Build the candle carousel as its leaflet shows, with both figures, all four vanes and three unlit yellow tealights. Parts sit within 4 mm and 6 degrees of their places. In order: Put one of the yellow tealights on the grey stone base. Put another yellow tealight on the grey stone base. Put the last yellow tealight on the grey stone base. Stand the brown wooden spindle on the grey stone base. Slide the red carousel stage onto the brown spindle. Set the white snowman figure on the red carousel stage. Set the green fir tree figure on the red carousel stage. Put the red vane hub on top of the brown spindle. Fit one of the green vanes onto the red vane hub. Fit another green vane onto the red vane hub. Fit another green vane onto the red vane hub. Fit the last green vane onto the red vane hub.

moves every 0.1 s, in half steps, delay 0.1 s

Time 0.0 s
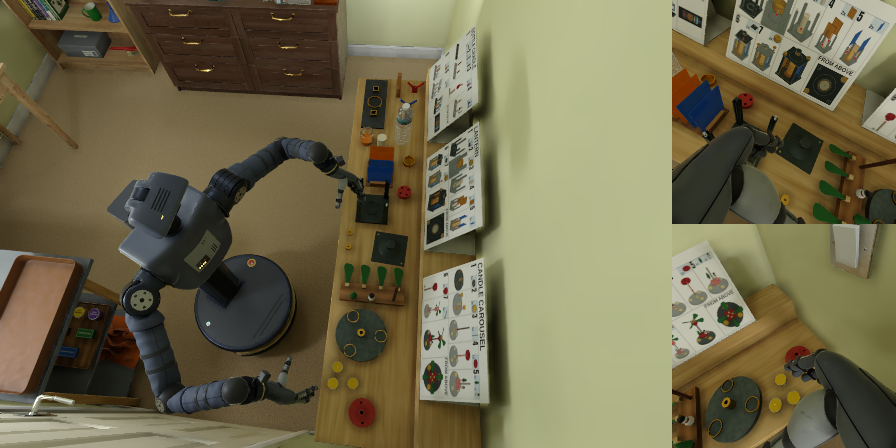C565 R452834273543565563564528428096t515488623i521606624m504606625r487607622l472604602e349843257 L493829420508568427422459453096t515512623i521394624m504394625r487393622l472396602e426839487

hold
Rm500498500
Ri498500500m500481499r500489501l500498501
Ri496500500m500456485r500458494l502476507
Ri495500500m502444462r502436467l506446496
Rm502458456r503448447l507438468
Ri498500500m502481468r502475456l504461454
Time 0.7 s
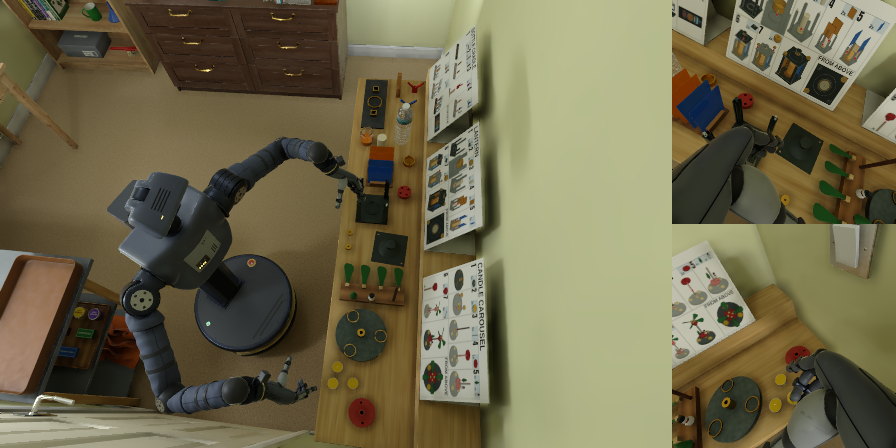C565 R452834273543565563564528428076t515488623i517605624m505553600r488551604l476564606e349843257 L493829420508568427422459453096t515512623i521394624m504394625r487393622l472396602e426839487

Rl502488462
Rm500499493l500500484
Rm500500495r500501495l501500495
R496506507500504498500r500500498
R490514517497508497500r500500498
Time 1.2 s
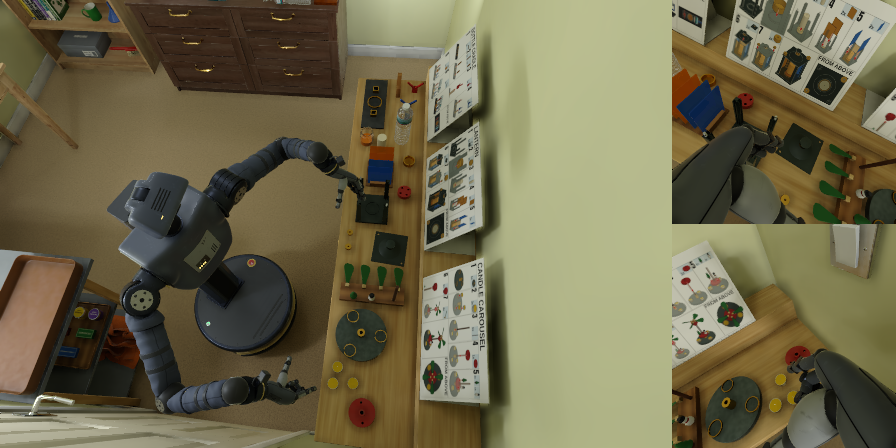C565 R452834273543565563564528428071t515488623i516605624m506544575r490540568l479538561e349843257 L493829420508568427422459453096t515512623i521394624m504394625r487393622l472396602e426839487

R483526529495514495500r500500498l500501499
R475538541492522492500r500500498
R471546550489526490500r500501499
R469548557487526489500r500501499
R469550559487526489500
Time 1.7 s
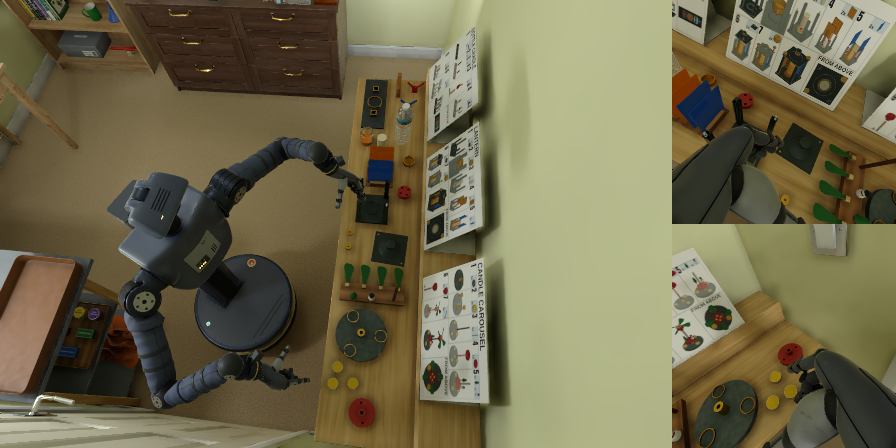C565 R447843283558565549551518416071t515488623i516605624m506544574r490540567l479539560e342851260 L493829420508568427422459453096t515512623i521394624m504394625r487393622l472396602e426839487

R469550559485528491500
R471548557486528493500
R474546552488526493500
R478538543488522495500
R483526531491516496500
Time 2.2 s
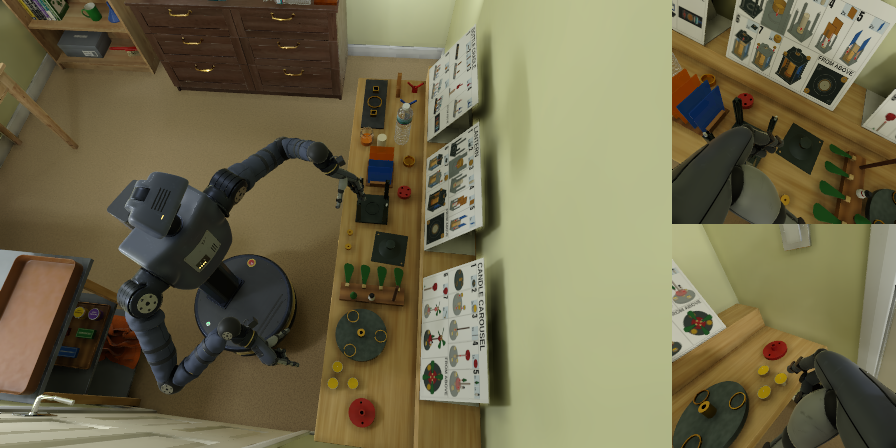C565 R440856297572565525529504404071t515488623i516605624m506544574r490540566l479539560e338865272 L493829420508568427422459453096t515512623i521394624m504394625r487393622l472396602e426839487

R492514516495508497500
R498506507
hold
hold
hold
R500496500e503492495 L500496500
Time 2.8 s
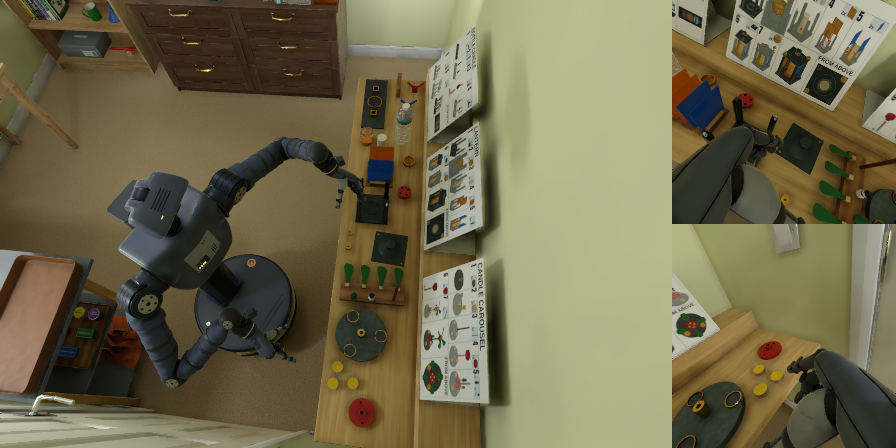C565 R438859300574564519524500403071t515488623i516605624m506544574r490540566l479539560e338869278 L493829420508568427422459453096t515512623i521394624m504394625r487393622l472396602e426839487

R500486498e503482495 L500486500e500486500
R500474498e501472498 L500474500e500474500
R500460500e502464501 L498462500e500464500
R498450500e506458500 L498450500e502454501
R500448500e506458500 L500448500e504452501
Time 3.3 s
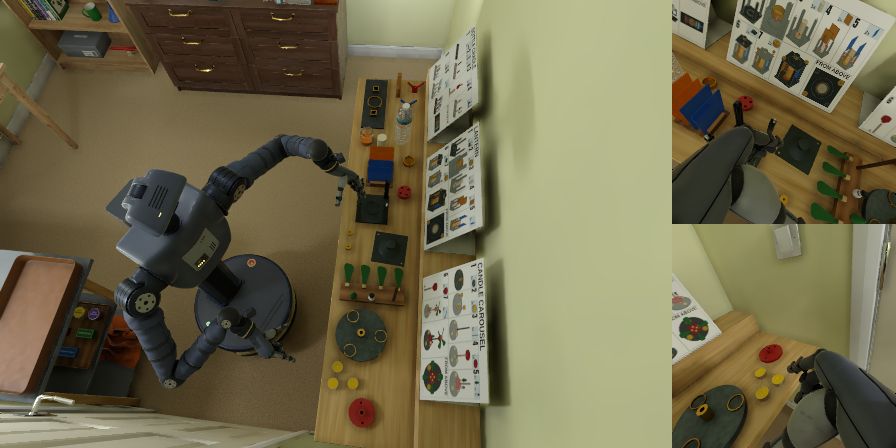C565 R438853300574564519524500403071t515488623i516605624m506544574r490540566l479539560e339864277 L493823420508568427422459453096t515512623i521394624m504394625r487393622l472396602e427834487

R500456500e504458501 L500456500e502456500
R500462500e500460500 L500460498e500460500
R500464500e498460500 L500464500e498462500
R500462500e498460500 L500462500e498462500
R500460500e500460500 L500460500e500462500
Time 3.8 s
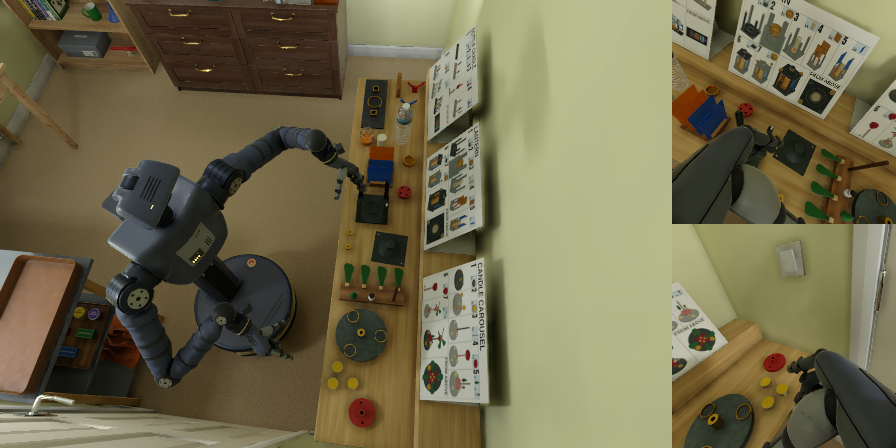C565 R438841300574564519524500403071t515488623i516605624m506544574r490540566l479539560e339852277 L493811420508568427422459453096t515512623i521394624m504394625r487393622l472396602e427821487

R500460498e500460500 L500460500e500460500
R500462498e500460500 L500462500e500462500
R498464500e500462500 L500462500e500462500
R498462500e500462502 L498462500e500462500
R500460500e500460502 L498460500e500462500
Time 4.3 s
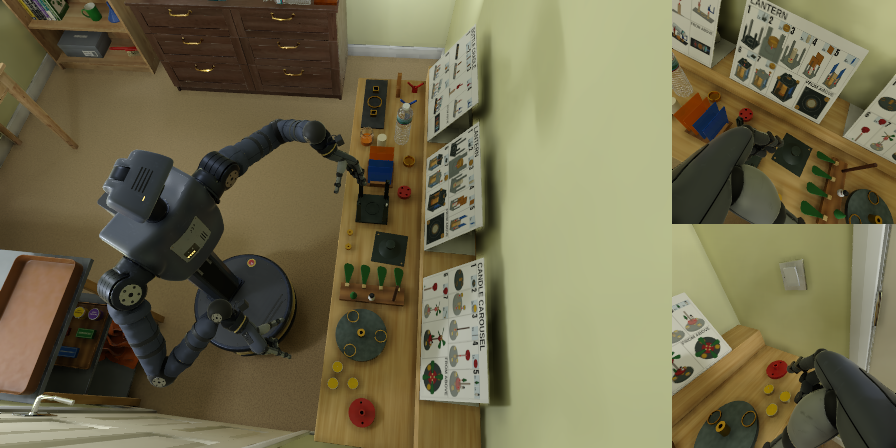C565 R438830300574564519524500403071t515488623i516605624m506544574r490540566l479539560e339842277 L493800420508568427422459453096t515512623i521394624m504394625r487393622l472396602e427811487

R500460500e500460500 L500460498e500462498
R500468500e496460501 L500466498e498466499
R500478500e492466500 L500478500e493474498
Re494482501
hold
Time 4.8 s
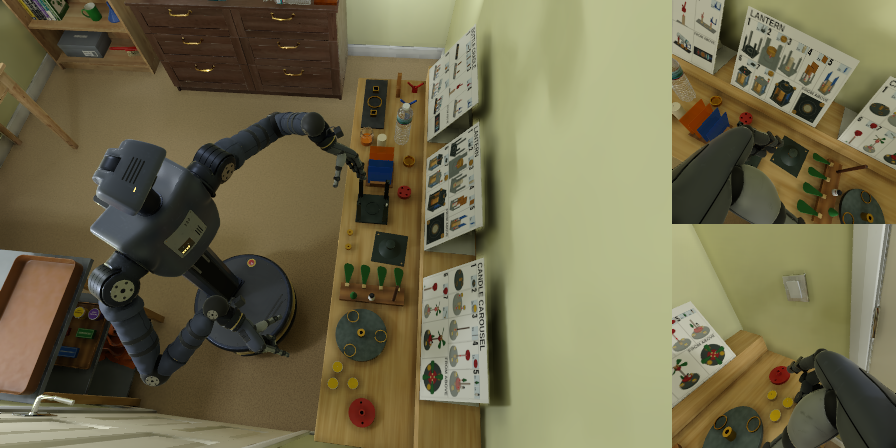C565 R438821300574564519524500403071t515488623i516605624m506544574r490540566l479539560e338831277 L493791420508568427422459453096t515512623i521394624m504394625r487393622l472396602e427801487

hold
hold
hold
B501500501
B508500506
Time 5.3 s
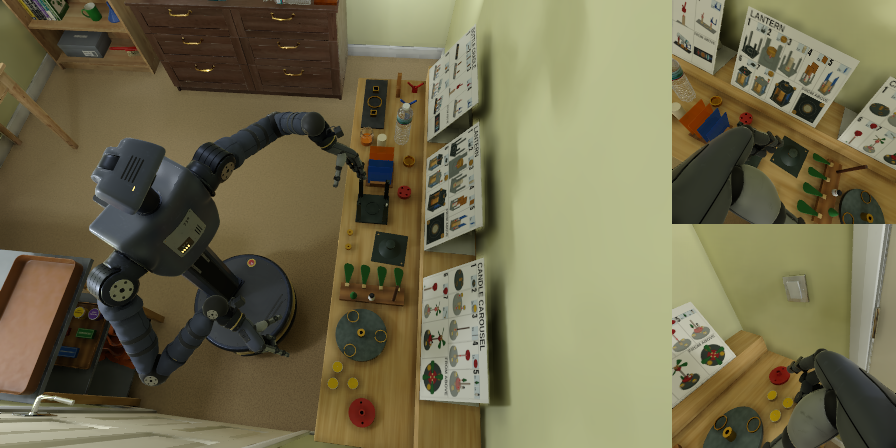C565 R438821300574564519524500403071t515488623i516605624m506544574r490540566l479539560e338831277 L493791420508568427422459453096t515512623i521394624m504394625r487393622l472396602e426801487

B521500517
B536501530
L512504497 B547502540
R514506497 B555502544
B558502545
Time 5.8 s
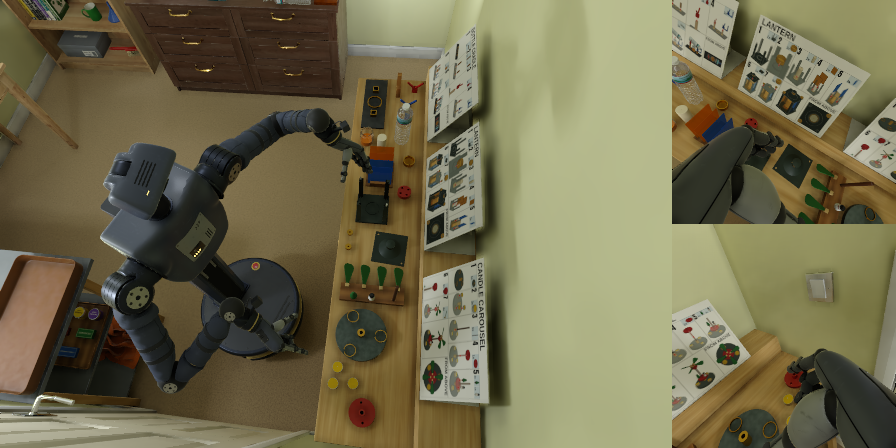C565 R456821301573564525532500405071t515488623i516605624m506544574r490540566l479539560e359831270 L501791425514568428426459447096t515512623i521394624m504394625r487393622l472396602e430801487

B556502545
R497496503 B550502542
B540501533
B527501521
B512500509
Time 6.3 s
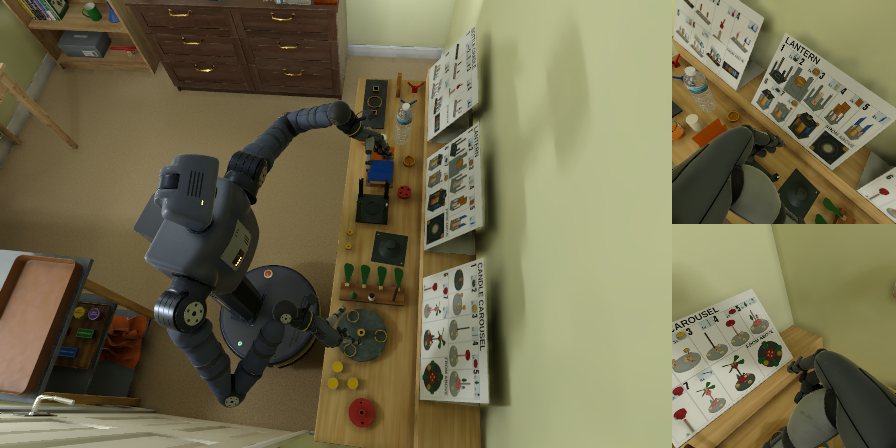C565 R494821308568564536546500411071t515488623i516605624m506544574r490540566l479539560e402831262 L519791437525568431435459436096t515512623i521394624m504394625r487393622l472396602e438801486

R489496499 L491496498
hold
L494496500
hold
hold
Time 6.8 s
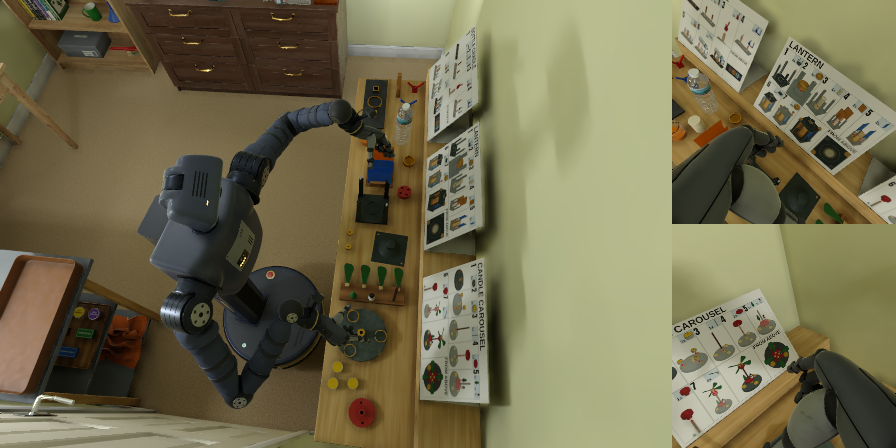C565 R496821308568564537548500412071t515488623i516605624m506544574r490540566l479539560e406831261 L519791438526568431436459435096t515512623i521394624m504394625r487393622l472396602e439801486

hold
hold
hold
Re495510512
Re485530539
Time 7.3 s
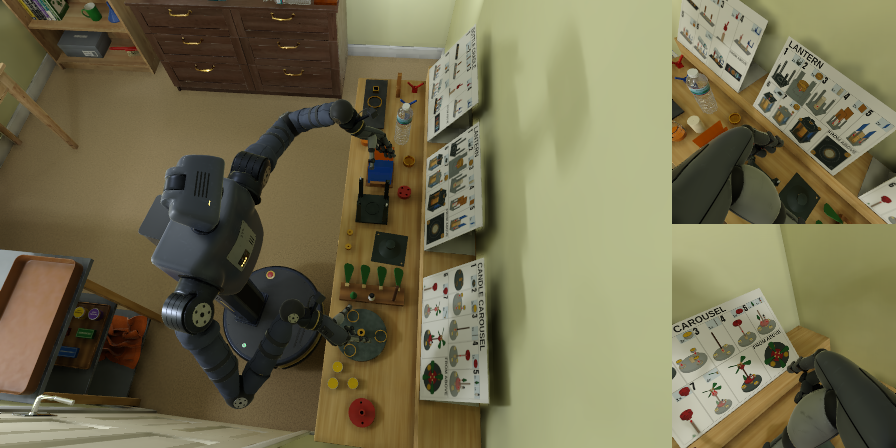C565 R497821308567564537548500412071t515488623i516605624m506544574r490540566l479539560e406831261 L520791438526568431436459435096t515512623i521394624m504394625r487393622l472396602e439801486

Re477544564
Re474546577
Re475542581
Re476538584
Re479532590
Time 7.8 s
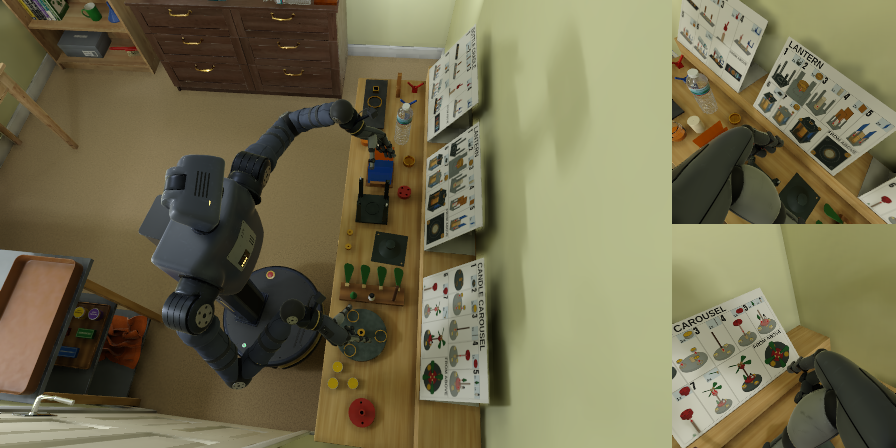C565 R497821308567564537548500412071t515488623i516605624m506544574r490540566l479539560e401841277 L520791438526568431436459435096t515512623i521394624m504394625r487393622l472396602e439801486

Re486520567
hold
hold
hold
R491516490499500502500t500506502i499494502e484498479
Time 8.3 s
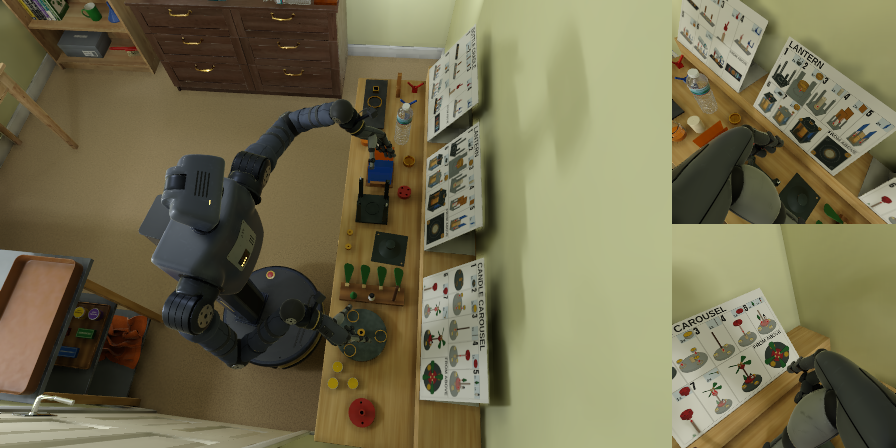C565 R497821308567564537548500412071t515488623i516605624m506544574r490540566l479539560e398846290 L520791438526568431436459435096t515512623i521394624m504394625r487393622l472396602e439801486

R483536482497500505500t500512501i499489501e463496466
R472556472498500507500i500488501e437496464
R464572462496500507500t500511500i500489500e421496466
R458580457494500510500t500507500i500498500e413490466
R458584457494500510500t500510501i500490501m500500499r500500499l500500499e416484467
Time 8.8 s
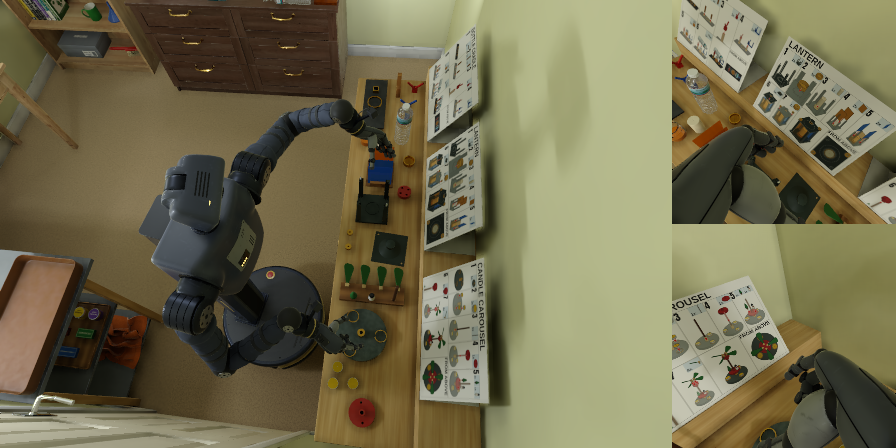C565 R492833302564568535548500412052t515500624i515592625m506544574r490540566l479539560e385845283 L520791438526568431436459435096t515512623i521394624m504394625r487393622l472396602e439801486

R458586457494500510500t500503500i500497500m501500500r501500500l501500500e420480470
R458586457494500510500t500503500i500497500r500500501e427478473
R458584457495500512500t500504500i500497500r500500501e436474475
R458584457495500512500t500519498i501482498m500500498r500500498l500500498e443474479
R458586457494500510500t500503500i500497500m499500500r500500499l500499500e449476484
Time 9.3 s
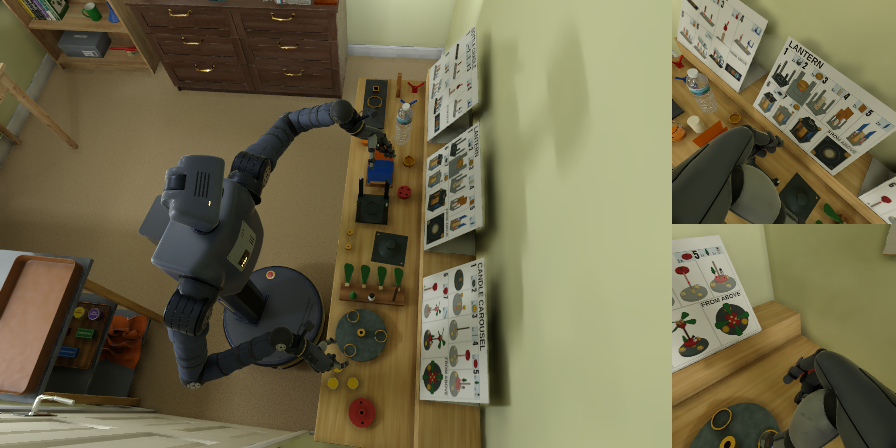C565 R480856291557576531548500412041t515508625i515586626m507544574r490540566l479539560e365839275 L520791438526568431436459435096t515512623i521394624m504394625r487393622l472396602e439801486

R460586456494500510500t500495500i500505500e458478488
R466584463494500510500r500500501l500500501e469484493
R476580471494500508500e484494502
R493566487495500505500e500506510
R506546500
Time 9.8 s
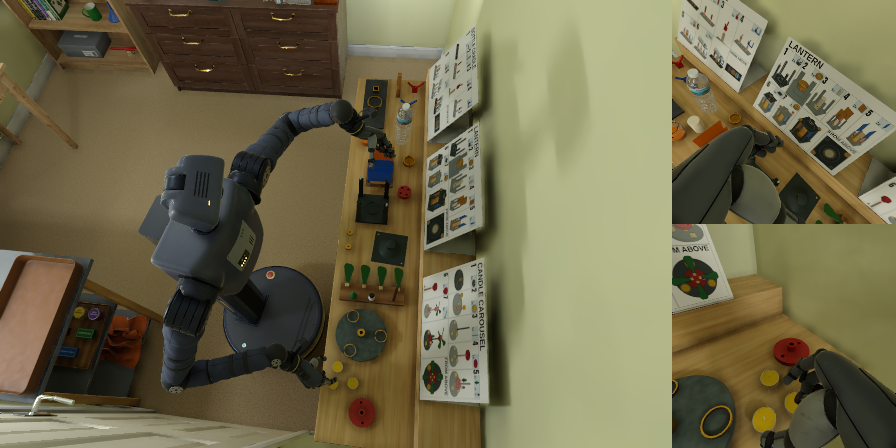C565 R470879280550582528549500413041t515508625i515585626m506544574r490540566l479539559e355834272 L520791438526568431436459435096t515512623i521394624m504394625r487393622l472396602e439801486

R509522504
hold
hold
hold
hold
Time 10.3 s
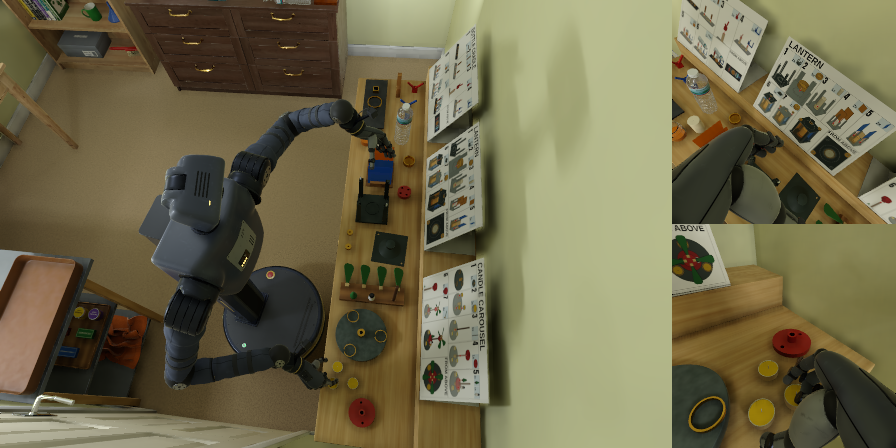C565 R471886280549583527548500412042t515508625i515586626m506544574r490540566l479539559e356836275 L520791438526568431436459435096t515512623i521394624m504394625r487393622l472396602e439801486

R509512504t500503500i500497500
R516524508t500504500
R517530510i500497500
R517528510t500503500i500496500
R517526510t500503500i500496500
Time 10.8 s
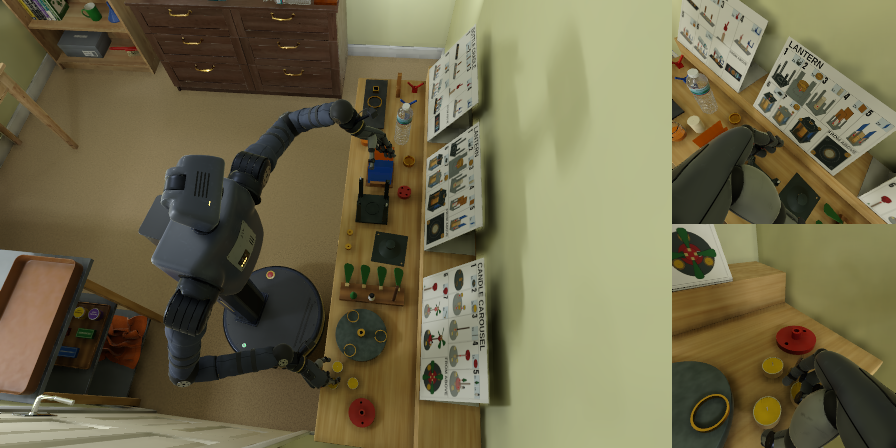C565 R474890282549583527548500413037t515511625i515583626m506544574r490540566l479539559e359838277 L520791438526568431436459435096t515512623i521394624m504394625r487393622l472396602e439801486

R515524509i500496500
R507514504t500503500i500495500
R502504501t500504500i500495500
Ri500494500
Rt500504500i500494500
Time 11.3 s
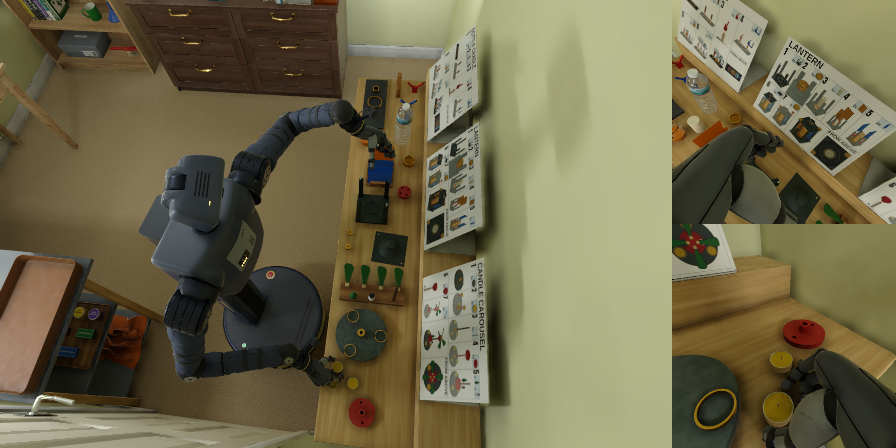C565 R477894283549583527548500413030t515515625i515576626m506544574r490540566l479539559e362840280 L520791438526568431436459435096t515512623i521394624m504394625r487393622l472396602e439801486

Rt500505500i500494500
Ri500493500
Rt500505500i500493500
Rt500503499i500496499
R500498500t500508499i500493498m500500499r500500499l500500499
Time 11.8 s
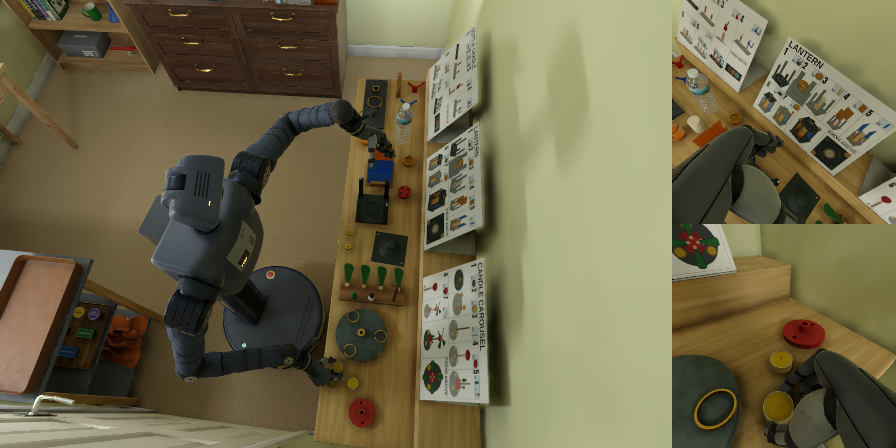C565 R477894283549583527548500412022t515519625i515569626m506543574r490540566l479539559e362840281 L520791438526568431436459435096t515512623i521394624m504394625r487393622l472396602e439801486

R500482500t500512498i501489497m500500497r500500497l500500497
R503466505t501513498l501500497e503496487
R518454524t501514497i502487497m500500497r500500497
R536452545m500500497r500500497l501501498
R548460558m500500497l501500498
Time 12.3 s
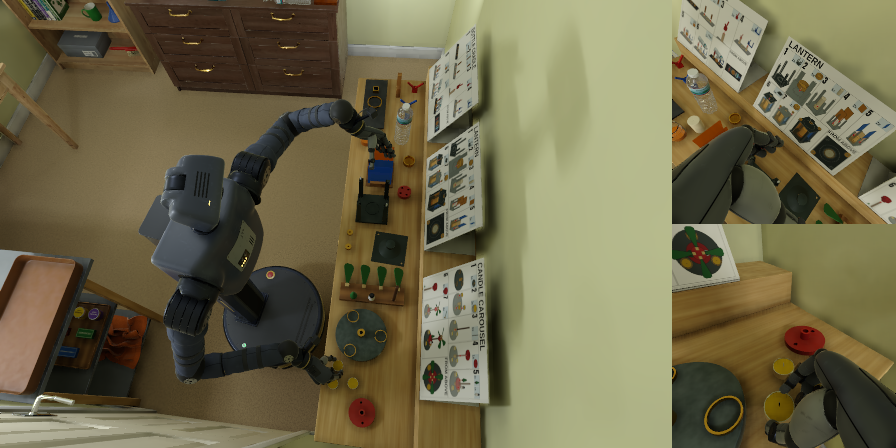C565 R478888285549583527548500412020t515521625i515568626m506544571r490540563l479539557e363840279 L520791438526568431436459435096t515512623i521394624m504394625r487393622l472396602e439801486

R548474560m500500497r500500497l500500498e553522538
R533500541m500500497r500500497l500500498e538514528
R515520519
R503520505m500500497r500501497l500501498
hold
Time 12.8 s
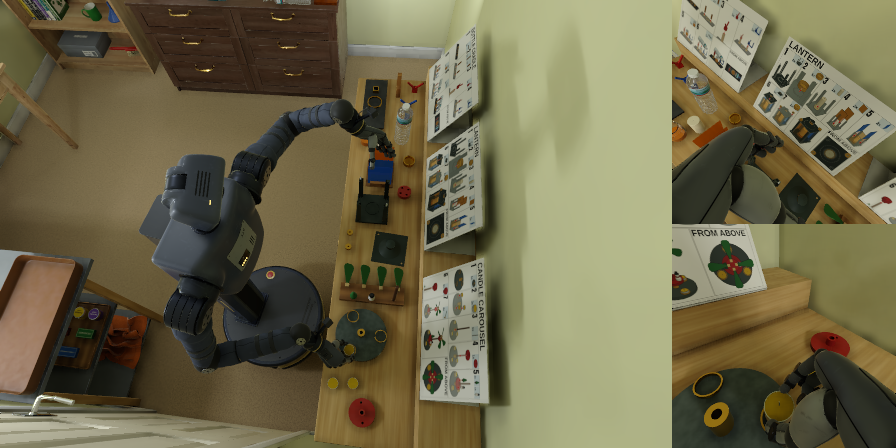C565 R488885297549583527548500412020t515521624i515569626m506544566r491540559l479540553e373845287 L521791438526568431436459435096t515512623i521394624m504394625r487393622l472396602e439801486

hold
Rm500501498r499501499l500501499
hold
R500504500
R500510502r500502499l500501499
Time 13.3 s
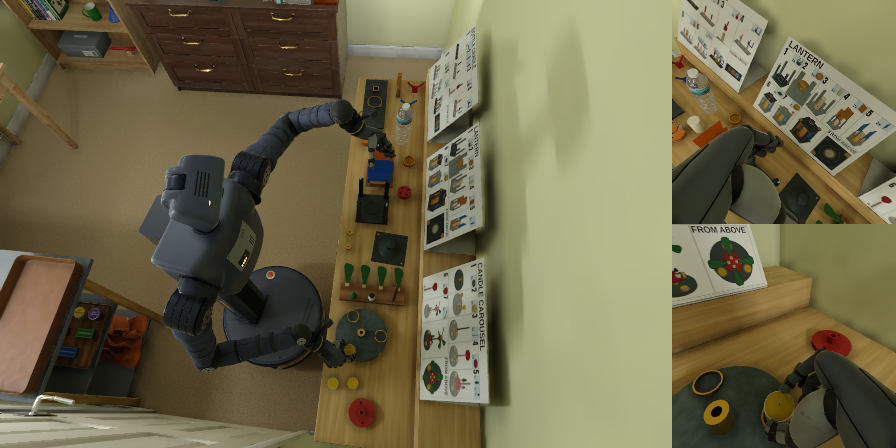C565 R488886298549583527548500412020t515521624i515569626m506545563r490541557l478541551e373845288 L520791438526568431436459435096t515512623i521394624m504394625r487393622l472396602e439801486

R500512502
R500512502
R500512500
R500512500
hold
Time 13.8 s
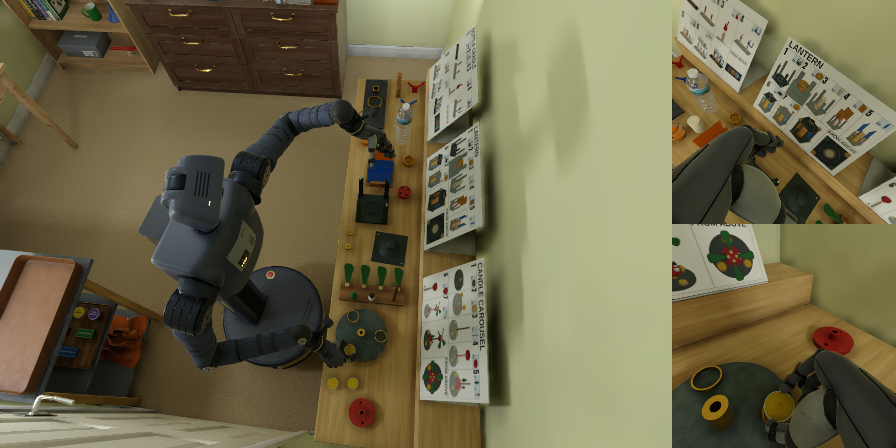C565 R488889298549583527548500413020t515521624i515569626m506545563r490543556l478542551e373845289 L520791438526568431436459435096t515512623i521394624m504394625r487393622l472396602e439801486

hold
hold
Rt501506499i501493499
Rt501500500i500499500
Rt500499500i500501500
Rt500497500i500503500
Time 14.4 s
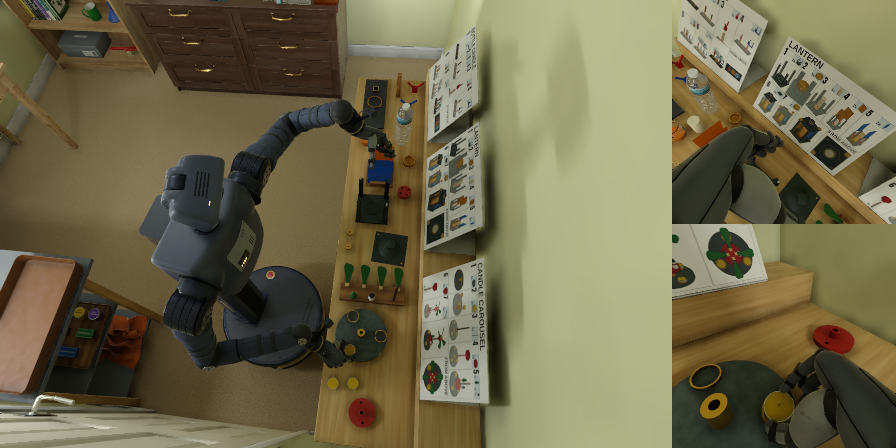C565 R488889298549583527548500412021t515520624i515569626m506545563r490543556l478542551e373845289 L520791438526568431436459435096t515512623i521394624m504394625r487393622l472396602e439801486

Rt499497500i500504500
Rt499493500i500510500m500499503r500499502l500499501
Rt500488500i500514500m500499506r500496504l501497503
Rt500491500i500512499r500499505l500498504
Rm500500506r500499503l501498506
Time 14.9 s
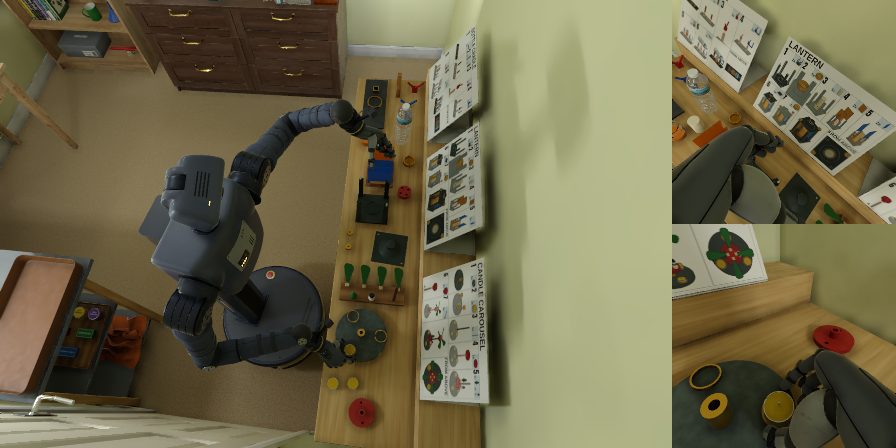C565 R488889298549583527548500412034t515513625i515580626m506544566r490542557l478541552e373845289 L520791438526568431436459435096t515512623i521394624m504394625r487393622l472396602e439801486

Rt500499500m500500506r500501505
Rl501500504
Rm500500503l500500502
R495492497r500500502l500500502
R484474492
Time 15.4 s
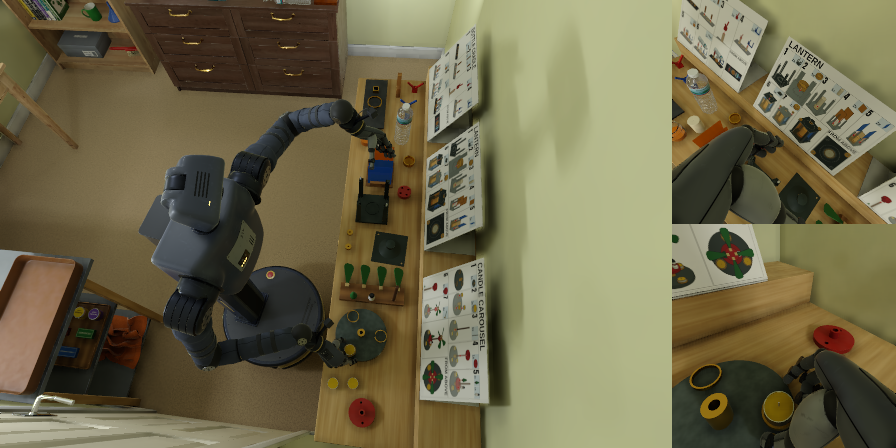C565 R488889298549583527548500412042t515508625i515586625m506543574r490541564l479539558e373845289 L520791438526568431436459435096t515512623i521394624m504394625r487393622l472396602e439801486

R475462473502502500500
R470460446503500495500r500499501e467478449
R474470420504500493500e462468429
R482488402506500490500e466464428
R490504395507500488500e473464435
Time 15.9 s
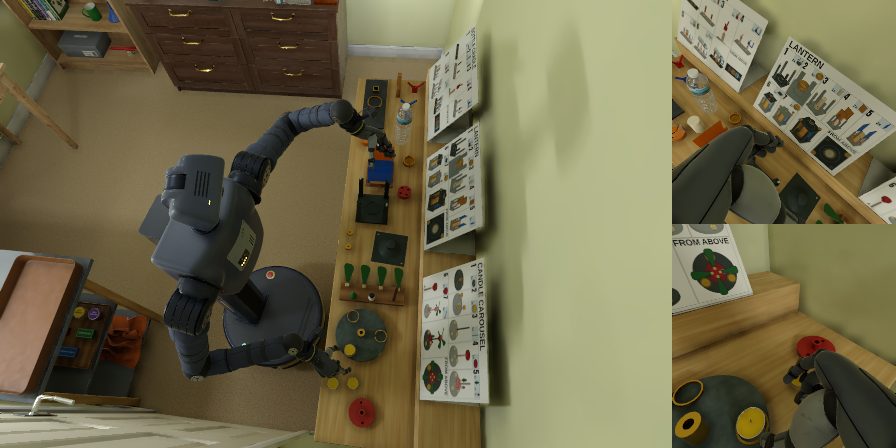C565 R482881287552581528548500412042t515508625i515586625m506543574r490540566l479539560e366841279 L520791438526568431436459435096t515512623i521394624m504394625r487393622l472396602e439801486

R495512396507500488500e481466441
R503520423504500491500e497478464
R516528463503500495500e515500492
R519524493e519512510
R509512504i500499500e510508508
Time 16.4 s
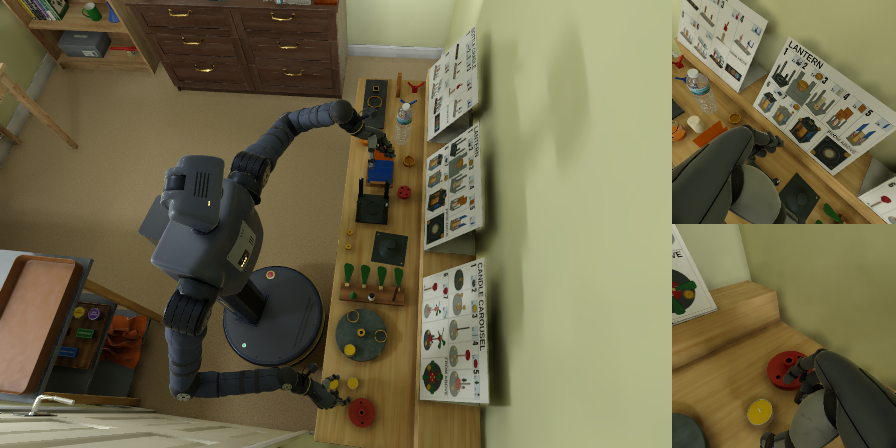C565 R483885265558574532548500412042t515508625i515586625m506543574r490540566l479539560e363834267 L520791438526568432436459435096t515512623i521394624m504394625r487393622l472396602e439801486

R502502501
hold
hold
hold
R510510506t500503500i500495500
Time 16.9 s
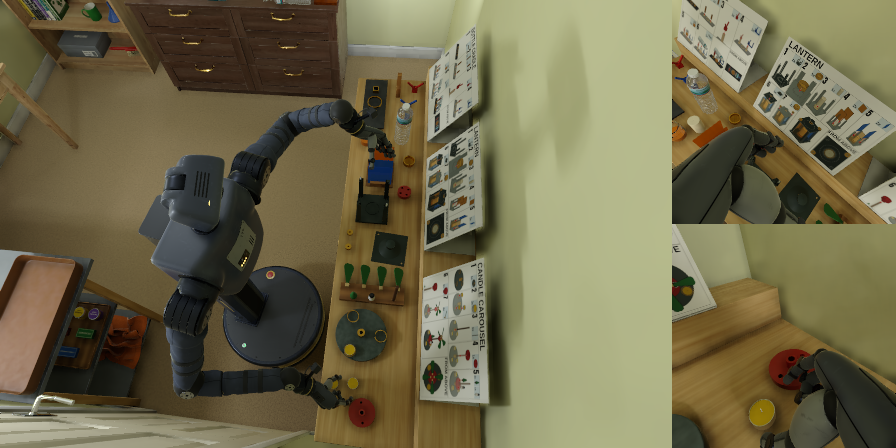C565 R484886266558574532548500412042t515508625i515586625m506543574r490540566l479539560e365835268 L520791438526568431436459435096t515512623i521394624m504394625r487393622l472396602e439801486

R517522510t500504500i500494500
R522526513i500494500
R521526511t500503500i500495500
R519526512t500503500i500495500
R517522510t500503500i500495500
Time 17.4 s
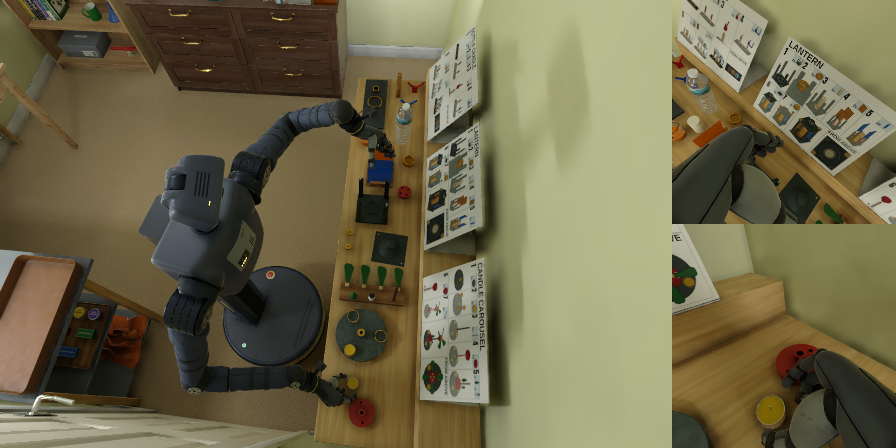C565 R488892268558574532548500412034t515511625i515579625m506543574r490540566l479539560e369839272 L520791438526568431436459435096t515512623i521394624m504394625r487393622l472396602e439801486

R510512506t500504500i500496500
Rt500504500i500496500
Rt500504500i499496500
Rt500505500i499496500
Rt500505500i500496500
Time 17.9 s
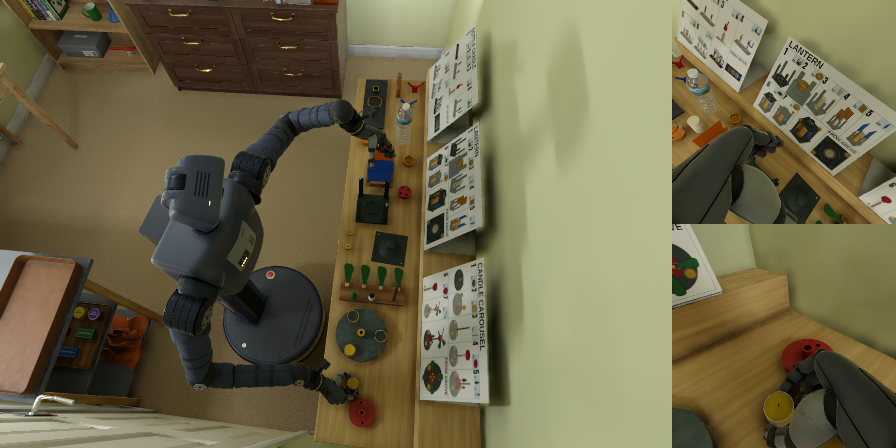C565 R490895269558574532548500412026t515517625i515572625m506543574r490540566l479539560e372840274 L520791438526568431436459435096t515512623i521394624m504394625r487393622l472396602e439801486

Rt500505500i500496500
Rt500501500i501500500
Rt500504499i500496499l500500499
R500498500t501509498i501491498m500500497r500500497l500500498
R500484500t501511498i501488498l501500497
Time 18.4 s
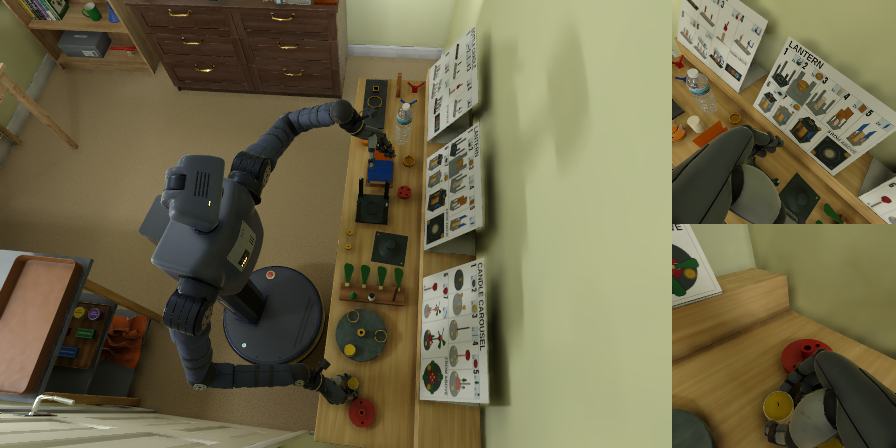C565 R490895269558574532548500412022t515520625i515571625m506543574r490540566l479539560e372840274 L520791438526568431436459435096t515512623i521394624m504394625r487393622l472396602e439801486

R503468505m500500497r500500497
R517462527t501511498i502488497m500500497r500500497l501501497e509502502
R533466551m500500497r500500497e526514520
R546474569i501489497m500500497r500500497l500500498e540522537
R550480578t501512498m500500497r500500497l500500498e547522548
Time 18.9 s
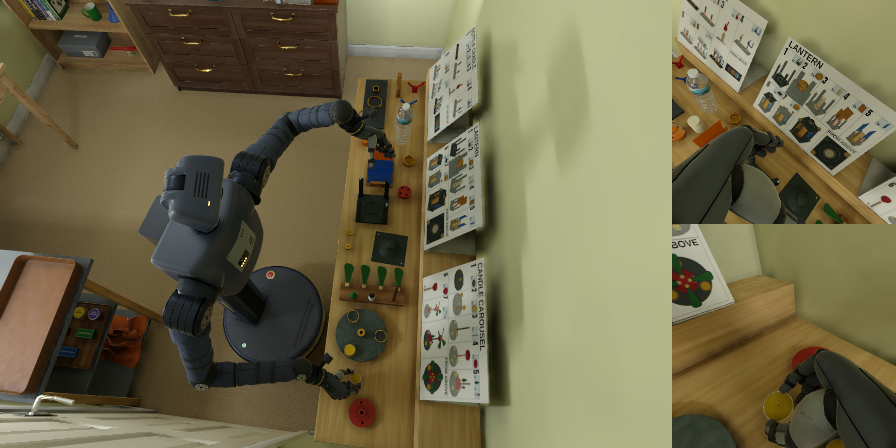C565 R494887275558574532548500412020t515521624i516569625m506544569r490540561l479540555e374841275 L520791438526568432436459435096t515512623i521394624m504394625r487393622l472396602e439801486

R553482580e550520553
R550484578m500500497r500501497l500501498e551518555
R550484578e554514552
R550484578e559504529
R548490575m500501498r499501499l500501499e562496507
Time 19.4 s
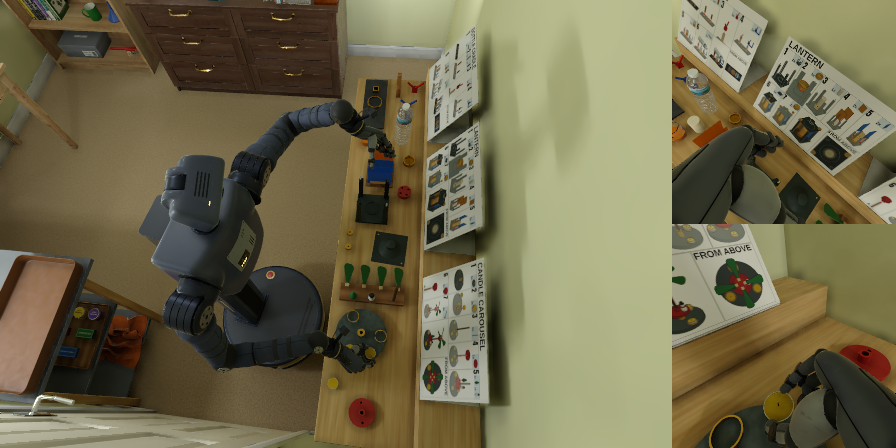C565 R508883296558575532548500412020t515521624i515569625m506544565r491541557l479540552e388846289 L520791438526568432436459435096t515512623i521394624m504394625r487393622l472396602e439801486

R541504564e560492500
R527518541e542492496
R511526518m500501499r500502499l500501499e520496497
R501518504e506498499
hold
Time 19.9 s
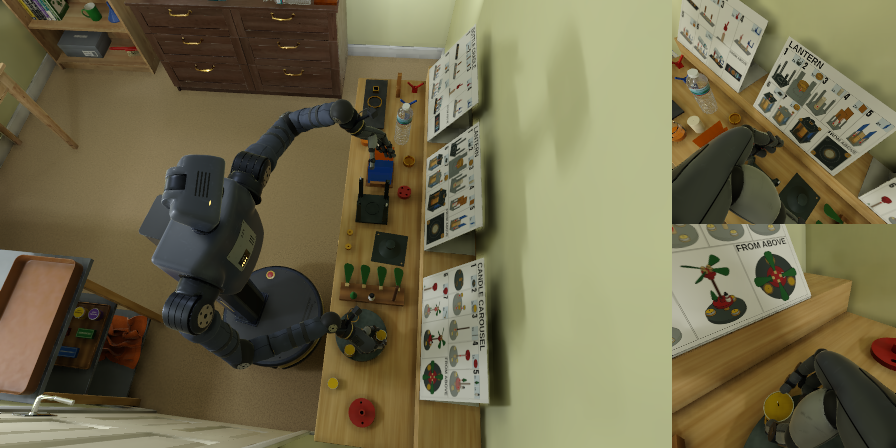C565 R517885310558575532548500412020t515521624i515569625m506545563r490542556l478542551e401845290 L521791438526568431436459435096t515512623i521394624m504394625r487393622l472396602e439801486

R500500498
hold
hold
hold
R500504500
R499510502
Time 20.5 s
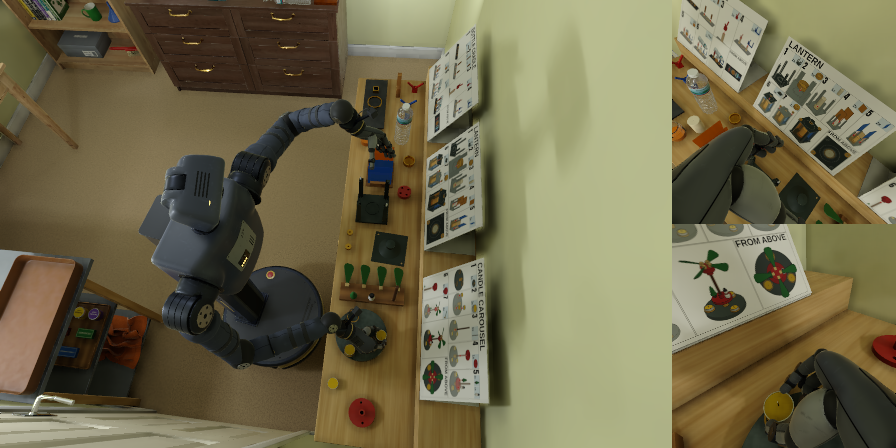C565 R517886310558574532548500412021t515521624i515569625m506545562r490543556l478542551e401845290 L520791438526568431436459435096t515512623i521394624m504394625r487393622l472396602e439801486

R499512502
R500512500
R500512498
R500512500
R500508500
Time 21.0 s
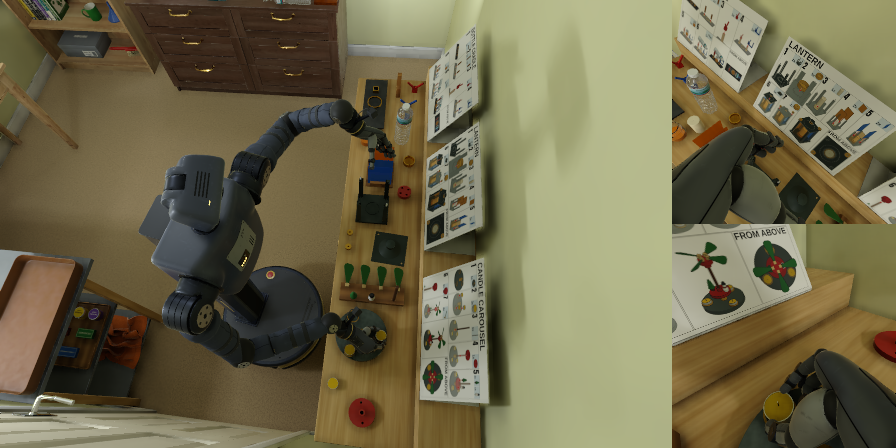C565 R517888310558574532548500412021t515521624i515569625m506545562r490543556l478542551e401845291 L520791438526568431436459435096t515512623i521394624m504394625r487393622l472396602e439801486

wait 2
Rt500509498i501492498
Rt500503500i500497500
Rt500499500i500501500
Rt500498500i500502500
Rt500497500i500503500
Rt500496500i500504500
Rt500489500i500513500m500499505r500498504l501498503
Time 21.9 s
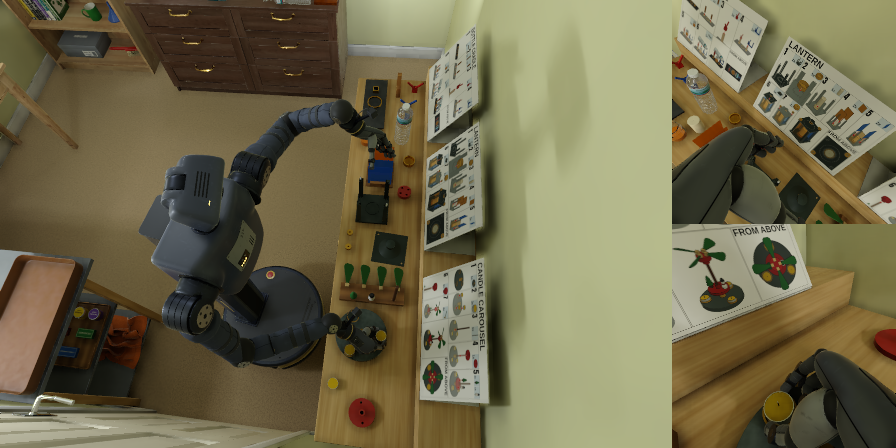C565 R517890310558574532548500412024t515519624i514571625m506545562r490543556l478542551e401845291 L520791438526568431436459435096t515512623i521394624m504394625r487393622l472396602e439801486

Ri500513500m500498507l500499503
Rm500499508r500498507l500499504
Rm500500506r500500504l500499502
Rm500500505r500500502l501498504
Rr500500502
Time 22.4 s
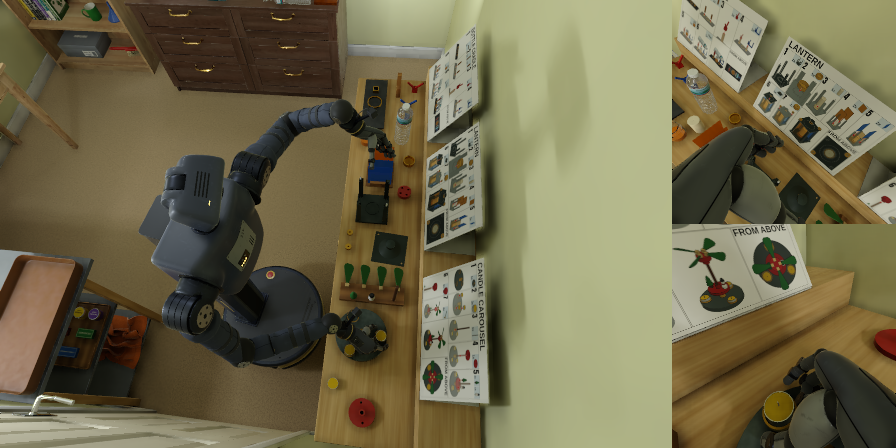C565 R517890310558574532548500412041t515508624i514585625m506544571r490541562l478541555e401845291 L520791438526568431436459435096t515512623i521394624m504394625r487393622l472396602e439801486

Rl501499503
Rr500500502
R498498499r500500502l500500502
R486484493
R473468484r500499501
R453458470500506500500
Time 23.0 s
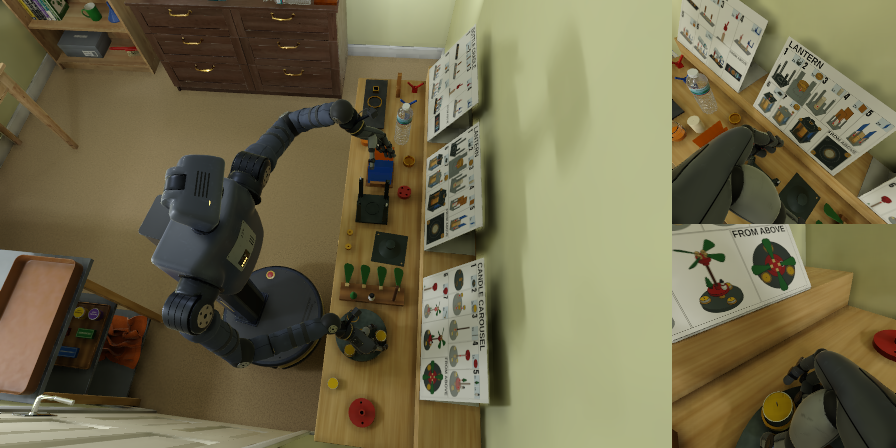C565 R516888310558575532548500412042t515507624i514585625m506543574r490541565l479539559e400845290 L521791438526568431436459435096t515512623i521394624m504394625r487393622l472396602e439801486

R435454461500512500500e438500468
R421458450501518498500e424498469
R416468443503522495500e417496480
R413478441502524493500e413492489
R413484441500526494500e412488493
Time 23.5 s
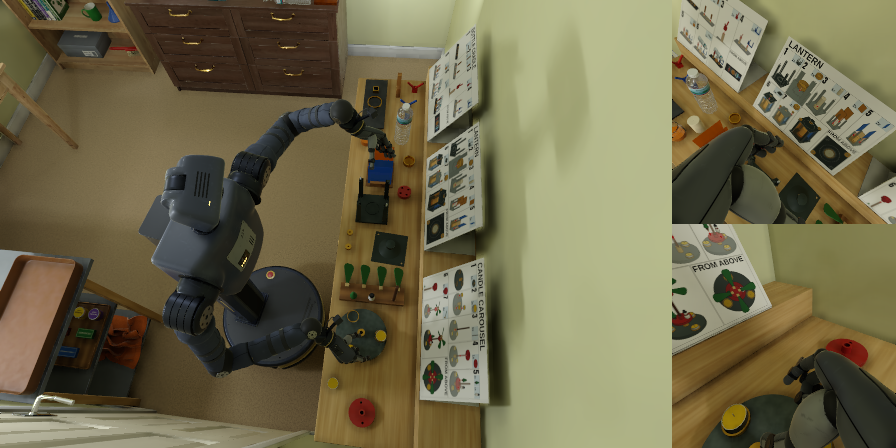C565 R498877298563573526537501407042t515507624i514585625m506543574r490540566l479539560e382845283 L520791438526568431436459435096t515512623i521394624m504394625r487393622l472396602e439801486

R411494440500526494500e413484497
R411506440500526494500e415480499
R413518441501526496500
R417528440501526496500
R422536443500524494500
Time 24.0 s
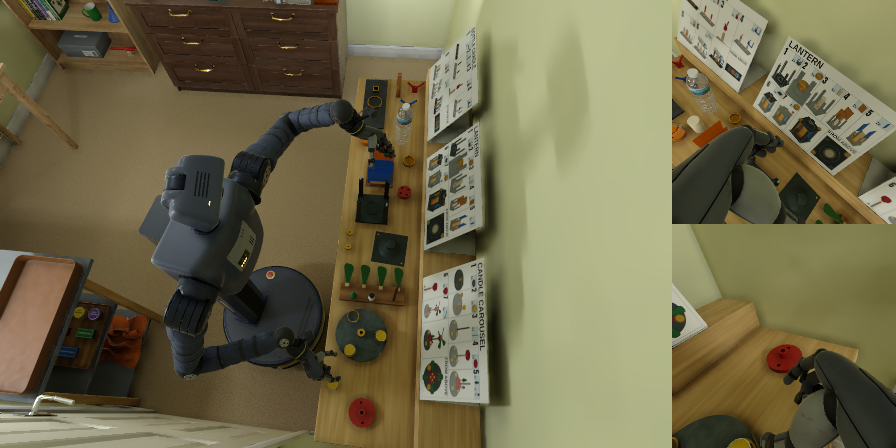C565 R474877281571570510514500401042t515507624i514585625m506543574r490540566l479539560e359840283 L520791438526568431436459435096t515512623i521394624m504394625r487393622l472396602e439801486

R434540451499522494500e451480512
R471538466500514498500
R506534482500508500500
R515522494
hold
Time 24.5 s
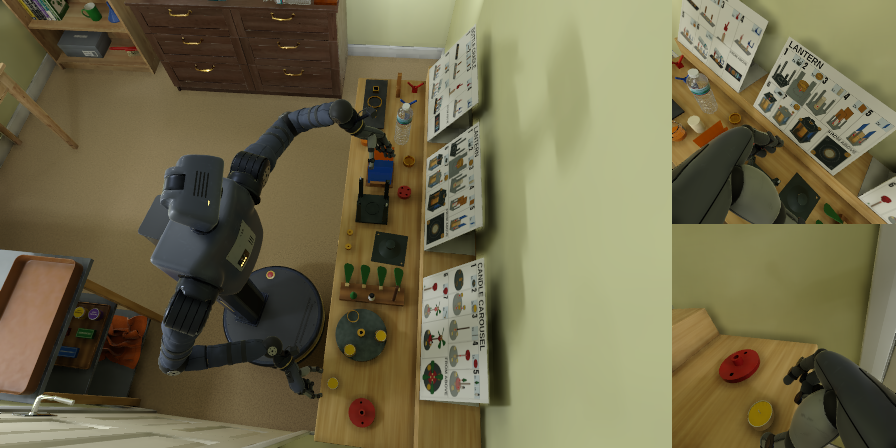C565 R463886270574567498498500400042t515507624i514585625m506544574r490540566l479539560e350837286 L520791438526568431436459435096t515512623i521394624m504394625r487393622l472396602e439801486

hold
hold
hold
hold
R513510501t500504500i500495500
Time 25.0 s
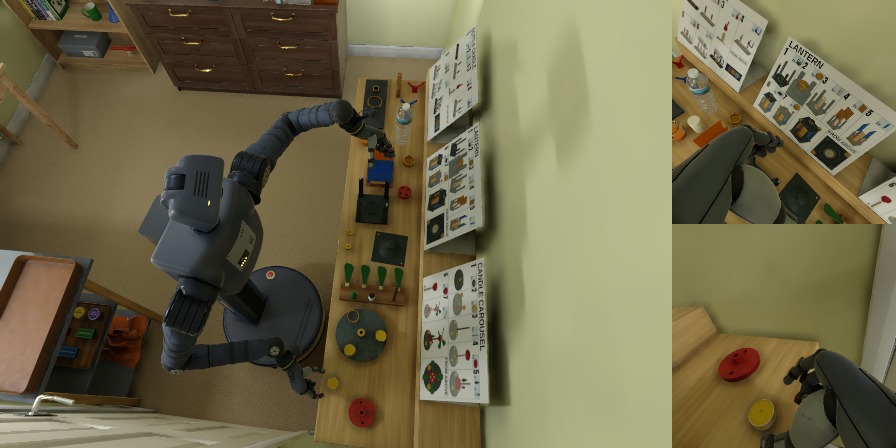C565 R463887270574567498497500400042t515507624i514585625m506544574r490540566l479539560e351838286 L520791438526568431436459435096t515512623i521394624m504394625r487393622l472396602e439801486

R523518500
R527522500t500504500i500495500
R527524500t500504500i500495500
R525524500i500495500
R520518499t500503500i500495500
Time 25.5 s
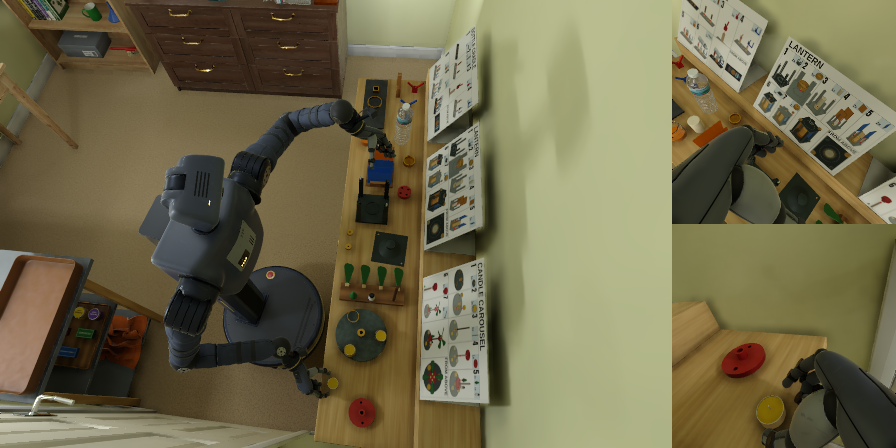C565 R469892270574567498497500400034t515512624i514580625m506544574r490540566l479539560e357841288 L520791438526568431436459435096t515512623i521394624m504394625r487393622l472396602e439801486

R512510499t500504500i500495500
Rt500504500i500495500
Rt500504500i500495500
Rt500504500i500495500
Rt500504500i500495500
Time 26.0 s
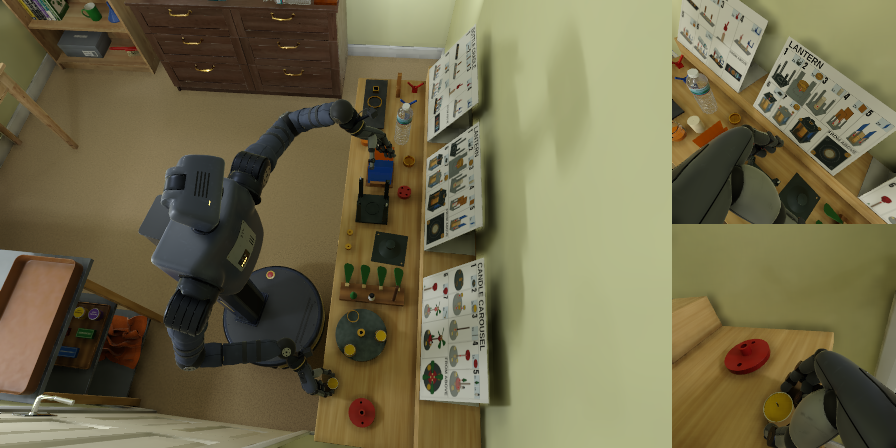C565 R472895270574567498497500400025t515517624i515572625m506543574r490540566l479539560e360842289 L520791438526568431436459435096t515512623i521394624m504394625r487393622l472396602e439801486

Rt500505500i500495500
Rt500502500i500498500
Rt500506499i501494499m500500499r500500499l500500499
R500498500t501510498i502489497m500500497r500500497l501500497
R500482502500498500500t501511498i502488497
R502464508t501513498i502487497m500500497r500500497l501501497e493496487
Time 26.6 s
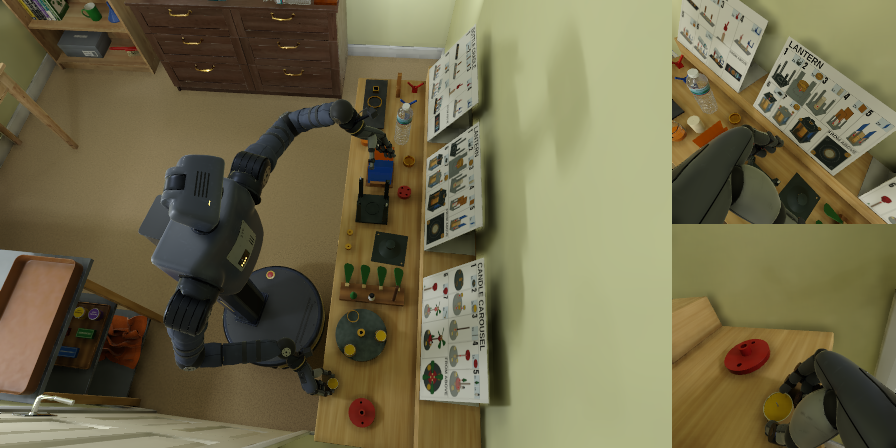C565 R472894270574567498497500400021t515520624i515569626m506543573r490540565l479539559e360842289 L520791438526568431436459435096t515512623i521394624m504394625r487393622l472396602e439801486

R509452529500492500500m500500497r500500497l501501497e495496489
R520448555500486500500i501488497m500500497e501500498
R525454574500480500500m500500497r500500497l500500498e510504506
R530466585500478500500m500500497r500500497l500500498e515508511
R533478591500476500500e522510515
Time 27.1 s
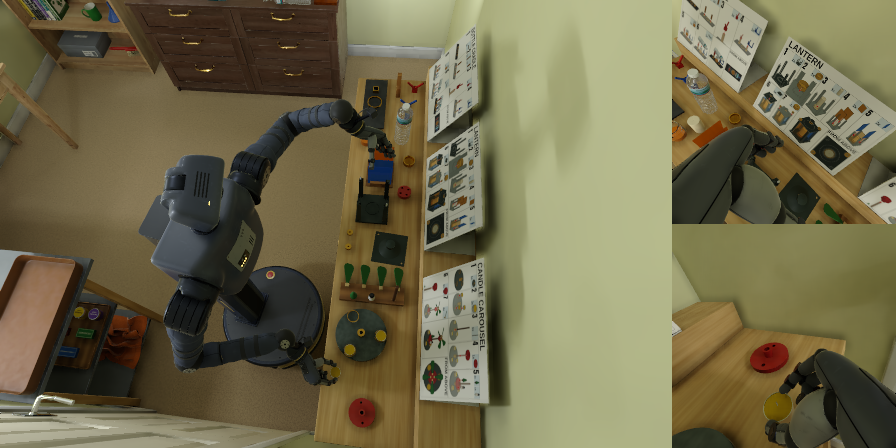C565 R475883281574567506507500400020t515521625i515568625m507544568r490540560l479540554e360842288 L520791438526568431436459435096t515512623i521394624m504394625r487393622l472396602e439801486

R533488593500476498500m500500497r500501498l500501498e525512516
R532496593500474500500e527512518
R533498593500474500500e532512519
R533498593502476500500m500501498r499501499l500501499e534510520
R532502593502476500500e536510520
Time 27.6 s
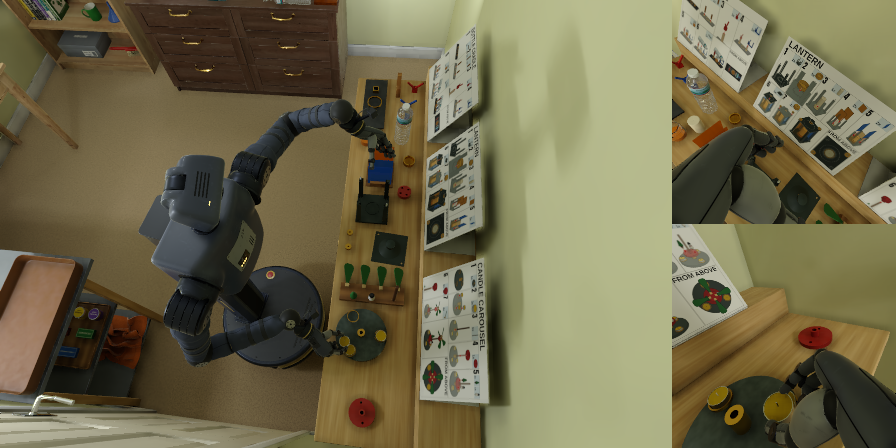C565 R484879306571567522530500405020t515521625i515568625m507544564r491541557l479541552e367845293 L520791438526568431436459435096t515512623i521394624m504394625r487393622l472396602e439801486

R531508589500476500500e539510515
R526516578500478500500r500501499e547506497
R516524549500486500500e536502489
R507532519500494500500
R501522504
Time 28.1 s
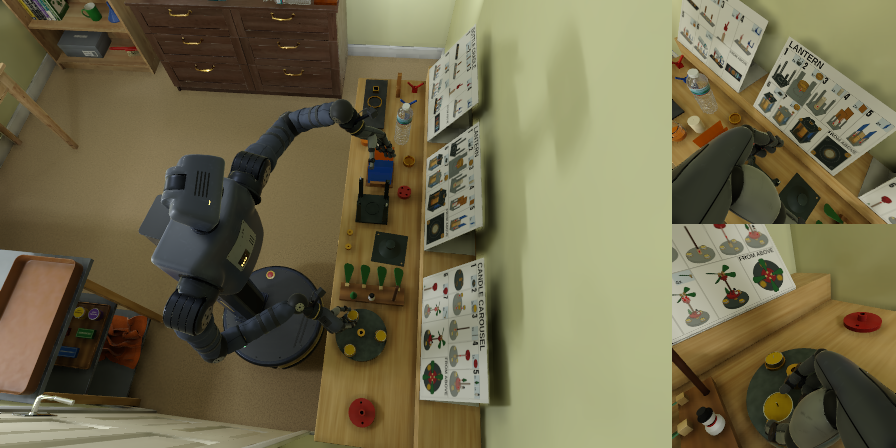C565 R492883328565567535547499412021t515521625i515568625m507545563r490542556l478541551e378847295 L520791438526568431436459435096t515512623i521394624m504394625r487393622l472396602e439801486

hold
hold
hold
R500504500
R498510500500500502500
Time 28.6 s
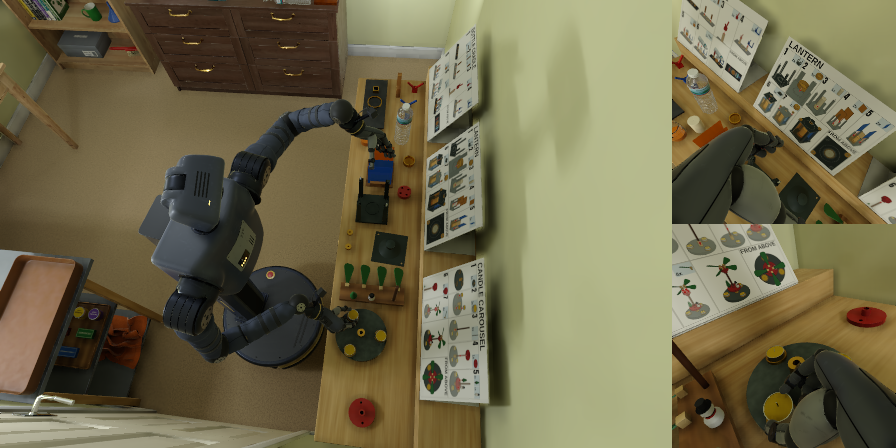C565 R492886329565567536548500412021t515521625i515568625m507545563r490542556l478541551e378847295 L520791438526568431436459435096t515512623i521394624m504394625r487393622l472396602e439801486

R498512500
R500512500
R500512500
R500512500
hold
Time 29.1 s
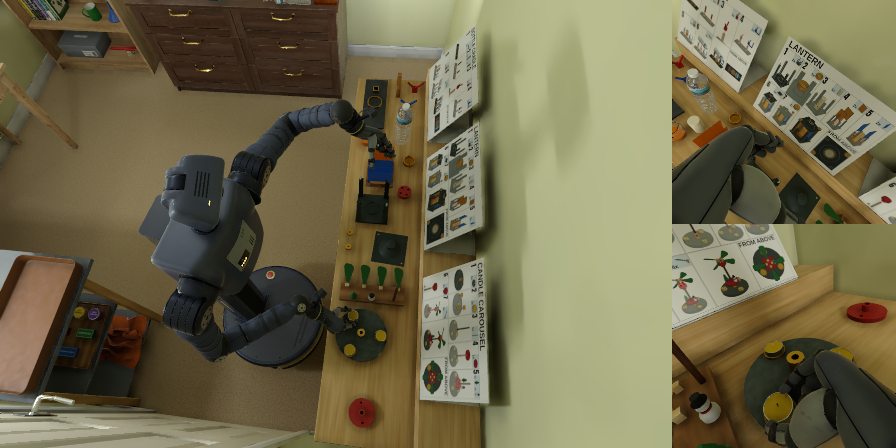C565 R492889329565567536548500412021t515521625i515568625m507545563r490542556l478541551e378847296 L520791438526568431436459435096t515512623i521394624m504394625r487393622l472396602e439801486

hold
R500500500
hold
Rt501509498i501491498r500501500
Rt500503500i500497500
Rt500499500i500501500r500499500
Rt500498500i500502500r500499500
Rt500497500i500503500
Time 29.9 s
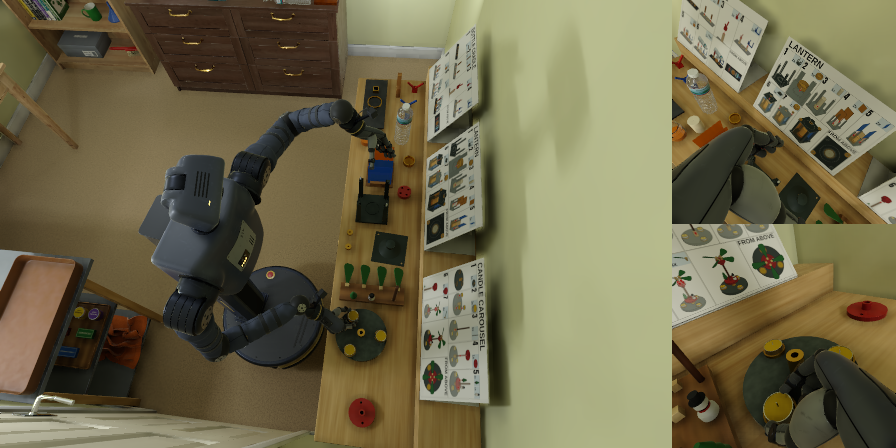C565 R492890329565567536548500412024t515518625i514570625m507545563r490542556l478541551e378847296 L520791438526568431436459435096t515512623i521394624m504394625r487393622l472396602e439801486

Rt500496500i500504500
Rt500490500i500513500m500499505r500500503l500500503
Rt500493500m500498507r500499504l500499503
Rm500498508r500499507l501498506
Rm500500506
Rm500501505r500500504l500500503
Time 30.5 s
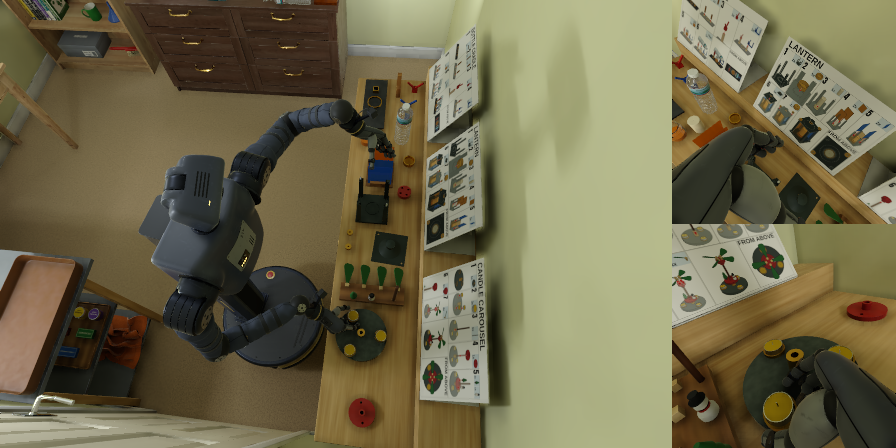C565 R492890329565567536548500412037t514510625i514583626m507542570r490541562l479540556e378847296 L520791438526568431436459435096t515512623i521394624m504394625r487393622l472396602e439801486

Rl500500502
R498498499r500500502l500500502
R493492496
R484484492
R476476485
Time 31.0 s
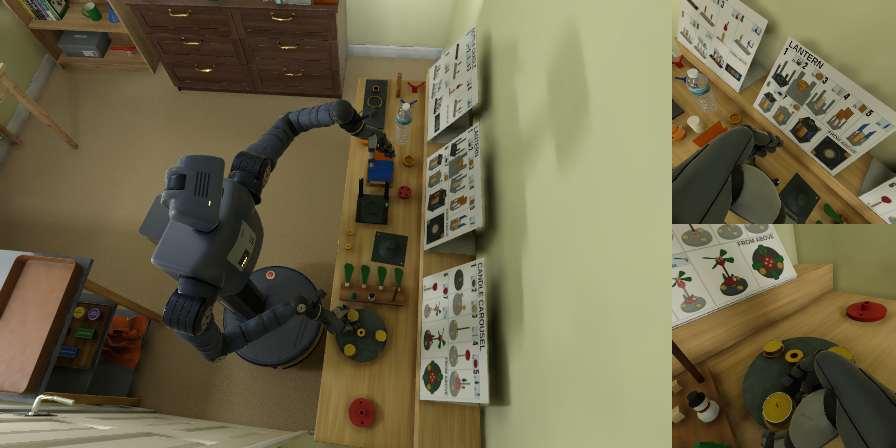C565 R491889329565567536548500412038t515510625i514584625m507544574r490541565l479539559e378847296 L520791438526568431436459435096t515512623i521394624m504394625r487393622l472396602e439801486

R471470483
R473472484e477492475
R478478487
R488486493
hold
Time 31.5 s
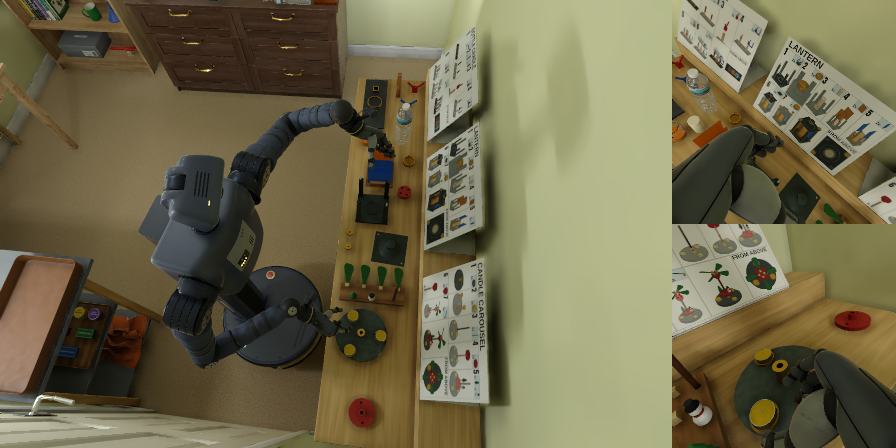C565 R484882325565567536548500412038t515510625i514584625m507544574r490541566l479539559e371845290 L520791438526568431436459435096t515512623i521394624m504394625r487393622l472396602e439801486

hold
hold
R516494504500496500500t500507500i500492500
R533484508500494500500t501501500i501498500
R555474513500490500500t501506500i501494500m500500499r500500499l500500499
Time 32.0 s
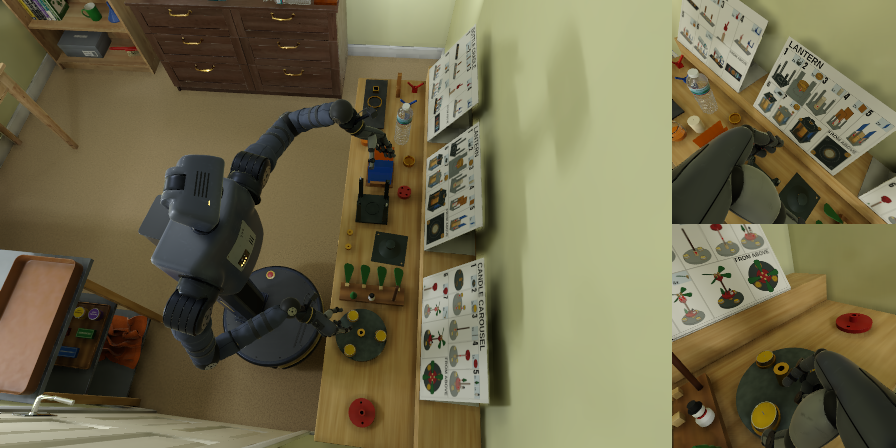C565 R486880325564567537550500413034t515513625i514580626m507544574r490541566l479539559e372845290 L520791438526568431436459435096t515512623i521394624m504394625r487393622l472396602e439801486

R571464519500486500500t500503500i500495500m499500500r500500501l500499500
R580458521500484500500i500495500e582502490
R584458522500484500500t500504500i500496500m500500501e590496488
R586458522500482500500t500504500e591490492
R584458522500482500500t500501500i500497500e587486495
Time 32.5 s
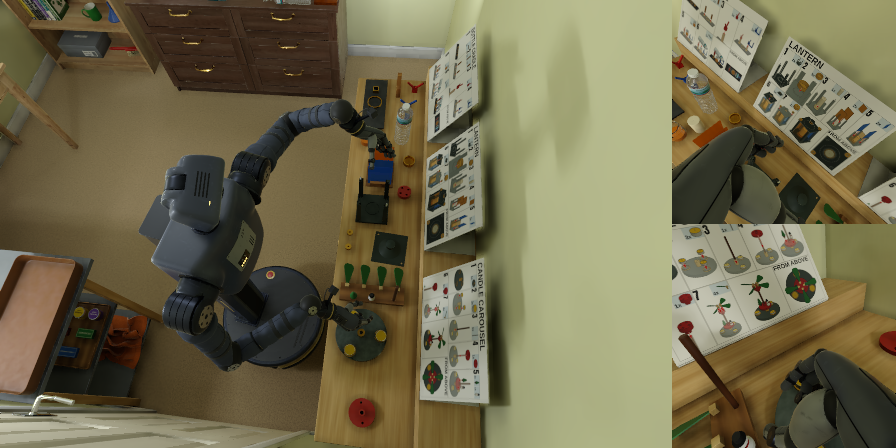C565 R506870331559567545561500420026t515517625i515574626m506543574r490540566l478539559e391846288 L520791438526568432436459435096t515512623i521394624m504394625r487393622l472396602e439801486

R580468523500486500500t500506499i500493499m500500499r500500499l501501499e582484500
R573482527502488500500t500502500i499500500m499500500l500501500e575484510
R554500526i500502500m499500500e551488516
R532512519500496498500m500500501l500500501e527494518
R513510511r500500501e511498512
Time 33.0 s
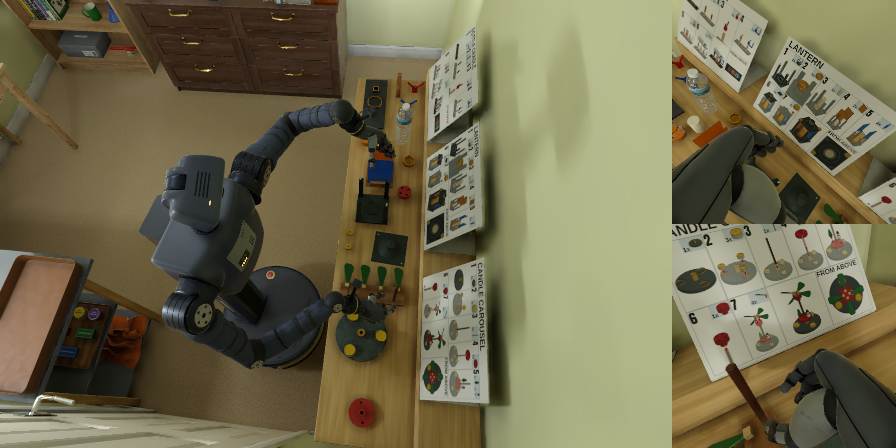C565 R525866338553567551569501428022t515521625i515573625m506543574r490541566l478539559e411842290 L521791438526568432436459435096t515512623i521394624m504394625r487393622l472396602e439801486

hold
hold
hold
hold
hold
R506510507t500506500i500495500
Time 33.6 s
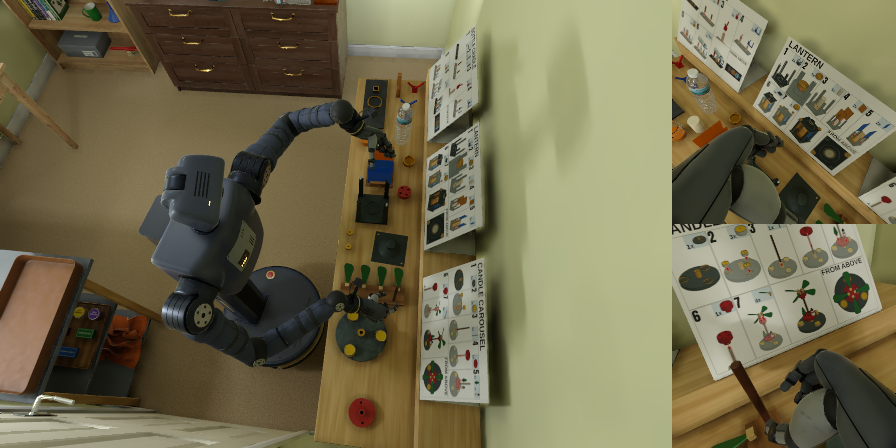C565 R526867339554567552569500428023t515521625i515574625m506543575r490540566l479539560e413842291 L520791438526568431436459435096t515512623i521394624m504394625r487393622l472396602e439801486

R514520513
R519524518t500506500i500495500
R519524520t500505500i500495500
R519522518t500505500i500495500
R516518515t500505500i500495500
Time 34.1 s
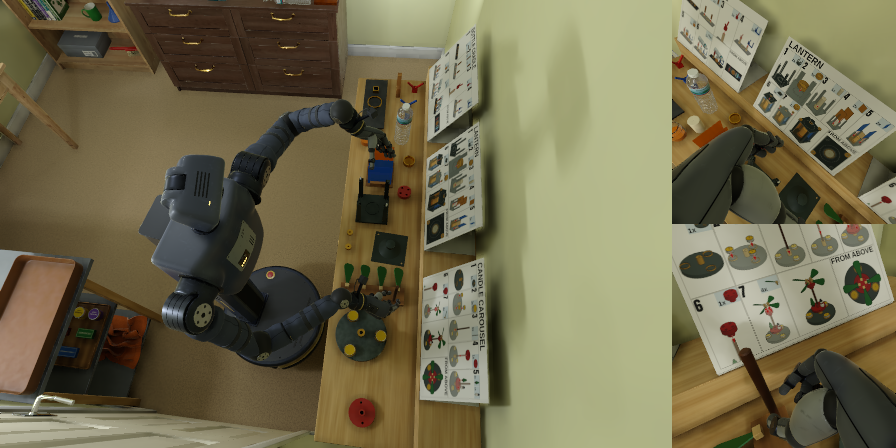C565 R530872343554567552569500428012t515528625i515567626m506543575r490540566l479539560e416842296 L520791438526568431436459435096t515512623i521394624m504394625r487393622l472396602e439801486

R508510508t500505500i500494500
Rt500505500i500494500
Rt499505500i500494500
Rt500505500i501494500
Rt500502500i501497500
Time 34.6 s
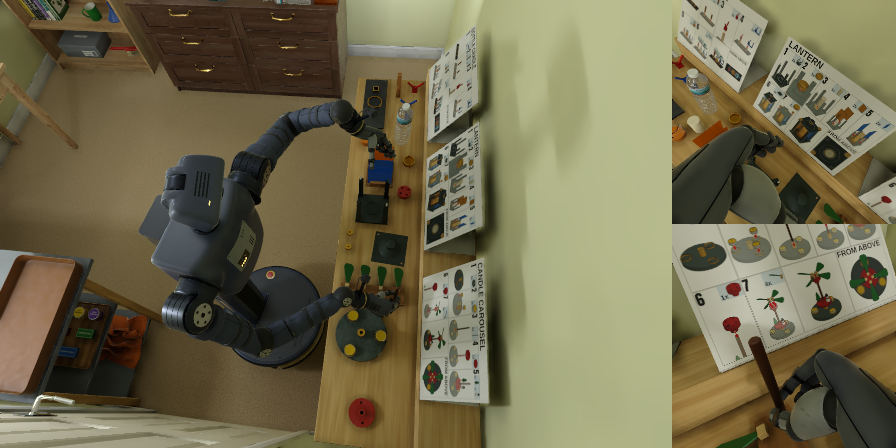C565 R531874344554567552569500428001t515535625i516560626m506543575r490540566l479539560e417841299 L520791438526568431436459435096t515512623i521394624m504394625r487393622l472396602e439801486

Rt501505498i501494498m500500499r500500499l500500499
Rt501510496i501490496m500500497r500500497l500500497
Rt501513495i502488495l501500497
R500498498i502489496m500500497r500500497
R500482500i502489496m500500497r500500497l501501498
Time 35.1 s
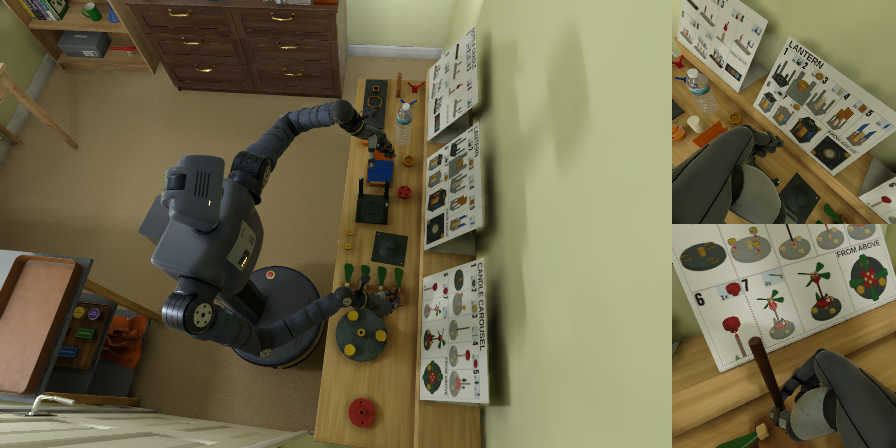C565 R531874344554567552569500428000t515536624i516558625m506544572r490540564l479539557e417841299 L520791438526568431436459435096t515512623i521394624m504394625r487393622l472396602e439801486

R500462498m500500497l500500498
R492442492m500500497r500500497l500500498e502496477
R480432478m500500497r500500497l500500498e495498464
R459446459e471504451
R440468441m500500497r500501497l500501498e448506441
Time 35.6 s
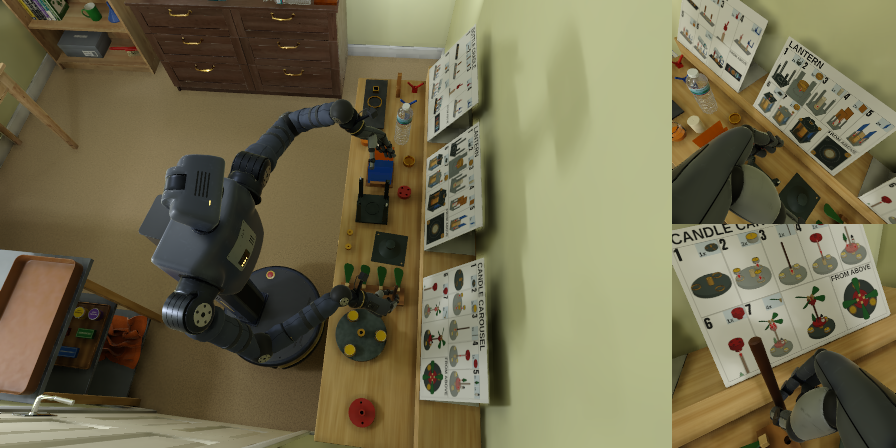C565 R528861341554567551569500428000t515536624i516558625m506544568r491540560l479540554e417841294 L520791438526568431436459435096t515512623i521394624m504394625r487393622l472396602e439801486

R431480431e438504433
R431480429m500500497l500501498e435498432
R431480431r499501498e435492432
R434482432e434486434
R437488437m500501498r499501499l500501499e435482438
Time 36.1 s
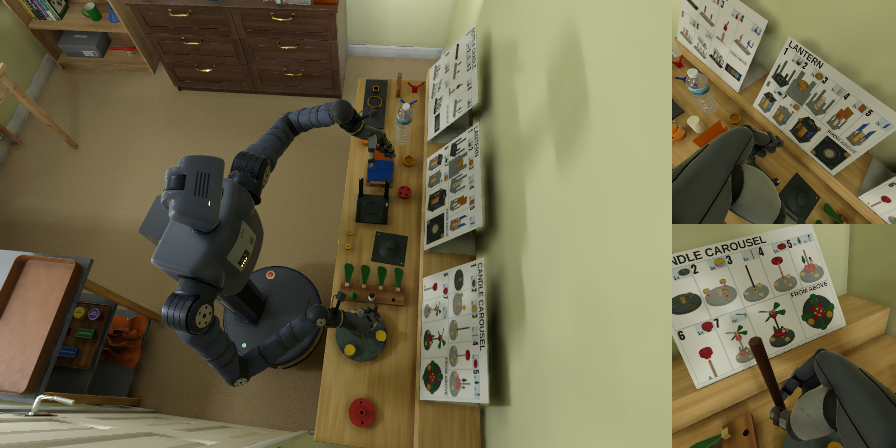C565 R508855321554567551569500428000t515536624i516558625m506544564r490542556l478541551e397840273 L520791438526568431436459435096t515512623i521394624m504394625r487393622l472396602e439801486

R443498444e439478445
R462514462
R483526482
R497522495
R500508500
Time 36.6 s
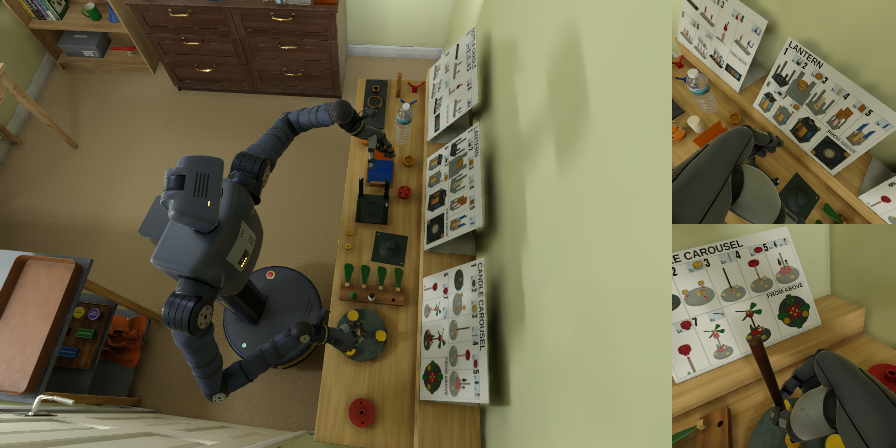C565 R499858312554567552569500428000t515536624i516558625m506545562r490542556l478542551e387837266 L520791438526568431436459435096t515512623i521394624m504394625r487393622l472396602e439801486

hold
hold
R499504502498500500500t502512496r500501500
R499510504
R500512502
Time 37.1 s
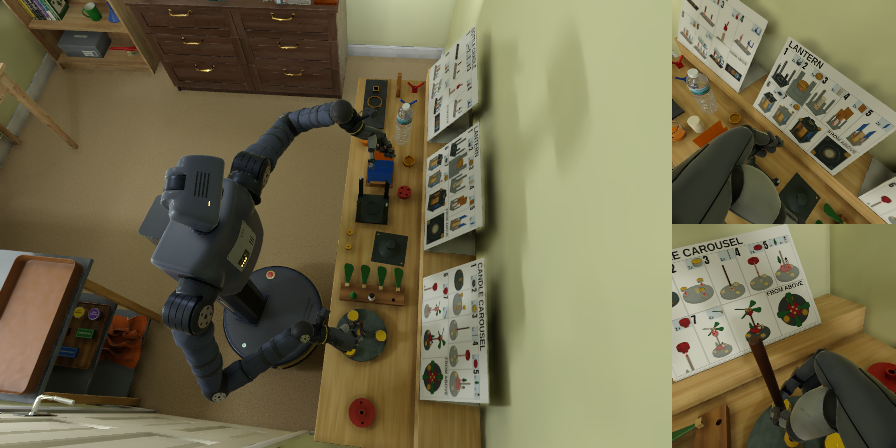C565 R499859312554567551569499428000t515536624i516558625m506545562r490543556l478542551e386837266 L520791438526568431436459435096t515512623i521394624m504394625r487393622l472396602e439801486

R500512500
R500510500
R500510500
hold
hold
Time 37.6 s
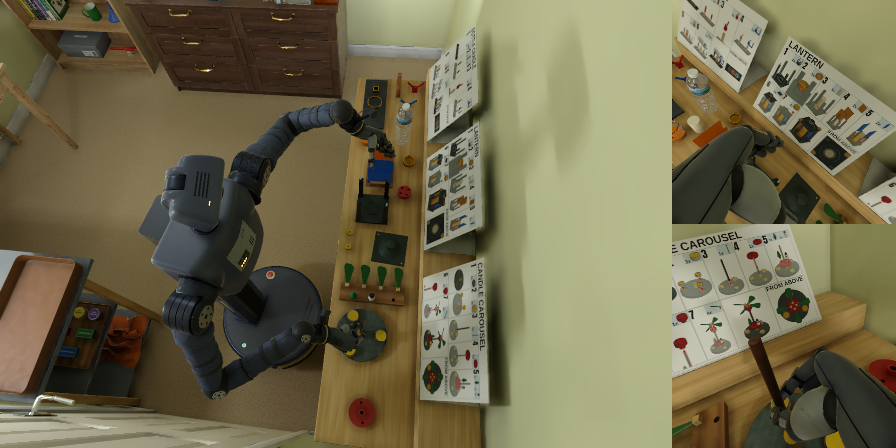C565 R499862313553567551569499428000t516536624i516558625m506545562r490543556l478542551e386838267 L520791438526568431436459435096t515512623i521394624m504394625r487393622l472396602e439801486

hold
R498512500
R498524500
R500528500
R500526500
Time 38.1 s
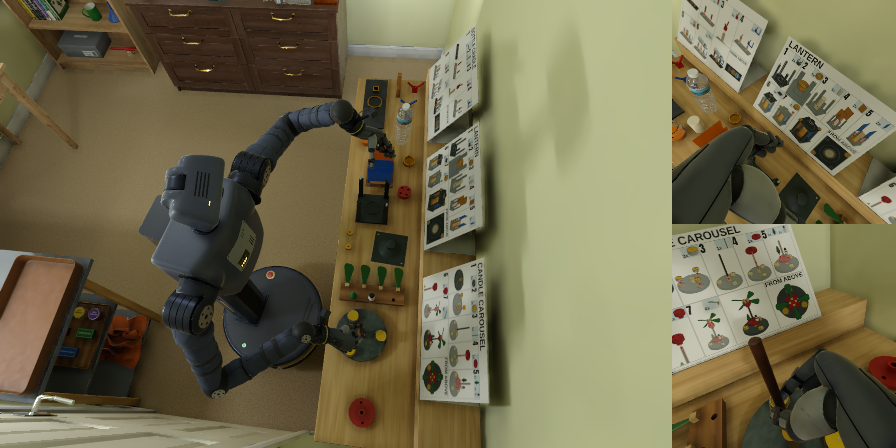C565 R499865313553567551569499428000t516536624i516558625m506545562r490543556l478542551e385839268 L520791438526568431436459435096t515512623i521394624m504394625r487393622l472396602e439801486

R500522498
R500514500e500500500
R500506500e503498497
hold
hold
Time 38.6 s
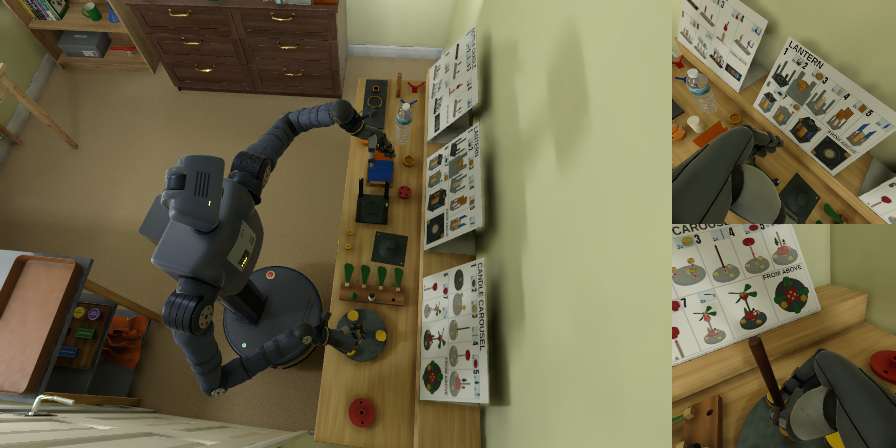C565 R499869313554567551569499428000t516536624i516558625m506545562r490543556l478542551e384839269 L520791438526568431436459435096t515512623i521394624m504394625r487393622l472396602e439801486

Rt502509497i501491497
Rt500503499i500497499
Rt500499500i500501500
Rt500498500i500502500
Rt500497500i500503500
Rt500496500i499504500
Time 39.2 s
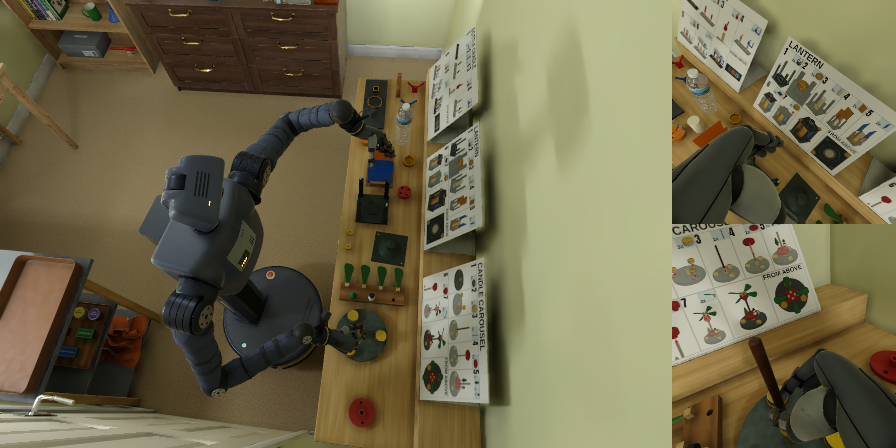C565 R499869313553567551569499428003t515534624i516560626m506545562r490543556l478542551e384839269 L520791438526568431436459435096t515512623i521394624m504394625r487393622l472396602e439801486

Rt500489500i499512500m500499505r500499502l500498504
Rt500484500i499516500r500498506l500499503
Rm500499508r500499504l501498506
Rm500500506l501500503
Rm500500506r500498504l500500503
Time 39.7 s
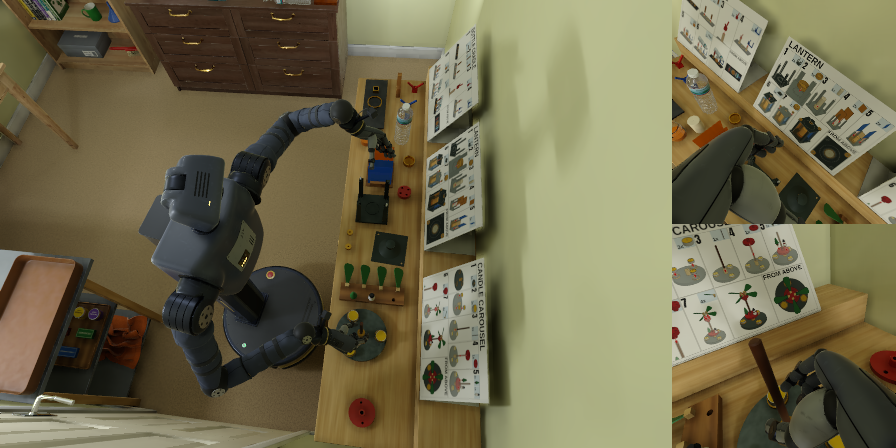C565 R499869313554567551569499428025t515519624i515575626m506544568r490541561l478540555e384839269 L520791438526568431436459435096t515512623i521394624m504394625r487393622l472396602e439801486

Rl500500502
hold
Rr500500502
Rl500500501
Rr500501501
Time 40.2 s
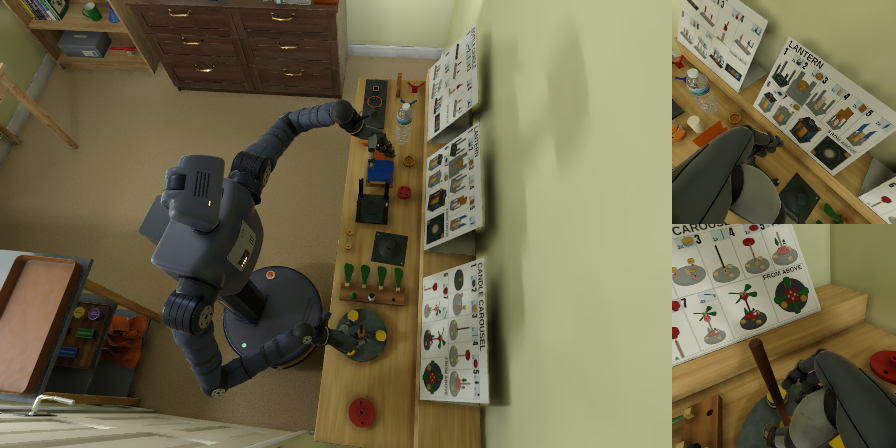C565 R499869313553567551569499428029t515516624i515577626m506544574r490539565l478540558e384839269 L520791438526568431436459435096t515512623i521394624m504394625r487393622l472396602e439801486

R498498499r500501501
R489488490l501499501
R480478478500502500500m500500501
R471472458500504500500
R468476440500508500500
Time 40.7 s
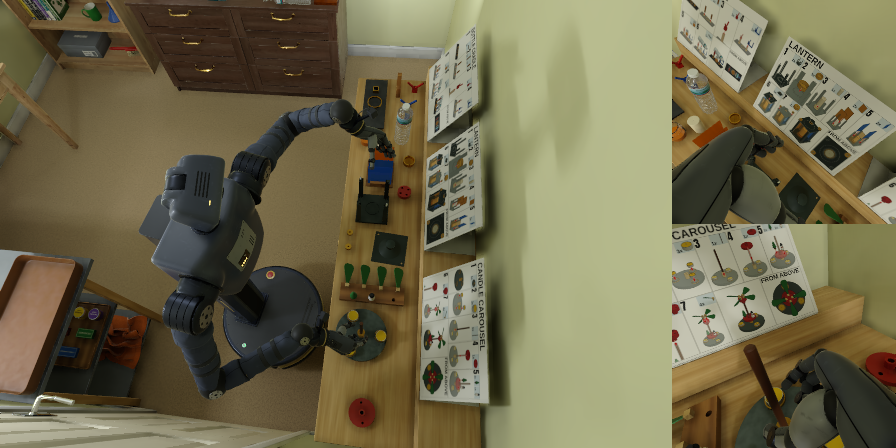C565 R497867311554567551569499428029t515516624i515577626m506544574r490540566l479539560e382838267 L520791438526568431436459435096t515512623i521394624m504394625r487393622l472396602e439801486

R474496422500514500500e463474466
R482518412500520500500e463480476
R485526409500522500500
R487528408500522500500
R487526408500522500500
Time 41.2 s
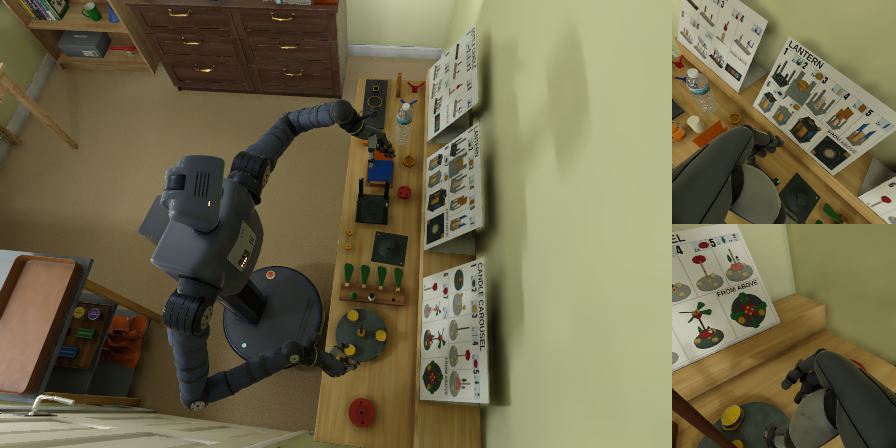C565 R491867289560567543558500419029t515516624i515577626m506544575r490540566l479539560e372832260 L520791438526568431436459435096t515512623i521394624m504394625r487393622l472396602e439801486

R485528407500522500500e478490495
R485528407500522500500e482492494
R487528408500524500500e485496500
R487528408500524500500
R488526410500522500500
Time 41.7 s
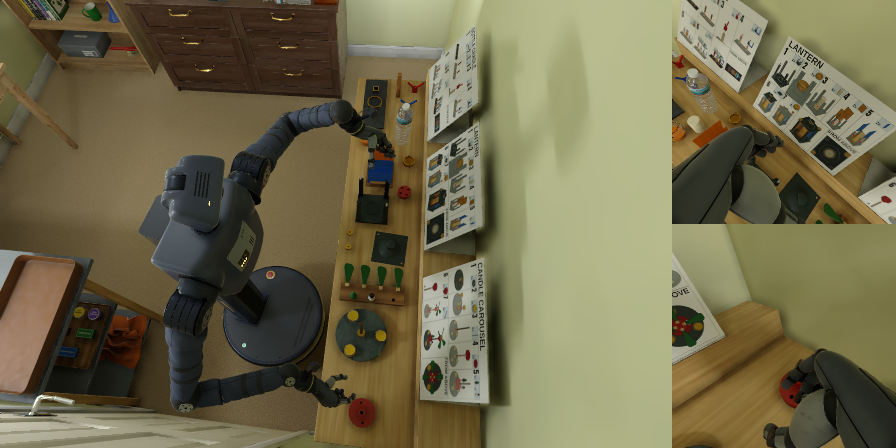C565 R487874264568567530540500408029t515516624i515577626m506544575r490540566l479539560e366830258 L520791438526568431436459435096t515512623i521394624m504394625r487393622l472396602e439801486

R494532419500520500500
R503536431500518500500
R515532459500512500500e526516512
R521526486e527514510
R516516500
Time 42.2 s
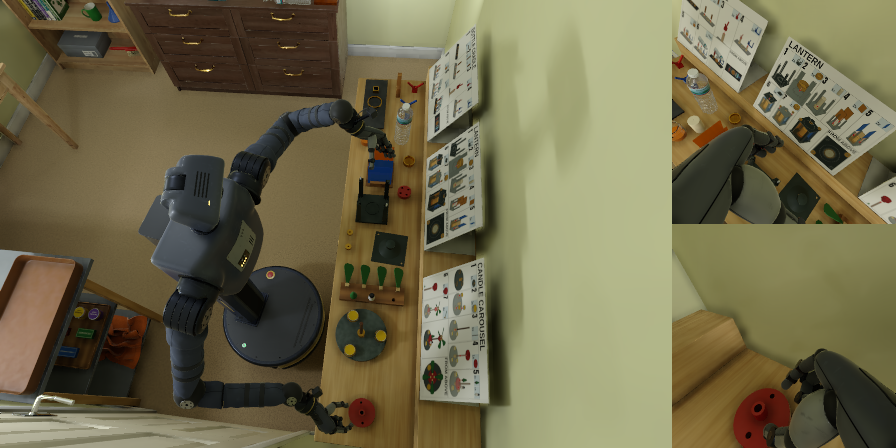C565 R487883244572567518524500403029t515516624i515577626m506544575r490540566l479539560e368832261 L520791438526568431436459435096t515512623i521394624m504394625r487393622l472396602e439801486

hold
hold
hold
hold
hold
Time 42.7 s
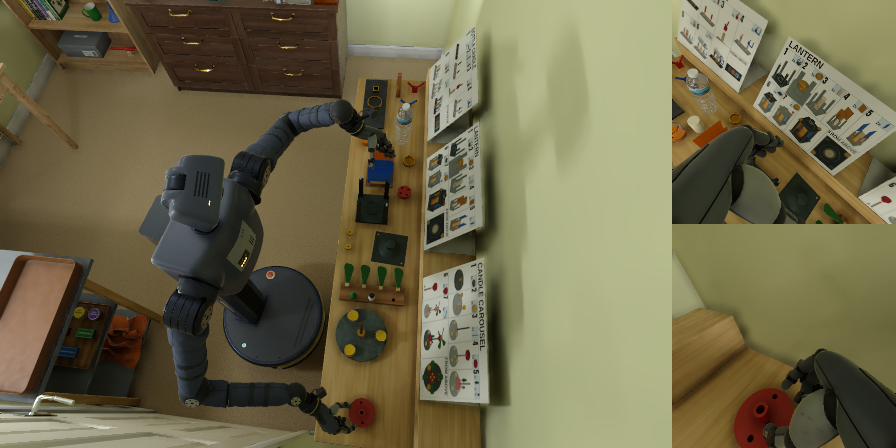C565 R489885244572567518524500403029t515516624i515577626m506544575r490540566l479539560e371833262 L520791438526568431436459435096t515512623i521394624m504394625r487393622l472396602e439801486

R511510503t500505500i500495500
R520520505
R527522508t500505500i500494500
R526522506t500504500i500494500
R524522506500502500500t500504500i500494500
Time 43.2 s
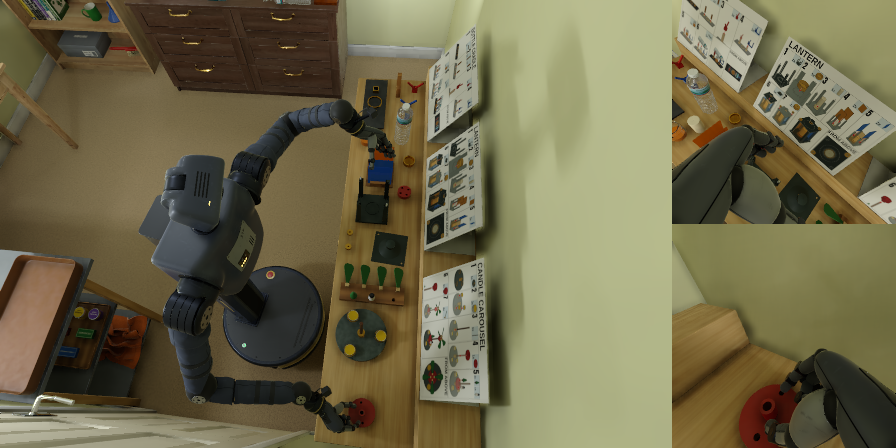C565 R493889245572567518524500403021t515521624i515572626m506544575r490540566l479539560e375836264 L520791438526568431436459435096t515512623i521394624m504394625r487393622l472396602e439801486

R520520505i500494500
R513510503t499504500i500494500
Rt499504500i500494500
Rt500504500i501494500
Rt500504500i501494500
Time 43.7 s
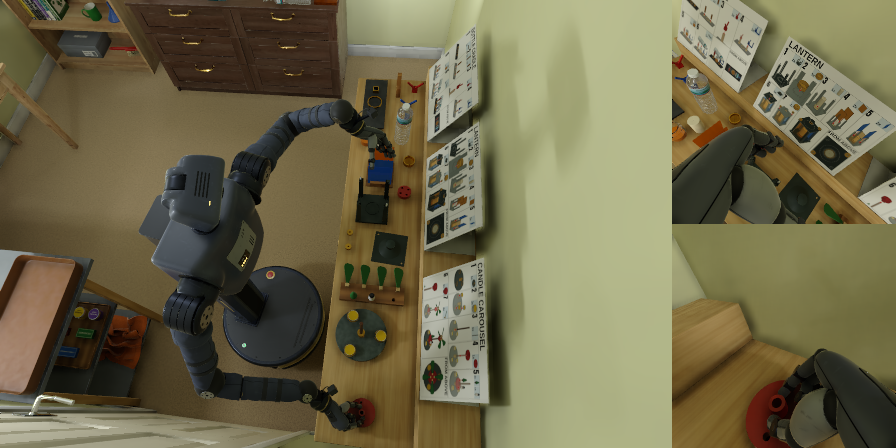C565 R497892246572567517523500403010t515527624i515562626m507544575r490540566l479539560e380838268 L520791438526568431436459435096t515512623i521394624m504394625r487393622l472396602e439801486

Rt500505500i501494500
Rt500502500i500496499
Rt501507498i501492497m500500498r500500498l500500499
Rt501511496i502489495m500500497r500500497l500500497
R500498500t501512496i502489496l501500497
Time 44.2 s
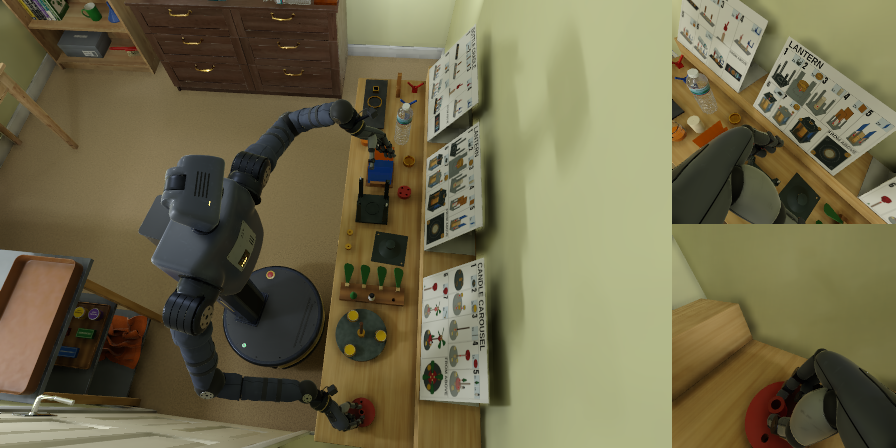C565 R497892246572567517523500403008t515528625i516559626m507544574r490540565l479539559e380838268 L520791438526568431436459435096t515512623i521394624m504394625r487393622l472396602e439801486

R500482500t501513497i502489497m500500497r500500497
R499460504m500500497r500500497l501501497e491486480
R500440523m500500497e487486481
R500426543500502500500i501488496m500500497r500500497e487494491
R500420558500504500500m500500497r500500497l500500498e492502502
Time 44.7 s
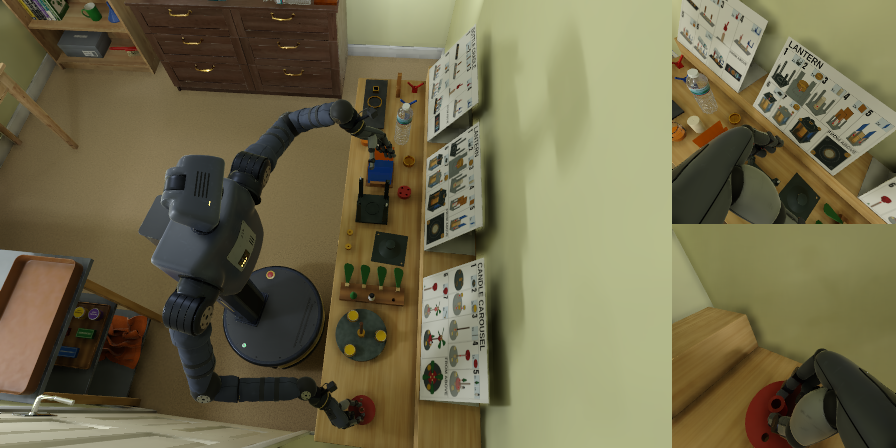C565 R497882249572567517523500403007t515529624i516560626m507544569r490540561l479540555e378836265 L520791438526568432436459435096t515512623i521394624m504394625r487393622l472396602e439801486

R502418565500506500500e500506510
R502418567500506500500m500500497r500501497l500500498e508510516
R502418565500504500500e516512521
R502420567500504500500e523516525
R503424569500504500500i502488496m500501498r499501499l500501499e532518531
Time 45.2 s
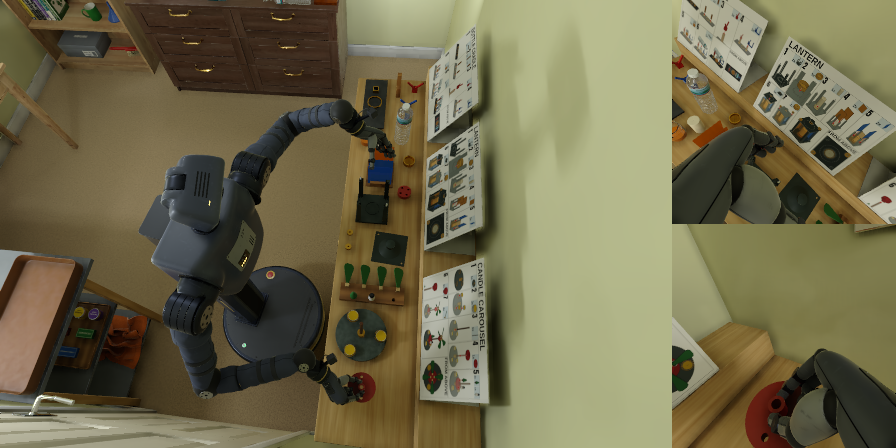C565 R497860266573567513518500402007t515529624i516559626m507544565r490541557l479540552e379838268 L520791438526568431436459435096t515512623i521394624m504394625r487393622l472396602e439801486

R502428574500506500500e539520540
R501430580500506500500e545520547
R502436584500506500500m500500499r500502499l500501499e551520555
R503442586500506500500e555518563
R502450590500506500500e556514568
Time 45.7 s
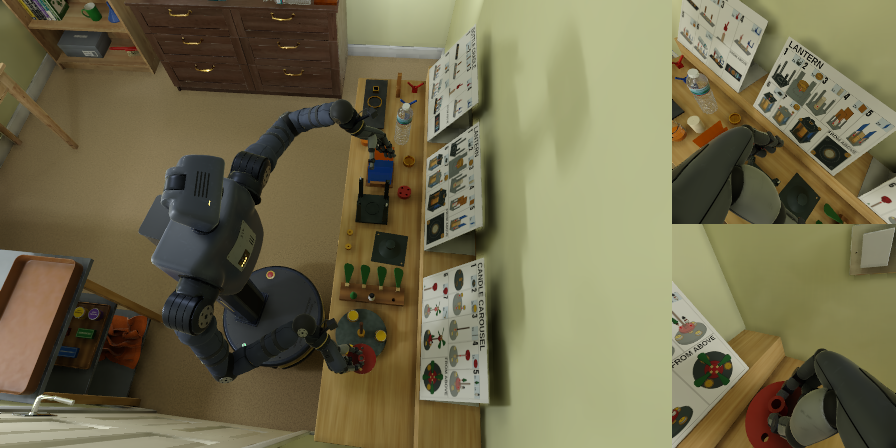C565 R498841287573567509512500401008t515529624i516559626m507545563r490542556l478541551e390843280 L520791438526568432436459435096t515512623i521394624m504394625r487393622l472396602e439801486

R503456594500506500500e555510573
R502462592500506500500e551506574
R501474586500506500500e544502567
R500500558
R501522529500502500500
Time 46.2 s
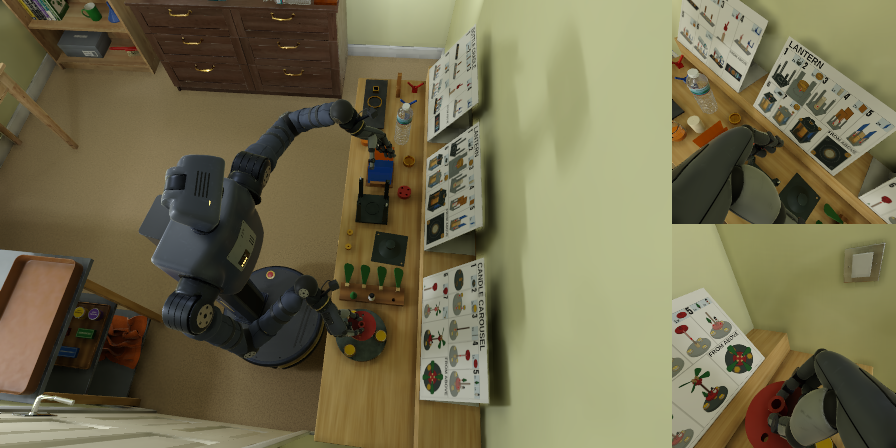C565 R498832311574568505507500400008t515529624i516559626m507545563r490543556l478542551e404846299 L520791438526568431436459435096t515512623i521394624m504394625r487393622l472396602e439801486

R500520508
hold
R500502498
hold
hold
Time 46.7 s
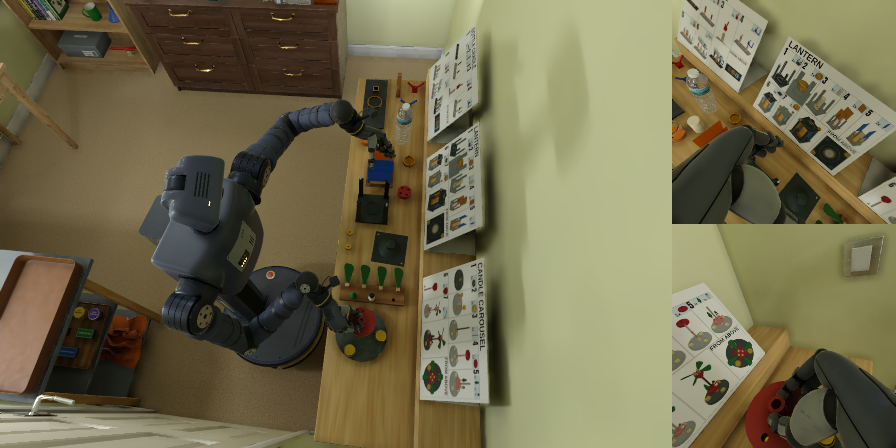C565 R499835313574568504506500400008t515529624i516559626m507545563r490543556l478542551e404846301 L520791438526568432436459435096t515512623i521394624m504394625r487393622l472396602e439801486

R500506498500494498500
R499510496498490499500
R499510496
R500510498
R500510500500498500500
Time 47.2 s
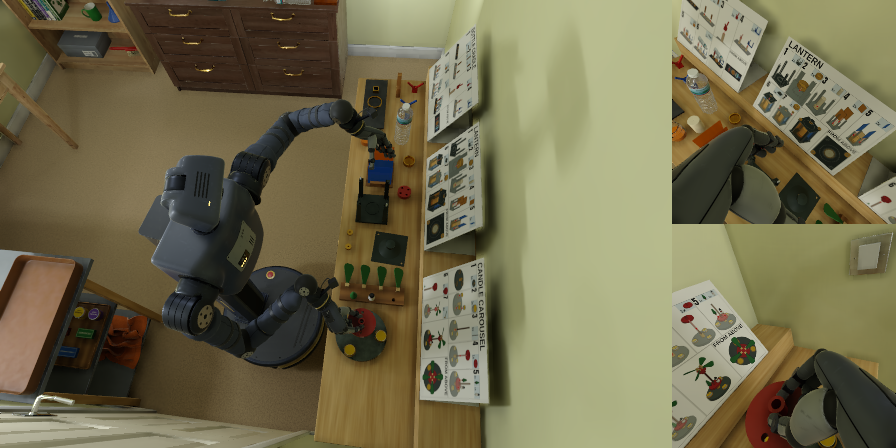C565 R498837313574567507510498401008t515529624i516559626m507545563r490543556l478542551e401846299 L520791438526568431436459435096t515512623i521394624m504394625r487393622l472396602e439801486

R500510500
hold
hold
hold
hold
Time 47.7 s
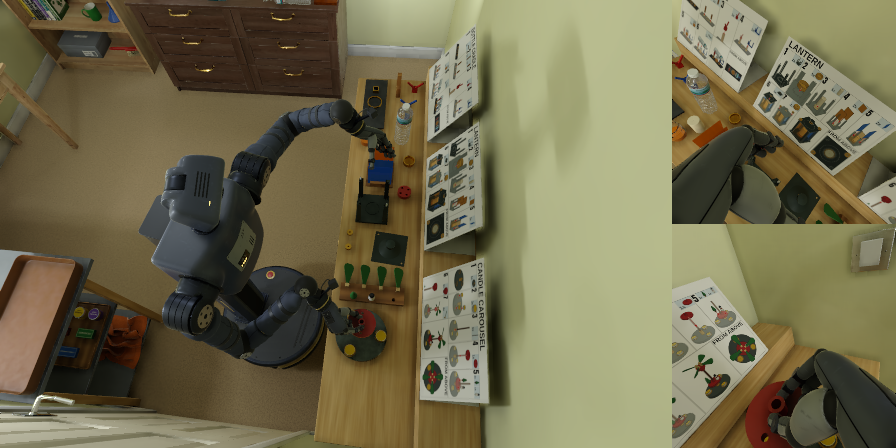C565 R499839313574567507511498401008t515529624i516559626m507545563r490543556l478542551e400847298 L520791438526568431436459435096t515512623i521394624m504394625r487393622l472396602e439801486

R500514500
R500532500
R500550498e478502487
R498562499501500498500e477500481
R498572499e486496468
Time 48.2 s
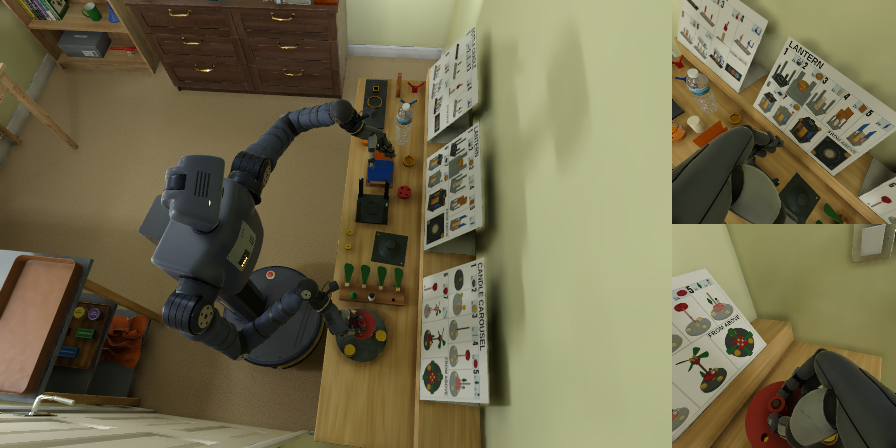C565 R499847313574567507511498401008t515529624i516559626m507545563r490543556l478542551e397847297 L520791438526568431436459435096t515512623i521394624m504394625r487393622l472396602e439801486

R498574500e492496469
R500574498e489498482
R500574498e486500495
R500570498e487500499
R498566499e492500500
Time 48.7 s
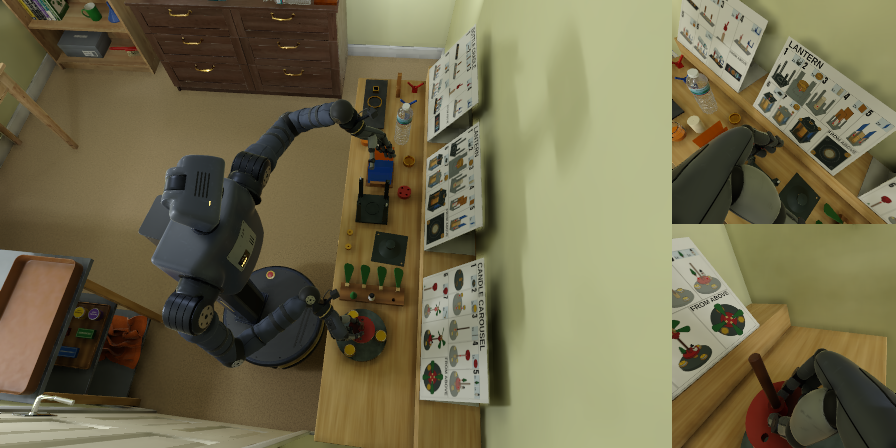C565 R499867312574566507511499401008t515529624i516559626m507545563r490543556l478542551e393846291 L520791438526568431436459435096t515512623i521394624m504394625r487393622l472396602e439801486

R498554499
R500538500
R500522500
R500512500
R500506500
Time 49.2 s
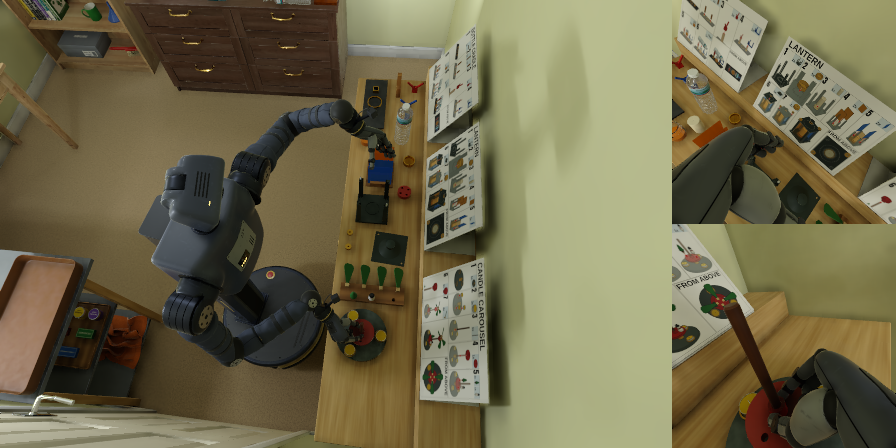C565 R498878312574566508511499401008t515529624i516559626m507545563r490543556l478542551e392847292 L520791438526568431436459435096t515512623i521394624m504394625r487393622l472396602e439801486

hold
hold
Lm500501500
Li498500500m500515500r500508501l500501501
Li496500500m500547485r500538496l502520507
Li495500500m501555465r502563471l505552498
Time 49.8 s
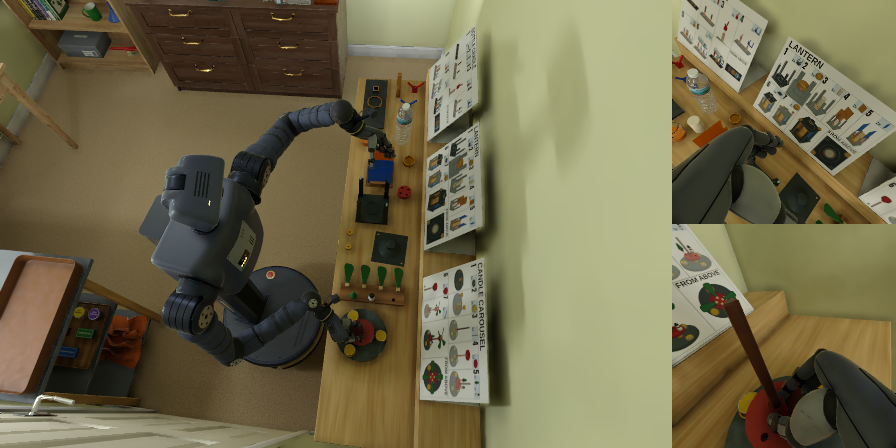C565 R498879312574566508511499401008t515529624i516559626m507545563r490543556l478542551e392847292 L520791438526568431436459435096t515512623i520394624m504403625r487398622l472397603e439801486

Lm502543453r502554450l507563471
Li498500500m502519464r503528451l505542452
hold
Lm501501494l500500482
Lm500500498r500499497
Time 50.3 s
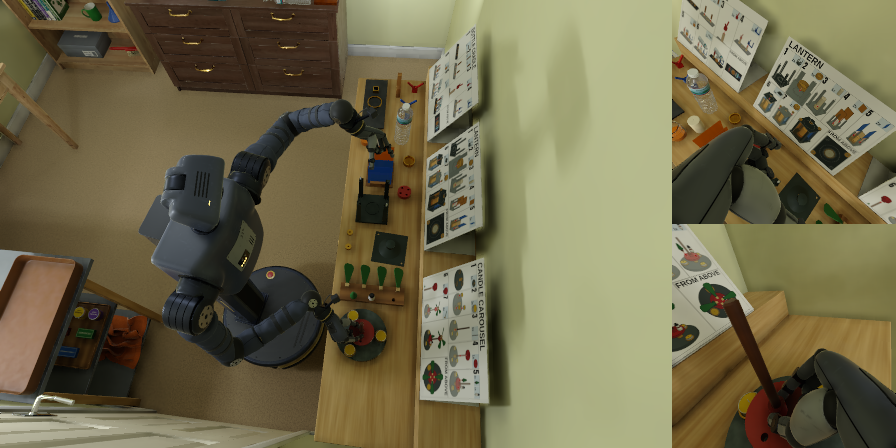C565 R498879312574566508511499401008t515529624i516559626m507545563r490543556l478542551e392847292 L520791438526568431436459435071t515512623i516395624m506457576r490460568l478461563e439801486

Rt500506498i501494498 L500504492500502498500t500492501i499508501r500500498l501500498
Rt501500500i500499500 L500510477501508498500t500488501i499511501r500500499
Rt500498500i500502500 L500518457503514495500t500488501i500512501
Rt500497500i500503500 L499526438504520491500t500488500i500513500
R491494498t500497500i500504500 L500532426503524487500t500487500i500513500
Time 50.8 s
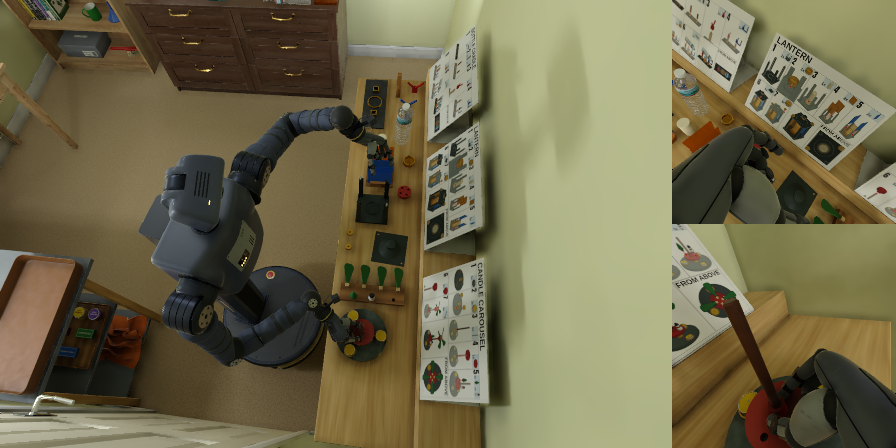C565 R498879312574566508511499401011t515527625i516561626m507545563r490543556l478542551e392847292 L520794431523568431430462439053t515500624i515407625m506456575r490460566l479461560e439802486

R479482497t500493500i499510500m500500502r500499502l500499501 L500536419503526487500t500487500i500512500
R466470504500498502500t500487500i499516500m500500504r500497503l501498505 L500536416503528487500t500490500i500508500m500500499r500500499l500500499
R456464521501490504500t500490500m500499504r500499505l500499504 L498536416502528485500t500498500i500503500r499500500
R457470544500482506500t500495500m500498508r500499503l501498504e476498487 L500536416500528485500t500494500i501508500r500500499
R469486565498474509500m499499507r500501505l501499504e493500496 L500536416499528486500t501483497i502519497m500500497r500500498l500500498
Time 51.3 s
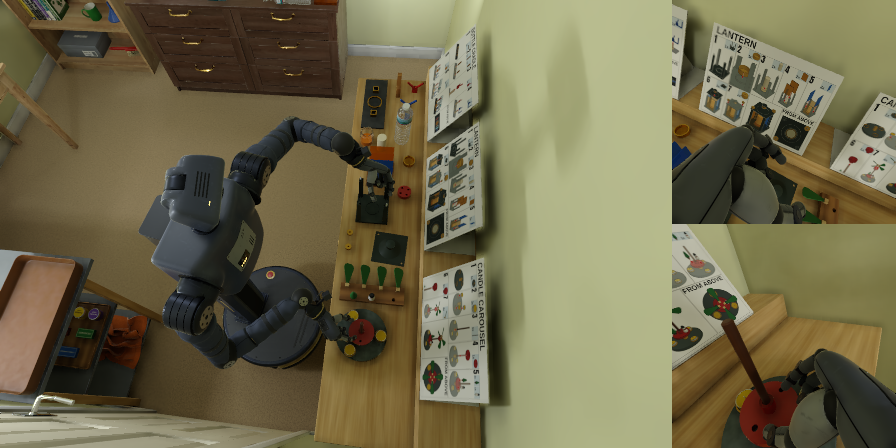C565 R490872316572568512516500401030t515515625i515577626m507544567r490541560l478540555e386847291 L519804409514568428413473458032t515486624i515421625m506456574r490460566l479461559e441805484

R486496576497470511500r500499505l501499504e507502504 L501536415499528486500t500498500i500502500m500500501r500499500l500500501
R498498573497468511500m500501503r500499505e518502508 L501538415499530486500t500505500i499492500m500500501r500500501l500500501
R514500565497468511500e530500505 L501538415497530486500
R530502554497468511500m500500501l500500501e544498503 L501538415496530484500
R550500545495468512500e560494501 L501538413496528484500
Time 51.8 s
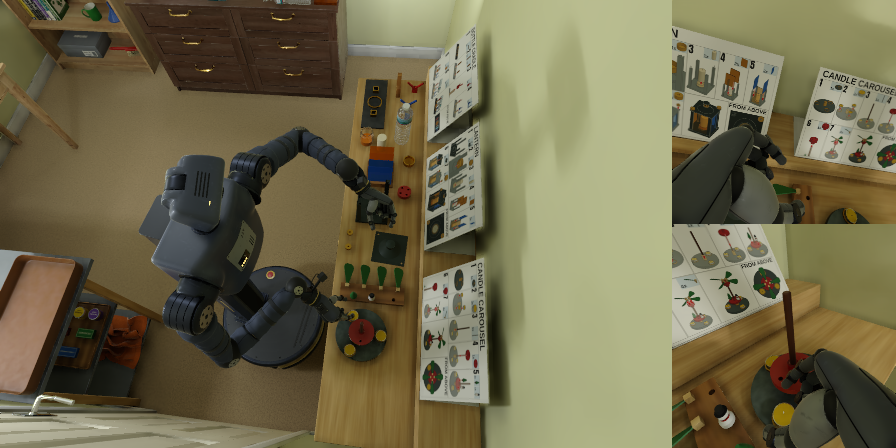C565 R489871335559575528543499410031t515515625i515579626m506544574r490540566l479539559e389847291 L519814386502566425402485485031t515485624i515421625m506456574r490460566l479461560e447812477

R568502534495468512500 L501540413495528487500
R577506528494468510500 L501540415495530487500
R576514524494470510500 L502538419495528487500
R558524518496478507500 L501530432493524489500
R532532511497490503500 L500522451496518493500
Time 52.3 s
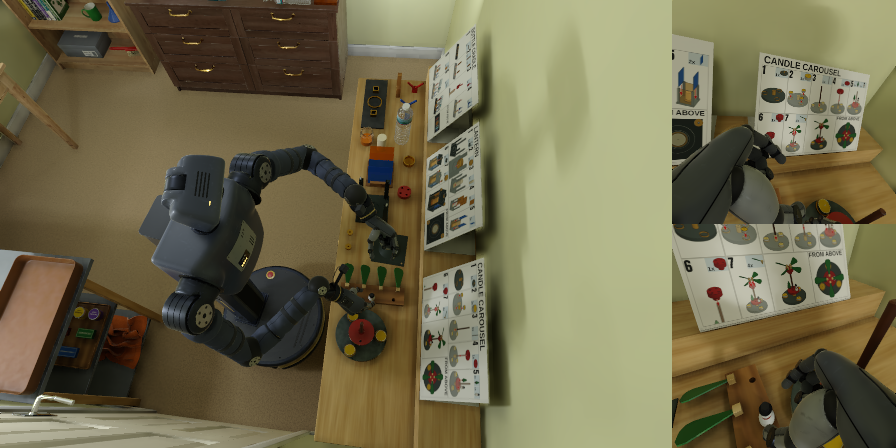C565 R507874344542582538567500426031t515515625i515579626m506544574r490540566l479539559e407844292 L518824363489563423401497512032t515486624i515421625m506456574r490460566l479461560e452822464

R512528505498496500500e511496501 L499512471497510497500
Re505498497
hold
hold
hold
R500514500t500505500i500494500
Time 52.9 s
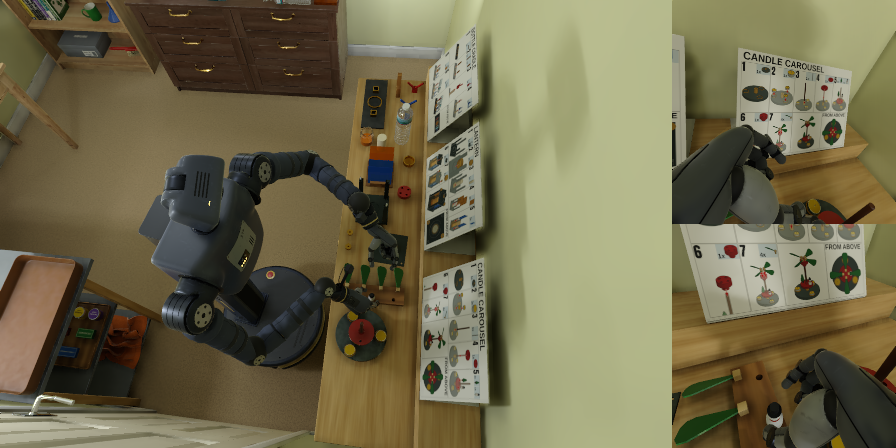C565 R509879345540583538569500428030t515515625i515579626m506544574r490540566l479539559e411843292 L518826357485561422402500518032t515486624i515421625m506456574r490460566l479461560e454824460

R502528501
R503534503t500505500i500493500
R503534503502500500500t500505500i500492500
R501532504t500504500i500493500
R502528501t499504500i500492500
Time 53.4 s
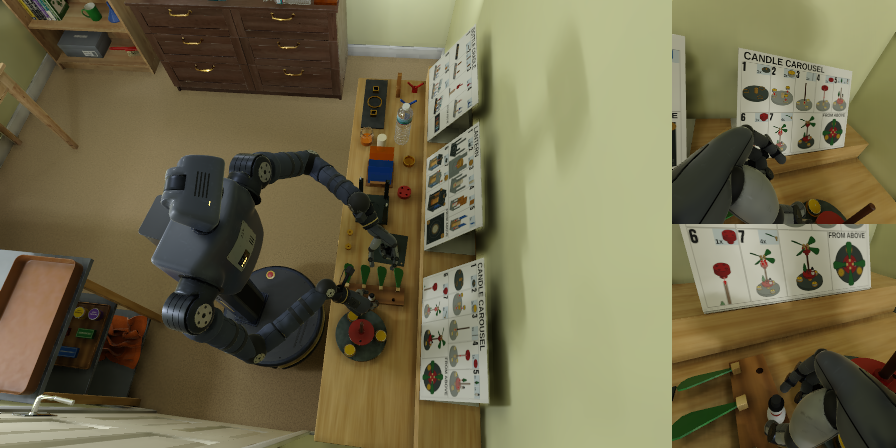C565 R510885346540583539569500428021t515521625i515571626m506543574r490540566l479539559e411843294 L518826358485561422402500518032t515486624i515421625m506456574r490460566l479461560e454824460

R502516501t500505500i501492500
Rt500505500i501492500
Rt500505500i501492500
Rt500503499i500495498
Rt501507498i501491497m500500499r500500499l500500499
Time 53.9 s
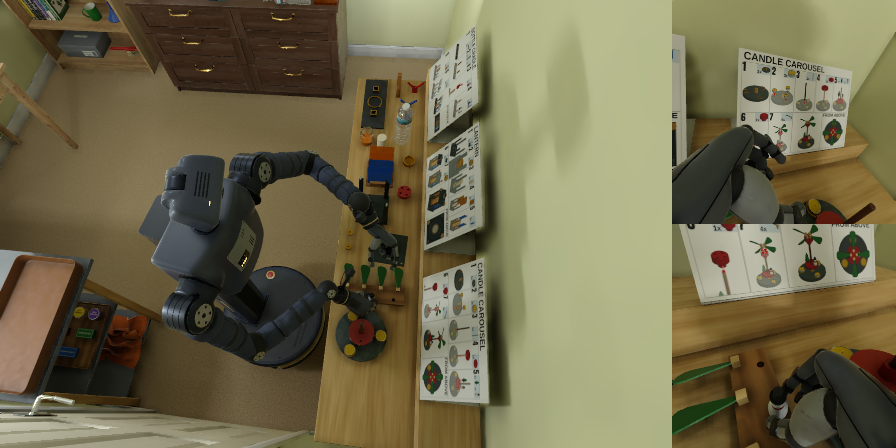C565 R511889346540583539569500428012t515526625i516562627m506544574r490540566l479539559e410844295 L518826358485561422402500518032t515486624i515421625m506456574r490460566l479461560e454824460

Rt501512496i502488495m500500497r500500497l501500497
Rt501514497i502488496
R498500500m500500497r500500497l501501497
R498496500m500500497r500500497l501501497
R500480500t502512497m500500497e504496493
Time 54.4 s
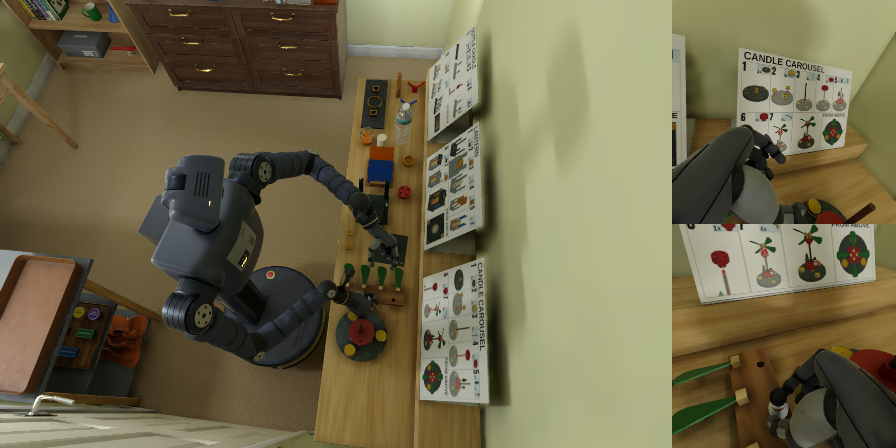C565 R510889346540583539569500428010t515526624i516560626m506544571r490540563l479539556e410844295 L518826358485561422402500518032t515486624i515421625m506456574r490460566l479461560e454824460

R497462497m500500497r500500497l500500498e505496486
R481444488m500500497r500500497l500500498e490498478
R460436479e475502467
R439438470t501512497m500500497r500501498l500501498e458502457 L498500499
R428448458e446500448
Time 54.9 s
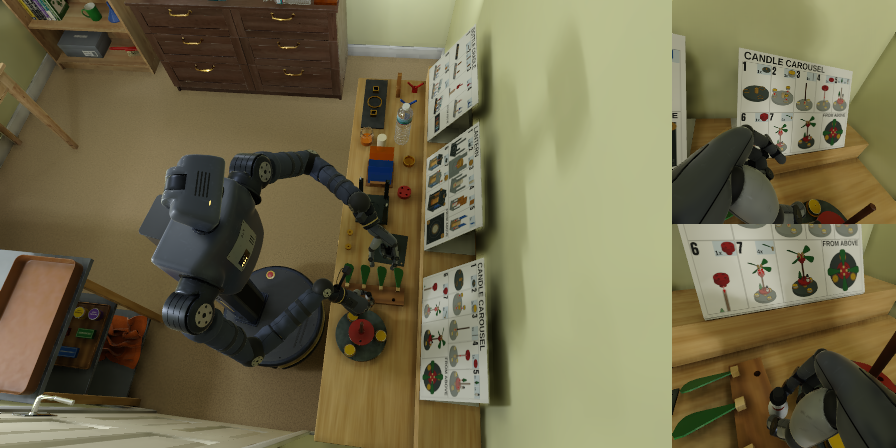C565 R506878344540583539569500428011t515526624i516560626m506544567r490540559l479540553e408843290 L518826358485561422402500518032t515486624i515421625m506456574r490460566l479461560e454824460

R427458446m500500497r500501498e441494438
R434468432e441488430
R451480418m500501498r499501499l500501499e446478423
R470492406e453468421
R501498405e474462428
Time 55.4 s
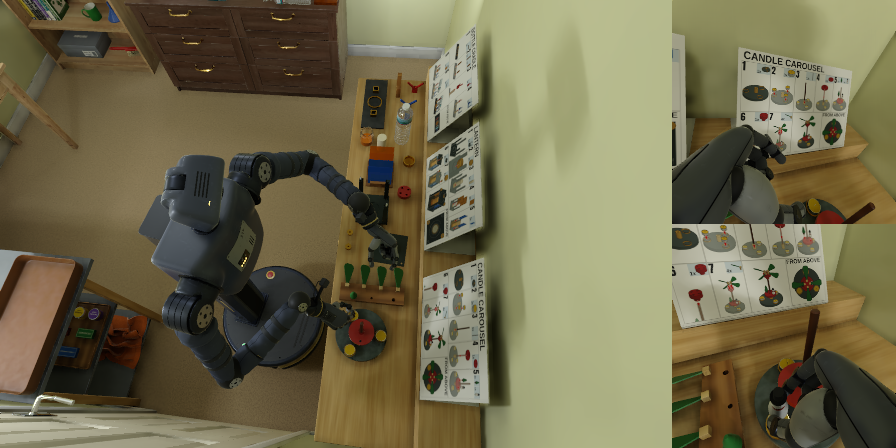C565 R489867328540583539569500428011t515526624i516560626m506544564r490541557l479541551e393841273 L518826358485561422402500518032t515486624i515421625m506456574r490460566l479461560e454824460

R529500408r500502499e496464441
R551508423e517474461
R560516442e530484480
R545524466e523494494
R521530484
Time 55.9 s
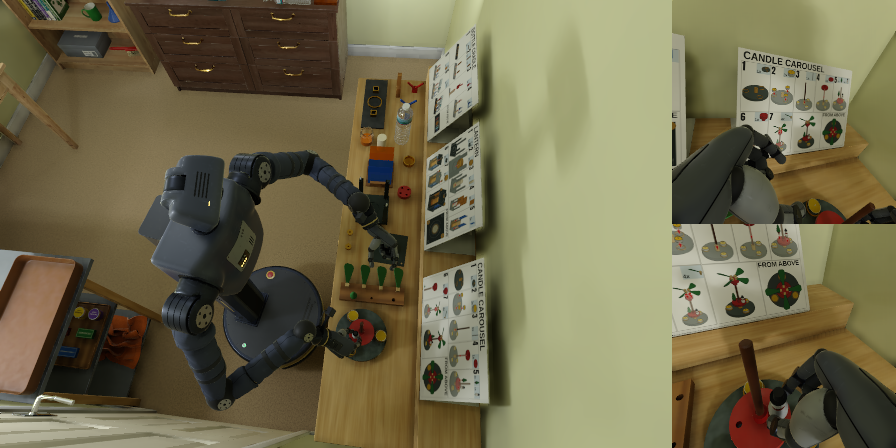C565 R496869306540583539569501428011t515526624i516560626m506545563r490543556l478542551e393833259 L518826357485561422402500518032t515486624i515421625m506456574r490460566l479461560e454824460

R505522497
hold
hold
hold
R498504500
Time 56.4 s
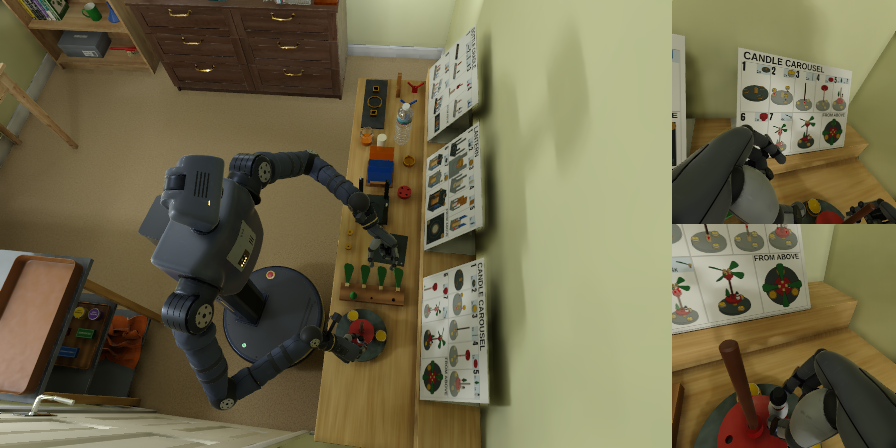C565 R499873304540583539569500428011t515526624i516560626m506545563r490543556l478542551e394833260 L518826357485561422402500518032t515486624i515421625m506456574r490460566l479461560e454824460

R496508501
R496510501
R498510500
R500510500500500502500
R500508500
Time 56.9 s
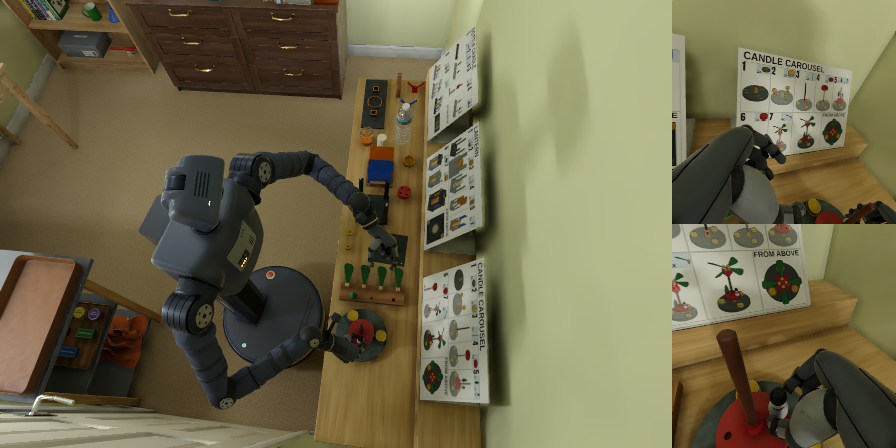C565 R499875304540583539569500428011t515526624i516560626m506545563r490543556l478542551e393834260 L518826357485561422402500518032t515486624i515421625m506456574r490460566l479461560e454824460

R500504500
hold
hold
R500508498
R500514500
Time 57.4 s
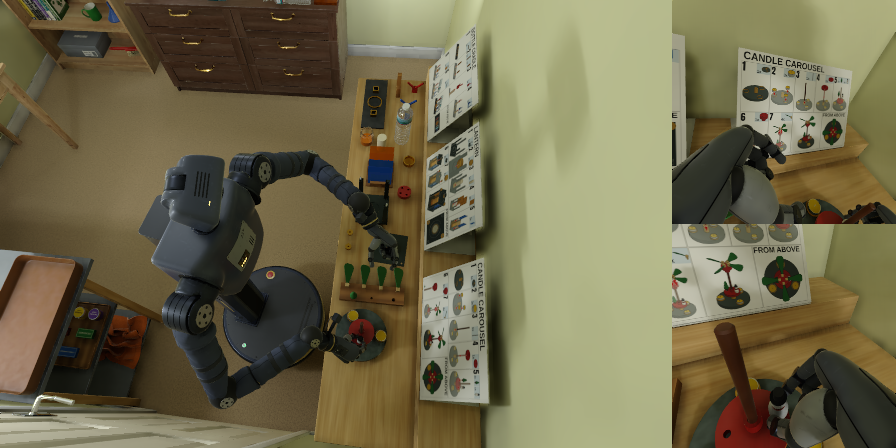C565 R499876304540583539569501428011t515526624i516560626m506545563r490543556l478542551e393834261 L518826357485561422402500518032t515486624i515421625m506456574r490460566l479461560e454824460

hold
R500502500
hold
hold
Rt501510498i501491497 L490516502502496500500t500498500i500502500
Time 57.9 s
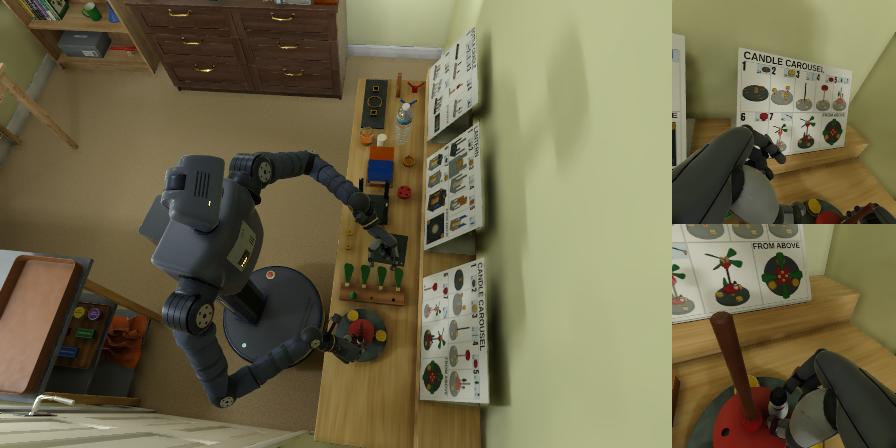C565 R499878304540583539569501428011t515526624i516560626m506545563r490543556l478542551e393834261 L518826357485561422402500518032t515486624i515421625m506456574r490460566l479461560e454824460

Rt500504499i500496499 L481534505502492500500t500493500i500505500r500500499l500500499
Rt500499500i500501500 L467556506502486500500t500498500i500502500r500499500l501500500
R498496499t500498500i500502500 L457572509502482500500t500492500i501507500m500500499r500500499l500500499
R492484492t500497500i500503500 L449582509504480499500t500502500i500499500m500500501r500500501l501500500
R480468486500502498500t500496500i500504500 L449586509504478499500
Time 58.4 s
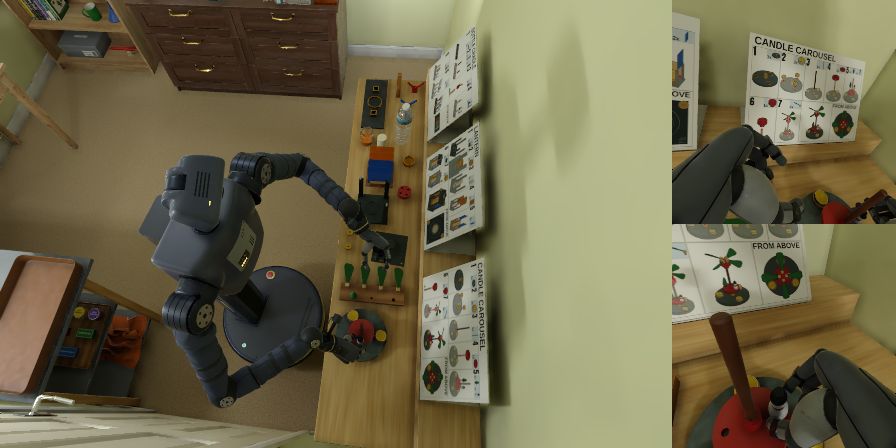C565 R499878304540583539569501428014t515525624i515562626m506545563r490543556l478542551e393834261 L512838359493563422400500509026t515482624i515424625m506456574r490460566l479461559e443830460

R459456484503504495500t500490500i500513500m500501503r500499502l500499501e466480471 L449588509504478499500m500500501
R438452484506508492500t500492500i499513500m500499507r500498506l501498505 L447588509504478499500
R416462492510516489500t500497500i500509499m500500506r500498504l500499504 L447588509504478501500
R400476502513522484500m500500506r500497504l500499503 L449588509504478501500
R395482508512524483500m500499505r500498504l501498503e388490514 L457584500504480499500
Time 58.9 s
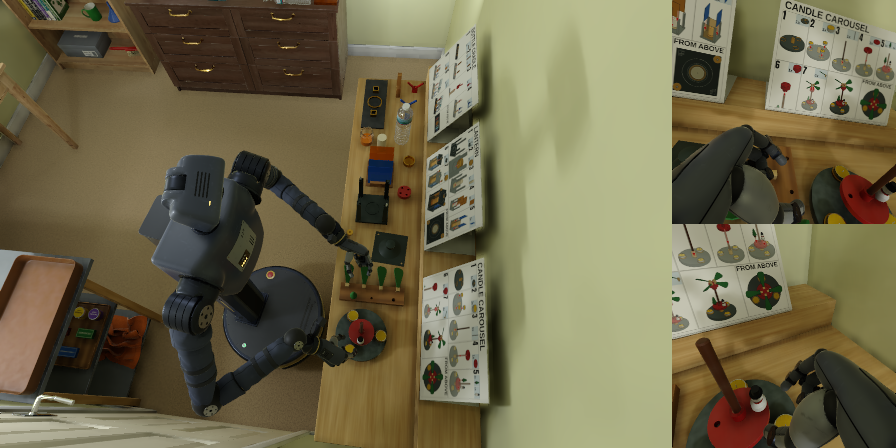C565 R486867300547579539564501423029t515516624i515576626m506545569r490541560l479540554e380830256 L499862362509565425401500489029t515484624i515423625m506457575r490460566l479461559e413839452

R395484510512524481500l501498503e391482517 L465578492504484499500
R401486508512524481500m500499503e393478525 L483560482502490501500
R409488508510522483500r500501502l500500502e402474529 L497538478
R430490509507516486500 L502516485
R452492508504512491500l500501501
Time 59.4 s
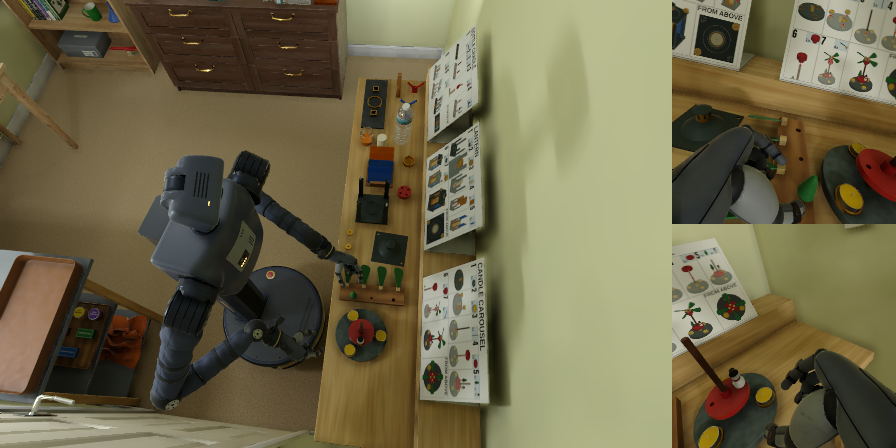C565 R459862302567566535546500411027t515517624i515576625m506544574r490539564l479538558e351825261 L492879359517567428403500477029t515484624i515423625m506457575r490460566l479461559e396842438

R476496504503506495500l500501501
R492500502r500500501
L502500500
R500502500500500500500
hold
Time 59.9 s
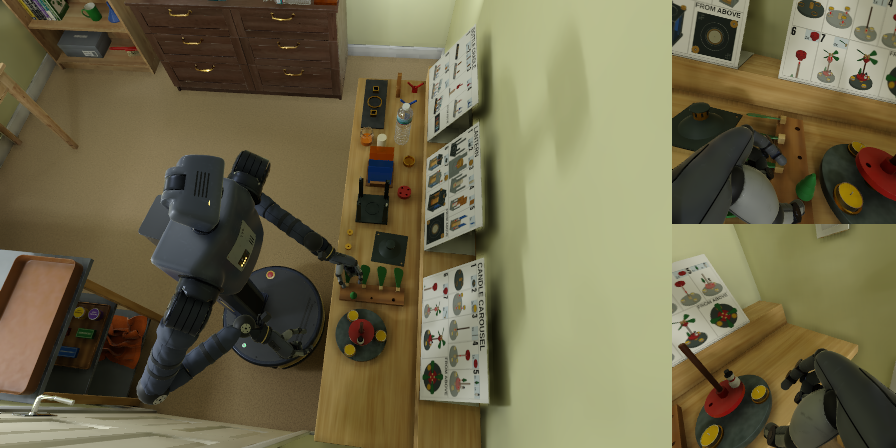C565 R452861303572562532541500409027t515517624i515576625m506544574r490540566l478539560e344822264 L492880359517567428403500477029t515484624i515423625m506457575r490460566l479461559e396842437

R500500500
L500502500t500495500i500503500
L501510489t500494500i500504500
L505518478
L506522474t500496500i500504500
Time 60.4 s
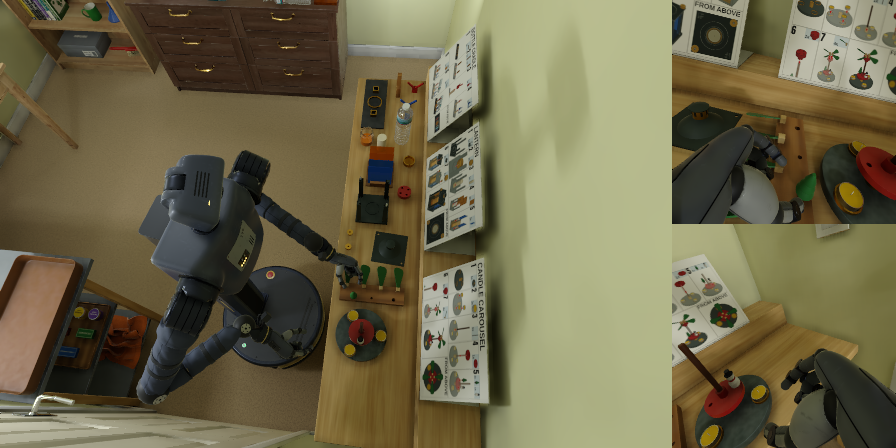C565 R452861303572562532541500409027t515517624i515576625m506544574r490540566l478539560e344822264 L492881358517567428403500477024t515480624i515425625m506457575r490460566l479461559e396843436

L506524474t500497500i500504500
L506522476t500497500
L505518480t500497500i500504500
L503510487t500497500i500504500
Lt500496500
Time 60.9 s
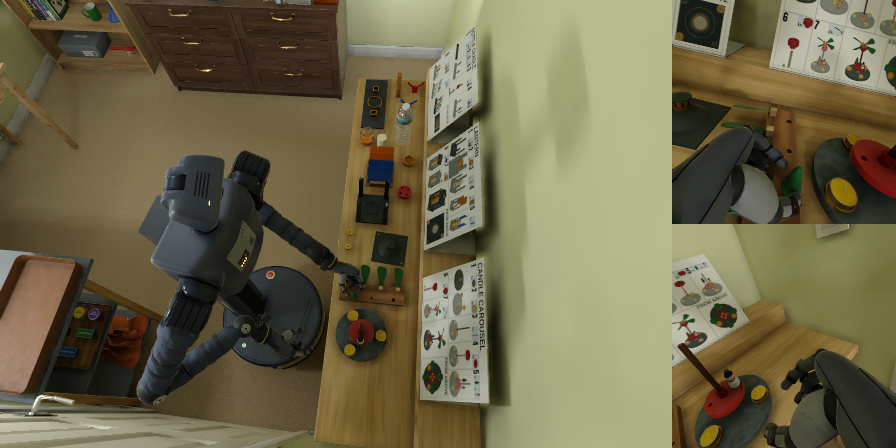C565 R453861303572562532541500409027t515517624i515576625m506544574r490540566l478539560e344822264 L494887351517567428403500477017t515475624i515430625m506457575r490460566l479461559e398845428

Li500504500
Lt500496500i500504500
Lt499499500
Lt499502500i500504500
Lt499502500i500504500
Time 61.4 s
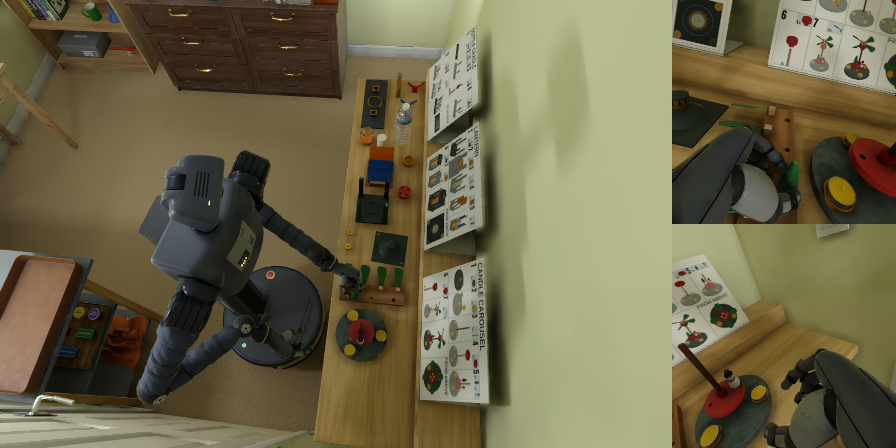C565 R452861303572562532541500409027t515517624i515576625m506544574r490540566l478539560e344822264 L494887350517567428403500477010t516471624i516435625m506457575r490460566l479461559e398845428

Li500504500
Li500504500
Lt500498500i500501500
Lt500493499i500504499m500500498r500500499l500500499
Lm500500497r500500497l500500498
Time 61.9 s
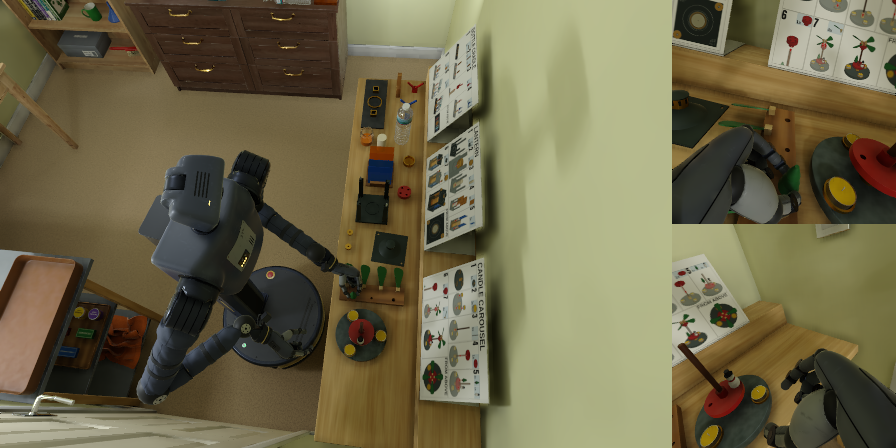C565 R453861303572562532541500409027t515517624i515576625m506544574r490540566l478539560e344822264 L494887351517567428403500477011t515474625i516439626m506457575r490460566l479461559e398845428

Lt500493499i500505499m500500497l500500497
Lm500500497r500500497
Li501506498m500500497r500500497l500500497
L500498500t500493498m500500497r500500497
L500482500i501506498m500500497l500499498
L501460496500498500500m500500497r500499498e499500504
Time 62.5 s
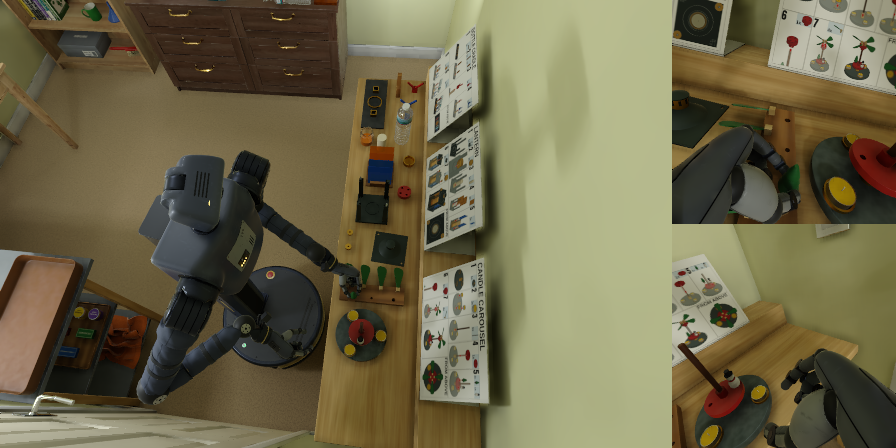C565 R453861303572562532541500409027t515517624i515576625m506544574r490540566l478539560e344822264 L494887351517567428403500477009t515472625i516440625m506456570r490460561l479461555e398845428

L506444476500492500500t501494499i501505499l500499499e507504486
L513438451500486500500e517510463
L518442425500480500500e527512434
L523452410500478500500e534510415
L524464407500476500500e544508413
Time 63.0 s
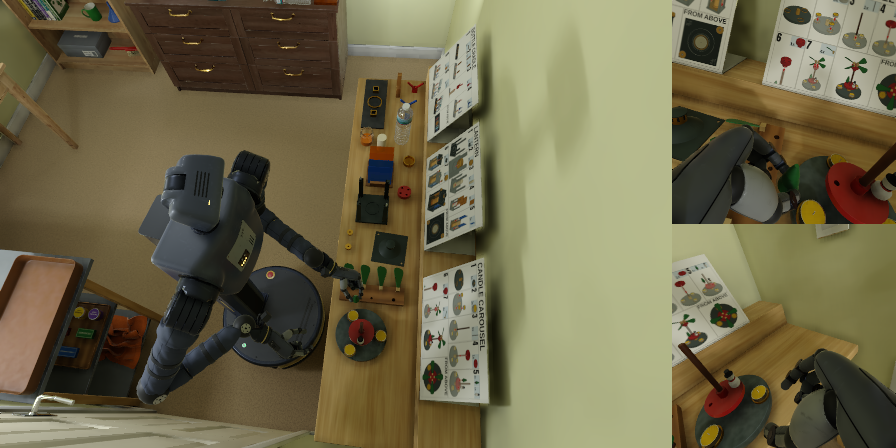C565 R452861303572562532541500409027t515517624i515576625m506544574r490540566l478539560e344822264 L497872339526567430406500465008t515471624i516439626m506456567r490459559l478460554e403847415

L520474415500476500500e552504427
L513498443500484500500e548502461
L508522473500494500500e535502493
L503522495500498500500e520502505
L500508500
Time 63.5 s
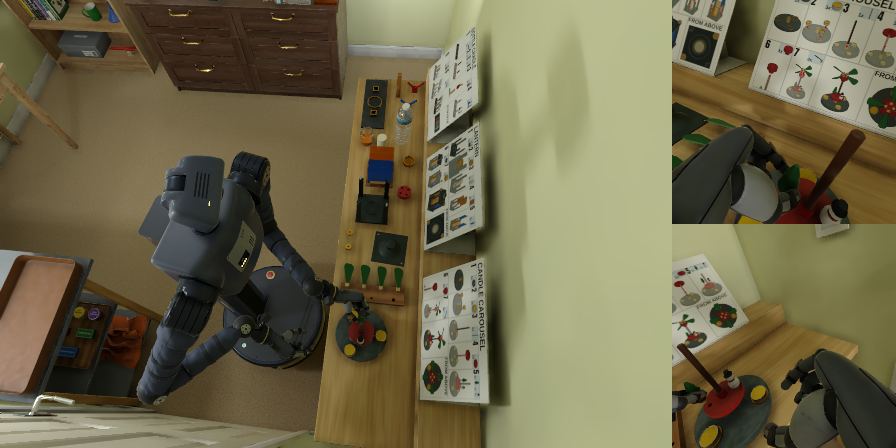C565 R453861303572562532541500409027t515517624i515576625m506544574r490540566l478539560e344822264 L501870323536567435412500452008t515471625i516439626m506456567r490459559l478460554e412848406

hold
hold
L498502500500500498500e504502507
L498506500499500496500e509502512
L498508500e514502513
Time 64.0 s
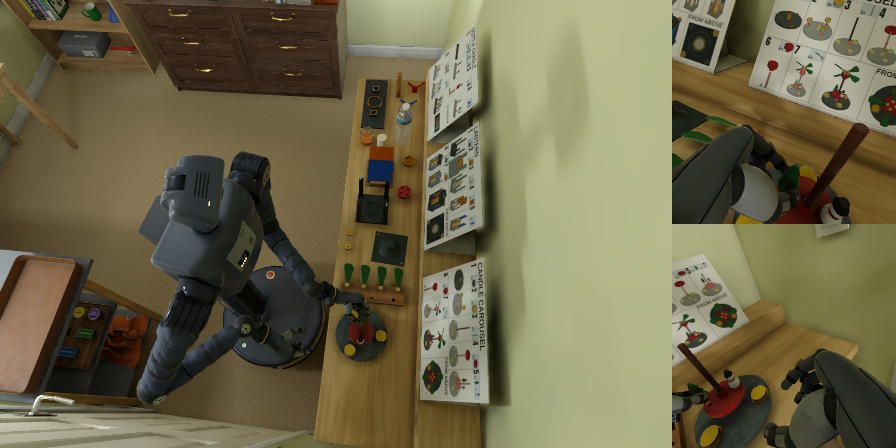C565 R452861303572561532541500409027t515517624i515576625m506544574r490540566l478539560e344822264 L501871323536567435412500452008t515471625i516439626m506456567r490459559l478460554e413848407

L500508500e516500513
L500510500e516500513
L500510500e515502511
Le508502506
hold
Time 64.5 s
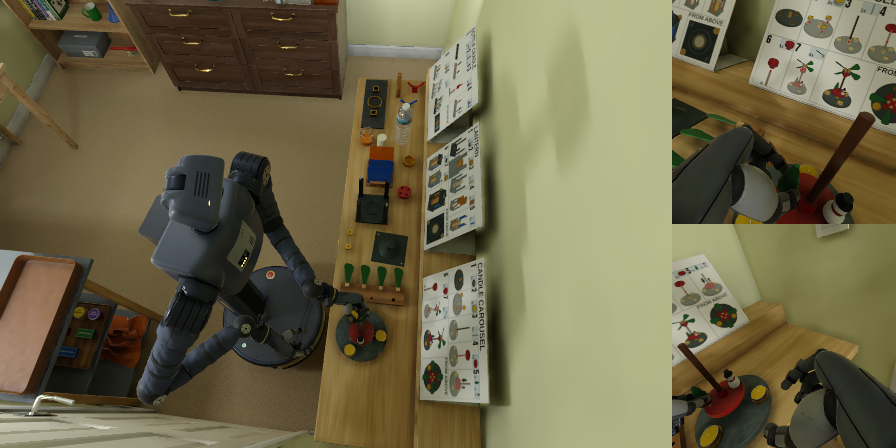C565 R453861303572562532541500409027t515517624i515576625m506544574r490540566l478539560e344822264 L501874323537566435412501452008t515471625i516439626m506456567r490459559l478460554e417848410

hold
L498506500e508500506
L500512500e513500509
L500510500e510500506
hold
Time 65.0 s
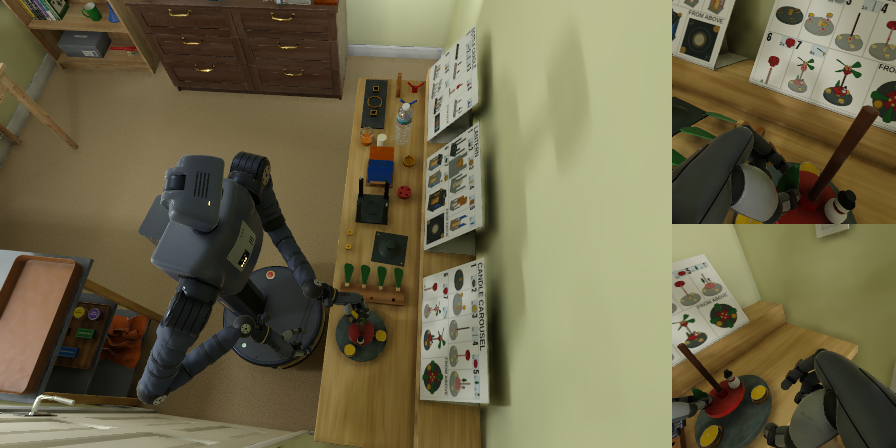C565 R452861303572562532541500409027t515517624i515576625m506544574r490540566l478539560e344822264 L501875323537566435412501452008t515471625i516439626m506456567r490459559l478460554e419848411

L500500500
hold
Lt501496499i500504499r500499500
Lt500499500i500501500r500499500
Lt500501500i500499500r500501500
Lt500502500i500498500r500501500
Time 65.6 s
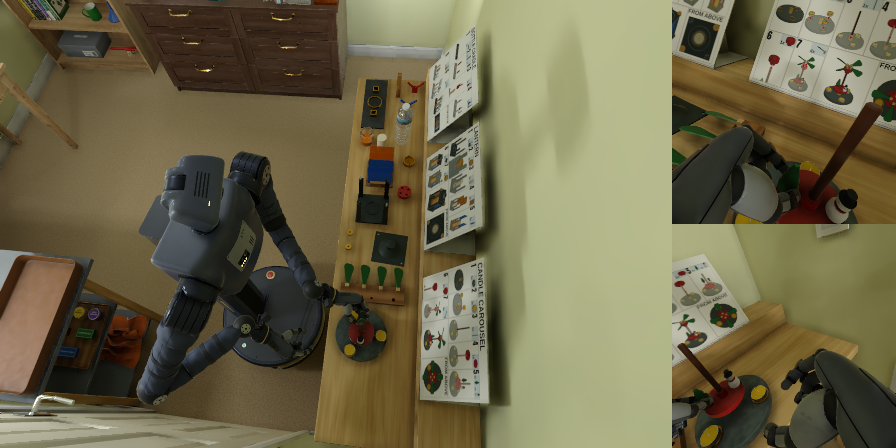C565 R453861303572562532541500409027t515517624i515576625m506544574r490540566l478539560e344822264 L501876323537566435412501452009t515472625i516439626m506456567r490459559l478460554e420848411

Lt500503500i500497500
Lt500504500i500496500
Lt500511500i500487500m500500502r500500502l500500502
Lt500518500i499480500m500499504
Lt500524500i499475500
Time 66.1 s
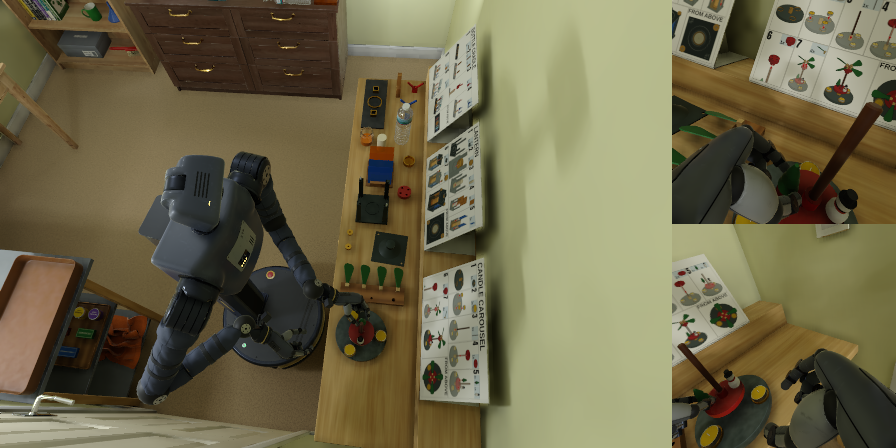C565 R453861303572562532541500409027t515517624i515576625m506544574r490540566l478539560e344822264 L501876323537566435412501452017t515477625i516433626m506456567r491460560l478460554e420848411

Lt500519499i499479499m500500505r500500502l500500502
Lt500511499m500501504
Lr500500502
Lr500500502l500500502
hold
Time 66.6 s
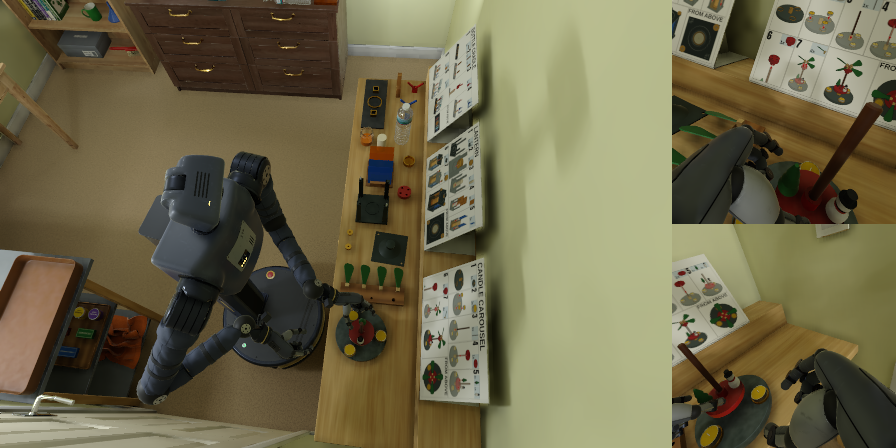C565 R453861303572562532541500409027t515517624i515576625m506544574r490540566l478539560e344822264 L501876323537566435412501452055t515501624i515405625m506456574r491460564l478460557e420848411

L499498502r500500502l501501502
L493486512e507500521
L488474528e519500543
L490468552502494500500e526496562
L493470572502488500500e512496563
L507482585502482501500e483496546
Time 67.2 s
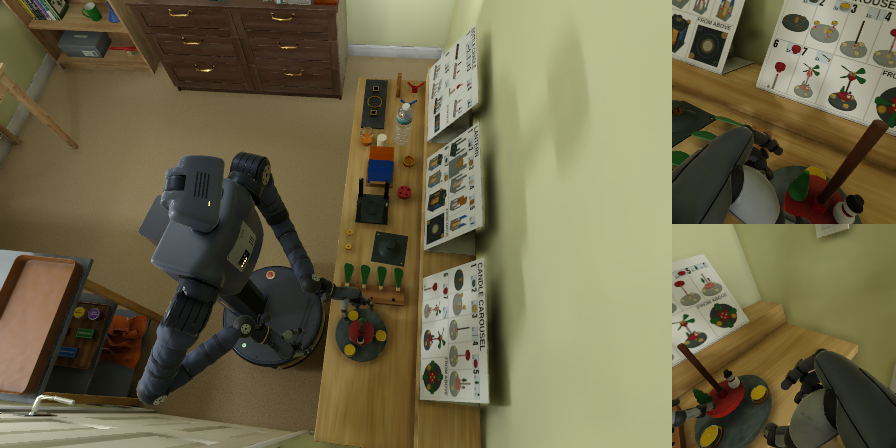C565 R453861303572561532541500409027t515517624i515576625m506544574r490540566l478539560e344822264 L499871329538566436413502450056t515502624i515405625m506456574r491460566l479461559e423848419

L521498592503476503500
L528504594505472505500
L530506596505470505500
L532506595503472503500e492496527
L530506596503472503500e497496528
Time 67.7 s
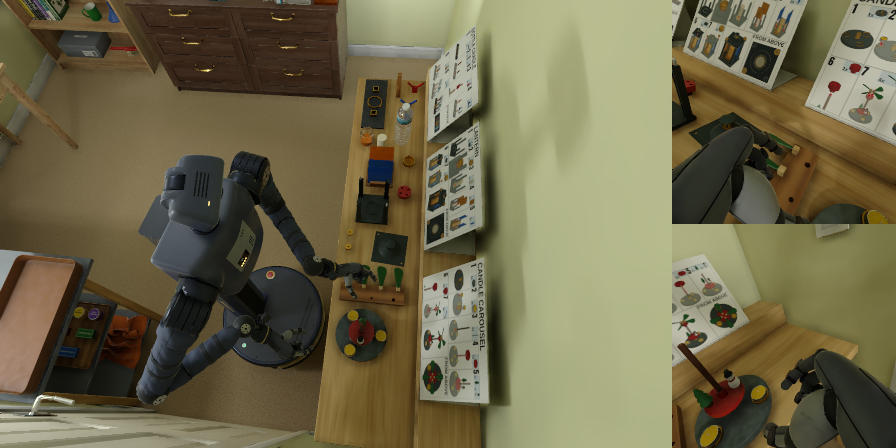C565 R452861303572561532541500409027t515517624i515576625m506544574r490540566l478539560e344822264 L505869354549570448426501432056t515502624i515405625m506456574r491460566l479461559e418847429

L530504596503470503500e498496523
L530504596505470505500e499496519
L530506594503472505500e500496516
L530506594503472505500e504496516
L530504596503472505500e508496515
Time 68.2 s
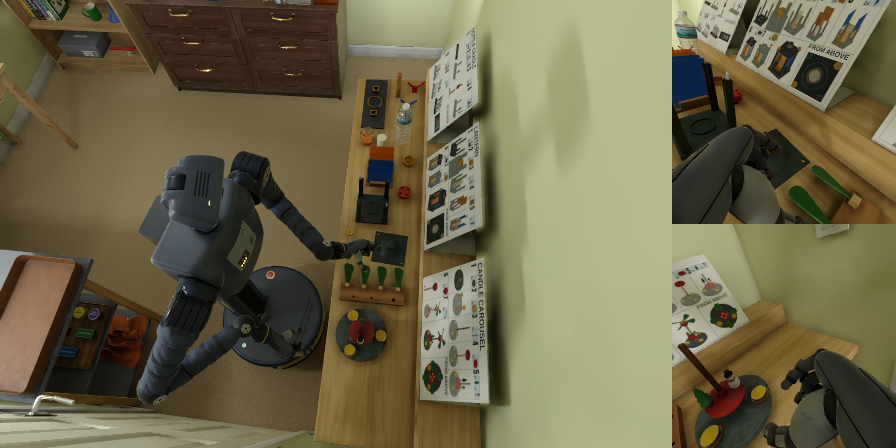C565 R453861303572562532541500409027t515517624i515576625m506544574r490540566l478539560e344822264 L514871383559573465449500414056t515502624i515405625m506456574r491460566l479461559e418845436

L532504595503472505500e511496512
L532504593501472506500e513496511
L532504595501470506500e517496510
L532504595503470503500e519496510
L530506594501472506500e523496509
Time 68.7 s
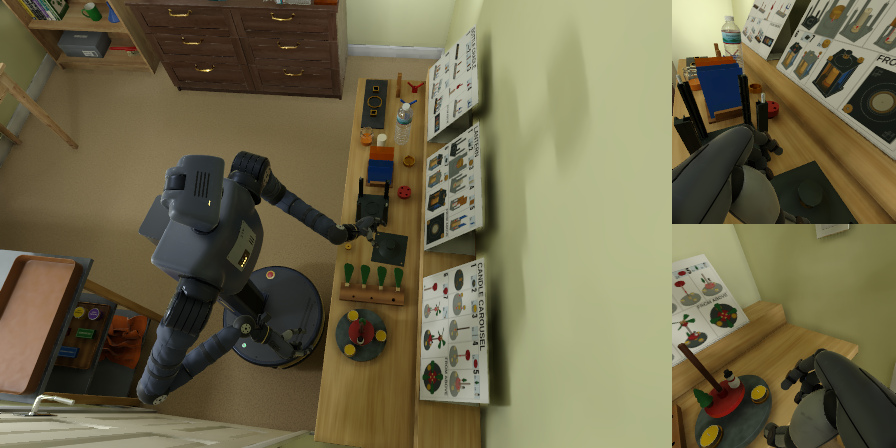C565 R453861303572562532541500409027t515517624i515576625m506544574r490540566l478539560e344822264 L522872407562577481471500404056t515502624i515405625m506456574r491460566l479461559e421844439

L532504593501472506500e527496508
L532504605503470505500e529494509
L533512617500470506500i499484498e532492513
R505498511 L533518624498468509500i498476497e534492514
L533524626496468509500i497467496e538490513
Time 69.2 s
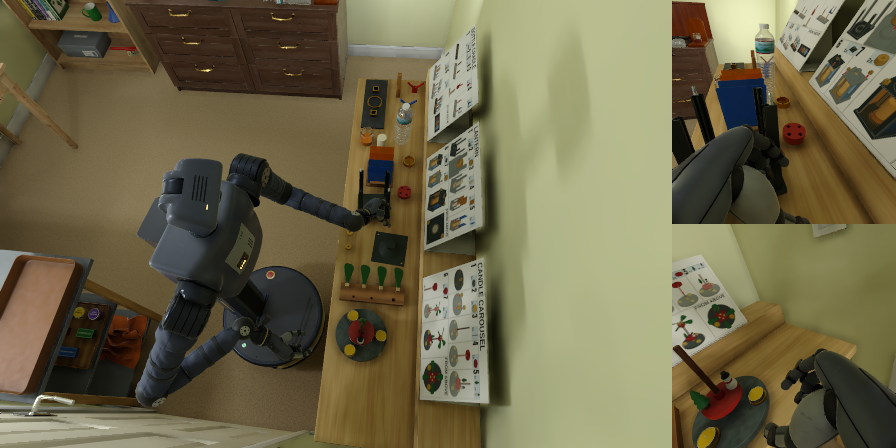C565 R452861301572561533541500409027t515517624i515576625m506544574r490540566l478539560e343822264 L531871430562579499496502400044t515502624i517428627m506456574r491460566l479461559e428843441

L532526622496470509500i497463494e538488513
L526524611496472507500i496463492e539486509
L525534599495476505500i496462490e541488506
L518538564496484501500i495475491
L510540541
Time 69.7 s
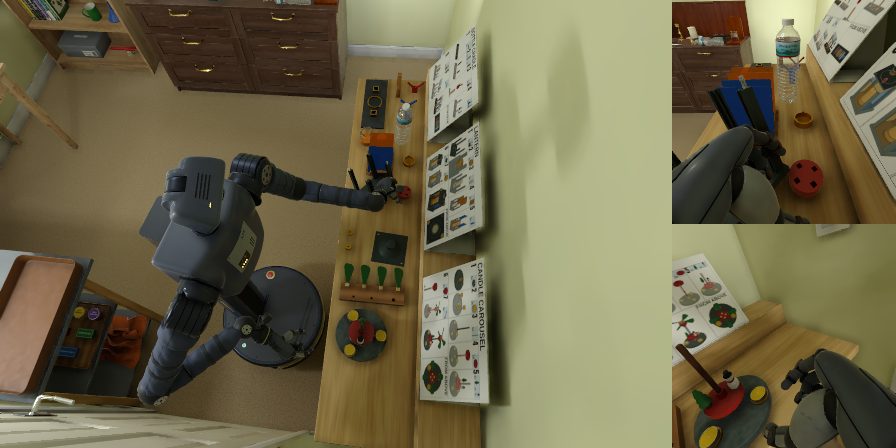C565 R453861302572561533541500409027t515517624i515576625m506544574r490540566l478539560e344822264 L542875456556582512519501402054t515501624i519408626m506456574r491460566l479461559e441840442

L502534524i493476491
hold
Li492485493
L481510515496498499500i491489494
L480510511i491493496
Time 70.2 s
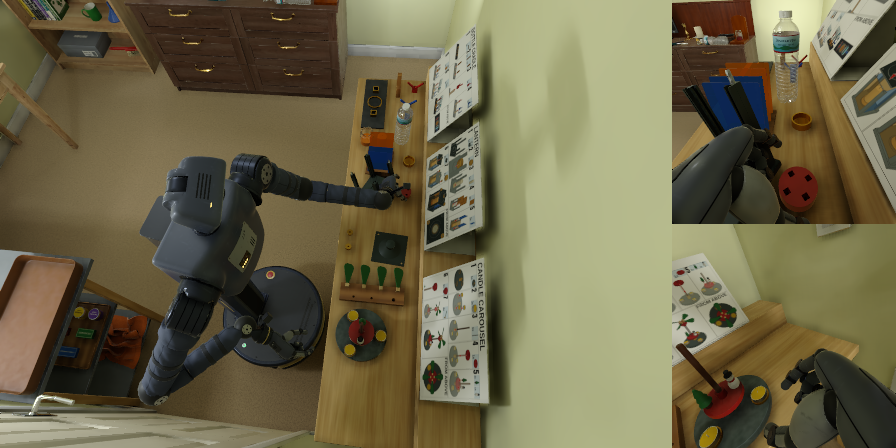C565 R453861303572562532541500409027t515517624i515576625m506544574r490540566l478539560e344823264 L546879460554583514523502403062t515502624i518393623m506456574r491460566l479461559e445839441

Li490496497
R497498503 Li490499498
Li491502499
Li492502499
Li493502499
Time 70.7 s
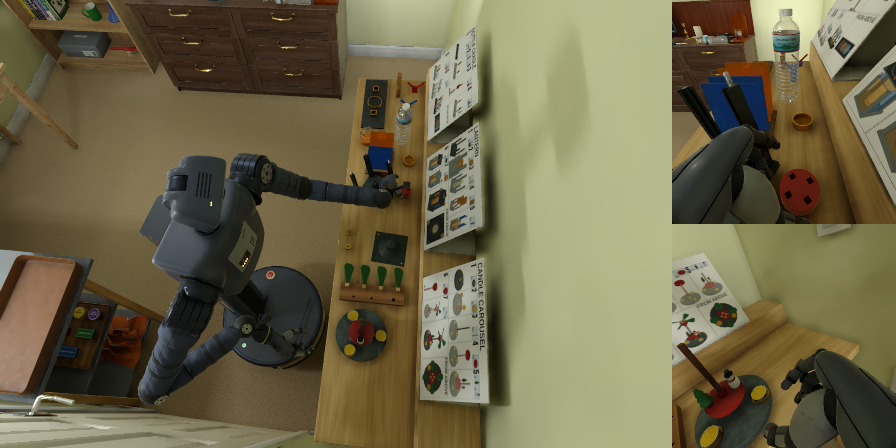C565 R453861303572562532541500409027t515517624i515576625m506544574r490540566l478539560e344823264 L546880461554583514522501403060t515501624i514396623m506456574r491460566l479461559e445839441

L484506500i495501499
Li496501499
L484504502i497501499
Li498500499
Li498499499
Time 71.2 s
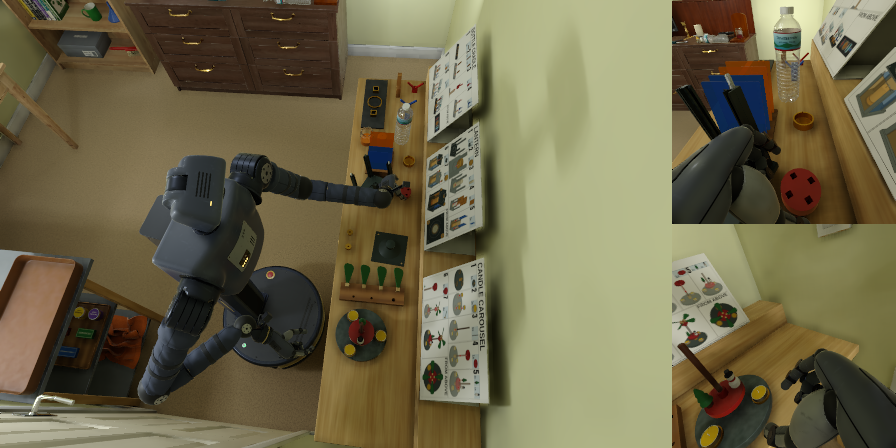C565 R453861303572562532541500409027t515517624i515576625m506544574r490540566l478539560e344823264 L545880461554583513523501403056t515502624i512404624m506456574r491460566l479461559e445839441

Li499498500
hold
Li500498500
hold
Li500498499
Li501498499
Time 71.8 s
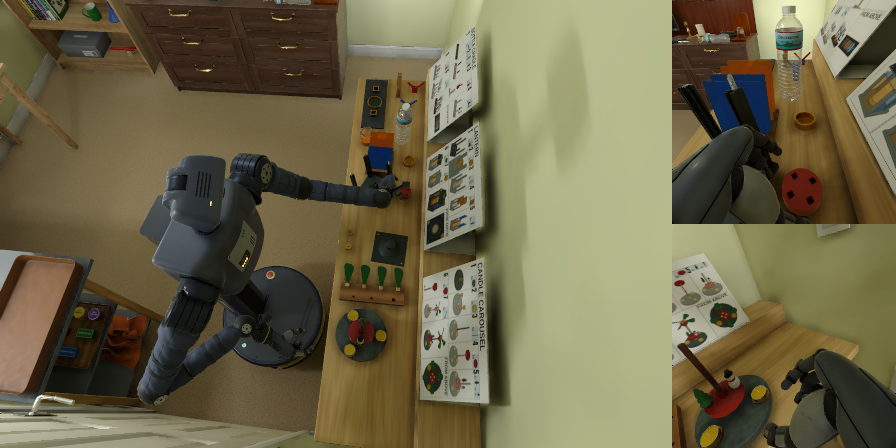C565 R453861303572562532541500409027t515517624i515576625m506544574r490540566l478539560e344823264 L545880461554583514524501403056t515502624i513405625m506456574r491460566l479461559e445839441

hold
Li501496499
L482498500i500495499
L467490500497498497500
L465496500
L480514503499498496500i498495499
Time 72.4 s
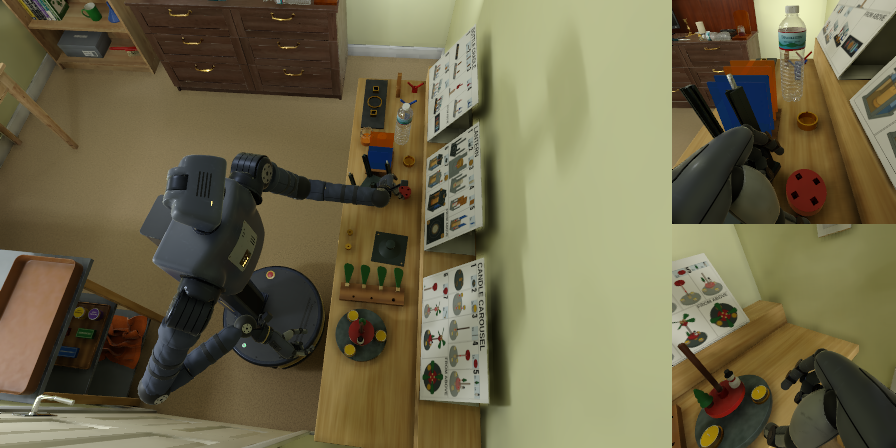C565 R453861303572562532541500409027t515517624i515576625m506544574r490540566l478539560e344823264 L543879462554583513524499403055t515502624i517406626m506456574r491460566l479461559e443839442

L488524503
L488522503i497496499
hold
Li496496498
Li496496498
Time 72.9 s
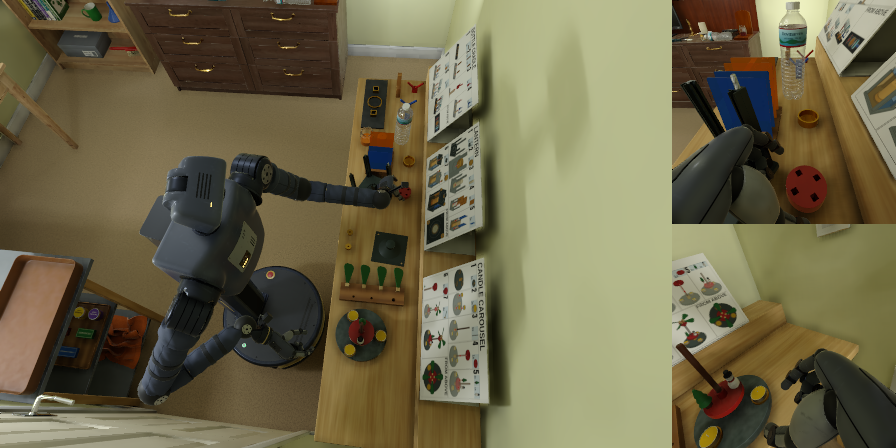C565 R453861303572562532541500409027t515517624i515576625m506544574r490540566l478539560e344823264 L544881461553584514525500403056t515502624i516405626m506456574r491460566l479461559e444840441

hold
hold
hold
L494516508t500493500i499503499
L500526510i500504500
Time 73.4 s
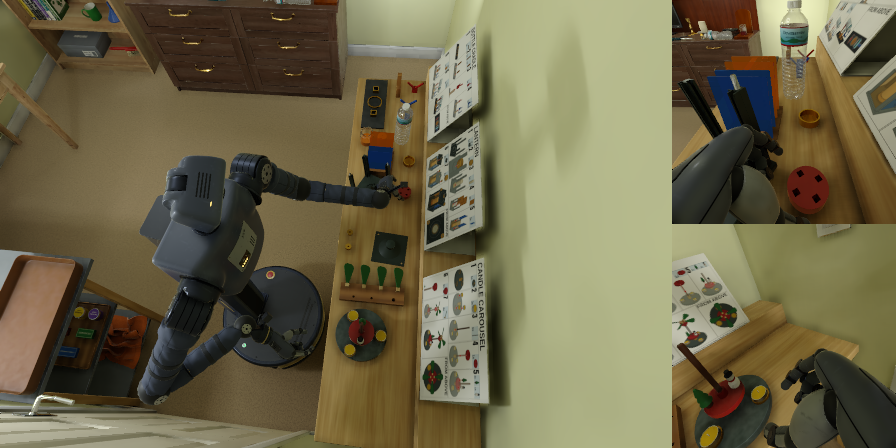C565 R453861303572562532541500409027t515517624i515576625m506544574r490540566l478539560e344823264 L543882461553583514525500403055t515502624i514406625m506456574r491460566l479461559e443840441

L505532513t500493500i501505500
L507532513499502494500t500494500i500504500
L509526510t500494501i500504500
L512524507t500494500i500505500
L510518506i500505500
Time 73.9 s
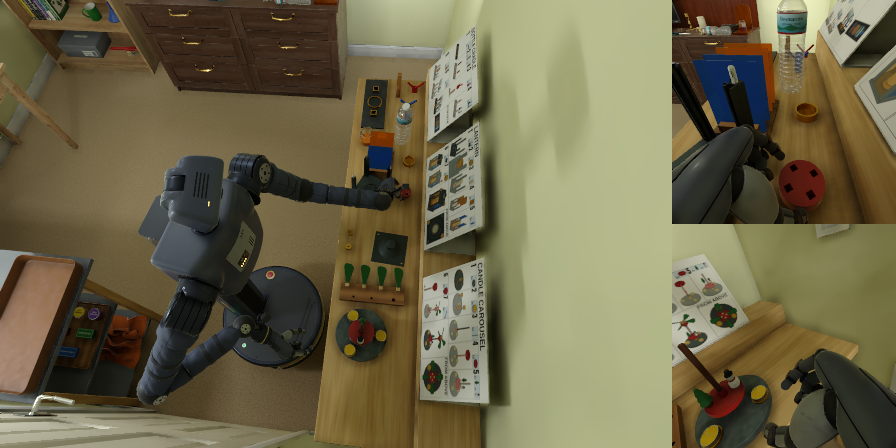C565 R452861303572561533541500409027t515517624i515576625m506544574r490540566l478539560e344823264 L546889463555583514526499403040t515491624i515415626m506457573r491460566l479461559e447839439

L507510502t500497500i500505500
R500500500 Lt500497500i500505500
Lt500496500i500505500
Li500505500
L500500498t500499500i500502500
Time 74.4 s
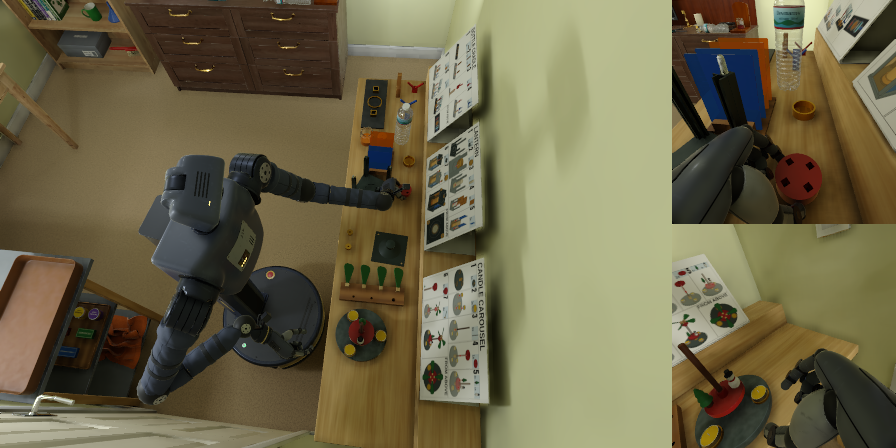C565 R453861303572562532541500409027t515517624i515576625m506544574r490540566l478539560e344822263 L547891464555582513525499403033t515487624i515421626m506457574r491460566l479461559e448839438

Lt501495500i501506500m500500499r499500499l500500499
Lt501490499i501510499m500500497r499500497l500500497
L498496500t501488499i501511498
L498480499t501486498i501512498m500500497r500500497
L496462493500504500500i501512498m500500497r500500497l501499498e489498515
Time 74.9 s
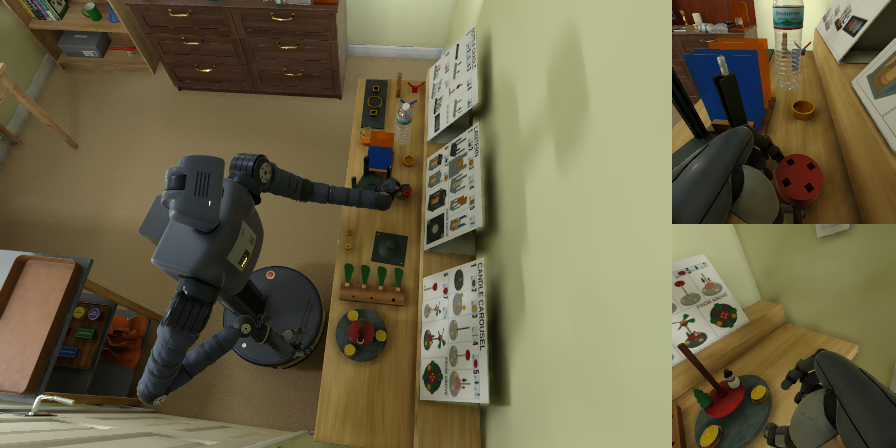C565 R453861303572562532541500409027t515517624i515576625m506544574r490540566l478539560e344822264 L547890464555582513525498403031t515486624i515423625m506456571r490460563l479461557e448839438

L489452464500512500500m500500497l501499498e475504516
L479452433500522500500m500500497r500500497l501499498e461510510
L470460413500528500500m500500497r500499497l500500498e455514503
L462460404500530498500e453512503
L459460403500530498500m500500497r500499498l500500498e457510502
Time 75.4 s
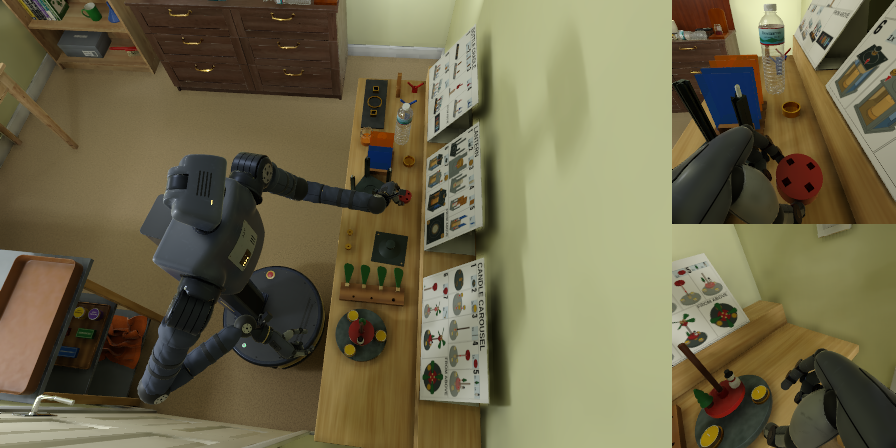C565 R453861303572562532541500409027t515517624i515576625m506544574r490540566l478539560e344822264 L544879448556583503507498400031t515485624i515423625m506456567r490460559l479460554e441840441

L460458405500530498500e463508501
L466460405500530498500e471508499
L472464404500530500500t500488499m500499498r500499499l500499499e481506497
L474466405500530500500e486504495
L474464405500532500500e490504494
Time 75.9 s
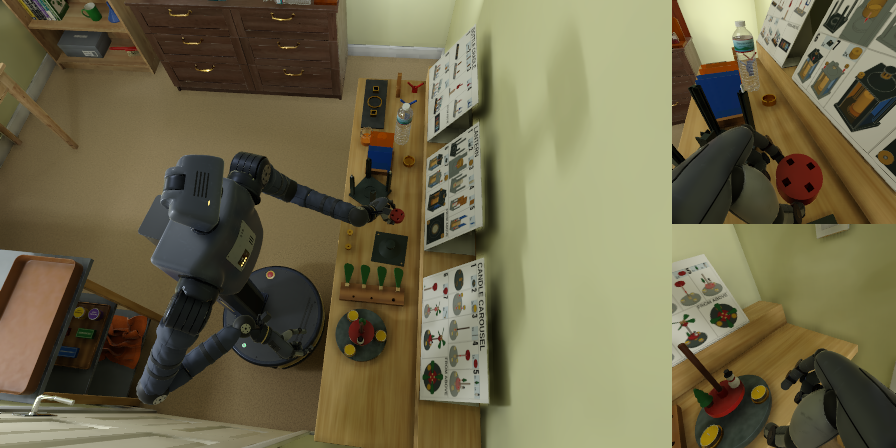C565 R453861303572562532541500409027t515517624i515576625m506544574r490540566l478539560e344822264 L534868422555582487479498402031t515486624i515423625m506456563r490458557l478459552e432843441

L470462406500532500500r499499499l500499499e494504491
L470462406500530500500e500504490
L472464406498530500500e505504486
L474464405498532500500e508504482
L474462405500532500500e513504478
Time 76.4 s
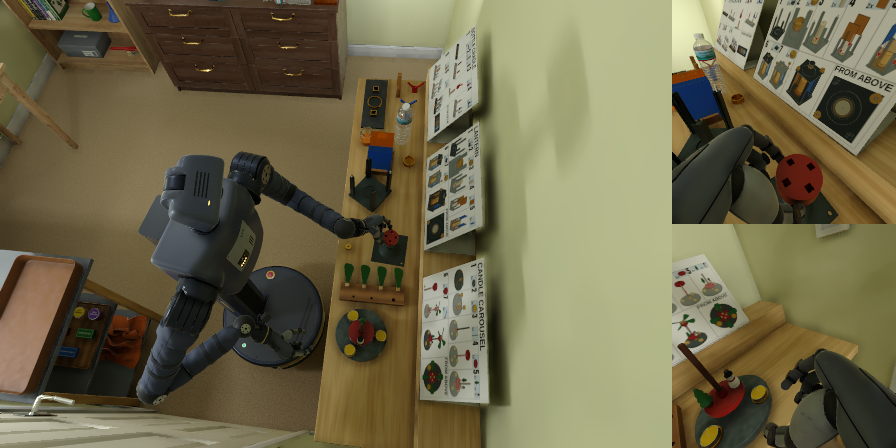C565 R452861303572562532541500409027t515517624i515576625m506544574r490540566l478539560e344822264 L526858396549582472452498412031t515486624i515423625m506455563r489458556l478458551e432844438

L472462406500530500500e516504475
L472462404498530500500e519504470
L472464404498530500500e520502466
L472462406500530500500e524502463
L472462406500532500500e525500459
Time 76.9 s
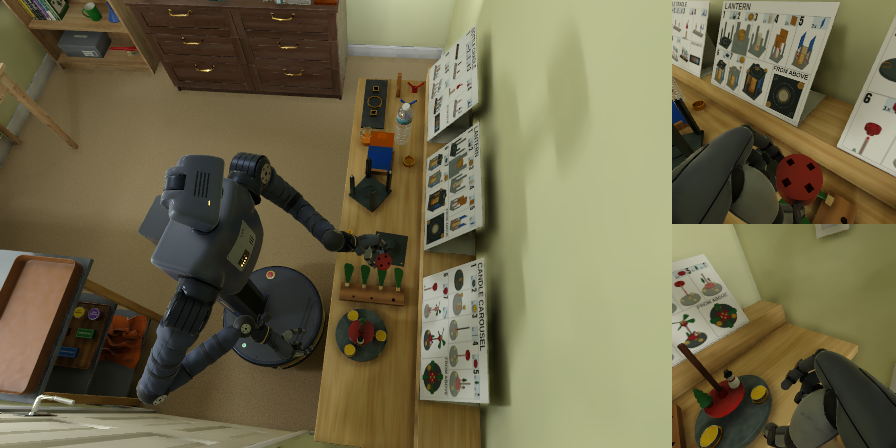C565 R453861303572562532541500409027t515517624i515576625m506544574r490540566l478539560e344822264 L517848369539582459430498429031t515486624i515423625m506455563r489458556l478458551e436845430

L472462406498532500500e531498459
L472462406498530500500e550488469
L474462405500530500500e553484466
L474464405500532500500e542486452
L472464406498532500500e531490443
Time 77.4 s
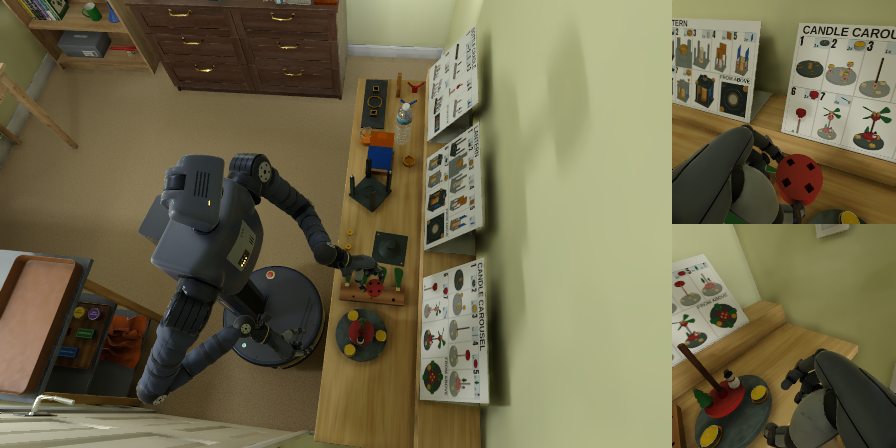C565 R453861303572562532541500409027t515517624i515576625m506544574r490540566l478539560e344822264 L509838343526582449412498452031t515486624i515423625m506455563r489458556l478458551e447842419

L472464406498530500500e528488439
L475466407500530500500e527484442
L477476415500528500500e520484450
L484502442498518500500
L491524473498508500500
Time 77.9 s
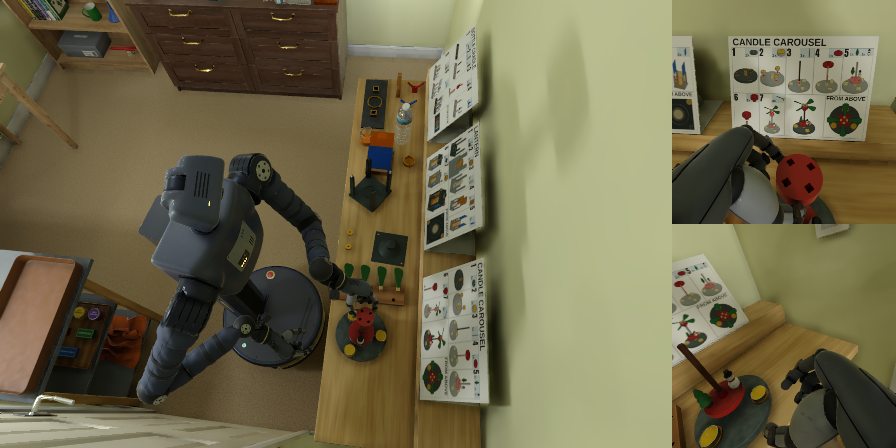C565 R453861303572562532541500409027t515517624i515576625m506544574r490540566l478539560e344822264 L502830318511582444403498477031t515486624i515423625m506455563r489458556l478458551e454839403

L496522493
hold
hold
R500500500
L500500502500502500500
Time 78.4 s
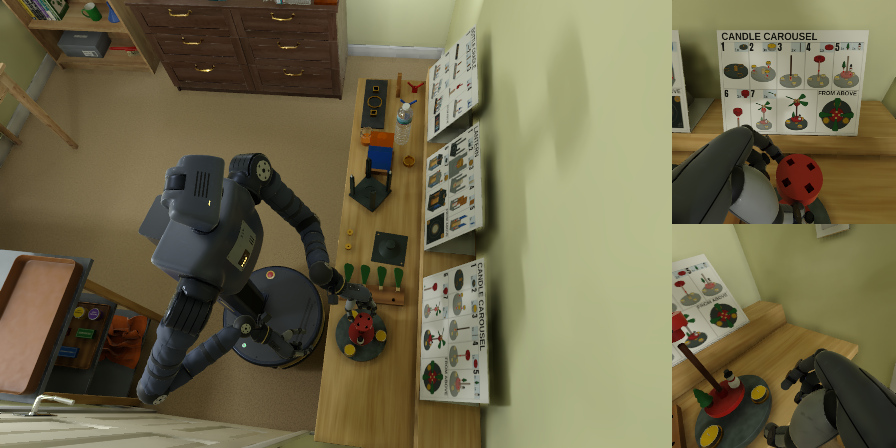C565 R453861303572562532541500409027t515517624i515576625m506544574r490540566l478539560e344822264 L501834317510582444402498479031t515486624i515423625m506455563r489458556l478458551e453839403

L499502502498504499500e506498517
L495504505494508500500e510498531
L496506507494510500500e511498536
L495508505494510500500e509498535
L499510502e504500524
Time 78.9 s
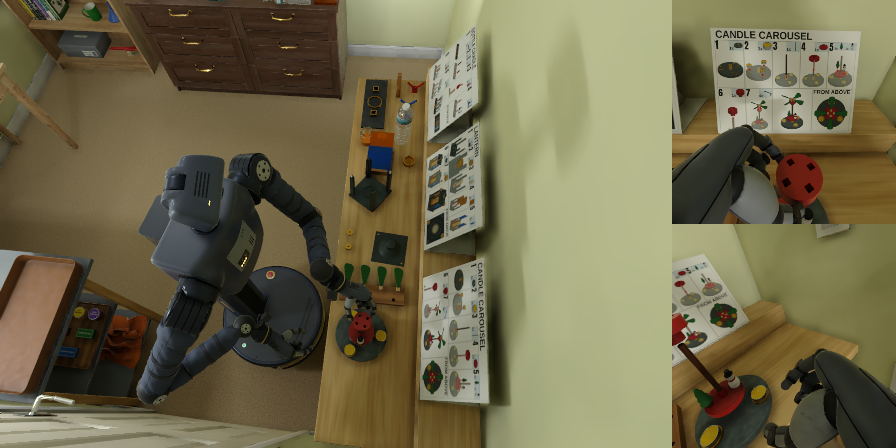C565 R453861303572562532541500409027t515517624i515576625m506544574r490540566l478539560e344822264 L500835317507580440401497485031t515486624i515423625m506455563r489458556l478458551e455839408

L500512502e499502513
L500512500
L498510500
hold
hold
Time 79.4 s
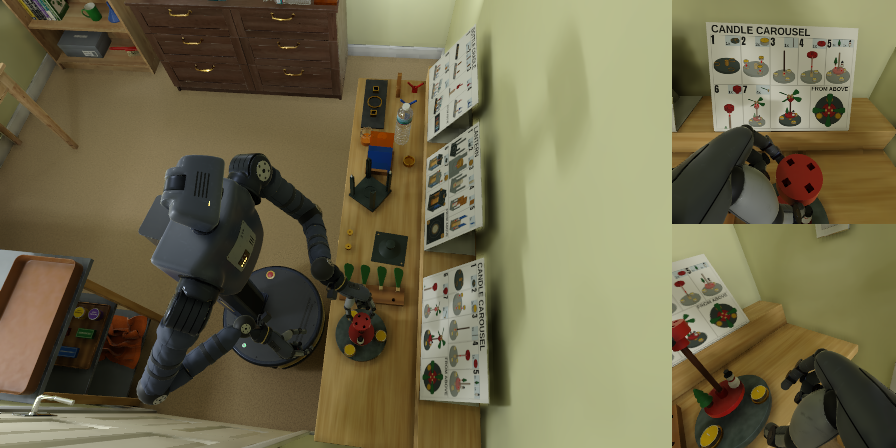C565 R453861303572562532541500409027t515517624i515576625m506544574r490540566l478539560e344822264 L500837318506579439401497487031t515486624i515423625m506455563r489458556l478458551e455839412

hold
L500510500
L500520500
L500520500
L500512500
hold
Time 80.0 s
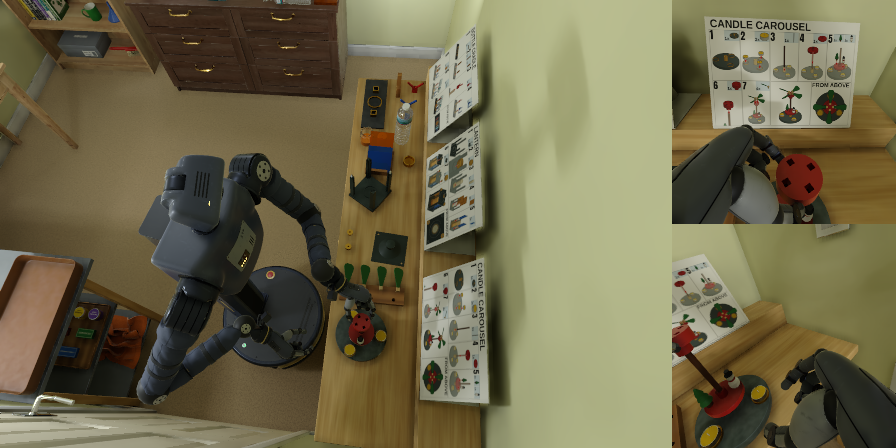C565 R453861303572562532541500409027t515517624i515576625m506544574r490540566l478539560e344822264 L500841318506579439401497487031t515486624i515423625m506455563r489458556l478458551e453840413

hold
hold
Lt501493499i501506499
Lt500501500i500501500
Lt500502500i500499500
Lt500503500i500497500
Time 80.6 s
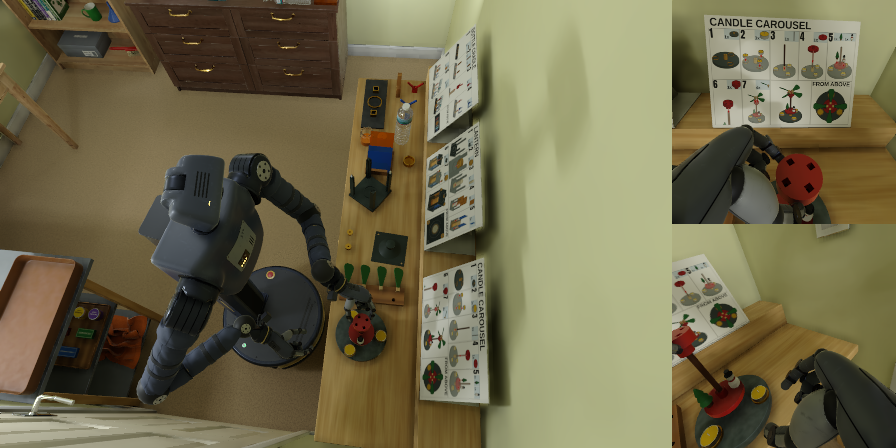C565 R453861303572562532541500409027t515517624i515576625m506544574r490540566l478539560e344822264 L500841317506579439401497487032t515486624i515422625m506455563r489458556l478458551e453840413

Lt500503500i500496500
Lt500507500i500492500m500501503r500501502l500501501
Lt500511500i500487500m500501506r501503503l501502504
Lr500502506l500501503
Li500494500m500500506r500501504l501502505
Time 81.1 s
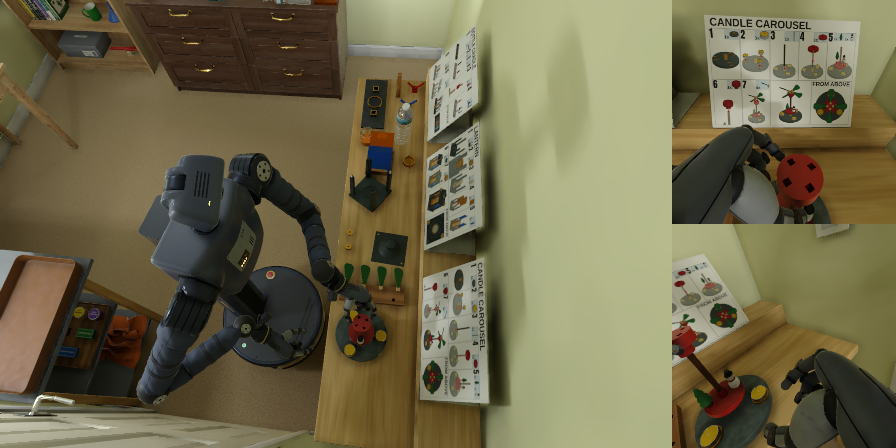C565 R453861303572562532541500409027t515517624i515576625m506544574r490540566l478539560e344822264 L500841317506579439401497487044t514494625i515413625m506456565r490459558l478459552e453840413

Lm500500506r500500503l500500503
Lr500500502l500500503
Lt500499500m500500503r500500502l500500502
L500492506r500500502
L498476517r500500502e516492513
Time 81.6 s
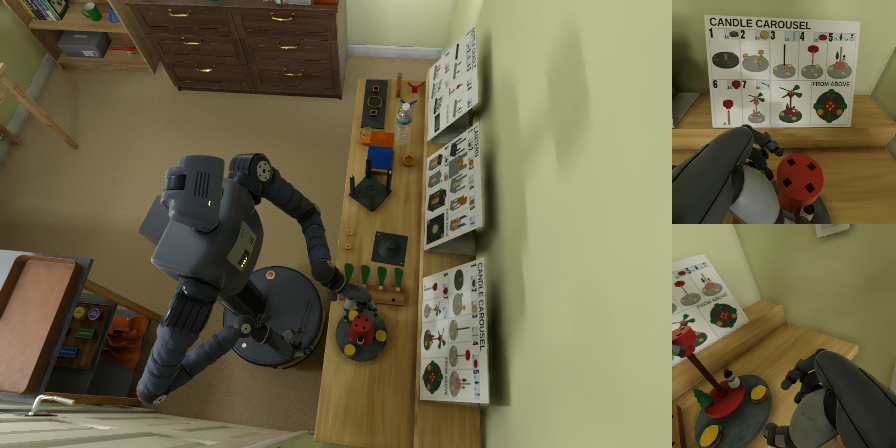C565 R453861303572562532541500409027t515517624i515576625m506544574r490540566l478539560e344822264 L500841317506579439401497487053t514500624i515407625m506457574r490460563l478460557e453840413

L497464536500498500500r500500502l501500501e523488527
L499460560500496500500e516492541
L506472581500492500500e500496558
L511494594500490500500l500501501e487498573
L515508601502486500500e478496584
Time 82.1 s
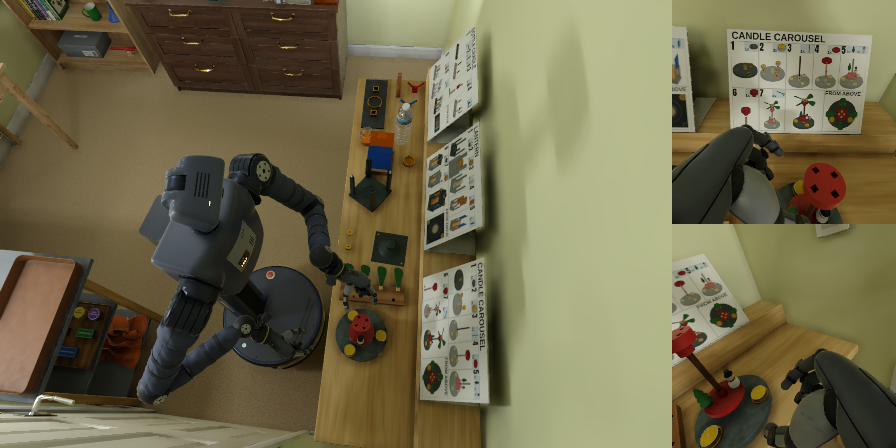C565 R453861303572562532541500409027t515517624i515576625m506544574r490540566l478539560e344822264 L500833330508579439401498483052t515499624i515407625m506457574r490460565l479460559e456838422

L516512603502486500500e472492587
L517510601502486500500e471486590
L517512601502486500500e468480588
L517512601502486500500e465474589
L517512601500486500500e462468588
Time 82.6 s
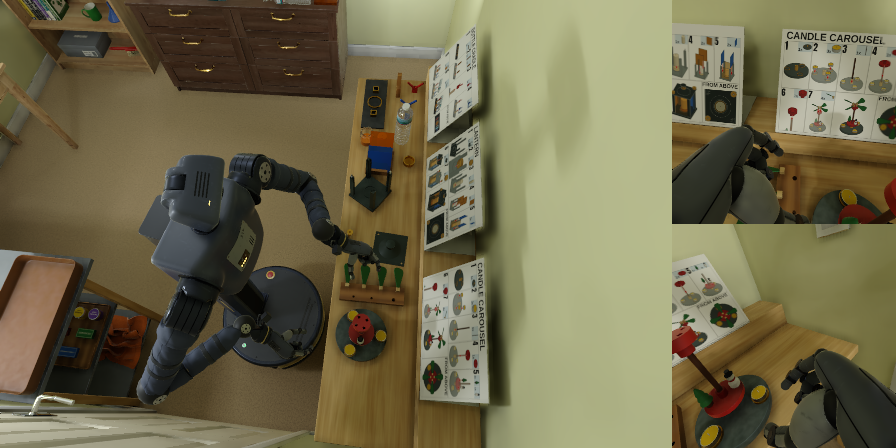C565 R453861303572562532541500409027t515517624i515576625m506544574r490540566l478539560e344822264 L505836358516580442404498471052t515499624i515407625m506457574r490460566l478461560e449835446

L517510601500486500500e462462586
L517510603502486500500e461454584
L517512603502486500500e458446581
L517512601502484500500e459440576
L517510601502484500500e460436570
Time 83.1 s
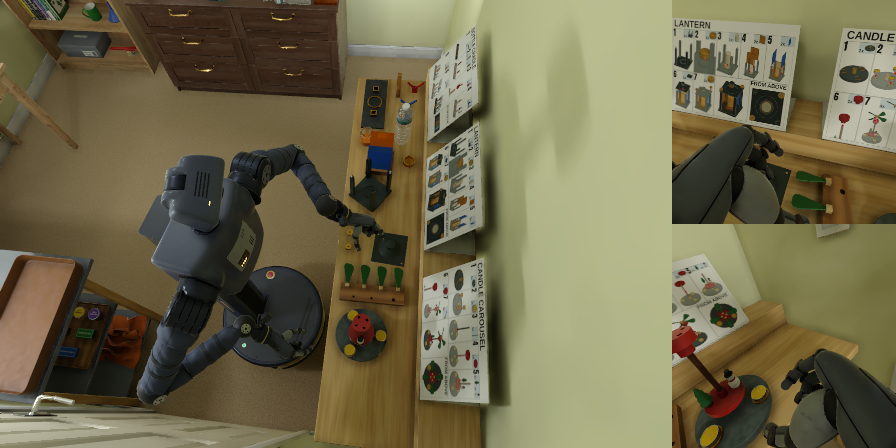C565 R453861303572562532541500409027t515517624i515576625m506544574r490540566l478539560e344822264 L510839386524580445409499459052t515499624i515407625m506457574r490460566l478461560e438824470

L517510601500486500500
L517512601500486500500
L517512601502486500500
L515512601502484501500
L517512603502484501500
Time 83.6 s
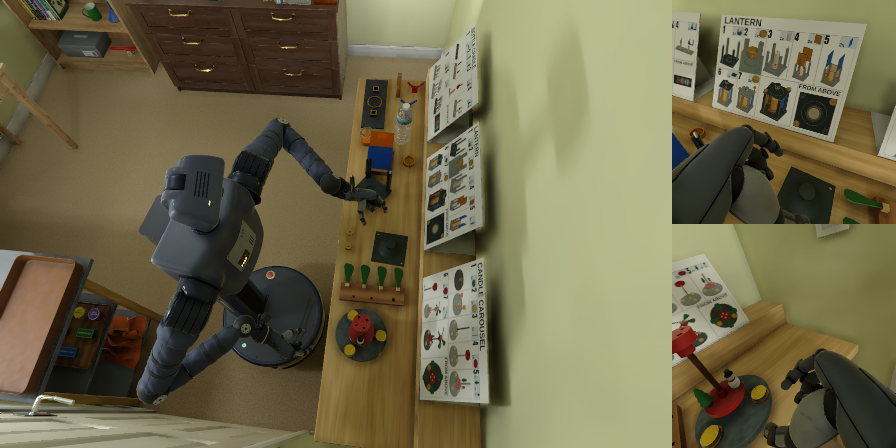C565 R453861303572562532541500409027t515517624i515576625m506544574r490540566l478539560e344822264 L515842413531580449415499447052t515499624i515407625m506457574r490460566l478461560e426806486

L517510603502486500500e457470517
L517510601502486500500e460476512
L517510601502484500500e465484507
L517512601502484500500e470488503
L515512601502486500500e476488504
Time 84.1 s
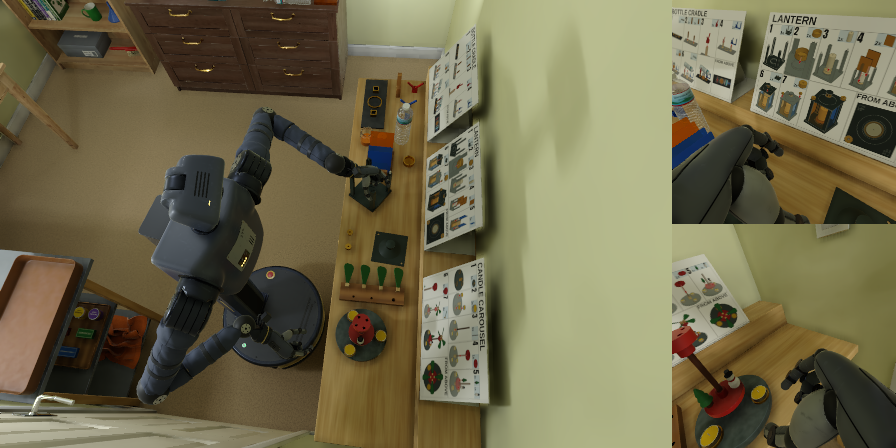C565 R453861303572562532541500409027t515517624i515576625m506544574r490540566l478539560e344822264 L520845441537581455423499436052t515499624i515407625m506457574r490460566l478461560e416798491

L515512601502486500500e483488504
L518514598502486500500e493490504
L519516592502486501500e500494502
L519522569502488501500e508500500
L519526534e516508498
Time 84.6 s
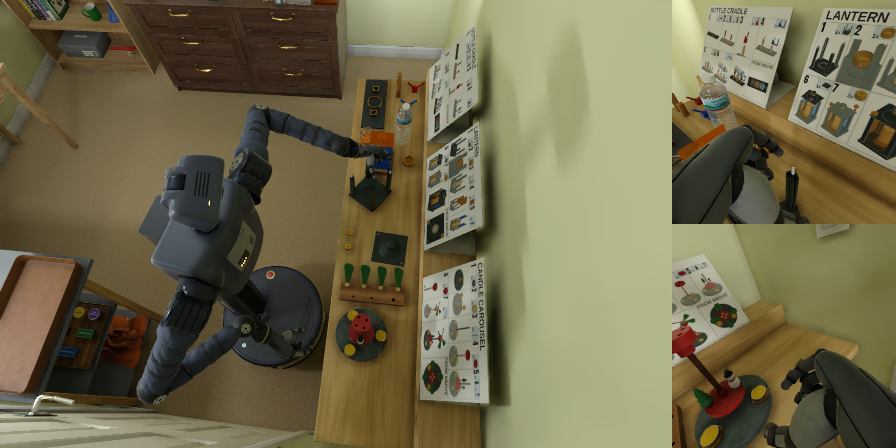C565 R452861303572562532541500409027t515517624i515576625m506544574r490540566l478539560e344822264 L525849468542582461432500427052t515499624i515407625m506457574r490460566l478461560e412795492

L515524509500496500500e516510498
L508512500
hold
hold
hold
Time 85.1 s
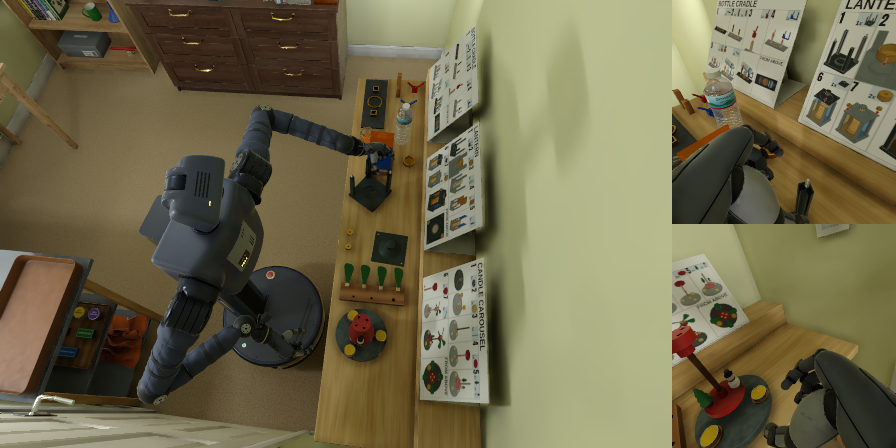C565 R453861303572562532541500409027t515517624i515576625m506544574r490540566l478539560e344822264 L529853473543582463435500424052t515499624i515407625m506457574r490460566l478461560e415796491

L502512493t500495500i500505500
L507524486
L511530485t500495500
L511530485t500495500i500505500
L511526485t500495500i500505500
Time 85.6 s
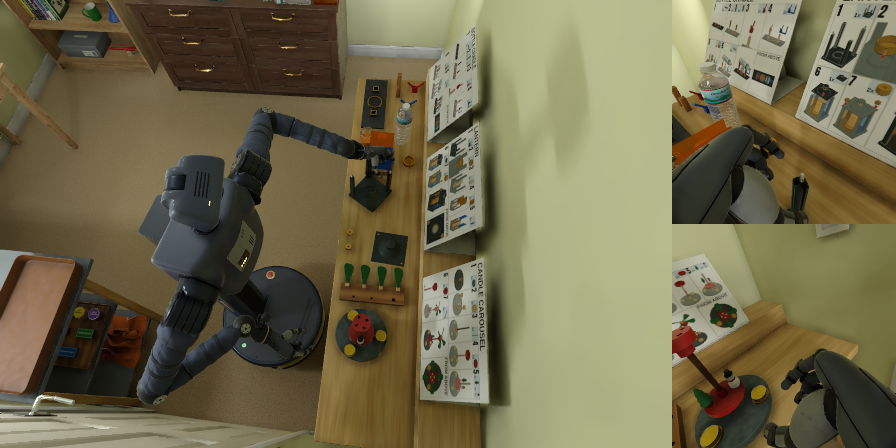C565 R453861303572562532541500409027t515517624i515576625m506544574r490540566l478539560e344822264 L530857470543582463435500424045t515495624i515412625m506457574r490460566l478461560e417800490

L512522489i500505500
L507512494t500496500i500505500
L501504498t500496500i500505500
Li500505500
Lt500497500i500505500
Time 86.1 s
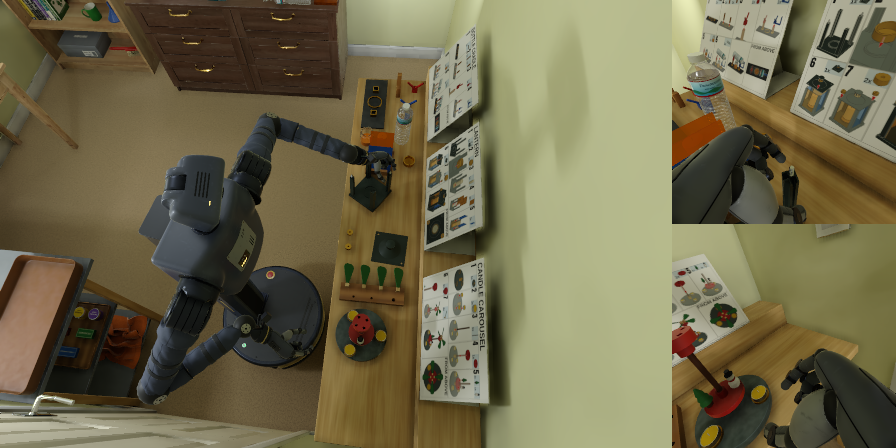C565 R453861303572562532541500409027t515517624i515576625m506544574r490540566l478539560e344822264 L532862468543582463435500424035t515488624i515420625m506457574r490460566l478461560e419804488

L500500500t500496500i500505500
Li500505500
Lt500496500i500505500
Lt501496500i500505500
Lt501496500i500505500
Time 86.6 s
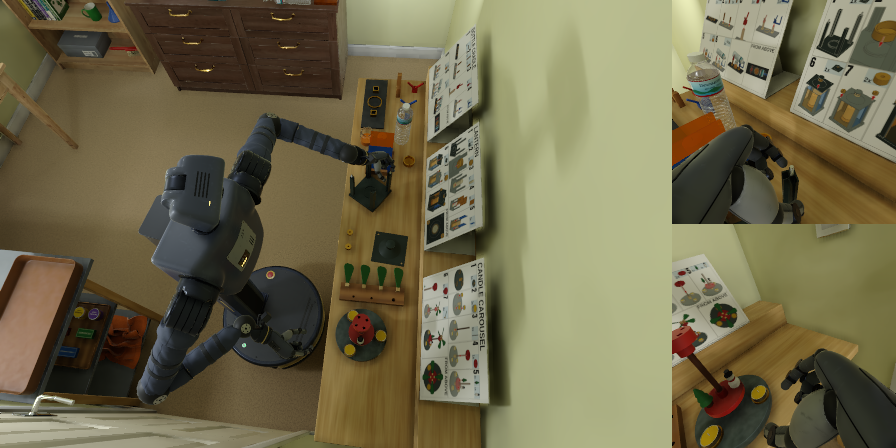C565 R453861303572562532541500409027t515517624i515576625m506544574r490540566l478539560e344822264 L532862468543582463435500424027t514483624i515427625m506457574r490460566l478461560e419804488

Lt500496500i500505500
Lt500496500i500506500
Lt500496500i500506500
Lt500495500i500506500
Lt500495500i501506500
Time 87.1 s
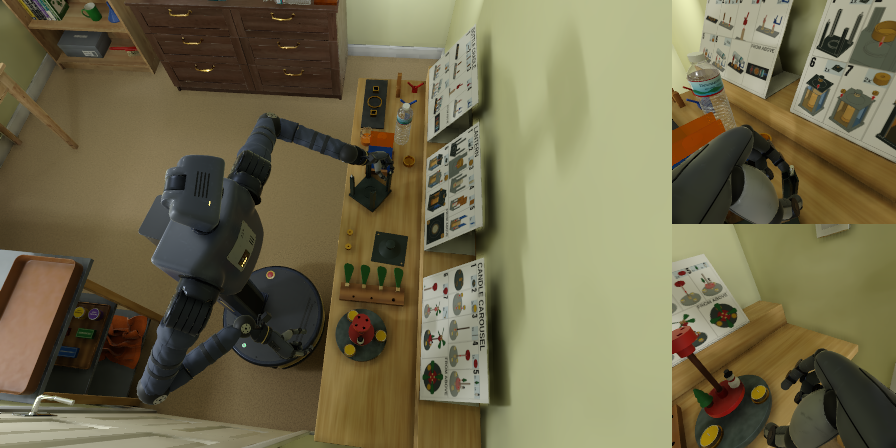C565 R453861303572562532541500409027t515517624i515576625m506544574r490540566l478539560e344822264 L532862468543582463435500424017t515478624i515435626m506457574r490460566l478461560e419804488

Lt500495500i501506500
Lt500495500i501506500
Lt500495500i500501500
Lt500495500
Lt500495500
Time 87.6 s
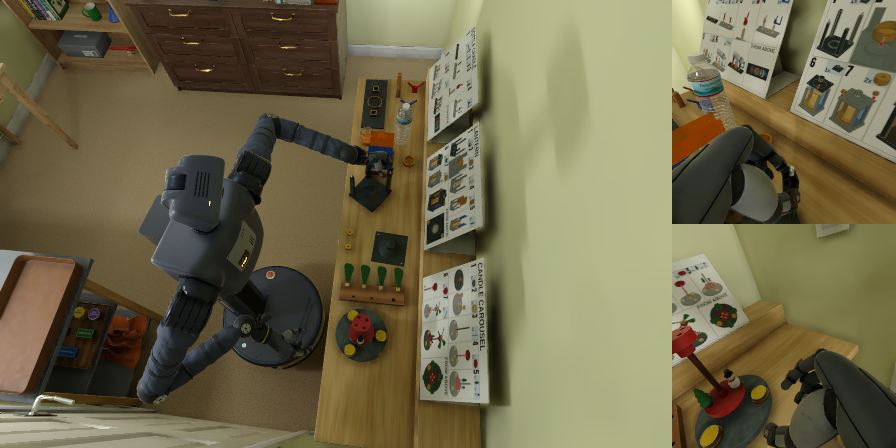C565 R453861303572562532541500409027t515517624i515576625m506544574r490540566l478539560e344822264 L532862468543582463435500424007t515471624i516440626m506457574r490460566l478461560e419804488

Lt501490497i502515495m500500499r500500499l500500499
Lt502480492i504526489m500500497r500500497l501500497
Lt503471487i506534483
Lm500500497r500500497l501499497
L498494499m500500497r500500497l501499497
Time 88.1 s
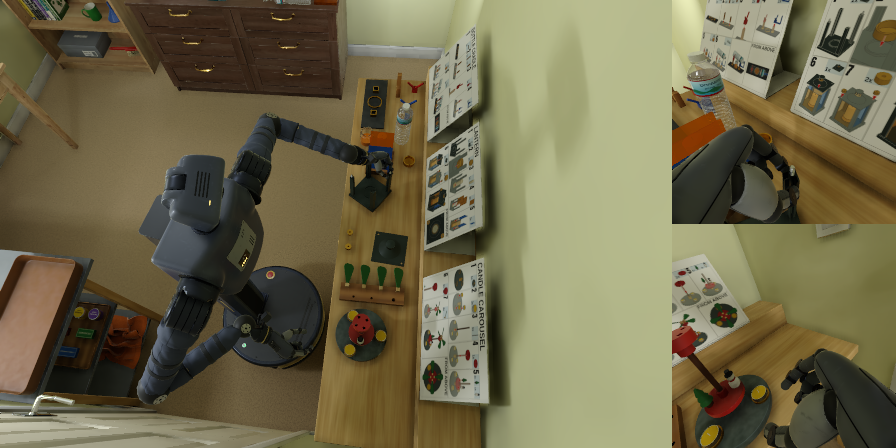C565 R453861303572562532541500409027t515517624i515576625m506544574r490540566l478539560e344822264 L532862468543582463435500424003t516468624i517442626m506456571r490460563l479461557e419804488

L495490497i505531484m500500497
L495488497m500500497r500500497l500500498
L495486497m500500497r500499497l500500498
L493486498
Li506533483m500500497r500499498l500499498
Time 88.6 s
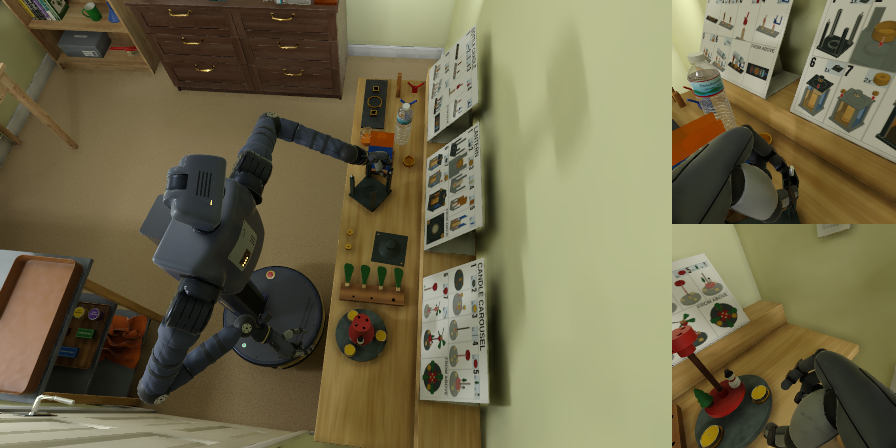C565 R453861303572562532541500409027t515517624i515576625m506544574r490540566l478539560e344823264 L532862468543582463435500424003t515467624i516442626m507456567r490460559l479460553e419804488

L495488497
hold
Lm500499498r500499499l500499499
L500484498500502498500
L504476493500506498500e509476510
L517476485501512498500t505472488r499499499e524468515
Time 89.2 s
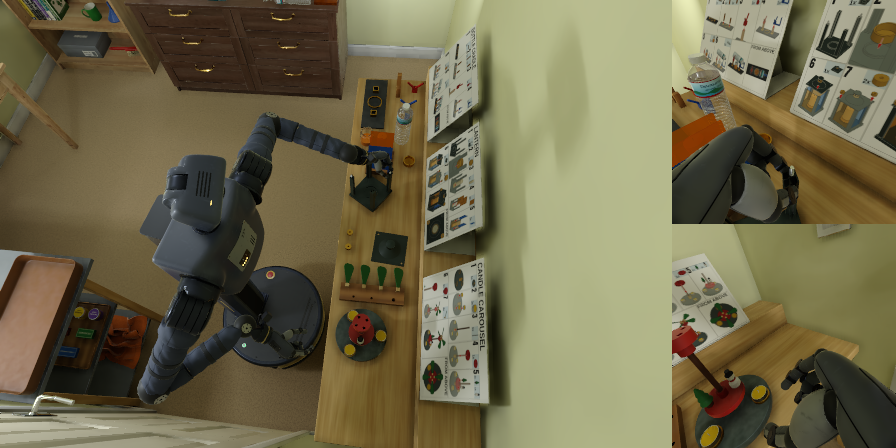C565 R453861303572562532541500409027t515517624i515576625m506544574r490540566l478539560e344822264 L532861468543582463435500424004t515467624i516442626m507455563r490459557l478459551e419803488

L529478476501518498500e538468513
L531478474500520498500
L531480468500522498500
L528486464500522498500i506530485r500499500
L519502468500520502500t505476489
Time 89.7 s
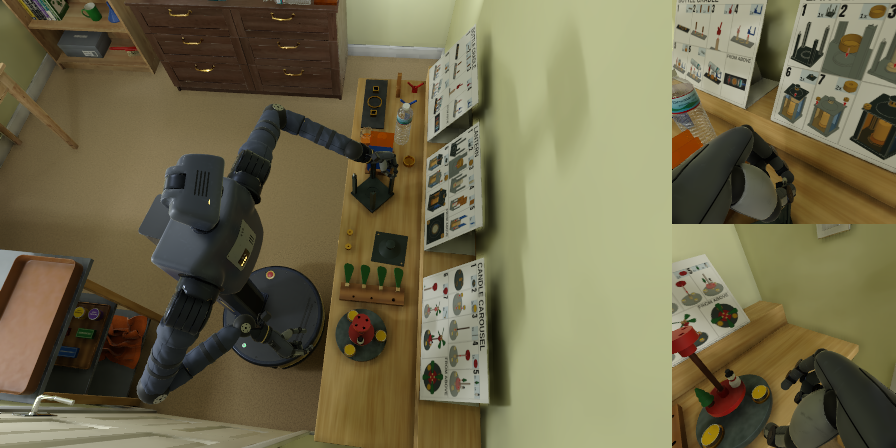C565 R452861303572562532541500409027t515517624i515576625m506544574r490540566l478539560e344822264 L538857462538582456424501435000t513462622i518455621m507455563r490458556l478458551e427795491

L513508470500520502500
L506508476500520500500t503500502i499494504m500501511r500502510l501503508
L500502485t504499503
Lr500502508
Lt502495501
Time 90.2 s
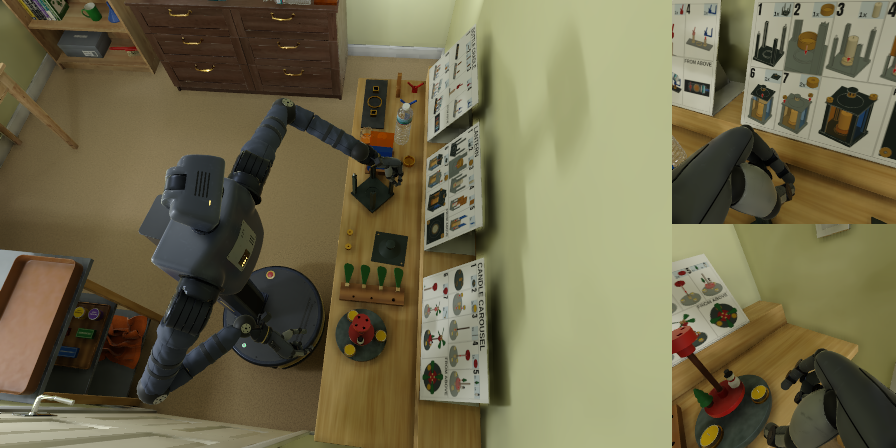C565 R453861303572562532541500409027t515517624i515576625m506544574r490540566l478539560e344822264 L541858455530582451414501449000t513463624i517450625m507457571r490459563l479461557e435790492

Lt502490497i501509497
L500500500t503479491i503521491m500500497r500500498l500499498
L500500500t503482492i503519492r500500497l501500497e491518496
Lt502494499i501504499m500500497l501499497e479546489
L500500500t501498499i499498500m500500497r500500497l501499497e472564480
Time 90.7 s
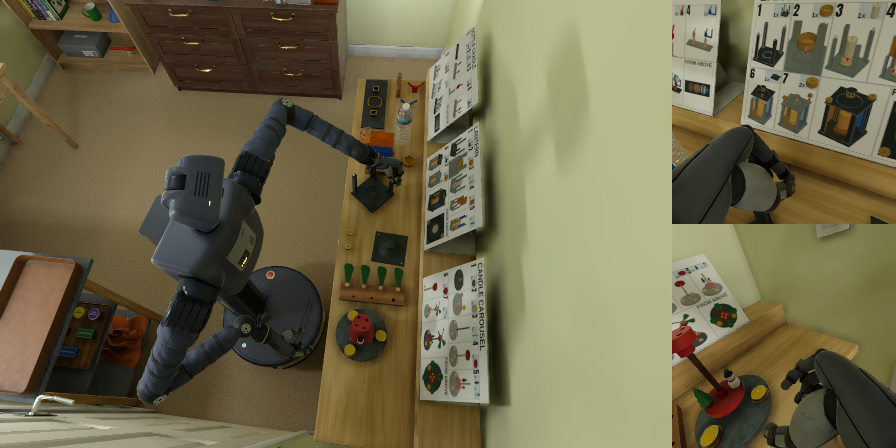C565 R453861303572562532541500409027t515517624i515576625m506544574r490540566l478539560e344822264 L540857454530582451414500449000t513459624i518451625m507456572r490460564l479461558e434791492

Li499499500r500499499l500499499e471570474
Lt501495498i500503499m500500499e473576466
Lr500499500e475578459
Le480578451
Lm500500499r500500499e486580444
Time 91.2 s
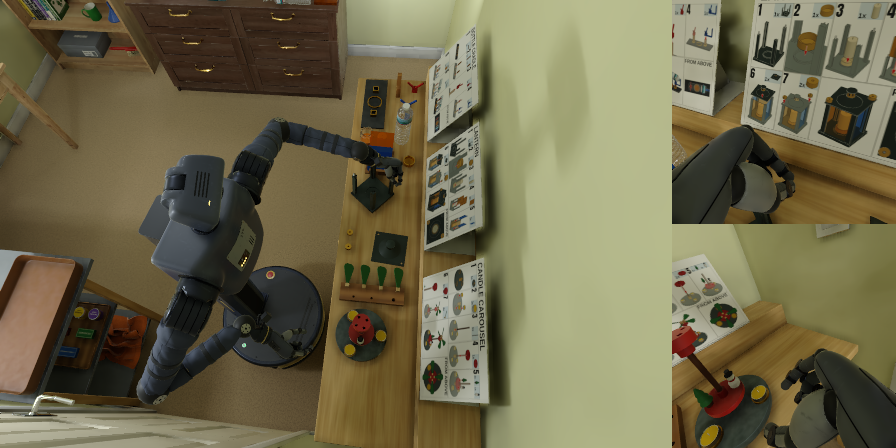C565 R453861303572562532541500409027t515517624i515576625m506544574r490540566l478539560e344822264 L541857454530582451414500449000t513459624i517448626m507456569r490459562l479460556e427810484

Ll500500499e492578436
Le497574429
Le503568423
Le511562419
Le517554419
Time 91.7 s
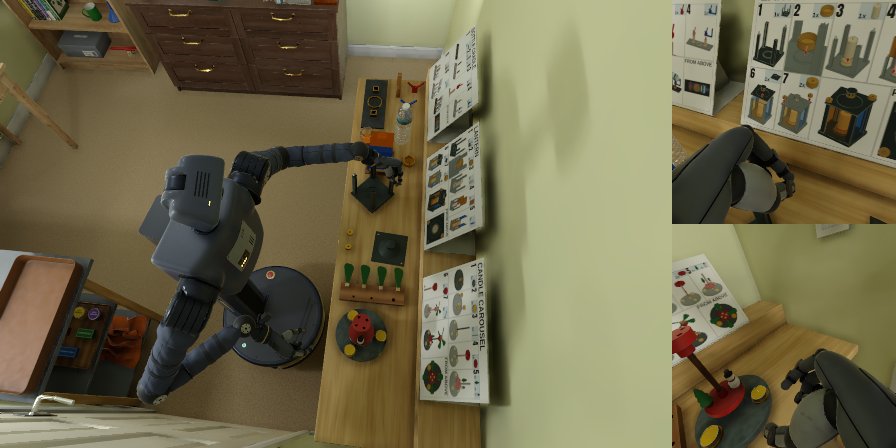C565 R453861303572562532541500409027t515517624i515576625m506544574r490540566l478539560e344822264 L541857454530582451414501449000t513459624i517449626m507456568r490459561l478460555e425830466

L500502498t501496499e513532445
Le505510480
hold
Li501503499
hold
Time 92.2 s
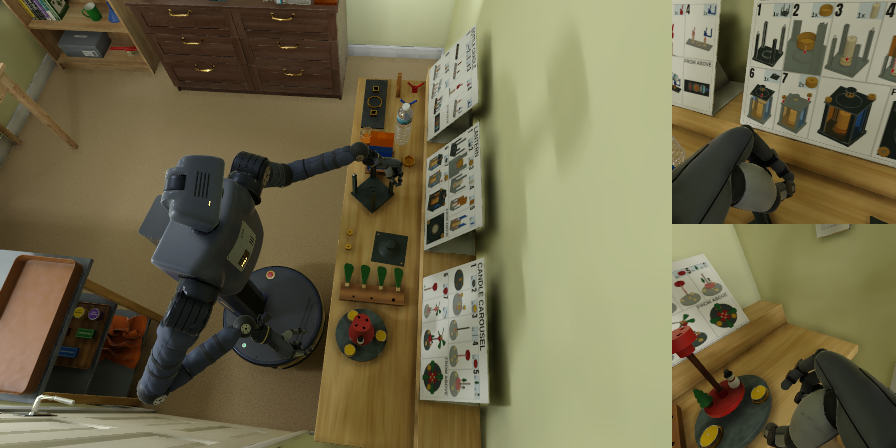C565 R453861303572562532541500409027t515517624i515576625m506544574r490540566l478539560e344822264 L541857454530582451414501449000t513460624i517449626m507456568r490459561l478460555e427837455

L500494500t502497499
L502478500t501500499i500499500m500500502r500500502l501500502
L502464501500504500500t501504499i500495500m500500505r500500503l501501503
L502464508503512503500t500506500i499492500m500500506r500500504l501502503
L500474516503520505500t501505500i499494500r500500502l500501503
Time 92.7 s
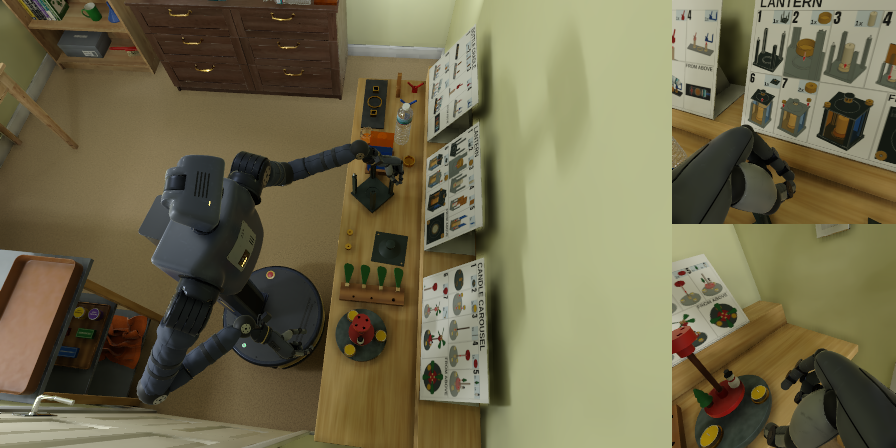C565 R453861303572562532541500409027t515517624i515576625m506544574r490540566l478539560e344822264 L541853454529582451414501449000t514461624i518447626m507456570r490459562l479460556e428836456

L498486523506528507500t500502501r500500502
L497494528506532509500i499500500
L497496530508534508500
L497496530508534506500
L495496528508532506500t501499500
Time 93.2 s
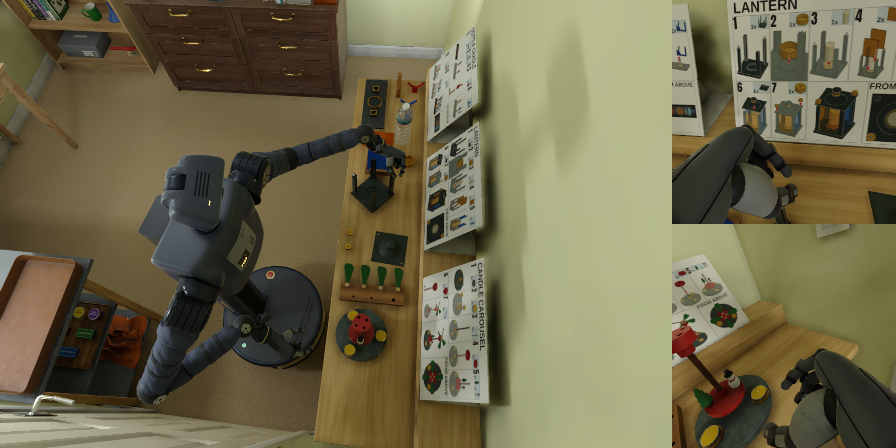C565 R453861303572562532541500409027t515517624i515576625m506544574r490540566l478539560e344822264 L540850461511586451404497473001t514465624i516442626m507456574r490459565l479461559e434827468

L494498526510532506500i500501500
L494496526509534504500
L494500526509534504500t500499500
L494512526509532504500
L495530520507526502500
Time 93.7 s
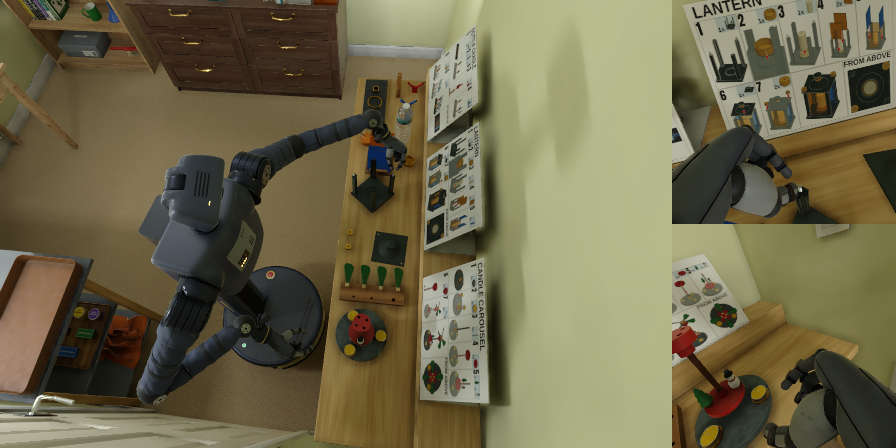C565 R453861303572562532541500409027t515517624i515576625m506544574r490540566l478539560e344822264 L537849468492590458400493504000t515464624i516443626m507456574r490459565l479461559e441818474

L496556509504514501500
L498574500
L497572497
L497560495
L499548494
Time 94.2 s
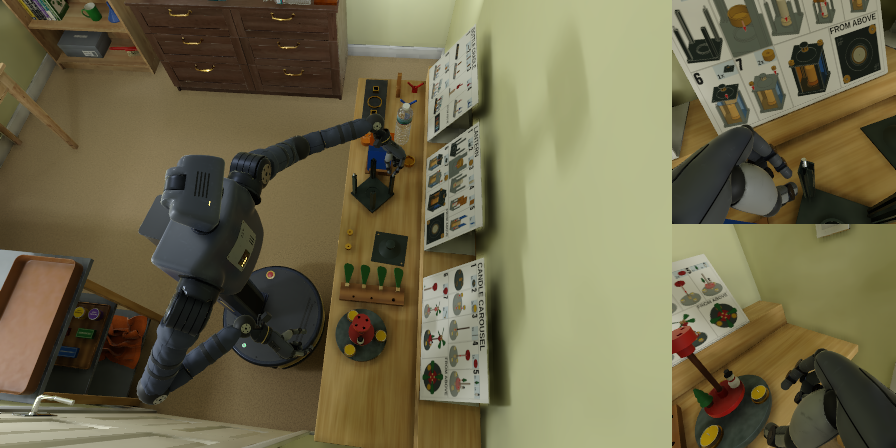C565 R453861303572562532541500409027t515517624i515576625m506544574r490540566l478539560e344822264 L536866471486591462402491516000t515463624i516443626m507456574r490459565l479461559e444820471

L499536496
L500518498
L498504499500502500500
hold
hold
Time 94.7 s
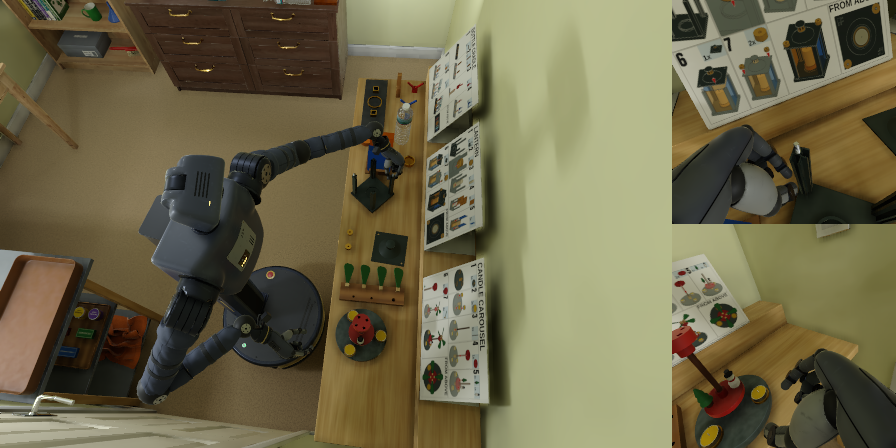C565 R453861303572562532541500409027t515517624i515576625m506544574r490540566l478539560e344822264 L536872470486592462402492516000t515463624i516443626m507456574r490459565l479461559e445821469

L500500494
L501500487
L500500482500502500500
L499500480500504500500
L500500475500508500500
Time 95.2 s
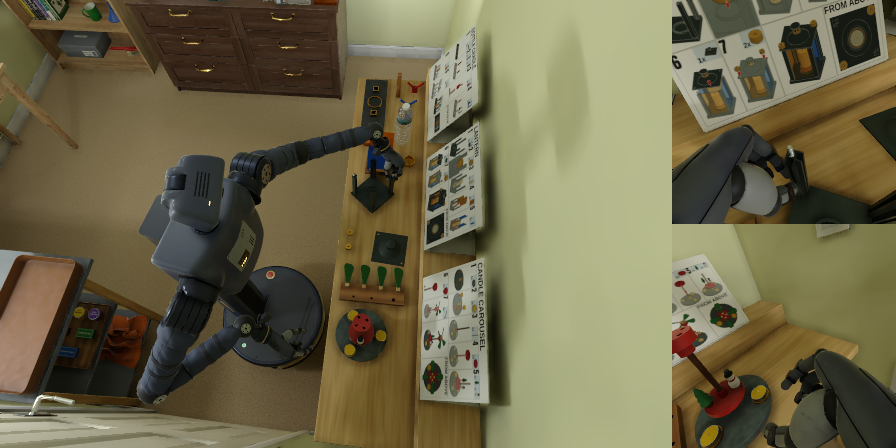C565 R453861303572562532541500409027t515517624i515576625m506544574r490540566l478539560e344822264 L536872468486592463402492517000t515463624i516443626m507456574r490459565l479461559e444822469

L499500471500512500500
L498500466498512500500i500503499
L496500460499512502500t502499500
L495500456499514502500i501505499
L495502456498514500500t503498500i501507499
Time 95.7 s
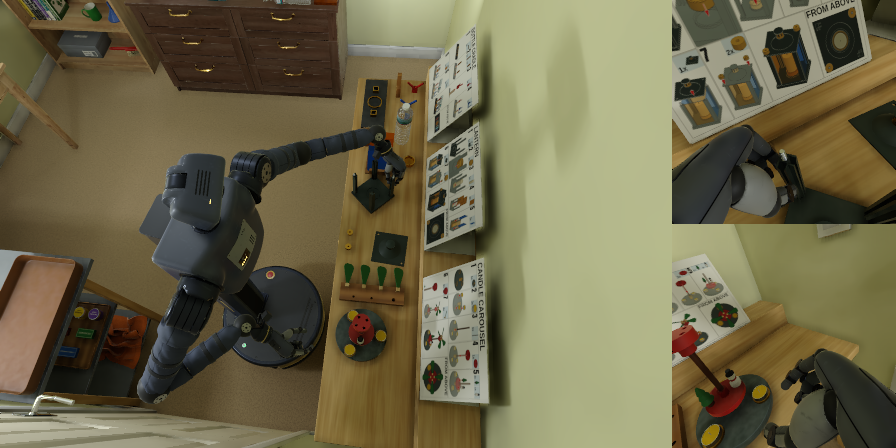C565 R453861304572562532541500409027t515517624i515576625m506544574r490540566l478539560e344822264 L536872463483592465403491525002t513465625i515439626m507456574r490459565l479461559e445822468

L494502458498514500500i501508498
L490502461498514500500t504497499i502510497
L488502462499514502500t504496499i502511497
L488502462499514502500i502512497
L489502464498512500500t503495499i502513497
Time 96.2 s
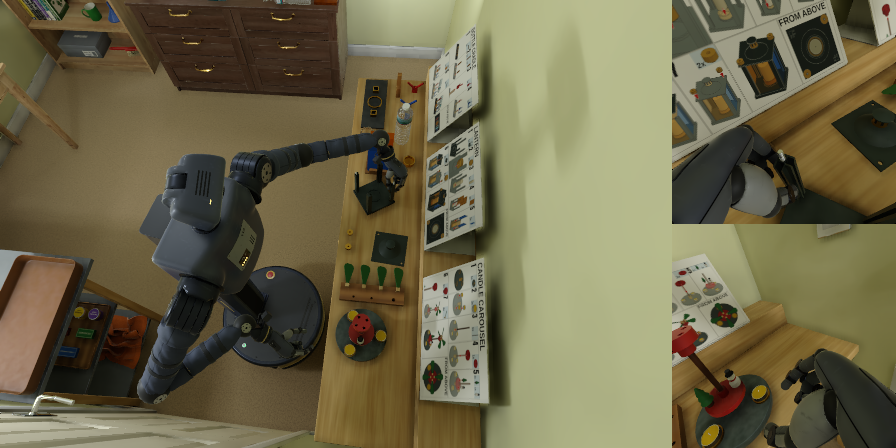C565 R453861303572562532541500409027t515517624i515576625m506544574r490540566l478539560e344822264 L536872456479592467407492535004t514466625i515437627m507456574r490459565l479461559e447823467

L489500466498512500500t503494499i502514496
Li502515496
L490502484t502493498i503516495
Lt501493498i503516495
Lt500492498
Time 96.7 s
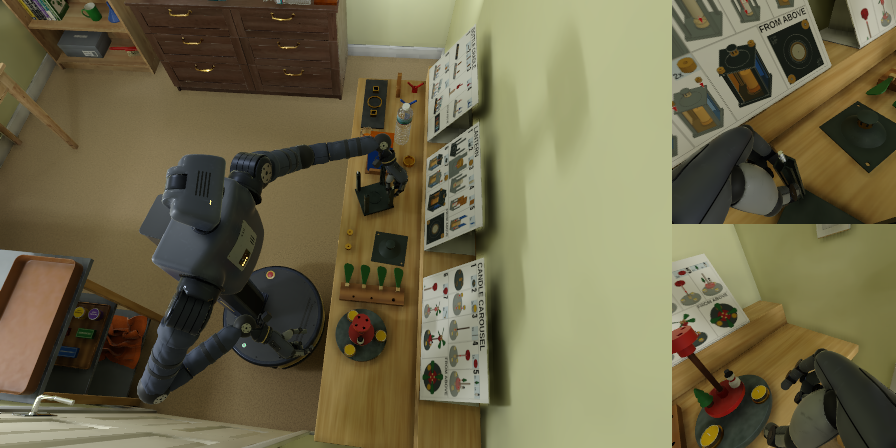C565 R453861303572562532541500409027t515517624i515576625m506544574r490540566l478539560e344822264 L535872451477592468409492542003t517466625i515439627m507456574r490459565l479461559e448823466

Lt499492498i503517494
hold
L495500495t498491497i503517493
L494500493500506502500i503517494
L491500490500510502500t497490496i503518493
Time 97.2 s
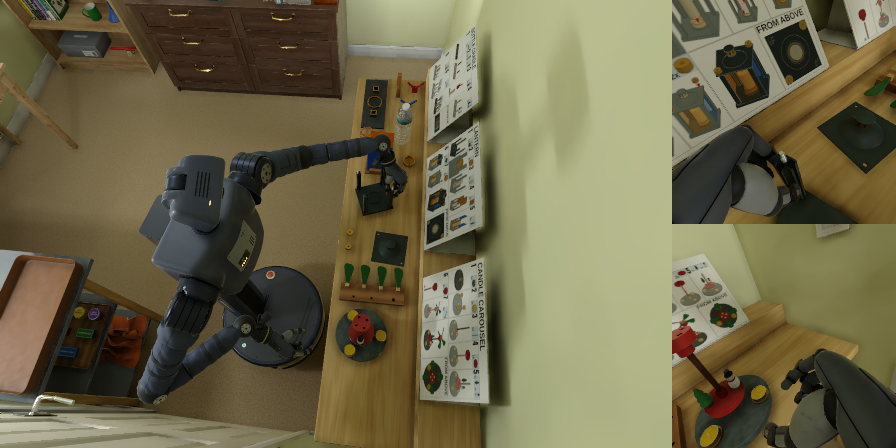C565 R453861303572562532541500409027t515517624i515576625m506544574r490540566l478539560e344822264 L535872450477592468410492542003t517466625i516440626m507456574r490459565l479461559e447824465

L488500486500512500500t497489496
L487500481498514500500i503519493
L484500479499514502500t499492498i502510497
L484500477499514502500t500488497i502512496m500500497r500500498l500499498
L484500477500516500500t500484495i503517494r500500497l501500497
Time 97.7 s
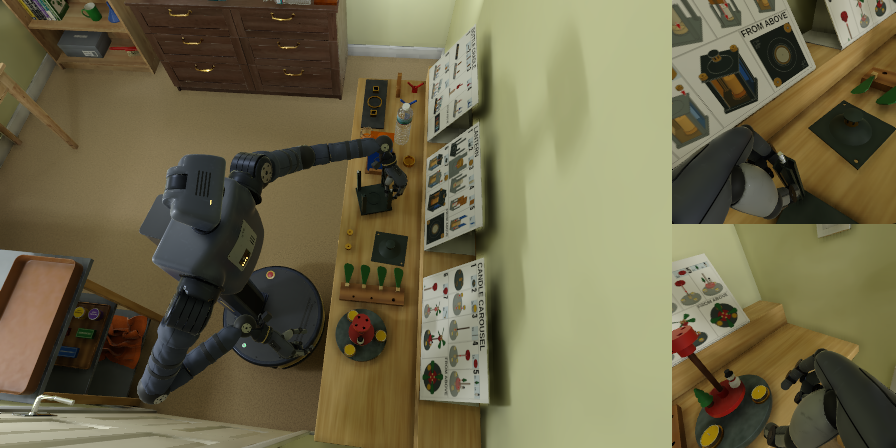C565 R453861303572562532541500409027t515517624i515576625m506544574r490540566l478539560e344822264 L534872448474592471414492550003t516466625i515440626m507456574r490459565l479461559e449823465

L484500475500516500500m500500497l501499497
L483500473499514502500t500486495m500500497r500500497l501499497
L483500473499514502500t500488496i503517494m500500497r500500497
L482500476499516502500m500500497l500500498
L482500476499516502500i503516495m500500497r500500497l500500498
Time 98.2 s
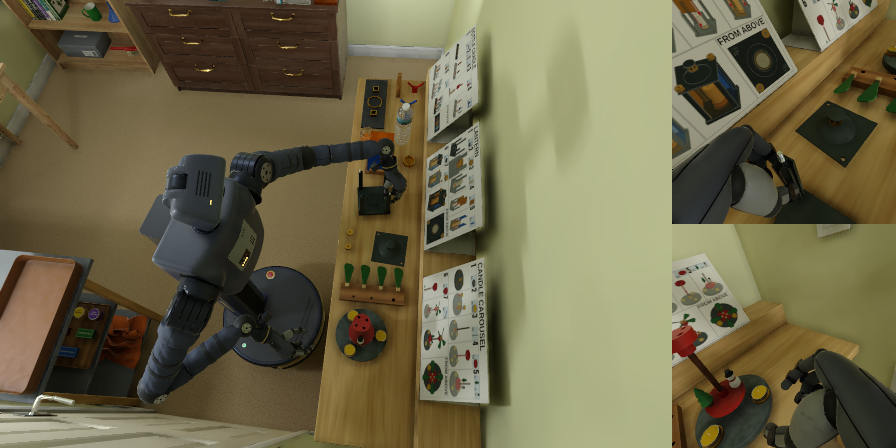C565 R453861303572562532541500409027t515517624i515576625m506544574r490540566l478539560e344822264 L532872444471592474420492560002t516465624i515439626m507456570r490459561l479460555e450823464

L482500476499516502500t501488496m500500497l500500498
L484500475498514500500t501487496i503518494m500500497r500499497l500499498
L484500475500514500500
L483500473500516502500t502487496i503517494m500500497l500499499
L483500473499516502500r499499499l500499499
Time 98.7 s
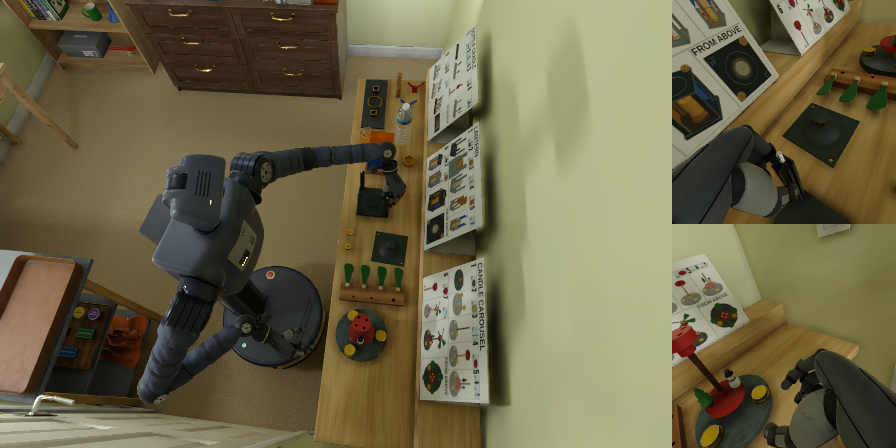C565 R453861303572562532541500409027t515517624i515576625m506544574r490540566l478539560e344822264 L529872440468592478428492569002t515465625i515439626m507456566r490459557l479459552e451824463

L483500473499514502500
L481500472499514502500
L481500472498516500500
L483500471498516500500
L483500471499514502500
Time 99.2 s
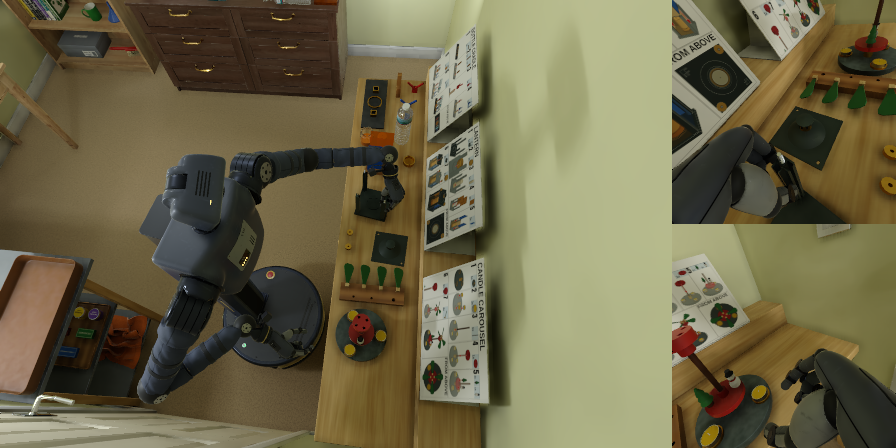C565 R453861303572562532541500409027t515517624i515576625m506544574r490540566l478539560e344822264 L527872435465592482437491578002t515465625i515440626m507456563r490458557l478458551e452824462

L483500473499512502500t504485495m500499499r500499499
L486500477500510500500
L489500482
Lt506483494i503516494
hold
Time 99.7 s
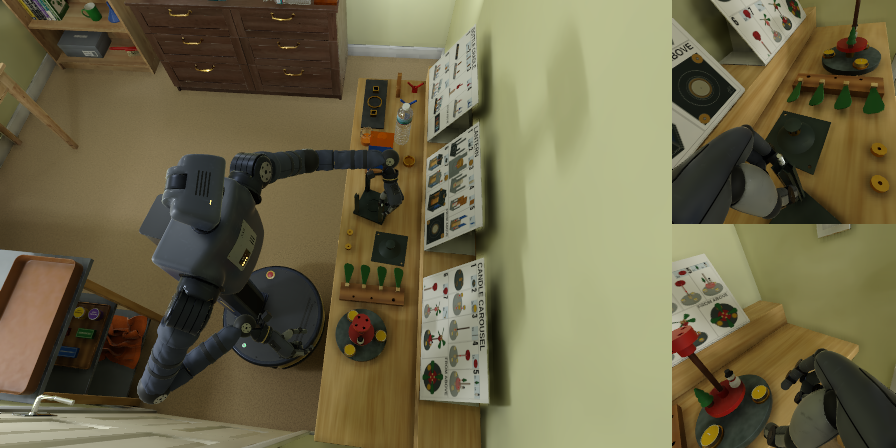C565 R453861303572562532541500409027t515517624i515576625m506544574r490540566l478539560e344822264 L524872431464592486444491583003t514466625i516441626m507455563r490457556l478458551e452824461

hold
L502490500t504487496i502511496
L511476510t501496499i500503499
L514458513498498500500t499501500i500499500
L511442512500494500500t497503500i499496500
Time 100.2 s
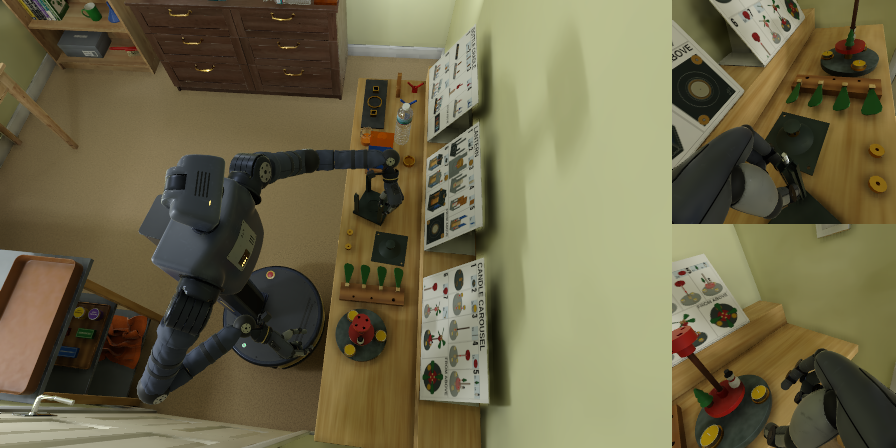C565 R453861303572562532541500409027t515517624i515576625m506544574r490540566l478539560e344822264 L525870432463592486445491583002t517466625i516442625m507455563r490457556l478458551e453824462

L504428507500488500500t499505500i499494500
L501414506500484500500t500512500i499488500m500501505r500502504l501502502
L497414511499480502500t500518500i499482500m500501504r500501503l501503503
L490428519497474503500t500524500i499476500m499501508r500502507l500501504
L485458531495470503500t500526500i500474500m499500506l500501503
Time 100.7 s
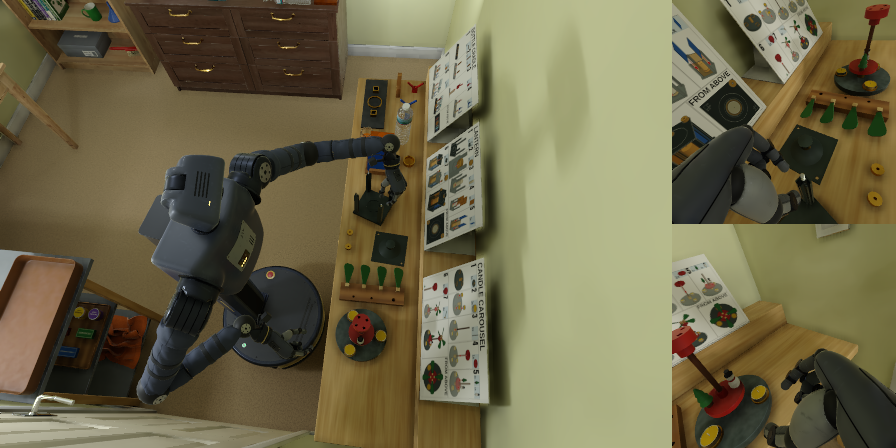C565 R453861303572562532541500409027t515517624i515576625m506544574r490540566l478539560e344822264 L526850434465592481435491576018t515476625i515430625m507456566r490459559l479460553e453819467

L482488542493466504500t500519500i500481500m499500506r500500504
L479500547493464504500i501490500m500500504r500500502l500500502
L476502545493466504500r500500502l501500502
L476500543493466504500r500500502
L476500543493464504500r500500502l501500502
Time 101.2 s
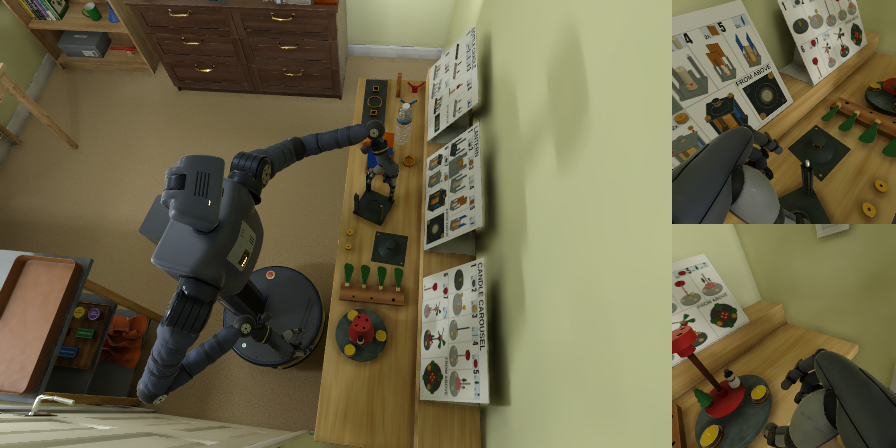C565 R453861303572562532541500409027t515517624i515576625m506544574r490540566l478539560e344822264 L521845445472589463414493550058t515503625i515403625m506456574r490459565l479461557e437821473

L476502545492464502500l500500502
L476502545492466502500
L476502545492466502500
L476500543492464500500
L474500544492464500500
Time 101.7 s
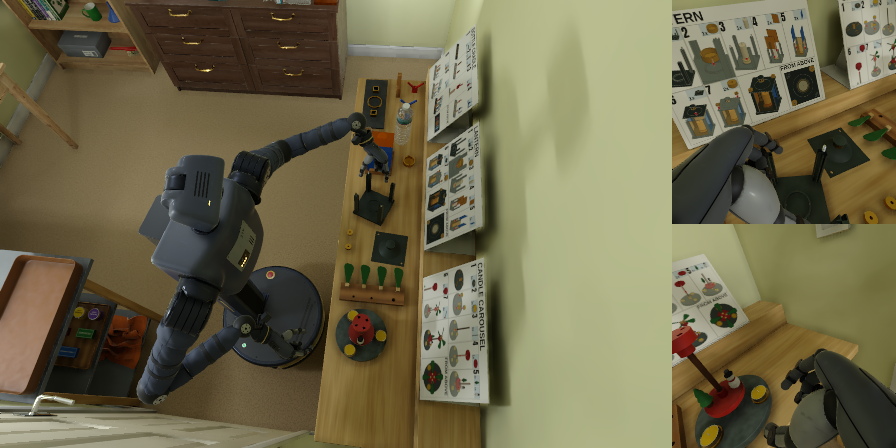C565 R453861303572562532541500409027t515517624i515576625m506544574r490540566l478539560e344822264 L516845456484585450403494522058t515503625i515403625m506456574r490459566l478461559e426824472

L474502544494466500500
L475502541494466500500
L475502541492466500500
L476500543491466498500
L476500543493464498500
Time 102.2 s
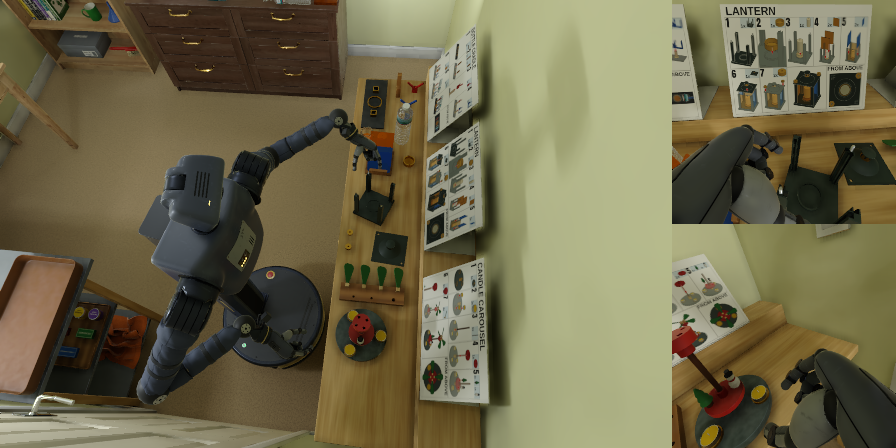C565 R453861303572562532541500409027t515517624i515576625m506544574r490540566l478539560e344822264 L509845467502581442401495489058t515503625i515403625m506456574r490459566l478461559e413829468

L473502542493464498500
L473502542493466496500
L475506539495466495500
L479512538495464495500
L480520536495464495500
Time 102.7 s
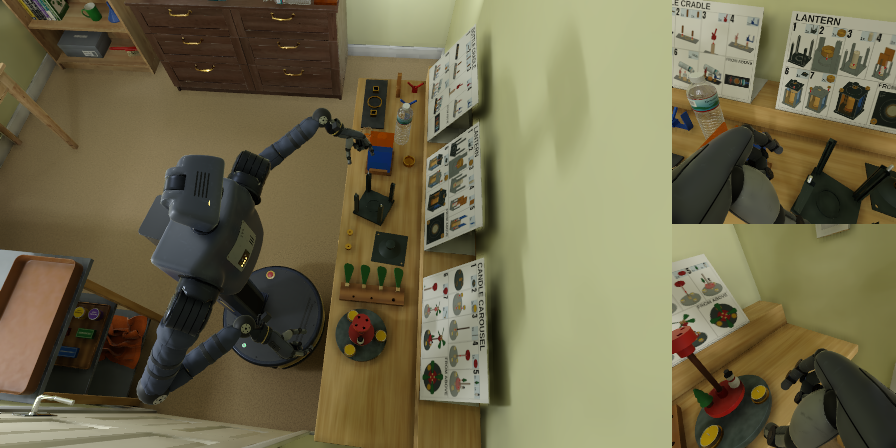C565 R452861303572562532541500409027t515517624i515576625m506544574r490540566l478539560e344822264 L503845479525577441410497457058t515503625i515403625m506456574r490459566l478461559e403833460

L482526533495466495500
L485532532495466495500
L487536532495464495500
L487538532497464495500e499526445
L487538530496464493500
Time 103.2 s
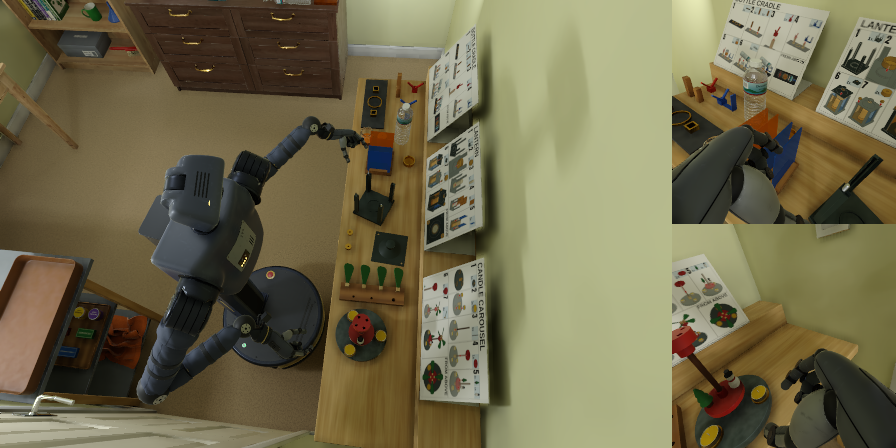C565 R452861303572562532541500409027t515517624i515576625m506544574r490540566l478539560e344822264 L500853489547572449429497430058t515503625i515403625m506456574r490459566l478461559e398838449

L487538530496464493500
L487538530499464494500
L487538530499464494500
L489540530498464492500
L500550527499466494500
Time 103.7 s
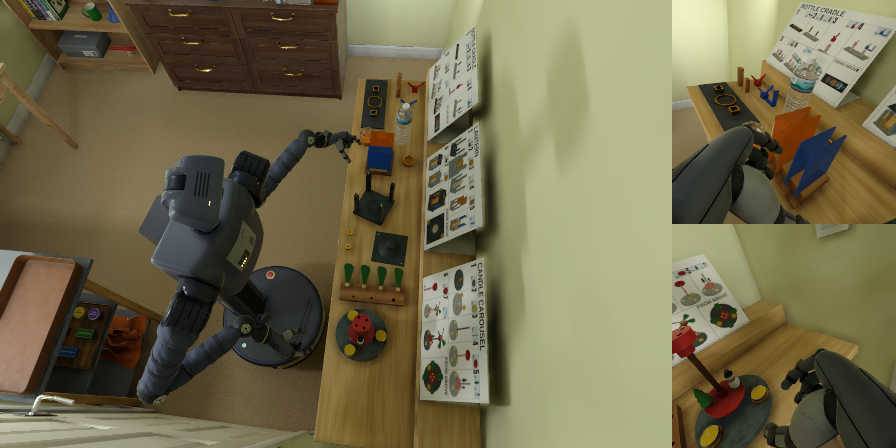C565 R452861303572562532541500409027t515517624i515576625m506544574r490540566l478539560e344823264 L497863498566567466456499410058t515503625i515403625m506456574r490459566l478461559e400844434

L516560521500468494500
L530568513501472496500
L539570509501478496500
L536558505499484496500
L526542504500488498500
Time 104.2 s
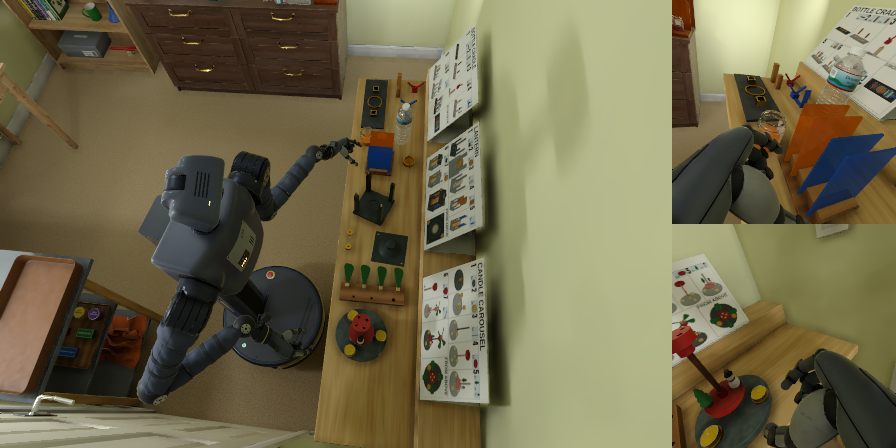C565 R453861303572562532541500409027t515517624i515576625m506544574r490540566l478539560e344823264 L502879504577562485482500402058t515503625i515403625m506456574r490459566l478461559e412848423

L513522501
hold
hold
L500498500500498500500
hold
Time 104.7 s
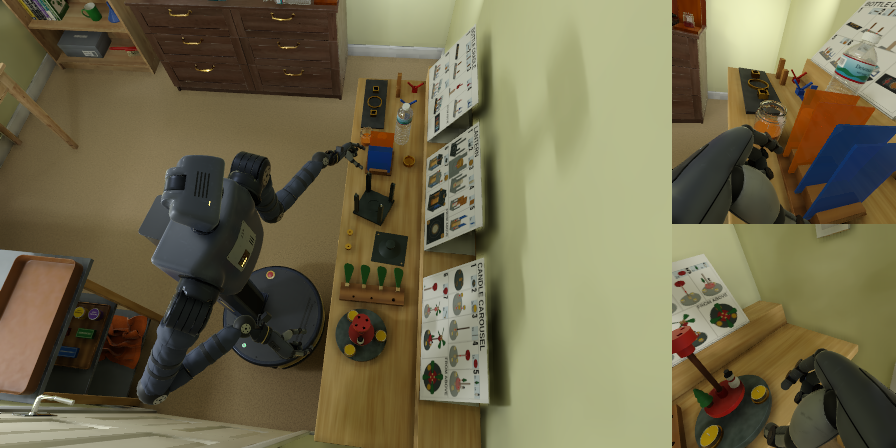C565 R452861303572562532541500409027t515517624i515576625m506544574r490540566l478539560e344823264 L506884505578561489487500401058t515503625i515403625m506456574r490459566l478461559e417848422

hold
L511506503
L521512503
L529514501
L532512498
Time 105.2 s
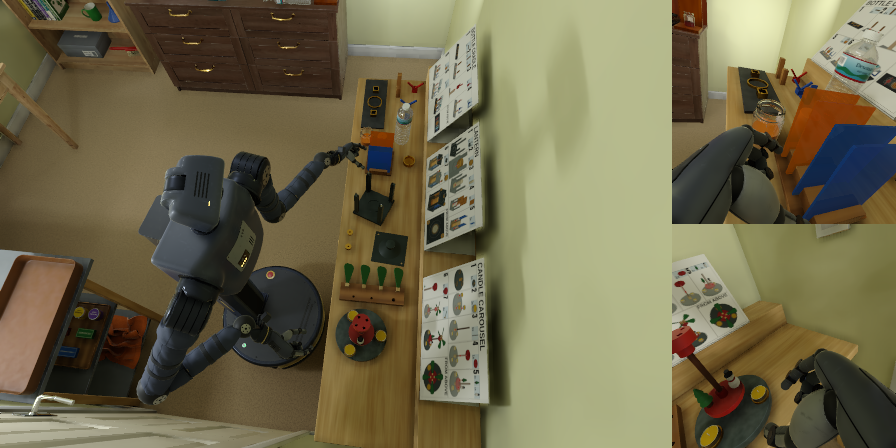C565 R452861303572562532541500409027t515517624i515576625m506544574r490540566l478539560e344823264 L508886505578561490488500401058t515503625i515403625m506456574r490459566l478461559e419848422

L532508498
L528504497
L516502498
hold
hold
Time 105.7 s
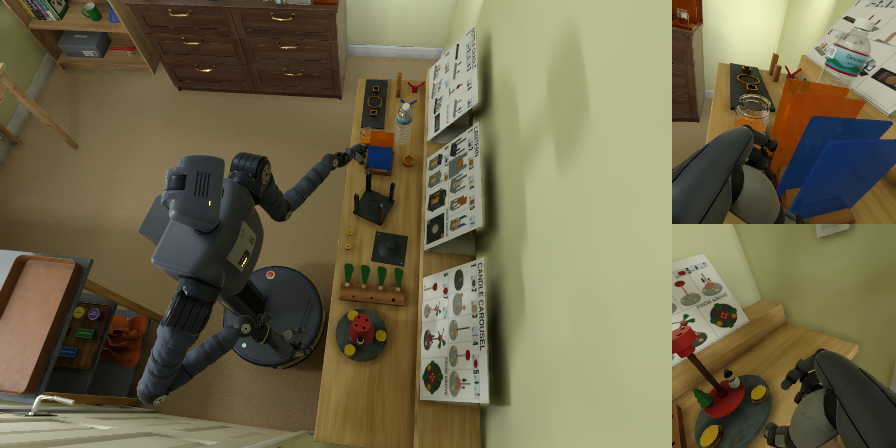C565 R453861303572562532541500409027t515517624i515576625m506544574r490540566l478539560e344823264 L516888505578561490488500401058t515503625i515403625m506456574r490459566l478461559e425848423

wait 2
Lt501496500i500505500
hold
Li500505500
Lt500497500i500504500
Lt500497500i500505500
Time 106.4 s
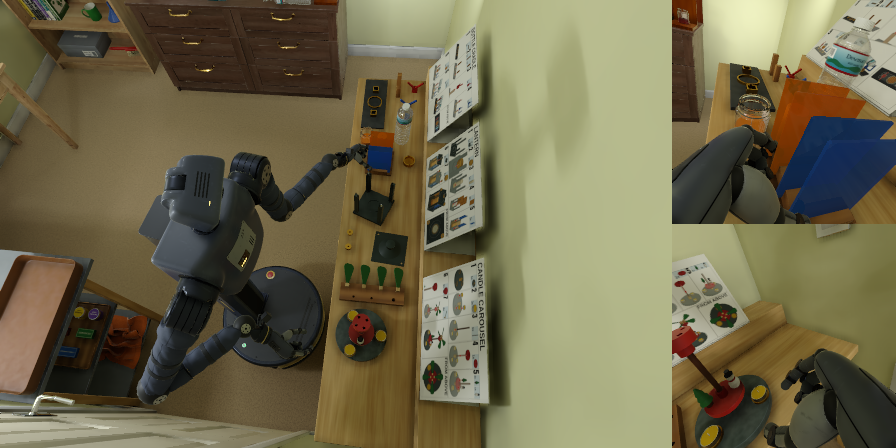C565 R453861303572562532541500409027t515517624i515576625m506544574r490540566l478539560e344823264 L516888505578561490488500401051t515499625i515409626m506456574r490459566l478461559e425848423

Lt500497500
Lt500502500i500505500
Li500505500
hold
Li500505500
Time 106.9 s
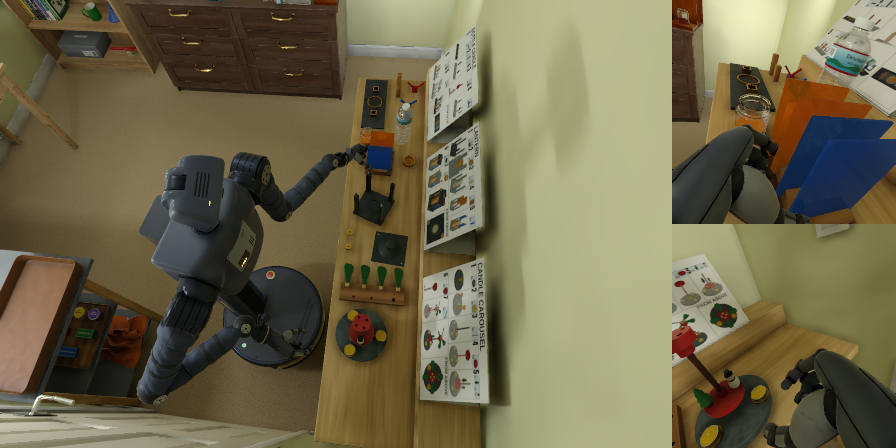C565 R453861303572562532541500409027t515517624i515576625m506544574r490540566l478539560e344823264 L516888505578561490488500401049t515500625i515416626m506456574r490459566l478461559e425848423

Lt500499500i500502500
Lt500492501i500508500m500500499r500500498l500500499
Lt500484501i501515499m500500497r500500497l501500497
Lt500480500i501520497
Lm500500497r500500497l501499497
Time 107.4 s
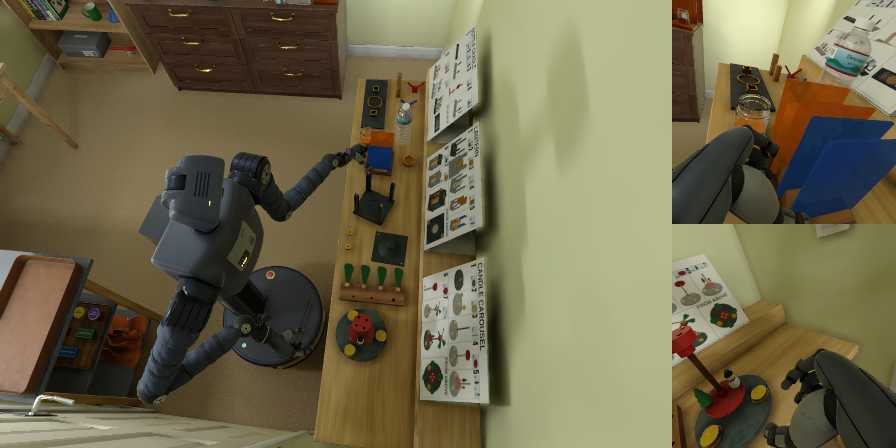C565 R453861303572562532541500409027t515517624i515576625m506544574r490540566l478539560e344823264 L516888505578561490488500401044t515497625i515419626m506456572r490459564l479461558e425848423

Lt501480499i502520497m500500497r500500497l501499498
Lm500500497l501499498
Lm500500497r500500497l500500498
Lm500500497l500500498
Lm500500497r500499497l500500498
Lm500500497r500499497l500499498
Lm500500497
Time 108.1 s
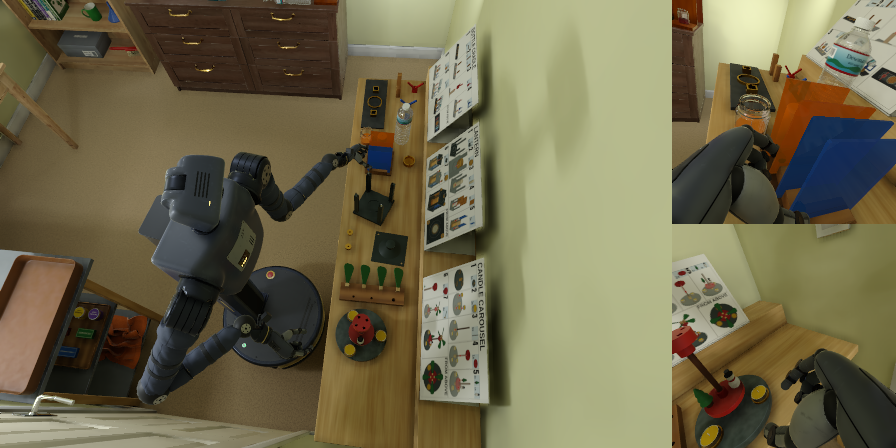C565 R453861303572562532541500409027t515517624i515576625m506544574r490540566l478539560e344823264 L516888505578561490488500401044t515496625i516419626m506456566r490459559l479460553e425848423

Lr500499498l500499499
Lm500499498l500499499
Lr499499499
Lr499499499
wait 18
Li501520497
hold
Lt501481499
hold
hold
hold
hold
hold
hold
hold
hold
hold
hold
hold
L499500494
L499500486
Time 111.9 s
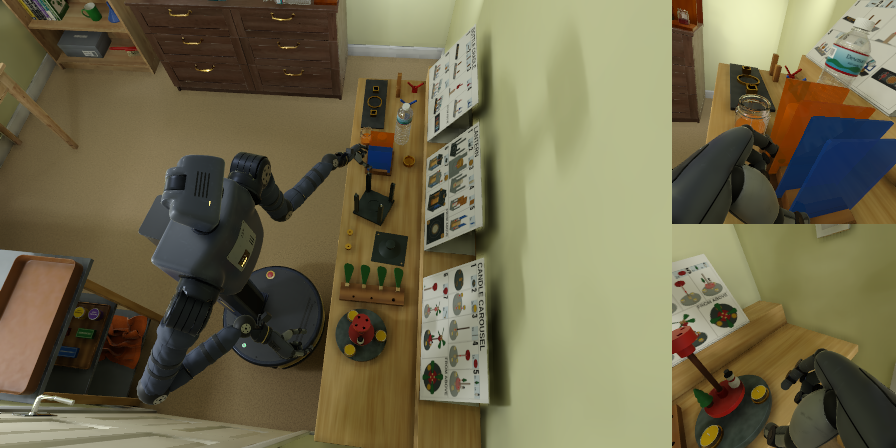C565 R453861303572562532541500409027t515517624i515576625m506544574r490540566l478539560e344823264 L516888505578561490488500401044t515496625i515419625m506455563r490457556l478458551e425848423

L498498476
L499498469i502520497
L498500468
L498500468
L500500467e486500479
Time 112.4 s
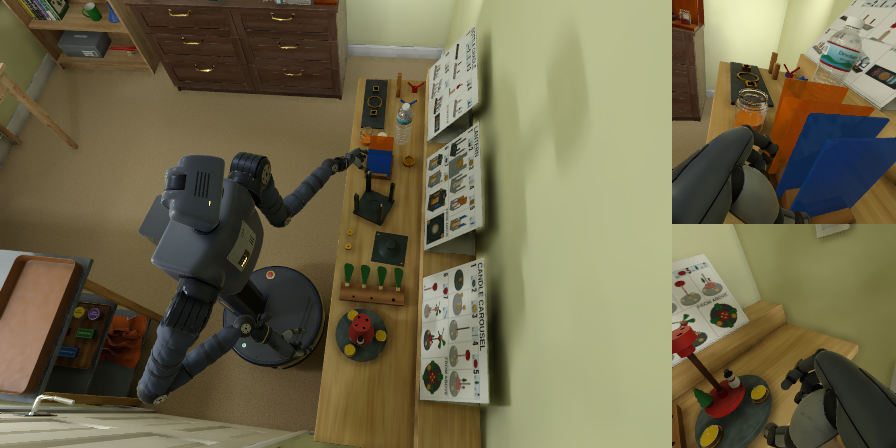C565 R453861303572562532541500409027t515517624i515576625m506544574r490540566l478539560e344823264 L515888498578562491488500401044t516496625i515419625m506455563r490457556l478458551e425848417

L500500467e478500487
L499498469e477500489
L498498474e481502488
L498498482
L500500492
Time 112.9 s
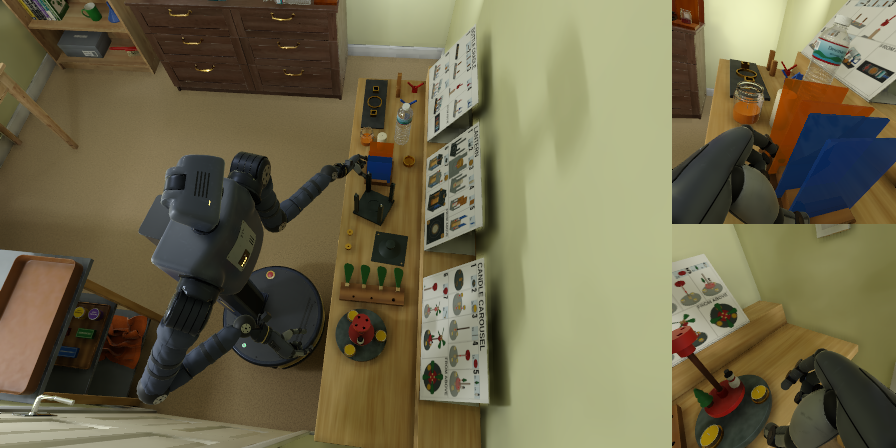C565 R453861303572562532541500409027t515517624i515576625m506544574r490540566l478539560e344822264 L515888490578562491488500401044t515496625i515419625m506455563r490457556l478458551e420848412

hold
hold
hold
Lt500481500
hold
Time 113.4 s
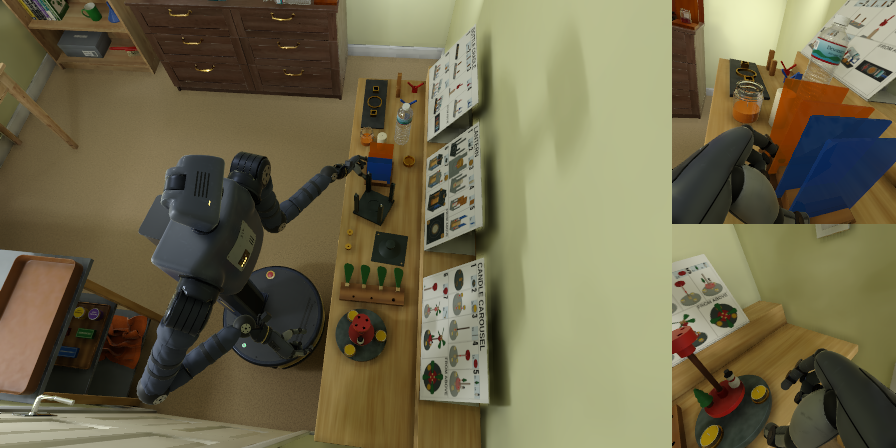C565 R452861303572562532541500409027t515517624i515576625m506544574r490540566l478539560e344823264 L514888490578561490488500401044t515496625i515419625m506455563r490457556l478458551e420848411

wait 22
Lt500482499i502519497
Lt500491500i501509499
Lt500501500i500499500
Lt500502500i500498500
Lt500503500i500498500
Lt500504500i500497500
Lt500507500i500488500m500501503r500501502l500501502
Lt500504500i500488500m500501506r500501504l500501503
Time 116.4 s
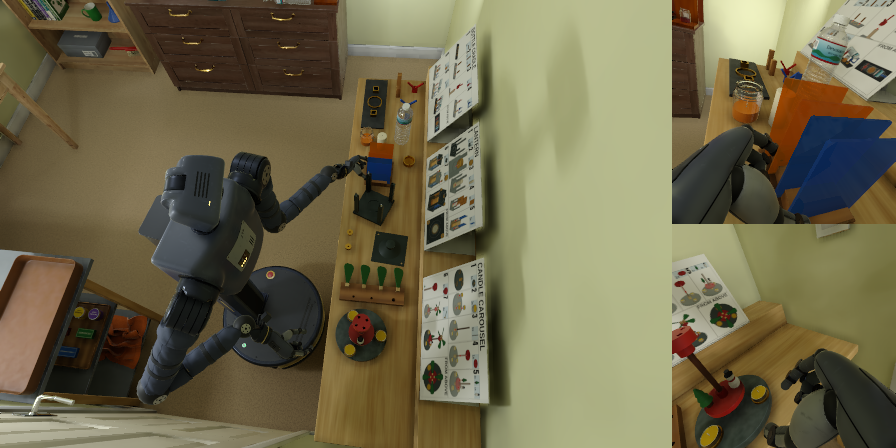C565 R453861303572562532541500409027t515517624i515576625m506544574r490540566l478539560e344823264 L515888490578561490488500401050t515500625i515415625m506455563r490457556l478458551e420848412

Lt500500499i500492500r501503505l501502506
Lt500497500m500500506r500501506l500501504
Li500501500m500500506r500500504l500500503
Lr500499503l500500502
Lm500500503r500500502
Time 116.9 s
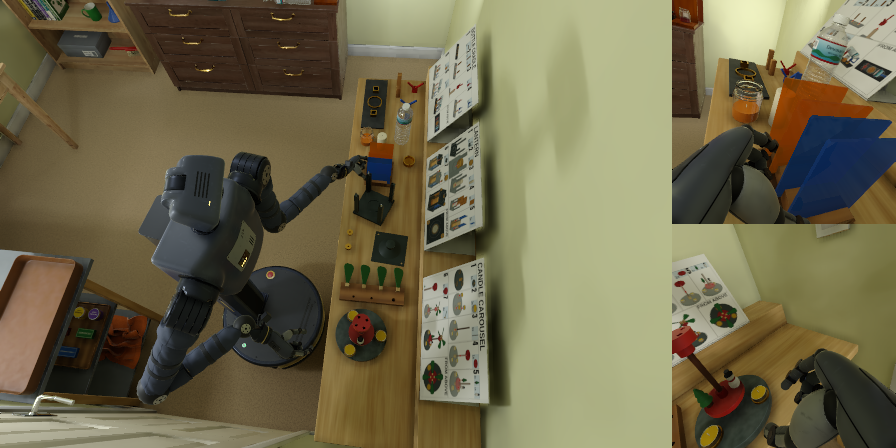C565 R453861303572562532541500409027t515517624i515576625m506544574r490540566l478539560e344823264 L515888490578561490488500401056t515502624i515404625m506456571r490460563l478460557e420848412

L490496500r500500502e485500506
L478492503l501500501e466500513
L464488505r500500501e449498517
L452484506e436496518
L450482506l500501501e435494520
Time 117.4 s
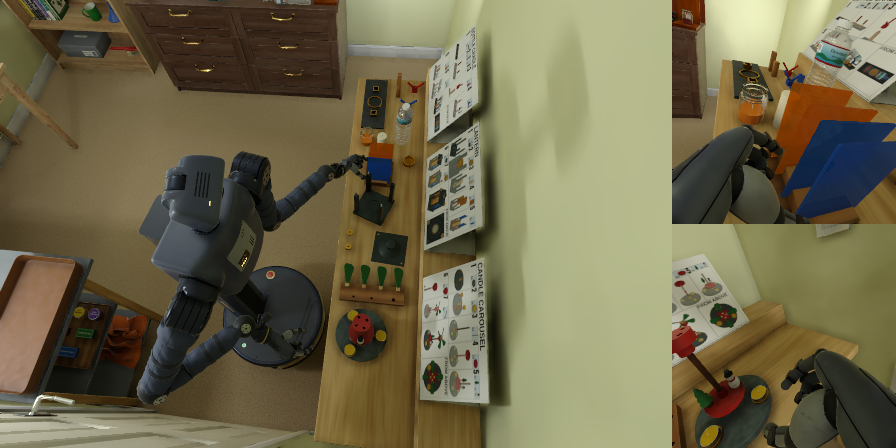C565 R453861303572562532541500409027t515517624i515576625m506544574r490540566l478539560e344822264 L510886490578562490488500401056t515501625i515405625m506456574r490459565l479460559e414848414

L456486505e439492521
L472490503e457492517
L488496503
hold
hold
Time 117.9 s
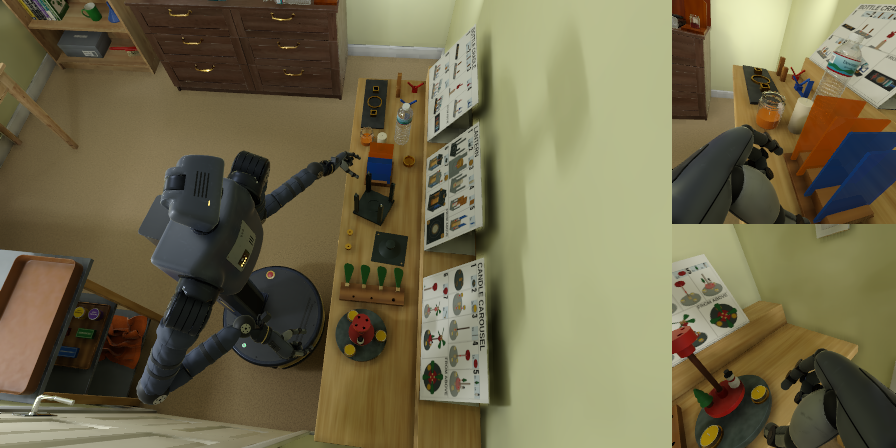C565 R452861303572561532541500409027t515517624i515576625m506544574r490540566l478539560e344822264 L501883492578561490488500401056t515501625i515405625m506456574r490459566l478461559e401847418

R502500501t500501500 L500498500500502502500
R509504510500492500500t500505500i500496500 L500482500501504506500e489496515
R516508521499484502500 L500462500502508510500e479494532
R527512532499476502500i500496500 L500438500502516518500
R538514544499470502500t500504499i500497500m500500499r500500499 L500420500504520524500
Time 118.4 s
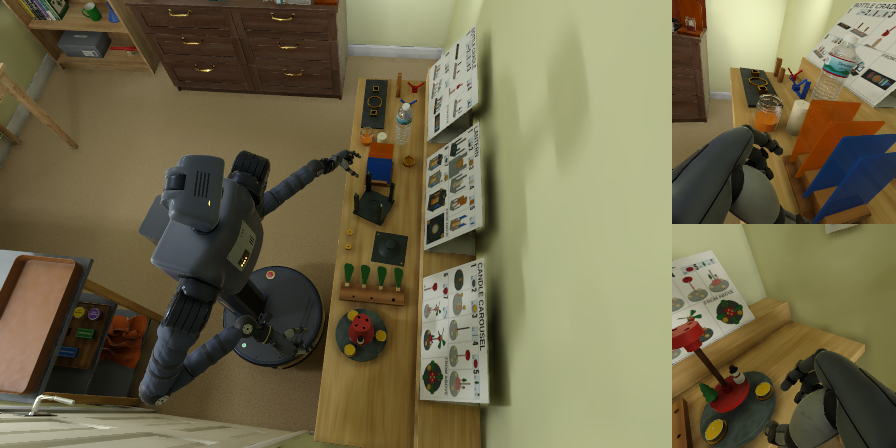C565 R454862305569562536546500411022t515521624i515573625m506544574r490540566l478539560e346823263 L501879492575565488484500401056t515501625i515405625m506456574r490459566l478461559e399846421

R543518549497464505500t500501500i500499500m499500500r500501500 L500410500506522525500
R544518551497462505500t500503500i500498500m500500499 L502408500508524525500
R544518551497462505500t500498500i500501500m500500501e569514479 L501406498509524527500
R544518553497464503500t500499500i499500500e575512479 L501406496509524527500
R544518551495464503500r500499500 L506410484508528523500
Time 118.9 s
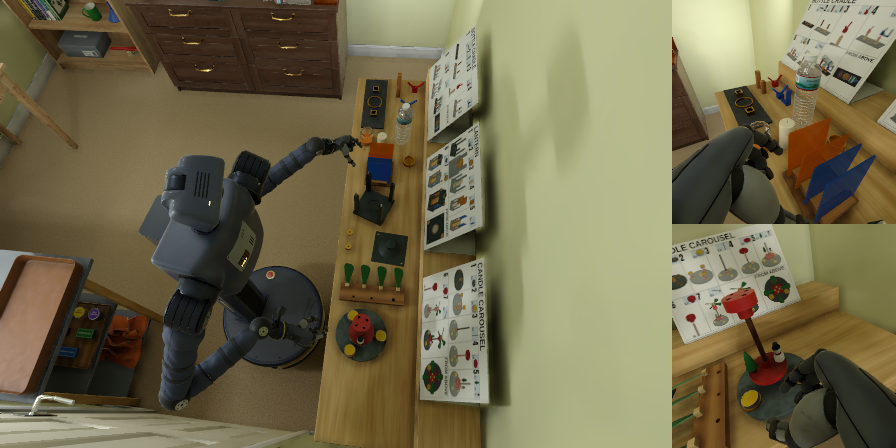C565 R465867319552565555572500431018t515524624i516571625m506544574r490541566l478539560e361828259 L500856491555581480465501406056t515501625i515405625m506456574r490459566l478461559e396841441

R544518551495462503500 L515420468508530516500
R544518553497462503500 L523436445504534509500
R544518553497462503500 L533450426501536504500
R544518553495462503500 L538460414498536499500e526486531
R544520553495464503500 L541468409495536495500
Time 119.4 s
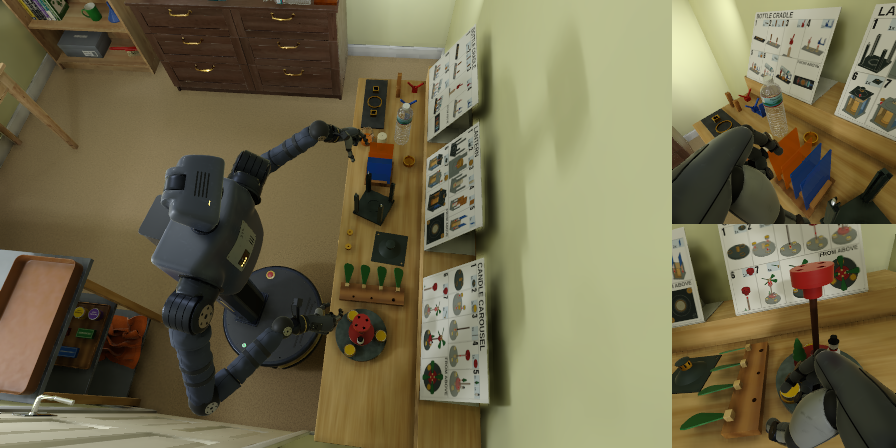C565 R476872334530569566591500459020t515523624i515572625m506543575r490540566l478539560e383830256 L504837479537589472439500421056t515501625i515405625m506456574r490459566l478461559e402834459

R543524557496466501500 L541472409495534495500
R539528558496470501500 L541472407495534495500
R526528547496480501500e569496520 L538474406493536496500
R513526534498490500500 L536478404493536496500
R502518518 L529482402493534496500
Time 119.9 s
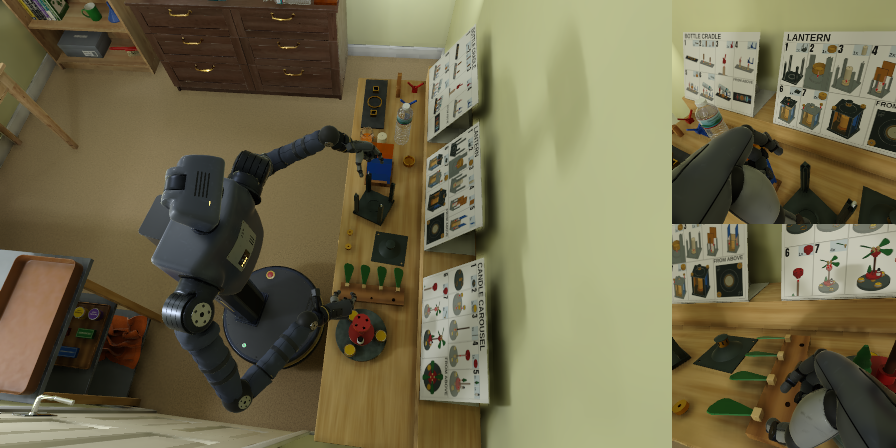C565 R486879349509572569599500487020t515523624i515572625m506543575r490540566l478539560e406829258 L514829453528586458417500445056t515501625i515405625m506456574r490459566l478461559e412832464

L524488399490532494500
L520494398488532495500
L519498396489532497500
L517502397489530497500
L517502397487530497500
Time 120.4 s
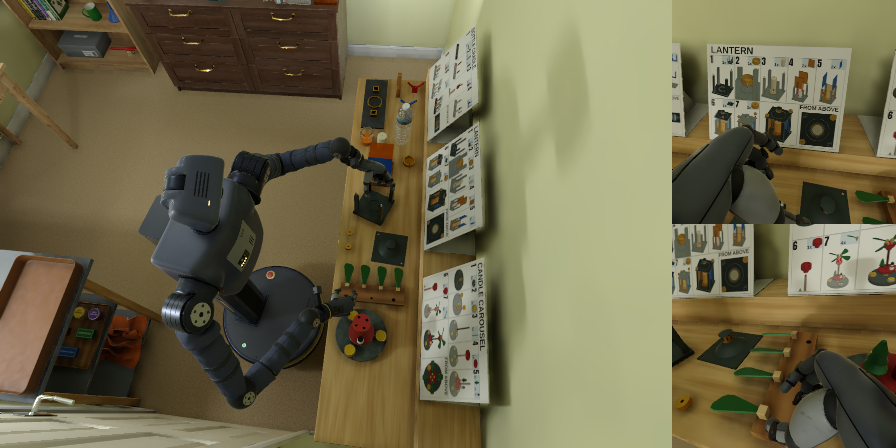C565 R486881351508572569599500488020t515523624i515572625m506543575r490540566l478539560e408830260 L520826425516581444404500473056t515501625i515405625m506456574r490459566l478461559e424832463

L517502397487530497500
L517500397487530499500
L517500397487530499500
L517500395487530499500
L519502394488532501500
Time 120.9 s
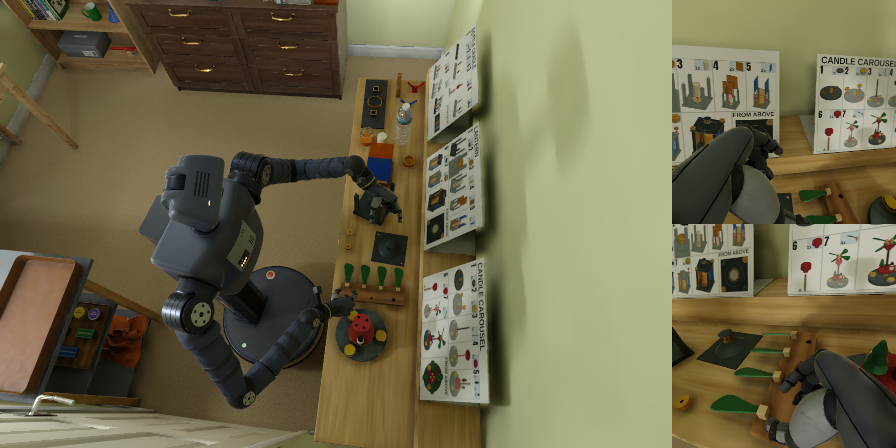C565 R486881351508572569599500488020t515523624i515572625m506543575r490540566l478539560e408830260 L524826396499574433400500501056t515501625i515405625m506456574r490459566l478461559e437834456

L519502394488532501500
L519500394488530501500
L517500395488530503500
L517502397488528503500
L517502405490526502500e550496430
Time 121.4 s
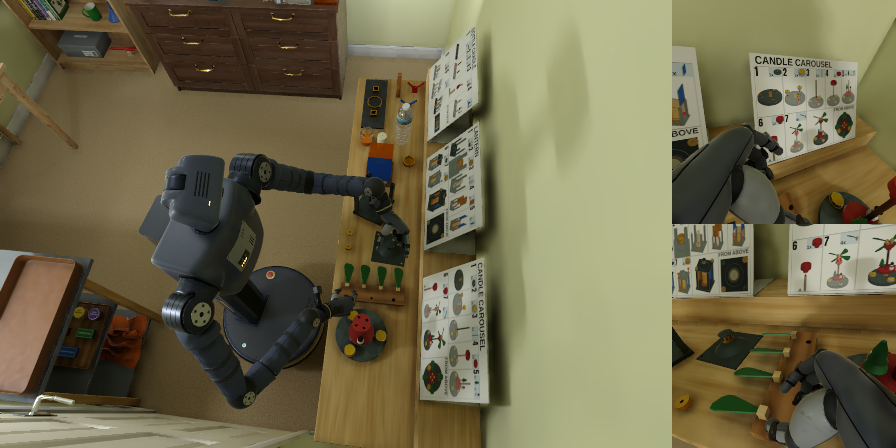C565 R486881351508572569599500488020t515523624i515572625m506543575r490540566l478539560e408830260 L528827367477567429405499531056t515501625i515405625m506456574r490459566l478461559e454834443

L512500425492522502500
L508500449494514501500
L504500474498506500500
hold
L499498502500500500500
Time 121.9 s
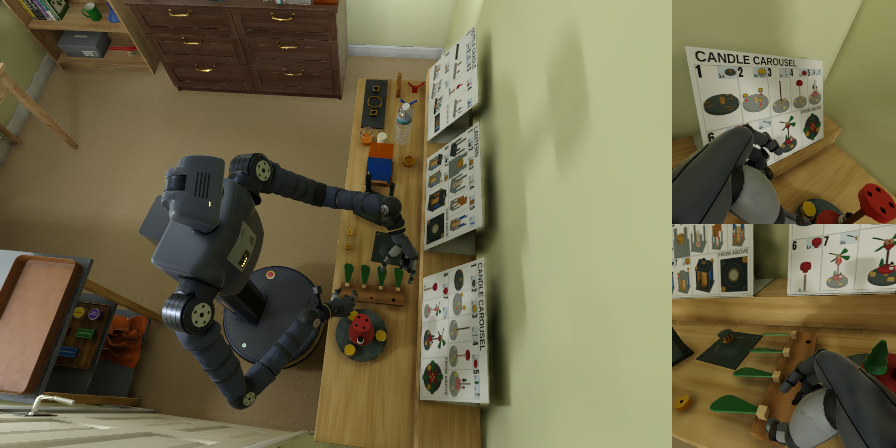C565 R486881351508572569599500488020t515523624i515572625m506543575r490540566l478539560e408830260 L530827350463562431412500547056t515501625i515405625m506456574r490459566l478461559e463833430

hold
R500502502t500504500i500497500 L500500500
R502510510t500505500i500496500
R503520520i500496500
R502524526t500504500i500496500
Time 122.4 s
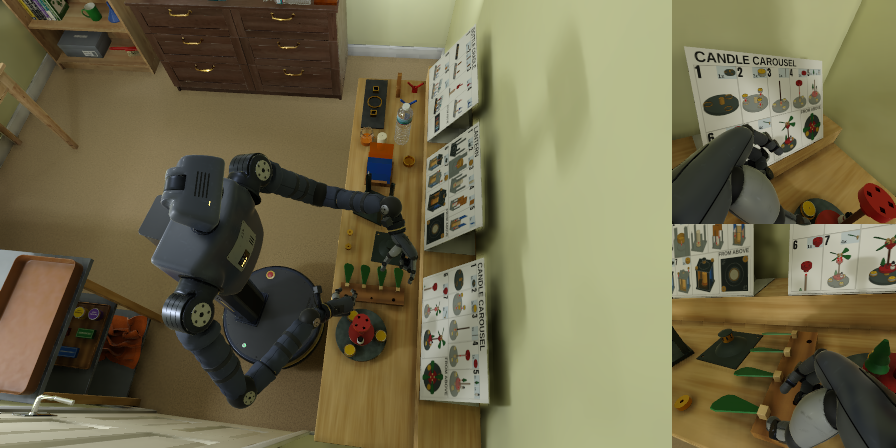C565 R487882352508572569599500488016t515525624i515570625m506543575r490540566l478539560e408831261 L530827350463562431412500547056t515501625i515405625m506456574r490459566l478461559e463833430

R502526526t500504500i500496500
R503524522i500496500
R500520518t500503500i500496500
R500512510t500503500i501496500
Rt500504500i501495500
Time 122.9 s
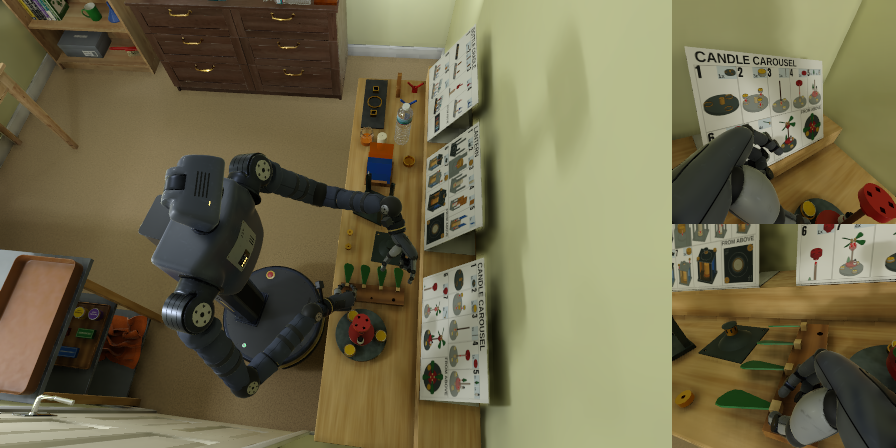C565 R487889358508572569599500488008t515531624i515564625m506543575r490540566l478539560e408835269 L530827350463562431412500547056t515501625i515405625m506456574r490459566l478461559e463833430

R500500500t500504500
Rt500502500i500496500
Rt499500500i500499500
Rt500504499i500496499m500500499r500500499
R500498500t501509497i501492497m500500497r500500497l501500497
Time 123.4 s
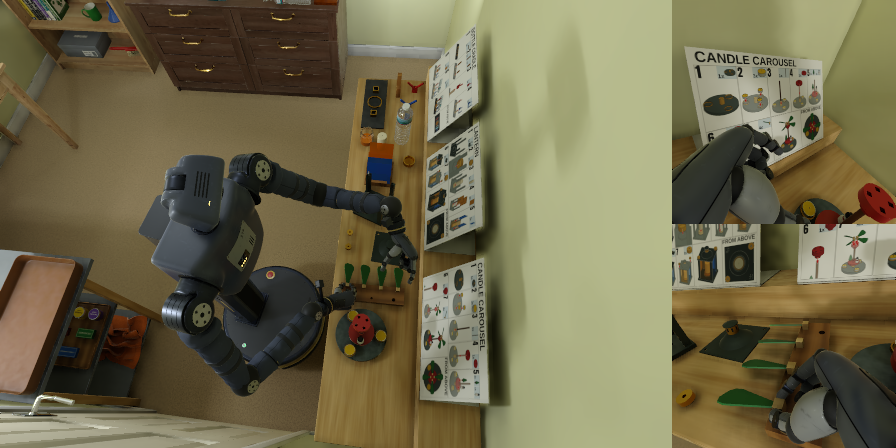C565 R487889359508572569599500488003t515533625i516560626m506544575r490540566l478539560e408836269 L530827350463562431412500547056t515501625i515405625m506456574r490459566l478461559e463833430

R500480500t501512496i501489496
R500456498500502500500m500500497r500500497
R495428487500508500500t501511497i502490497m500500497r500500497l501500497e497486472
R488410476502514500500m500500497r500500497e484486467
R482406461502524500500m500500497r500500497e464492470
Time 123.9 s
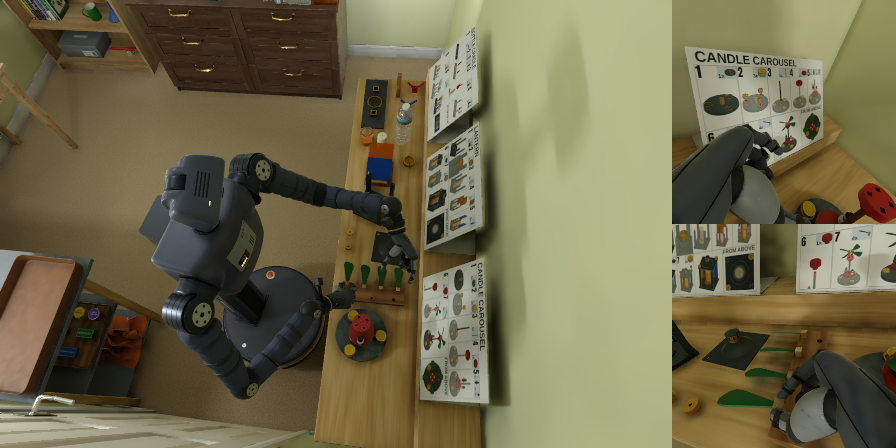C565 R487880358510572568599500485001t515535624i516559625m506544571r490540562l479539556e408834266 L530827350463562431412500547056t515501625i515405625m506456574r490459566l478461559e463833430

R476408452502532500500m500500497r500500497l500500498e453498479
R475406449502534500500e456500482
R475406449502534500500i501489496m500500497r500501498l500501498e464500488
R481410447502536500500e476500494
R491414447502536500500m500500497r499501499e488502501
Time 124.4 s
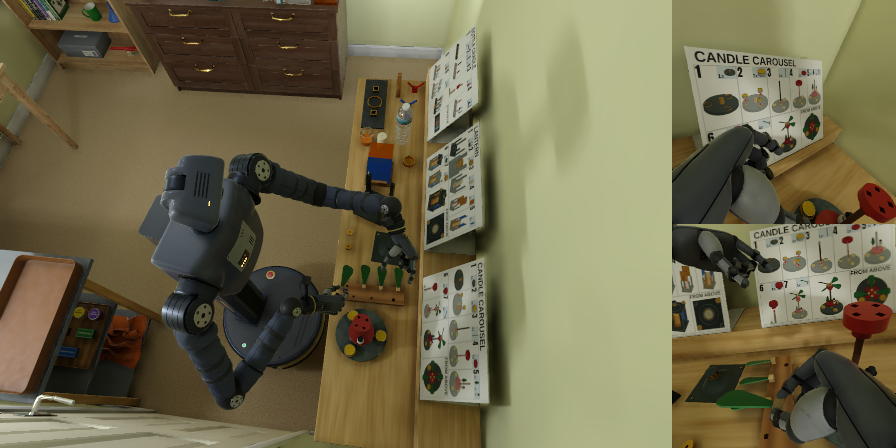C565 R481852344531571563590500456001t515535624i516559625m506544566r491540558l479540553e397832259 L530827350463562431412500547056t515501625i515405625m506456574r490459566l478461559e463833430

R505424447502538500500m500500497r499501499l500501499e505506511
R518434448500538500500
R534444448500538500500
R548452451502538500500m500501499r500501499l500501499
R556458451502538500500e553506532
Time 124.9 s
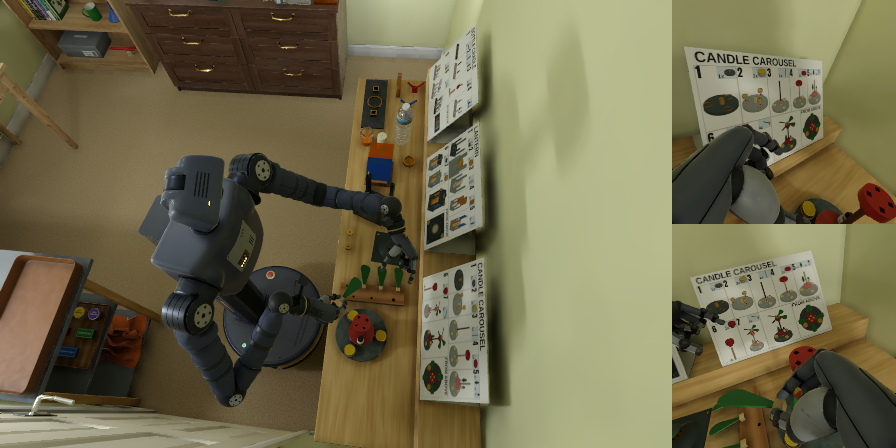C565 R485835330550570551571500430001t515535624i516559625m507544563r490541557l479541552e400834263 L530827350463562431412500547056t515501625i515405625m506456574r490459566l478461559e463833430

R560464452500538500500e557500531
R561468454500536498500r500502499e555498532
R555476457500534498500e549498529
R538502470500524500500
R519524485500512500500
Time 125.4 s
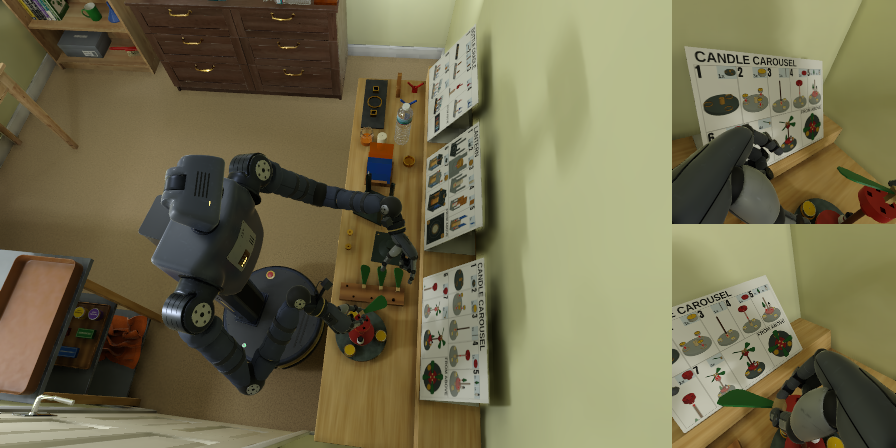C565 R501825316565569532544501410002t515535624i516559625m507545562r490543556l478542551e414834271 L530827350463562431412500547056t515501625i515405625m506456574r490459566l478461559e463833430

R505522495
R500508498
hold
hold
R500506502497502497500
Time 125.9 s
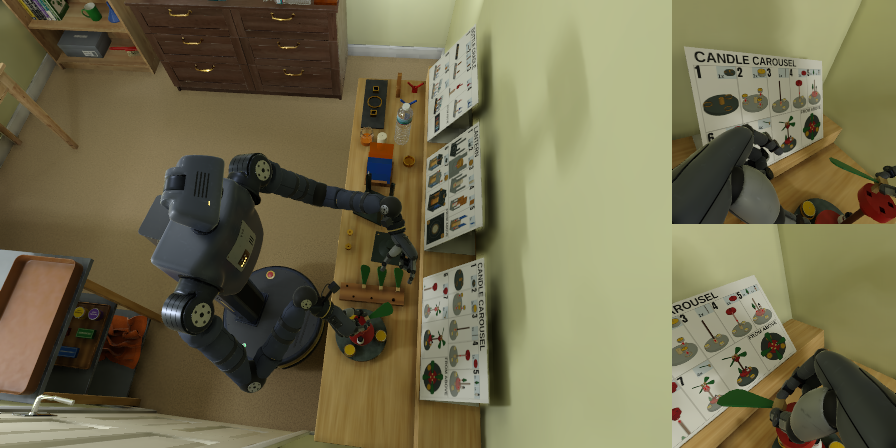C565 R503829314566569529539501408002t515535624i516559625m507545562r490543556l478542551e413835272 L530827350463562431412500547056t515501625i515405625m506456574r490459566l478461559e463833430

R499512504495504495500
R499512504
R500510502
R500508500
R500508498
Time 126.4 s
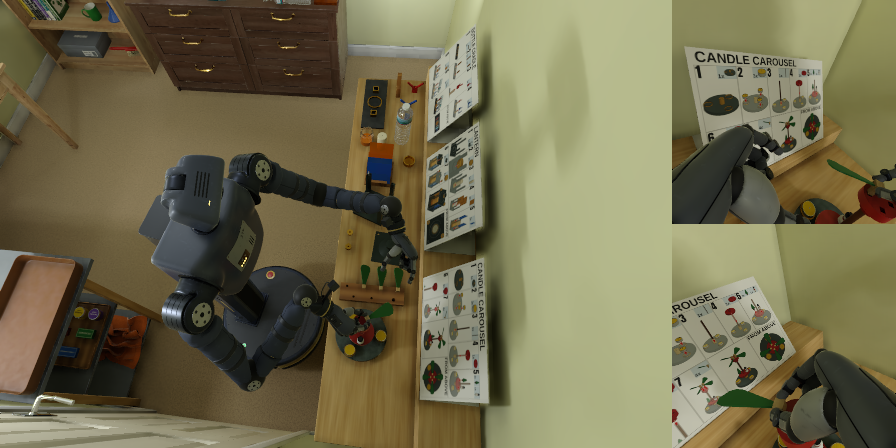C565 R503831315568568526537498407002t515535624i516559625m507545562r490543556l478542551e412836273 L530827350463562431412500547056t515501625i515405625m506456574r490459566l478461559e463833430

hold
hold
hold
R499506502
R500514500
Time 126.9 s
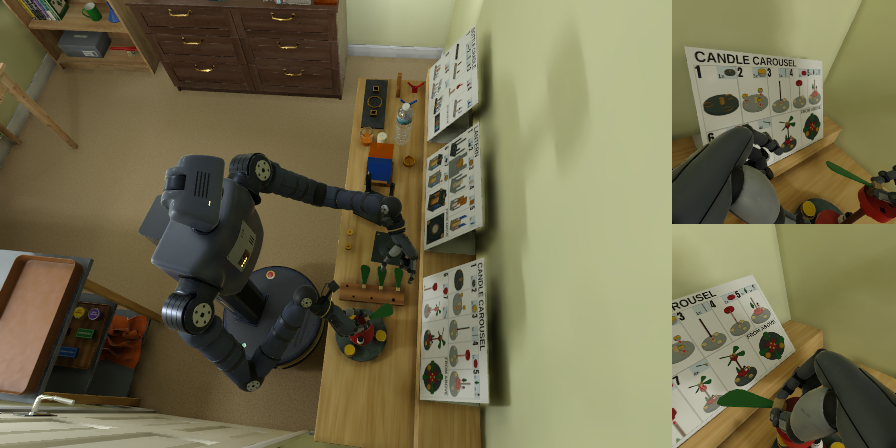C565 R503832314568568526537498407002t515535624i516559625m507545562r490543556l478542551e412836273 L530827350463562431412500547056t515501625i515405625m506456574r490459566l478461559e463833430

R500514500
R500510500
R498506500
hold
R500500500
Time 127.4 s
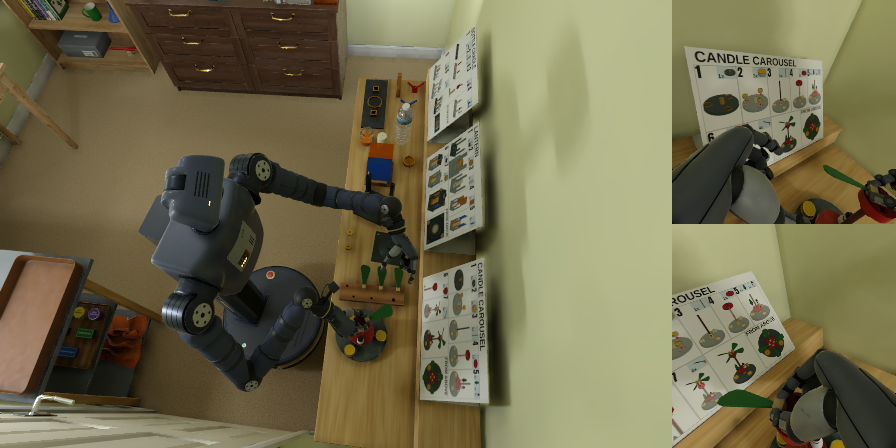C565 R503835315568568526537498407002t515535624i516559625m507545562r490543556l478542551e410837273 L530827350463562431412500547056t515501625i515405625m506456574r490459566l478461559e463833430

hold
Rt501508498i501492498 L500502500t500497500i500504500
Rt500503499i500497499 L498516507502496500500t500489500i500512500
Rt500499500i500501500 L493534514504492499500i500512500
Rt500498500i500502500 L489554521505488497500t500490500i500511500
R498498500t500497500i500503500 L486572528509484496500t500491500i500512500
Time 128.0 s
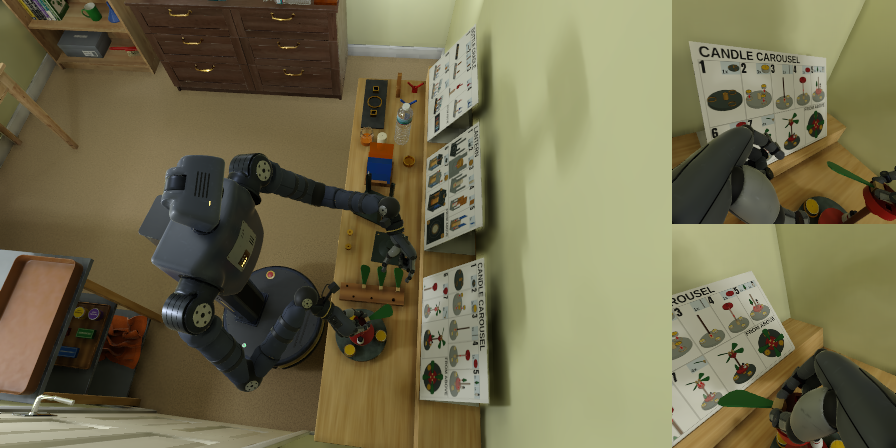C565 R503835314568568526537498407003t515534624i516559625m507545562r490543556l478542551e410837273 L529830351466563430410500544042t515493625i515415625m506456574r490459566l478461559e461834431

R488488495t500496500i500504500e500496490 L483582531511482495500t500491500i500511500
R476474487t500491500i499509500m500499505r500498504l500498504e496494483 L484586533511482495500t500491500i500505500
R468462469500506500500t500492500m500499504l500499503e490492478 L481588532512482497500t500502500i500502500
R468460448502512500500m500499508r500498507l501498506e485490475 L481588532512480497500t500496499i501508499m500500499r500500499l501500499
R482472428501518498500m500500505r500500504l500500503e482490469 L483588531512480497500t500498500i500502500m500500501r500500501l501500500
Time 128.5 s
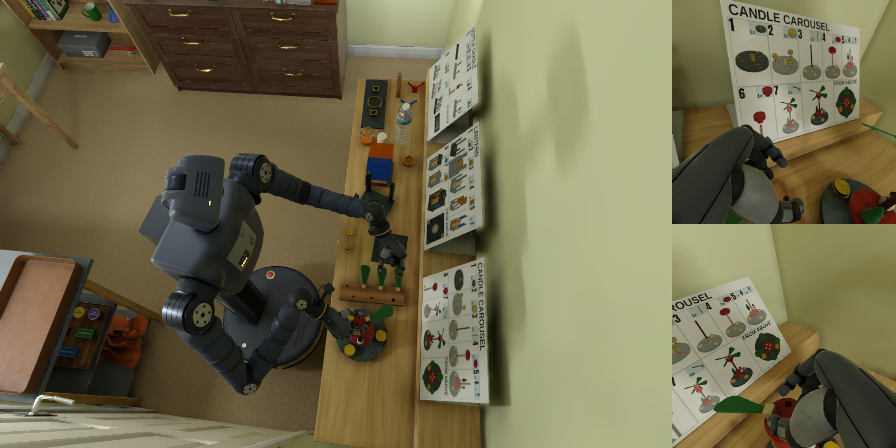C565 R499830311569568525536498407015t515525624i515568625m507544566r490541559l478540554e409836270 L526852360479571432404500529026t515482625i515426626m506456574r490459566l478461559e445840437

R497486412501524498500i500501500r500500502l500500503e482490469 L483588531512482497500t500495500m500500501
R505492404501528498500m500500502r500500502l500500502e483488473 L484584520510484498500t500496500i500502500m500500501r500500501
R507494403501528498500m500500502e484488475 L487578507508486500500t500498500i500499500
R505494404501528498500r500500502e486488477 L490560494
R505492406501528498500m499500502r500500502l500500501e488488478 L494538485502496500500
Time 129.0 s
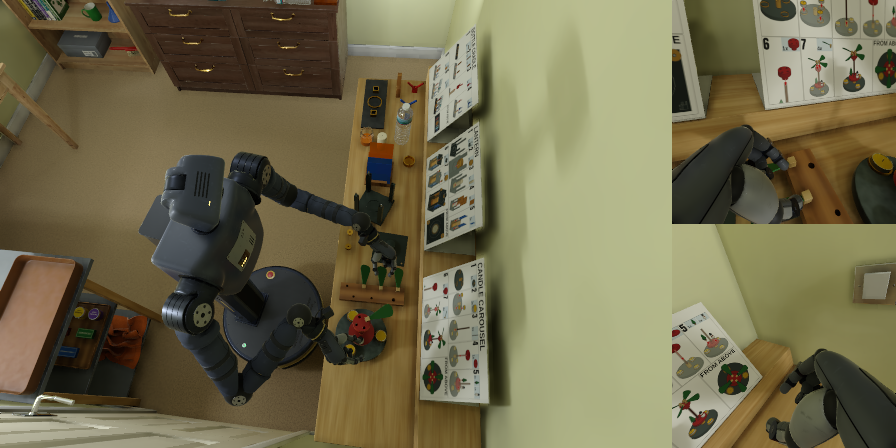C565 R497825288574567510515499401019t515523624i515571625m507544571r490541564l478540558e404832262 L522876366491577437401500513019t515478625i515431625m506456574r490460566l479461559e431844436

R504492410501528496500e493488481 L498518490
R504494417501526496500m500500502r500499501e494490485 L499506496
R502496435500520498500l501499501e497492488
R502496458500514500500m500500501
R501498479
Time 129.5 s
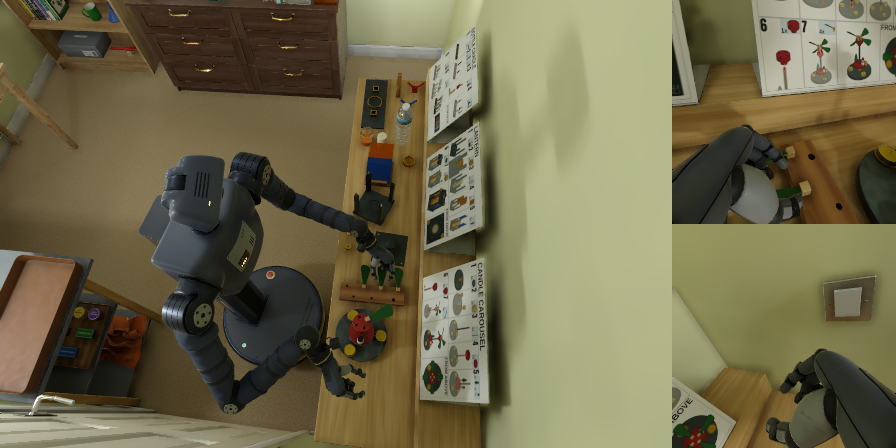C565 R498824264576565494492500400019t515523624i515571625m506543574r490540566l478540559e402829257 L521881364492578437401500512021t515478625i515429625m506456574r490460566l479461559e429845434

R500498494
hold
hold
L500510490t500495500i500505500
L498522482
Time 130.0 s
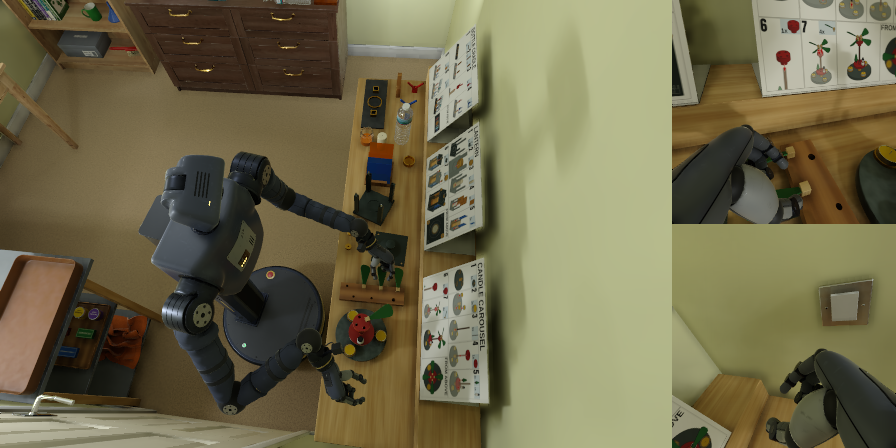C565 R499823261576565491489500401019t515523624i515571625m506543574r490540566l479539560e402829257 L521881364493578437401500512020t515478625i515429625m506456574r490460566l479461559e429845434

L496528476t500495500i500505500
L498526476t500495500i500505500
R500500500 L499524480t500495500i500505500
L498522484t500495500i500505500
L497512488t499495500i500506500
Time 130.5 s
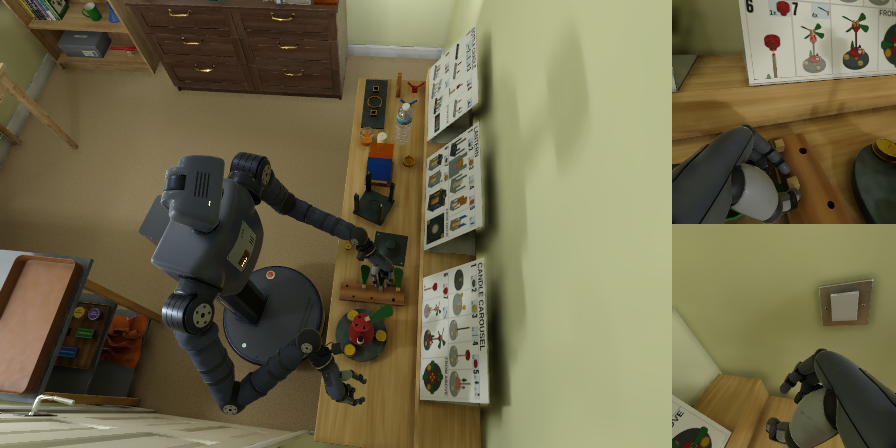C565 R499823261576565491489500401019t515523624i515571625m506543574r490540566l479539560e402829257 L521888358492578437401500512008t515470625i516437626m506456574r490460566l479461559e429846429

L499504496t499495500i500506500
Lt500495500i501506500
Lt500498499i500503499
Lt501493498i501506498m500500499r500500499l500500499
Lt501489496i502510496m500500497r500500497l500500498
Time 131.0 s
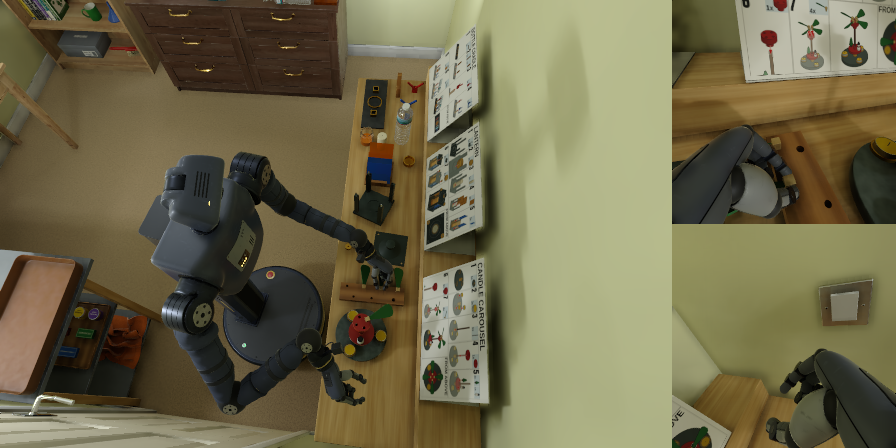C565 R499823261576565491489500401019t515523624i515571625m506543574r490540566l479539560e402829257 L521889357493577437401500512003t515467625i516442626m506456574r490460566l479461559e429846428

L500496500t501487496i502511496l501500497
L500482500m500500497r500500497
L500462498t501487496i502512496m500500497r500500497l501500497
L496438493502498500500m500500497r500500497e500498510
L489422480502494500500m500500497r500500497l500500498e499500504
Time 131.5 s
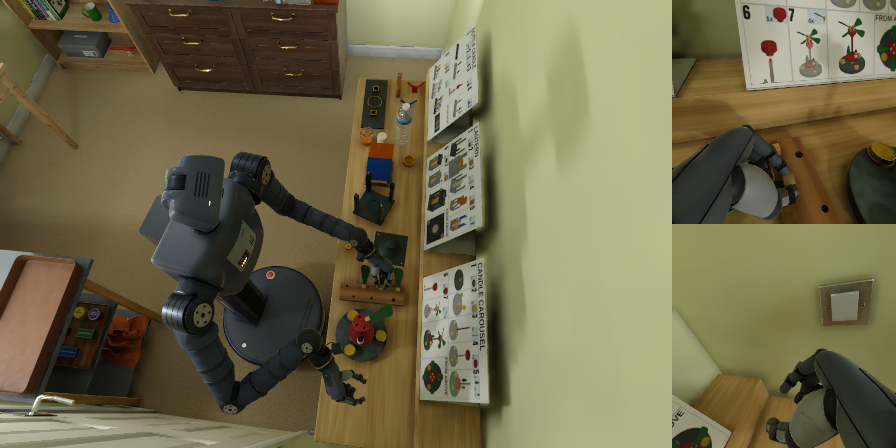C565 R499823261576565491489500401019t515523624i515571625m506543574r490540566l479539560e402829257 L521884357493578437401500511002t515466624i516442626m506456570r490460562l480461556e429846428

L479418464502488500500m500500497r500500497l500500498e496502493
L471420450502482501500e499502486
L468422444502480501500i501512496m500500497r500499497l500499498e511500485
L468422444500478502500e523500484
L468422446500478502500m500500497e534498479
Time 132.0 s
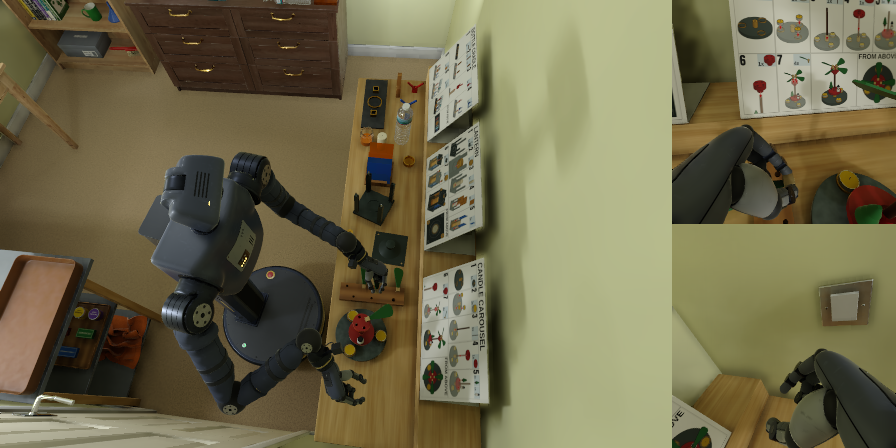C565 R499823261576565491489500401019t515523624i515571625m506543574r490540566l479539560e402829257 L513860344503579439400499495002t515466624i516442626m506456565r491459558l479460552e431847426

L470420446502480501500e547494472
L469420444502480501500m500499498r499499499l500499499e559488465
L468422444500480502500e570482458
L468422444500480502500e578476448
L469422444502480501500e579468435
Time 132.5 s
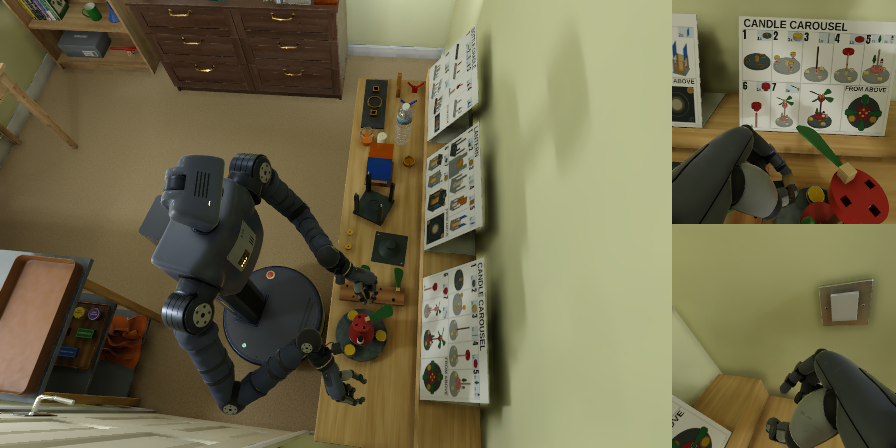C565 R499823261576565491489500401019t515523624i515571625m506543574r490540566l479539560e402829257 L505841331513580441403498477002t515466624i516442626m507455563r490458557l478459551e443844418

L470428446502480501500r500499499l500499500e555470416
L471440450503482503500e525476409
L477476465500488502500e504488441
L487510481500494500500
L497518495
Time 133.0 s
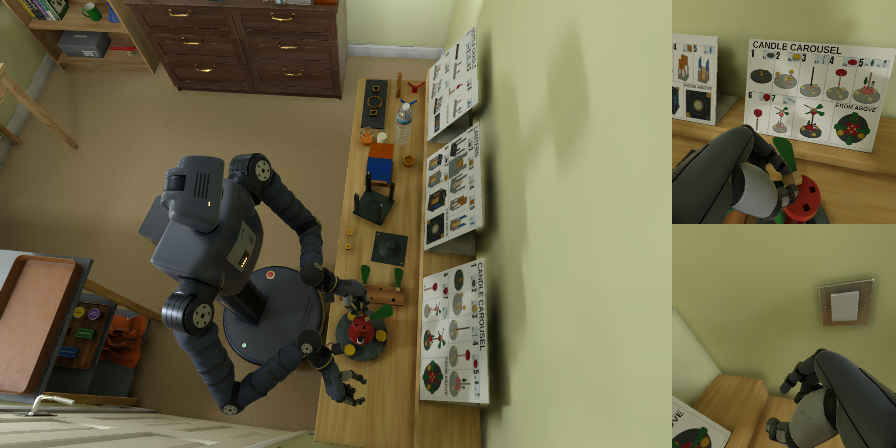C565 R498824261576565491489500401019t515523624i515571625m506543574r490540566l479539560e402829257 L499827319521581445408498462002t515466624i516442626m507455563r490457556l478458551e454838399

hold
L500502502500500502500
hold
hold
L498504500498496499500
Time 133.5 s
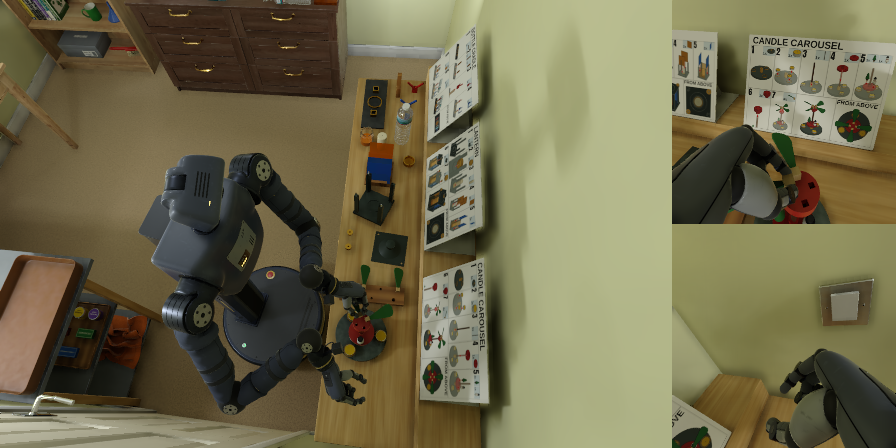C565 R499823261576565491489500401019t515523624i515571625m506543574r490540566l479539560e402829257 L498829318521581445408498461002t515466624i516442626m507455563r490457556l478458551e453838399

L499508502496492499500
L499510502498494500500
L500510500
L500510500t503488497
L500508500
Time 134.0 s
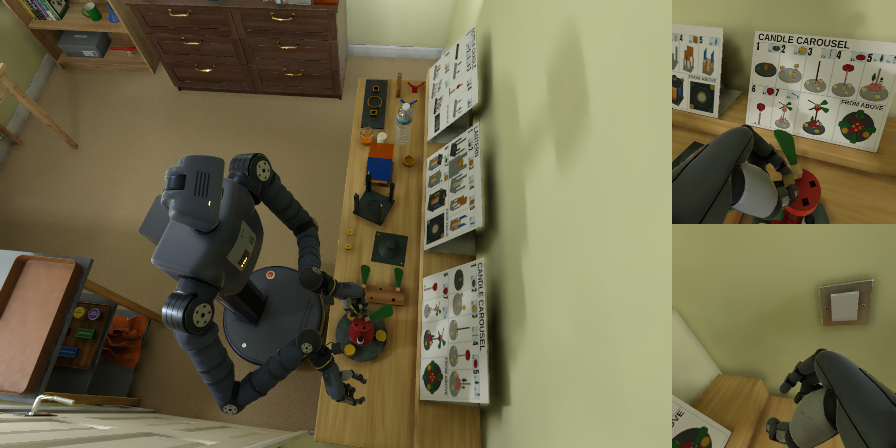C565 R499823261576565491489500401019t515523624i515571625m506543574r490540566l479539560e402829257 L498831319523580445409497458002t515466624i516442626m507455563r490457556l478458551e451839399

L500504500
hold
hold
L498508500
L498514500
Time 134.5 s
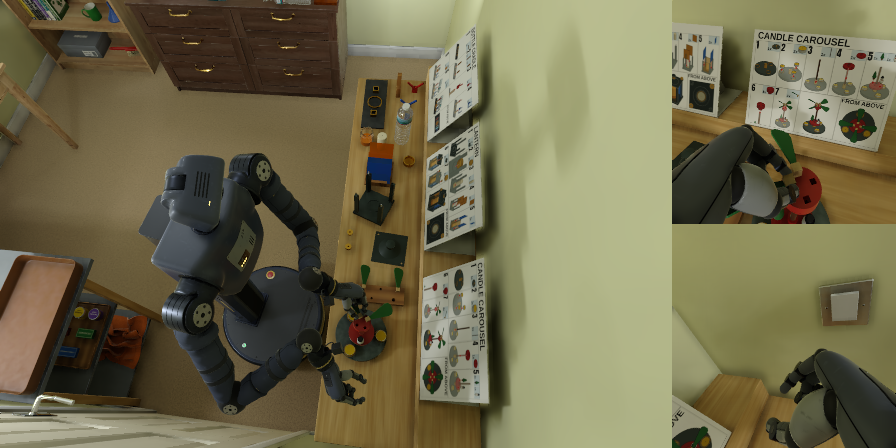C565 R499823261576565491489500401019t515523624i515571625m506543574r490540566l479539560e402829257 L498832319523580445409497458002t516466625i516442626m507455563r490457556l478458551e451840399

L500514500
L500510500
hold
hold
hold
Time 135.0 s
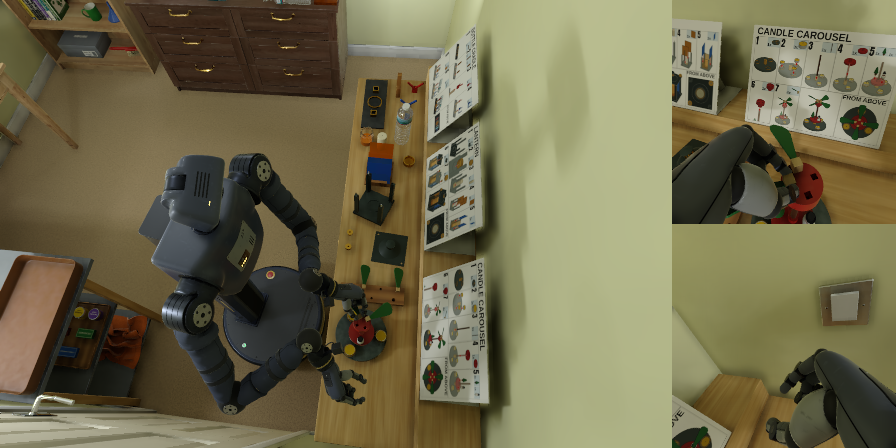C565 R499823261576565491489500401019t515523624i515571625m506543574r490540566l479539560e402829257 L498835319523580445409497458002t516466625i516442626m507455563r490457556l478458551e450840400

Lt501488496
hold
hold
L502500501500504500500
R500500500 L502500501500512500500
L505500503500522500500
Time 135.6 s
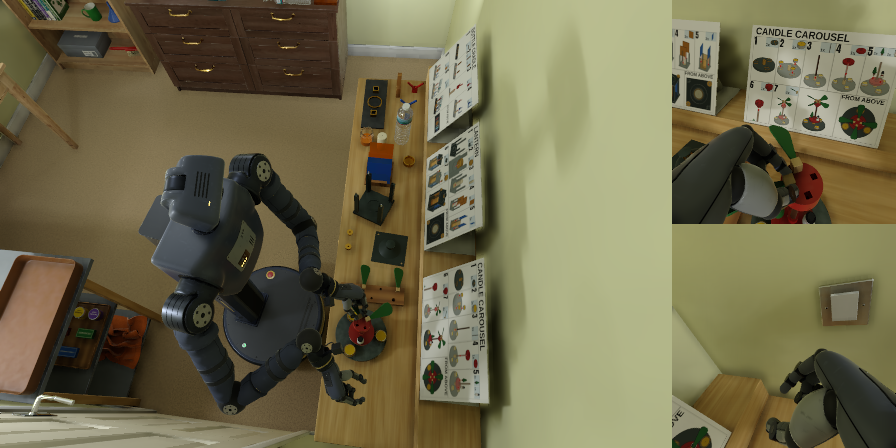C565 R499823261576565491489500401019t515523624i515571625m506543574r490540566l479539560e402829257 L498835319522580444408497460002t516466625i516442626m507455563r490457556l478458551e450840401

L507498504500528500500
L509500504500534500500e526492545
L511500503498536500500e540484554
L511500503498536500500e540482552
L511500501500536500500e532482544
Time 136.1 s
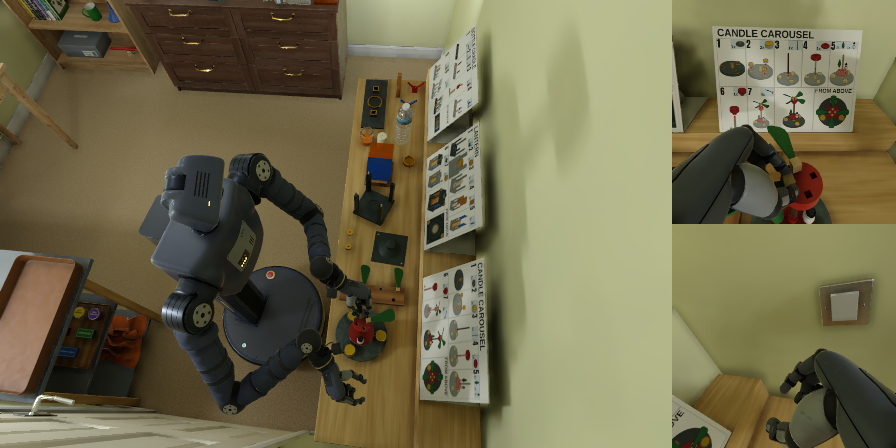C565 R499824261576565491489500401019t515523624i515571625m506543574r490540566l479539560e402829257 L500835319505580440401497488002t515466625i516442626m507455563r490457556l478458551e456839411

L510500500500536500500e528482536
L510498500500536500500e527480534
L508500498500536500500e529480532
L510500498500536500500
L510500498500536500500
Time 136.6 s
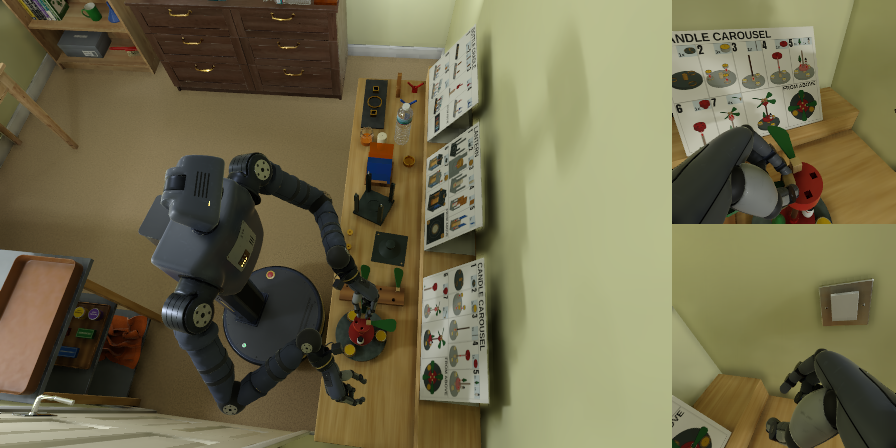C565 R499824261576565491489500401019t515523624i515571625m506543574r490540566l479539560e402829257 L502835319483580443403497525002t515466625i516442626m507455563r490457556l478458551e466832422

L510498498498536500500
L509498496498536500500
L509500496500536500500
L507500494500536500500
L507500494500536500500
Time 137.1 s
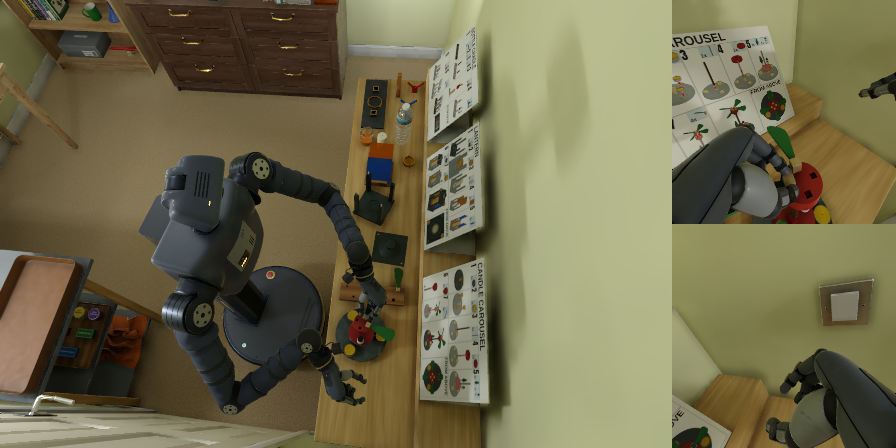C565 R499823261576565491489500401019t515523624i515571625m506543574r490540566l479539560e402829257 L504835318466580451416497554002t515466625i516442626m507455563r490457556l478458551e472827425

L507500494500536500500
L507500494500536500500
L504500493500536500500
L504500493500536500500
L504500491500536500500
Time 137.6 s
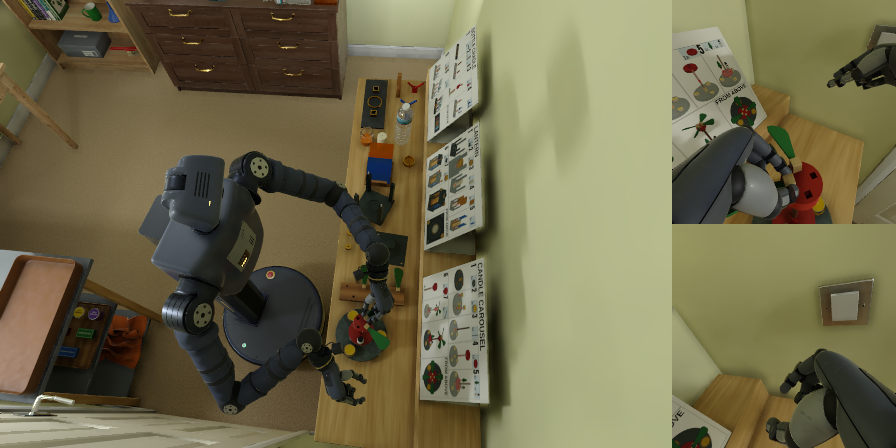C565 R499823261576565491489500401019t515523624i515571625m506543574r490540566l479539560e402829257 L505835317452580465438497579002t515466625i516442626m507455563r490457556l478458551e479820423

L504498491500534500500
L504498491500534500500
L502498491500532500500
L500500494500524500500t500488496
L501500496500516500500
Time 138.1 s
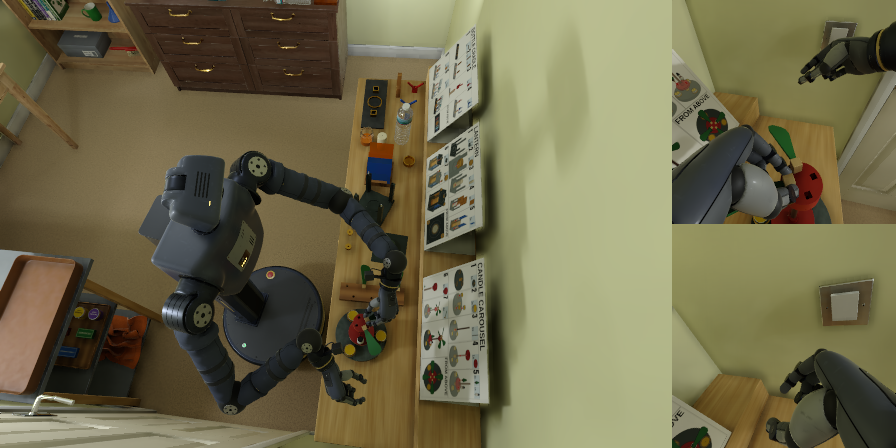C565 R499823261576565491489500401019t515523624i515571625m506543574r490540566l479539560e402829257 L505835315443580481465497594002t515466625i516442626m507455563r490457556l478458551e484815413

L500500498500508500500
hold
hold
R489508515500496500500 Lt501493498i501507498
R475518533500490500500 Lt500499500i500501500
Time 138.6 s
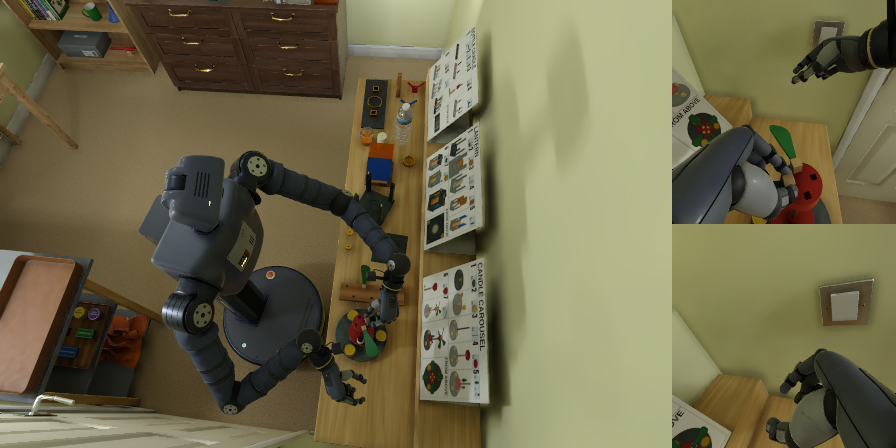C565 R498824261576564492489500401019t515523624i515571625m506543574r490540566l479539560e402829257 L505835315442580485470497595002t514466624i516442626m507455563r490457556l478458551e485813410

R459530551500482498500 Lt500501500i500499500
R451538566500476498500e437504495 L502496501t500503500i500498500
R445542576500474500500e435500494 L512484505t500504500i499496500
R443544576500472500500e435500496 L521470509t500507500i499492500m500500502r500501502l500501501
R443546578500472500500e435500498 L518470524500492500500t500509500i499489500m500502504r500501504l501502503
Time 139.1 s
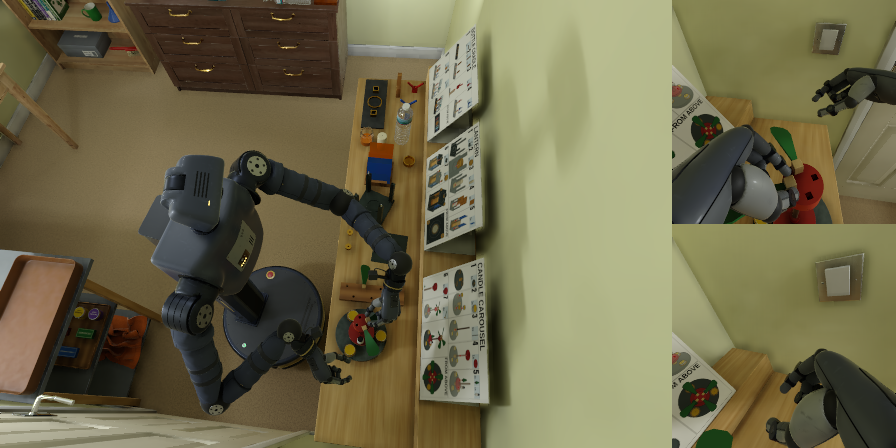C565 R486833279577564506508500400019t515523624i515571625m506543574r490540566l479539560e389831257 L507832315442580484470497595008t514470625i515438626m507455563r490457556l478458551e486812410

R443544578500472500500e440496500 L507480537500482500500t501507500m500501508l501502506
R443542578500472500500e443494502 L484502551498472500500m500500505r500501506
R444544580500472500500e447494503 L463522557498466500500m500500504
R441544579500472500500e451492504 L453532559498464500500m500500502r500501505l500500502
R443544576500472500500e456492505 L454534557498464500500m500500502r500500502l500500502
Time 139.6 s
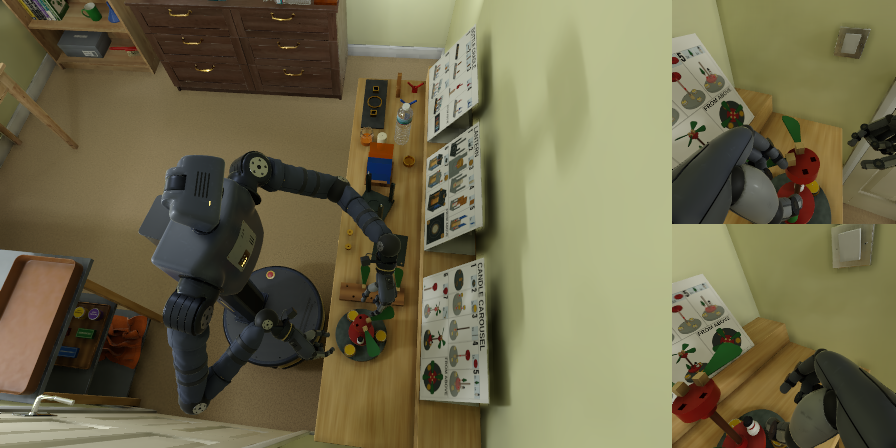C565 R471845301572564526534499406019t515523624i515571625m506543574r490540566l479539560e373830257 L504832327447580471450498586020t515478625i515428626m507456570r490459563l479460557e482816425

R446544573500474500500e462494505 L458536554499464502500m500500502r500500502
R451542568500476500500e468496506 L462538555499466502500m499500502
R460532555500480500500e477496506 L473542556498466500500
R472520538500486502500 L484548560498464500500m500500502
R486510520 L497556561500464500500
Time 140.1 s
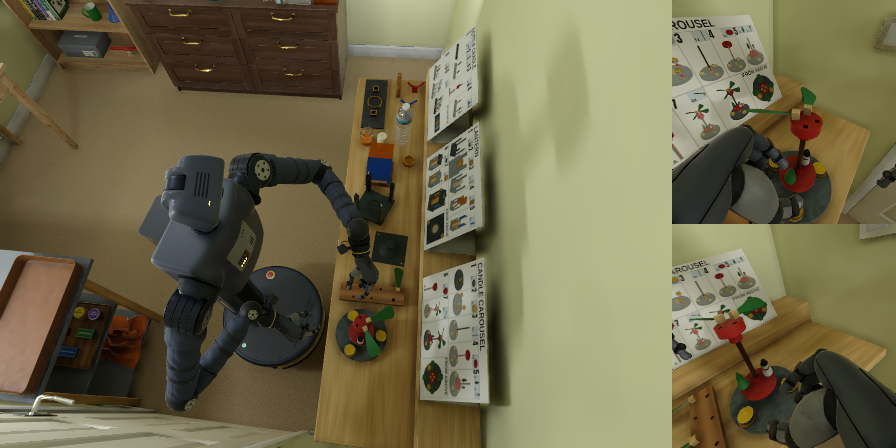C565 R458855319565564540553499415019t515523624i515571625m506543574r490540566l479539560e363829259 L495843341460579454424499565021t515478625i515428626m506456573r490460566l478460559e465824449

R497504505500498500500 L507564560500466500500m500500501
L517570562498466500500
L524574564498464500500
L526574564500464500500
L526574562500464498500
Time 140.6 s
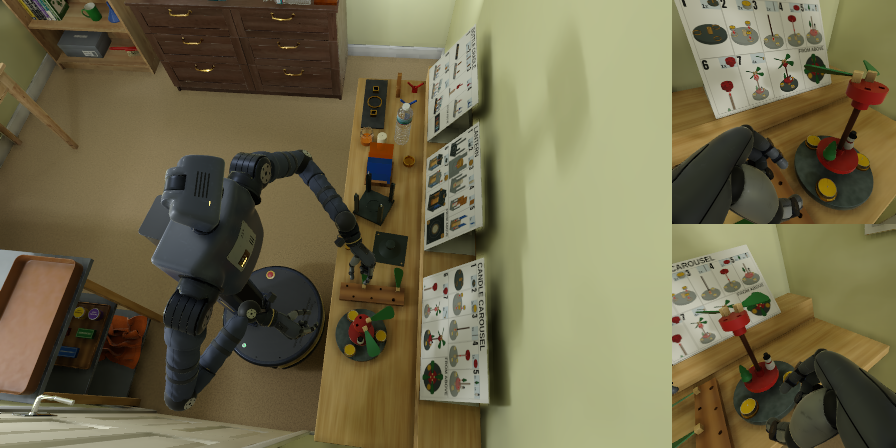C565 R457856320564564541555499416019t515523624i515571625m506543574r490540566l479539560e362829259 L500861358477578442407499536020t515478625i515428626m506457574r490460566l478460559e446827462

L524576554500466498500
L520576540500470500500
L512562514500482500500
L504542491500492500500
L501522487
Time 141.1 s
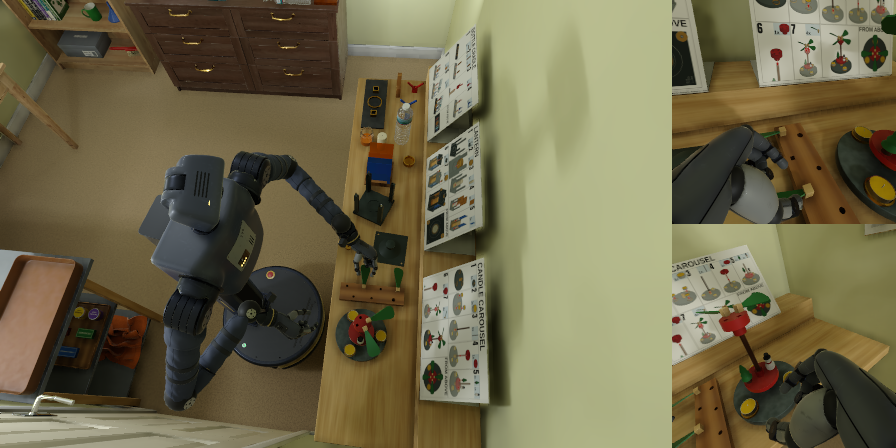C565 R457856320564564541555499416019t515523624i515571625m506543574r490540566l479539560e362829259 L505879367492577437401500513020t515478625i515428626m506457574r490460566l478460559e431833461

hold
hold
hold
hold
L498510490t500495500i500507500
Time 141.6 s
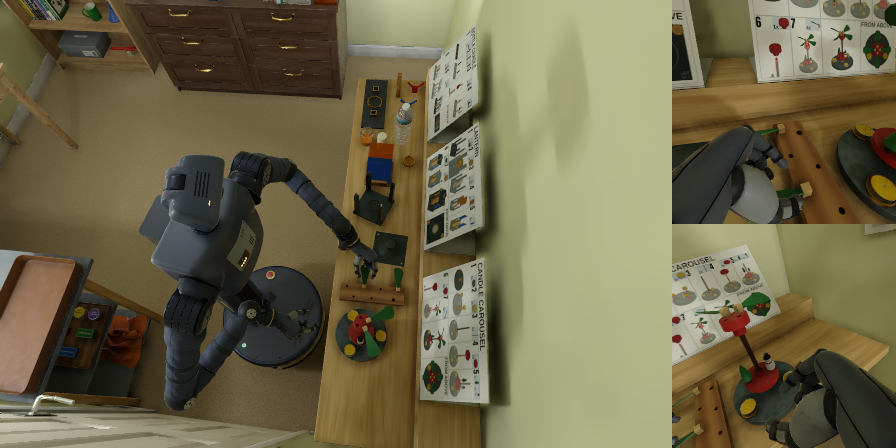C565 R457856320564564541555499416019t515523624i515571625m506543574r490540566l479539560e362829259 L505881366492578437401500512020t515478625i515428626m506457574r490460566l478460559e431834459

L497522480t500494500i500508500
L496528476t500494500i501508500
L496528476t500495500i501509499
L497526478t500495500i501508500
L498522482t500495500i501507500
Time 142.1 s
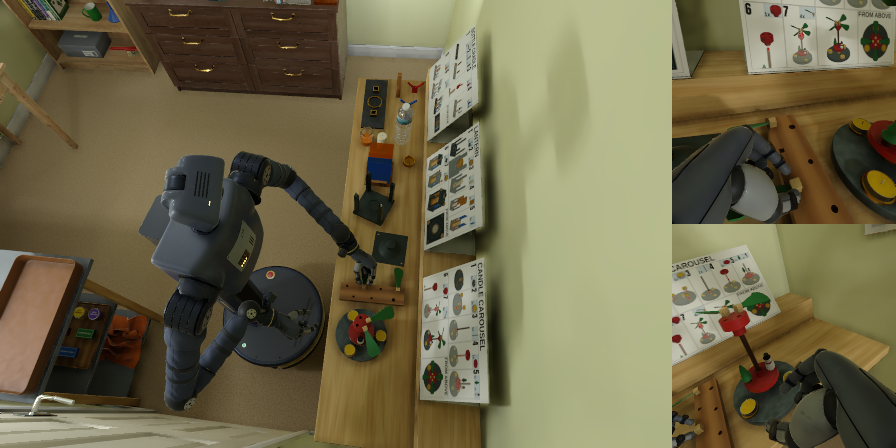C565 R457856320564564541554499416019t515523624i515571625m506543574r490540566l479539560e362829259 L505887361492578437401500512008t515471625i516439626m506457574r490460566l478460559e430838453

L500512490t500495500i501506500
Lt500498499i500504499
L500500500t500494498i501507497m500500499r500500499
Lt501489497i502511496m500500497r500500497l501500498
Lt501487496i502512495
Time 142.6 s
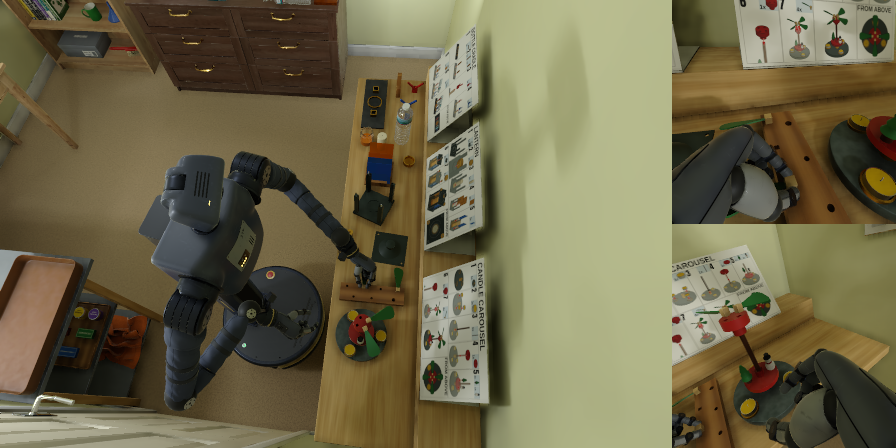C565 R457856320564564541554499416019t515523624i515571625m506543574r490540566l479539560e362829259 L504889359492578437401500512003t515469625i516444626m506457574r490460565l478460559e430839451

Lm500500497r500500497l501500497
L500496500i501512496m500500497r500500497
L500478500i502512496m500500497l500500498
L500456498502498500500m500500497r500500497l500500498e502496508
L498432484502494500500
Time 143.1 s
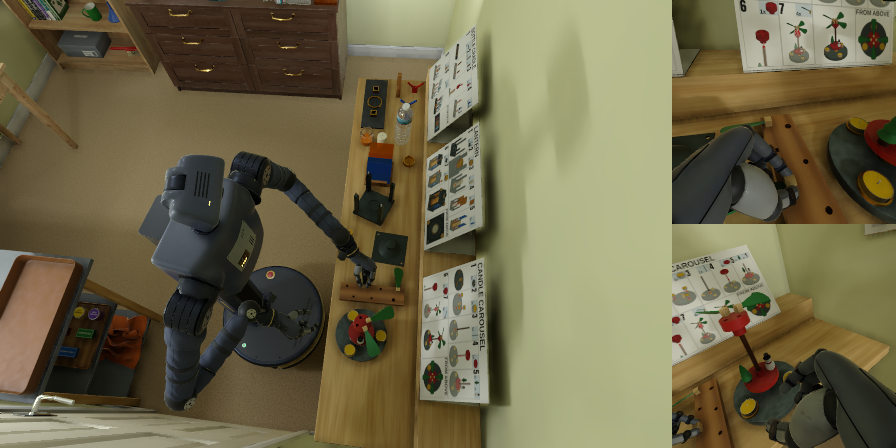C565 R457856320564564541554499416019t515523624i515571625m506543574r490540566l479539560e362829259 L504886359493578437401500512002t515467624i516444626m506456569r490460561l479460555e429839451

L496414468502490500500m500500497r500499497l500499498
L492408451502486501500
L491410438504482501500m500500497r500499498l500499498
L492410434504478501500
L492410434504478501500m500499498r500499498l500499498e524520407
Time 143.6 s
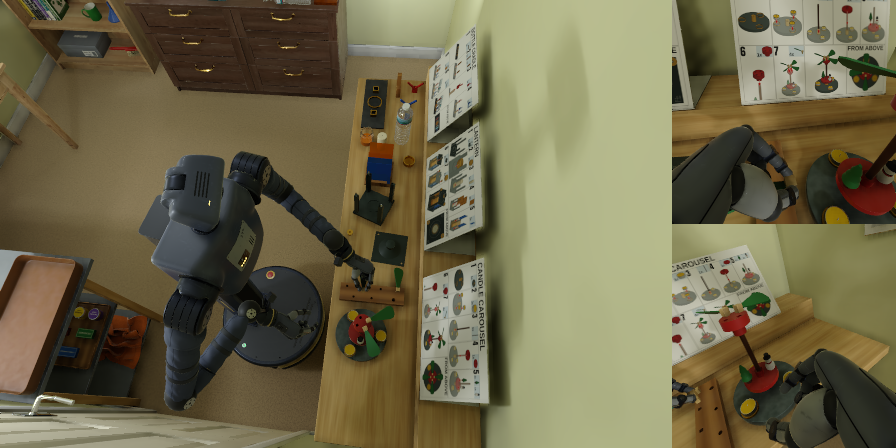C565 R457856320564564541554499416019t515523624i515571625m506543574r490540566l479539560e362829259 L503863348500579439400500499002t515467624i516444626m506456565r490459558l478459552e427844440

L491410432505480503500e562504425
L492412434505480503500e586490433
L492412434502478501500e597478428
L492414434503478503500e604468420
L492416434505480503500e590460405
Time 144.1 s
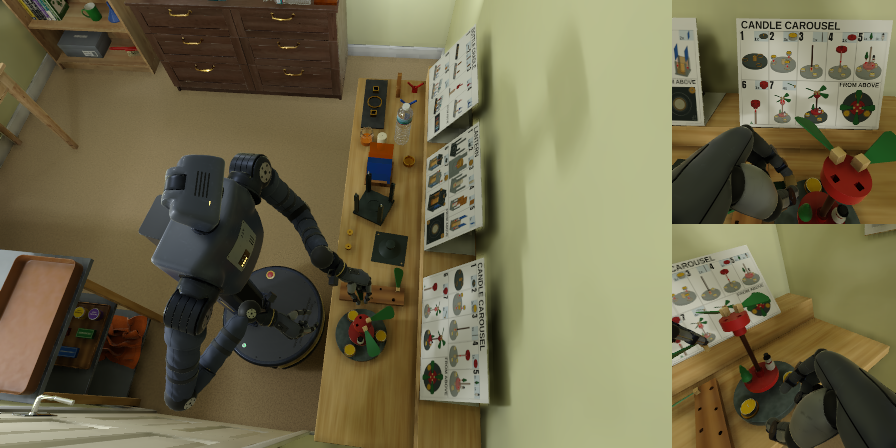C565 R457856320564564541554499416019t515523624i515571625m506543574r490540566l479539560e362829259 L501839330512581443402498478003t515467624i516444626m506455564r490458556l478458551e443844418

L493426438505482503500e555462398
L493464454502486501500e519478427
L496502474502492501500
L498514492
L500506500
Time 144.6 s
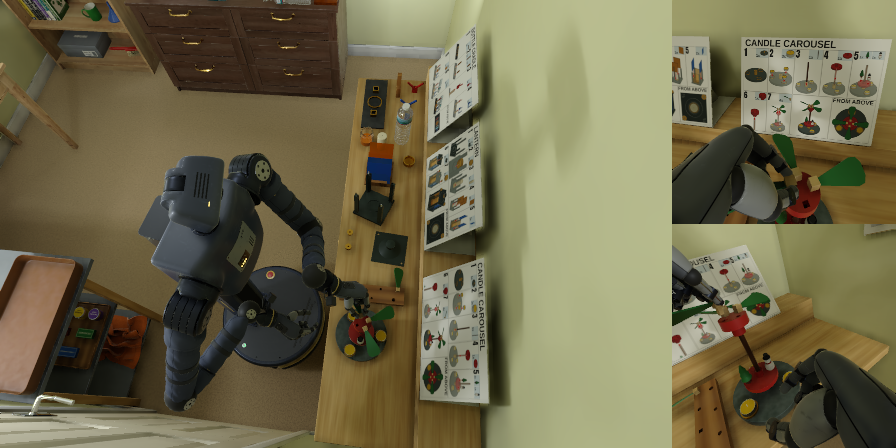C565 R457856320564564541554499416019t515523624i515571625m506543574r490540566l479539560e362829259 L500828318517583447406498465003t515467624i516444626m506455564r490458556l478458551e455837398

hold
hold
L498506500496494499500
L499510502494490500500
L499510502t503488497m500500499r499499500
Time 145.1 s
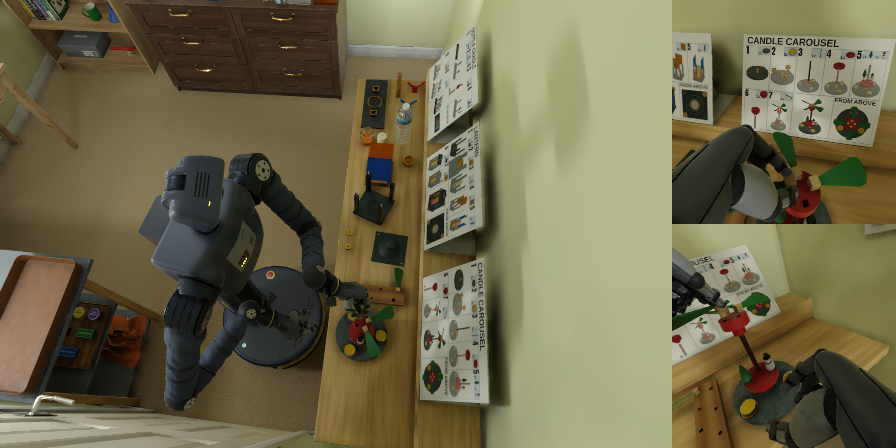C565 R457856320564564541554499416019t515523624i515571625m506543574r490540566l479539560e362829259 L499830318519582446407497463003t515467624i516444626m506455564r490458556l478458551e454838398

L499508502498498500500
L500510502
L500510500
hold
hold
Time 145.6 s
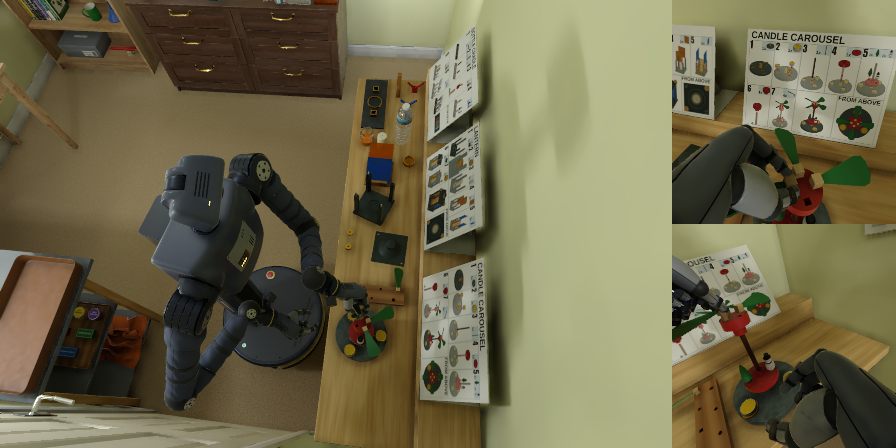C565 R457856320564564541554499416019t515523624i515571625m506543574r490540566l479539560e362829259 L499832318520581445408496461003t516467624i516444626m506455563r490457556l478458551e452839399

hold
L500506500
L500514500
L499514502
L499510502
hold
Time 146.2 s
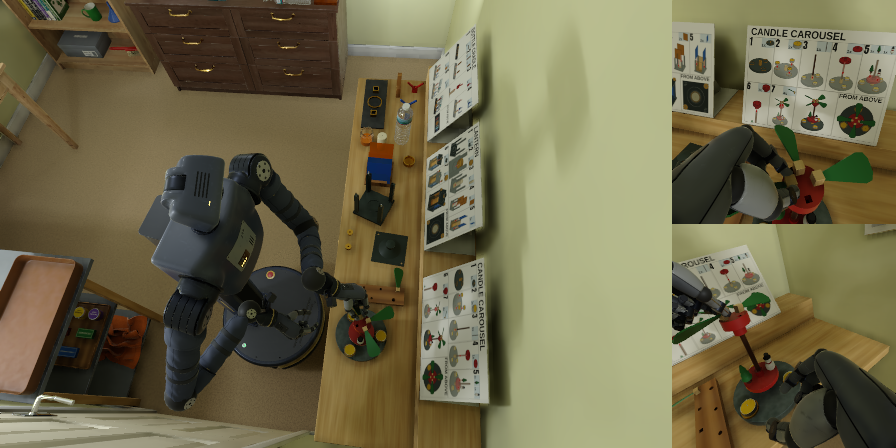C565 R457856320564564541554499416019t515523624i515571625m506543574r490540566l479539560e362829259 L499834318520581445408496461003t516467624i516444626m506455563r490457556l478458551e451840400

hold
Lt501488496
hold
hold
L502500500500506500500
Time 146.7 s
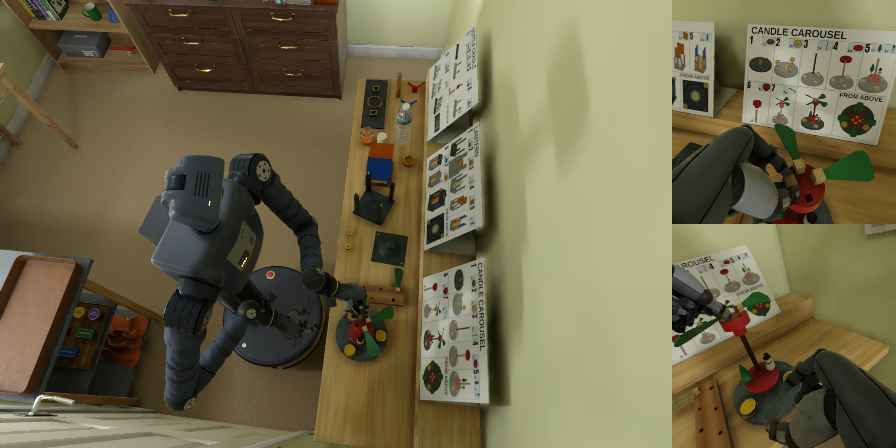C565 R457856320564564541554499416019t515523624i515571625m506543574r490540566l479539560e362829259 L499835318520581445408496461003t516467624i516443626m506455563r490457556l478458551e451840400

L504500501500514500500
L507500502500522500500
L509500502500530500500e524494539
L511500501500534500500e539486550
L511500501500536500500e549478556
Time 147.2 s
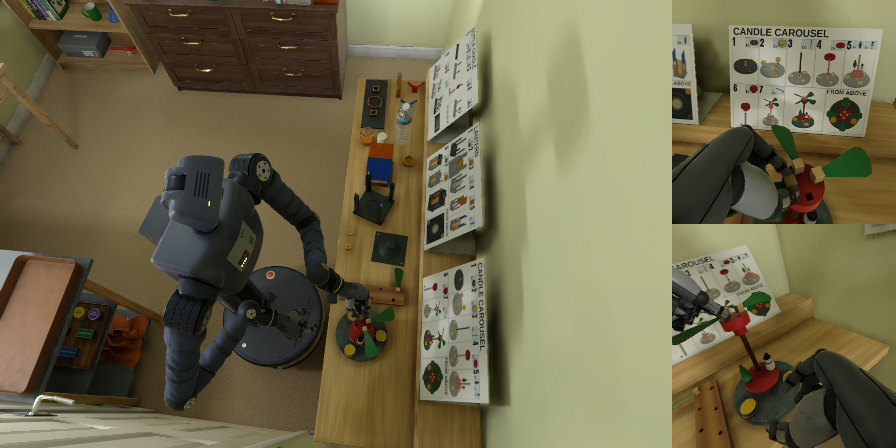C565 R457856320564564541555499416019t515523624i515571625m506543574r490540566l479539560e362829259 L500835318511582443403496476003t516467624i516444626m506455563r490457556l478458551e454839406

L511500501500536500500e541478549
L511500501500536500500e531480542
L510500500498536500500
L508500498498536500500
L510498498500536500500
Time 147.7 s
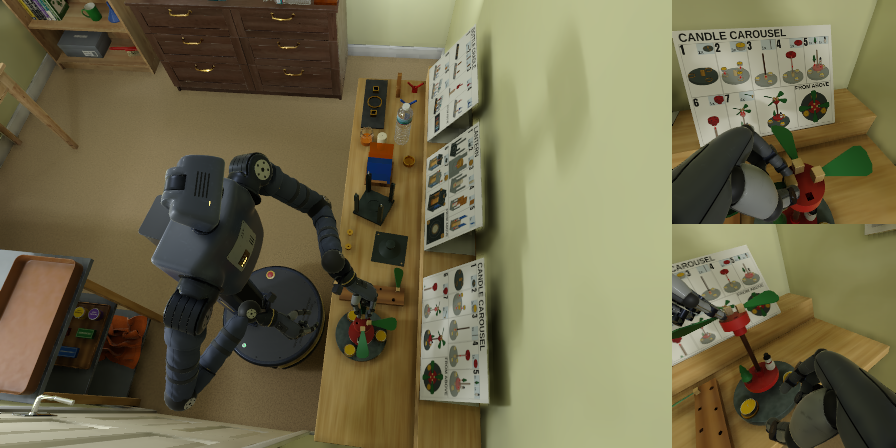C565 R457856320564564541555499416019t515523624i515571625m506543574r490540566l479539560e362829259 L502835318491582443401496510003t516467624i516444626m506455563r490457556l478458551e464834418

L510500498500536500500
L509500496500536500500
L509500496500536500500
L509498496500536500500
L509500494500536500500
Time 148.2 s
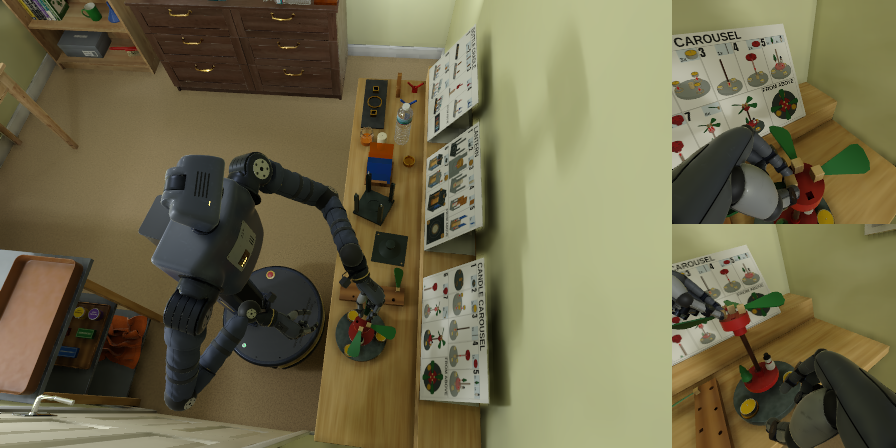C565 R457856320564564541554499416019t515523624i515571625m506543574r490540566l479539560e362829259 L504835318473582449410496543003t516467624i516444626m506455563r490457556l478458551e471828423

L507500494500536500500
L507500494498536500500
L504500493498536500500
L504500491500536500500t500489497
L504498491500536500500
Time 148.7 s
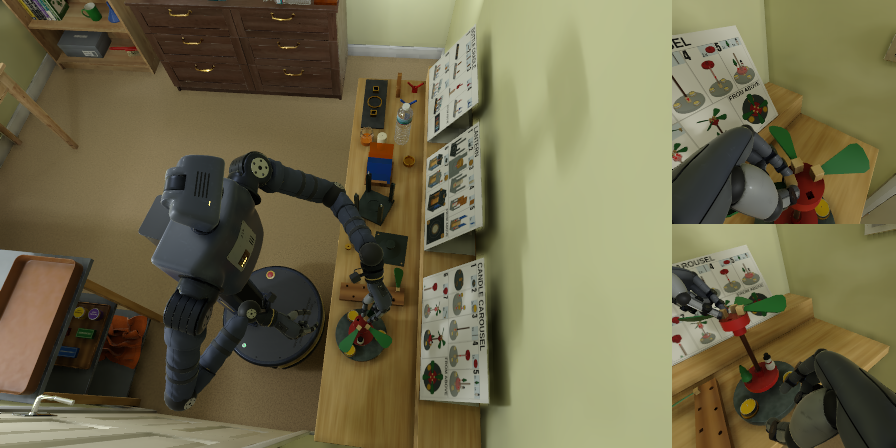C565 R457856320564564541554499416019t515523624i515571625m506543574r490540566l479539560e362829259 L505835316457581461429497570003t516467624i516443626m506455563r490457556l478458551e478821423

L504500491500536500500
L504500493500536500500
L504500491500536500500
L502500491500536500500
L501500489500536500500
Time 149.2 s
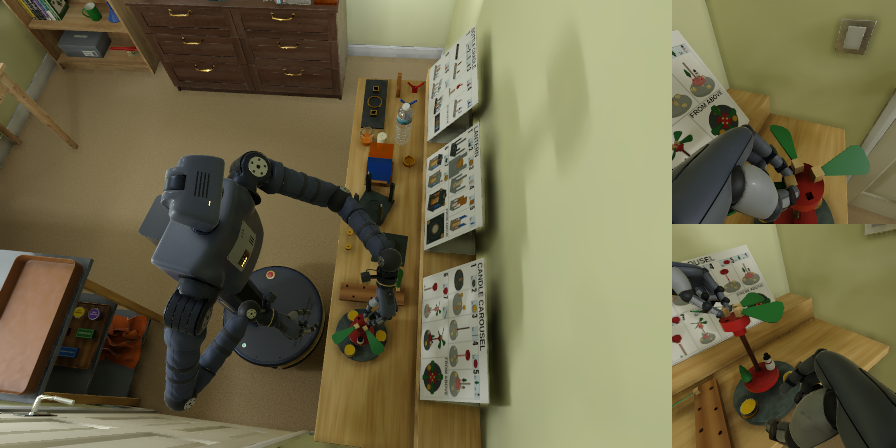C565 R457856320564564541554499416019t515523624i515571625m506543574r490540566l479539560e362829259 L506835315446581478457496590003t515468624i516444626m506455563r490457556l478458551e483816414

L501498489500536498500
L500498490500536498500
L500500492500536500500
L500500492502536500500
L498500490500534500500
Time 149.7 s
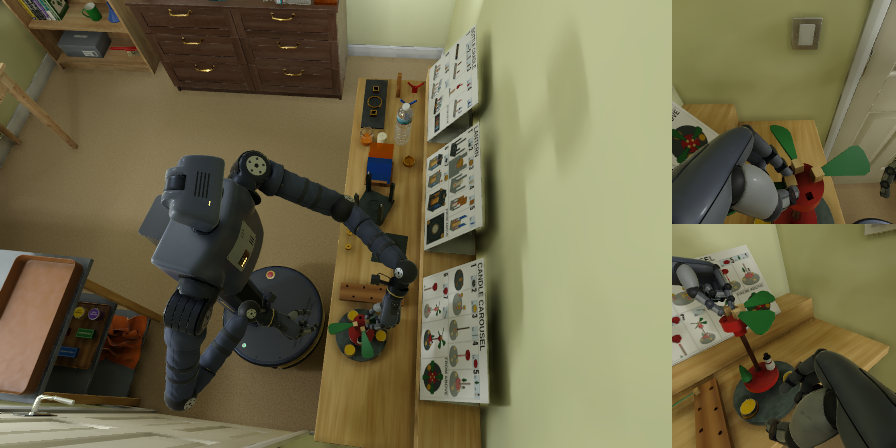C565 R457856320564564541554499416019t515523624i515571625m506543574r490540566l479539560e362829259 L506835313442581497490497599003t515468624i516444626m506455563r490457556l478458551e487808401

L498500490500530500500
L499500494500524500500
L497498497500516500500
L498498499500508498500
hold
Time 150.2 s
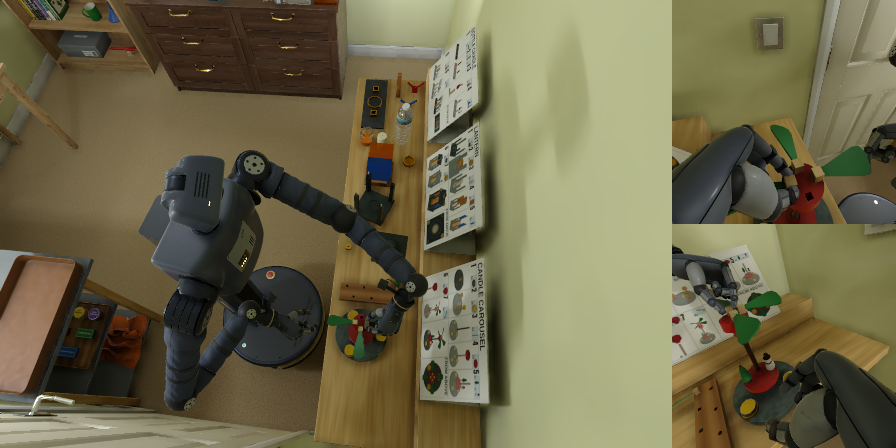C565 R457856320564564541554499416019t515523624i515571625m506543574r490540566l479539560e362829259 L505835311442581511515497599003t515468624i516444626m506455563r490457556l478458551e488800389

hold
Lt501491498i501509497
Lt500497499i500503499
Lt500501500i500499500
Lt500502500i500498500
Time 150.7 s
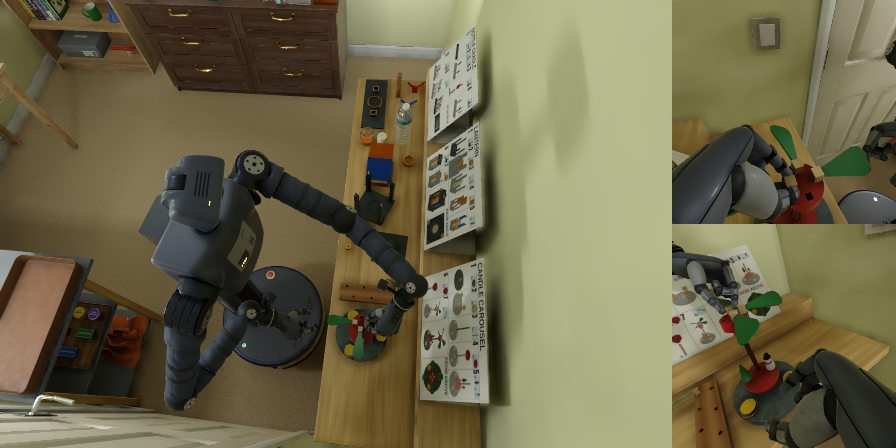C565 R457856320564564541554499416019t515523624i515571625m506543574r490540566l479539560e362829259 L505834311443582512516497599004t515468624i516443626m506455563r490457556l478458551e488800388

Lt500503500i500497500
Lt500504500i500496500
Lt500510500i499487500m500502503r500500503l500502504
Lt500507500m500503505r500501504l500501503
Lt500504500m500500506r500502507l501502506
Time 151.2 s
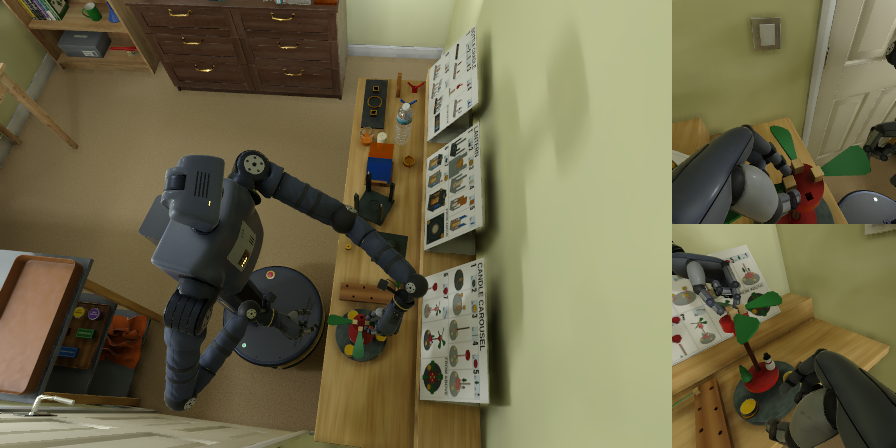C565 R457856320564564541555499416019t515523624i515571625m506543574r490540566l479539560e362829259 L505835311443582512516497599012t515474625i516437626m506456563r490457557l478459551e488800388

Lm500500506l501501504
Lm500499506r500500503l500500503
Lm500500505r500500502l500500502
Lm500500502r500500502
Lm500500501
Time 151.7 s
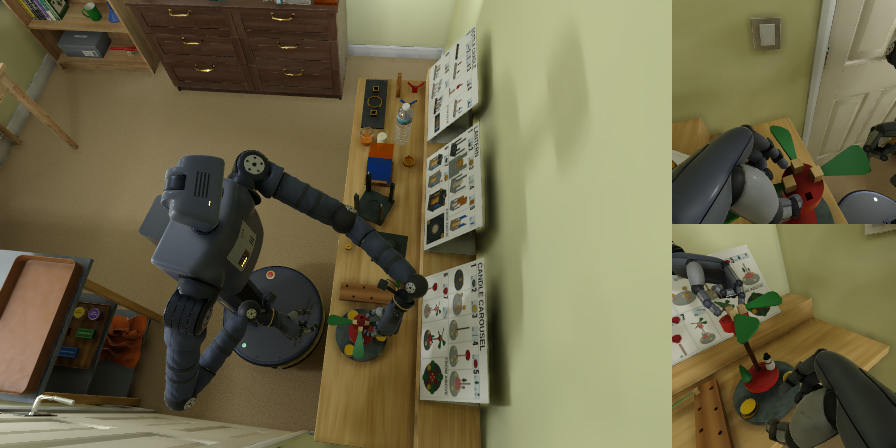C565 R457856320564564541554499416019t515523624i515571625m506543574r490540566l479539560e362829259 L505835311443582512516497599020t515478625i515428626m506457573r490459563l478460558e488800388

L502498500l501500501
L514484499r500501501l501500501
L525470500500498500500e514464490
L530468511500490500500e519472518
L528476528500480500500e519498551
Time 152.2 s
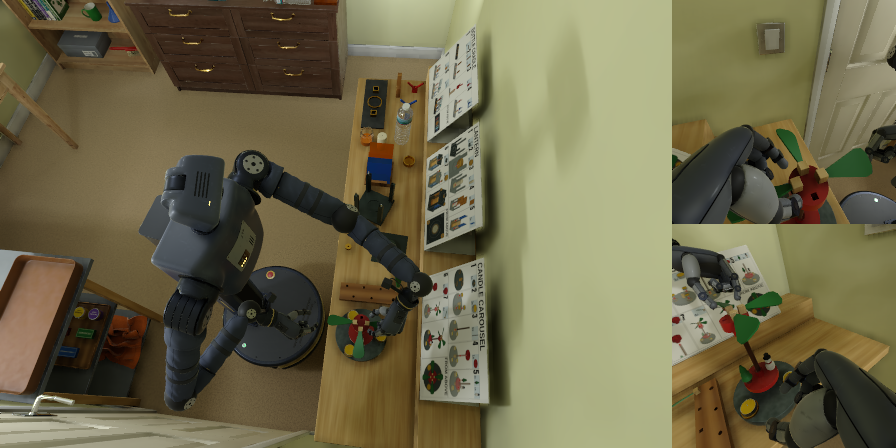C565 R457856320564564541554499416019t515523624i515571625m506543574r490540566l479539560e362829259 L509830311443582511514496599020t515478625i515428626m506457574r490460566l479461559e489796387

L516496548500472502500
L504516557499466502500
L497524561499464502500
L495522561499462502500e474560601
L494522559498462500500e469552598
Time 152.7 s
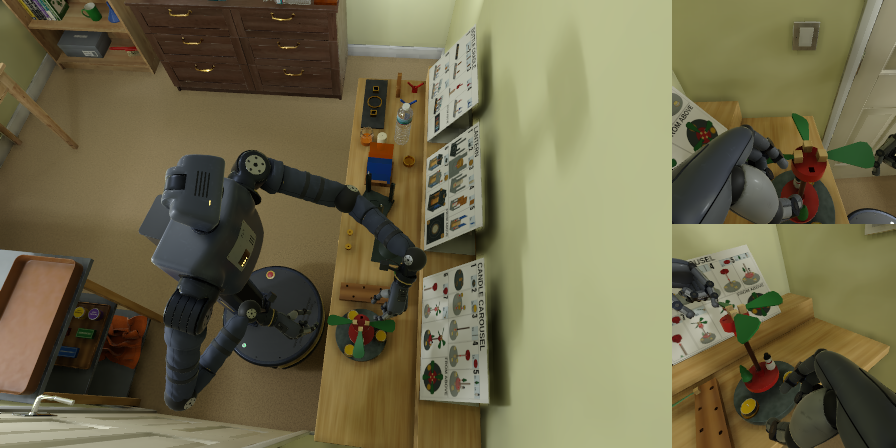C565 R457856321564564541555499416019t515523624i515571625m506543574r490540566l479539560e362829259 L511832324441581494485497599020t515478625i515428626m506457574r490460566l479461559e490804409

L494524557498464500500
L494524559499464502500
L496524559499464502500
L501528555499464502500
L507532552498464500500
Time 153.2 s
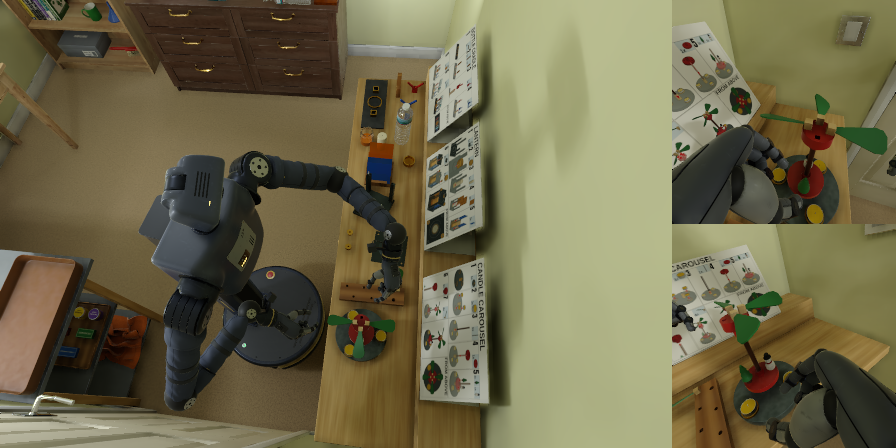C565 R457856320564564541555499416019t515523624i515571625m506543574r490540566l479539560e362829259 L511838339447580473452498588020t515478625i515428626m506457574r490460566l479461559e481815435

L514538548500464500500
L522542546500464500500
L529546542498464500500
L534550539498464500500
L540554535498464500500
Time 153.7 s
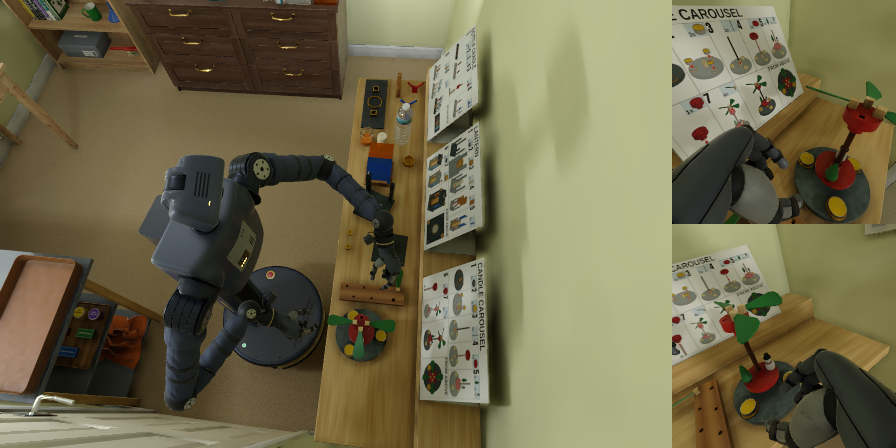C565 R457856320564564541555499416019t515523624i515571625m506543574r490540566l479539560e362829259 L517849351459579455425499567020t515478625i515428626m506457574r490460566l479461559e470819450

L542556535498464500500
L541556533498464500500
L541554533500464500500
L541554533500462498500
L541556533500462498500
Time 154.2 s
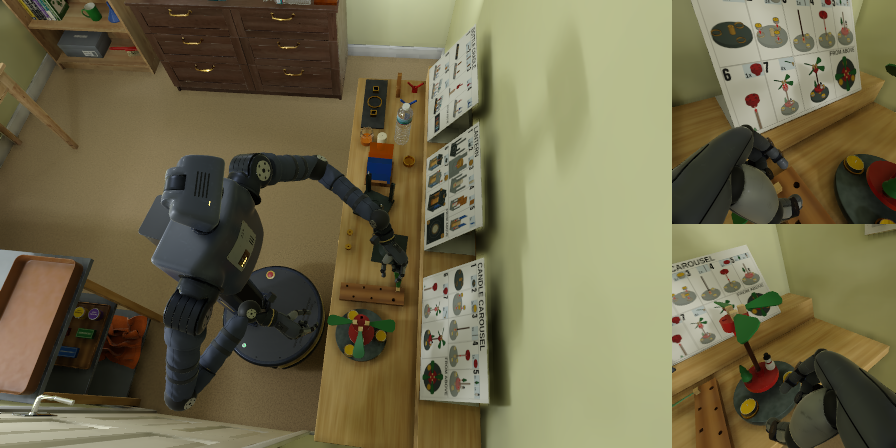C565 R457856320564564541555499416019t515523624i515571625m506543574r490540566l479539560e362829259 L529864360476578443407499538020t515478625i515428626m506457574r490460566l479461559e462824453

L538560528500464500500
L533558518498468500500
R500500500 L521552501500480498500
L507542486500492498500
L500522485500496500500
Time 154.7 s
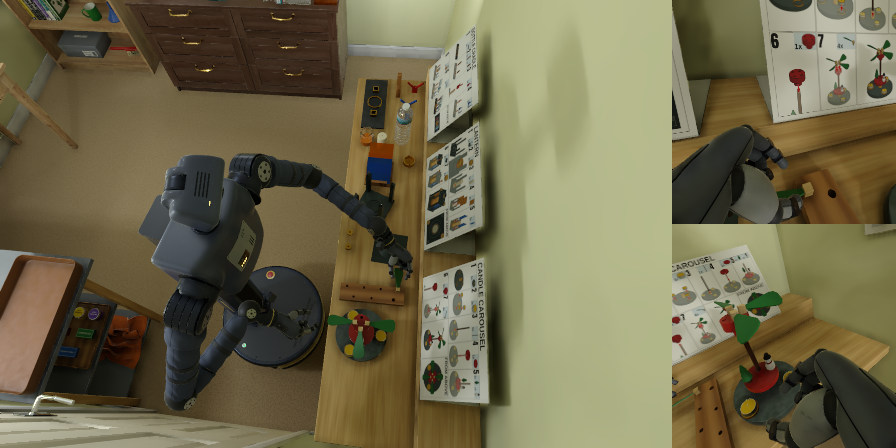C565 R457856320564564541554499416019t515523624i515571625m506543574r490540566l479539560e362829259 L538879364492578437401500513020t515478625i515428626m506457574r490460566l479461559e456831448

hold
hold
hold
L500512490t500494500i500507500
L498524482
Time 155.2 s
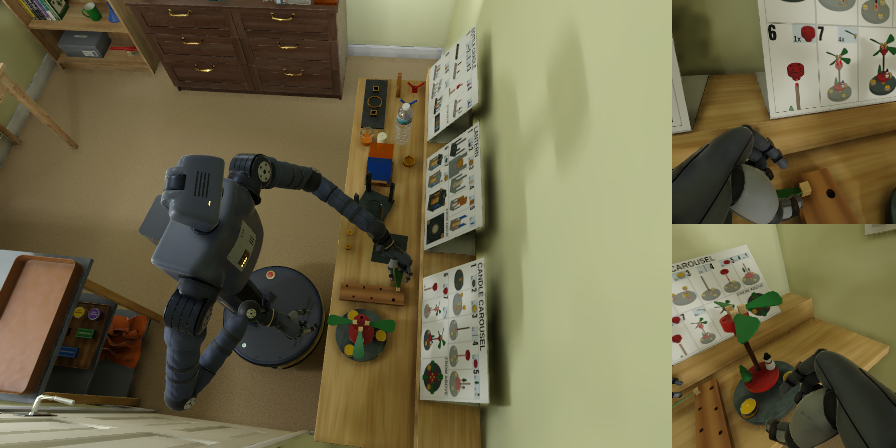C565 R457856321564564541554499416019t515523624i515571625m506543574r490540566l479539560e362829259 L538882362493578437401500511019t515477625i515429626m506457574r490460566l479461559e455833445

L496528476502502500500i500507500
L498526476t500495500i500508500
L499524478t500495500i500507500
L498522484i501508500
L498514490t500495500i501508500m500500501
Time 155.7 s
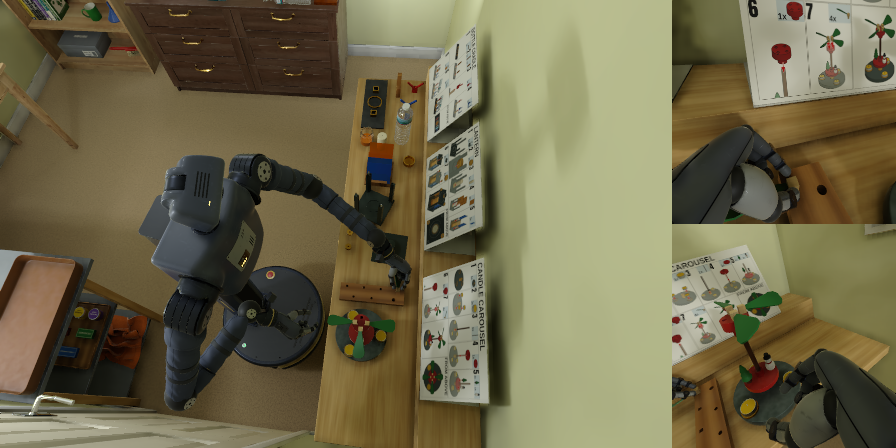C565 R457856320564564541554499416019t515523624i515571625m506543574r490540566l479539560e362829259 L537888356492578438401500512005t515469625i515440626m506457574r490460566l479461559e456835440

Lt500499499i501506499
Lt500495498i501507497m500499500
Lt501490497i502510496m500500497r500500497l500500498
Lt501486496i502512495
Lm500500497r500500497l501500497
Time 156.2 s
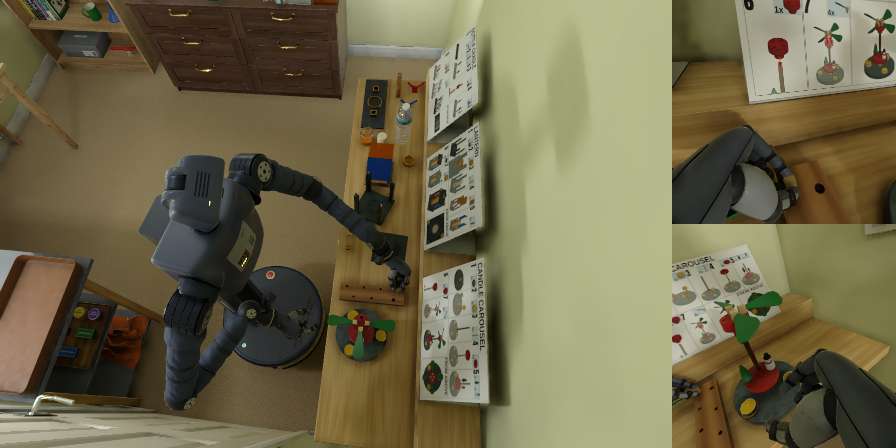C565 R457856320564564541554499416019t515523624i515571625m506543574r490540566l479539560e362829259 L537889355493578438401500512003t515468624i516444626m506456573r490460564l479461558e456835438

L500496500m500500497r500500497l501499497
L500480500m500500497
L498458499t502488497m500500497r500500497l500500498
L489436490m500500497r500499497l500500498
L480420478
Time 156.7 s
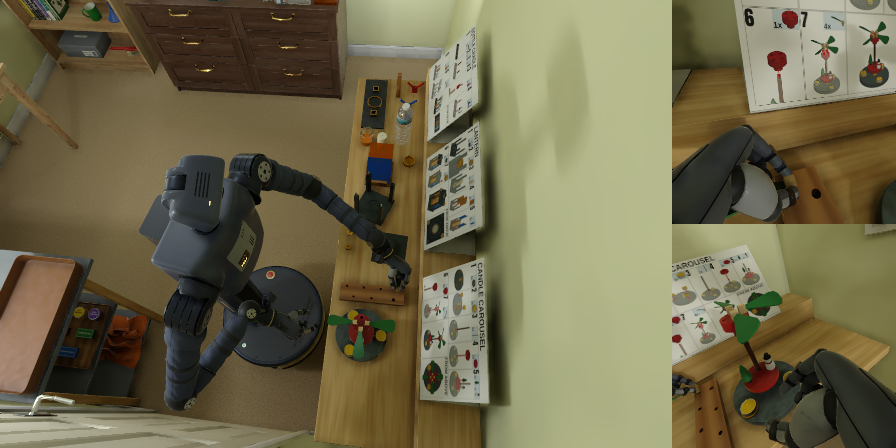C565 R457856320564564541555499416019t515523624i515571625m506543574r490540566l479539560e362829259 L536883355493578438401500512002t515468624i516444626m506456568r490460560l479460555e455835439

L466416463502500500500m500500497r500499497l500499498
L455420451504500499500e491508488
L452424448504500499500m500500497r500499498l500499498
L450424447504500499500
L450424447
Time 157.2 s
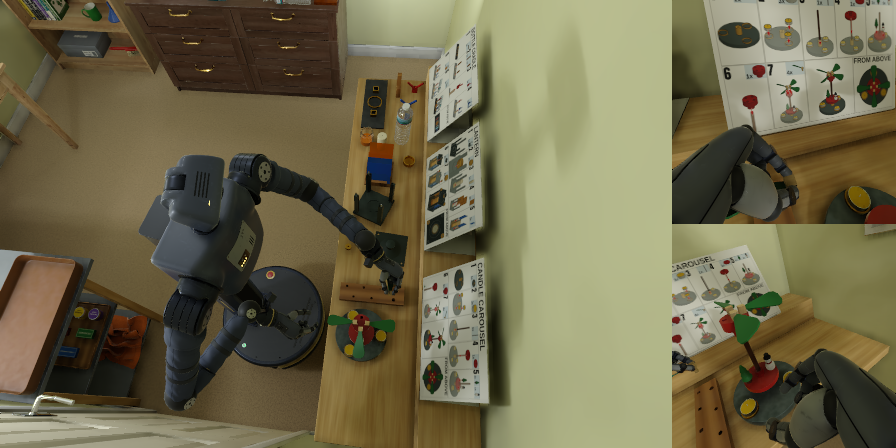C565 R457856320564564541554499416019t515523624i515571625m506543574r490540566l479539560e362829259 L526862344494580440401501512003t515468624i516444626m507456564r490459557l478459552e453837437

L450422447504500499500m500499499r500499499l500499499
L450422447
L450424447504502501500
L451424446504502501500
L451424446504502499500e533490442
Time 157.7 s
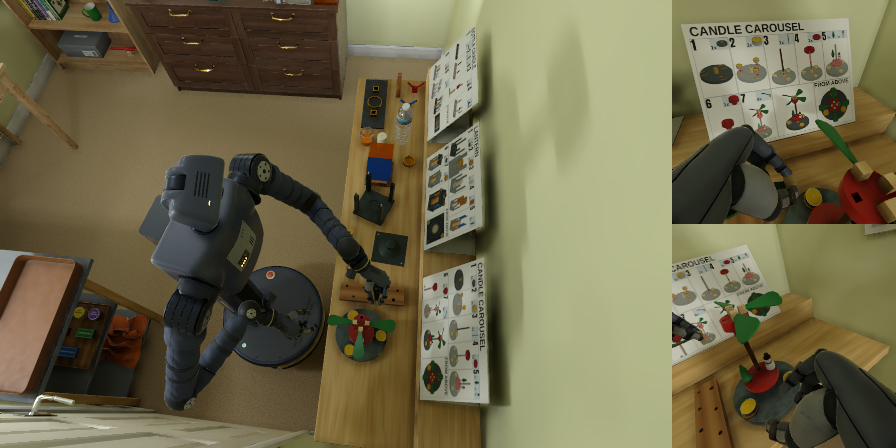C565 R457856320564564541554499416019t515523624i515571625m506543574r490540566l479539560e362829259 L512841330494582443401501512003t515468624i516444626m507455563r490458556l478458551e454839425

L452426448504500499500e553474456
L455438451e565460469
L467474467502500500500e539474482
L481508482e507496494
L492514492
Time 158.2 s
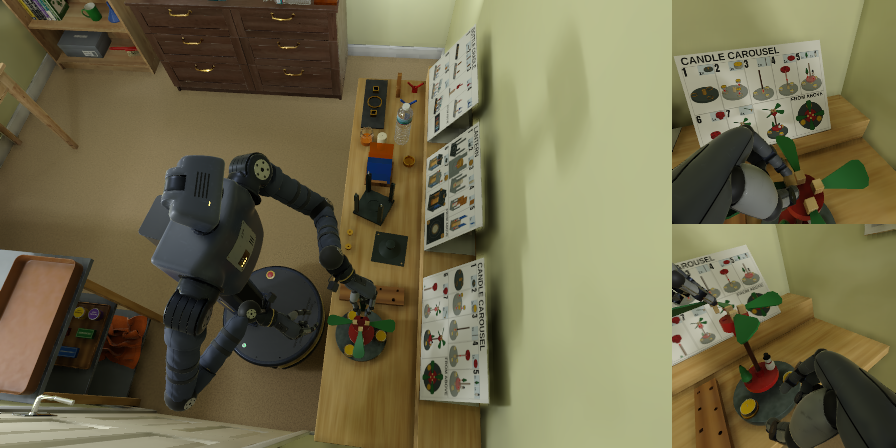C565 R457856320564564541554499416019t515523624i515571625m506543574r490540566l479539560e362829259 L500828318495583445401502511003t515468624i516444626m507455563r490458556l478458551e465833414

L498506499
hold
hold
L502506501499500504500
L502512501496498507500
L502512501
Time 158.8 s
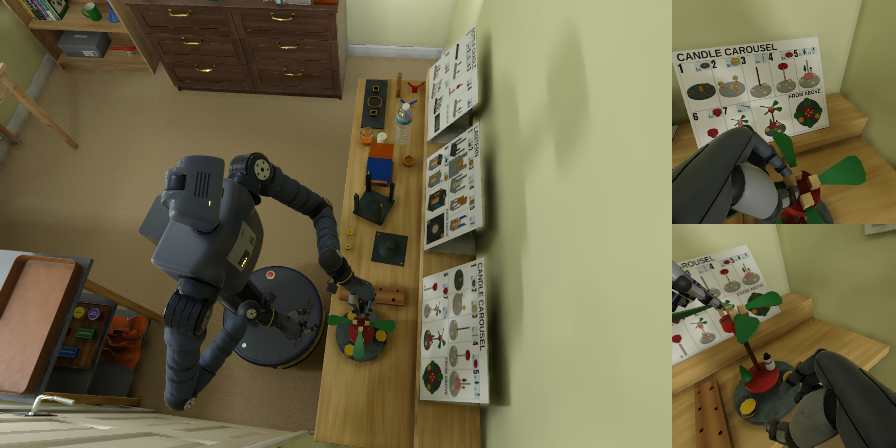C565 R457856320564564541554499416019t515523624i515571625m506543574r490540566l479539560e362829259 L500829318493583444401500511003t515468624i516444626m507455563r490458556l478458551e464834415

L500510502499500502500
L500508502
L500508500
hold
L500502500
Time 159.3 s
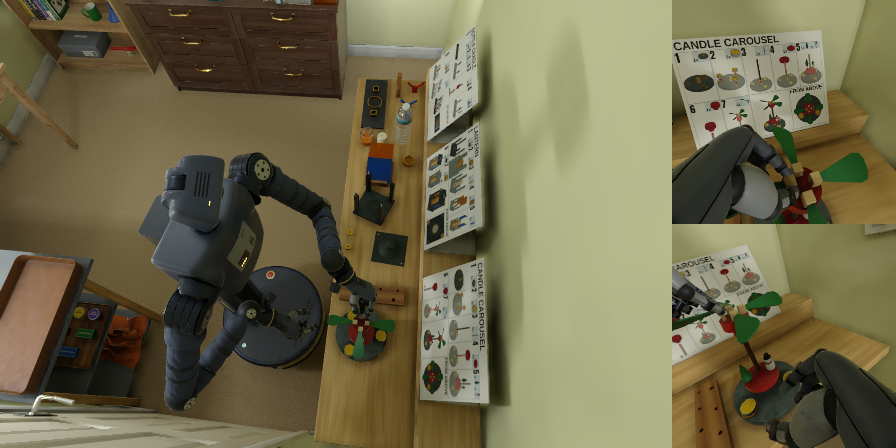C565 R457856320564564541554499416019t515523624i515571625m506543574r490540566l479539560e362829259 L501832318492582443401498511003t515468624i516444626m507455563r490458556l478458551e463835416

hold
hold
L500506500
L500512500
L500514500
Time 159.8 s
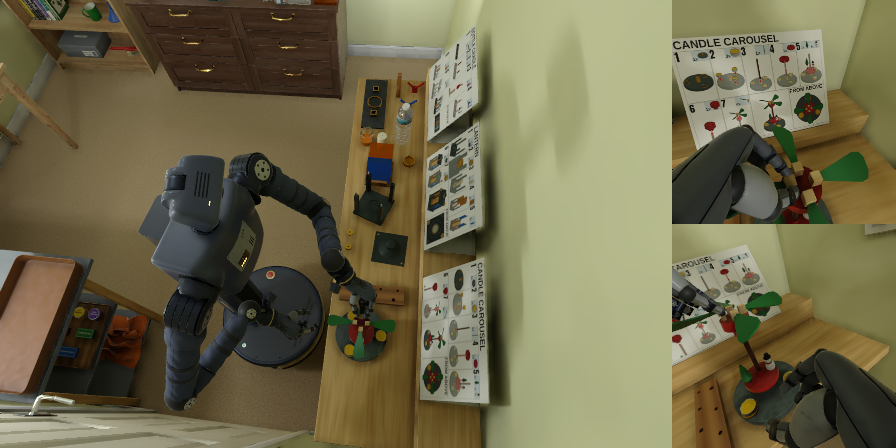C565 R457856320564564541554499416019t515523624i515571625m506543574r490540566l479539560e362829259 L501833318492582443401498511003t515468624i516444626m507455563r490458556l478458551e463835416

L499512502
hold
L500500500
hold
hold
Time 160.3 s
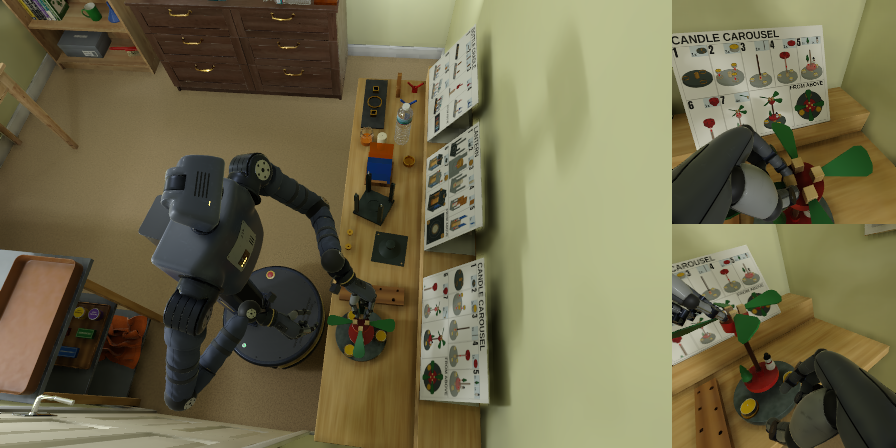C565 R457856320564564541555499416019t515523624i515571625m506543574r490540566l479539560e362829259 L500835318492582443401498511003t515468624i516444626m507455563r490458556l478458551e462835417

hold
R498502499502506500500 Lt501494498i501506498
R493504498502512500500 Lt501500500i500501500
R489508497502520500500 Lt500502500i500499500
R487510497501526498500 L499498502t500503500i500497500
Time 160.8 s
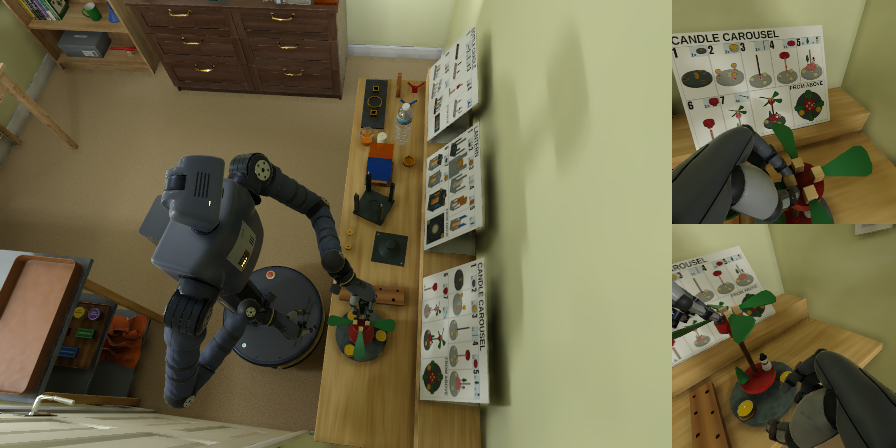C565 R456857320567564538549500413019t515523624i515571625m506543574r490540566l479539560e361830261 L501835318492582443401498511005t516469624i516443626m507455563r490458556l478458551e462835417

R484512496500532498500 L501484512t500503500i500496500
R484512496500534498500e486524553 L501470529t500507500i499490500m500500502r500501502l500501501
R487512497501532498500 L497462554496498499500t500508500i499488500m500500504r500502506l501503503
R489510497501528498500 L491464579490496500500t500505500m500501504r500501505l500501504
R489508499501522498500 L479478596482494500500m500501507r500501503l501502504
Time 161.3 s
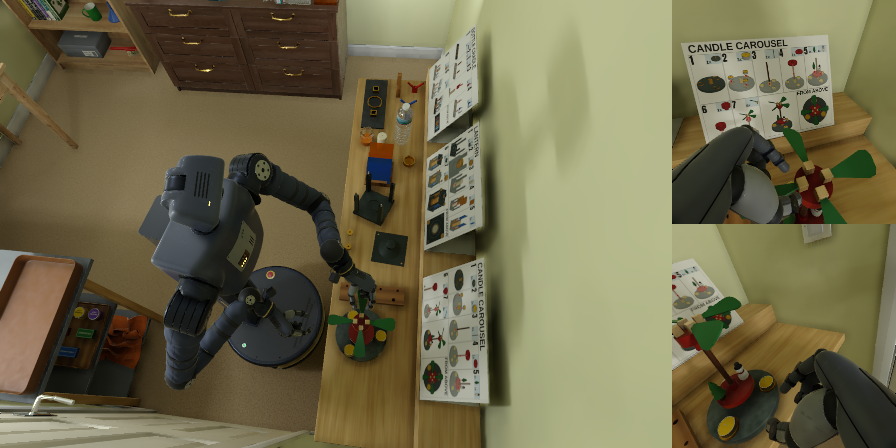C565 R453860318576562518522500403019t515523624i515571625m506543574r490540566l479539560e357836274 L500828326493581441401498510018t515477625i515432626m507455566r490459559l478460553e463835421

R492506500500514500500 L470498602477492500500r500500502l501501506
R496502499500508500500 L467520601475492500500m500500502r500500502e408500634
L470538594477494500500m500500502r500500502e396484635
L474558579482494500500m500500502r500500502e390474614
L478570561485496500500r500500502
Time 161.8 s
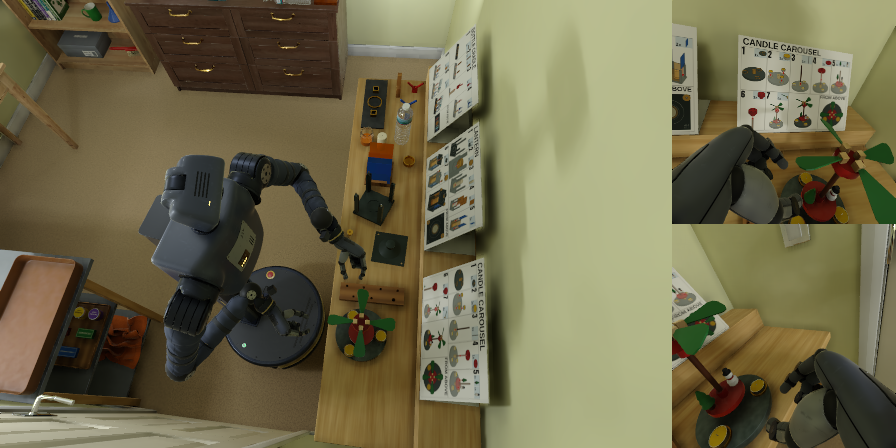C565 R451861317578561511513501401019t515523624i515571625m506543574r490540566l479539560e355838280 L493832352497567426400500504020t515477625i515428626m507456571r490460563l479461559e442835453

L485562541489496499500m499500502r500500502
L492546525494498500500r500500502
L497524511
L501508504
hold
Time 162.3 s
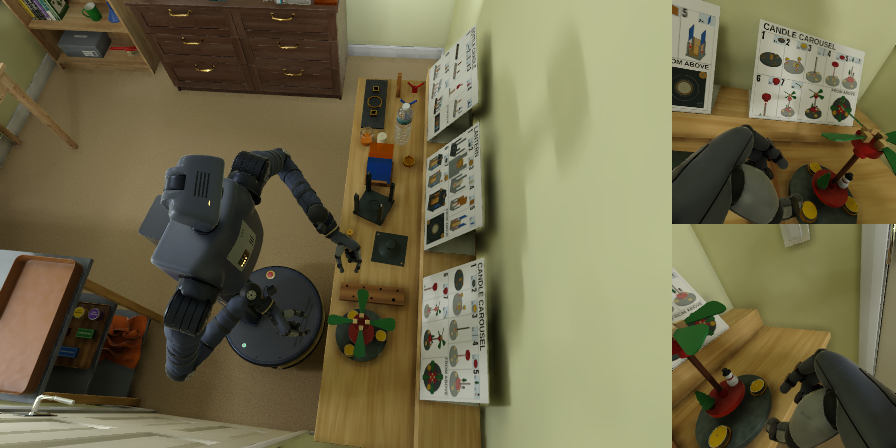C565 R451861317578561511513501401019t515523624i515571625m506543574r490540566l479539560e355838280 L490843360499562421400500502020t515477625i515428626m506457574r491460566l479461559e425830467

hold
hold
hold
hold
hold
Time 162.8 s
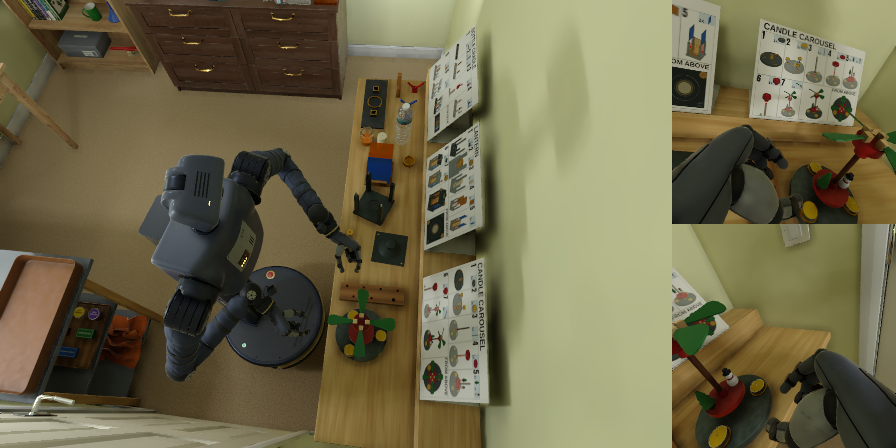C565 R451861317578561511513501401019t515523624i515571625m506543574r490540566l479539560e355838280 L490844361499562422400500502020t515477625i515428626m506457574r491460566l479461559e425829467

hold
hold
hold
hold
hold
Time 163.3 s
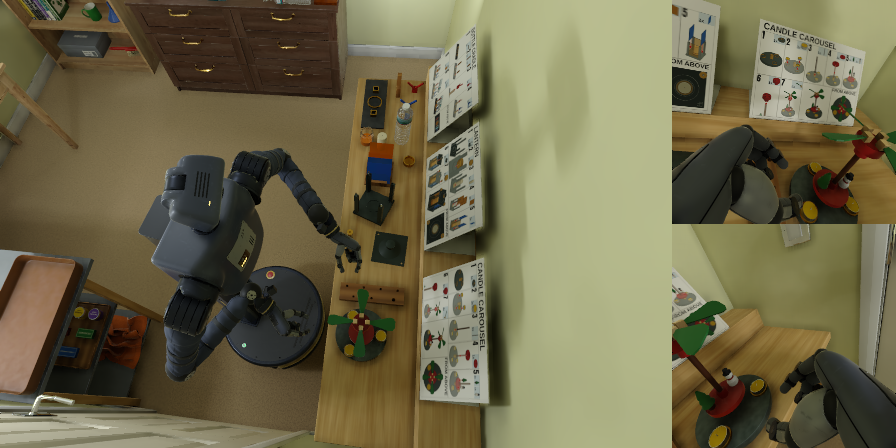C565 R451861317578561511513501401019t515523624i515571625m506543574r490540566l479539560e355838280 L490844361499562422400500502020t515477625i515428626m506457574r491460566l479461559e425830467

done
